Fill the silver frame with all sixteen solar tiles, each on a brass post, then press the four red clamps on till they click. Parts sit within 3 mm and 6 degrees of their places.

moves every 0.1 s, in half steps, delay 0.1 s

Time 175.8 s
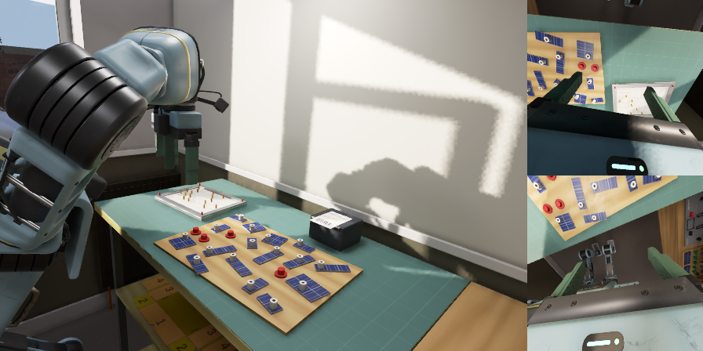C515 R459545412500600500556500417110e453506337 L433556485500600500443500582110e379522534

hold
R500496500e494492500 L500496500e506506503
R499484499e483476498 L500484500e516512503
R499470499e476458497 L499470499e520508502
R499460499e474448498 L499460499501500499500e518498498
R499450499501500499500e475444501 L500450500e517490493
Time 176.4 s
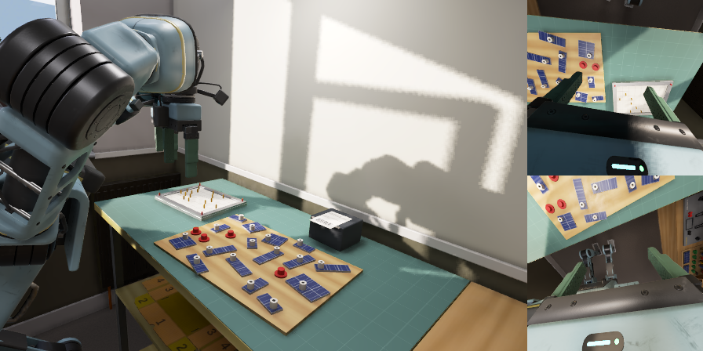C515 R459538412500600500556500417110e449498336 L433550485501600500443500582110e382523535

R500450500e480448501 L500450500e514484494
R500454500e485450502 L500454500e508478494
R500458500e486452504 L500458500e505474494
R500460500e487454502 L500460500e504474496
R500460500e490454502 L500460500e501472496
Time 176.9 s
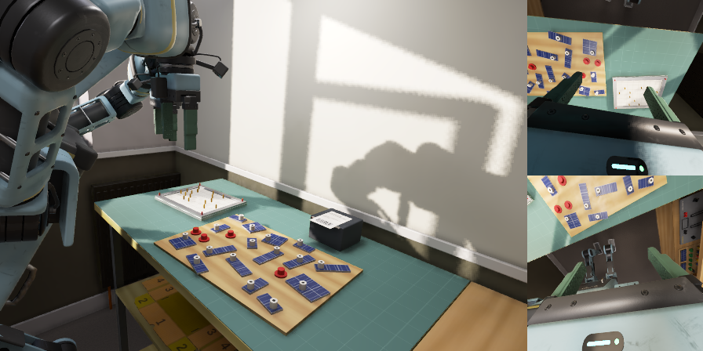C515 R459524412501600501556501417110e444484337 L433536485501600500443500582110e385517533

R500458500e490452502 L500458500e498464496
R500460500e489452503 L500458500e496460496
R500458500e489452503 L500458500e496460496
R500458500e489452503 L500460500e496460496
R501464501e492452503 L500464500e494462497
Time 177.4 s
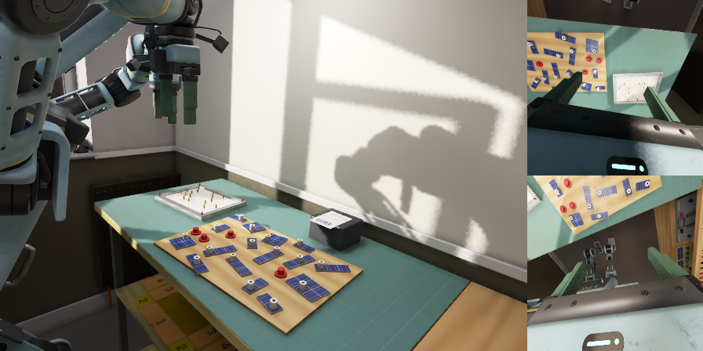C515 R459514412501600501556500417110e441471337 L433525485501600500443500582110e384506531

R501476501e494454503 L501476501e493466499
R501490501499500501500e497470503 L503490503499500501500
R504500501 L501500501
R503502500 L501504501
hold
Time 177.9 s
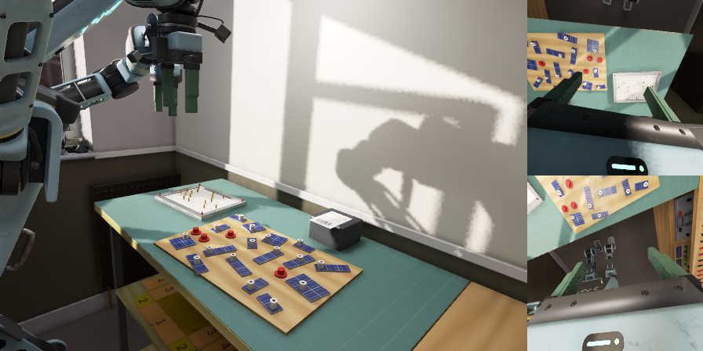C515 R459511412500600500555500417110e441465338 L434523485500600500443500582110e383502531

hold
L500502497500498500460
L511528488500494500460e500494497
L523558478500490500460e498490496
L525576472500486500460e498484493
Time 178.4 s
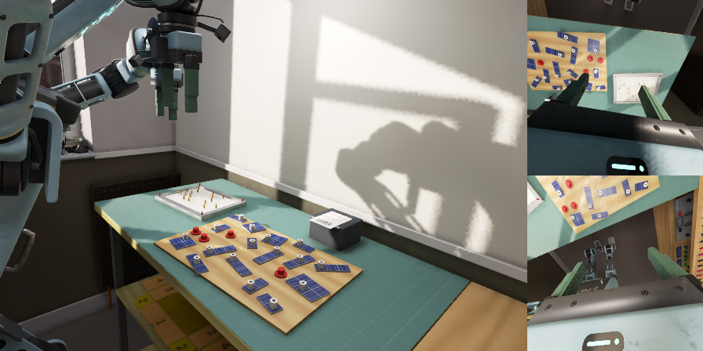C515 R459511412500600500555500417110e441465338 L437532482500600500439500579067e383501531

L524588473500486500460e505498494
L524592476499486499468e515518495
L523596478499486499500
L522594479501486499500
L522594479500486500500
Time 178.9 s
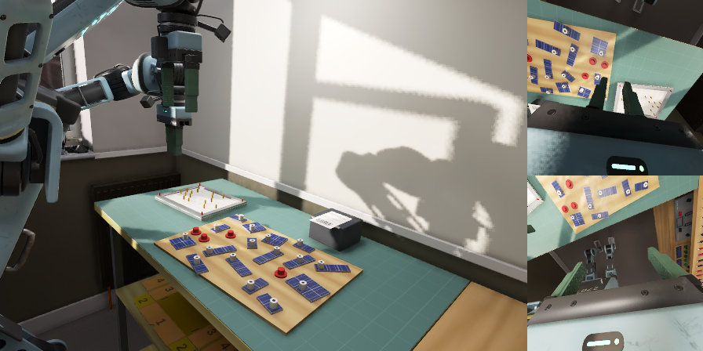C515 R459511412500600500555500417110e440465338 L442555476500600500430500571028e387507529

L519594479500486500500
L519596482499486499500
L519594482499486499500
L519596482500486500500
L519596482501486499500
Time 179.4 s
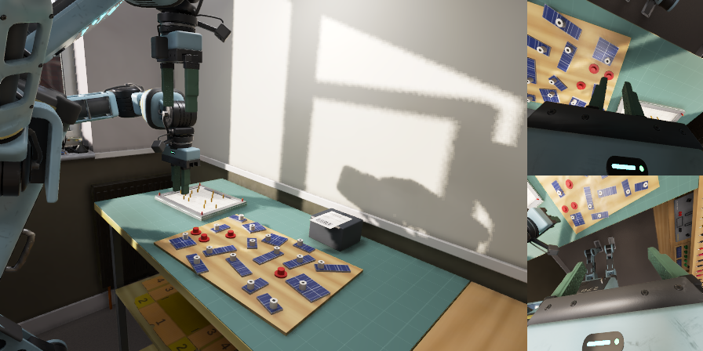C515 R459511412500600500555500417110e440465338 L447581471500600500421500561028e394521526

L519594482501486499500
L515578484500488500500
L511560488500488500500
L505532494499492499500
L501512499
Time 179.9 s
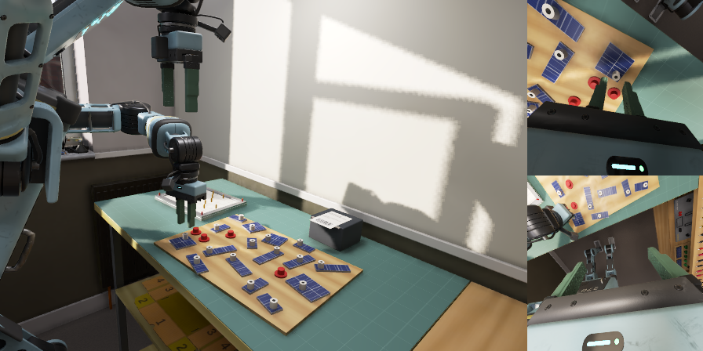C515 R459511412500600500555500417110e440465338 L451600467500600500415500552028e398531521

hold
hold
L499522501
L496544502
L496542502
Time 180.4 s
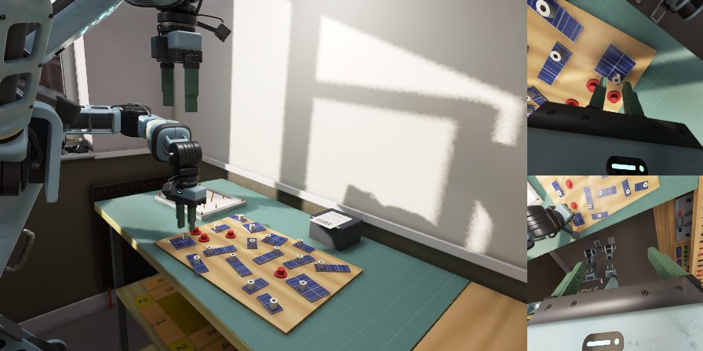C515 R459511412500600500555500417110e440465338 L450605467500600500415500552028e398534521

L499526501
hold
hold
hold
L500500500
L500500500500500500472
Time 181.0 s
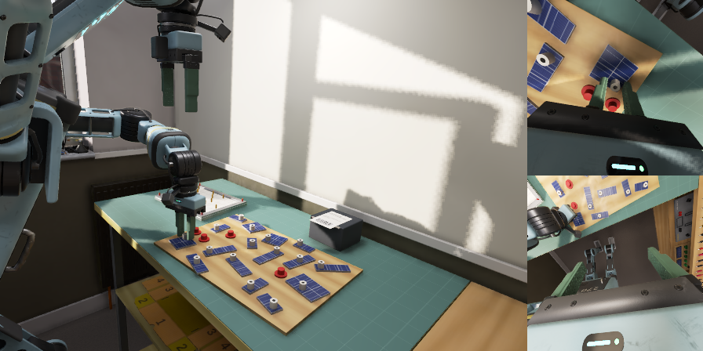C515 R459511412500600500555500417110e440465338 L450608467500600500415500552028e398536521

hold
hold
hold
L500496500
L500480500
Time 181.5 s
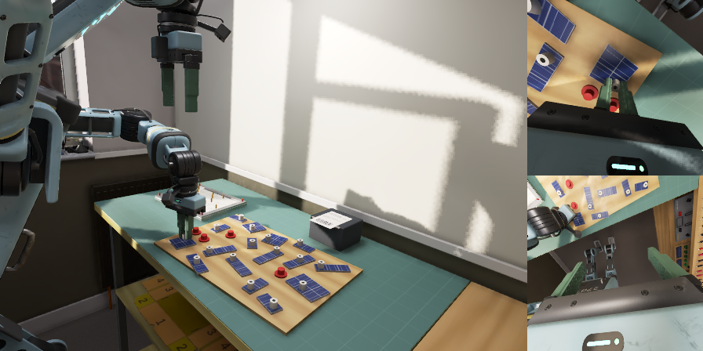C515 R459511412500600500555500417110e440465338 L450608467500600500415500552014e398536521

L499462504
L496450526500496500500
L490448553500492500500
L484462580500492500500
L481484601500492500500
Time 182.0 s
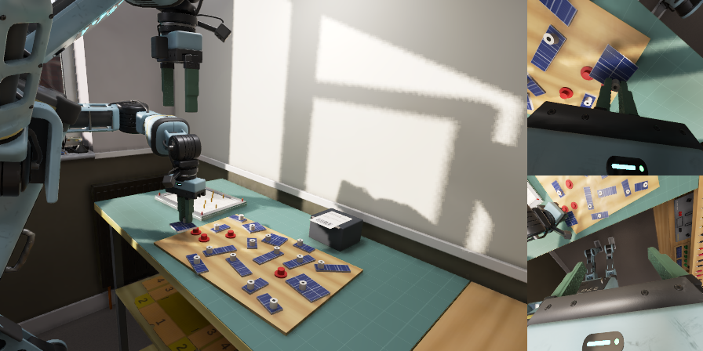C515 R459511412500600500555500417110e440465338 L448597478501600500413501549014e392529529

L480496611500490500500
L480498609500490500500
L480498609501492501500
L480500611501492501500
L481500610500492500500
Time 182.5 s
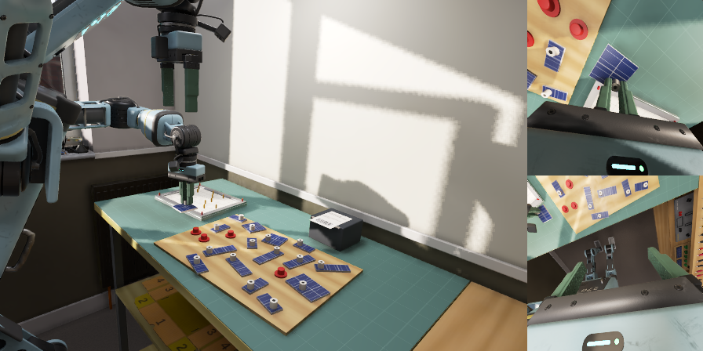C515 R459511412500600500555500417110e440465338 L442596508500600500409500541014e375529544

L481502610500492500500e448496531
L481504610500490500500e449496527
L481506607500490500500e456502522
L485512589500492500500e464506516
L488516564500492500500
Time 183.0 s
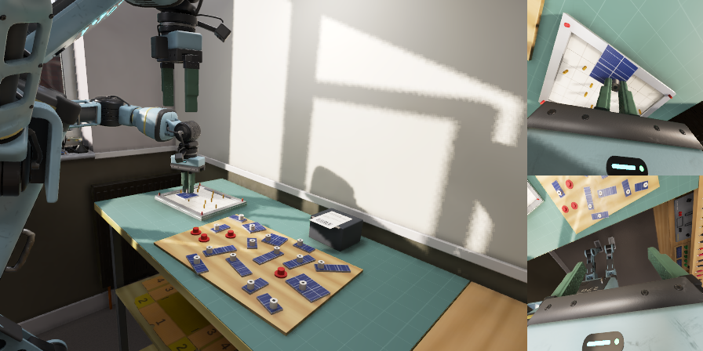C515 R459511412500600500555500417110e441465338 L437598538500600499405500533014e362530551

L493510534
L498504511
hold
hold
hold
L501512501
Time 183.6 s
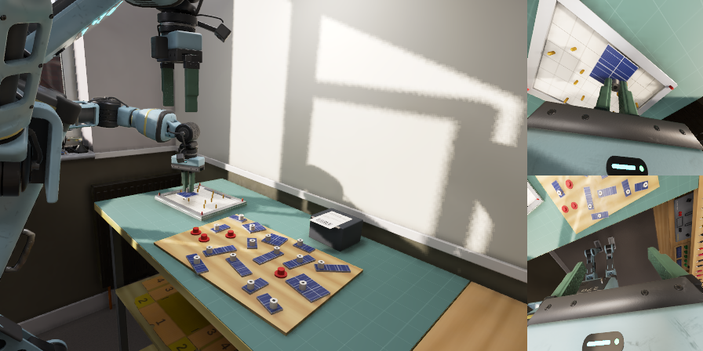C515 R459511412500600500555500417110e440465338 L436599541500600500405500531014e361531551

L501524501501500501500
L501530501
L501528501
L500524500
L499516499
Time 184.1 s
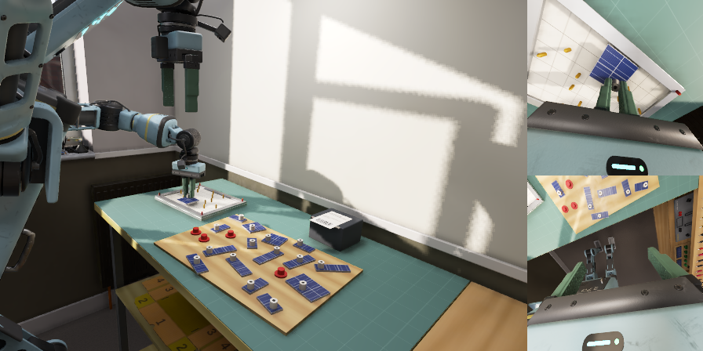C515 R459511412500600500555500417110e440465338 L436606542500600500405499531014e362534551

L501508499
hold
L500500500
hold
L500500500500500500514
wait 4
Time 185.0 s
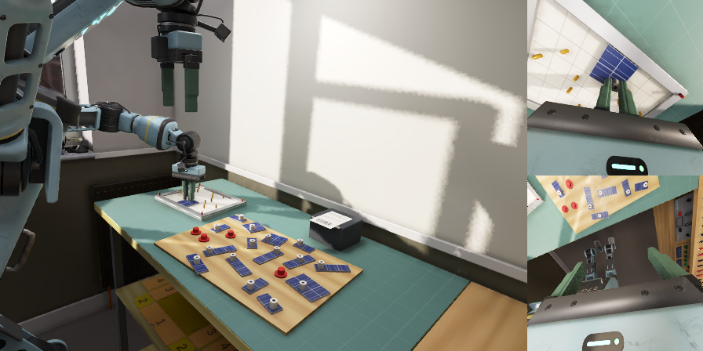C515 R459511412500600500555500417110e440465338 L436607542500600500405499531018e362535551

hold
L500496500
L500478500
L500458500
L499444499
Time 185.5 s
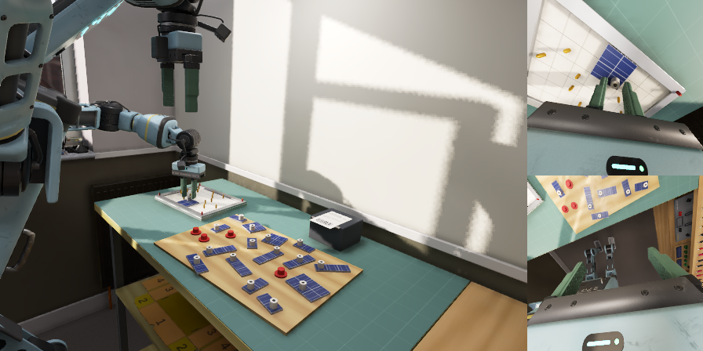C515 R459511412500600500555500417110e440465338 L436603542500600501405500531028e362533551

L499444499
L499462501
hold
L500500500
hold
B500500499
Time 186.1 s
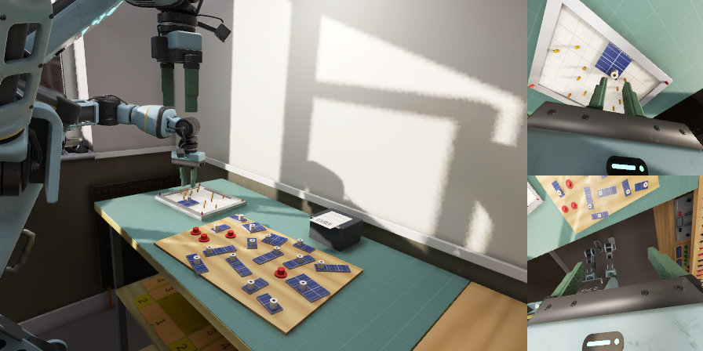C515 R459511412500600500555500417110e440465338 L436595541500600500405500531028e361529551

L500500500 B502497493
B505493480
B508487466
B511482453
B513478443
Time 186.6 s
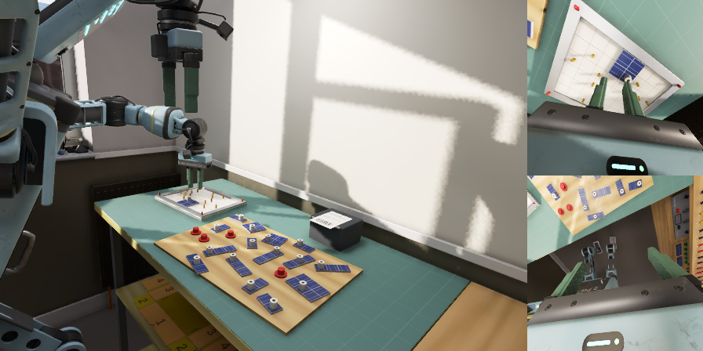C515 R463511402500600500549500413110e438465327 L450595533500600500408500538028e380529547

B514475435
B515473430
B516473427
B516473429
B515474432
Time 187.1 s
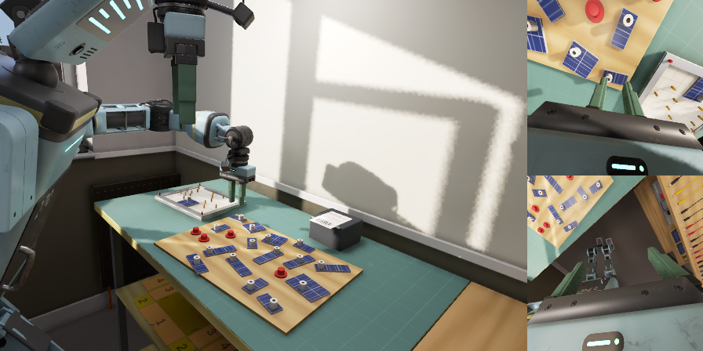C515 R471511366500600501525501403110e427465299 L492595496500600501420499561028e428529527

B513476438
B511480447
B509485459
B507490472
B504495485
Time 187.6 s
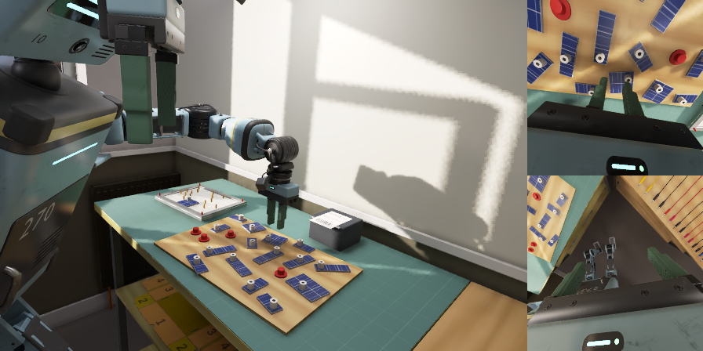C515 R470511336500600501505501400110e415465281 L516595459500600501434499575028e458529505

hold
hold
hold
hold
hold
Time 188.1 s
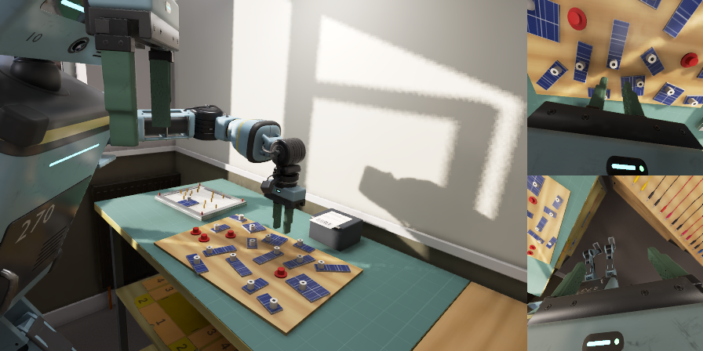C515 R470511335500600500504500400110e415465281 L518595457500600501435500576028e459529505

L504502501500484500500
L507502507500468500500
L510502507500464500500
L512504505500464500500
L512504505500462500500
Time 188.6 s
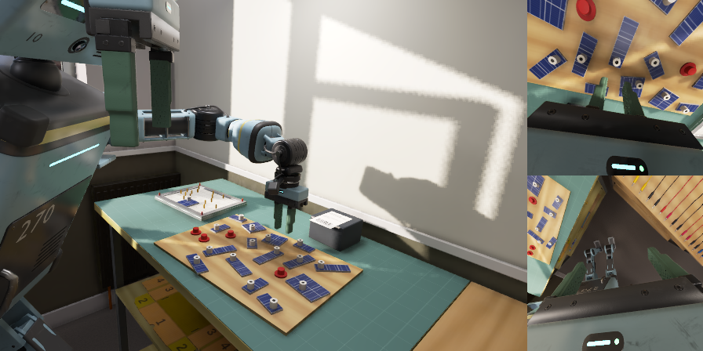C515 R470511335500600500504500400110e415465281 L520595458500600501420500561028e459530504

L510504507500462500500
L510504507500464500500
L510506507500464500500
L512506505500464500500
L512506505500464500500
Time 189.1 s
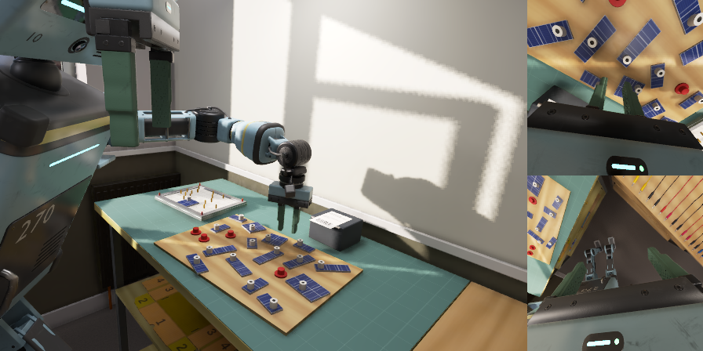C515 R470511335500600500504500400110e415465281 L523597460500600501404499529028e460531503

L510504507500462500500
L510504507500462500500
L510504507500464500500
L510506507500464500500
L510506507500464500500
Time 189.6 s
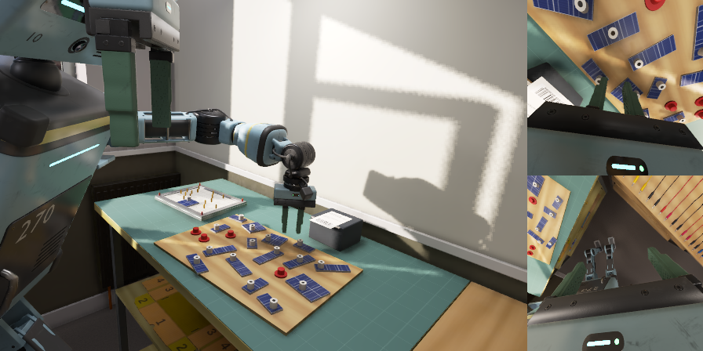C515 R470511335500600500504500400110e415465281 L526598462499600500400499490028e461532501

L512506505500464500500e504496493
L510506504500464500500
L510506507501464499500
L509508508500464500500
L510506507500464500500
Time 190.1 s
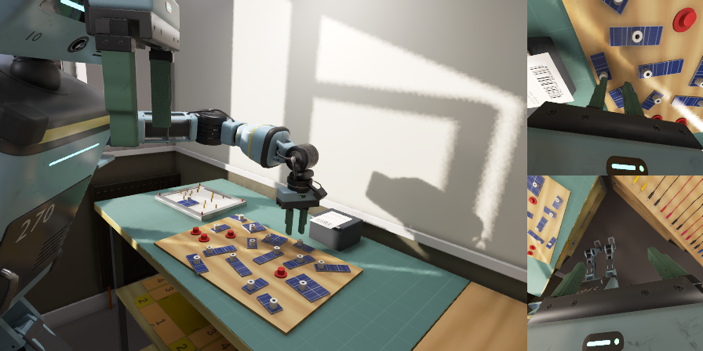C515 R470511335500600500504500400110e415465281 L528600463500600500408500460028e462532500

L512506505500464500500
L512506505500464500500
L509508505500462500500
L509508505500462500500
L510506507500464500500
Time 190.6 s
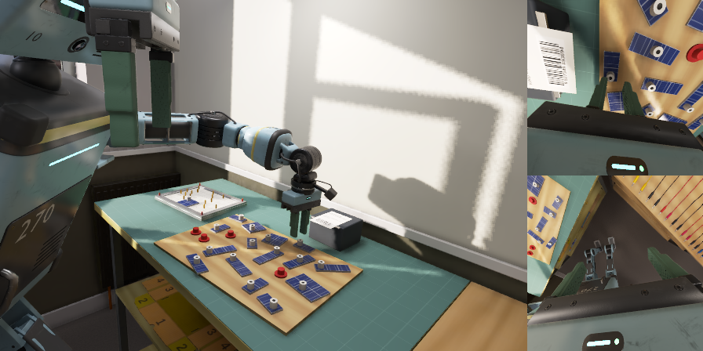C515 R470511335500600500504500400110e415465281 L531602465499600500428500431028e463533498

L510504507500464500500
L509504505500464500500
L506504503500466500500
L503504500500480500500
hold
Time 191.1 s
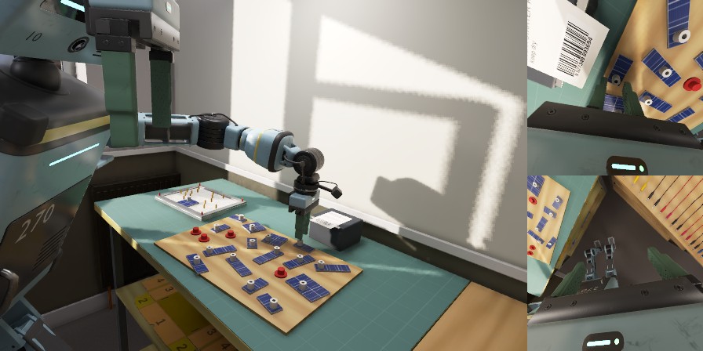C515 R470511335500600500504500400110e415465281 L533603466499600500454500411028e464534497

hold
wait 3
L500500503
hold
hold
hold
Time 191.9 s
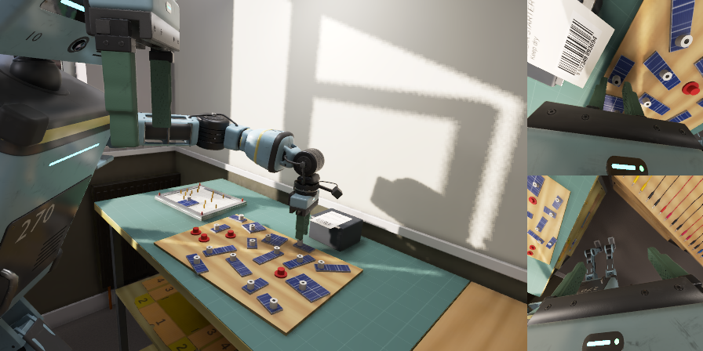C515 R470511335500600500504500400110e415465281 L533603466500600500454500411028e464534497

L497514497
L494528495
L496530496
L499520499
L500510500
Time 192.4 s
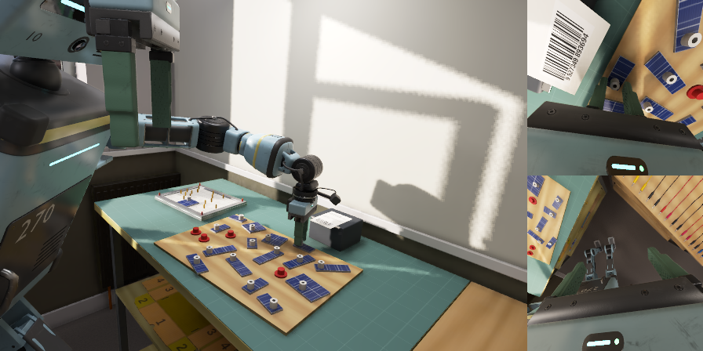C515 R470511335500600500504500400110e415465281 L532608466500600500454500411028e464537496

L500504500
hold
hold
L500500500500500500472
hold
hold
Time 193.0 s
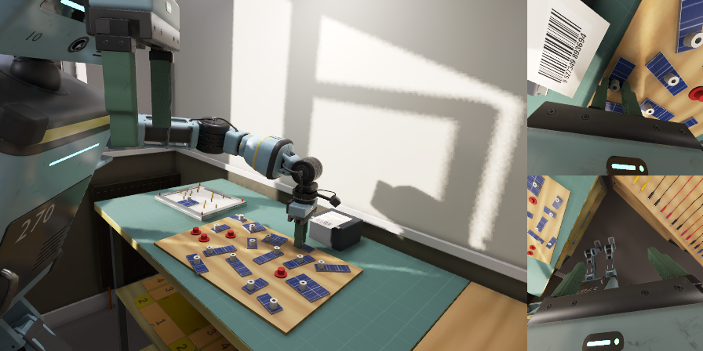C515 R470511335500600500504500400110e415465281 L532609466500600500454500411015e464537496

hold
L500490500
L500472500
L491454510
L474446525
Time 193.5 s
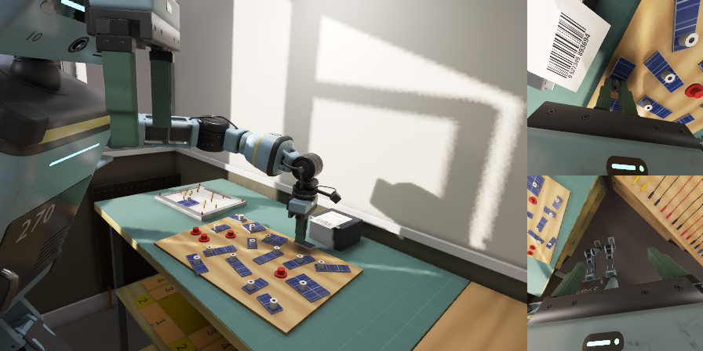C515 R470511335500600500504500400110e415465281 L532603466500600500454500411015e463534498

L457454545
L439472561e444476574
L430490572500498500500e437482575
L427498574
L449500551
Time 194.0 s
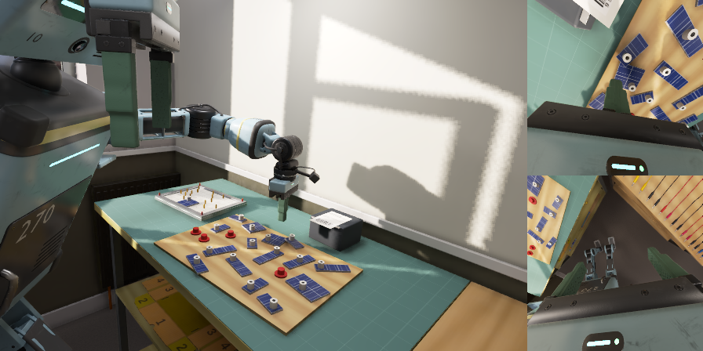C515 R470511335500600500504500400110e415465281 L516596483501600500455500411000e448529517

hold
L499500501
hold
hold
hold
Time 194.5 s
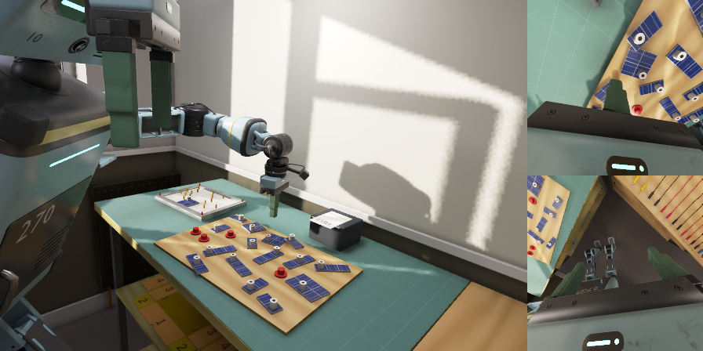C515 R470511335500600500504500400110e415465281 L513596485500600500455500411000e445529519

L517506481503500503528
L538512461503500506500
L550518448505500507500
L553520448506500505500
L544520454506500505500
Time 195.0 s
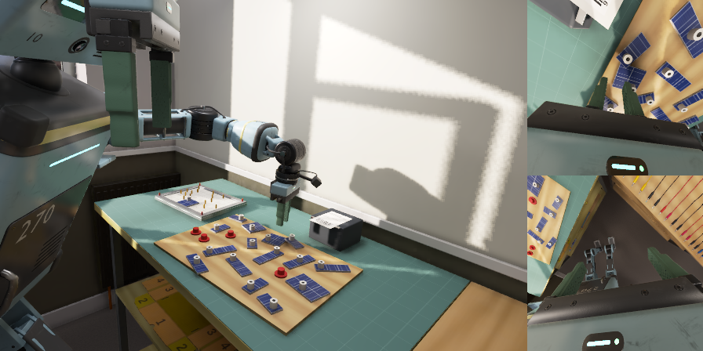C515 R470511335500600500504500400110e415465281 L523600475495600503455501411028e457531507

L532514467505500507500
L517508481
hold
hold
hold
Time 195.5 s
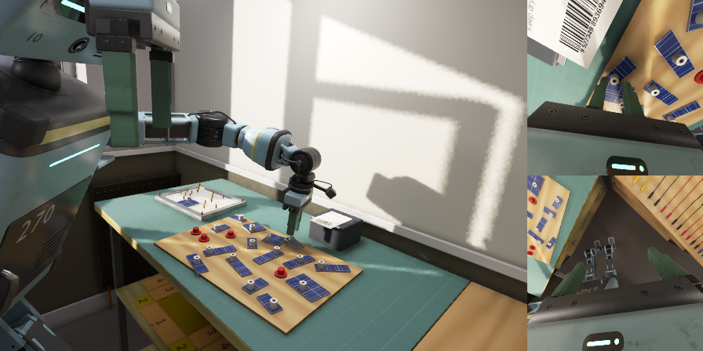C515 R470511335500600500504500400110e415465281 L527602471492600505455501411028e463533499

L501514501
L500528503
L500528503
L500518503
L500510500
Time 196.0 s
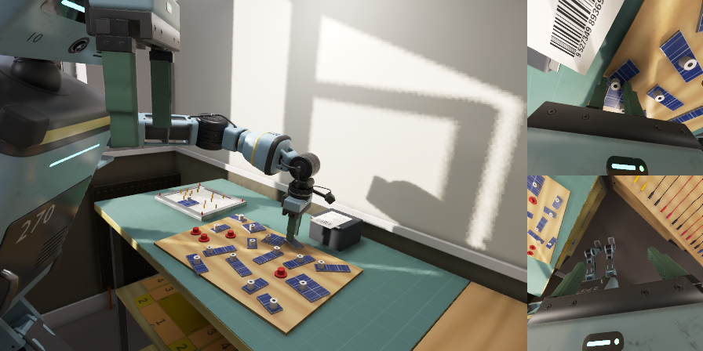C515 R470511335500600500504500400110e415465281 L527607471492600505455501411028e463535499

L499504499
hold
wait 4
L501500499
hold
hold
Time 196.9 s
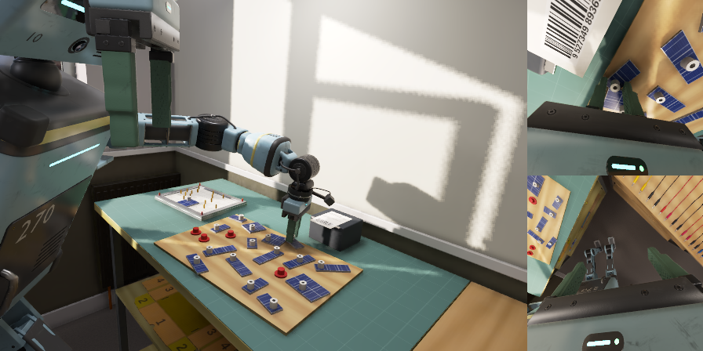C515 R470511335500600500504500400110e415465281 L527608471492600505455501411028e463536499

hold
L500500500500500500472
hold
hold
hold
hold
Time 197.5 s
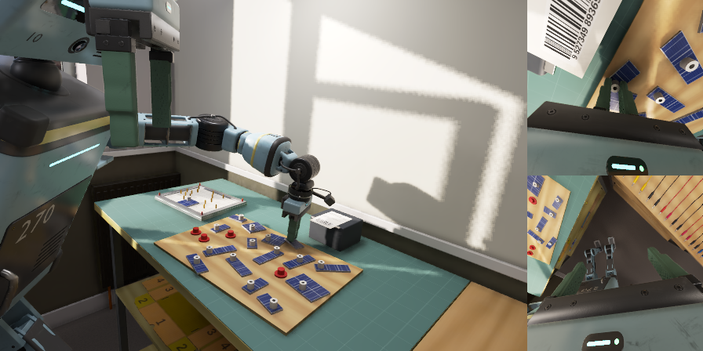C515 R470511335500600500504500400110e415465281 L527608471492600505455501411014e463536499

hold
L500490500
L500470500
L489456512500498500500
L472450528500496500500
L453460549499494499500
L435478566500492497500
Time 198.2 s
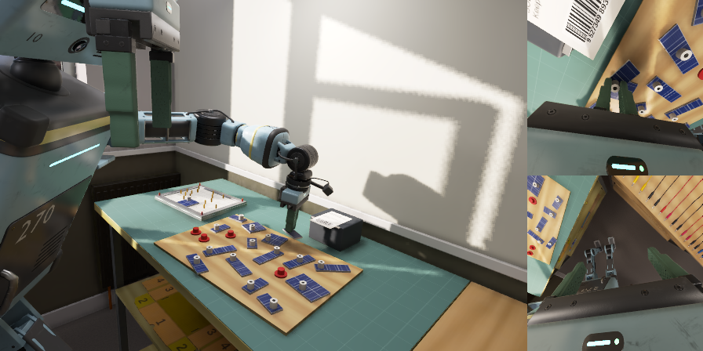C515 R470511335500600500504500400110e415465281 L523598475493600505457502410014e457530507

L426492576499492499500e426488579
L425498577499494499500e420490573
L424500575499494499500
L426502573500492500500
L427500574500492500500
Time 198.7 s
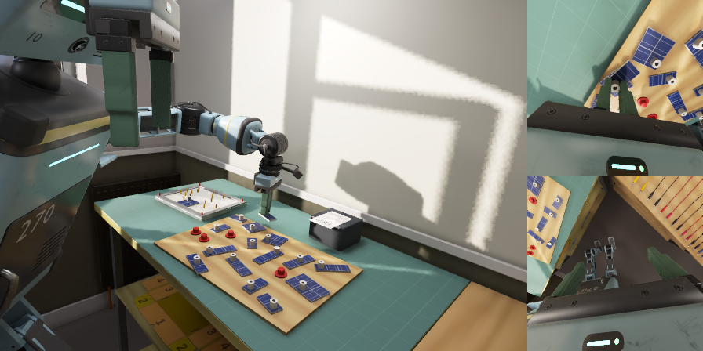C515 R470511335500600500504500400110e415465281 L503597495495600504463502407014e435529527

L426500576500494500500
L425500577499494499500
L427500574499492499500
L426500576500492497500
L424500575500494497500
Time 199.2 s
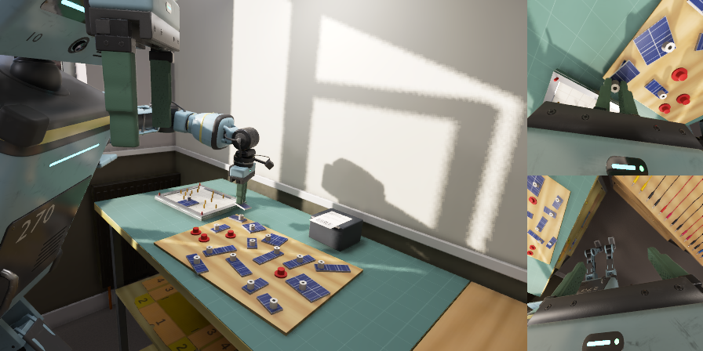C515 R470511335500600500504500400110e415465281 L482596516496600503470501405014e409531537

L426502573499494499500
L425502577500492500500
L426500576500492500500
L424500575499492499500e416508497
Re500502500 L424502575499494499500e420514493
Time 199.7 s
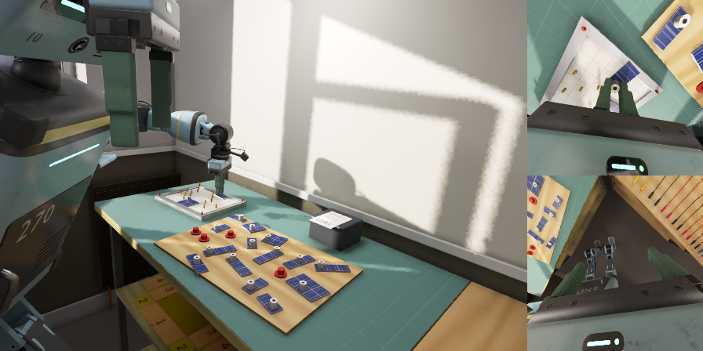C515 R470511335500600500504500400110e415465281 L459597538498600501477501403014e384532538

L426500576499494499500
L429502576500492497500
L426510576499492499500
L435514566499494499500e454508488
L449520551500494500500e468510490
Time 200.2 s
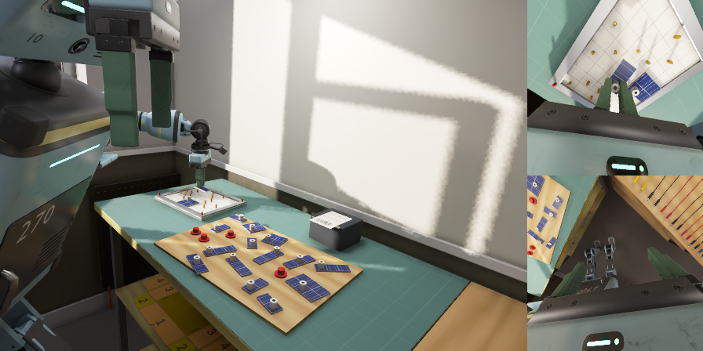C515 R470511335500600500504500400110e415465281 L441598557499600500483500401014e367535535

L468520533501494499500
L487510515
hold
hold
hold
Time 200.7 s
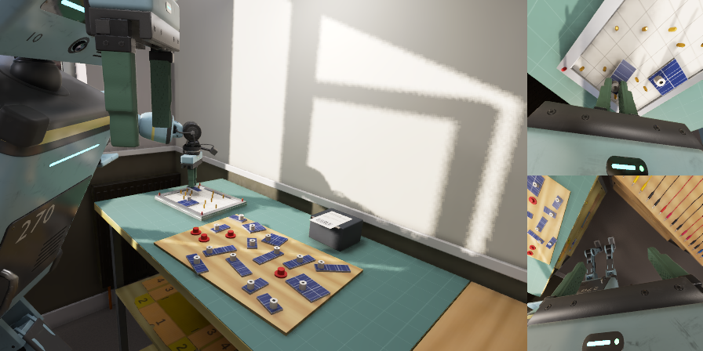C515 R470511335500600500504500400110e415465281 L435601563500600500486500401014e364535534

L500500500
L500500500499502499500
L499498499498510490500
L499496499499518480500
L499496499497522476500
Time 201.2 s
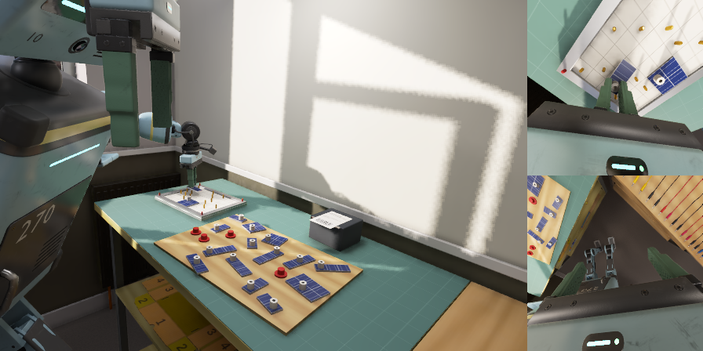C515 R470511335500600500504500400110e415465281 L435600563507600499478501402014e361536533

L499496499497522476500
L500496497498514485500
hold
L500500500
hold
hold
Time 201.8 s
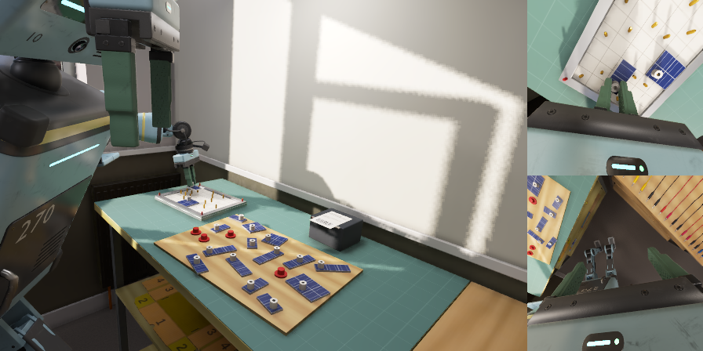C515 R470511335500600500504500400110e415465281 L435600562518598496468502405014e356538531

hold
L500508500
L500518500
L501526501
L501526501e503506503
L500522500e504512498
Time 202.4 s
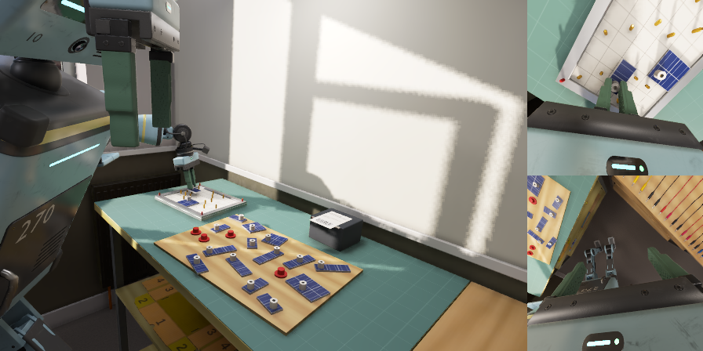C515 R470511335500600500504500400110e415465281 L435604562518598496468502405014e357538531

L500516500e500504500
L500508500e500498500
hold
L500502500
hold
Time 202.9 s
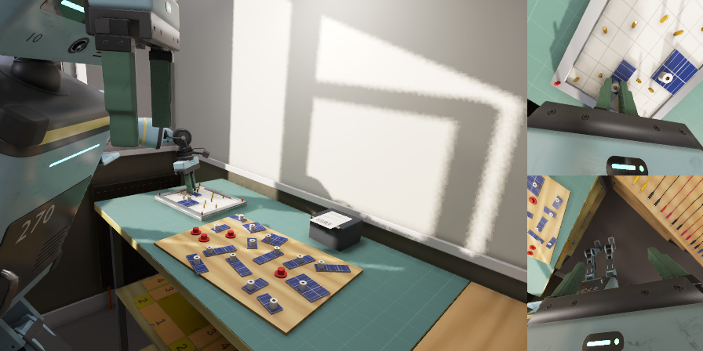C515 R470511335500600500504500400110e415465281 L435607562518598496468502405014e357539531

L500502500500500500514
hold
hold
L500500500
L500496500
L500480500
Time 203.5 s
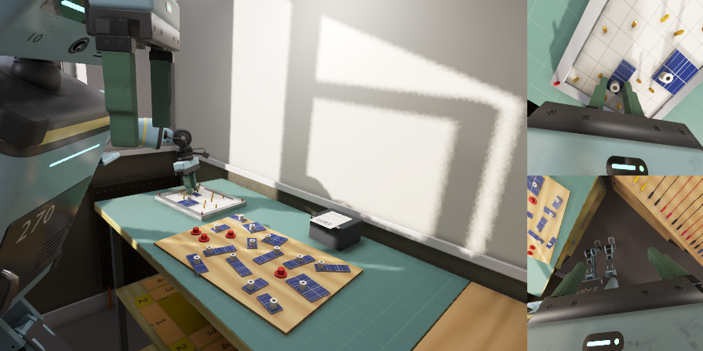C515 R470511335500600500504500400110e415465281 L435607562518598496468502405028e357539531

L501464496500498500500
L510456474497486503500
L523456445496474504500e501498501
L536470422497468506500e512502505
L542488406497466506500
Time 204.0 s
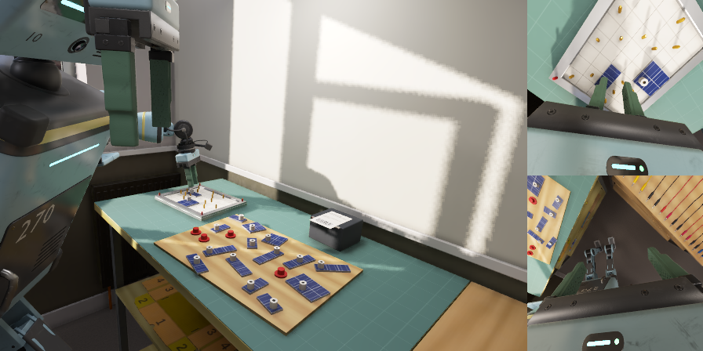C515 R470511335500600500504500400110e415465281 L440597552517599497484500401028e357537531

L544498400495466506500
L544500400495468506500e541494518
L544500400496468507500e553496519
L544500400497466506500e562492521
L543500402497466506500e572488519
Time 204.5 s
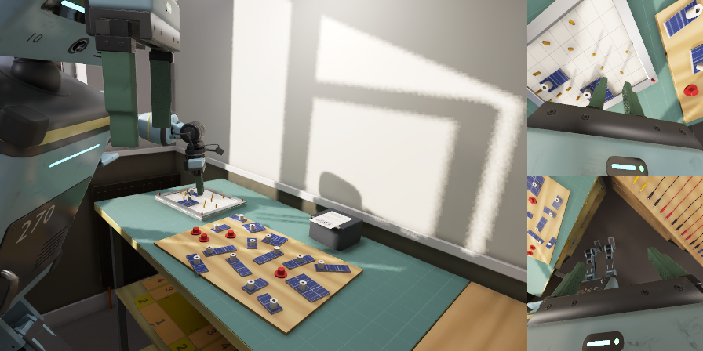C515 R470511335500600500504500400110e415465281 L452596524512599499516497401028e370535536

L543500402497466506500e584488517
L544502400496466507500e598488513
L544504400498466509500
L543508399499466507500
L540516404499466507500
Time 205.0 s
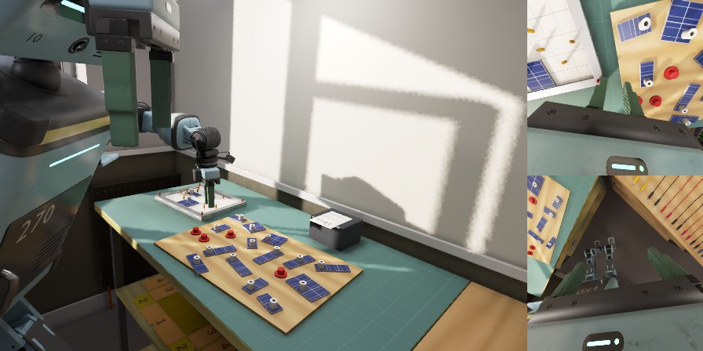C515 R470511335500600500504500400110e415465281 L464597497505600500546498411028e398532539

L533528422498466509500
L523532448499468507500
L513522474499480504500
hold
L500500500
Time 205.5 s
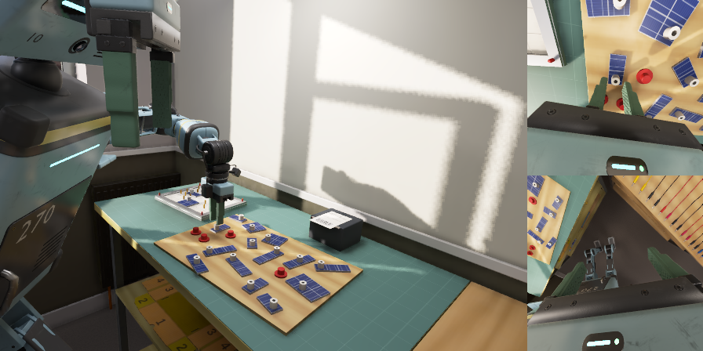C515 R470511335500600500504500400110e415465281 L470603484500600500564500423028e415532536

Le500492500
hold
hold
L500514500
L500528500
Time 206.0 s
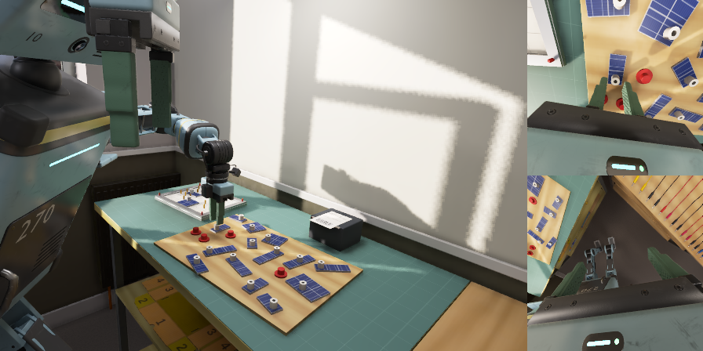C515 R470511335500600500504500400110e415465281 L470604484500600500563500423028e415531535

L500528500
L501520499
hold
L500502500
hold
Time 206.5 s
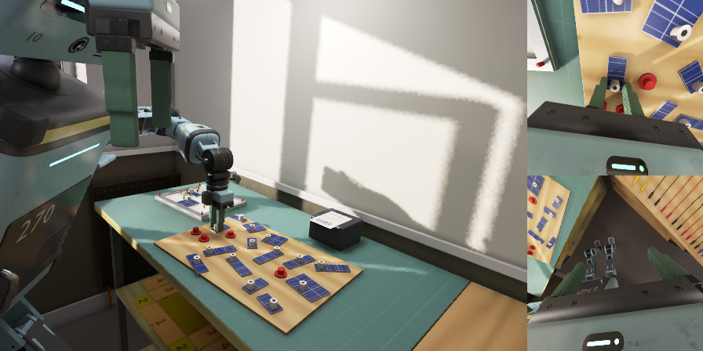C515 R470511335500600500504500400110e415465281 L470609484500600500563500423028e416532535

hold
L500500500500500500472
hold
hold
hold
L500490500
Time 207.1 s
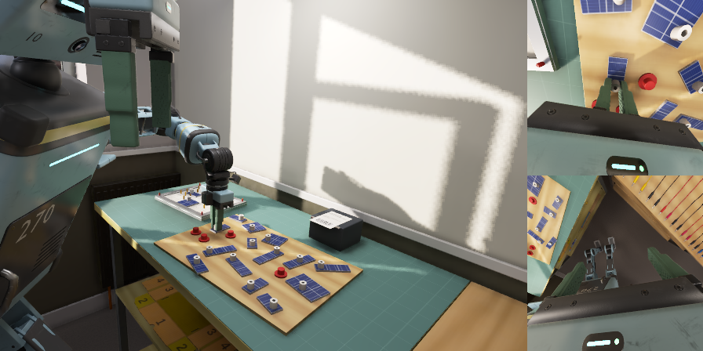C515 R470511335500600500504500400110e415465281 L470609484500600500563500423014e416532535

L500472500
L496456510500508500500
L489450527500524500500
L483456549500534500500
L477472571500536500500
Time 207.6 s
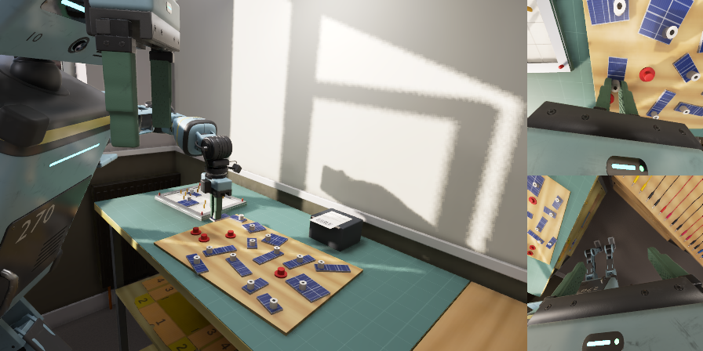C515 R470511335500600500504500400110e415465281 L468598490500600500551500414014e408531537

L474488582500536500500
L473496586500536500500
L473500586501536501500
L473500586501536501500
L472500585501536499500e437510495
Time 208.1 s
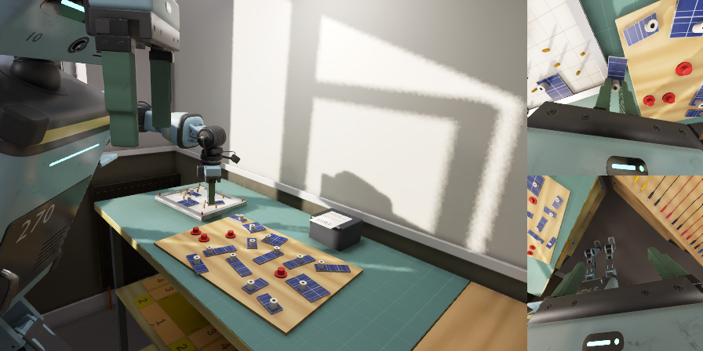C515 R470511335500600500504500400110e415465281 L460596513500600500519500402014e388532539

L472500585501536499500e443514492
L473500586500538500500
L475500585500538500500
L472502585500536500500
L473500586501536499500
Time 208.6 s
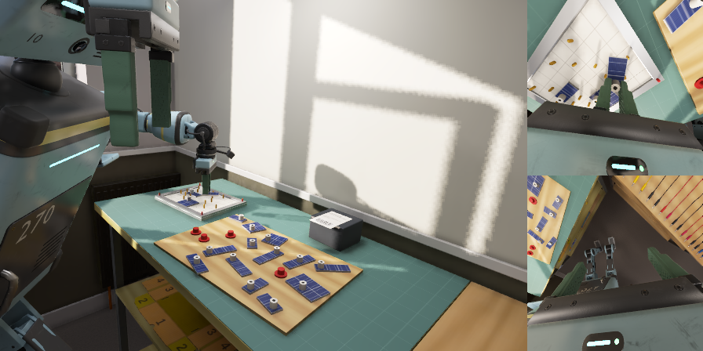C515 R470511335500600500504500400110e415465281 L452596537500600499485499401014e376534537

L472500585501536499500e476506497
L472500585501536501500e483506498
L473500586501538501500e490504499
L475500585501538499500e494500500
L475504585501536499500e499500501
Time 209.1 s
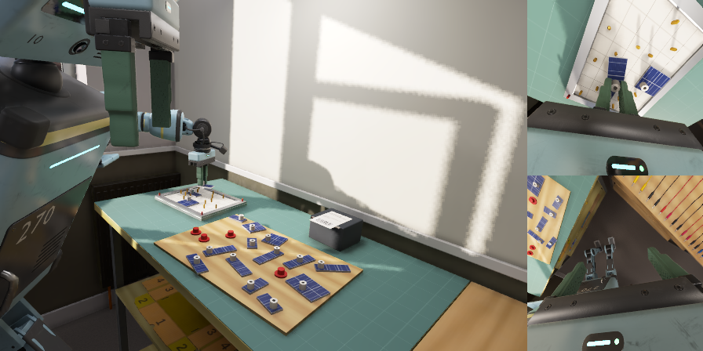C515 R470511335500600500504500400110e415465281 L444597560500600500452500412014e372535536

L473508586501536499500e506498503
L477514576500536500500e513498504
L482520559501538501500e514500502
L489518536503530500500
L495510514
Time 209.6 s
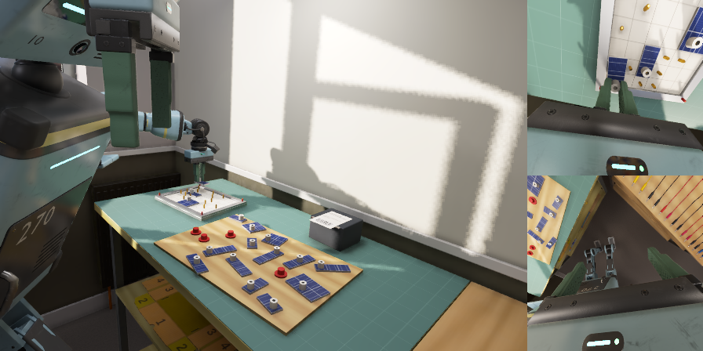C515 R470511335500600500504500400110e415466281 L439600578500600500427500432014e375535537

hold
hold
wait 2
L500506500501502501500
L500514500
L500522500
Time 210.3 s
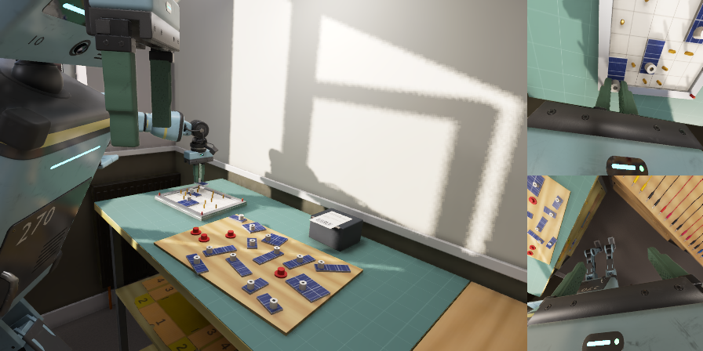C515 R470511335500600500504500400110e415466281 L438602579500600501426500433014e375535537

L500524500
L500522500
L500516500
L500510500
hold
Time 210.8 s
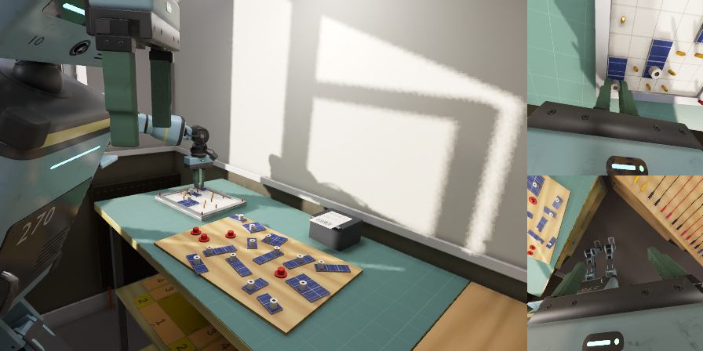C515 R470511335500600500504500400110e415466281 L438607579500600501426500433014e376535537

hold
L499500501499500501513
hold
L500500500500500500500
hold
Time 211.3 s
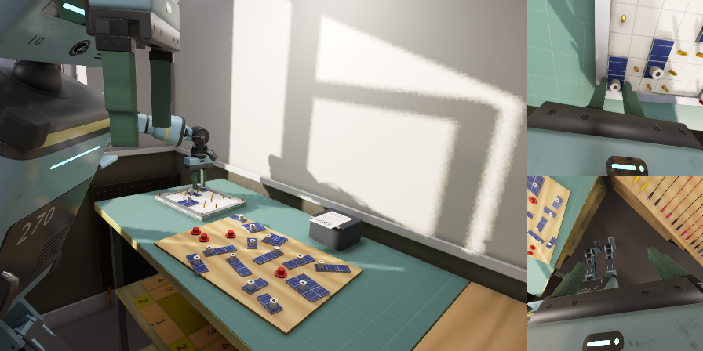C515 R470511335500600500504500400110e415466281 L438607579499600500426499433027e376535537

L500496500
L500480500
L501464496500498500500
L510454474500492500500
Re500498500 L520454445500486500500e484504497
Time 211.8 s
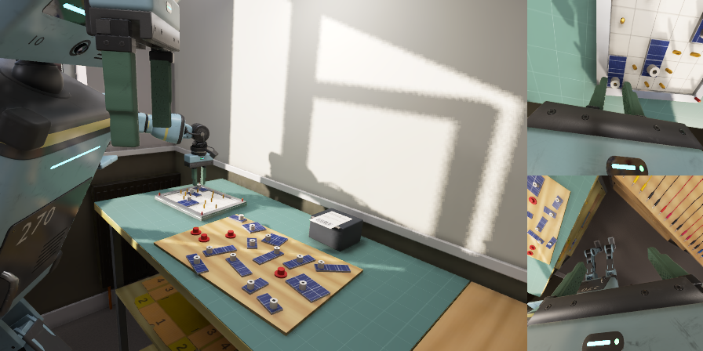C515 R470511335500600500504500400110e415466281 L439602578499600501427500432027e374534537

L530470419500484500500e489504498
L538486405500482500500e497500500
L542496397499482501500e510498501
L541500395499482501500e516500503
L540502396500482500500e524500503
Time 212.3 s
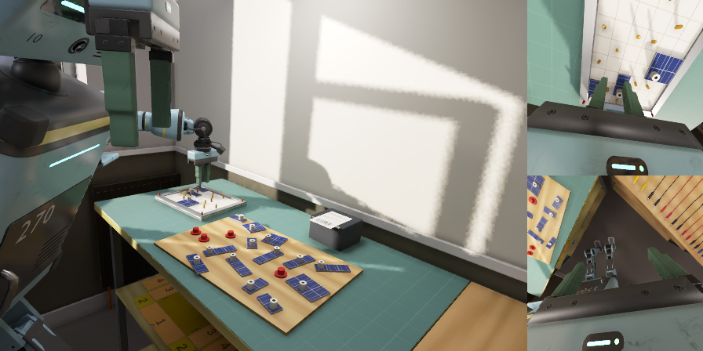C515 R470511335500600500504500400110e415465281 L448596554499600501438500421027e375534537

L540500396500482500500
L542498397500482500500
L540500396497482500500
L540502396497482500500
L540500396500482500500
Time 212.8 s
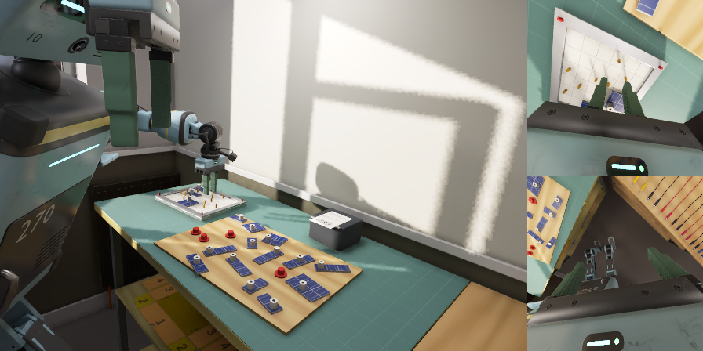C515 R470511335500600500504500400110e415465281 L460596525499600501452500412027e387533539

L540500399500482500500
L542500397499482499500
L542500397499482499500
L542500397500482500500e594486485
L540500396500482500500e598480478
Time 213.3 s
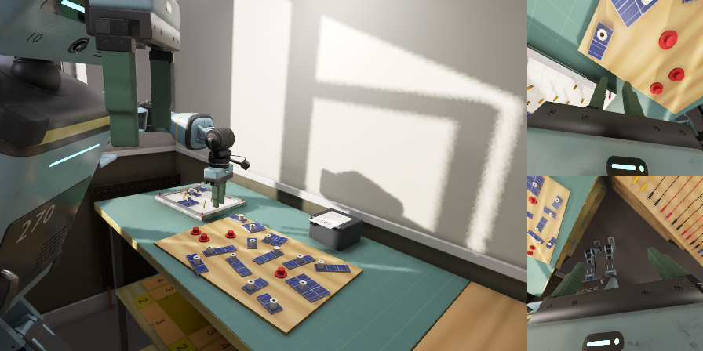C515 R470511335500600500504500400110e415465281 L471596497500600501468500405027e410530537

L542498397500482500500
L540500396500482500500
L540500399499482499500
L542500397499482499500
L540500396500482500500
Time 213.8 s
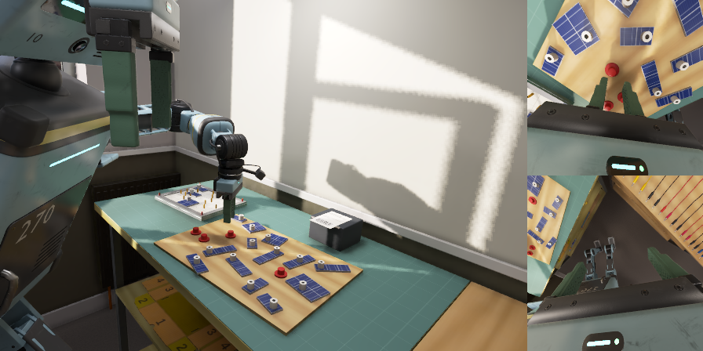C515 R470511335500600500504500400110e415465281 L483596469500600501484501401027e437528525

L540498396500482500500e588490429
L540500396499482499500
L542500397499482499500
L540502399500484500500
L542498397499484499500
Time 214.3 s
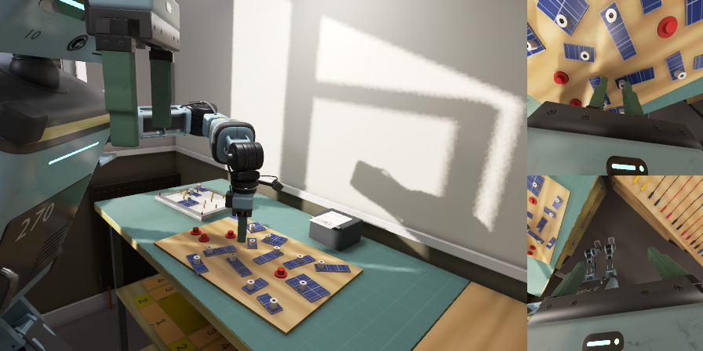C515 R470511335500600500504500400110e415464281 L494596440499600501501501400027e460527504

L540500396499482499500e555498409
L540500396500482500500
L540500396500482500500
L540506399499482499500
L539518403499484499500
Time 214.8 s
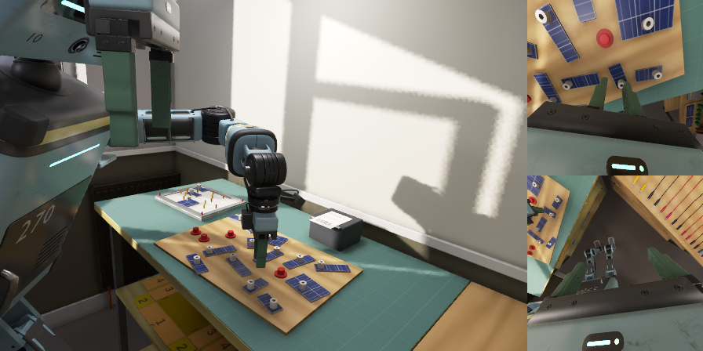C515 R470511335500600500504500400110e415465281 L505597412499600500518501402027e472529476

L531528421499484499500
L521534447499484499500
L511524475500490497500
L504508493
L501500501500498500500
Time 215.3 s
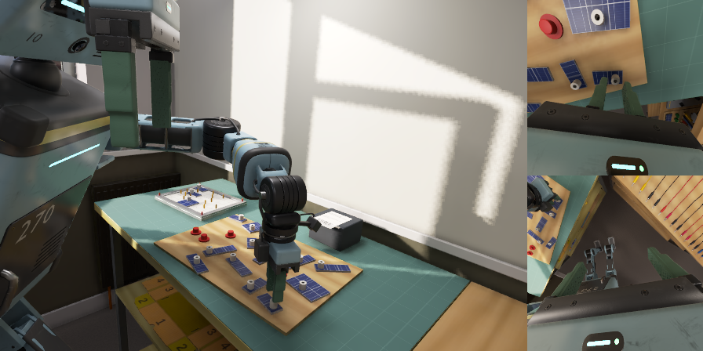C515 R470511335500600500504500400110e415465281 L511603396500600500530500405027e475533462

hold
L500500500
L500502500
L499516499
L497528500
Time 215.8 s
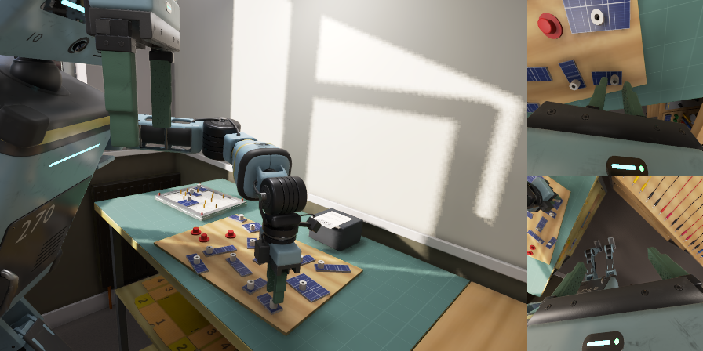C515 R470511335500600500504500400110e415465281 L511604396500600500531500405027e475534462

L497528500
L500520500
L500512500
hold
hold
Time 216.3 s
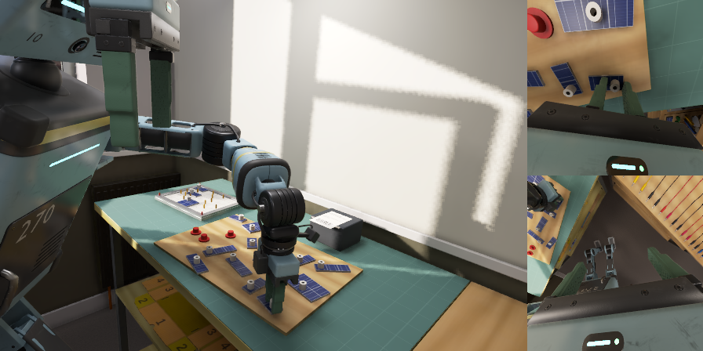C515 R470511335500600500504500400110e415465281 L511609396500600500531500405027e475537462

L500500500500500500472
hold
hold
hold
L500496500
L500480500
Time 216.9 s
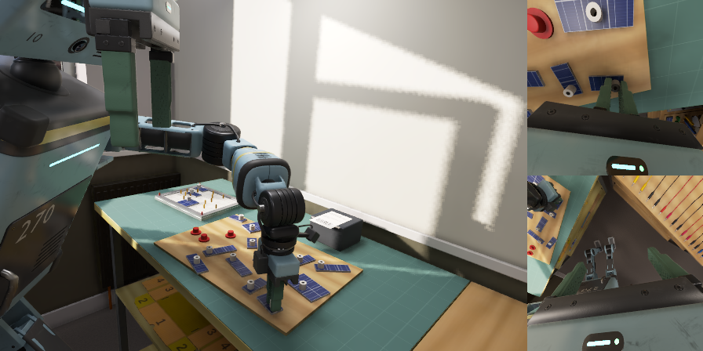C515 R470511335500600500504500400110e415465281 L511609396500600500531500405014e475537462

L499462504500502500500
L488450522500508500500
L478446545500516500500
L468460571500520500500
L459482590500520500500e478476593
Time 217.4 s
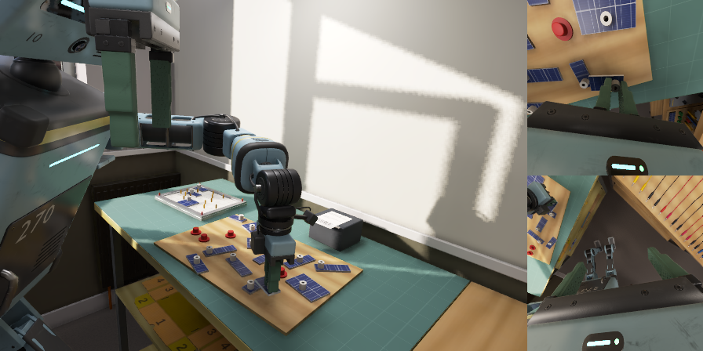C515 R470511335500600500504500400110e415465281 L508597403501600500523500403014e473529474

L453496597501520501500
L454498599501520501500
L454502599500520503500
L454502599500520500500
L454502599500520500500
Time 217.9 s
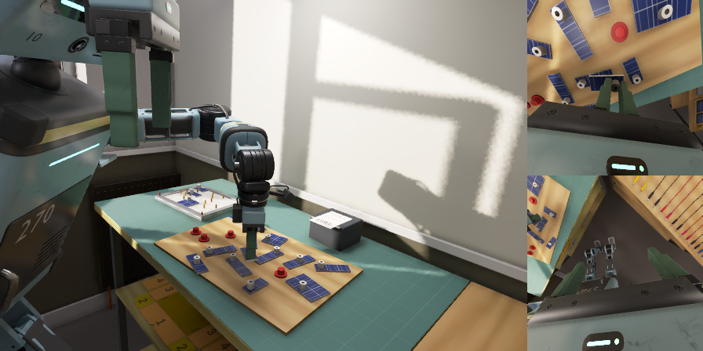C515 R470511335500600500504500400110e415465281 L495596429500600500504500400014e462527501

L453500597501518501500e436494583
L454500596501518501500e430494577
L455500597500520500500e422498575
L454502599501520501500
L454500599501520501500
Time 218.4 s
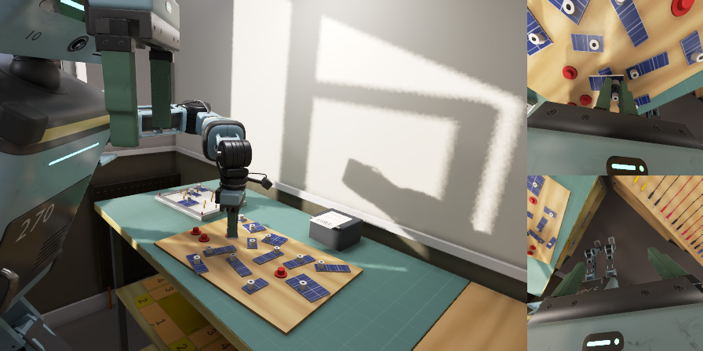C515 R470511335500600500504500400110e415465281 L481596459500600500483500401014e441527523

L454500596500520500500
L454500596500518500500
L454500596501518501500
L455500597501520501500
L455500597500520500500
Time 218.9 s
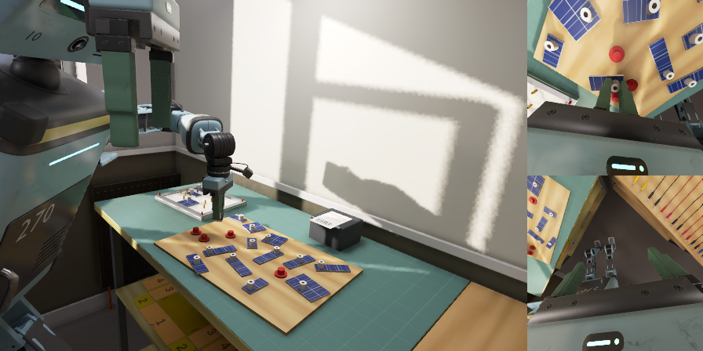C515 R470511335500600500504500400110e415465281 L469596483500600500467500405014e412530536

L454500596500520500500
L454500596501520501500
L454500599501520501500e400514501
L455502597500520500500e405516495
L454500596500520500500e415516490
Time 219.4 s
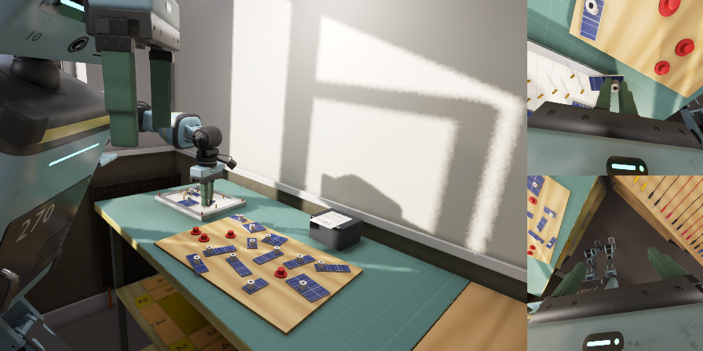C515 R470511335500600500504500400110e415465281 L456596509500600500450500413014e383533538

L454498596500520500500e423512487
L454502596500520500500e434510486
L454502599501520501500e443508486
L455500597503520500500e454506485
L457500596501520499500e461506486
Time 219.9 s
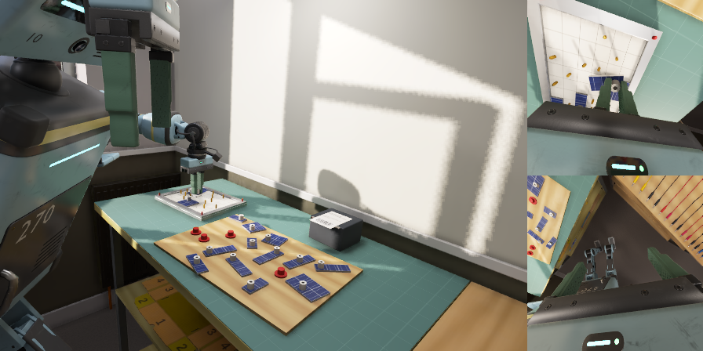C515 R470511335500600500504500400110e415465281 L443596536500600500435500424014e366536535

L455502597500520500500e471504490
L454506599500520500500e478502491
L457510593503520500500e486500495
L464518575503520500500e496502499
L474522555500520500500
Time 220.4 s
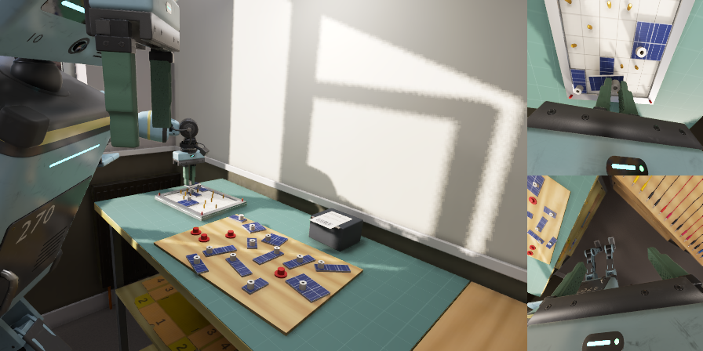C515 R470511335500600500504500400110e415465281 L431598562500600500422500437014e360537532

L487516529500512500500
hold
hold
hold
L500506500501500501500
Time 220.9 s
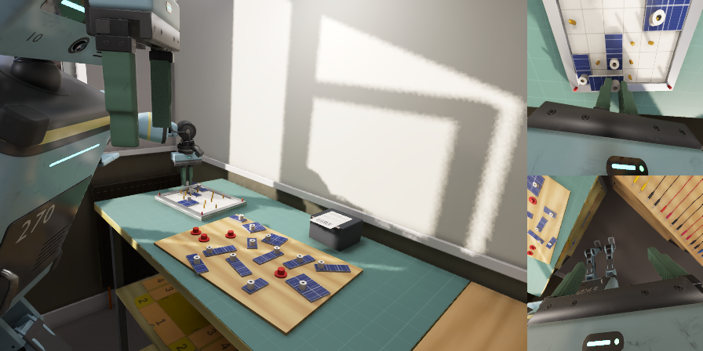C515 R470511335500600500504500400110e415465281 L428601567500600500418500443014e361537533

L500514500
L503522500
L500526500
L500522500
L500516500
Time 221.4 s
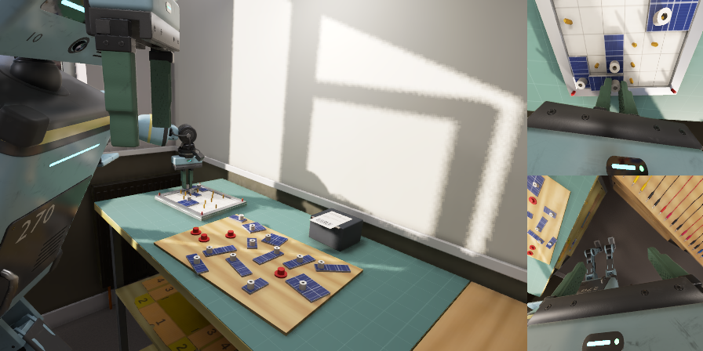C515 R470511335500600500504500400110e415465281 L428606567499600501418500443014e362536533

L500508500
hold
L500500500
hold
L500500500500500500514
hold
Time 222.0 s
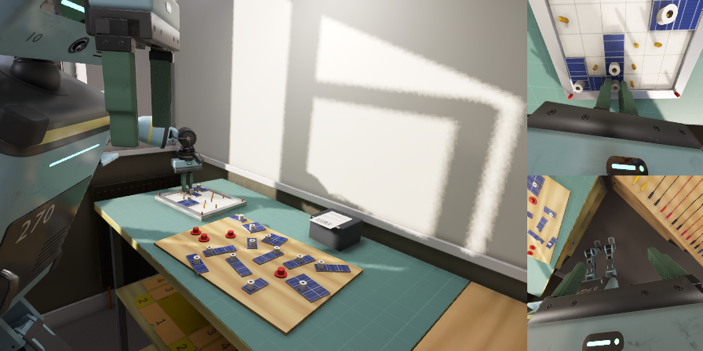C515 R470511335500600500504500400110e415465281 L428607567499600501418500443014e362536533

hold
hold
L500498500
L500482500e496504499
L501462496e491506498
L511452475500496500500
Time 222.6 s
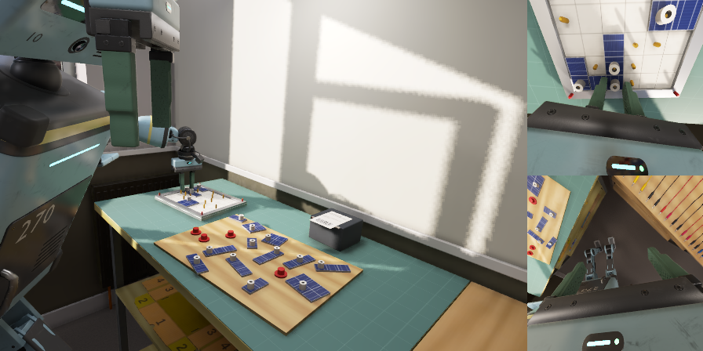C515 R470511335500600500504500400110e415465281 L429605567499600501418500443028e361537533

L520456451501492501500
L532470426501490501500
L539486412500490500500e512502505
L543496404499490499500e519504506
L543500404499490499500e526498510
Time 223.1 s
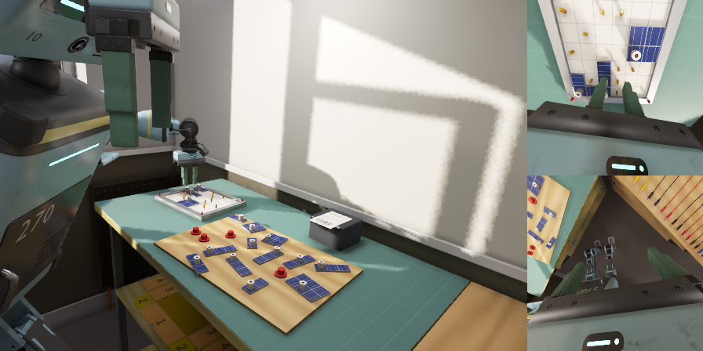C515 R470511335500600500504500400110e415465281 L436596550499600502422500437028e362536533

L543500404499490501500e535494512
L542500403499490501500e545494513
L543500404499490499500e549494515
L543500404499490499500e557492514
L542500403500490500500e569490514
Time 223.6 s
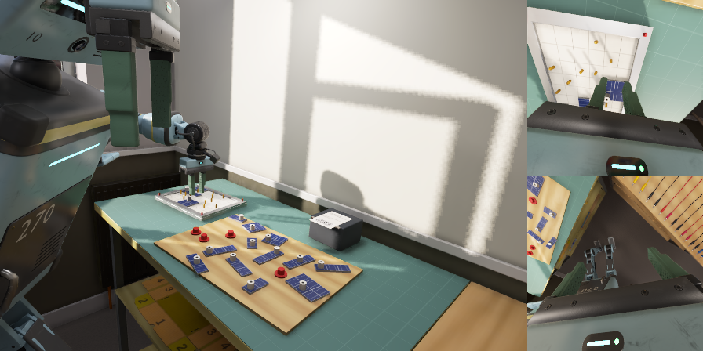C515 R470511335500600500504500400110e415465281 L449596523500600501429501430028e375535537

L543500404500490500500e578488512
L543500404499490499500
L543500404497490500500
L543500404500490500500
L543498404500490500500
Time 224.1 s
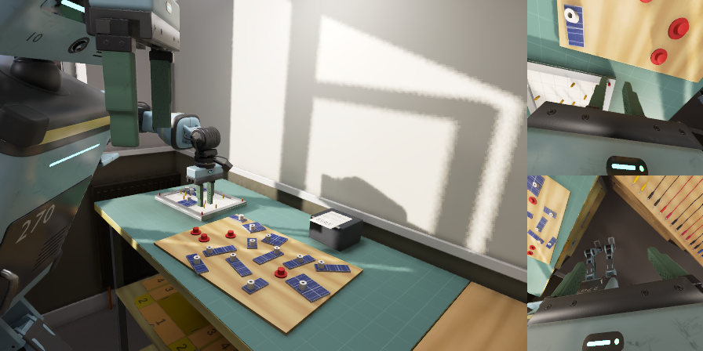C515 R470511335500600500504500400110e415465281 L460596497499600501436500424028e400531538

L543498404499490499500
L543500404499490499500e606484472
L543500404499490499500e608484461
L545500403500488500500e611486452
L542502403499488501500e602492447
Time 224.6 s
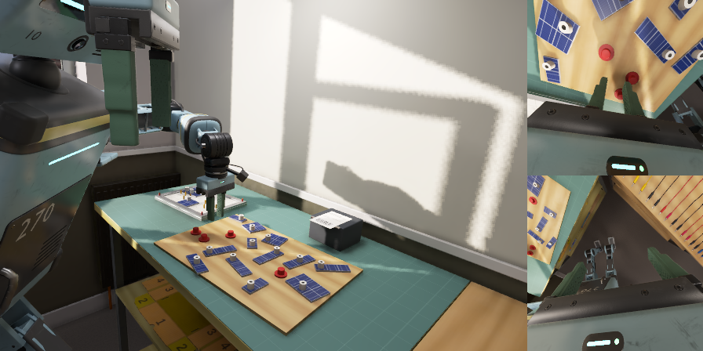C515 R470511335500600500504500400110e415465281 L473596470500600501443500418028e431528529

L542500406499490499500e595494437
L543506404499492499500e589498432
L539520409500490500500e583508429
L533528428499490499500e561512442
L523532451499492499500
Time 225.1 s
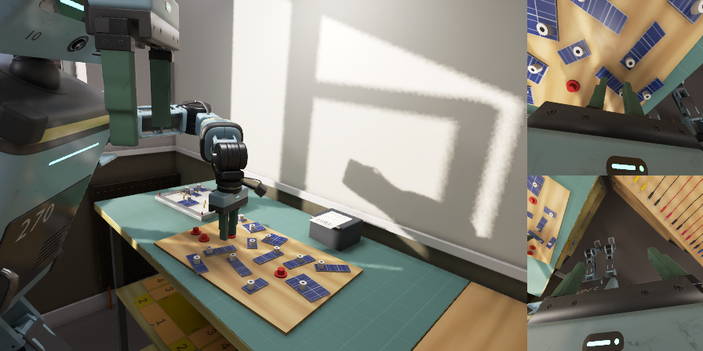C515 R470511335500600500504500400110e415465281 L484599445500600501452500413028e453528511

L511520475499494499500
hold
hold
hold
L501512501
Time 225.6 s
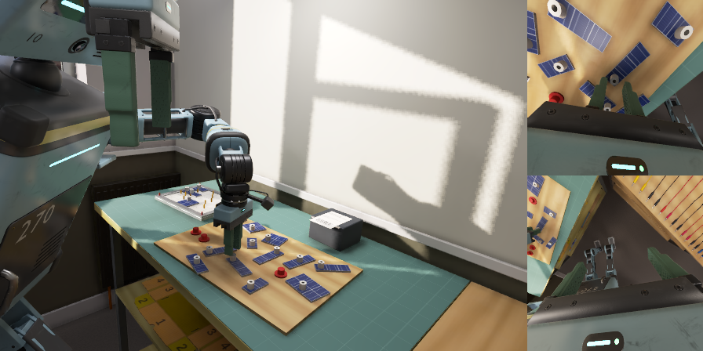C515 R470511335500600500504500400110e415465281 L486603440500600500455500411028e456530509

L503526503
L500528503
L500520500
L500510500
hold
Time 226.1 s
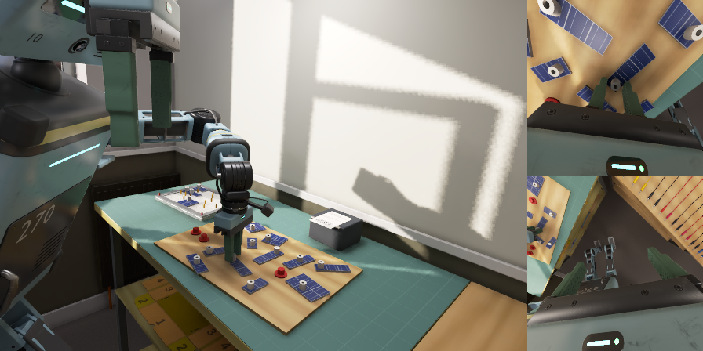C515 R470511335500600500504500400110e415465281 L486608441500600500455500411028e456533508

hold
L500500500500500500472
hold
hold
hold
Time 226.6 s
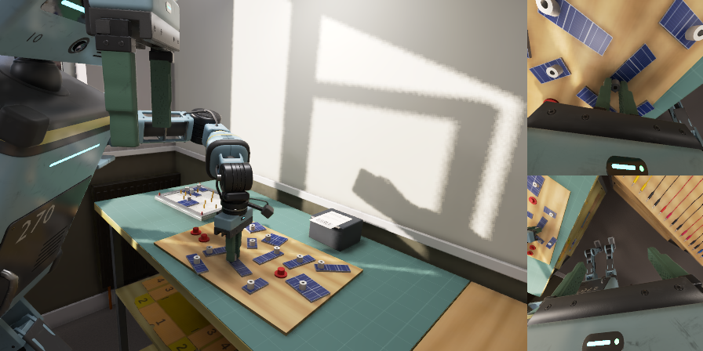C515 R470511335500600500504500400110e415465281 L486608441500600500455500411014e456533508

L500490500
L500472500
L494454513500506500500
L482446535500518500500
L468454563500526500500
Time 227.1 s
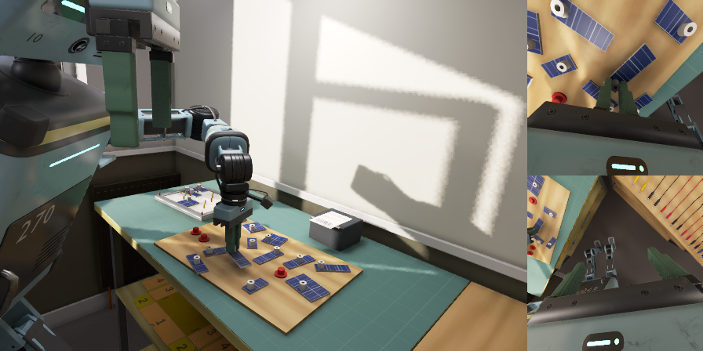C515 R470511334500600500504500400110e415465281 L485600444500600500449500414014e453529512

L456474584500528500500e424482569
L451490596501528501500
L448498599501528501500
L448500599500528500500
L448502599500528500500
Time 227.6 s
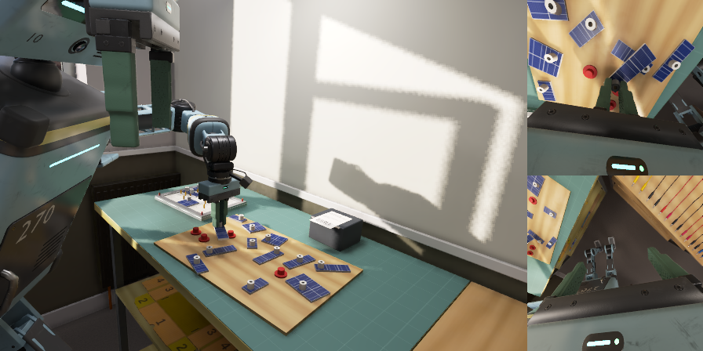C515 R470511335500600500504500400110e415465281 L471596469500600500428500430014e427528531

L451500599501528501500
L450500600501528501500
L448500599500528500500
L448502599500528500500
L450502600500528500500
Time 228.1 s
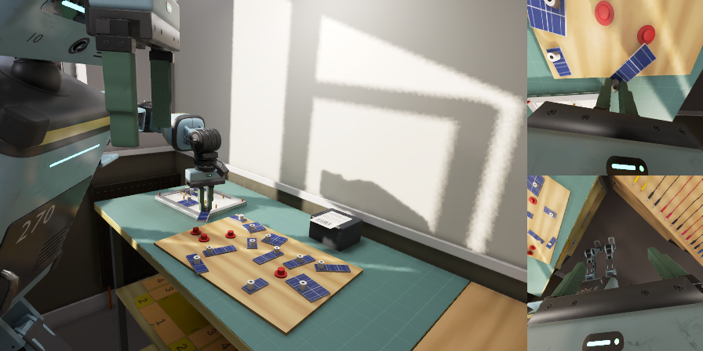C515 R470511335500600500504500400110e415465281 L457596497500600499413500452014e393532539

L451500599501528501500e393514493
L450500597501528501500e400516485
L448500599500528500500e410518480
L450500597500528500500e423512481
L450500600501530501500e432510479
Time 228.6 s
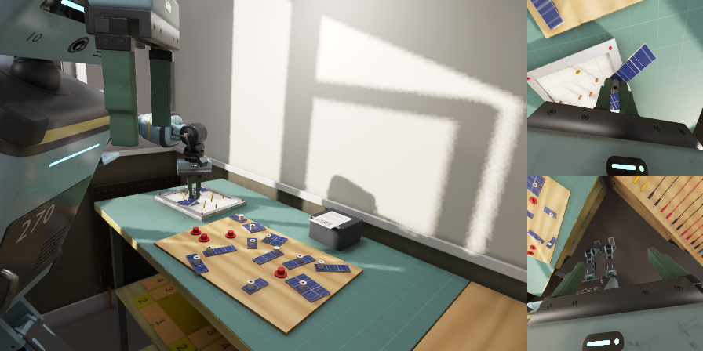C515 R470511335500600500504500400110e415465281 L443596524500600499403500476014e367536535

L451500599503528500500e444506479
L451500599501528499500e455504481
L450502600500528500500e465502485
L448508599500528500500e474504487
L456514587501530499500
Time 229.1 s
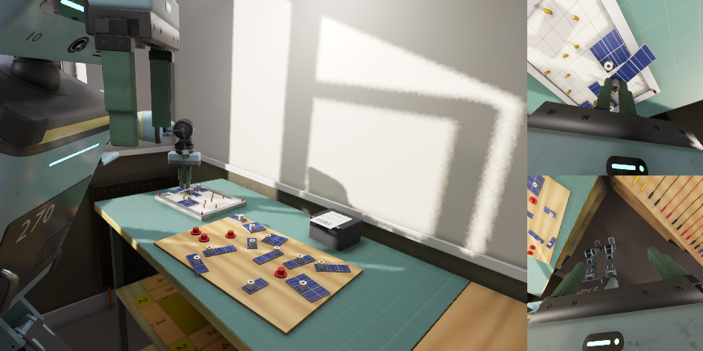C515 R470511335500600500504500400110e415465281 L429597551500600499400500502014e355538530

L467520570503530500500
L478518545503522500500
L491510519
hold
hold
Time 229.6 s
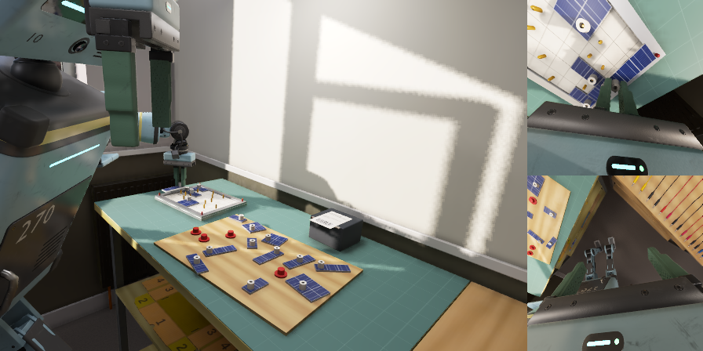C515 R470511335500600500504500400110e415465281 L423600562500600500401500517014e354537529

hold
hold
L501508501499500501500
L503516500
L503522500
L501524501e506508503
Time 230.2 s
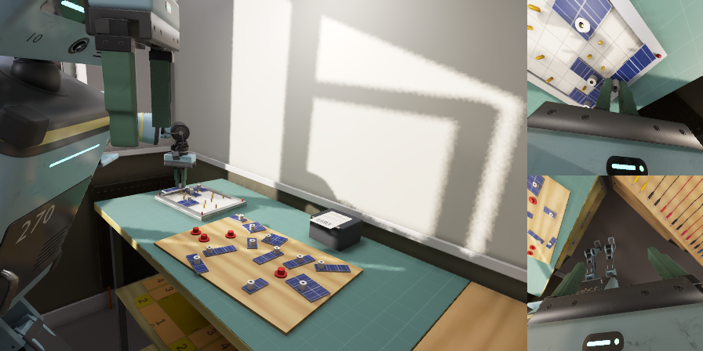C515 R470511335500600500504500400110e415465281 L424603562500600500401500517014e355537530

L500522500
L500516500
hold
L500502500
hold
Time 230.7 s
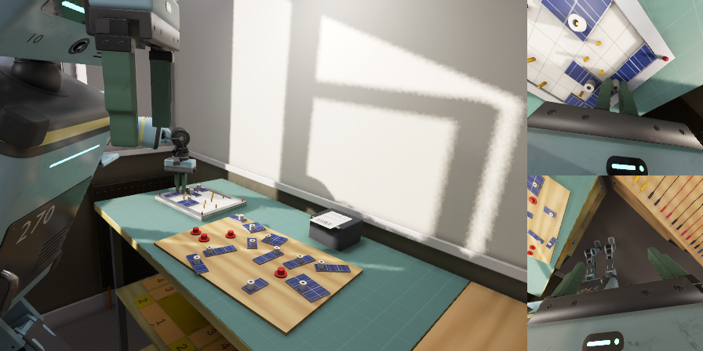C515 R470511335500600500504500400110e415465281 L424607562500600500401500517014e355538530

hold
L500502500500500500514
hold
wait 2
L501488499
L500470500
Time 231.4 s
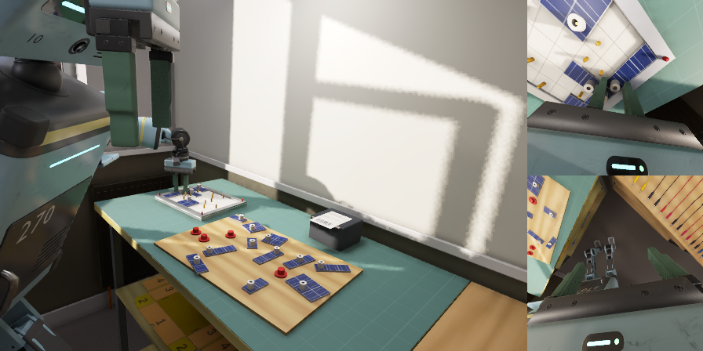C515 R470511335500600500504500400110e415465281 L424607562500600500401500517028e355538530

L509458490500494500500
L528454472500484500500e507500504
L547462451501476501500e523504510
L563480436501474501500
L571492427499474501500
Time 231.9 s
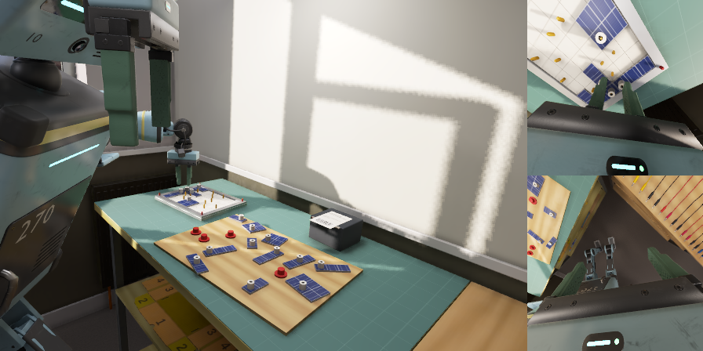C515 R470511335500600500504500400110e415465281 L431597554499600501400499504028e360537532

L574498424497474500500
L571500424500474500500
L571500424500474500500
L573500426500474500500
L573500426500474500500
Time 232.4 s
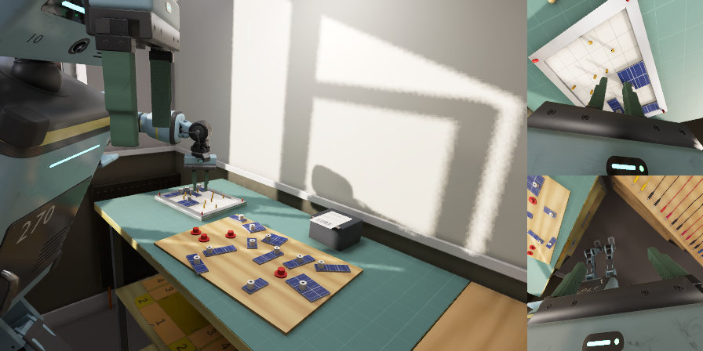C515 R470511335500600500504500400110e415465281 L452596533499600500402499480028e378534538

L573500426499474499500
L574498424499474499500
L573498426500474500500
L573500426500474500500e597486494
L574500424500474500500e596482487
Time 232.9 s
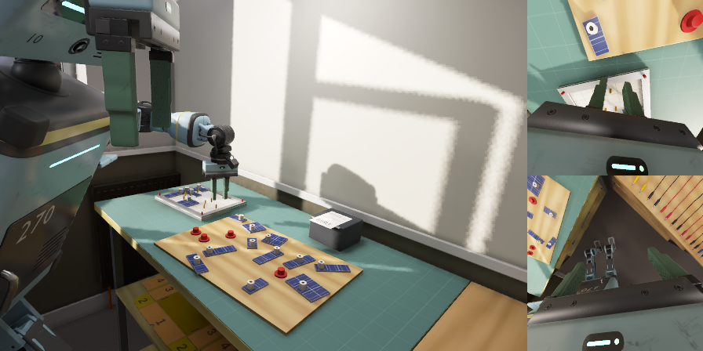C515 R470511335500600500504500400110e415465281 L472596513499600500410499456028e403531538

L574500424500474497500e598484478
L571506424500474500500e595488473
L573512426500474500500
L563522436499476499500
L547532451499476499500
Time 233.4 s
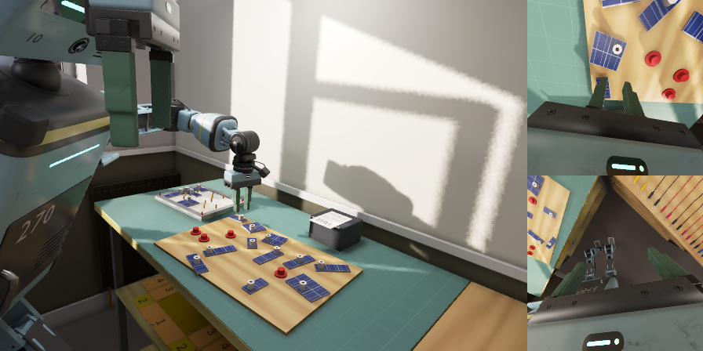C515 R470511335500600500504500400110e415465281 L492598492499600500423500436028e429528530

L528528472501480499500
L511514488501490499500
hold
hold
hold
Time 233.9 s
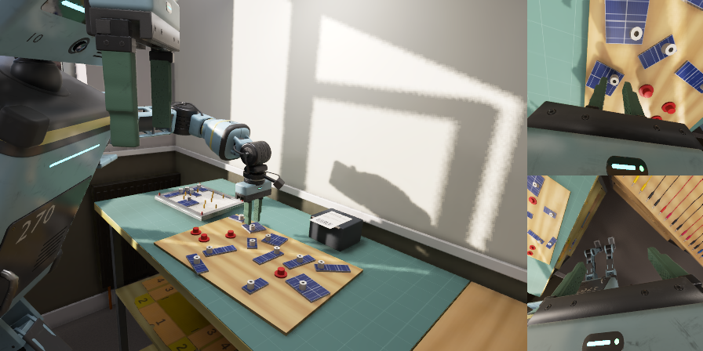C515 R470511335500600500504500400110e415465281 L497603487500600500431500427028e434529527

L501514501
L503528503
L501528501
L501520501
L500510500
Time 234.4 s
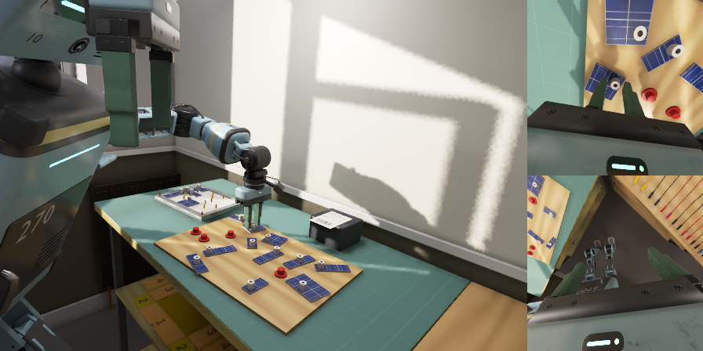C515 R470511335500600500504500400110e415465281 L497608487500600500431500428028e435531527

L500504500
hold
hold
L500500500500500500472
hold
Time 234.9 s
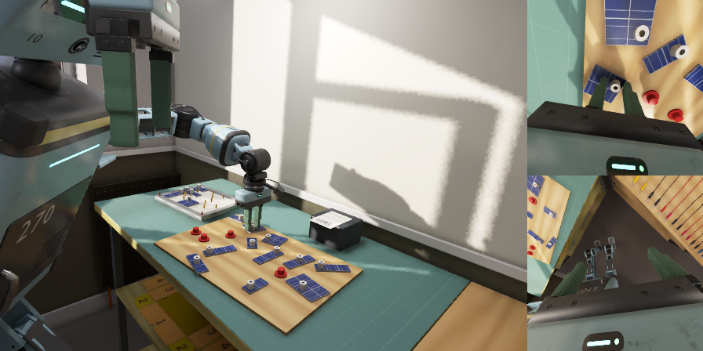C515 R470511335500600500504500400110e415465281 L497609487500600500431500428024e435532527

hold
hold
L500496500
L500480500
L499462501500496500500
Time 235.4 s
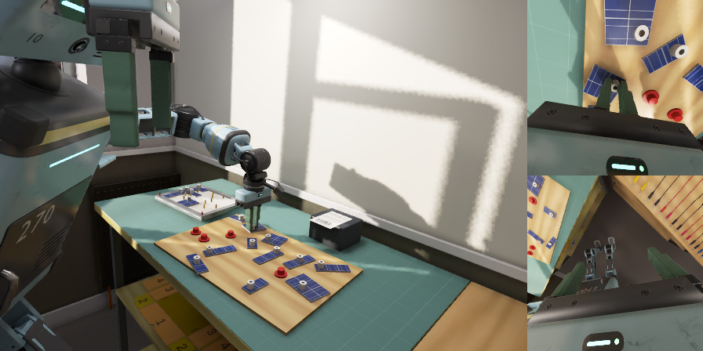C515 R470511335500600500504500400110e415465281 L497607487500600500431500428014e435531527

L495456509500484500500
L488460519500470500500
L479466532500462500500
L472474542499462501500
L470486548499462501500e453492522
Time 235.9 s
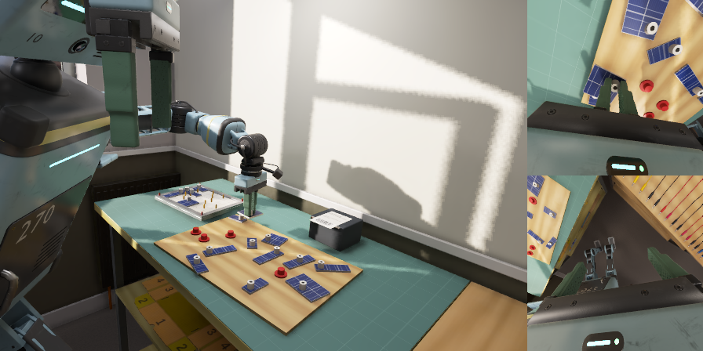C515 R470511335500600500504500400110e415465281 L493597494500600500453500412014e427529531

L470494551500462500500
L469498553500462500500
L469500550500464500500
L467500551501462501500
L469500553501462501500
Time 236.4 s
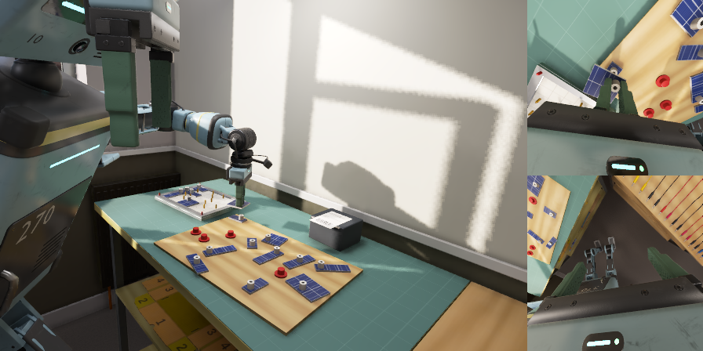C515 R470511335500600500504500400110e415465281 L484596509500600500491500400014e414529536

L469500553500462500500
L469500553500462500500
L470500551500462500500
L470500551500462500500
L467500551500462500500
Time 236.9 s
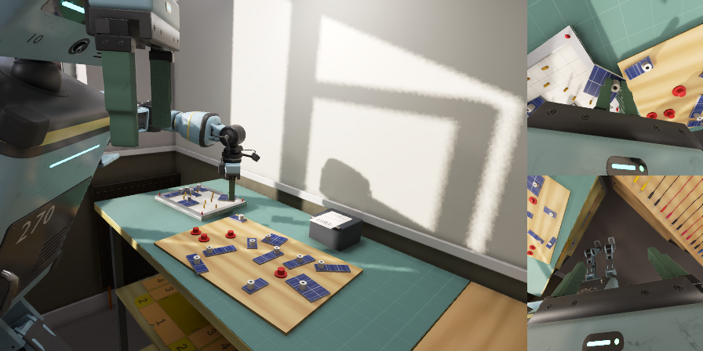C515 R470511335500600500504500400110e415465281 L476596522500600500523500403014e401531538

L467500551501464501500
L469500553501462501500
L470500551500462500500
L469500550500462500500
L469502550500464500500
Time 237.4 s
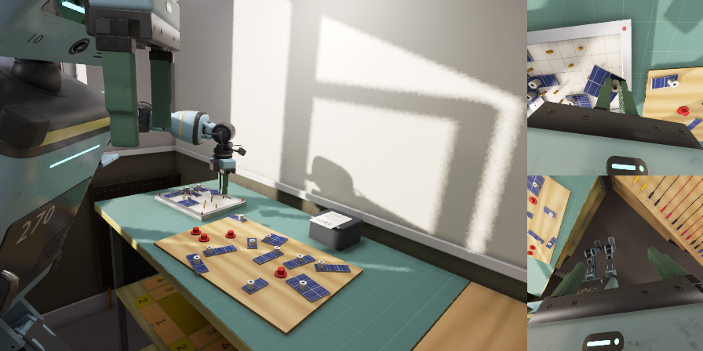C515 R470511335500600500504500400110e415465281 L467596536500600500556500417014e391532539

L470504551500462500500
L470506551500462500500
L470508551500462500500
L470510548500462500500
L476514538500464500500
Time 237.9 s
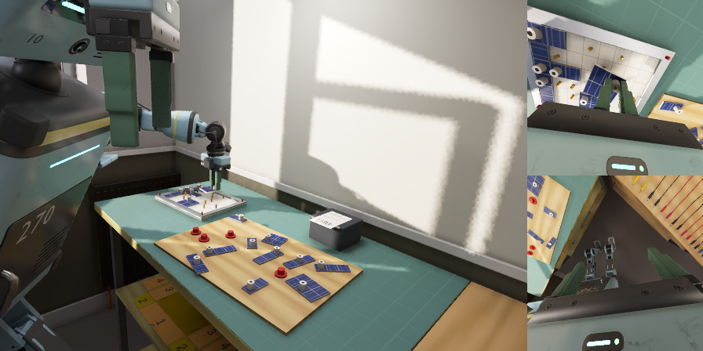C515 R470511335500600500504500400110e415465281 L458598550500600500582500443014e383533538

L483518528500466500500
Re500498500 L492512515500478500500e496508499
hold
hold
hold
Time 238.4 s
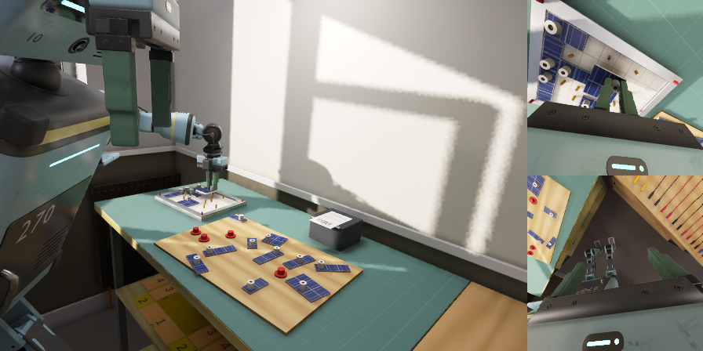C515 R470511335500600500504500400110e415465281 L456601554500600500591500458014e382534538

L500508497
L501518496501502501500
L501524496
L501526499
L500522500
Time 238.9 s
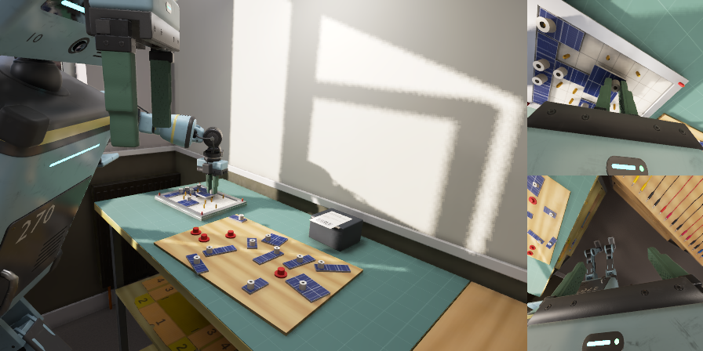C515 R470511335500600500504500400110e415465281 L456606553499600501590501457014e383534538

L500516500
L500508500
hold
hold
L500502500500498500514
hold
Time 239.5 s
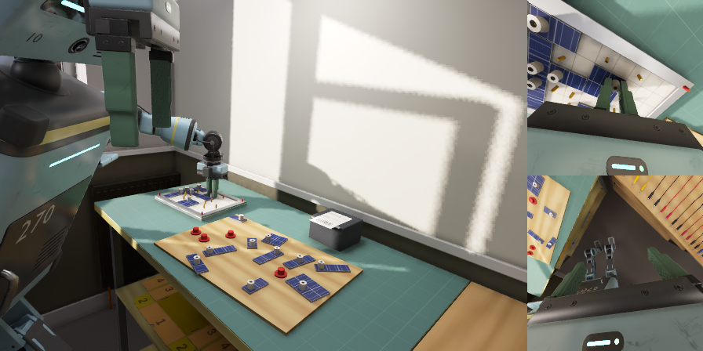C515 R470511335500600500504500400110e415465281 L456607553499600501590501457014e383534538

hold
hold
L500488500
L499470501
L506456487
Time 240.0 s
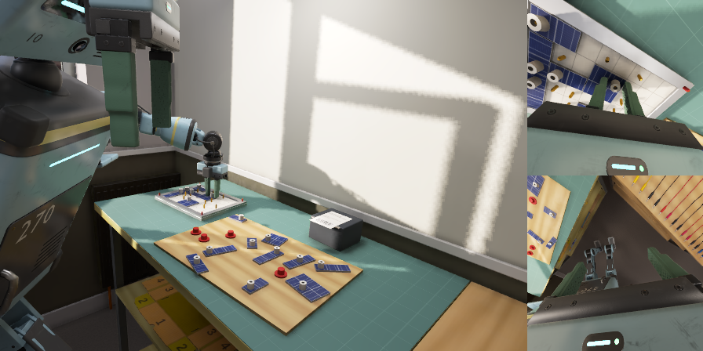C515 R470511335500600500504500400110e415465281 L456606553499600501590501457028e383534538

L521452465
L540460441500498500500
L553478421
L559492411499498501500
L561498409499496501500
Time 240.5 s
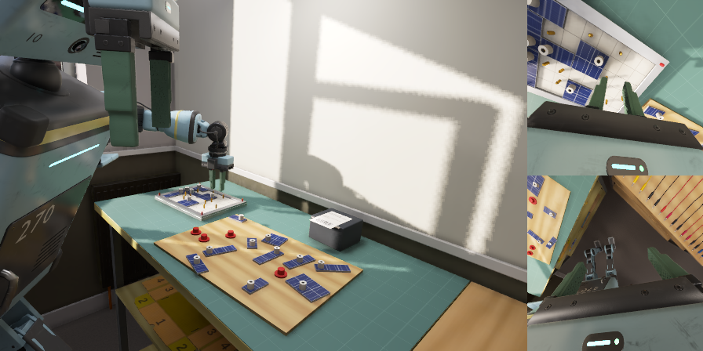C515 R470511335500600500504500400110e415465281 L466596539500600501591501459028e391532539

L559500411
L559500411500498500500
L561500409500498500500e580488489
L561500409500496500500e583482483
L561498409
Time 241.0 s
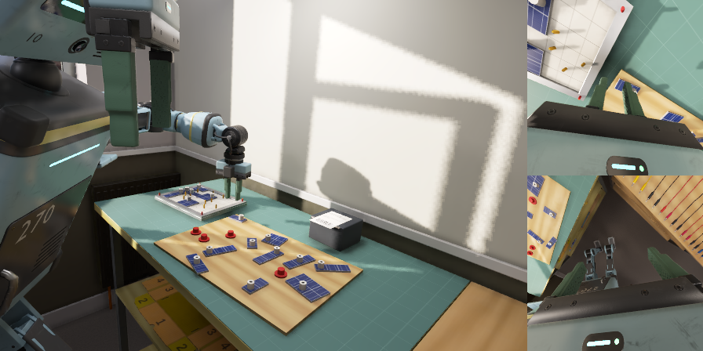C515 R470511335500600500504500400110e415465281 L482596514499600501592501461028e413529536

L559500411499498499500
L561500409499498499500
L559500411500496500500
L559498411e583490453
L559500408499498499500e585490445
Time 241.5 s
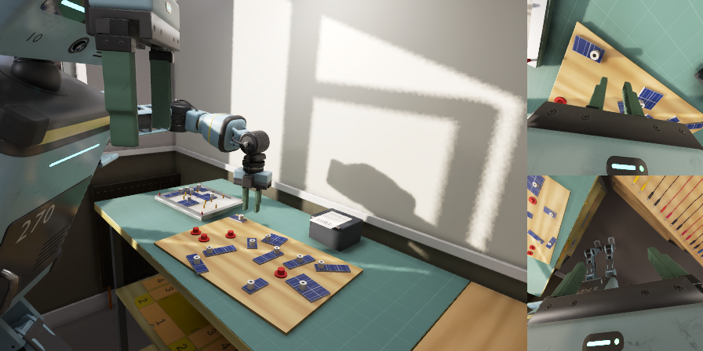C515 R470511335500600500504500400110e415465281 L499596489499600501593501464028e436527526

L561500409499498499500
L559500411500496500500
L561498409
L559500408499498499500
L561506409499498499500
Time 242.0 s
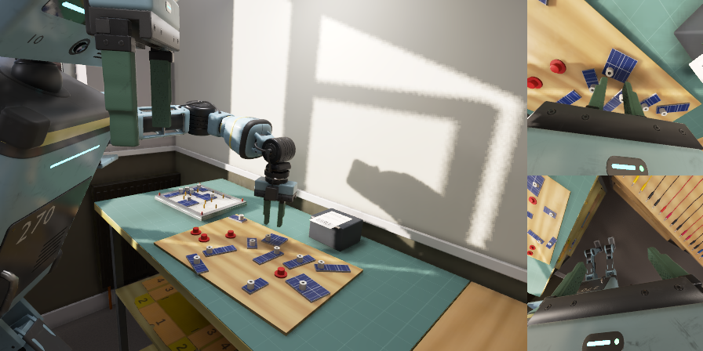C515 R470511335500600500504500400110e415465281 L516596464499600500594501466028e457527507

L559512411
L551522422500496500500
L538532443
L522530466500498497500
L509514487
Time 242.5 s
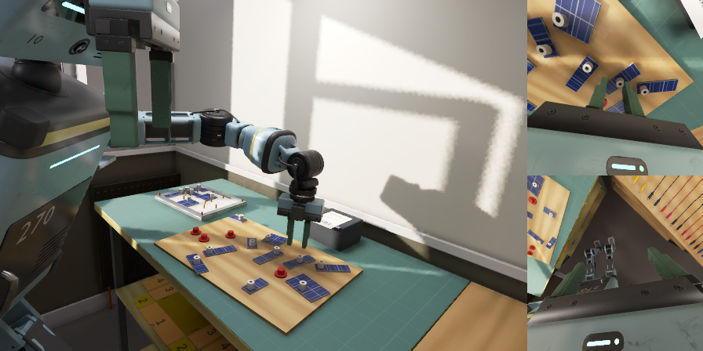C515 R470511334500600500504500400110e415465281 L529602444499600500595501469028e469532488

hold
hold
hold
L501516499
L503530497
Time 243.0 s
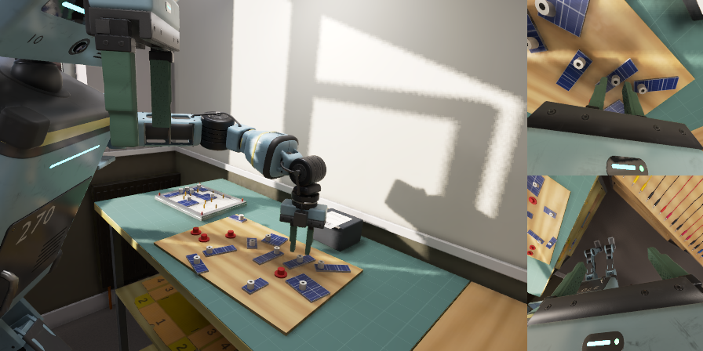C515 R470511335500600500504500400110e415465281 L530603443500600500595500469028e469533487

L501530499
L500520500
hold
L500502500
L500500500
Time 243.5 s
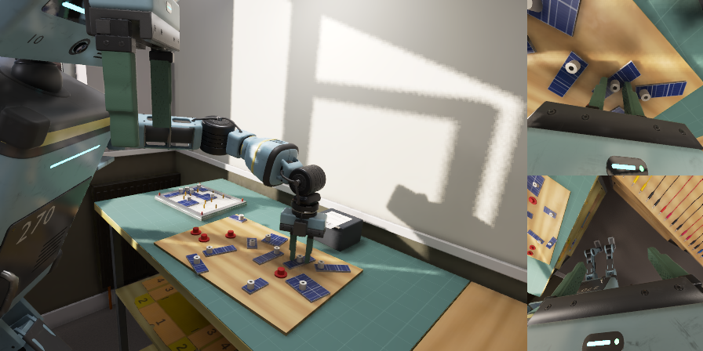C515 R470511335500600500504500400110e415465281 L530609443500600500595500469028e469535487

hold
L500500500500500500472
hold
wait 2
L500496500
L500480500e500484500
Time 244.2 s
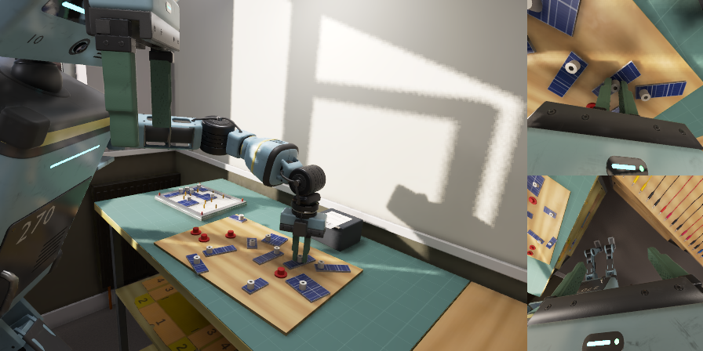C515 R470511335500600500504500400110e415465281 L530609443500600500595500469014e469535487

L497462503500502500500e497474506
L487448520500510500500e489468527
L472448542500520500500
L461462567500526500500
L450480585499528501500
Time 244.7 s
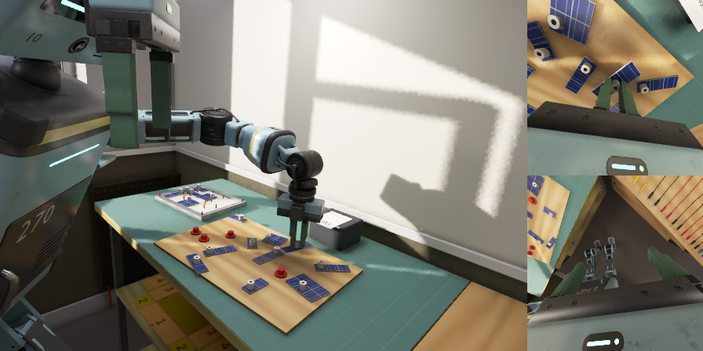C515 R470511335500600500504500400110e415465281 L526597449501600500591499459014e464528497

L444496592500526503500
L444498592501526501500
L445500591500526500500
L445500593500526500500
L445502593500526500500e429496560
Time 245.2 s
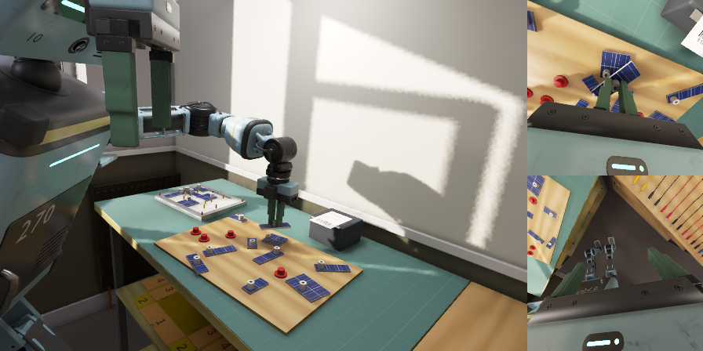C515 R470511335500600500504500400110e415465281 L511596474500600500578499438014e446528519

L445502591500526500500
L445500591500526500500
L444500592501526501500
L445500591501526501500
L445500591500526500500
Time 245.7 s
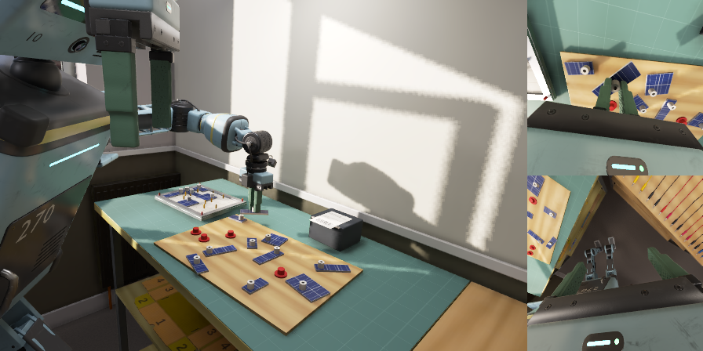C515 R470511335500600500504500400110e415465281 L495596499500600500560500420014e424528532

L444500592500526500500
L445500591500526500500
L445500591500526500500
L445500593500526500500
L447500592501526501500
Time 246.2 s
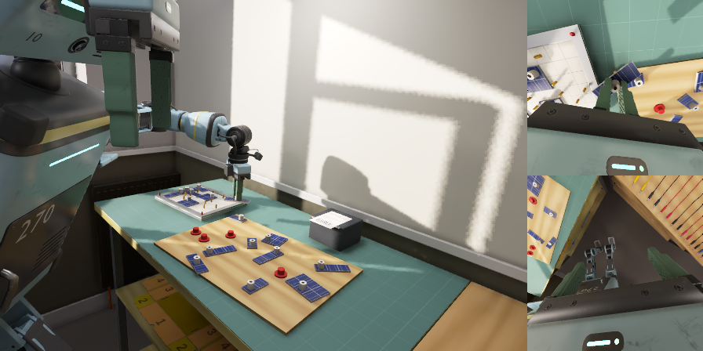C515 R470511335500600500504500400110e415465281 L480596524500600499539499408014e403531538

L445500591501528501500
L445500591500528500500
L444502592500526500500
L445506591501526499500e455508497
L448510588501526499500e463510496
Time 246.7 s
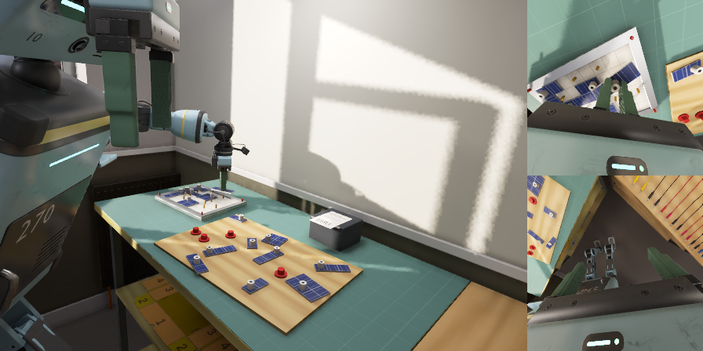C515 R470511335500600500504500400110e415465281 L464596550500600500515500401014e388532539

L456518573500526500500e476506497
L469522553500526500500e489502498
L484516529e496502499
L496504507503506500500e499504499
hold
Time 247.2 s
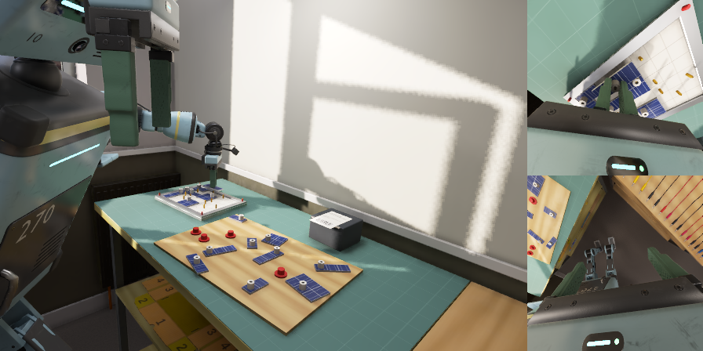C515 R470511335500600500504500400110e415465281 L455601564500600500495500400014e384534538

L500500500500500500500
hold
hold
L501506499
L501514499501500501500
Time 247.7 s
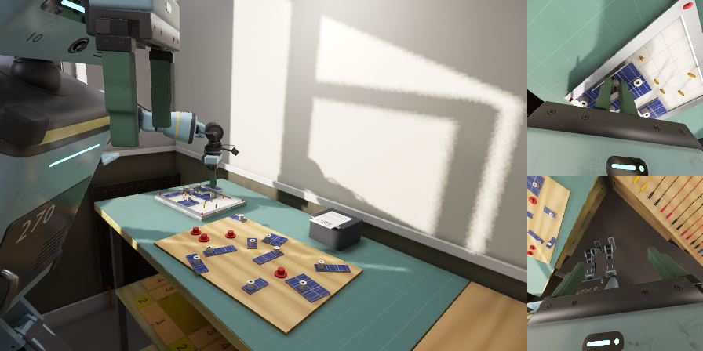C515 R470511335500600500504500400110e415465281 L455601564500600500495500400014e384534538

L500522500
L500526500
L500524500
L500516500
L500508500
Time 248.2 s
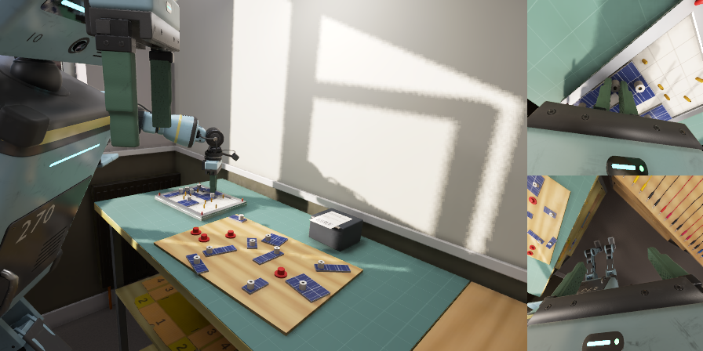C515 R470511335500600500504500400110e415465281 L455607564499600501495501400014e386533539

hold
hold
L500500500500498500513
hold
L500500500500500500500
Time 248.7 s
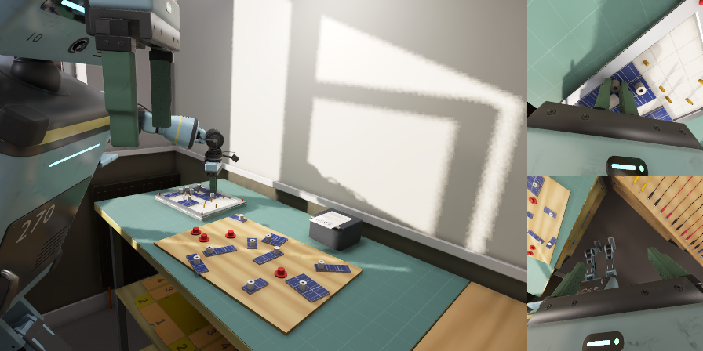C515 R470511335500600500504500400110e415465281 L455607564499600501496501400027e386533539

hold
L500496500
L500480500
L503462494
L510454471500494500500
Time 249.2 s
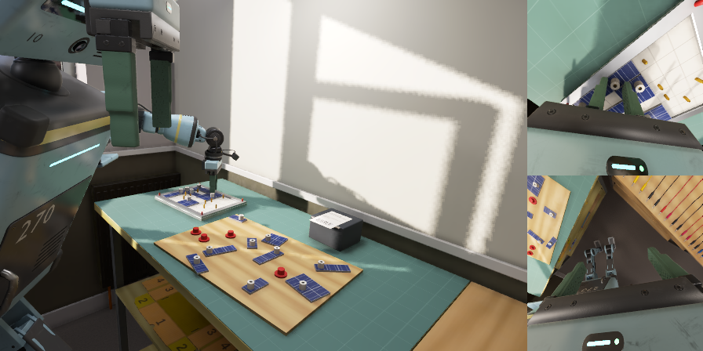C515 R470511335500600500504500400110e415465281 L456603564499600501495501400027e385533538

L521456447500486500500
L533470422500482500500
L539486403499482501500
L542496397499484501500
L542500397500484500500
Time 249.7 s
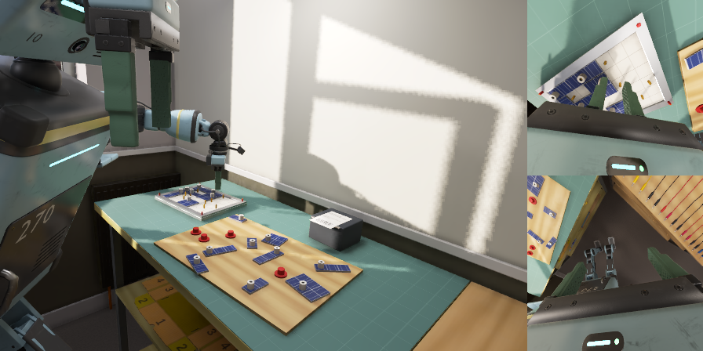C515 R470511335500600500504500400110e415465281 L465596542499600501510501401027e389532539

L542500397500484500500
L542500397500482500500
L542500397500482500500
L543500396499484499500e570488494
L543500399499484499500
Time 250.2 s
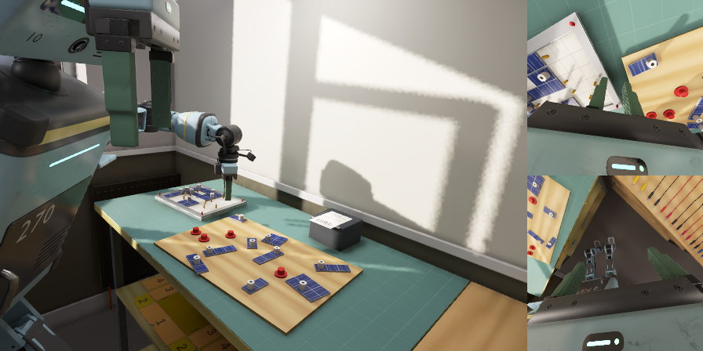C515 R470511335500600500504500400110e415465281 L476596513499600501526501403027e405531538

L543498399500482500500
L540502396499482501500
L542502397497484500500e582490472
L543500396499484499500e587488463
L543500399500482500500e588490456
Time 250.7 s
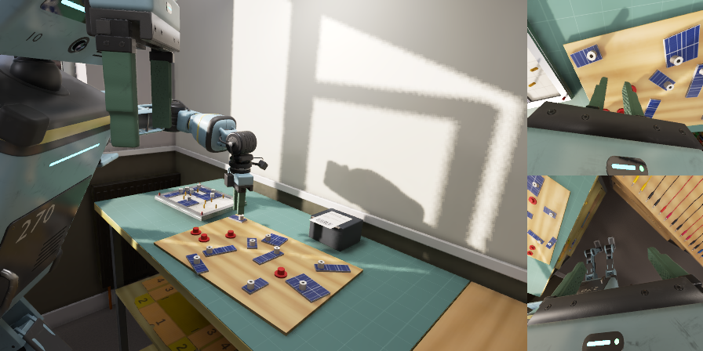C515 R470511335500600500504500400110e415465281 L488597485500600500541500409027e428528530

L543508399500482500500
L540518402499482499500
L531528421499484499500
L523532445500484500500
L511522473
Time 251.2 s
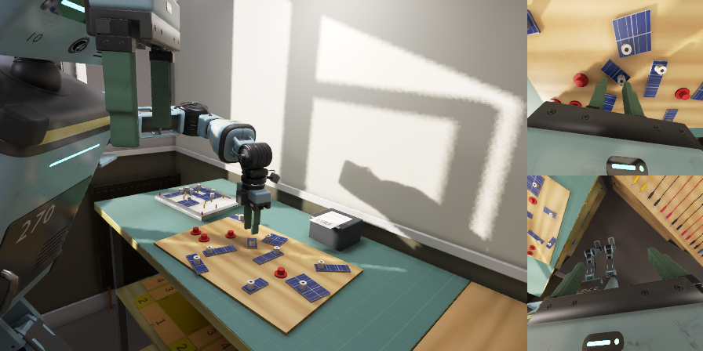C515 R470511335500600500504500400110e415465281 L498602462499600500555501417027e447529517

hold
L500500503499500499500
hold
L500502500
L500514500
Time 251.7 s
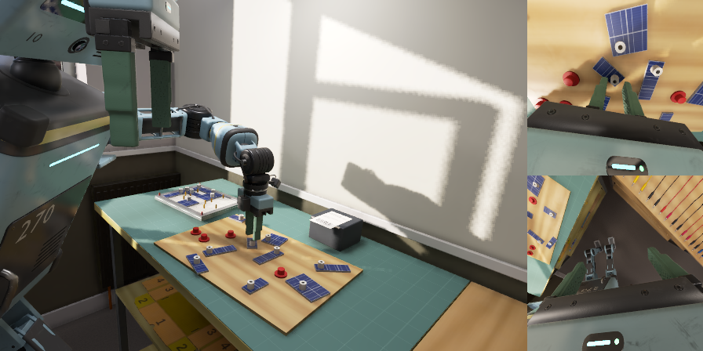C515 R470511335500600500504500400110e415465281 L498603461500600500556500417027e448530517

L499528501
L499528501
L500520500
L500510500
hold
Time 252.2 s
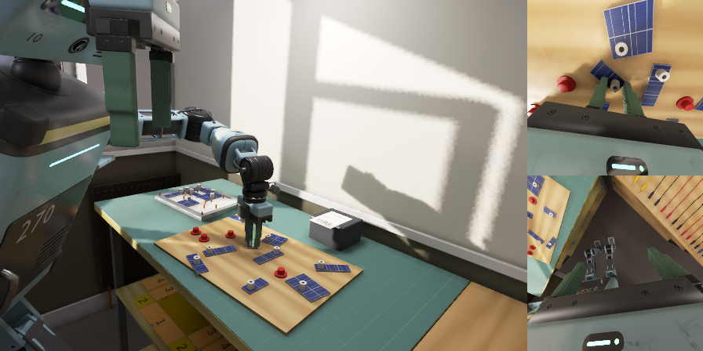C515 R470511335500600500504500400110e415465281 L498609462500600500556500417027e448533516

hold
L500500500500500500472
hold
hold
hold
L500496500
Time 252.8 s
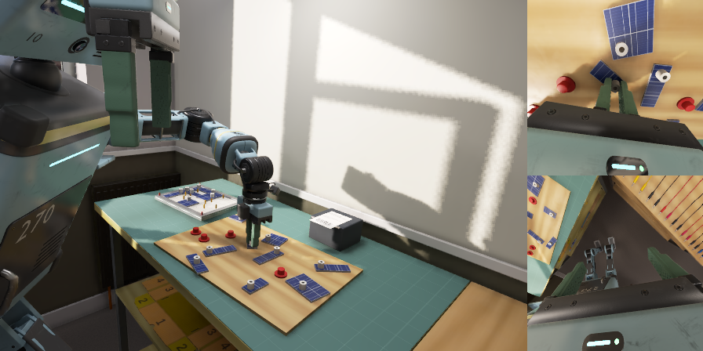C515 R470511335500600500504500400110e415465281 L498609462500600500556500417014e448533516

L500480500e500484500
L500462503500502500500
L494454513500516500500
L484456526500530500500
L475466542500538500500
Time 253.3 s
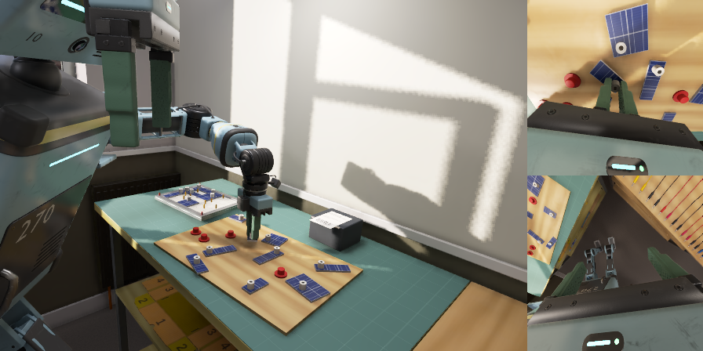C515 R470511335500600500504500400110e415465281 L497601463500600500549500413014e445528519

L469476555500540500500
L464488564501538501500
L465496565501538501500
L466500564500538500500
L465500565500538500500
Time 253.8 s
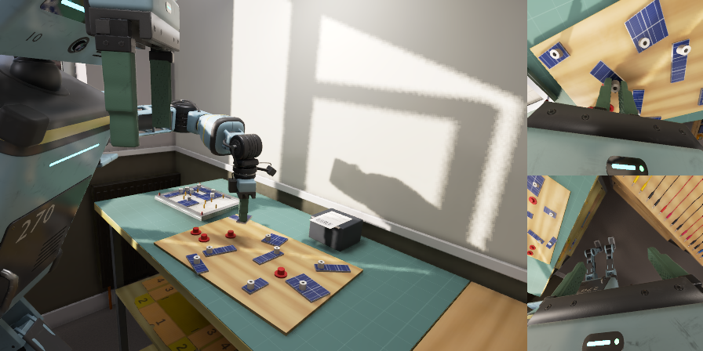C515 R470511335500600500504500400110e415465281 L488596479500600500514500401014e429528530

L464502564500538500500
L464502564500538500500
L464500564500538500500
L465500565500538500500
L465500565501540499500
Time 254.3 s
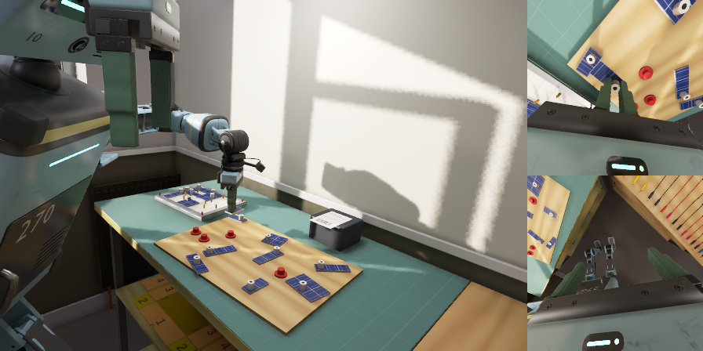C515 R470511335500600500504500400110e415465281 L478596497500600500478500402014e411530536

L465500565503538500500
L464500564501538501500
L464500564500538500500
L465500565500538500500
L466500564500538500500
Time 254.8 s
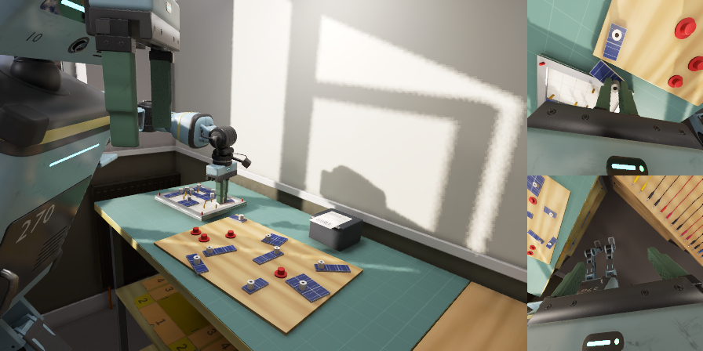C515 R470511335500600500504500400110e415465281 L468596515500600500445500416014e394532539

L465500565500540500500
Re501500501 L464500564500540500500e450512498
L464500564501538501500
L466500564501538501500
L465502565500540500500
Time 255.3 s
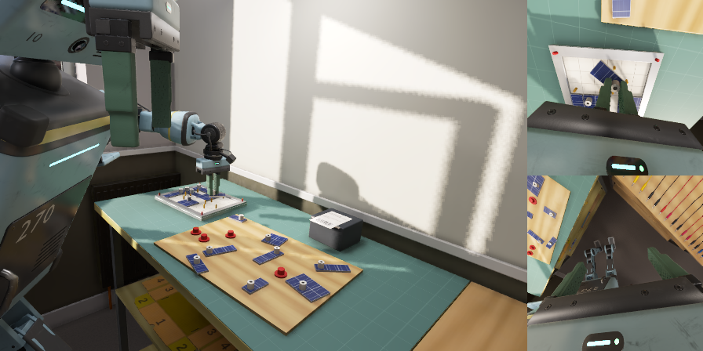C515 R470511335500600500504500400110e415465281 L458596533500600500419500442014e381534538

L465500565501540499500
L464500564501538499500
L464500564500538500500e471510490
L465502565500540500500
L465504565501540501500
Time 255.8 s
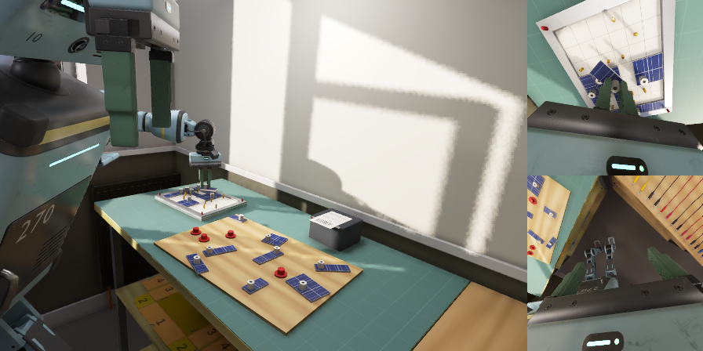C515 R470511335500600500504500400110e415465281 L448597550500600500403500475014e372535536

L466508564501538501500
L469512561501538499500
L473516551501540499500
L478520537501536501500e494504500
L490512518501522501500e497506500
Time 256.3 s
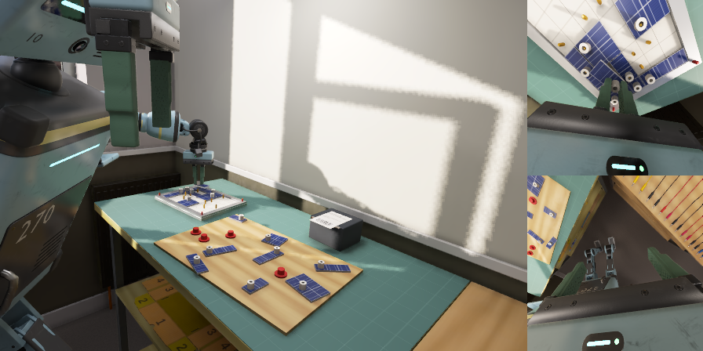C515 R470511335500600500504500400110e415465281 L440600566500600500401500511014e370535536

hold
hold
L500500500
L501502501
L501508501
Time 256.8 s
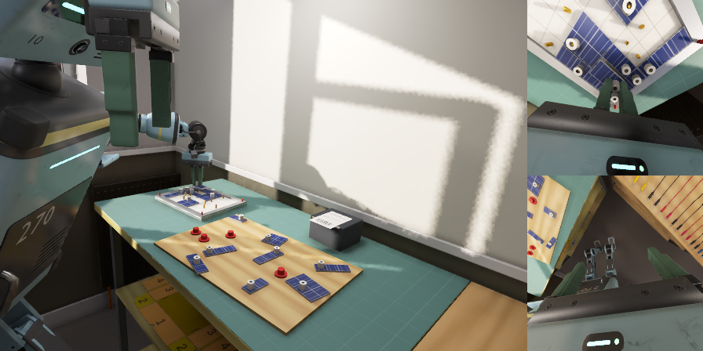C515 R470511335500600500504500400110e415466281 L439601568500600501402500517014e370536536

L501514501
L501522501
L501526501
L500522500
L500516500
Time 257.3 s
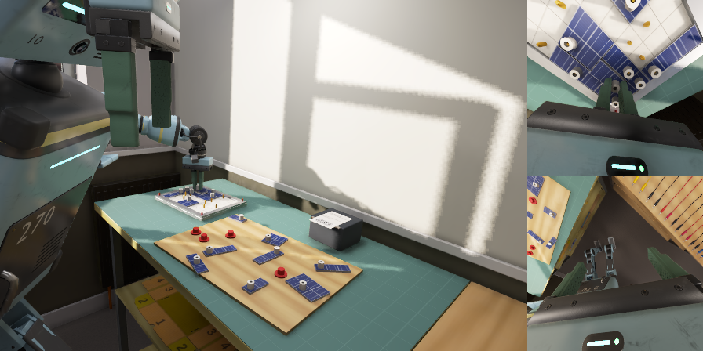C515 R470511335500600500504500400110e415466281 L439606568500600501402500518014e371535536

L500508500
L500502500
hold
hold
L500502500500502500514
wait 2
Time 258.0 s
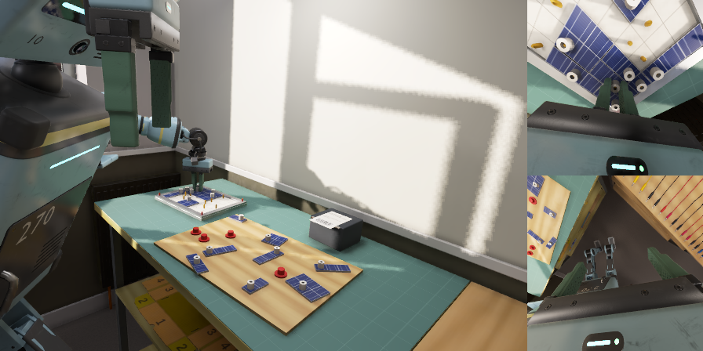C515 R470511335500600500504500400110e415466281 L439607568500600501402499518028e371535536

L500500500
L500488500
L500470500
L508458488
L521452468500502500500e501502501
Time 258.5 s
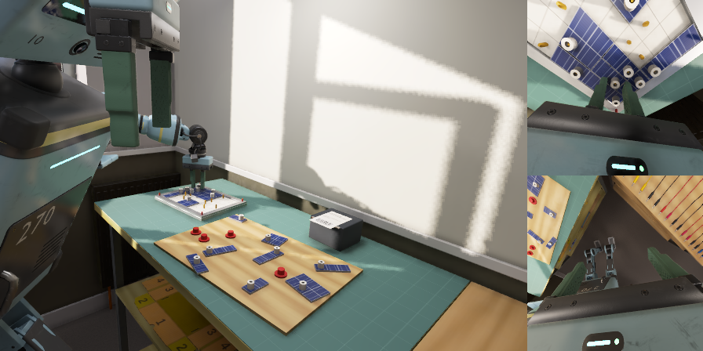C515 R470511335500600500504500400110e415466281 L440602567500600501402500518028e371535536

L538460448500504500500e513502504
L553478432500506500500e530496506
L560492422499506501500e540494506
L562498416499506501500e546494509
L561500418500506500500
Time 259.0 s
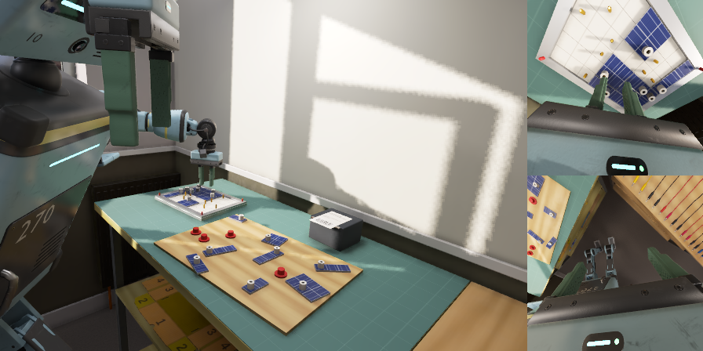C515 R470511335500600500504500400110e415465281 L454596549500600501403499523028e379534538

L561502418499506499500
L562500419499506499500
L562500419
L564500417500504500500
L561500418500506500500
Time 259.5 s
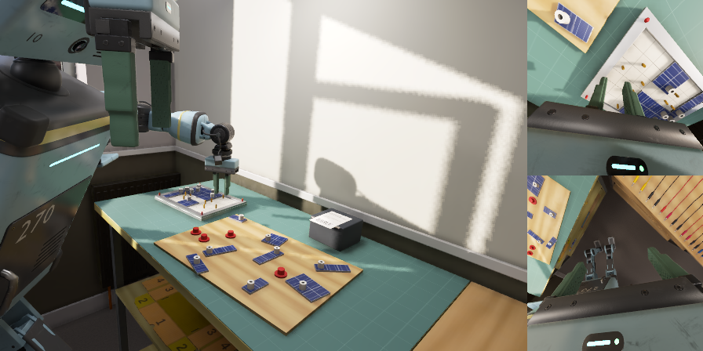C515 R470511335500600500504500400110e415465281 L473596524500600501404500528028e396532539

L560506419499506499500
L561512420499506499500e581486487
L553522429499506501500e578492482
L541528448500506500500e560496484
L523530469e533504490
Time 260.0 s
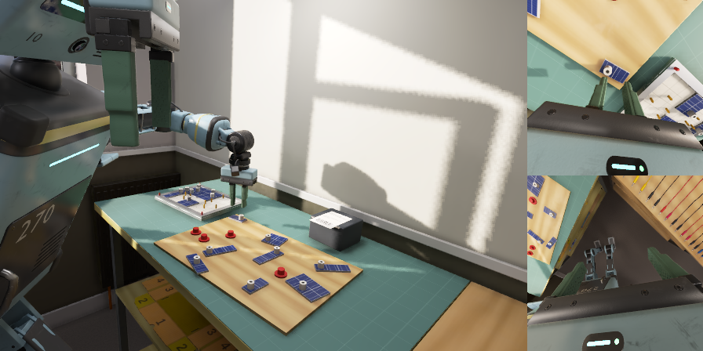C515 R470511335500600500504500400110e415465281 L486601507499600500406499533028e417530535

L511512488
hold
hold
hold
L500516503
L502530504
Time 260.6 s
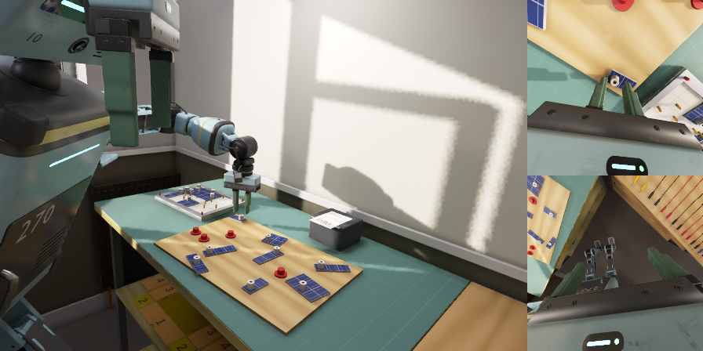C515 R470511335500600500504500400110e415465281 L488603505500600500406500534028e419530534

L500530503
L500520503
L499510501
hold
L500500500
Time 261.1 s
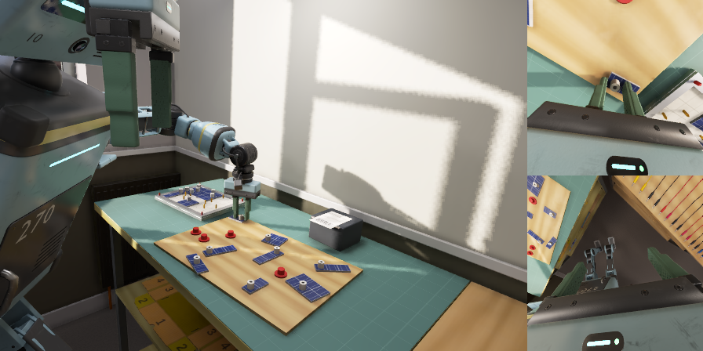C515 R470511335500600500504500400110e415465281 L487609506500600500406500534028e419532534

hold
L500500500500500500472
hold
hold
hold
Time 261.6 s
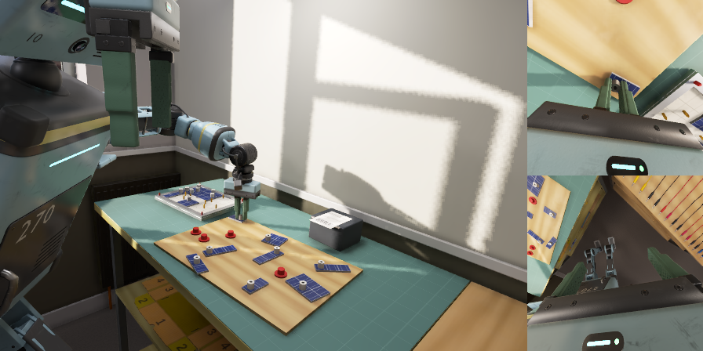C515 R470511335500600500504500400110e415465281 L487609506500600500406500534014e419532534

L500496500
L500480500
L499464501500498500500
L489456506500484500500
L478454515500470500500
L462464527500462500500
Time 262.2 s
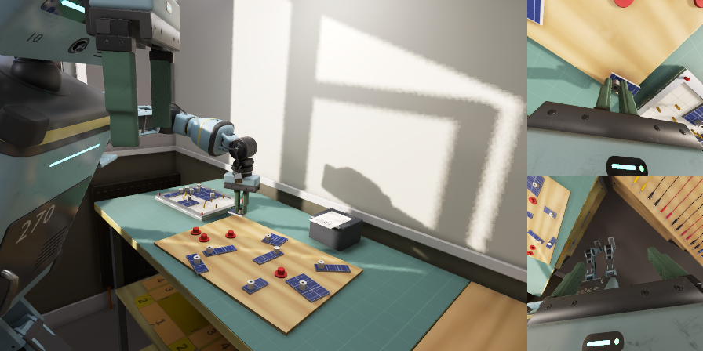C515 R470511335500600500504500400110e415465281 L486601507500600500403500526014e415530536

L449476535499460501500
L444488541499462501500
L441498541500462500500
L440500543500462500500
L441500541500462500500
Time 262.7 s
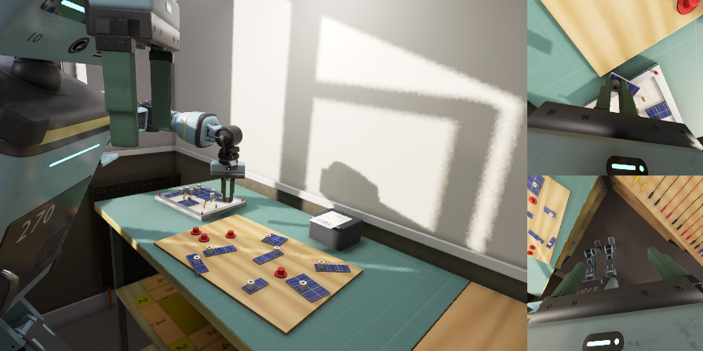C515 R470511335500600500504500400110e415465281 L472596517500600500401500489014e396532539

L443500543500462500500
L443502543501462501500
L441502541500462503500e436512493
Re500502500 L443500540499462501500e434516492
L441500541500460500500e431516486
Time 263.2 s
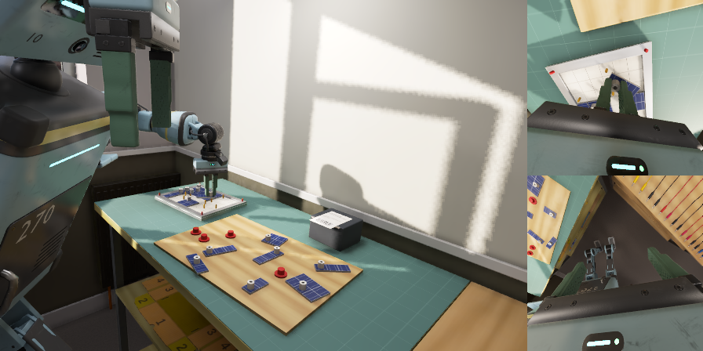C515 R470511335500600500504500400110e415466281 L455597528500600500411500454014e378534538

L443500543500460500500
L441504541500462500500
L441506541500462500500
L443508543500462500500
L445510540500462500500e452510481
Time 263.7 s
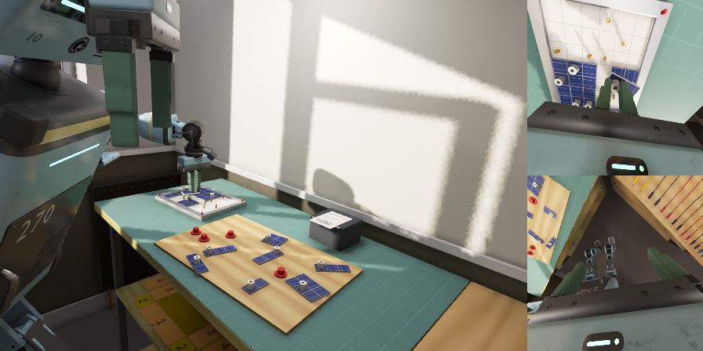C515 R470511335500600500504500400110e415465281 L439597540500600500434500425014e361536533

L455516532500462500500e464512483
L469520523501464501500e477506490
L484512512501478501500
hold
hold
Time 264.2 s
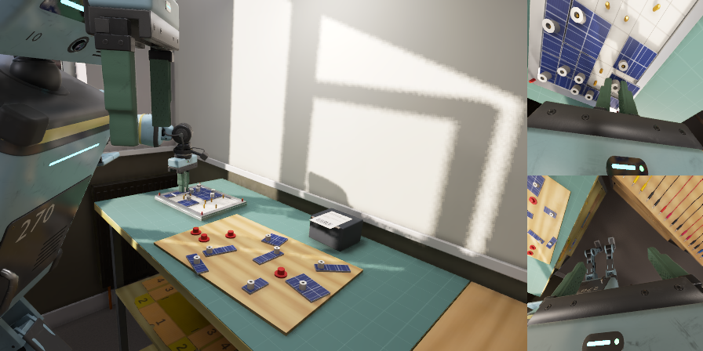C515 R470511335500600500504500400110e415465281 L430601546500600501458501409014e355538530

hold
L503508500499498501500
L501516501
L500522500
L499524499
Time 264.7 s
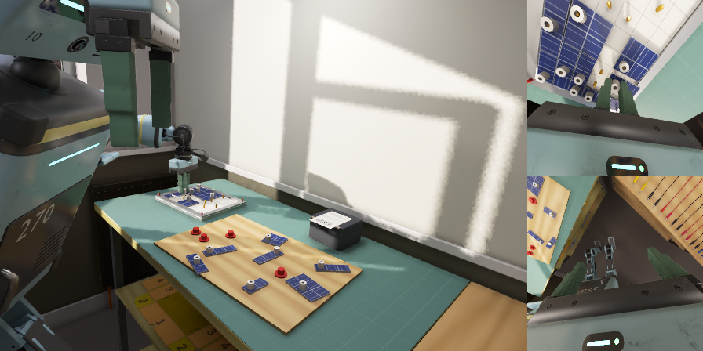C515 R470511335500600500504500400110e415465281 L430604546499600500459500409014e356538531

L500522500
L500516500
L500508500
hold
hold
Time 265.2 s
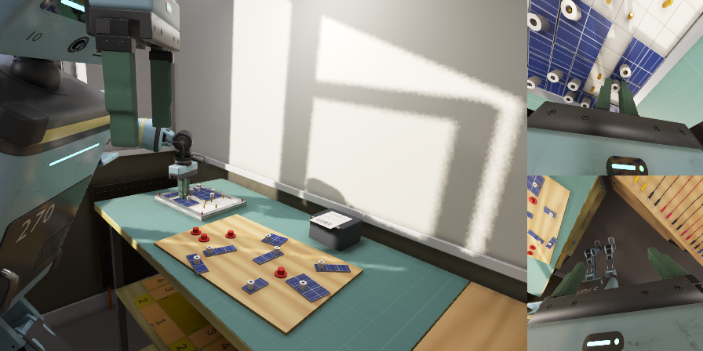C515 R470511335500600500504500400110e415465281 L430607546499600500459500409014e357537531

L500500500500500500514
hold
hold
hold
L500490500
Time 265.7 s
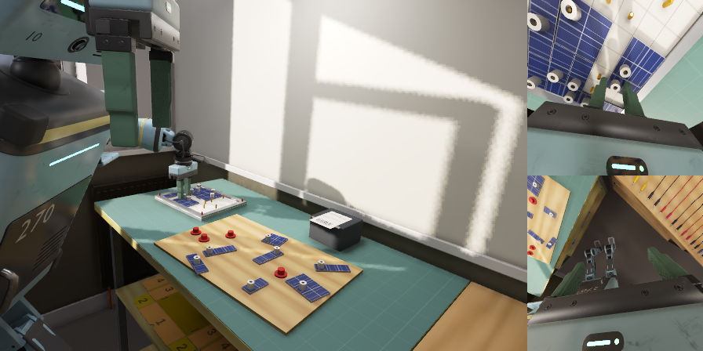C515 R470511335500600500504500400110e415465281 L430607546499600500459500409028e357537531

L500472500e493506496
L505458488
L517452464500498500500
L531460439500496500500
L540480420e535496515
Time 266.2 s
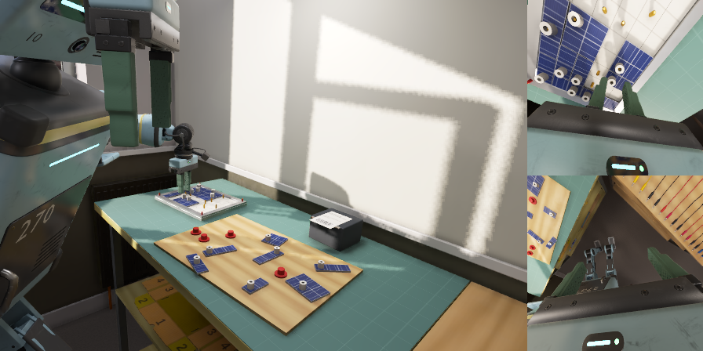C515 R470511335500600500504500400110e415465281 L433598541500600500460500409028e358537531

L548492408500498500500e546500517
L549498407500496500500e558496520
L548500406e568492521
L546500407500498500500e573488520
L546500407500496500500e584486517
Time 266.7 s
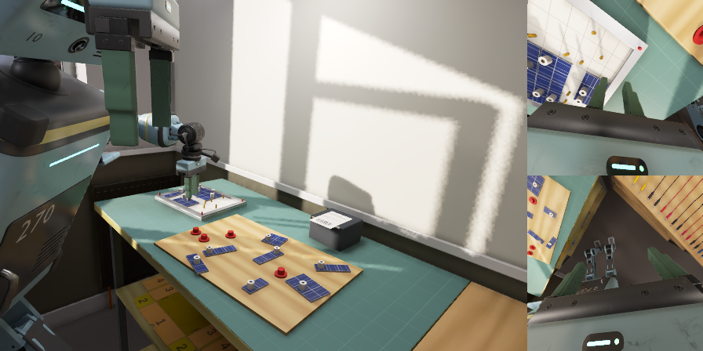C515 R470511335500600500504500400110e415465281 L446596516500600501462501407028e375535537

L548500406e596484514
L549500407497498500500
L548500408497496500500
L548500406
L548500406500496500500
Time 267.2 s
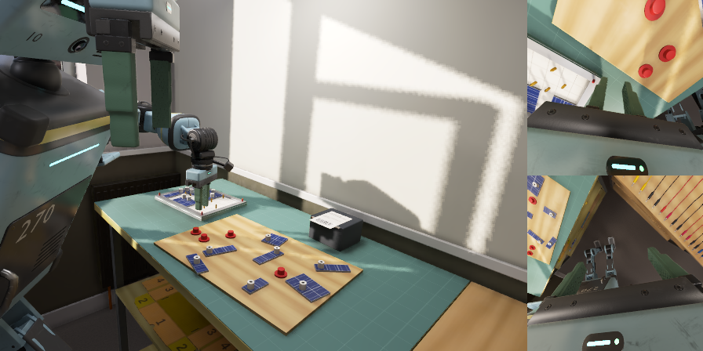C515 R470511335500600500504500400110e415465281 L459596490500600500465500406028e404530538

L549500407
L548500408499498499500e613482462
L546498407499496499500
L548498406
L548500406500498500500
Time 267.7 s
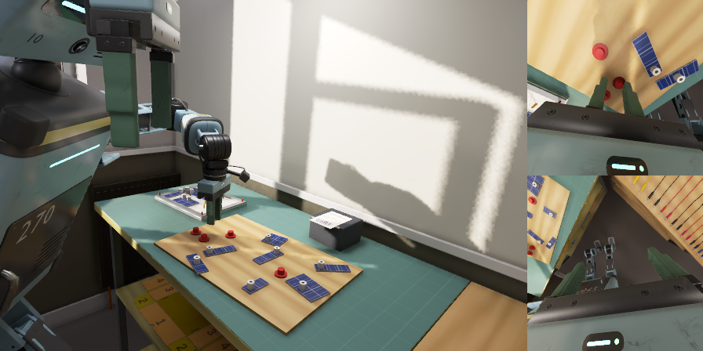C515 R470511335500600500504500400110e415465281 L472596465500600500468500405028e435526527

L549500407500496500500
L549498407e584492428
L548498406499498499500e577492421
L548500406499498499500e571498416
L546502407499496499500e562504416
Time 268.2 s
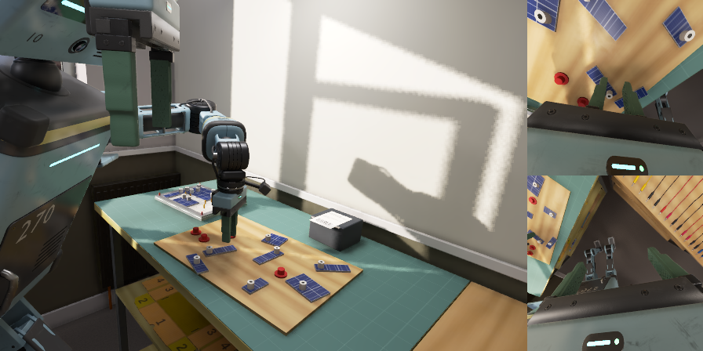C515 R470511335500600500504500400110e415465281 L487596436500600500471500404028e458525505

L548506408e555506415
L548512408500498500500
L541522419500496500500
L530532440
L518528465499498499500
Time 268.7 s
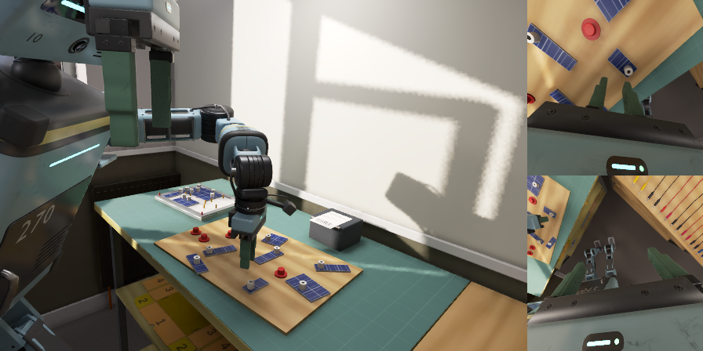C515 R470511334500600500504500400110e415465281 L499601414499600500474500404028e470529483

L508514488
hold
hold
L500500500
L499504499
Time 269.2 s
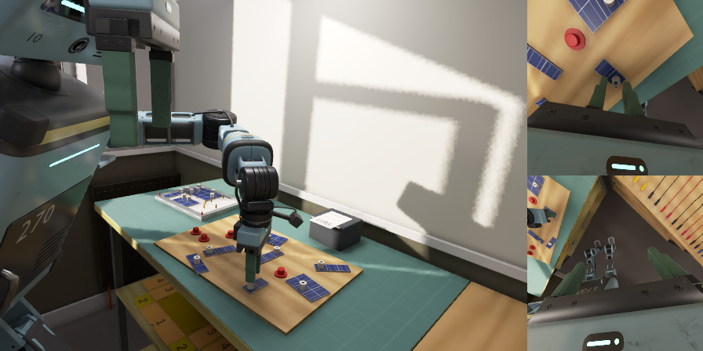C515 R470511335500600500504500400110e415465281 L500603412500600500474500403028e471530481

L496510499
L494518497
L496522499
L500520500
L501516501
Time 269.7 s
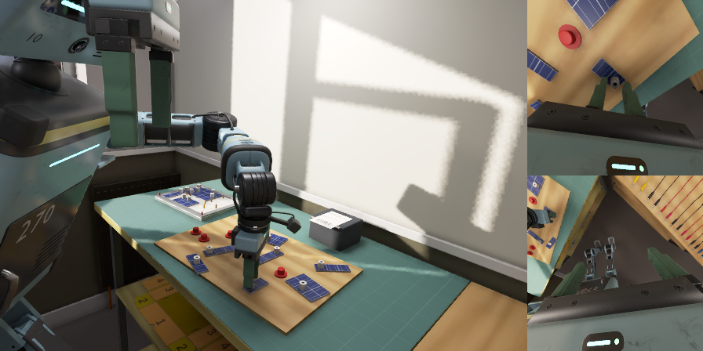C515 R470511335500600500504500400110e415465281 L499607412500600500474500403028e471533481

L500512500
hold
hold
hold
L500500500500500500472
hold
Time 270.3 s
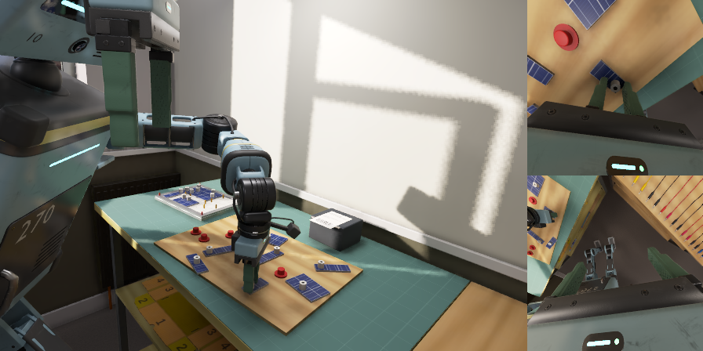C515 R470511335500600500504500400110e415465281 L499609412500600500474500403028e471534481

hold
hold
L500490500
L500472500
L495454512500506500500
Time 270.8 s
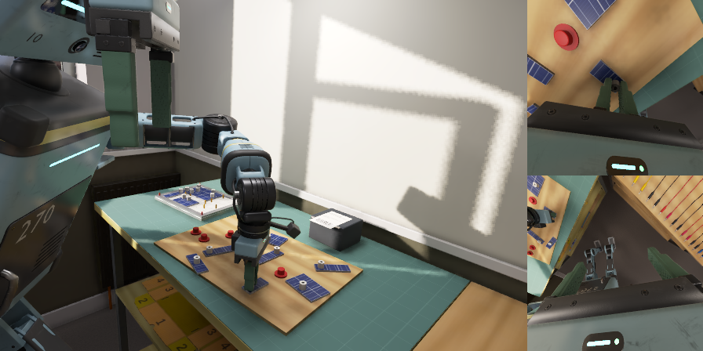C515 R470511335500600500504500400110e415465281 L499607412500600500474500403014e471532481

L485444532500518500500
L475452558500526500500e475464561
L464472581500528500500
L457490596501528501500
L456498600501528501500
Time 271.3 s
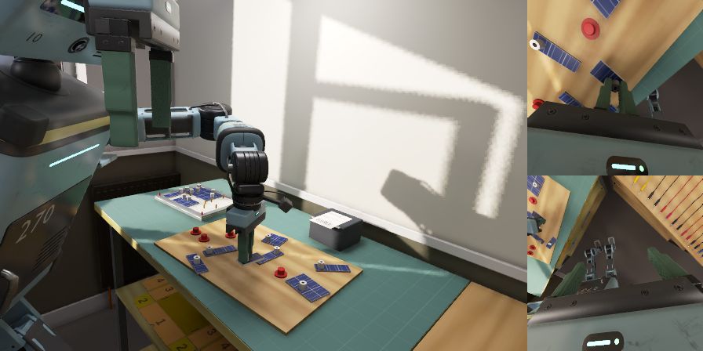C515 R470511335500600500504500400110e415465281 L492596426500600500456500410014e463526499

L457500598500528500500
L455500597500528500500e428496586
L455500597501528501500e422496580
L455500597501528501500e416502572
L458500597500526500500e407504570
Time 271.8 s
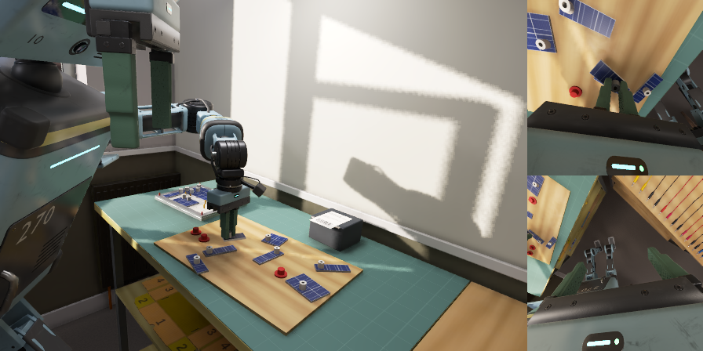C515 R470511335500600500504500400110e415465281 L480596453500600500434500425014e442526522

Re500500500 L457502598500526500500e401508562
L455502597501528501500e395514556
L458498597503528500500e393510546
L454504599501528501500e391516537
L457500596500528500500
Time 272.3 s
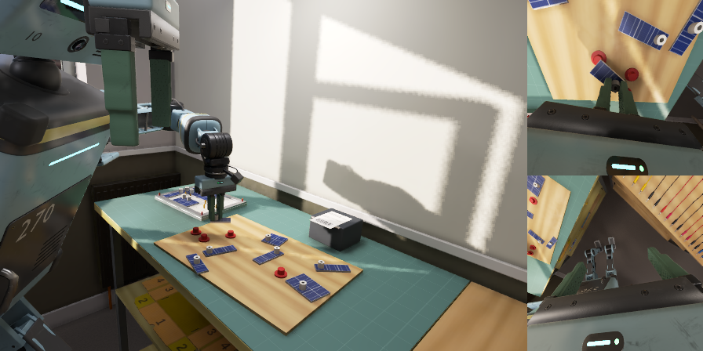C515 R470511335500600500504500400110e415465281 L468596480500600500417500445014e412529536

L457500596500528500500
L457500598501528501500
L457500598501528501500
L457500596500528500500
L457500596500528500500
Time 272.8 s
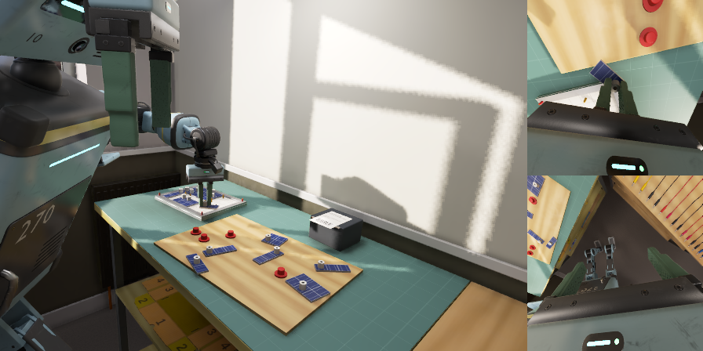C515 R470511335500600500504500400110e415465281 L455596507500600500405500468014e383534538

L457500596501528499500e423518484
L458500597501528499500e431518484
L458500597500528500500e444514484
L457504598501530501500e451508485
L457508596503530500500e461506486
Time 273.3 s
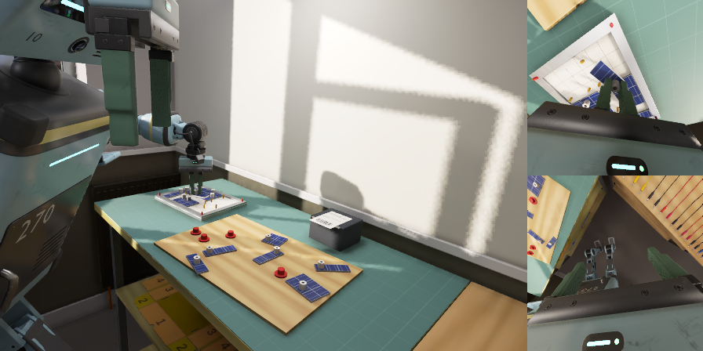C515 R470511335500600500504500400110e415465281 L443596533500600499400500494014e365537534

L463514585501528499500e473504489
L471522568500528500500
L481520545501522501500
L492510517
hold
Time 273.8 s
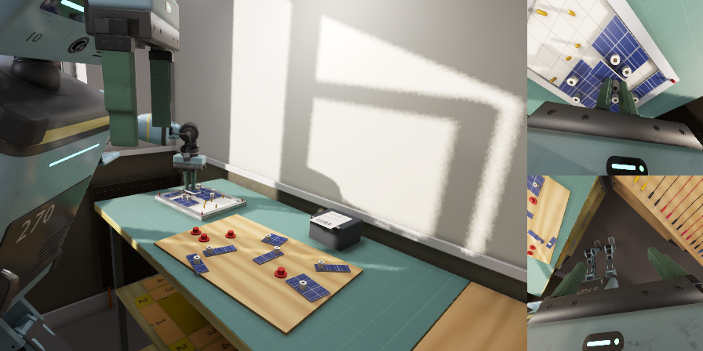C515 R470511335500600500504500400110e415465281 L435601552500600500401500517014e361537533

hold
hold
L501506501500502500500
L501514501
L501522501
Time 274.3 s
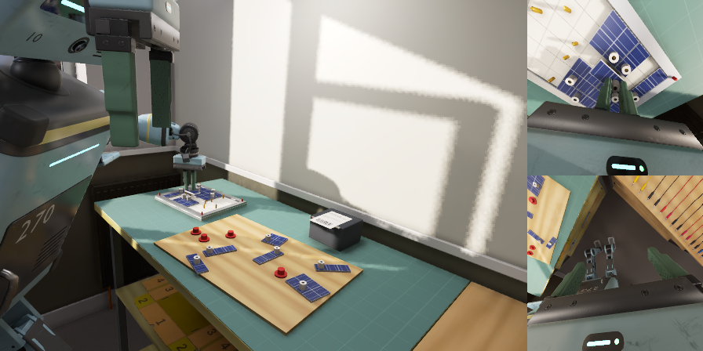C515 R470511335500600500504500400110e415465281 L435602552500600500402500518014e361537533

L500526500
L500522500
L500516500
L500508500
hold
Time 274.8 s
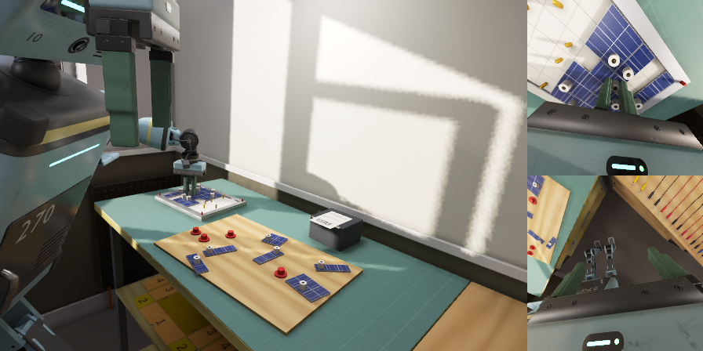C515 R470511335500600500504500400110e415465281 L435607552500600500402500518014e362537533

L500500500
hold
L500500500500500500514
hold
hold
hold
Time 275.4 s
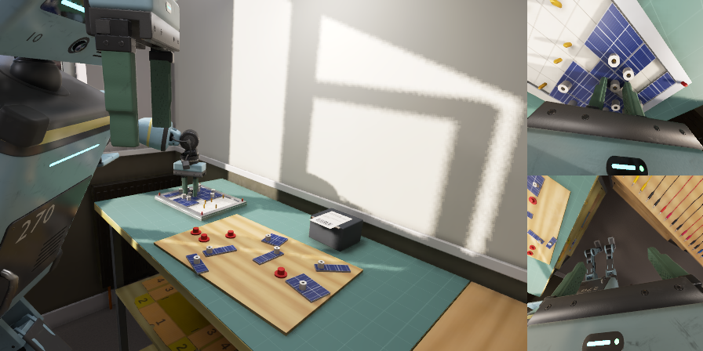C515 R470511335500600500504500400110e415465281 L435607552500600500402500518028e362537533

L500498500
L500480500e494504497
L503462497e494506497
L516454479500498500500e506502503
L532456456e522496509
L549470437501498501500e535496512
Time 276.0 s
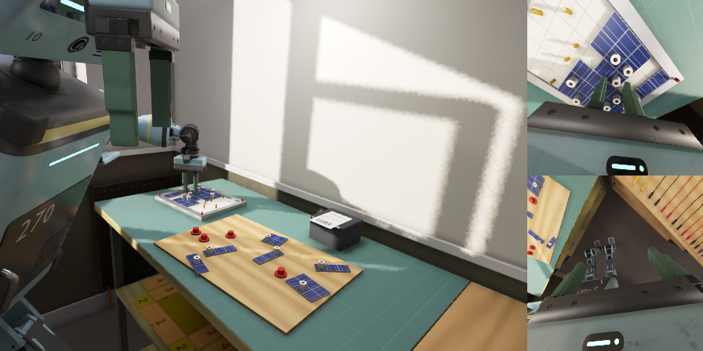C515 R470511335500600500504500400110e415465281 L437599549500600500401500517028e363537534

L561486423500496500500
L565496419
L565500419499498501500
L565500416500498500500
L565500416500496500500
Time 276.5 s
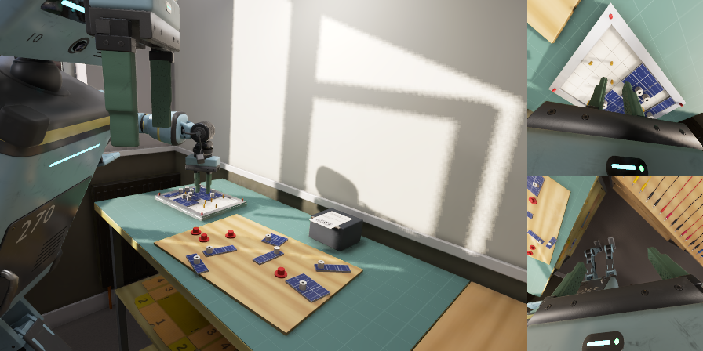C515 R470511335500600500504500400110e415465281 L455596528500600501401499515028e381534538

L565500419
L567500417499498499500
L565500419499496499500
L565498419e600482488
L565498419500498500500
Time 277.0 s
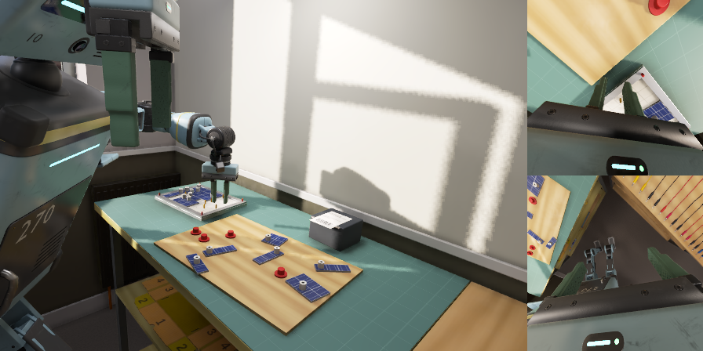C515 R470511335500600500504500400110e415465281 L474596503500600500401500511028e407530537

L565498419500498500500
L564502417500496500500
L565500416499496499500
L565498416
L565500419500498500500e589490446
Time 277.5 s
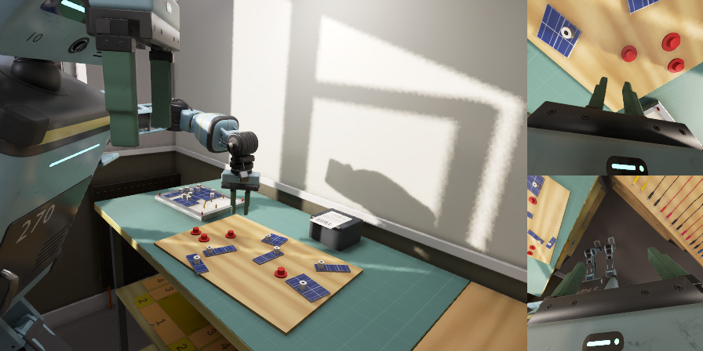C515 R470511335500600500504500400110e415465281 L491596482500600500400500509028e434527527

L565500419500496500500e583486441
L567502417
L565508419499498499500
L558520423
L548526438499496499500
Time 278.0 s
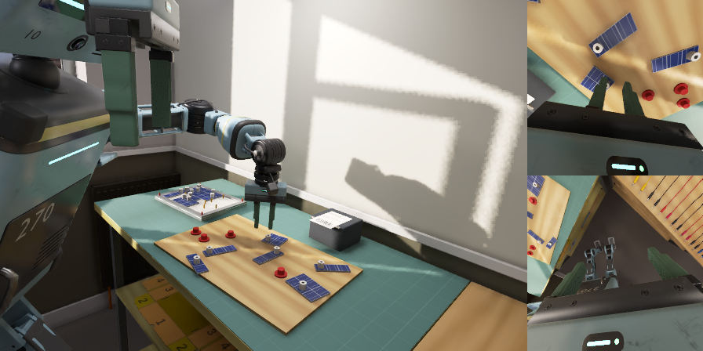C515 R470511335500600500504500400110e415464281 L509598460500600500400500506028e455527509

L533534457
L519522479
hold
L500500500
hold
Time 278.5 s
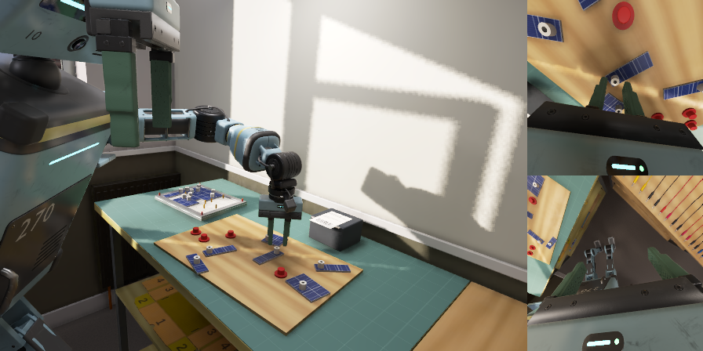C515 R470511335500600500504500400110e415464281 L515603452500600500400500505028e460530503

L499504501
L500516503
L500528503
L501528501
L501520501
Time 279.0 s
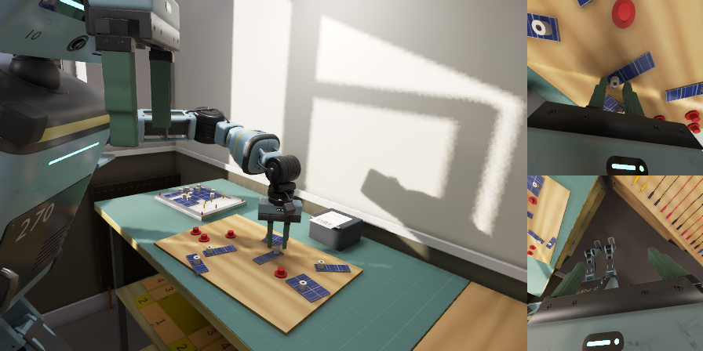C515 R470511335500600500504500400110e415464281 L515607453500600500400500505028e460532503

hold
hold
L500500500
hold
L500500500500500500472
hold
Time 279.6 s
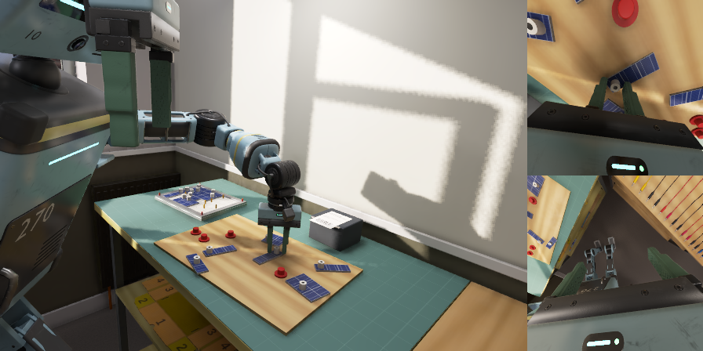C515 R470511335500600500504500400110e415464281 L515609453500600500400500505028e460533502

hold
hold
L500496500
L500480500
L497462503
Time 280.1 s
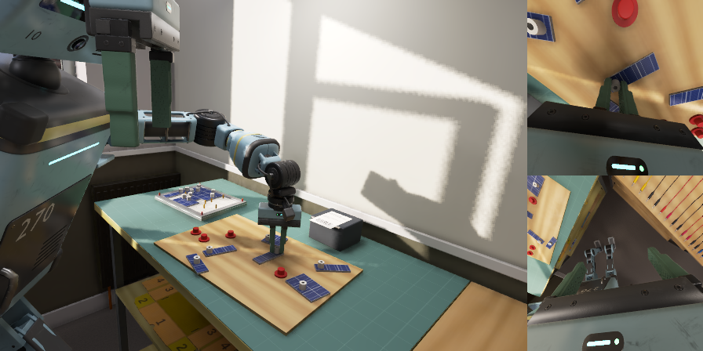C515 R470511335500600500504500400110e415464281 L515607453500600500400500505015e460532503

L484450521500498500500
L467446540e467464543
L449462562500498500500
L436482577501496501500
L429496587
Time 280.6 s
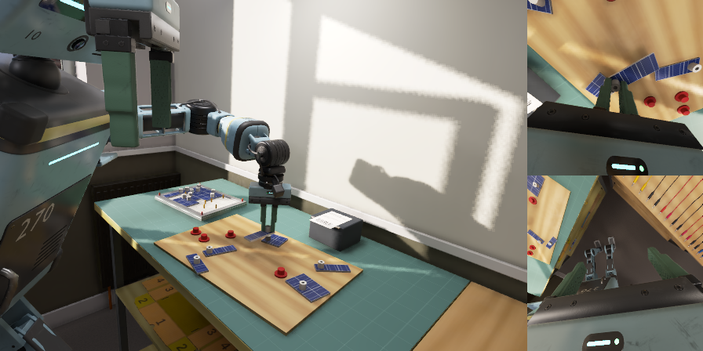C515 R470511335500600500504500400110e415465281 L505596465501600500400501503015e449526516

L429498587499498501500
L431500586499498501500
L431500586500496500500
L429502587
L429500587501498501500
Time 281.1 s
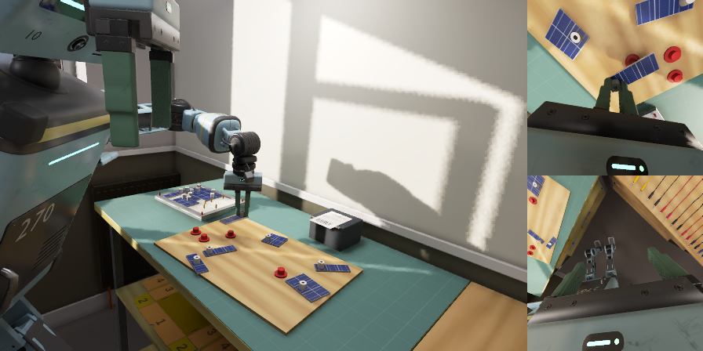C515 R470511335500600500504500400110e415465281 L485596489501600499400501500015e423528533

L431500586501496501500
L431500586
L431502586500498500500
L431500583500498500500
L431500586499496501500e400520501
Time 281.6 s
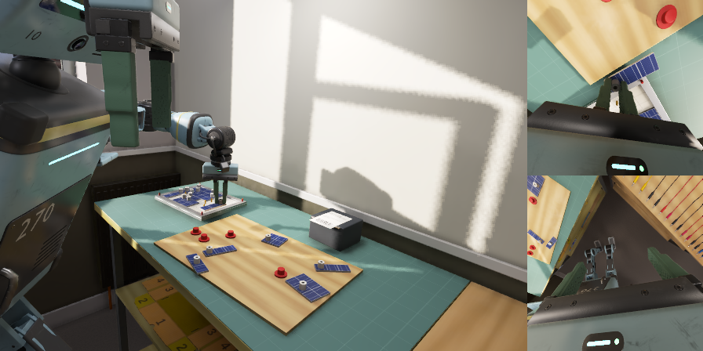C515 R470511335500600500504500400110e415465281 L466596512501600500400501498015e394531539

L431500586e405524492
L431500586501498501500e409522490
L432500584503496500500e419514486
L431502586e424512483
L431502586500498500500e430514479
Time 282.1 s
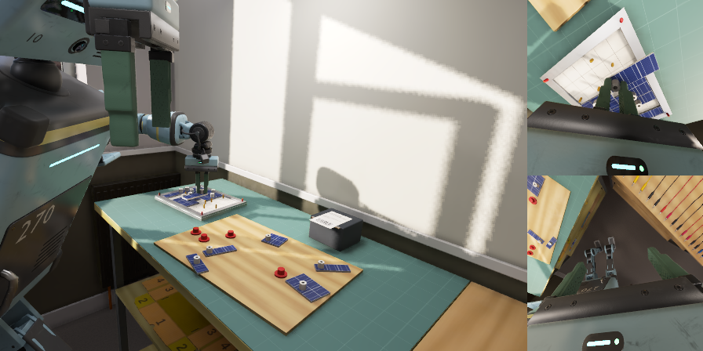C515 R470511335500600500504500400110e415465281 L446596536500600500400500495015e370536536

L431506586500498500500e438512479
L433510583500496500500e449508481
L444518568e465504485
L460522550500498500500e477502490
L482514526e493500496
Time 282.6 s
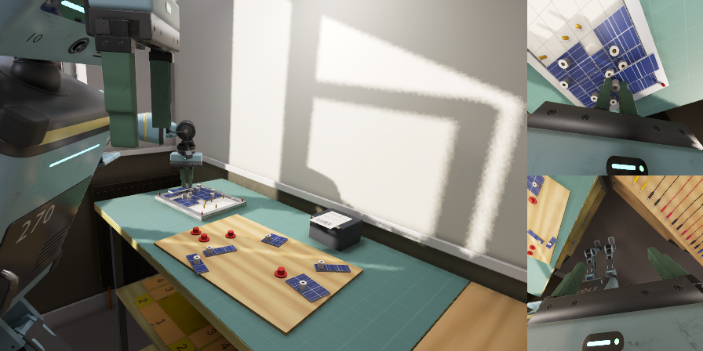C515 R470511335500600500504500400110e415465281 L430600555501600499400501492015e357539531

L493506507e499502499
hold
hold
L501506501501498501500
L503514503
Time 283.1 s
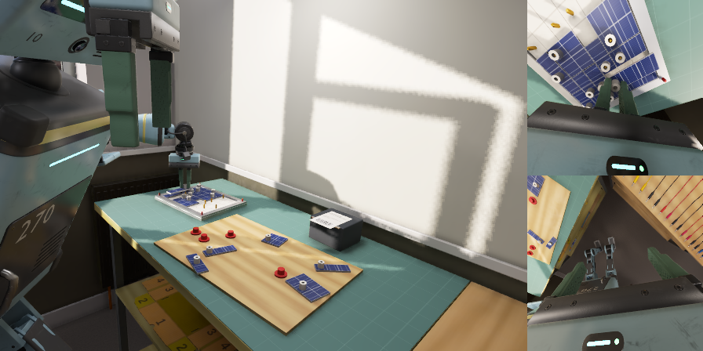C515 R470511335500600500504500400110e415465281 L429601557500600500400500492015e357539531

L501522501
L500526500
L500522500
L500516500
L500510500
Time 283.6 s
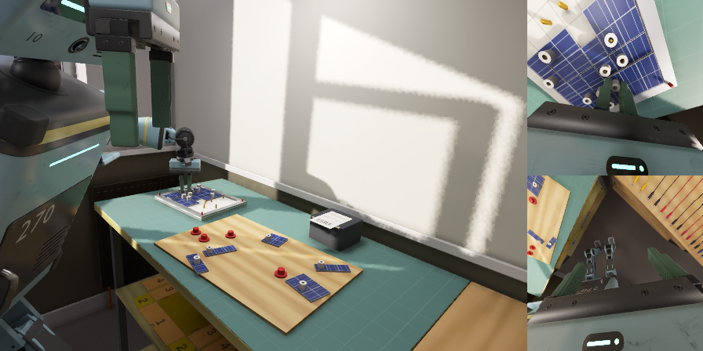C515 R470511335500600500504500400110e415465281 L429607557500600500400500492015e358538532

hold
hold
L500500500500500500513
hold
hold
hold
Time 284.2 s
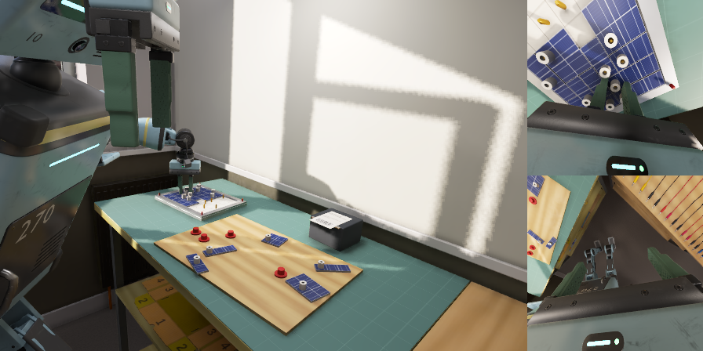C515 R470511335500600500504500400110e415465281 L429607557500600500400500492028e359538532

L500490500
L500472500e494504497
L506456487500498500500e496502499
L518452465500492500500e501500501
L531462439500488500500e516498506
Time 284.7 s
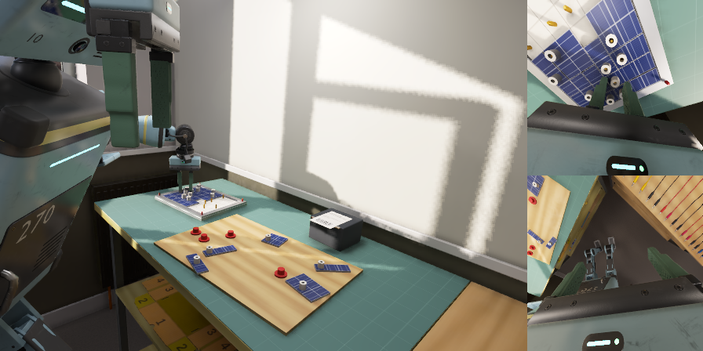C515 R470511335500600500504500400110e415465281 L431599553500600500401500489028e358538531

L543480420500488500500e523496510
L546492410500488500500e532494513
L546498407499486501500e542492516
L545500406499486501500e548496516
L543502404500486500500
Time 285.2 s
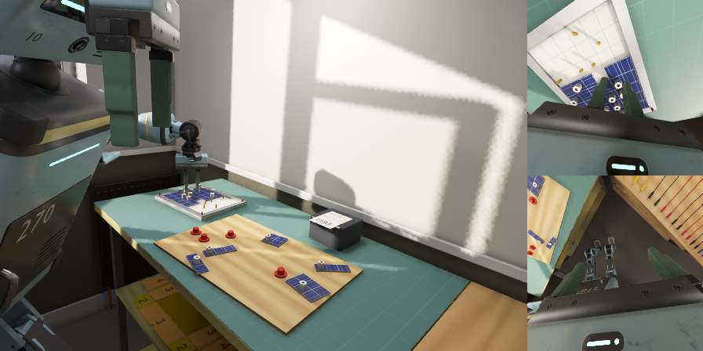C515 R470511335500600500504500400110e415465281 L444596529499600500403499476028e368537535

L542500406500488500500
L538500402500488500500
L537500399499486499500
L533500401499486499500
L530500398500486500500
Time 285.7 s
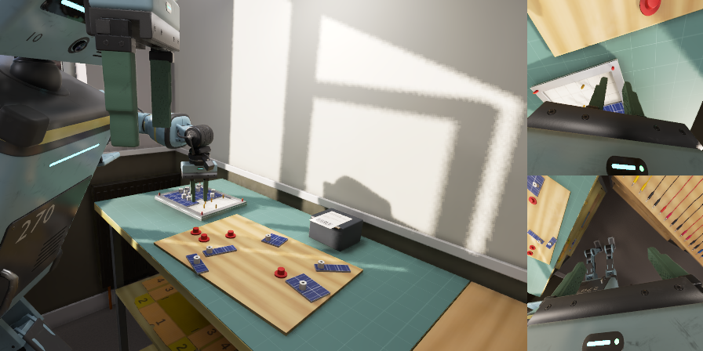C515 R470511335500600500504500400110e415465281 L454596502500600501406500465028e388533539

L529500399500486500500
L525500398499486501500
L520500397497488500500e604482483
L517500397499488499500e609476472
L516498396500486500500
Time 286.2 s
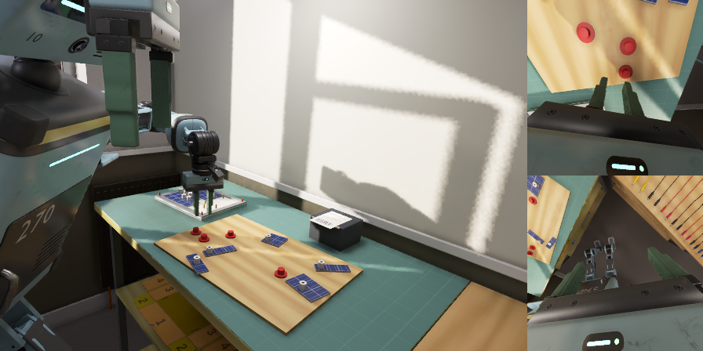C515 R470511335500600500504500400110e415465281 L460596477500600500411500455028e417528535

L512500395500486500500
L510502396499486499500
L509506395499486499500
L507512396500486500500e602500423
L507522409500488500500e585504426
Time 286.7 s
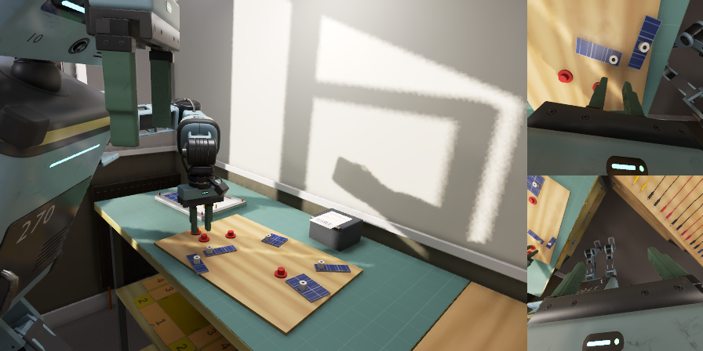C515 R470511335500600500504500400110e415465281 L464597448500600501417500444028e447526518

L505532432499488499500e559516440
L504528460499490499500e534518463
L501512484e512508487
Le501500499
hold
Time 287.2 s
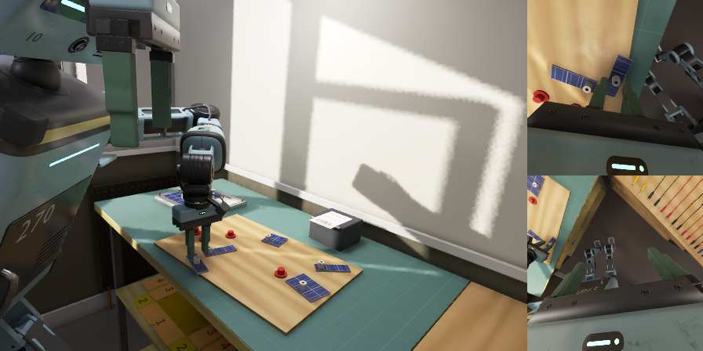C515 R470511335500600500504500400110e415465281 L465603435500600500422500437028e456529509

hold
L499516501
L497528500
L497528500
L500520500
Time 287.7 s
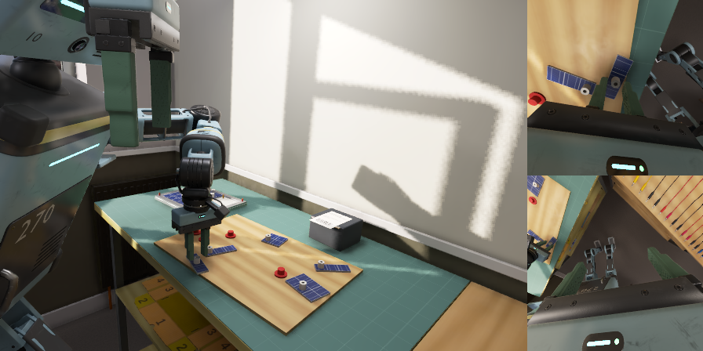C515 R470511335500600500504500400110e415465281 L464606435500600500422500438028e456531509

L500512500
hold
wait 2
L500498500500500500472
hold
hold
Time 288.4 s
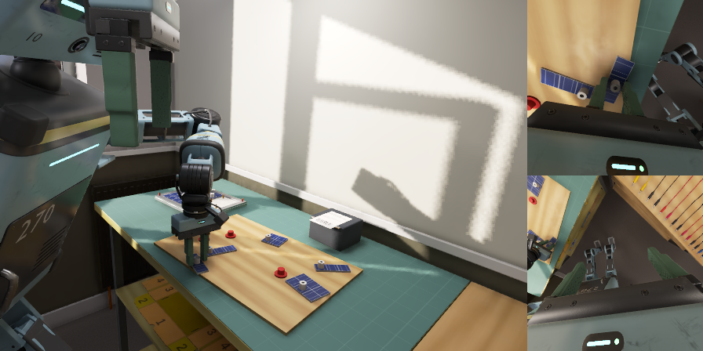C515 R470511335500600500504500400110e415465281 L464608435500600500422500438021e456532509

hold
hold
hold
L500490500
L500472500
L499456513500498500500
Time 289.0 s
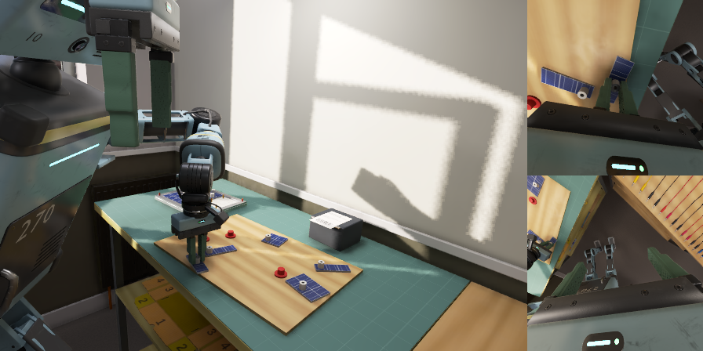C515 R470511335500600500504500400110e415465281 L464607435500600500422500438014e456531509

L498448536500494500500
L496454561500492500500e445470555
L496474585500492500500e423480568
L495490601501490501500
L493496604501492501500
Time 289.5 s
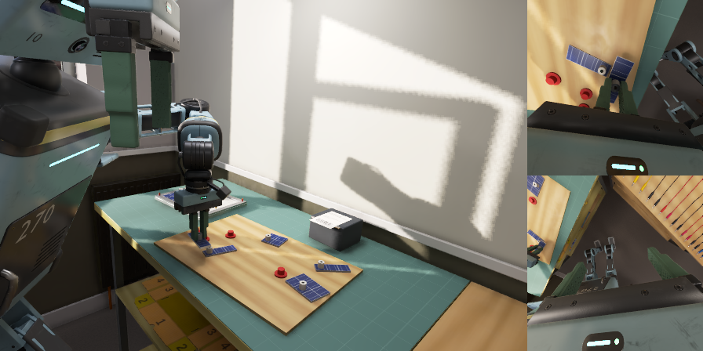C515 R470511335500600500504500400110e415465281 L463596450501600500426500433014e438526524

L491500602500492500500
L492500601500492500500
L493500604500490500500
L491500602500490500500
L488500603501492501500
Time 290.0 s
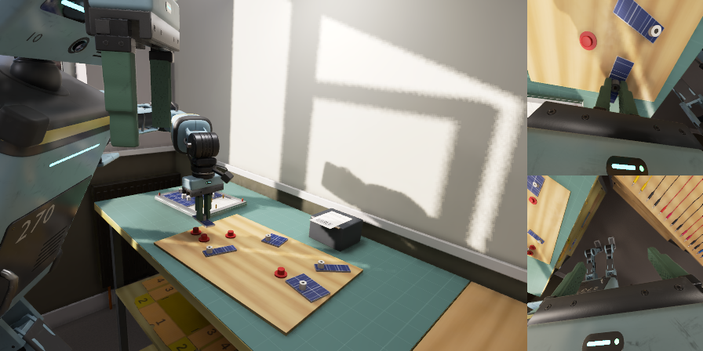C515 R470511335500600500504500400110e415465281 L461596479500600499432500427014e408530537

L488500603501492501500
L488500600500492500500
L487500601500492500500
L487500601501492499500e430512496
L485500603501490499500e442514493
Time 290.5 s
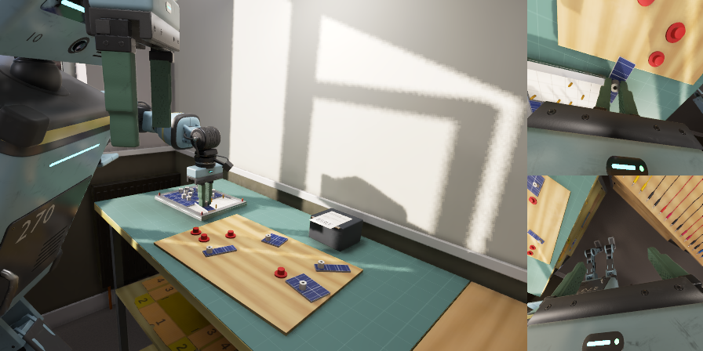C515 R470511335500600500504500400110e415465281 L457596507500600499438499422014e386533539

L484504601500490500500e452514494
L484508601500492500500e460510494
L486514590501492501500e471506496
L491520570503492500500e486500498
L492522544503494500500e491502498
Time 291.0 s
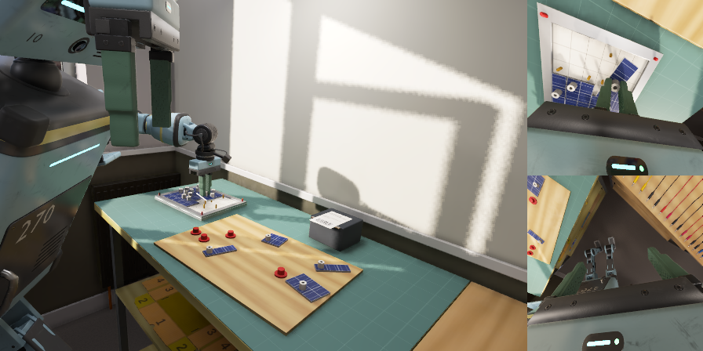C515 R470511335500600500504500400110e415465281 L453598533500600499445499417014e377535537

L497510519500496500500
hold
hold
hold
hold
L500500500500486500500
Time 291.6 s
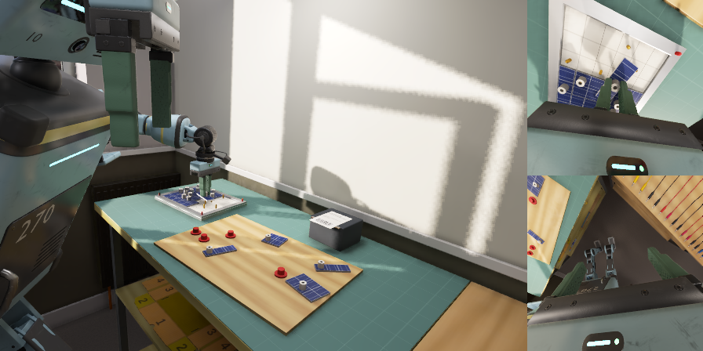C515 R470511335500600500504500400110e415465281 L452601537500600500447500415014e376536537

L500498500500474500500
L499498499503470500500
L499498499503470500500
L500498500500480500500
hold
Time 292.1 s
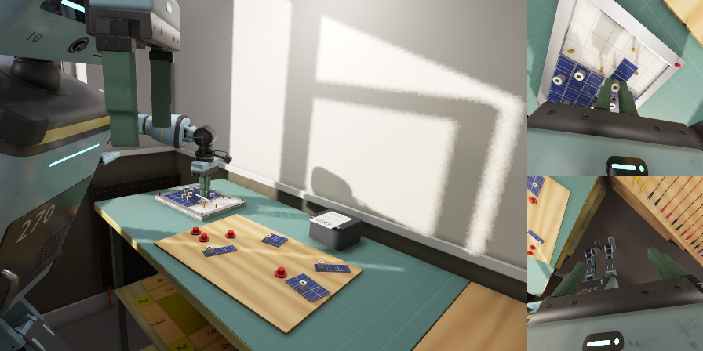C515 R470511335500600500504500400110e415465281 L452600537500600501467501405014e376535537

hold
hold
L500510500
L500518500
L500524500
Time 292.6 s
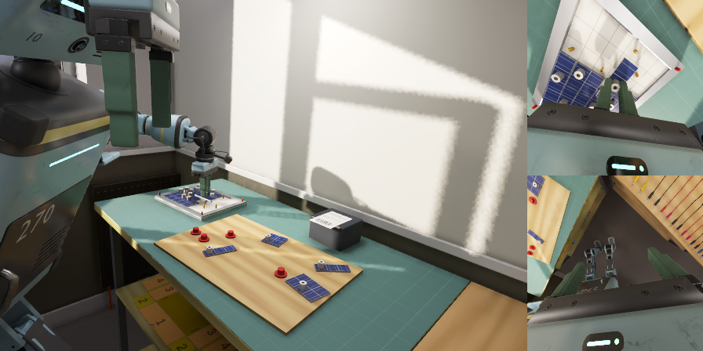C515 R470511335500600500504500400110e415465281 L452602537500600501468500405014e376535537

L500526500
L500522500
L500516500
L500510500
hold
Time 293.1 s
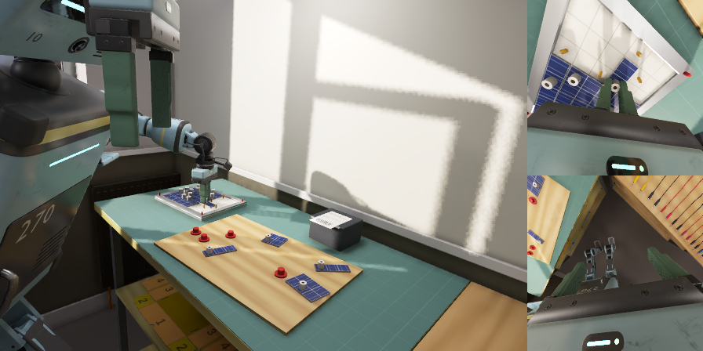C515 R470511335500600500504500400110e415465281 L452607537500600501468501405014e377535537

L500502500
hold
L500502500500500500514
hold
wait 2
L500496500
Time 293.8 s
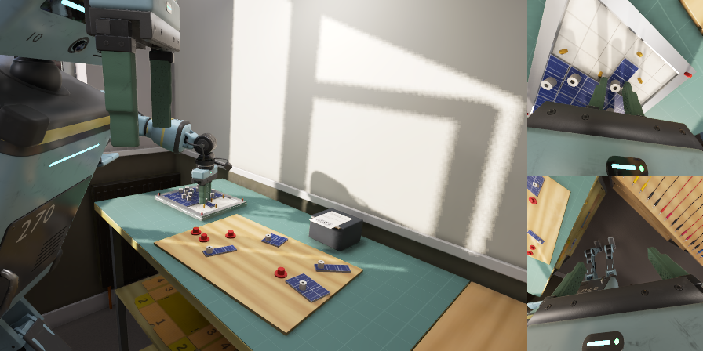C515 R470511335500600500504500400110e415465281 L452607537500600501468500405028e377535537

L500480500
L504462496e494508497
L519454479500496500500
L538454458500492500500
L556468438500490500500
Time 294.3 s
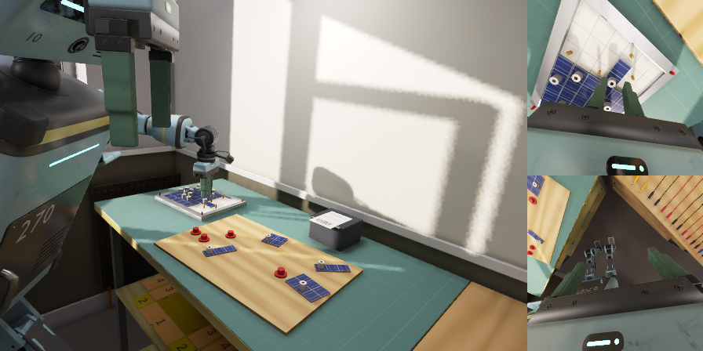C515 R470511335500600500504500400110e415465281 L456598532500600501471501404028e380535538

L568486424499488501500
L572498417499488501500
L574500416500490500500
L575500417500490500500
L574500418500488500500
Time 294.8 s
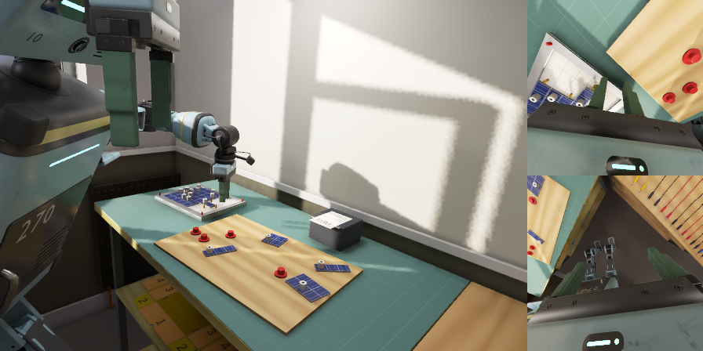C515 R470511335500600500504500400110e415465281 L476596511499600501481500402028e405530538

L575500417500488500500e605480473
L575500417500490500500e600478467
L575498417499490499500
L572500417499490499500
L574500418500490500500
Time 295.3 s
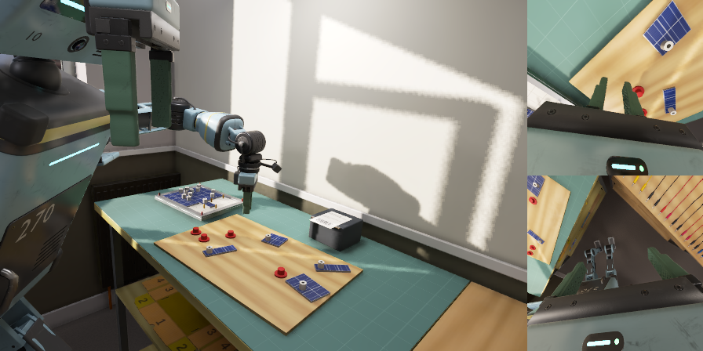C515 R470511335500600500504500400110e415465281 L497596488500600500492500400028e433526528

L574498418500488500500
L575498417499490499500e580490435
L574500418500490497500
L574500418501490499500
L574498418500490500500
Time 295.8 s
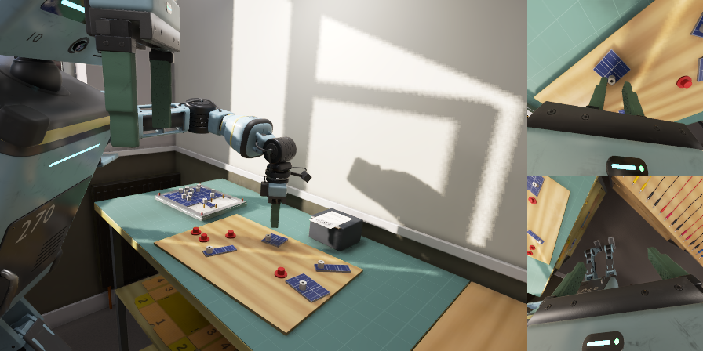C515 R470511335500600500504500400110e415465281 L517596465500600501502501400028e456525508

L575500417499488499500
L575502417499488499500
L574510416500490500500
L570518423500490500500
L556528438500490497500
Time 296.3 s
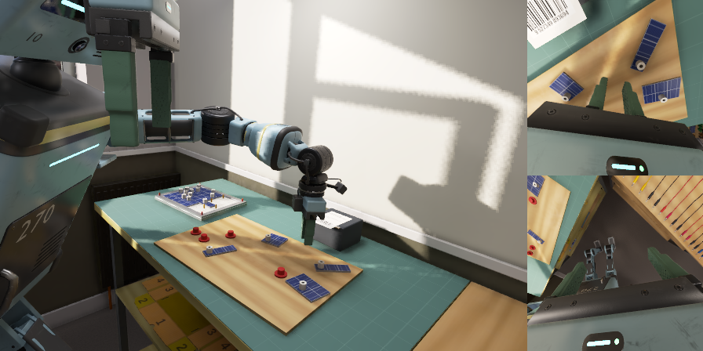C515 R470511335500600500504500400110e415465281 L539599441499600500513500401028e472530479

L539534460500490497500
L520524481
L507508495
L501500501
L499500501500500500500
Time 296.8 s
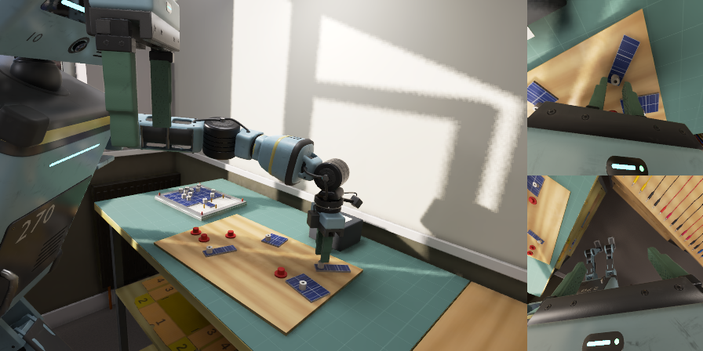C515 R470511335500600500504500400110e415465281 L543603437500600500517500401028e474534469

L500502500
L500514500
L500528500
L500528500
L500522500
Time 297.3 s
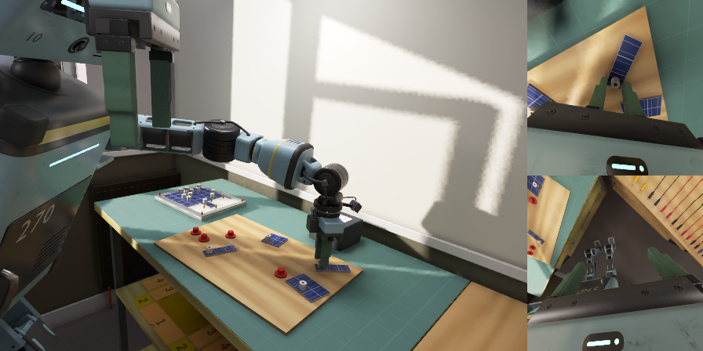C515 R470511335500600500504500400110e415465281 L543607437500600500517500401028e474537468

hold
hold
hold
L500500500500500500472
hold
hold
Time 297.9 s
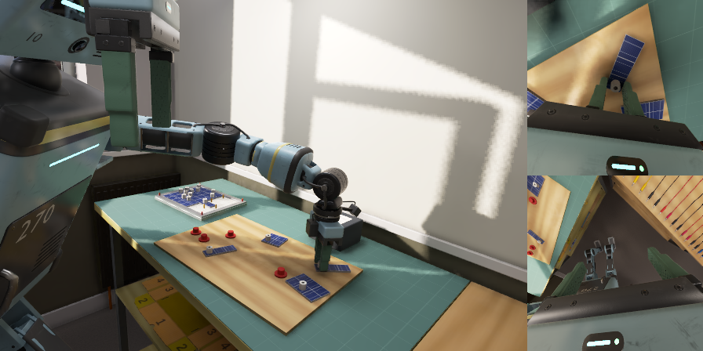C515 R470511335500600500504500400110e415465281 L543609437500600500517500401015e474537468

hold
hold
hold
L500490500
L500472500
L493454510500502500500
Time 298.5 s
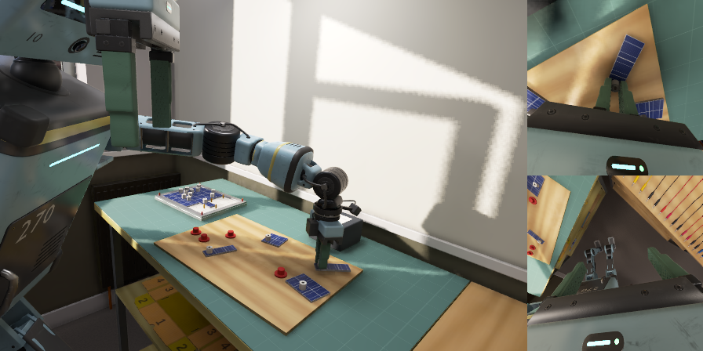C515 R470511335500600500504500400110e415465281 L543606437500600500517500401014e474536468

L482446529500508500500
L467452554500514500500
L453472576500516500500
L443490586500516500500
L442496588499514501500e453480597
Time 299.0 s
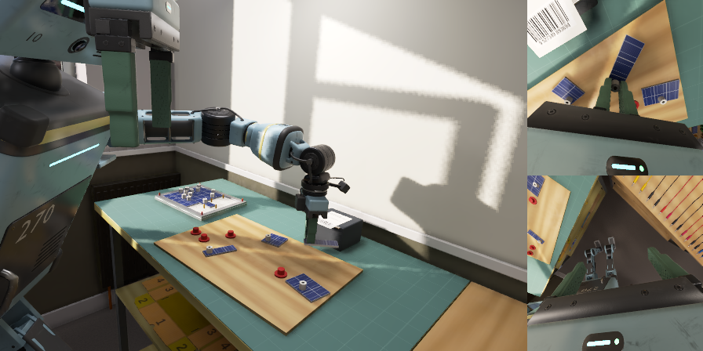C515 R470511335500600500504500400110e415465281 L533596453501600500505500400014e467528491

L445498588500514503500
L445500588501514501500
L442502588500516500500
L444500589500516500500
L444500589500514500500
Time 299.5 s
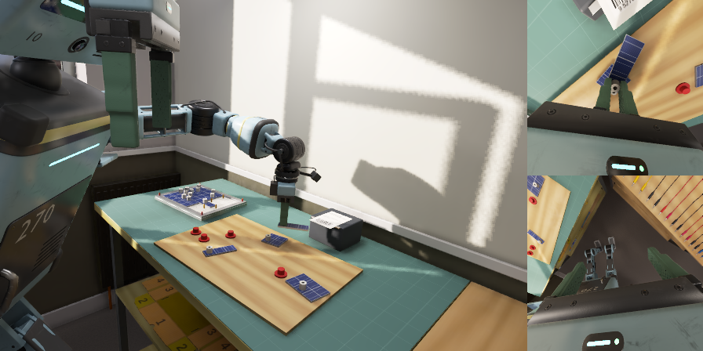C515 R470511335500600500504500400110e415465281 L517596477500600500491500400014e451526514

L442500588501514501500
L444500589501514501500
L445500588499514501500
L444500589499516501500
L443500586500516500500
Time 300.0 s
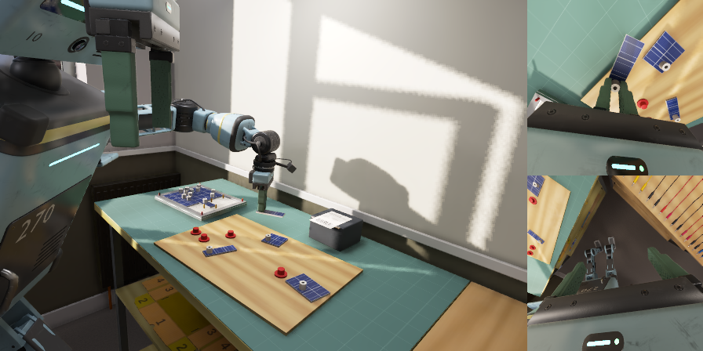C515 R470511335500600500504500400110e415465281 L501596501500600500477500403014e431527529

L443500586500514500500
L445500588500514500500
L444502589501514501500
L442502588501514501500
L444500589500514500500
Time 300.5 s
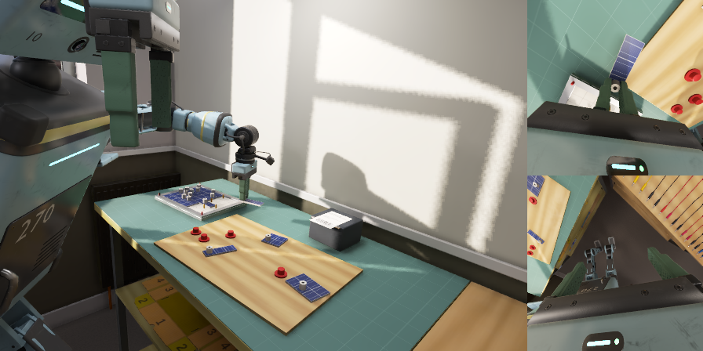C515 R470511335500600500504500400110e415465281 L485596526499600500464500407014e410530537

L445500588500514500500
L445504588500516500500
L443508586500516500500
L450514576500514500500
L462522560501514499500
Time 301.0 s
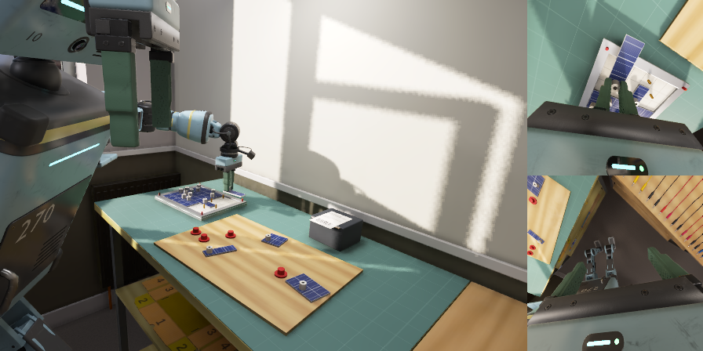C515 R470511335500600500504500400110e415465281 L470598549499600500451499413014e395532539

L476520538501512499500
L490510518
hold
hold
hold
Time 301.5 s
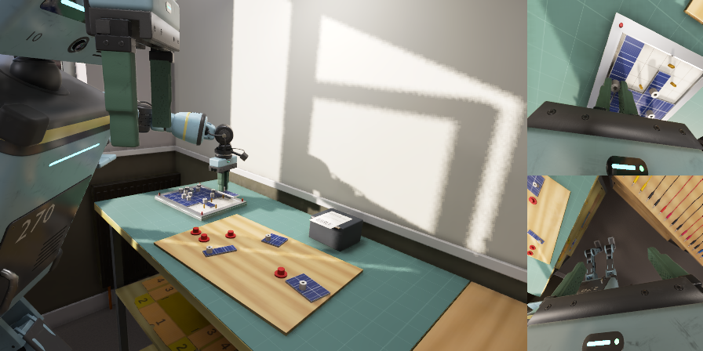C515 R470511335500600500504500400110e415465281 L467601554500600500446500416014e393532539

hold
hold
L501500499
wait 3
L500508500501498501500
L500516503
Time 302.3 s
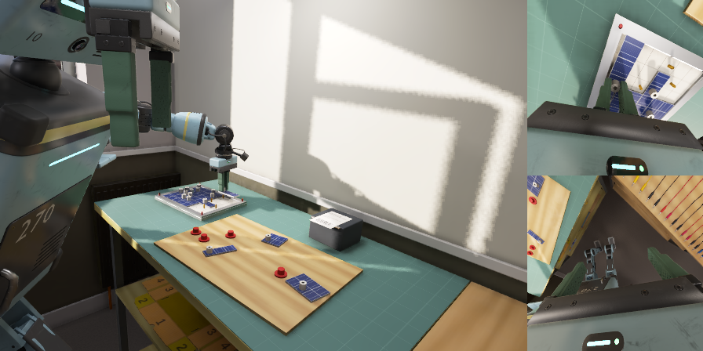C515 R470511335500600500504500400110e415465281 L467601554500600500447500415014e393532539

L500522503501498501500
L499526501
L500522500
L500516500
L500508500
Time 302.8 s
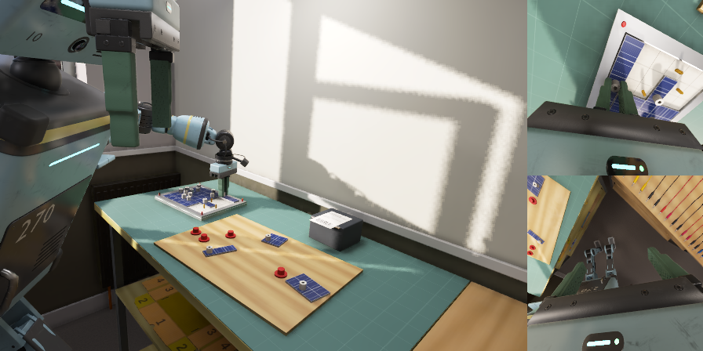C515 R470511335500600500504500400110e415465281 L467607554499600501448500415014e395532539

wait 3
L500502500
L499502501
hold
hold
L499502501500500500514
hold
hold
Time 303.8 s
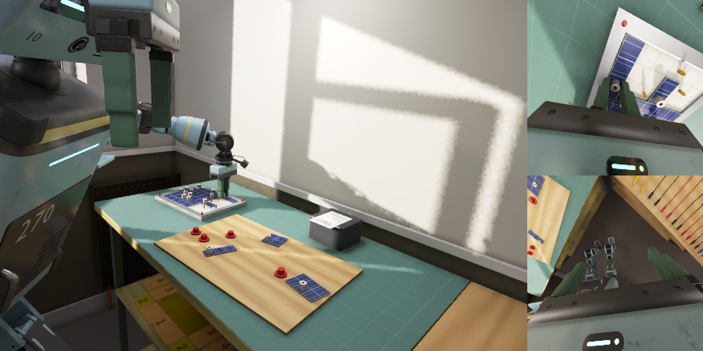C515 R470511335500600500504500400110e415465281 L467608554499600501448500415028e395532539

hold
L501490499
L500470500
L506456487500494500500
L517450464500480500500
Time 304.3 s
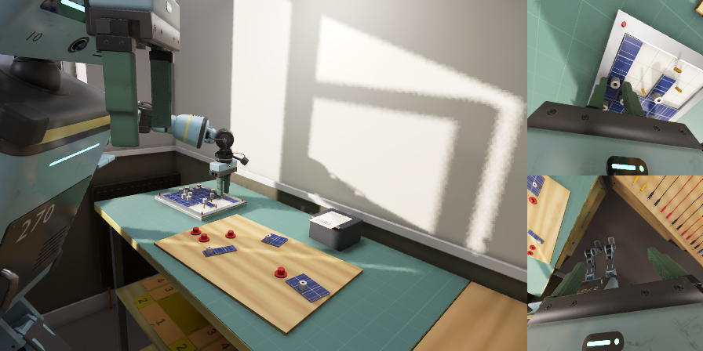C515 R470511335500600500504500400110e415465281 L467602553499600501449500414028e394532539

L531460439500472500500
L541478421500470500500
L546492410500470500500
L548498406500470500500
L548500406499468501500
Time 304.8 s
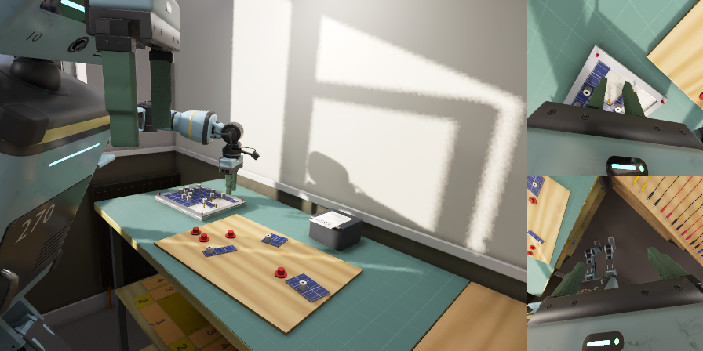C515 R470511335500600500504500400110e415465281 L478596532499600501475501403028e403531538

L549500404499468501500e567494488
L548500406500470500500e564492485
L548500406500470497500e566496481
L546502407499468499500e570496477
L548500406500468500500
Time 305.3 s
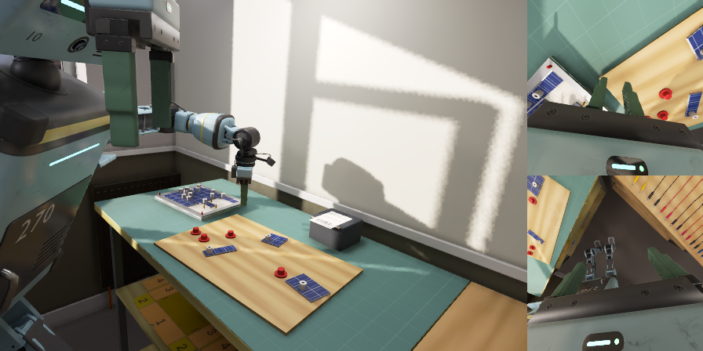C515 R470511335500600500504500400110e415465281 L492596506499600500504501400028e421530533

L548500406500468500500
L548500406499470499500
L546506407499470499500
L549512407500468500500
L541522419500468500500
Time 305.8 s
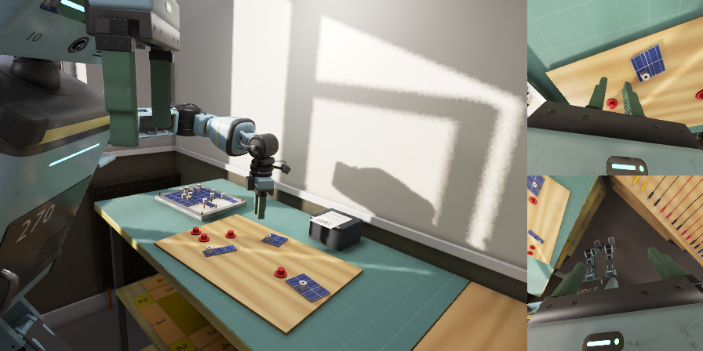C515 R470511335500600500504500400110e415465281 L506598478499600501536501407028e442531522

L531532439499470499500e546508461
L518528465499476499500
L508514485
hold
hold
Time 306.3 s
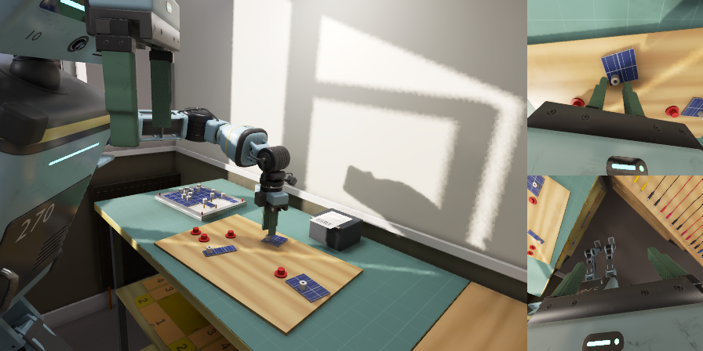C515 R470511335500600500504500400110e415465281 L510603471500600500548500412028e449532516

hold
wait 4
L500514500
L500528500
L500528500
L500520500
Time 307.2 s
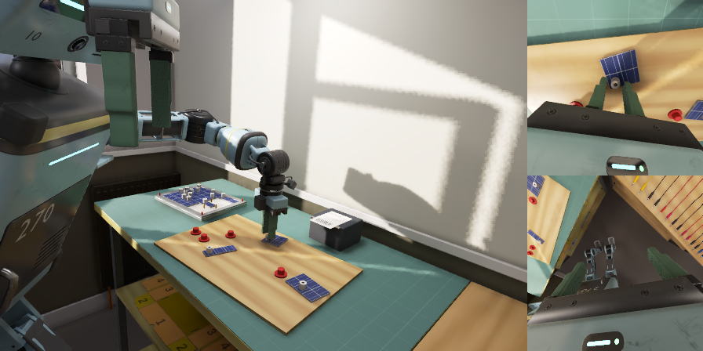C515 R470511335500600500504500400110e415465281 L510608471500600500548500412028e449534515

L500512500
hold
hold
L500500500500500500471
hold
hold
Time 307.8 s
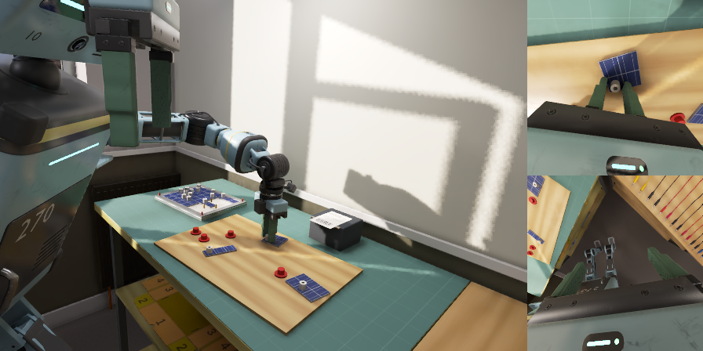C515 R470511335500600500504500400110e415465281 L510609471500600500548500412017e449535515

hold
L500496500
L500480500
L497462503
L487450518500502500500
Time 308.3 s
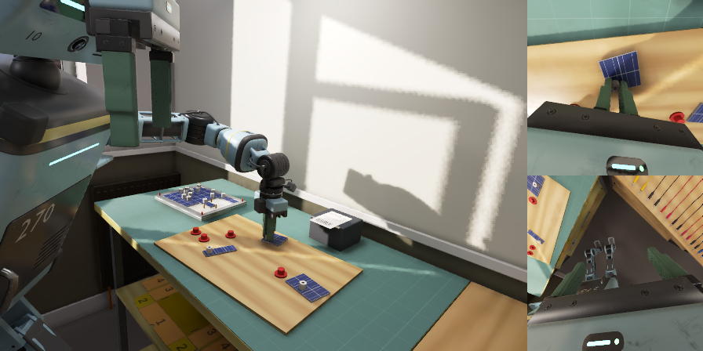C515 R470511335500600500504500400110e415465281 L510606471500600500548500412014e449533516

L472448537500504500500
L458462559500504500500
L446482575500504500500
L443494581500504500500
L442498582499504501500
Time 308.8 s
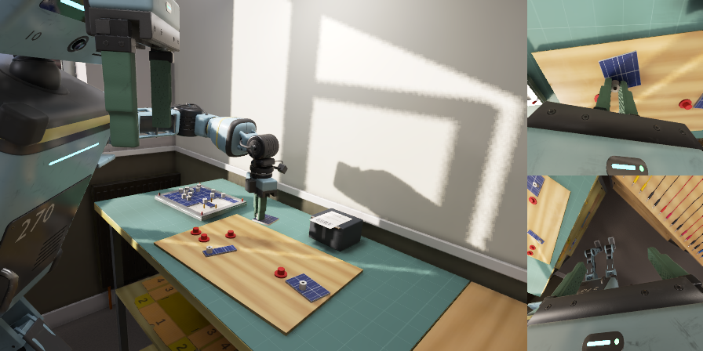C515 R470511335500600500504500400110e415465281 L499596485500600500545500411014e433530528

L440500581500504503500
L440502581501504501500
L442502582500504500500
L442500582500504500500
L440500581500506500500
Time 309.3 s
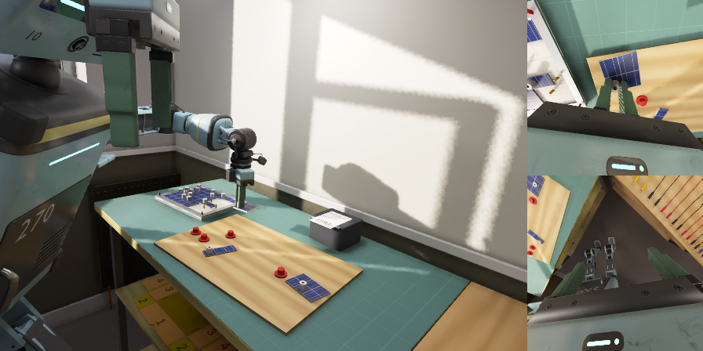C515 R470511335500600500504500400110e415465281 L483596508500600500542500409014e410531537

L440500581
L443500581500504500500
L442502582501504501500
L442506582500504500500e433504499
L443510578500504500500e438506497
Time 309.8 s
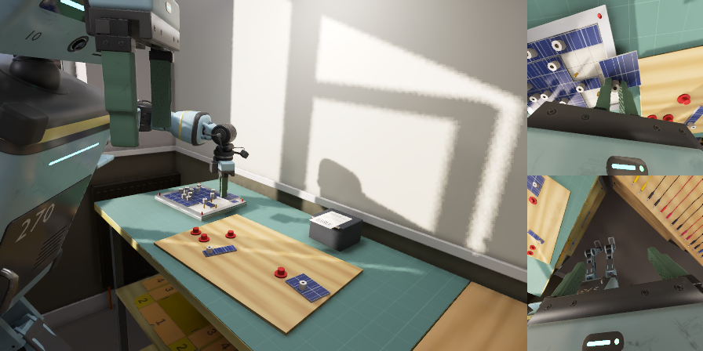C515 R470511335500600500504500400110e415465281 L466596530500600500538500407014e389531539

Re500502500 L454518563500504500500e455508497
L468520547500504500500
L484514526
L493506507501502501500
hold
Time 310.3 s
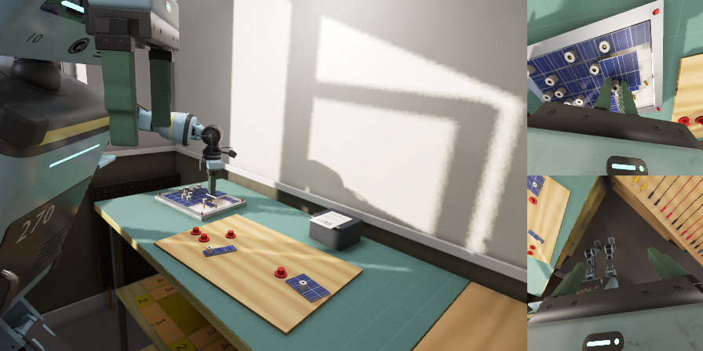C515 R470511335500600500504500400110e415465281 L457600543500600499535500406014e382532538

hold
L501508499500498500500
L503516500
L501522501500498500500
L500526500
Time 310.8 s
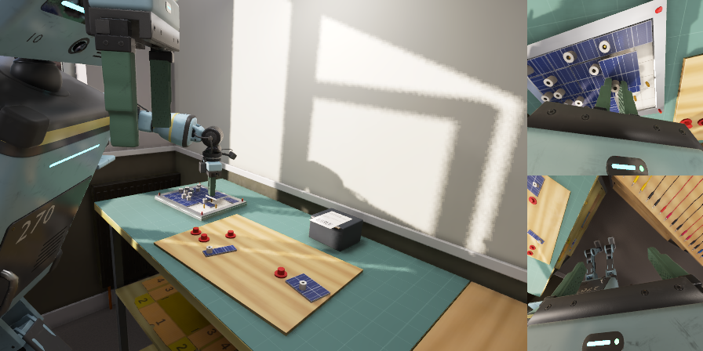C515 R470511335500600500504500400110e415465281 L457603543499600500535500406014e383532538

L500524500
L500516500
L500508500
hold
hold
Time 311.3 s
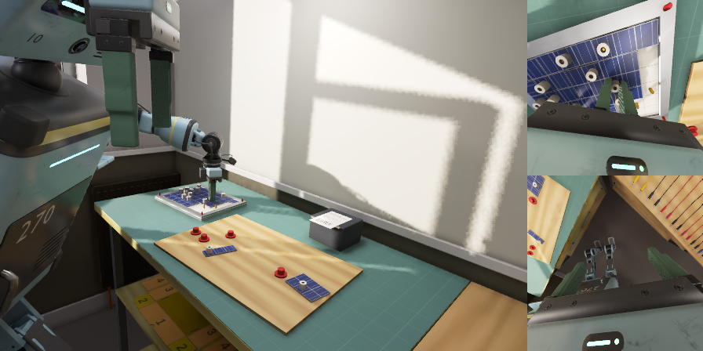C515 R470511335500600500504500400110e415465281 L457607543499600500536500407014e383532538

L500500500500500500514
hold
hold
hold
L500496500
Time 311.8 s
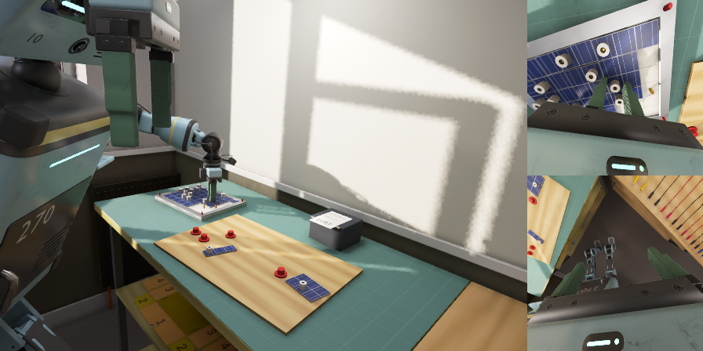C515 R470511335500600500504500400110e415465281 L457607543499600500536500407028e383532538

L500480500
L500464494
L503454473500504500500
L507454444500506500500
L511468419500508500500
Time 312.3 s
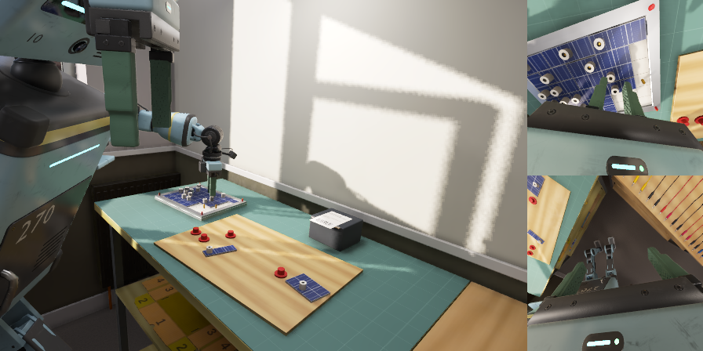C515 R470511335500600500504500400110e415465281 L458598537500600500533500406028e382532538

L513488402501508501500
L514498394500508500500
L513500393500506500500
L512500395499506501500
L514500394499508501500
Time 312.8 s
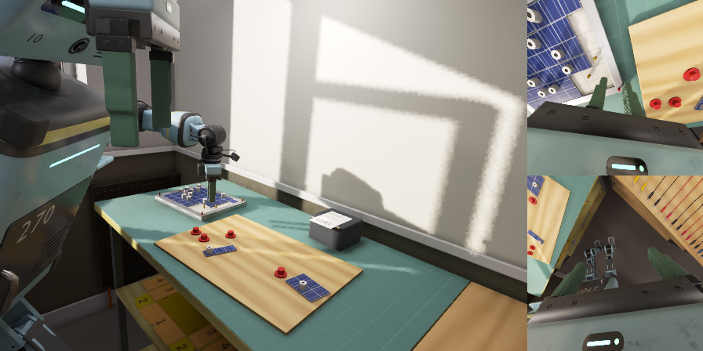C515 R470511335500600500504500400110e415465281 L462596508499600501527501404028e392532539

L514500394500508500500e572498498
L514500394500508500500e580494492
L516500393499508499500e586492486
L513502393497508500500e594494477
L514500394500508500500e599494471
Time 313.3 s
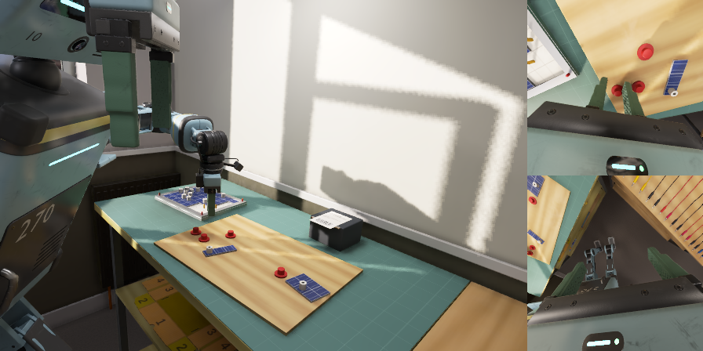C515 R470511335500600500504500400110e415465281 L466596479500600500519500402028e415530535

L514502394500506500500e601498462
L513508396499506499500
L513516399499508499500
L511528419499508501500
L508532443499506501500
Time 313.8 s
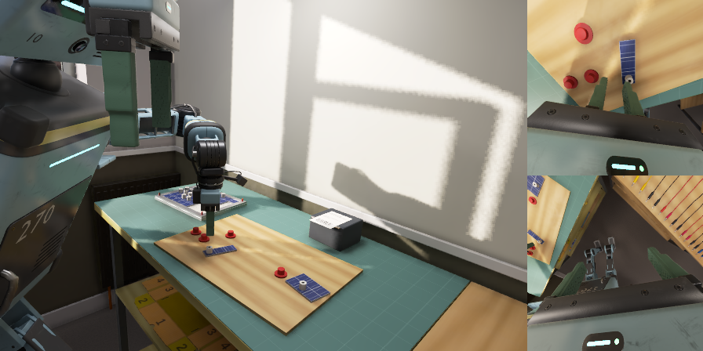C515 R470511335500600500504500400110e415465281 L470600452500600500513500401028e441532522

L504522471499504499500
L501506493
hold
hold
L499514501
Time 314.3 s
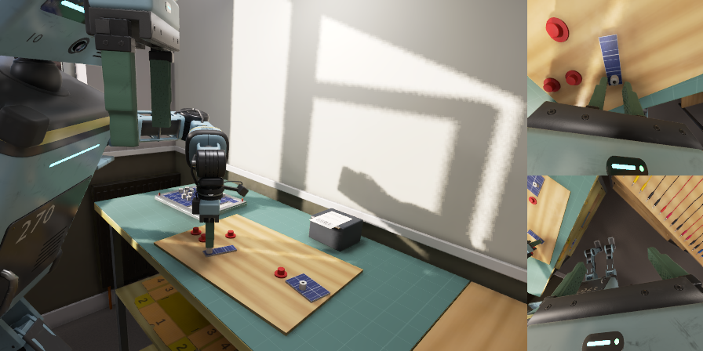C515 R470511335500600500504500400110e415465281 L470603448500600500511500401028e445534520

L499530501
L499530501
L499520501
L500510500
hold
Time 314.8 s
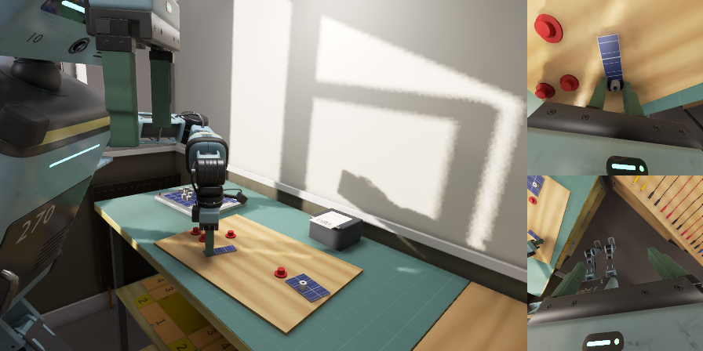C515 R470511335500600500504500400110e415465281 L470608449500600500511500401028e445537520

hold
hold
L499500501500500500472
hold
L500500500
hold
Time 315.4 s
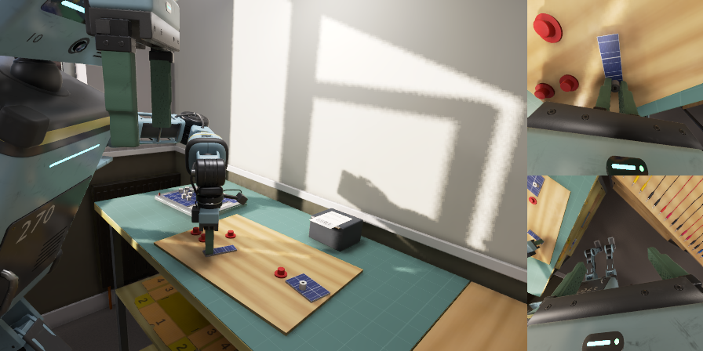C515 R470511335500600500504500400110e415465281 L470608449500600500511500401014e444537520

L500490500
L500470500e500480500
L498454511500498500500e488470511
L497446533500492500500
L495456560500488500500
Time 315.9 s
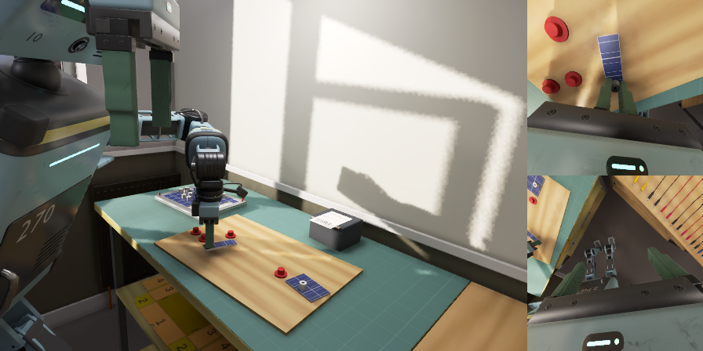C515 R470511335500600500504500400110e415465281 L470601451500600500512500401014e441532523

L493474585500488500500
L494488599500488500500
L492498601501488501500
L492500601501488501500
L492500601500488500500
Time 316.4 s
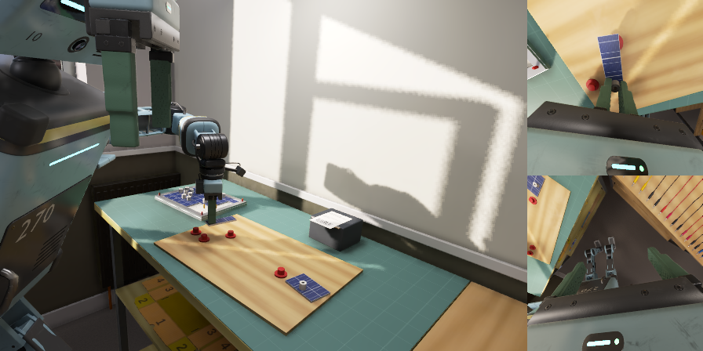C515 R470511335500600500504500400110e415465281 L468596475500600500524500403014e417531535

L494500602500488500500
L494500602500488500500
L492500601500488500500
L492502601501488499500
L492504601501486499500
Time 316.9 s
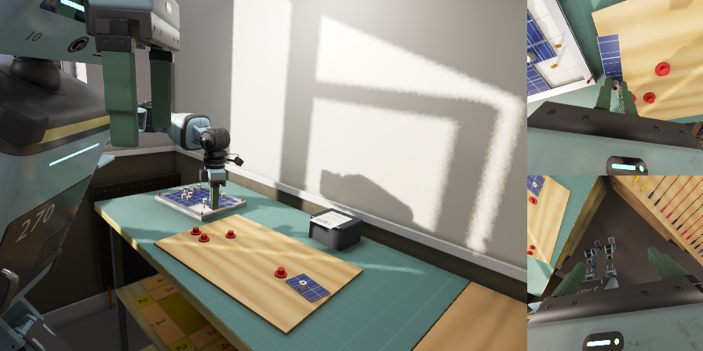C515 R470511335500600500504500400110e415465281 L465596506500600499536499407014e396531539

L494506599500486500500
L495514589501488501500
L495522571501488501500
L498518544501492499500
L500510518501496499500
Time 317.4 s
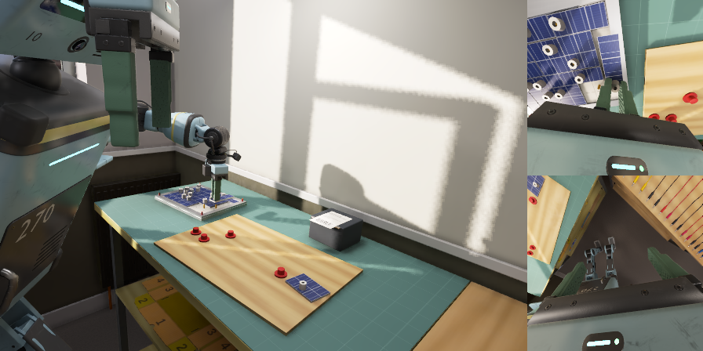C515 R470511335500600500504500400110e415465281 L464600526500600500546500411014e389531539

L500502503
hold
hold
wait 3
L501500499
hold
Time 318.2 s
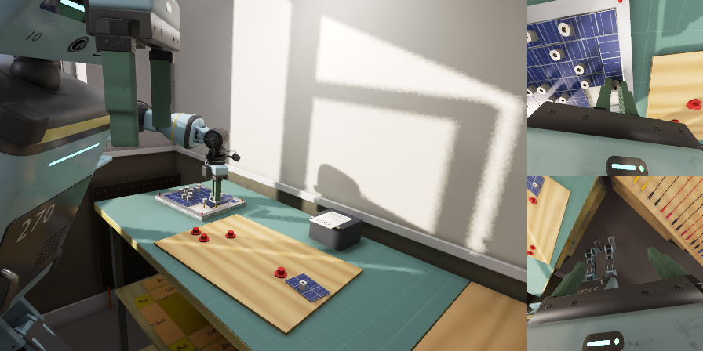C515 R470511335500600500504500400110e415465281 L464600527500600500546500411014e389531539

hold
hold
L500508500499498501500
L499518499
L499524499501498501500
L500526500
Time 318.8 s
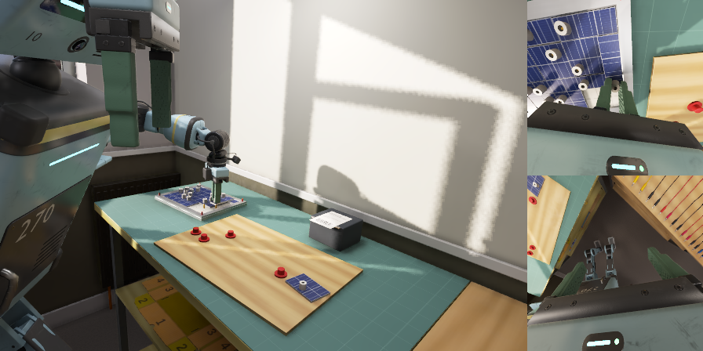C515 R470511335500600500504500400110e415465281 L463604527499600500548501412014e390531539

L500522500
L500516500
L500508500
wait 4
L499502501
hold
hold
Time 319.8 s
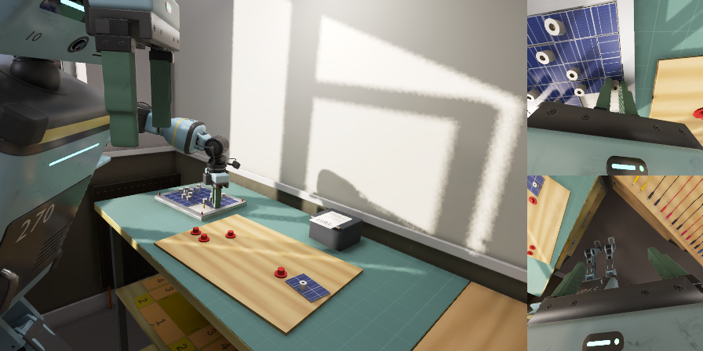C515 R470511335500600500504500400110e415465281 L463607527500600500548501412014e391532539

L499502501500500500514
hold
hold
hold
L501490499
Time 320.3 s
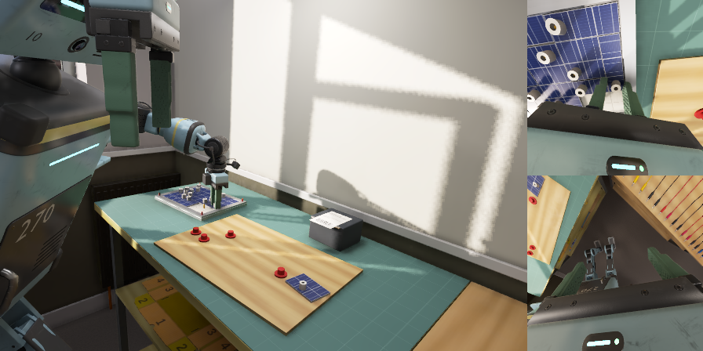C515 R470511335500600500504500400110e415465281 L463608528500600500548501412028e390532539

L500472500
L506456487
L519450464
L535460440
L546478420
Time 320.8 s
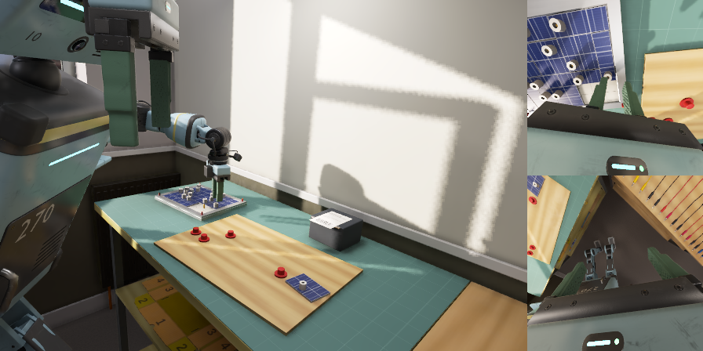C515 R470511335500600500504500400110e415465281 L467597520500600500548500412028e394531539

L553492408
L553498405
L552500407e590504481
L552500407e594500474
L553498408e589502470
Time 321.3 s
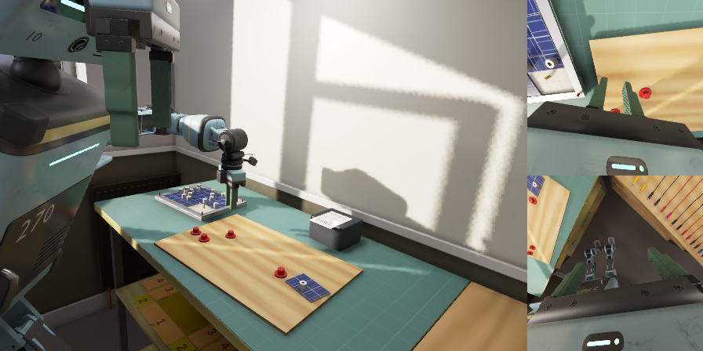C515 R470511335500600500504500400110e415465281 L484596492500600501548501412028e417533535

L553500405e590506463
L552500407e587506457
L553500405e589502449
L552500407
L552498407
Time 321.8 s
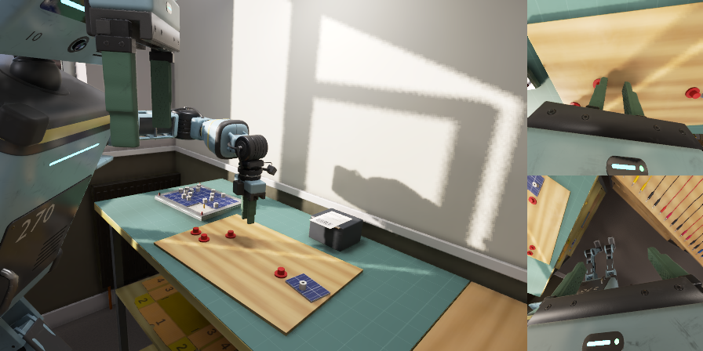C515 R470511335500600500504500400110e415465281 L497596469500600501548501412028e442534522

L555498407
L555500407
L552500407
L552500407e561498418
L552500407e555496412
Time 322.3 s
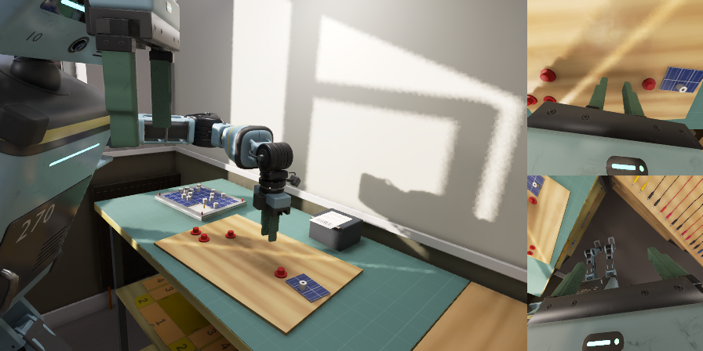C515 R470511335500600500504500400110e415465281 L512596443499600500548501412028e462535501

L553500405
L553506405
L551514408
L544522421499500499500
L534532442
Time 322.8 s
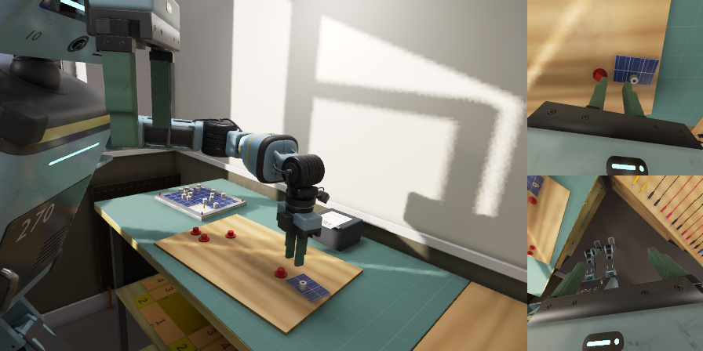C515 R470511335500600500504500400110e415465281 L526599418500600500548500412028e473537474

L522530466
L511514488
L501504499
hold
hold
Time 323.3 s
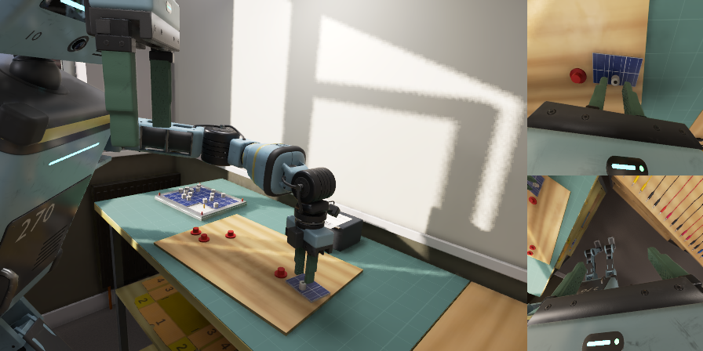C515 R470511335500600500504500400110e415465281 L528603414500600500548500412028e474539467

L501516499
L500530497
L499530499
L500518500
L500510500
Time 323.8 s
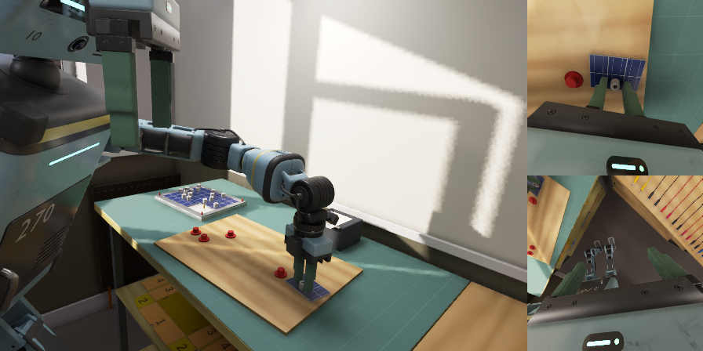C515 R470511335500600500504500400110e415465281 L528608413500600500548500412028e473542466

hold
hold
L500500500
hold
L500500500500498500472
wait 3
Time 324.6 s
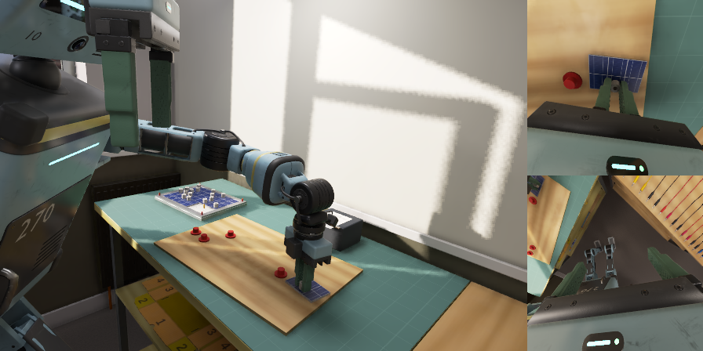C515 R470511335500600500504500400110e415465281 L528609413500600500548500412015e473542466

L500490500
L500472500
L497456506500510500500
L489454515500524500500
L482460526500534500500
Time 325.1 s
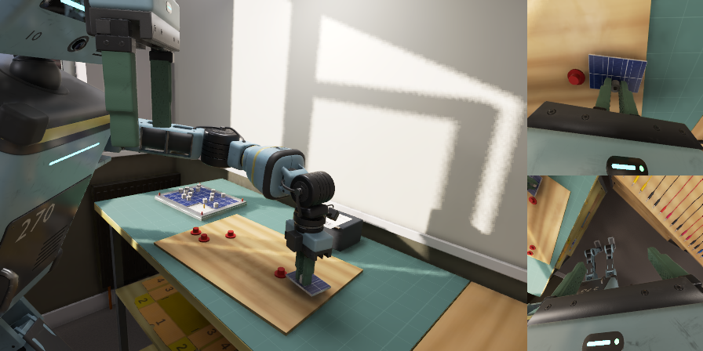C515 R470511335500600500504500400110e415465281 L528602414500600500544500410014e473538469

L474470541500538500500
L469480550500540500500
L465490554500538500500
L463496556501538501500
L463500556501538501500
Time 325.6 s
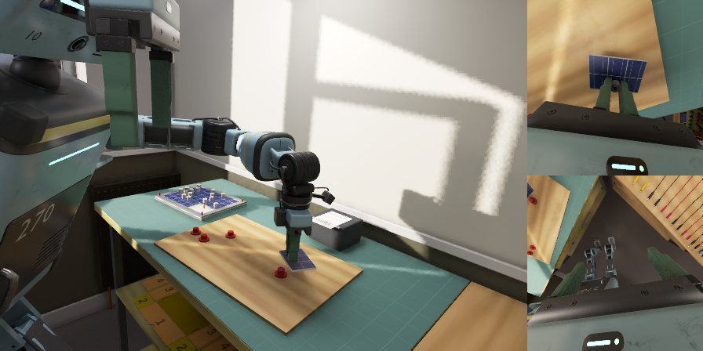C515 R470511335500600500504500400110e415465281 L520596426501600500509500400014e469535486

L462500554500538500500
L463500556499538501500
L465500554499538501500e469492555
L465500554500536500500
L465500554501536499500
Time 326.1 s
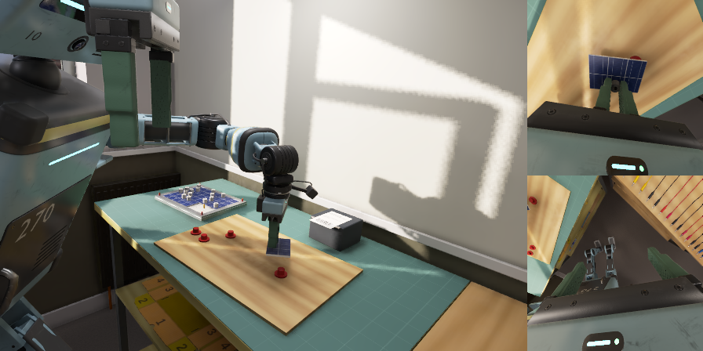C515 R470511335500600500504500400110e415465281 L508596443500600500470500405014e460534503

L465500554501538501500
L465500554501538501500
L465500554500538500500
L463500556500538500500
L463500556500538500500
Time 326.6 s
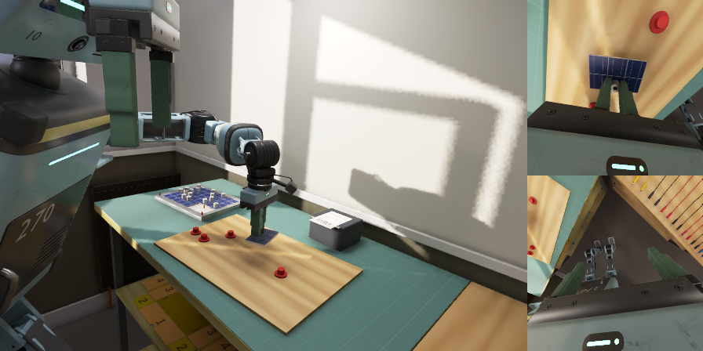C515 R470511335500600500504500400110e415465281 L499596456500600500440500420014e449534516

L463500553500536500500
L465500554500538500500
L465500554501538501500
L465500554501538501500
L463500556500538500500
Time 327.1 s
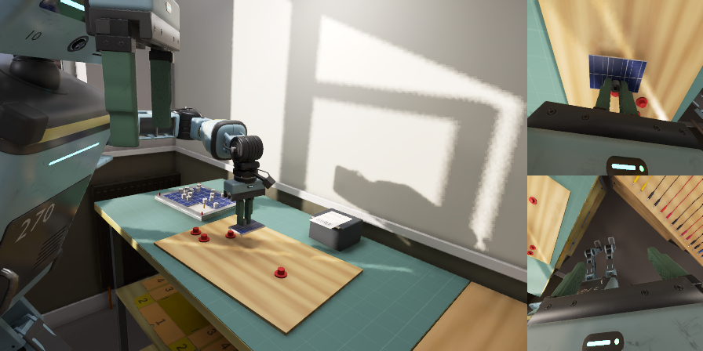C515 R470511335500600500504500400110e415465281 L489596471500600500416500446014e434533527

L465500554500538500500
L465500554500538500500
L465502554500538500500
L463502556500538500500
L462500554501536501500
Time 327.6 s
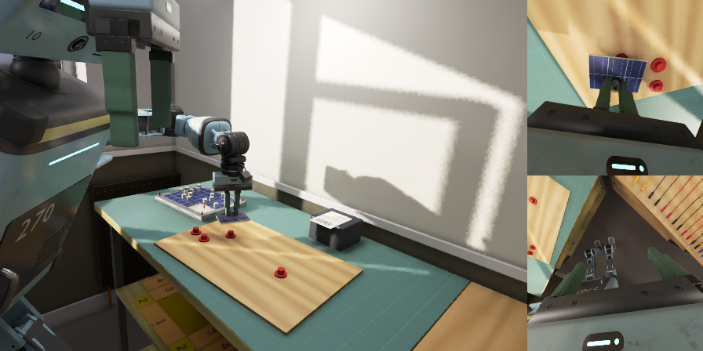C515 R470511335500600500504500400110e415465281 L478596488501600500401501483014e417533535

L465498554501536501500
L465500554500538500500
L465500554500538500500
L465500554500538500500
L465500554500538500500
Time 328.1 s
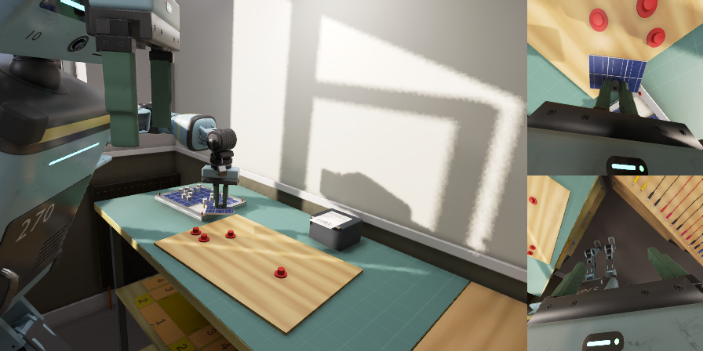C515 R470511335500600500504500400110e415465281 L469596501500600500401500515014e400532538

L463502556500538500500
L465502554500538500500
L465502554501538501500e446500500
Re500504500 L465506554501538501500e446504497
L463510553500538500500
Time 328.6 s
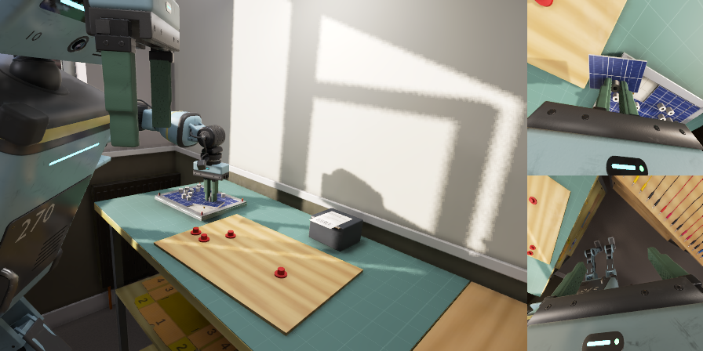C515 R470511335500600500504500400110e415465281 L459597516500600500413500549014e385531539

L468512547500540500500
L475520537500540500500
L487516523500530500500
L495508509
hold
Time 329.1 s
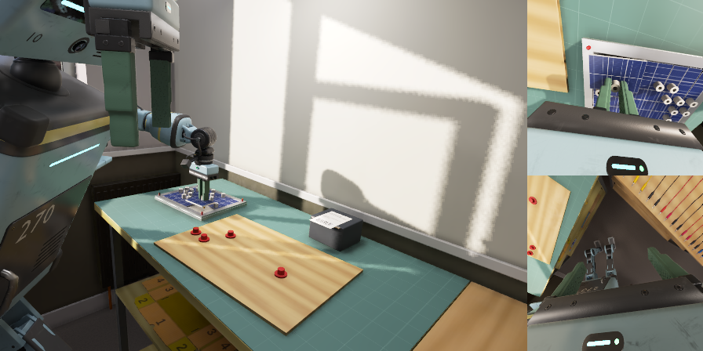C515 R470511335500600500504500400110e415465281 L452601526500600500432500574014e378530538

hold
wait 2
L501506501501500499500
L503514503503500500500
L503522500
L503524500
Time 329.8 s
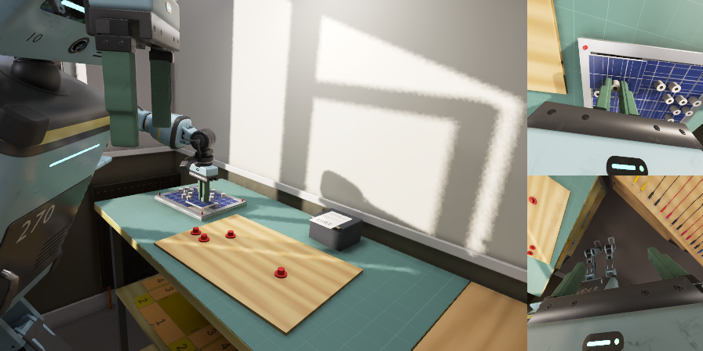C515 R470511335500600500504500400110e415465281 L453603526500600501432499574014e379531538

L501522501
L500518500
hold
L500502500
hold
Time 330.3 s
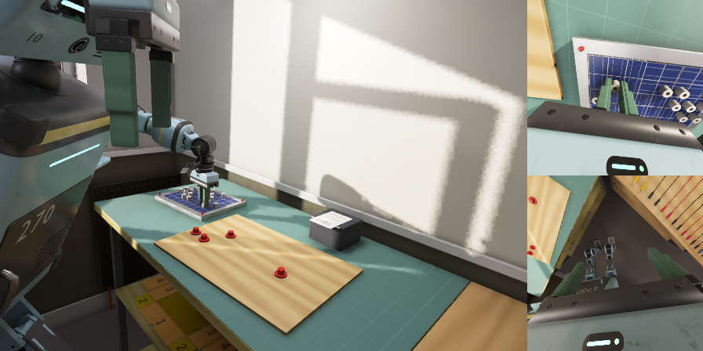C515 R470511335500600500504500400110e415465281 L453607526500600501432499574014e380531538

hold
L500500500500500500513
hold
hold
hold
L500490500
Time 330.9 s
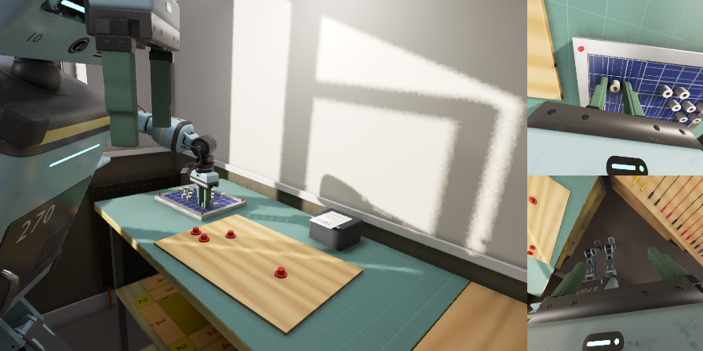C515 R470511335500600500504500400110e415465281 L453607526500600501432499574027e380531538

L500472500
L502458486500496500500
L505452459500486500500
L511460431500480500500
L515478409500478500500
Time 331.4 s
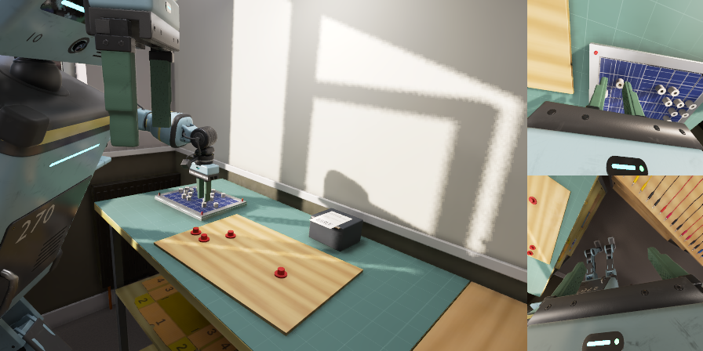C515 R470511335500600500504500400110e415465281 L454597518500600501426499567027e381530538

L517494397500476500500
L517500394499476501500
L517500394497478500500
L516502393499478499500e588506496
L516506396500476500500e597502488
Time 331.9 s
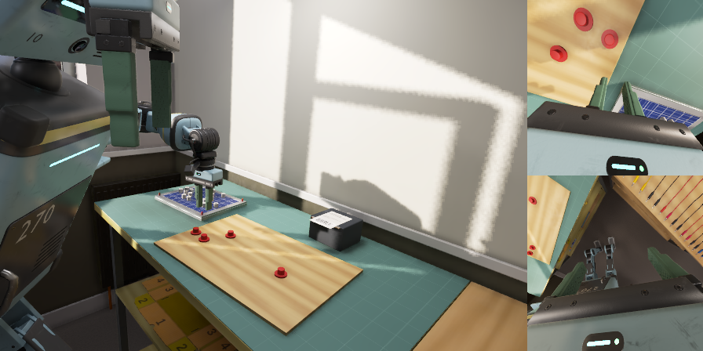C515 R470511335500600500504500400110e415465281 L459597489500600501413500550027e401532538

L519514396500476500500
L515524409497478500500
L511532431497478500500
L506530460499482499500
L502516486500490500500
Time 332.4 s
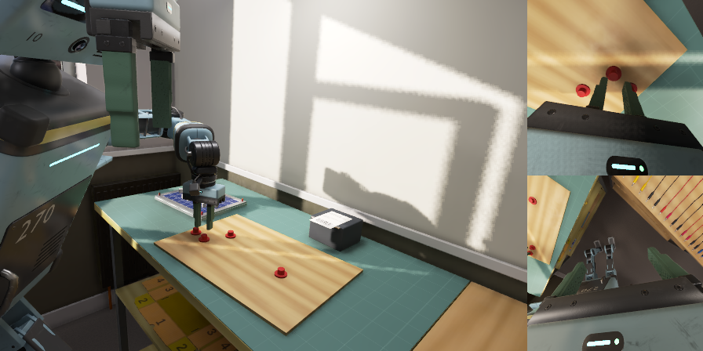C515 R470511335500600500504500400110e415465281 L463603468500600500405500532027e423535532

hold
L500500500
hold
L501508501
L503522506
L503528506
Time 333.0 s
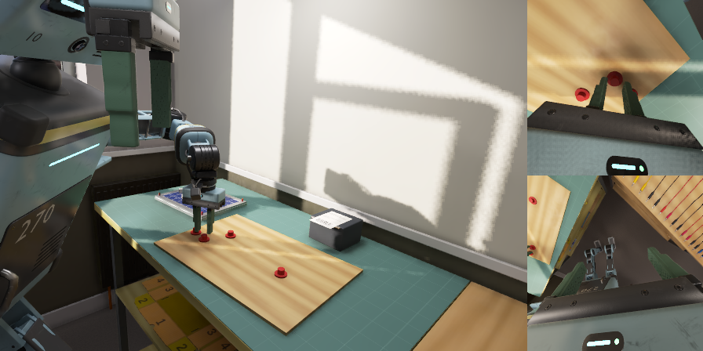C515 R470511335500600500504500400110e415465281 L463605468500600500405500531027e423536532

L500524503
L500516500
hold
hold
hold
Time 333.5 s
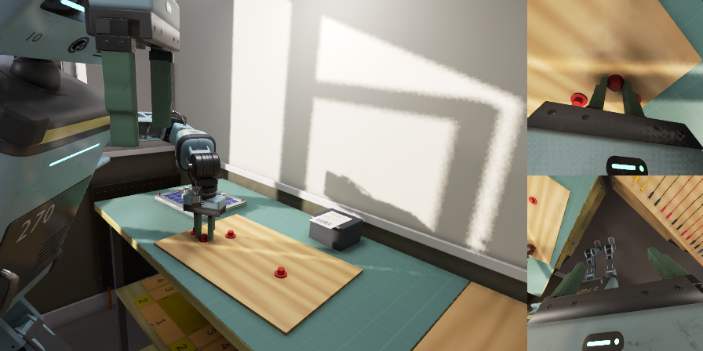C515 R470511335500600500504500400110e415465281 L463609468500600500405500531027e424537532

L500500500500500500472
hold
hold
hold
L499490501
L499472501
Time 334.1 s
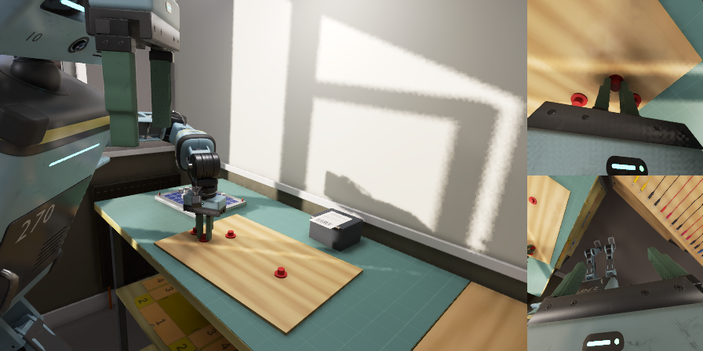C515 R470511335500600500504500400110e415465281 L463608468500600500405500531016e424537532

L503454511
L510444531
L517452556
L524472581
L529488596
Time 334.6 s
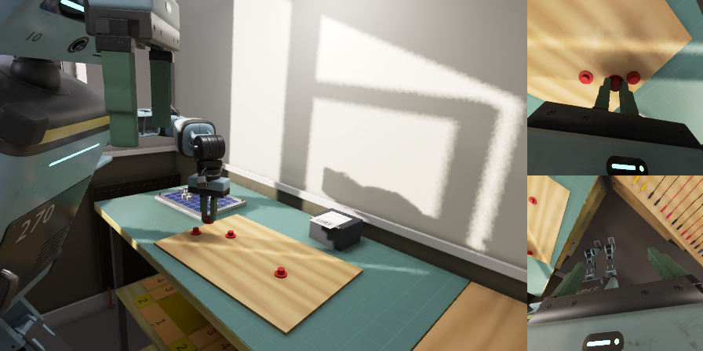C515 R470511335500600500504500400110e415465281 L467597480500600500405500531016e414533536

L529496599
L530500598500500500500
L530500598
L532500599
L532500599
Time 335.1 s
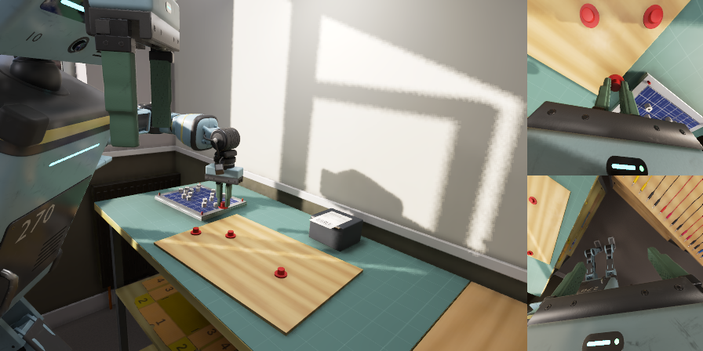C515 R470511335500600500504500400110e415465281 L475596507499600500405500531016e405532538

L532500599
L530500598
L530504598e508496500
L530508598500500497500e518494498
L529516588
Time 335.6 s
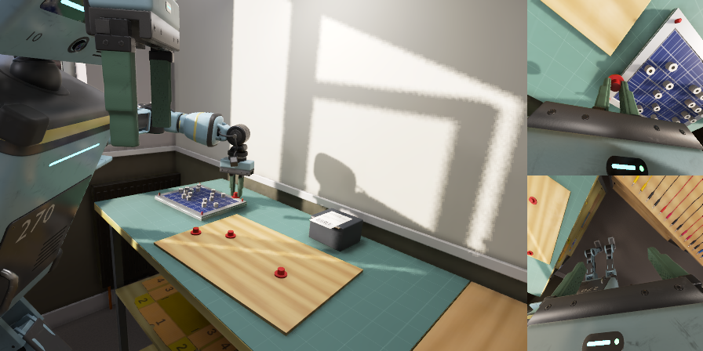C515 R470511335500600500504500400110e415465281 L483597535500600499405500531016e407532537

L522524565
L513522539
L507512517
hold
hold
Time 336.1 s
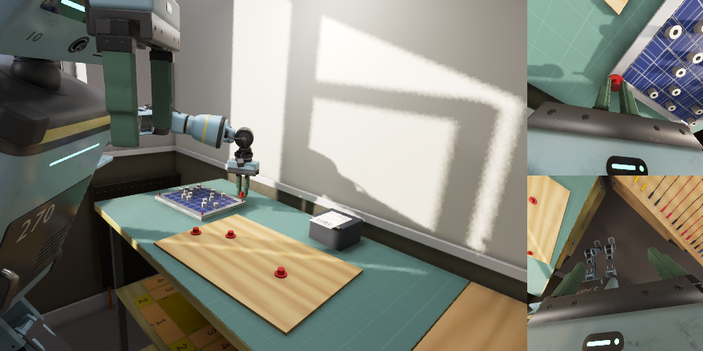C515 R470511335500600500504500400110e415465281 L486601545500600500405500531016e411533537

hold
hold
L499508501
L500516503501500501500
L501520501
L501520501
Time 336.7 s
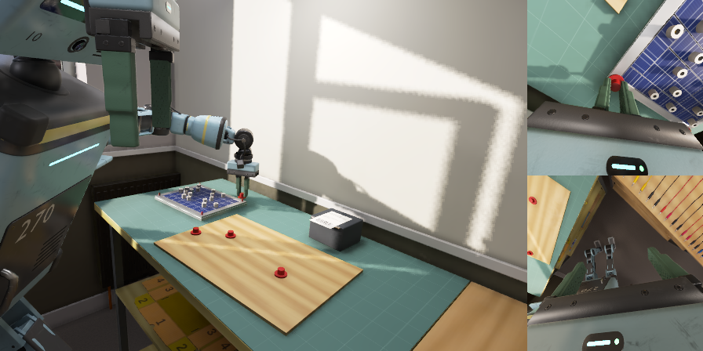C515 R470511335500600500504500400110e415465281 L486604545500600501405500531016e411533536

L500524500
L500528500
L500532500
L500542500
L499546499
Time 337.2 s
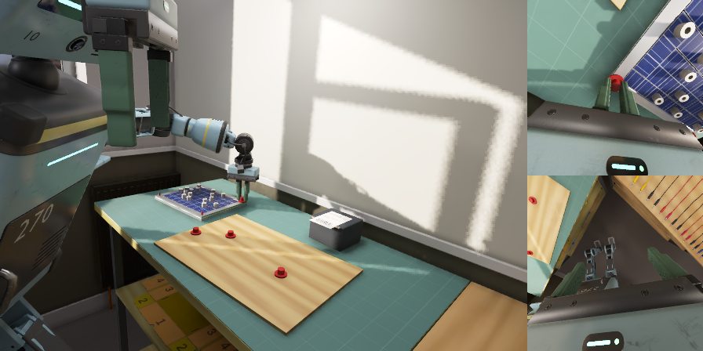C515 R469511334501600501504501400110e415465281 L486607545501600501405500530016e412534536

hold
hold
hold
L500530500
L500516500
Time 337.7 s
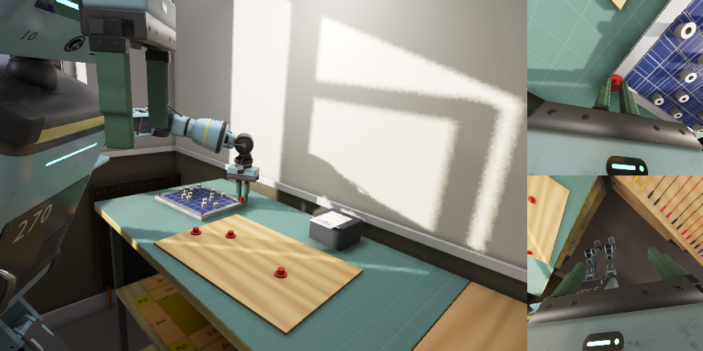C515 R469511334500600501504501400110e415465281 L486607545500600501405500530016e412534536

L499506499
L499500499
L499498499
hold
hold
L500498500499500501511
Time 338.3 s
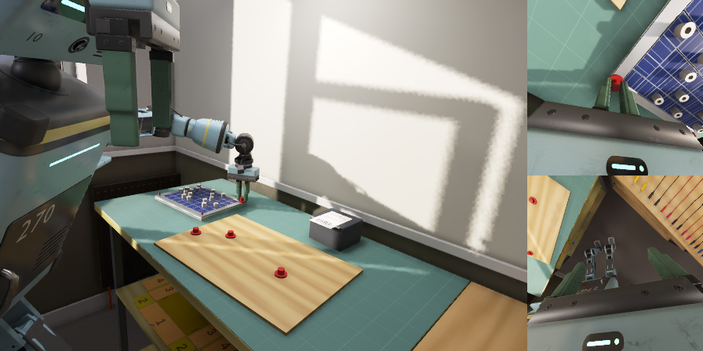C515 R470511335500600500504500400110e415465281 L486607545500600501405500531016e412534536

hold
hold
hold
L500490500
L500472500
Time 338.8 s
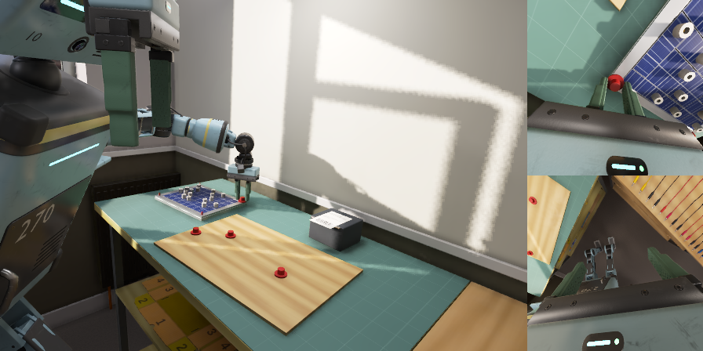C515 R470511335500600500504500400110e415465281 L486606545499600500405499531027e412534536

L503458484500496500500
L509456457500486500500
L518466427500478500500
L525482407500474500500
L529494397500474500500e539494490
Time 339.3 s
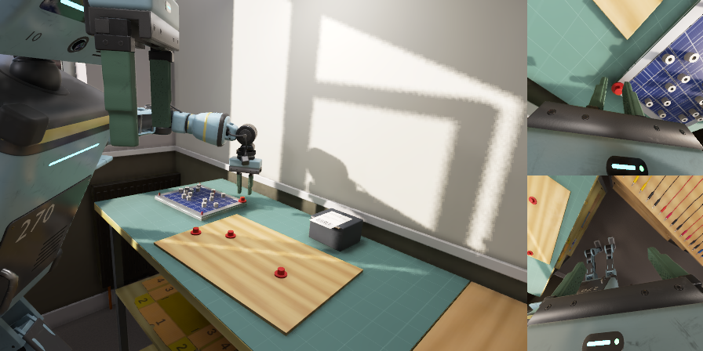C515 R470511335500600500504500400110e415465281 L490596531500600500401500516027e414533536

L527500395500476500500e545494486
L527500395500476500500e547498483
L527502395499474501500e554502479
L527502395499474501500e558502474
L527500395500474500500e558502472
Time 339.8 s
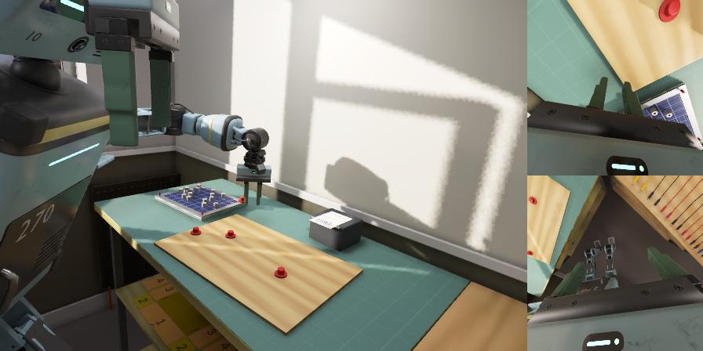C515 R470511335500600500504500400110e415465281 L498596502499600500400499493027e428532531

L529500394500474500500e563502466
L527500395500474500500e565502461
L527498395499476499500e563500457
L529498394499476499500
L529500394500474500500
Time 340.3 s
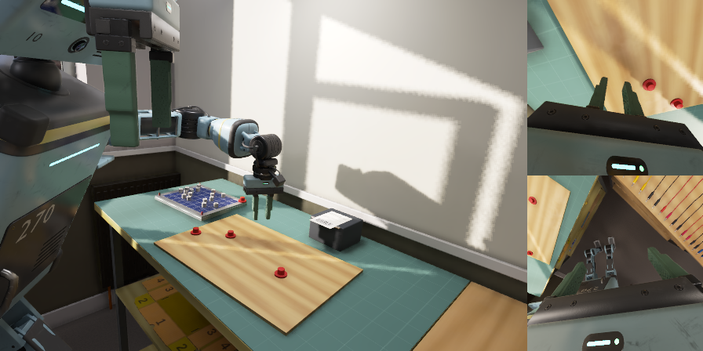C515 R470511335500600500504500400110e415465281 L506596473500600500405500469027e445532519

L527502395500474500500
L527500395500476500500
L527502395500476500500
L526508397499474499500e554502425
L527514398499474499500
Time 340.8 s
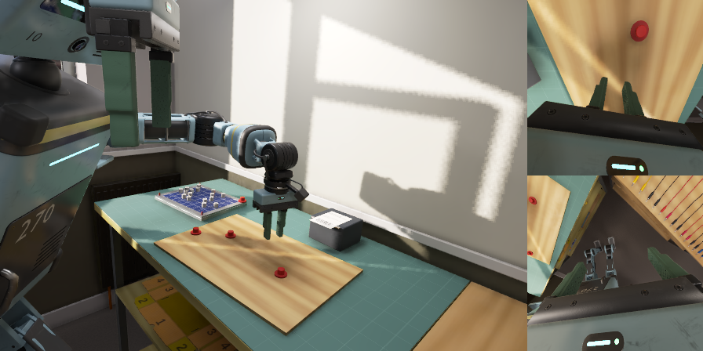C515 R470511335500600500504500400110e415465281 L513597444500600500415500447027e462534500

L525522410499476499500
L518534433500476500500
L511532461500480500500
hold
hold
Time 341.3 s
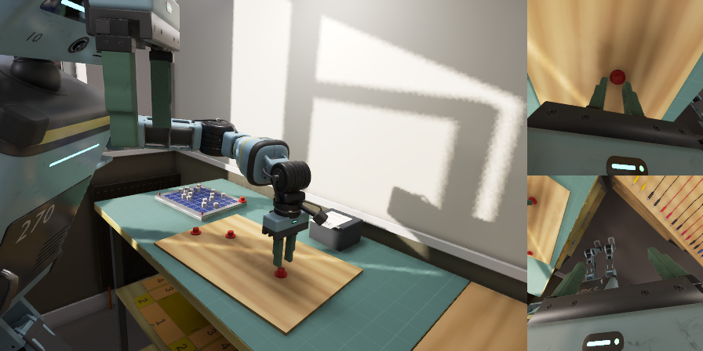C515 R470511335500600500504500400110e415465281 L518603429500600500426500433027e469537487

L499500501
L500500500
L499504499
L494510497
L493516496
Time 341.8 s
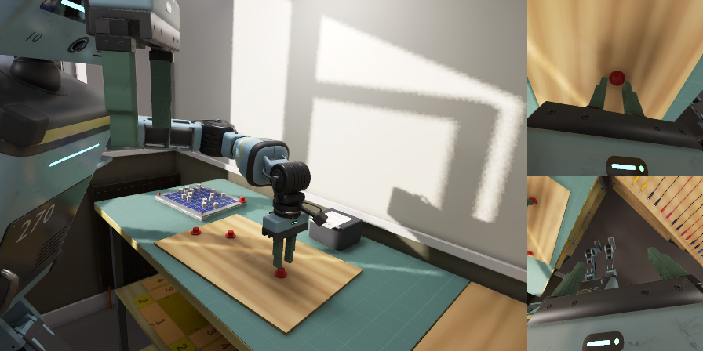C515 R470511335500600500504500400110e415465281 L517604428500600500426500433027e469538487

L497520497
L500520500
L501520501
L500514500
hold
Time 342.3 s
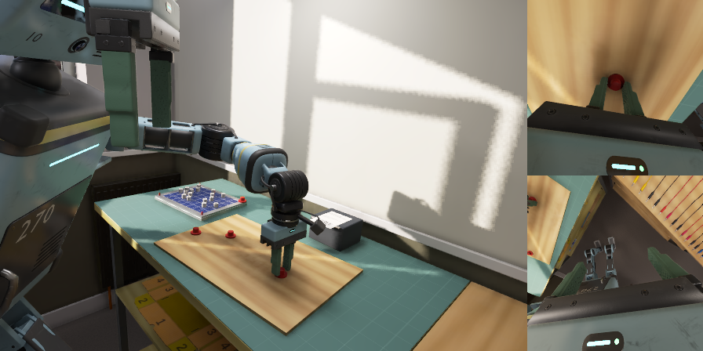C515 R470511335500600500504500400110e415465281 L517609428500600500426500433027e468540486

hold
hold
hold
L501500501500500500472
hold
L500500500
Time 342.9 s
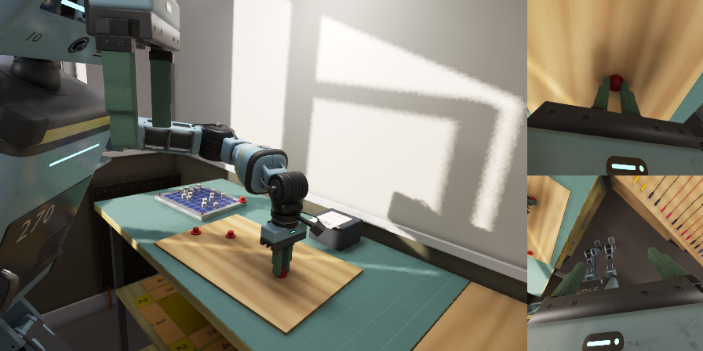C515 R470511335500600500504500400110e415465281 L517609428500600500426500433017e468540486

hold
L500496500
L500480500
L497462503
L490448520
L478444542
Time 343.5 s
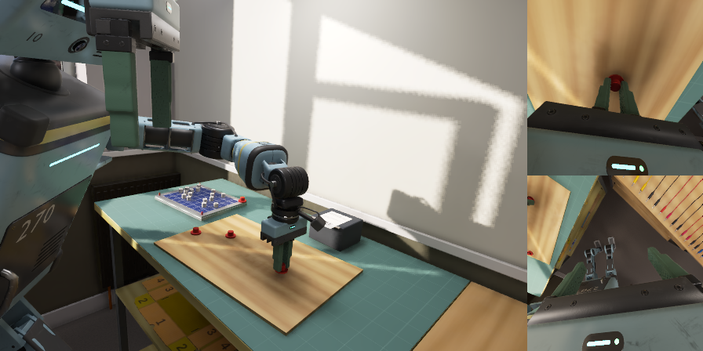C515 R470511335500600500504500400110e415465281 L516604429500600500426500433017e468537489

L467460570
L456482587
L454494596e442488585
L454498596
L453500597
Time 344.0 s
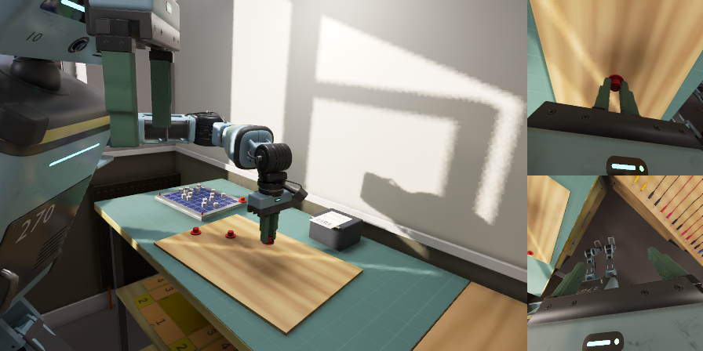C515 R470511335500600500504500400110e415464281 L506596450500600500426500433017e454533510

L451504596
L454500596
L454500596
L453500597
L452500594
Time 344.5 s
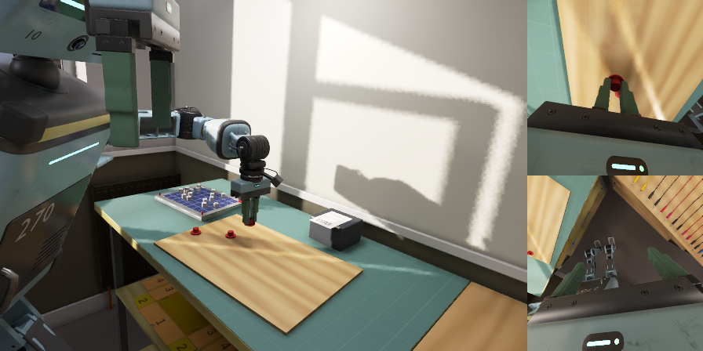C515 R470511335500600500504500400110e415465281 L493596476500600500426500433017e432533528

L452500594
L454502596
L454502596
L454500596
L454500596
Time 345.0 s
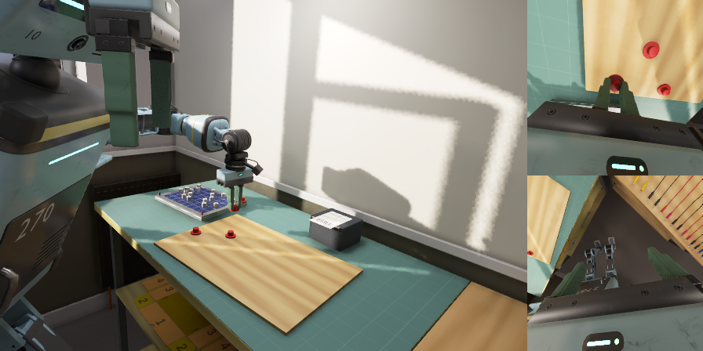C515 R470511335500600500504500400110e415465281 L479596503500600500426500433017e409532537

L453500597
L453500597
L454500596
L454500596e438500500
Re501506501 L454500596500500500500e442504499
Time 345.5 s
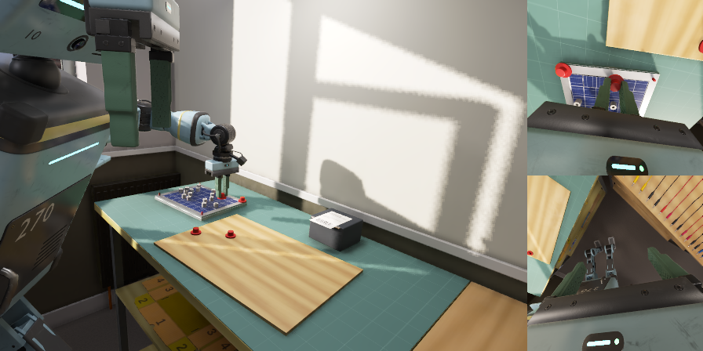C515 R470511335500600500504500400110e415465281 L466596529500600500426500433017e389531539

L454500593e448502498
L454498596e457498496
L453502597e466498496
L454502596e473500497
L455502594501500499500e479502497
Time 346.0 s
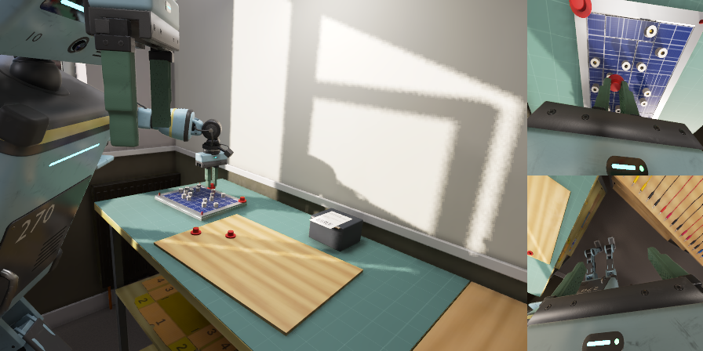C515 R470511335500600500504500400110e415465281 L453596556500600500426499433017e379531538

L454502596
L453506597
L458512591
L467520572
L476524554
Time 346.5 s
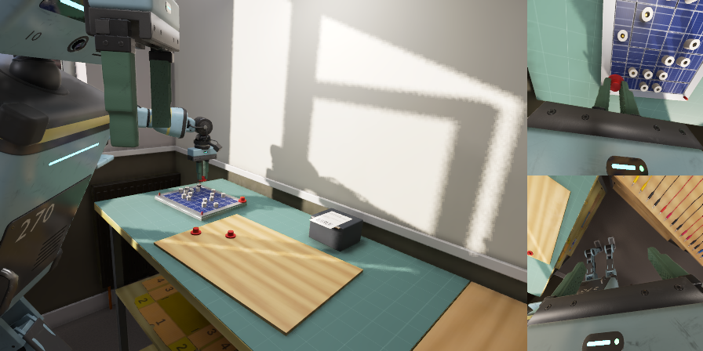C515 R470511335500600500504500400110e415465281 L440598581500600500426500433017e379531538

L487516529
L495506509
hold
hold
hold
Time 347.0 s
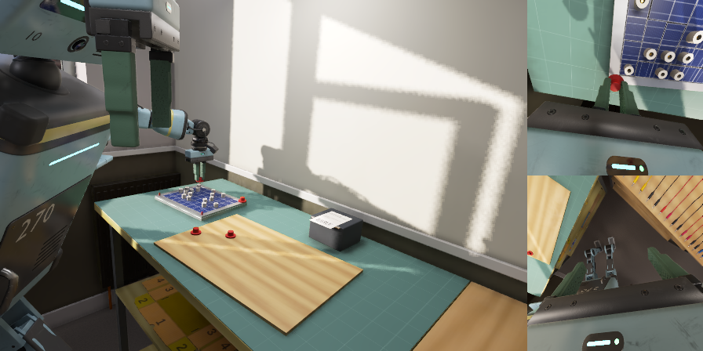C515 R470511335500600500504500400110e415465281 L438601587500600500426500433017e380531538

hold
L501506501
L500514500
L500518500
L499520501501500501500
L500524500
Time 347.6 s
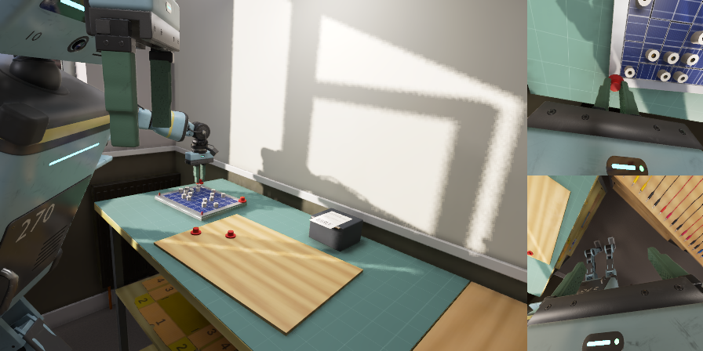C515 R470511335500600500504500400110e415465281 L437605587499600501426500433017e381531538

L500528500
L500534500
L500544500
L500544500
L500544500
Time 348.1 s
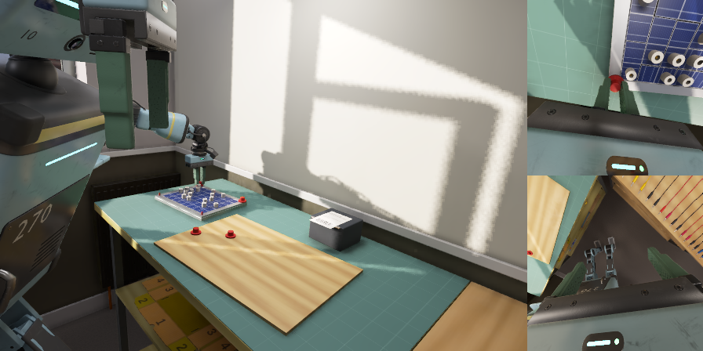C515 R469511333500600501504501400110e415465281 L438606587500600501426501433017e383531538

L502508507500500500500
hold
L503508506
hold
hold
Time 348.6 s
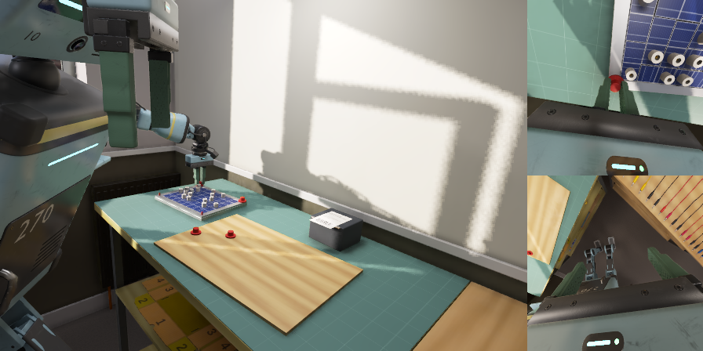C515 R470511334500600500504500400110e415465281 L438606587499600501426500433017e382531538

L503506506
L502504504
L500502503
hold
L501500501
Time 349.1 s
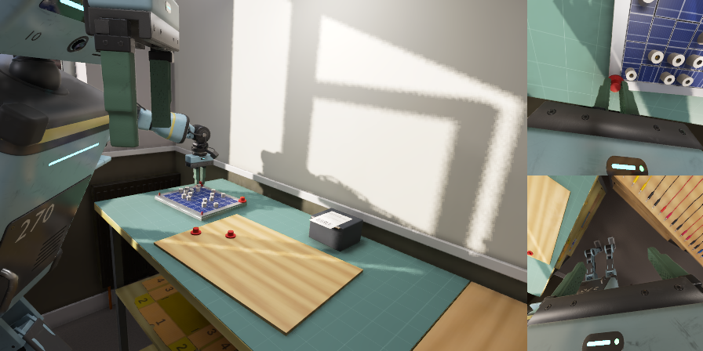C515 R470511335500600500504500400110e415465281 L438606587499600501426500433017e382531538

hold
hold
L501496501
L500492503
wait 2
L501490501501500499511
hold
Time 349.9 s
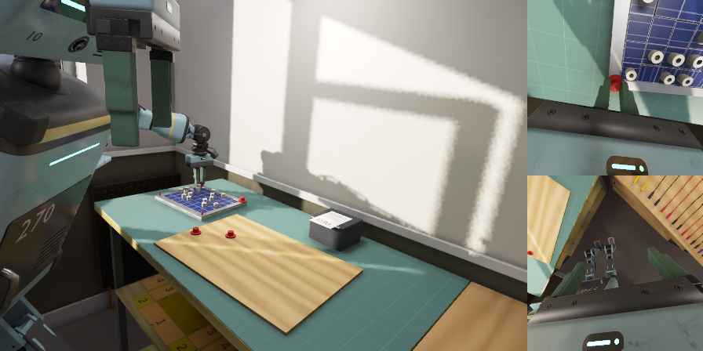C515 R470511335500600500504500400110e415465281 L438606587499600501426500433017e381531538

hold
hold
L500498500
L499482501
L500464494500498500500
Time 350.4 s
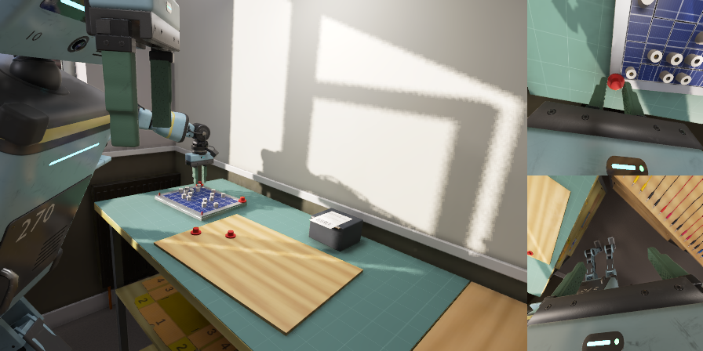C515 R470511335500600500504500400110e415465281 L438603587500600501426501433028e381531538

L508460470500488500500
L521466441500478500500
L530480419499474501500
L536494406499472501500
L538500402500472500500e497502500
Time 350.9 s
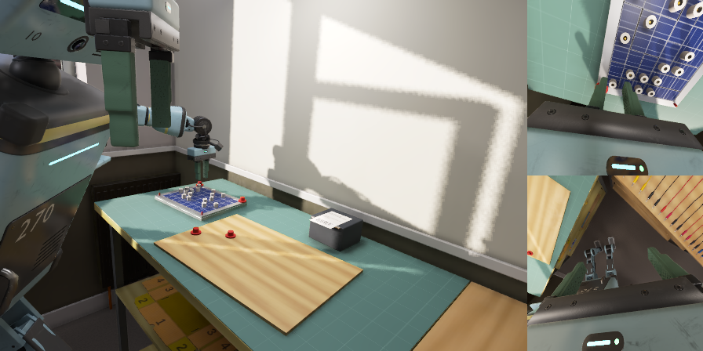C515 R470511335500600500504500400110e415465281 L444596570500600501440501420028e376529537

L538500402500472500500e500504500
L538500402497470500500e511502502
L538500402497470500500e516504503
L538502402500472500500
L539500400500472500500
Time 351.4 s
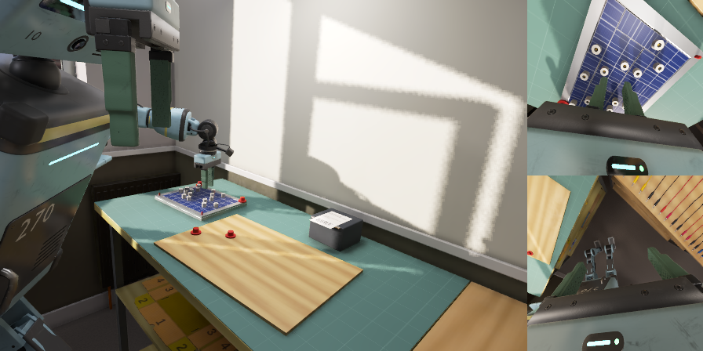C515 R470511335500600500504500400110e415465281 L455596543500600502463501407028e379530538

L539500400497472500500
L538500402497472500500
L538500402500472500500
L539500400500472500500
L538502402500472500500
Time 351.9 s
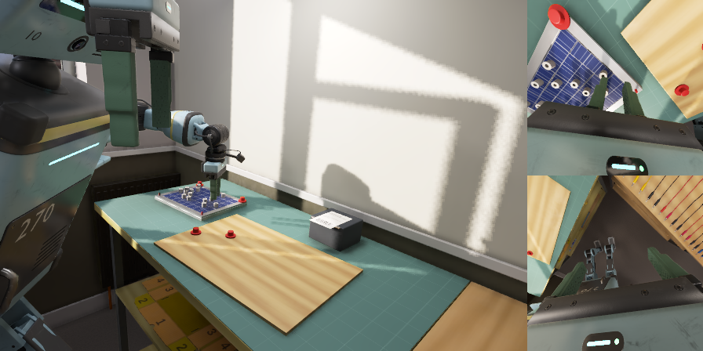C515 R470511335500600500504500400110e415465281 L466596516500600501489501401028e393531539

L538502402499472499500
L539500400499470499500e582502490
L539502400500470500500e588504483
L540508402500472500500e591508477
L533522406499472501500
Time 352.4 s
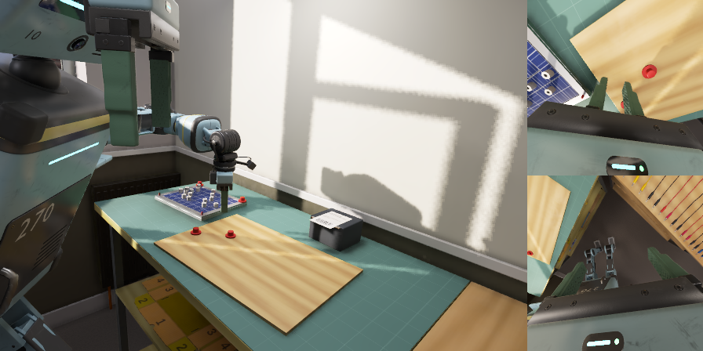C515 R470511335500600500504500400110e415464281 L476598488500600501516501401028e416533535

L527530428499472499500
L520534451499474499500
L511522475499484499500
L504508493
hold
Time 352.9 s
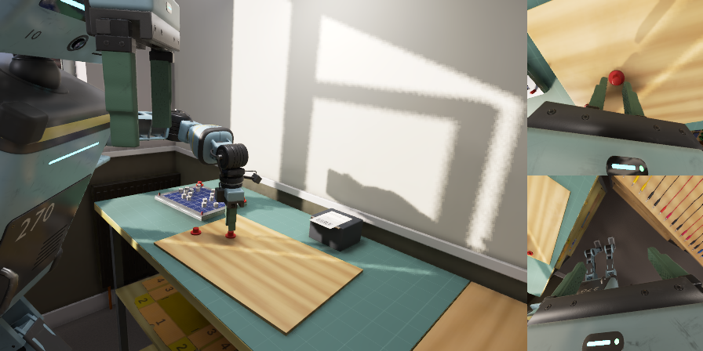C515 R470511335500600500504500400110e415464281 L481604476501600500533500406028e428536530

L499500501500500500500
L500502500
L500514497
L500524497
L501526499
L500520500
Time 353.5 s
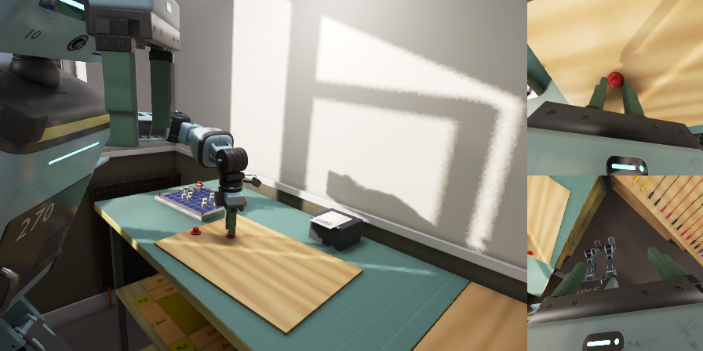C515 R470511335500600500504500400110e415464281 L481608476501600501533500406028e428538530

L500510500
L500504500
hold
hold
L500500500500500500472
hold
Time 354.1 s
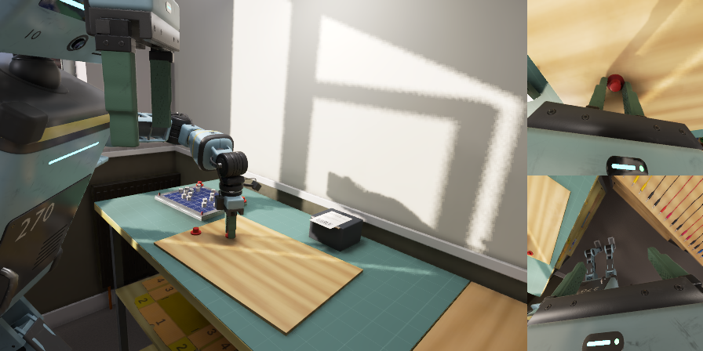C515 R470511335500600500504500400110e415464281 L481609476501600501533500406028e428538530

hold
hold
L500496500
L500480500
L497462503
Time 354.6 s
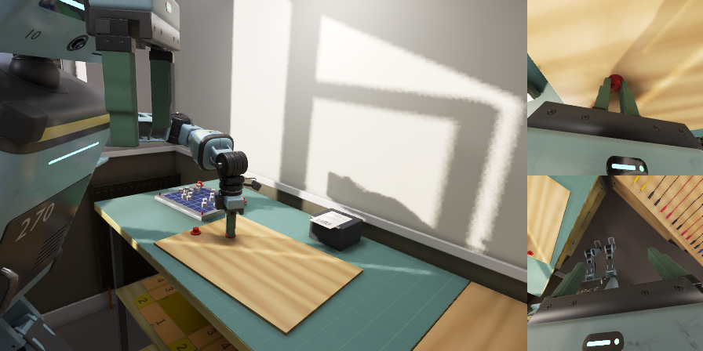C515 R470511335500600500504500400110e415464281 L481607476501600501533500406017e428538530

L485450516
L473448533
L455462553
L444480568
L439494574
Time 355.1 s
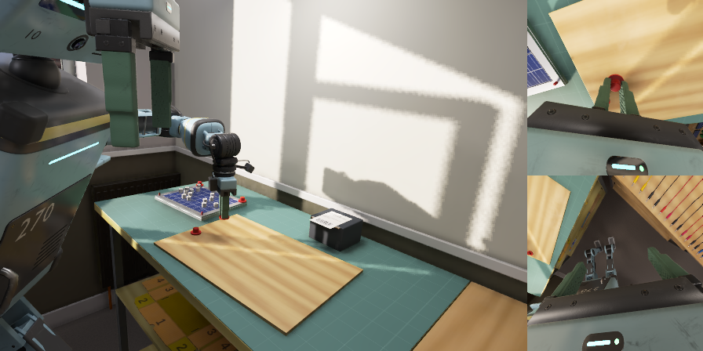C515 R470511335500600500504500400110e415464281 L472597487501600500533500406017e413533536

L437502575
L439508574
L440514572
L452520556
L465524541e449498500
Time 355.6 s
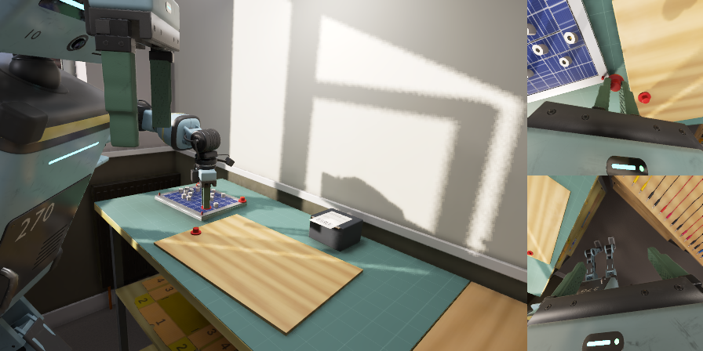C515 R470511335500600500504500400110e415464281 L456599506501600500533500406017e388530539

L483518522e476502500
L496506507e492502500
Le501500501
hold
hold
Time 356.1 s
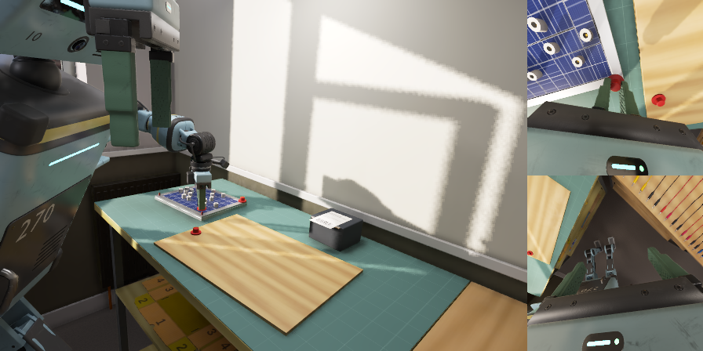C515 R470511335500600500504500400110e415465281 L454601509501600501533500406017e385530539

L500508497
L503514494
L503518497
L501520499
L500524500
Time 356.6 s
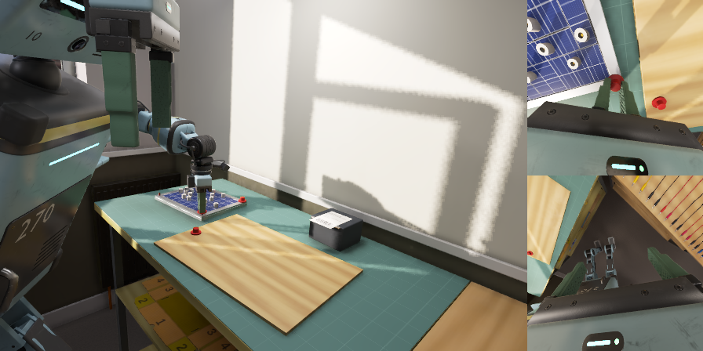C515 R470511335500600500504500400110e415465281 L454606508500600501533500406017e386531539

L500526500
L499532501
L499542501
L499542501
hold
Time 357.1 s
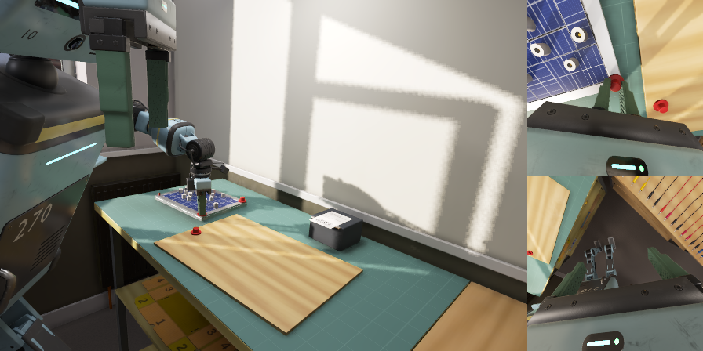C515 R469511334500600501504501400110e415465281 L454606508502600501533501406017e387531539

hold
hold
L500530500
L500516500
L500508500
L500502500
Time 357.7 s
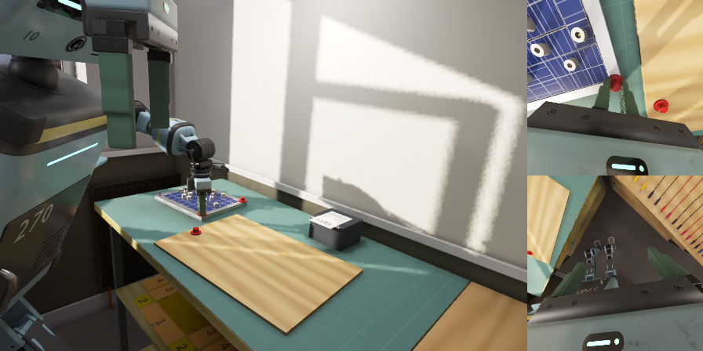C515 R470511334500600500504500400110e415465281 L454606508501600501533501406017e387531539

L500500500
hold
hold
L500500500500500500511
hold
hold
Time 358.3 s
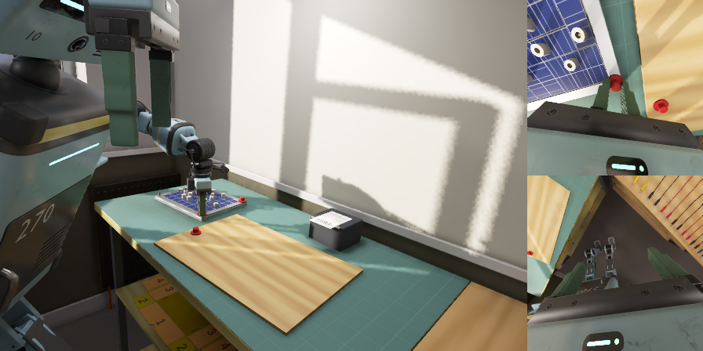C515 R470511335500600500504500400110e415465281 L454606508501600501533501406028e386531539

hold
L500490500
L500472500
L498460487
L500458465500504500500
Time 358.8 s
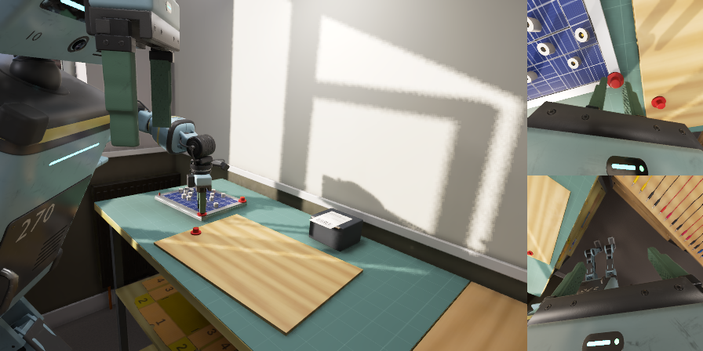C515 R470511335500600500504500400110e415465281 L454601507501600501533500406028e385530539

L501468439499508501500
L502484421500510503500
L503500413501510501500
L503514411500508500500
L502526423500508500500
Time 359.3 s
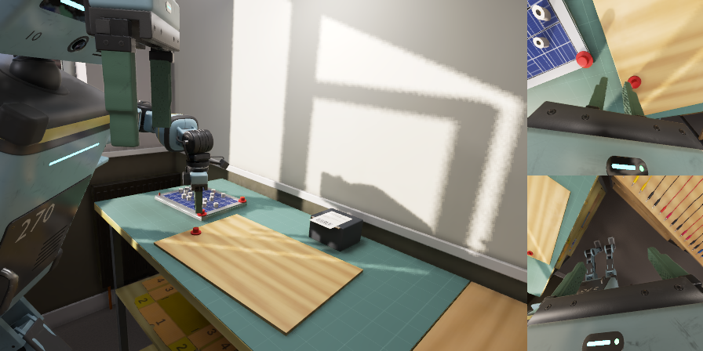C515 R470511335500600500504500400110e415465281 L455599484500600501525501403028e400533538

L502536448500508500500e554508494
L500530470497506500500
L501514490
L499504499500502500500
hold
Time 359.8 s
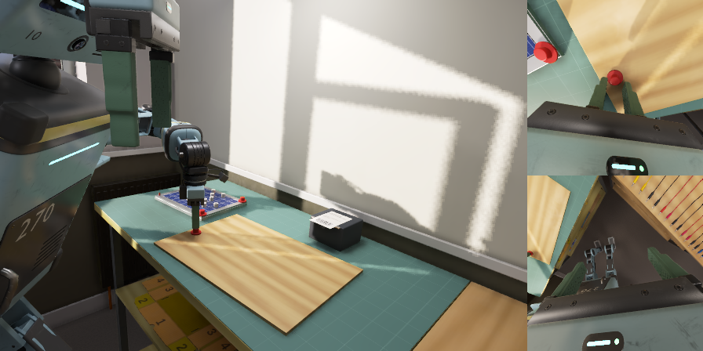C515 R470511335500600500504500400110e415465281 L455604478500600500521500402028e407534537

L500500500
L501508501
L501522501
L500526500
L500522500
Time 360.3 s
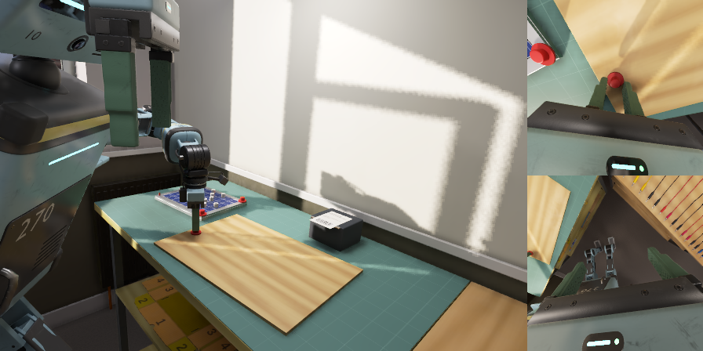C515 R470511335500600500504500400110e415465281 L455607478501600501520500402028e408535537

L500514500
L500508500
L500502500
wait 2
L500500500500500500472
hold
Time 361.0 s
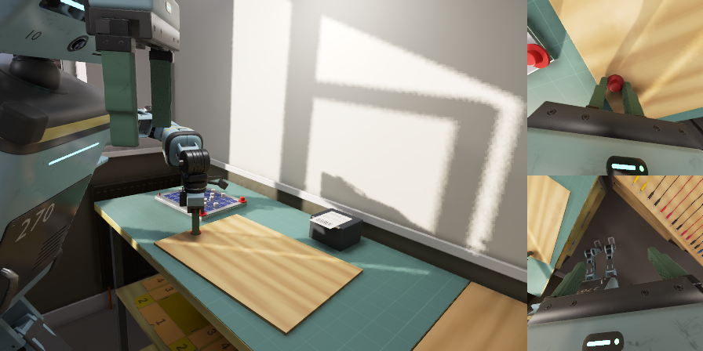C515 R470511335500600500504500400110e415465281 L455609478501600501520500402028e408536537

hold
hold
L500490500
L500472500
L493456510
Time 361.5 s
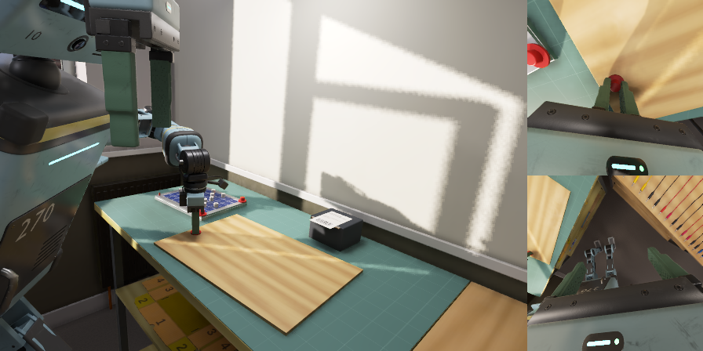C515 R470511335500600500504500400110e415465281 L455608478501600501520500402017e408535537

L483448528
L474454552
L464472573
L456488584
L453496587
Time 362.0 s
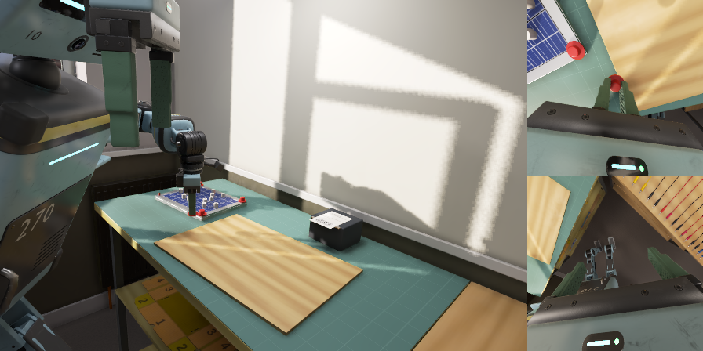C515 R470511335500600500504500400110e415465281 L448597491501600500520500402017e385530539

L453500587e393490484
L452500586e398492478
L450500585e405492474
L448500582500500500500e418492469
L445500582
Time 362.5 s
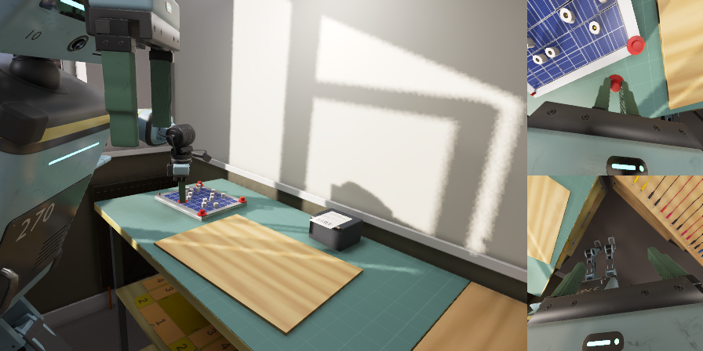C515 R470511335500600500504500400110e415465281 L435597515501600500521500402017e359527532

L442500579
L440502578
L439502577e446496467
L437504575e450500469
L437510575e460498472
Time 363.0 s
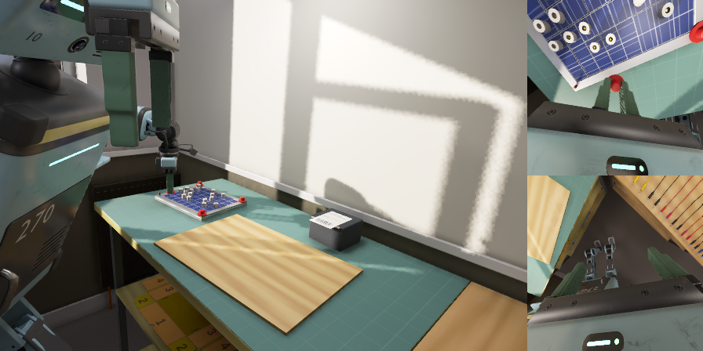C515 R470511335500600500504500400110e415465281 L418597537501600500521500402017e342525523

L444518565500500500500e469500477
L457524550
L473522530
L488512513
hold
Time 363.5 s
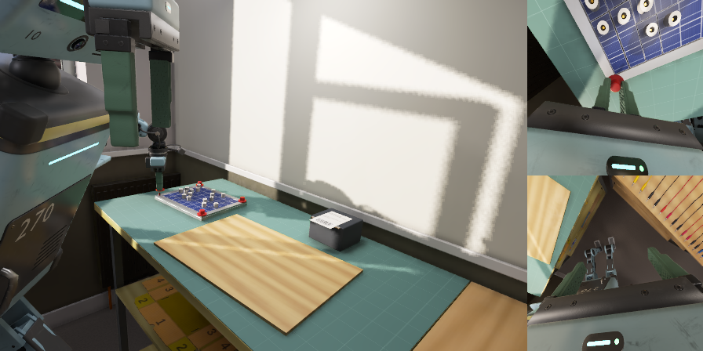C515 R470511335500600500504500400110e415465281 L406602550501600500521500402017e338525520

hold
hold
hold
L500504500
L499510499501500501500
L500514500
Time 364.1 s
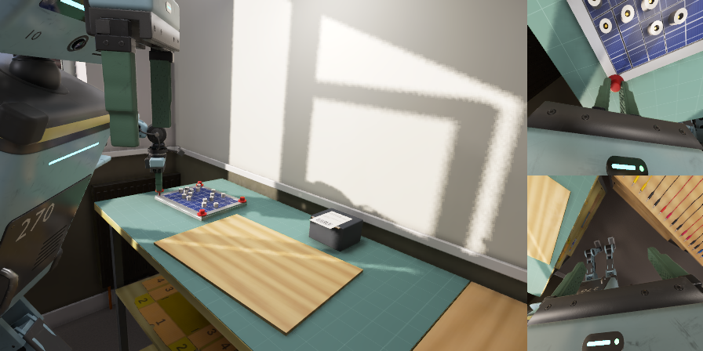C515 R470511335500600500504500400110e415465281 L406603550500600501521501402017e338525520

L500520500
L500524500
L501528501
L501530501e506512505
L500540503e506516505
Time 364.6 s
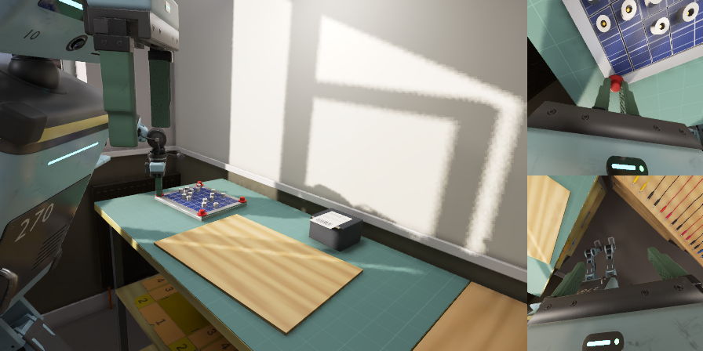C515 R469511334500600501504501400110e415464281 L406606550500600501521501402017e340526521

L500542503
hold
hold
L502506507
hold
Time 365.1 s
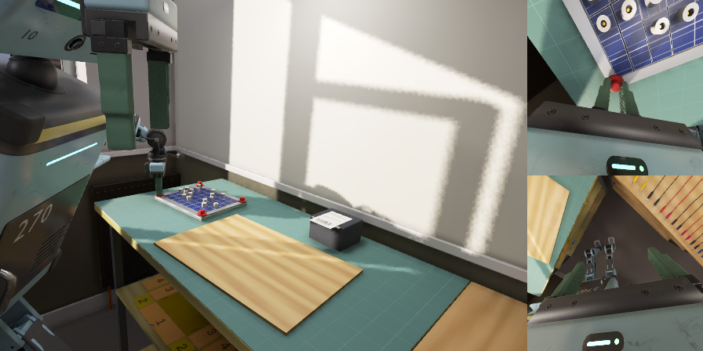C515 R470511334500600501504501400110e415465281 L406606550500600501520501402017e340526521

R502498504
R500500500
hold
L502504504
L502502504
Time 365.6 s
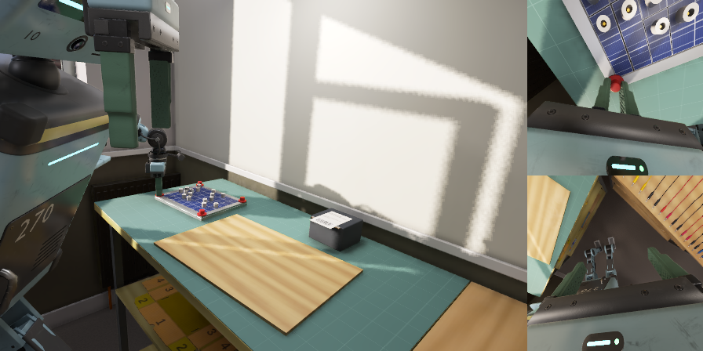C515 R470511334500600500504500400110e415465281 L406606550500600501520501402017e340526521

L501500501
L500500500
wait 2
L500498500
L500494500
L500490500
hold
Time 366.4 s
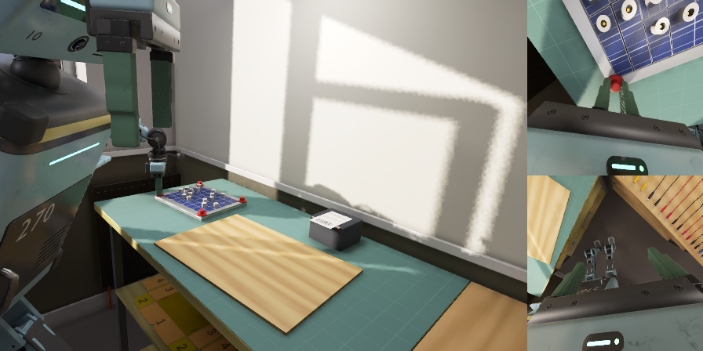C515 R470511335500600500504500400110e415465281 L406606550500600501520501402017e339526520

hold
L500490500501500499533
hold
L500492500500500500500
hold
L500502500
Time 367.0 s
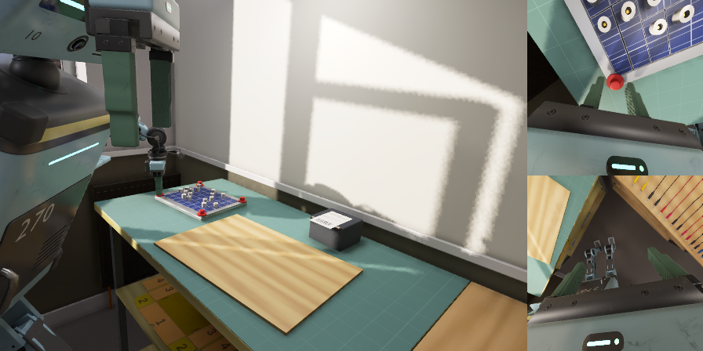C515 R470511335500600500504500400110e415465281 L406605550500600501520501402050e339525520

hold
L500498497
L500480497e496502496
L501460499e493496493
L508438491e493488493
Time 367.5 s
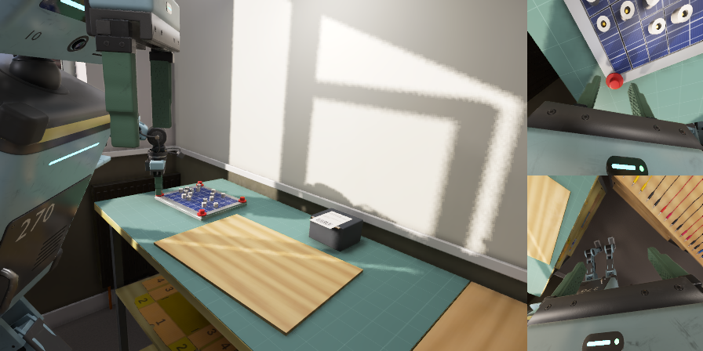C515 R470511335500600500504500400110e415465281 L406600550500600501520501402050e338525519

L519422479e501484499
L538422464e512486508
L553432451e522492517
L556448450e532496524
L547462457
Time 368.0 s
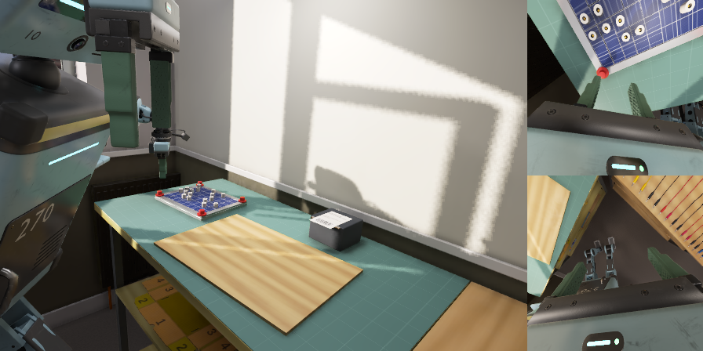C515 R470511335500600500504500400110e415465281 L415583541500600501521501402050e342522522

L527480473
L511494491
L501500499
hold
hold
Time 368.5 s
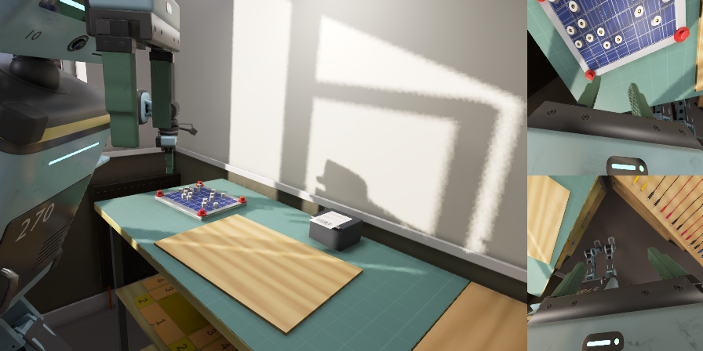C515 R470511335500600500504500400110e415465281 L421579536500600501521501402050e344521524

hold
hold
hold
hold
hold
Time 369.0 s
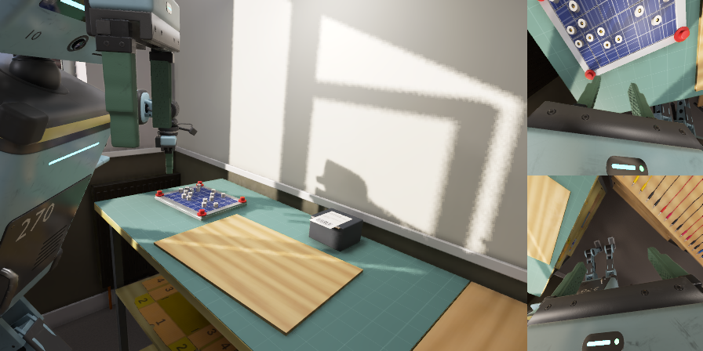C515 R470511335500600500504500400110e415465281 L421579536500600501521501402050e344521524

hold
hold
hold
hold
hold
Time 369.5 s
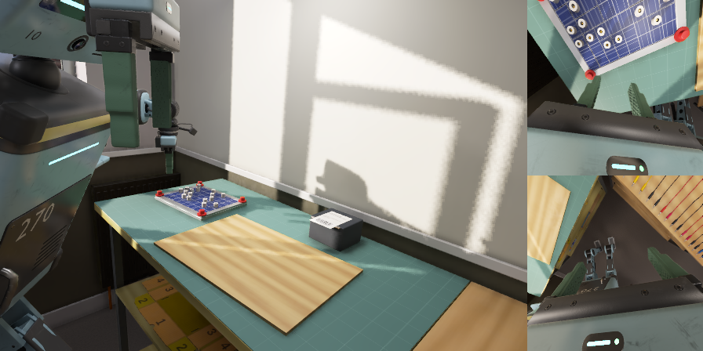C515 R470511335500600500504500400110e415465281 L421579536500600501521501402050e344521524

done
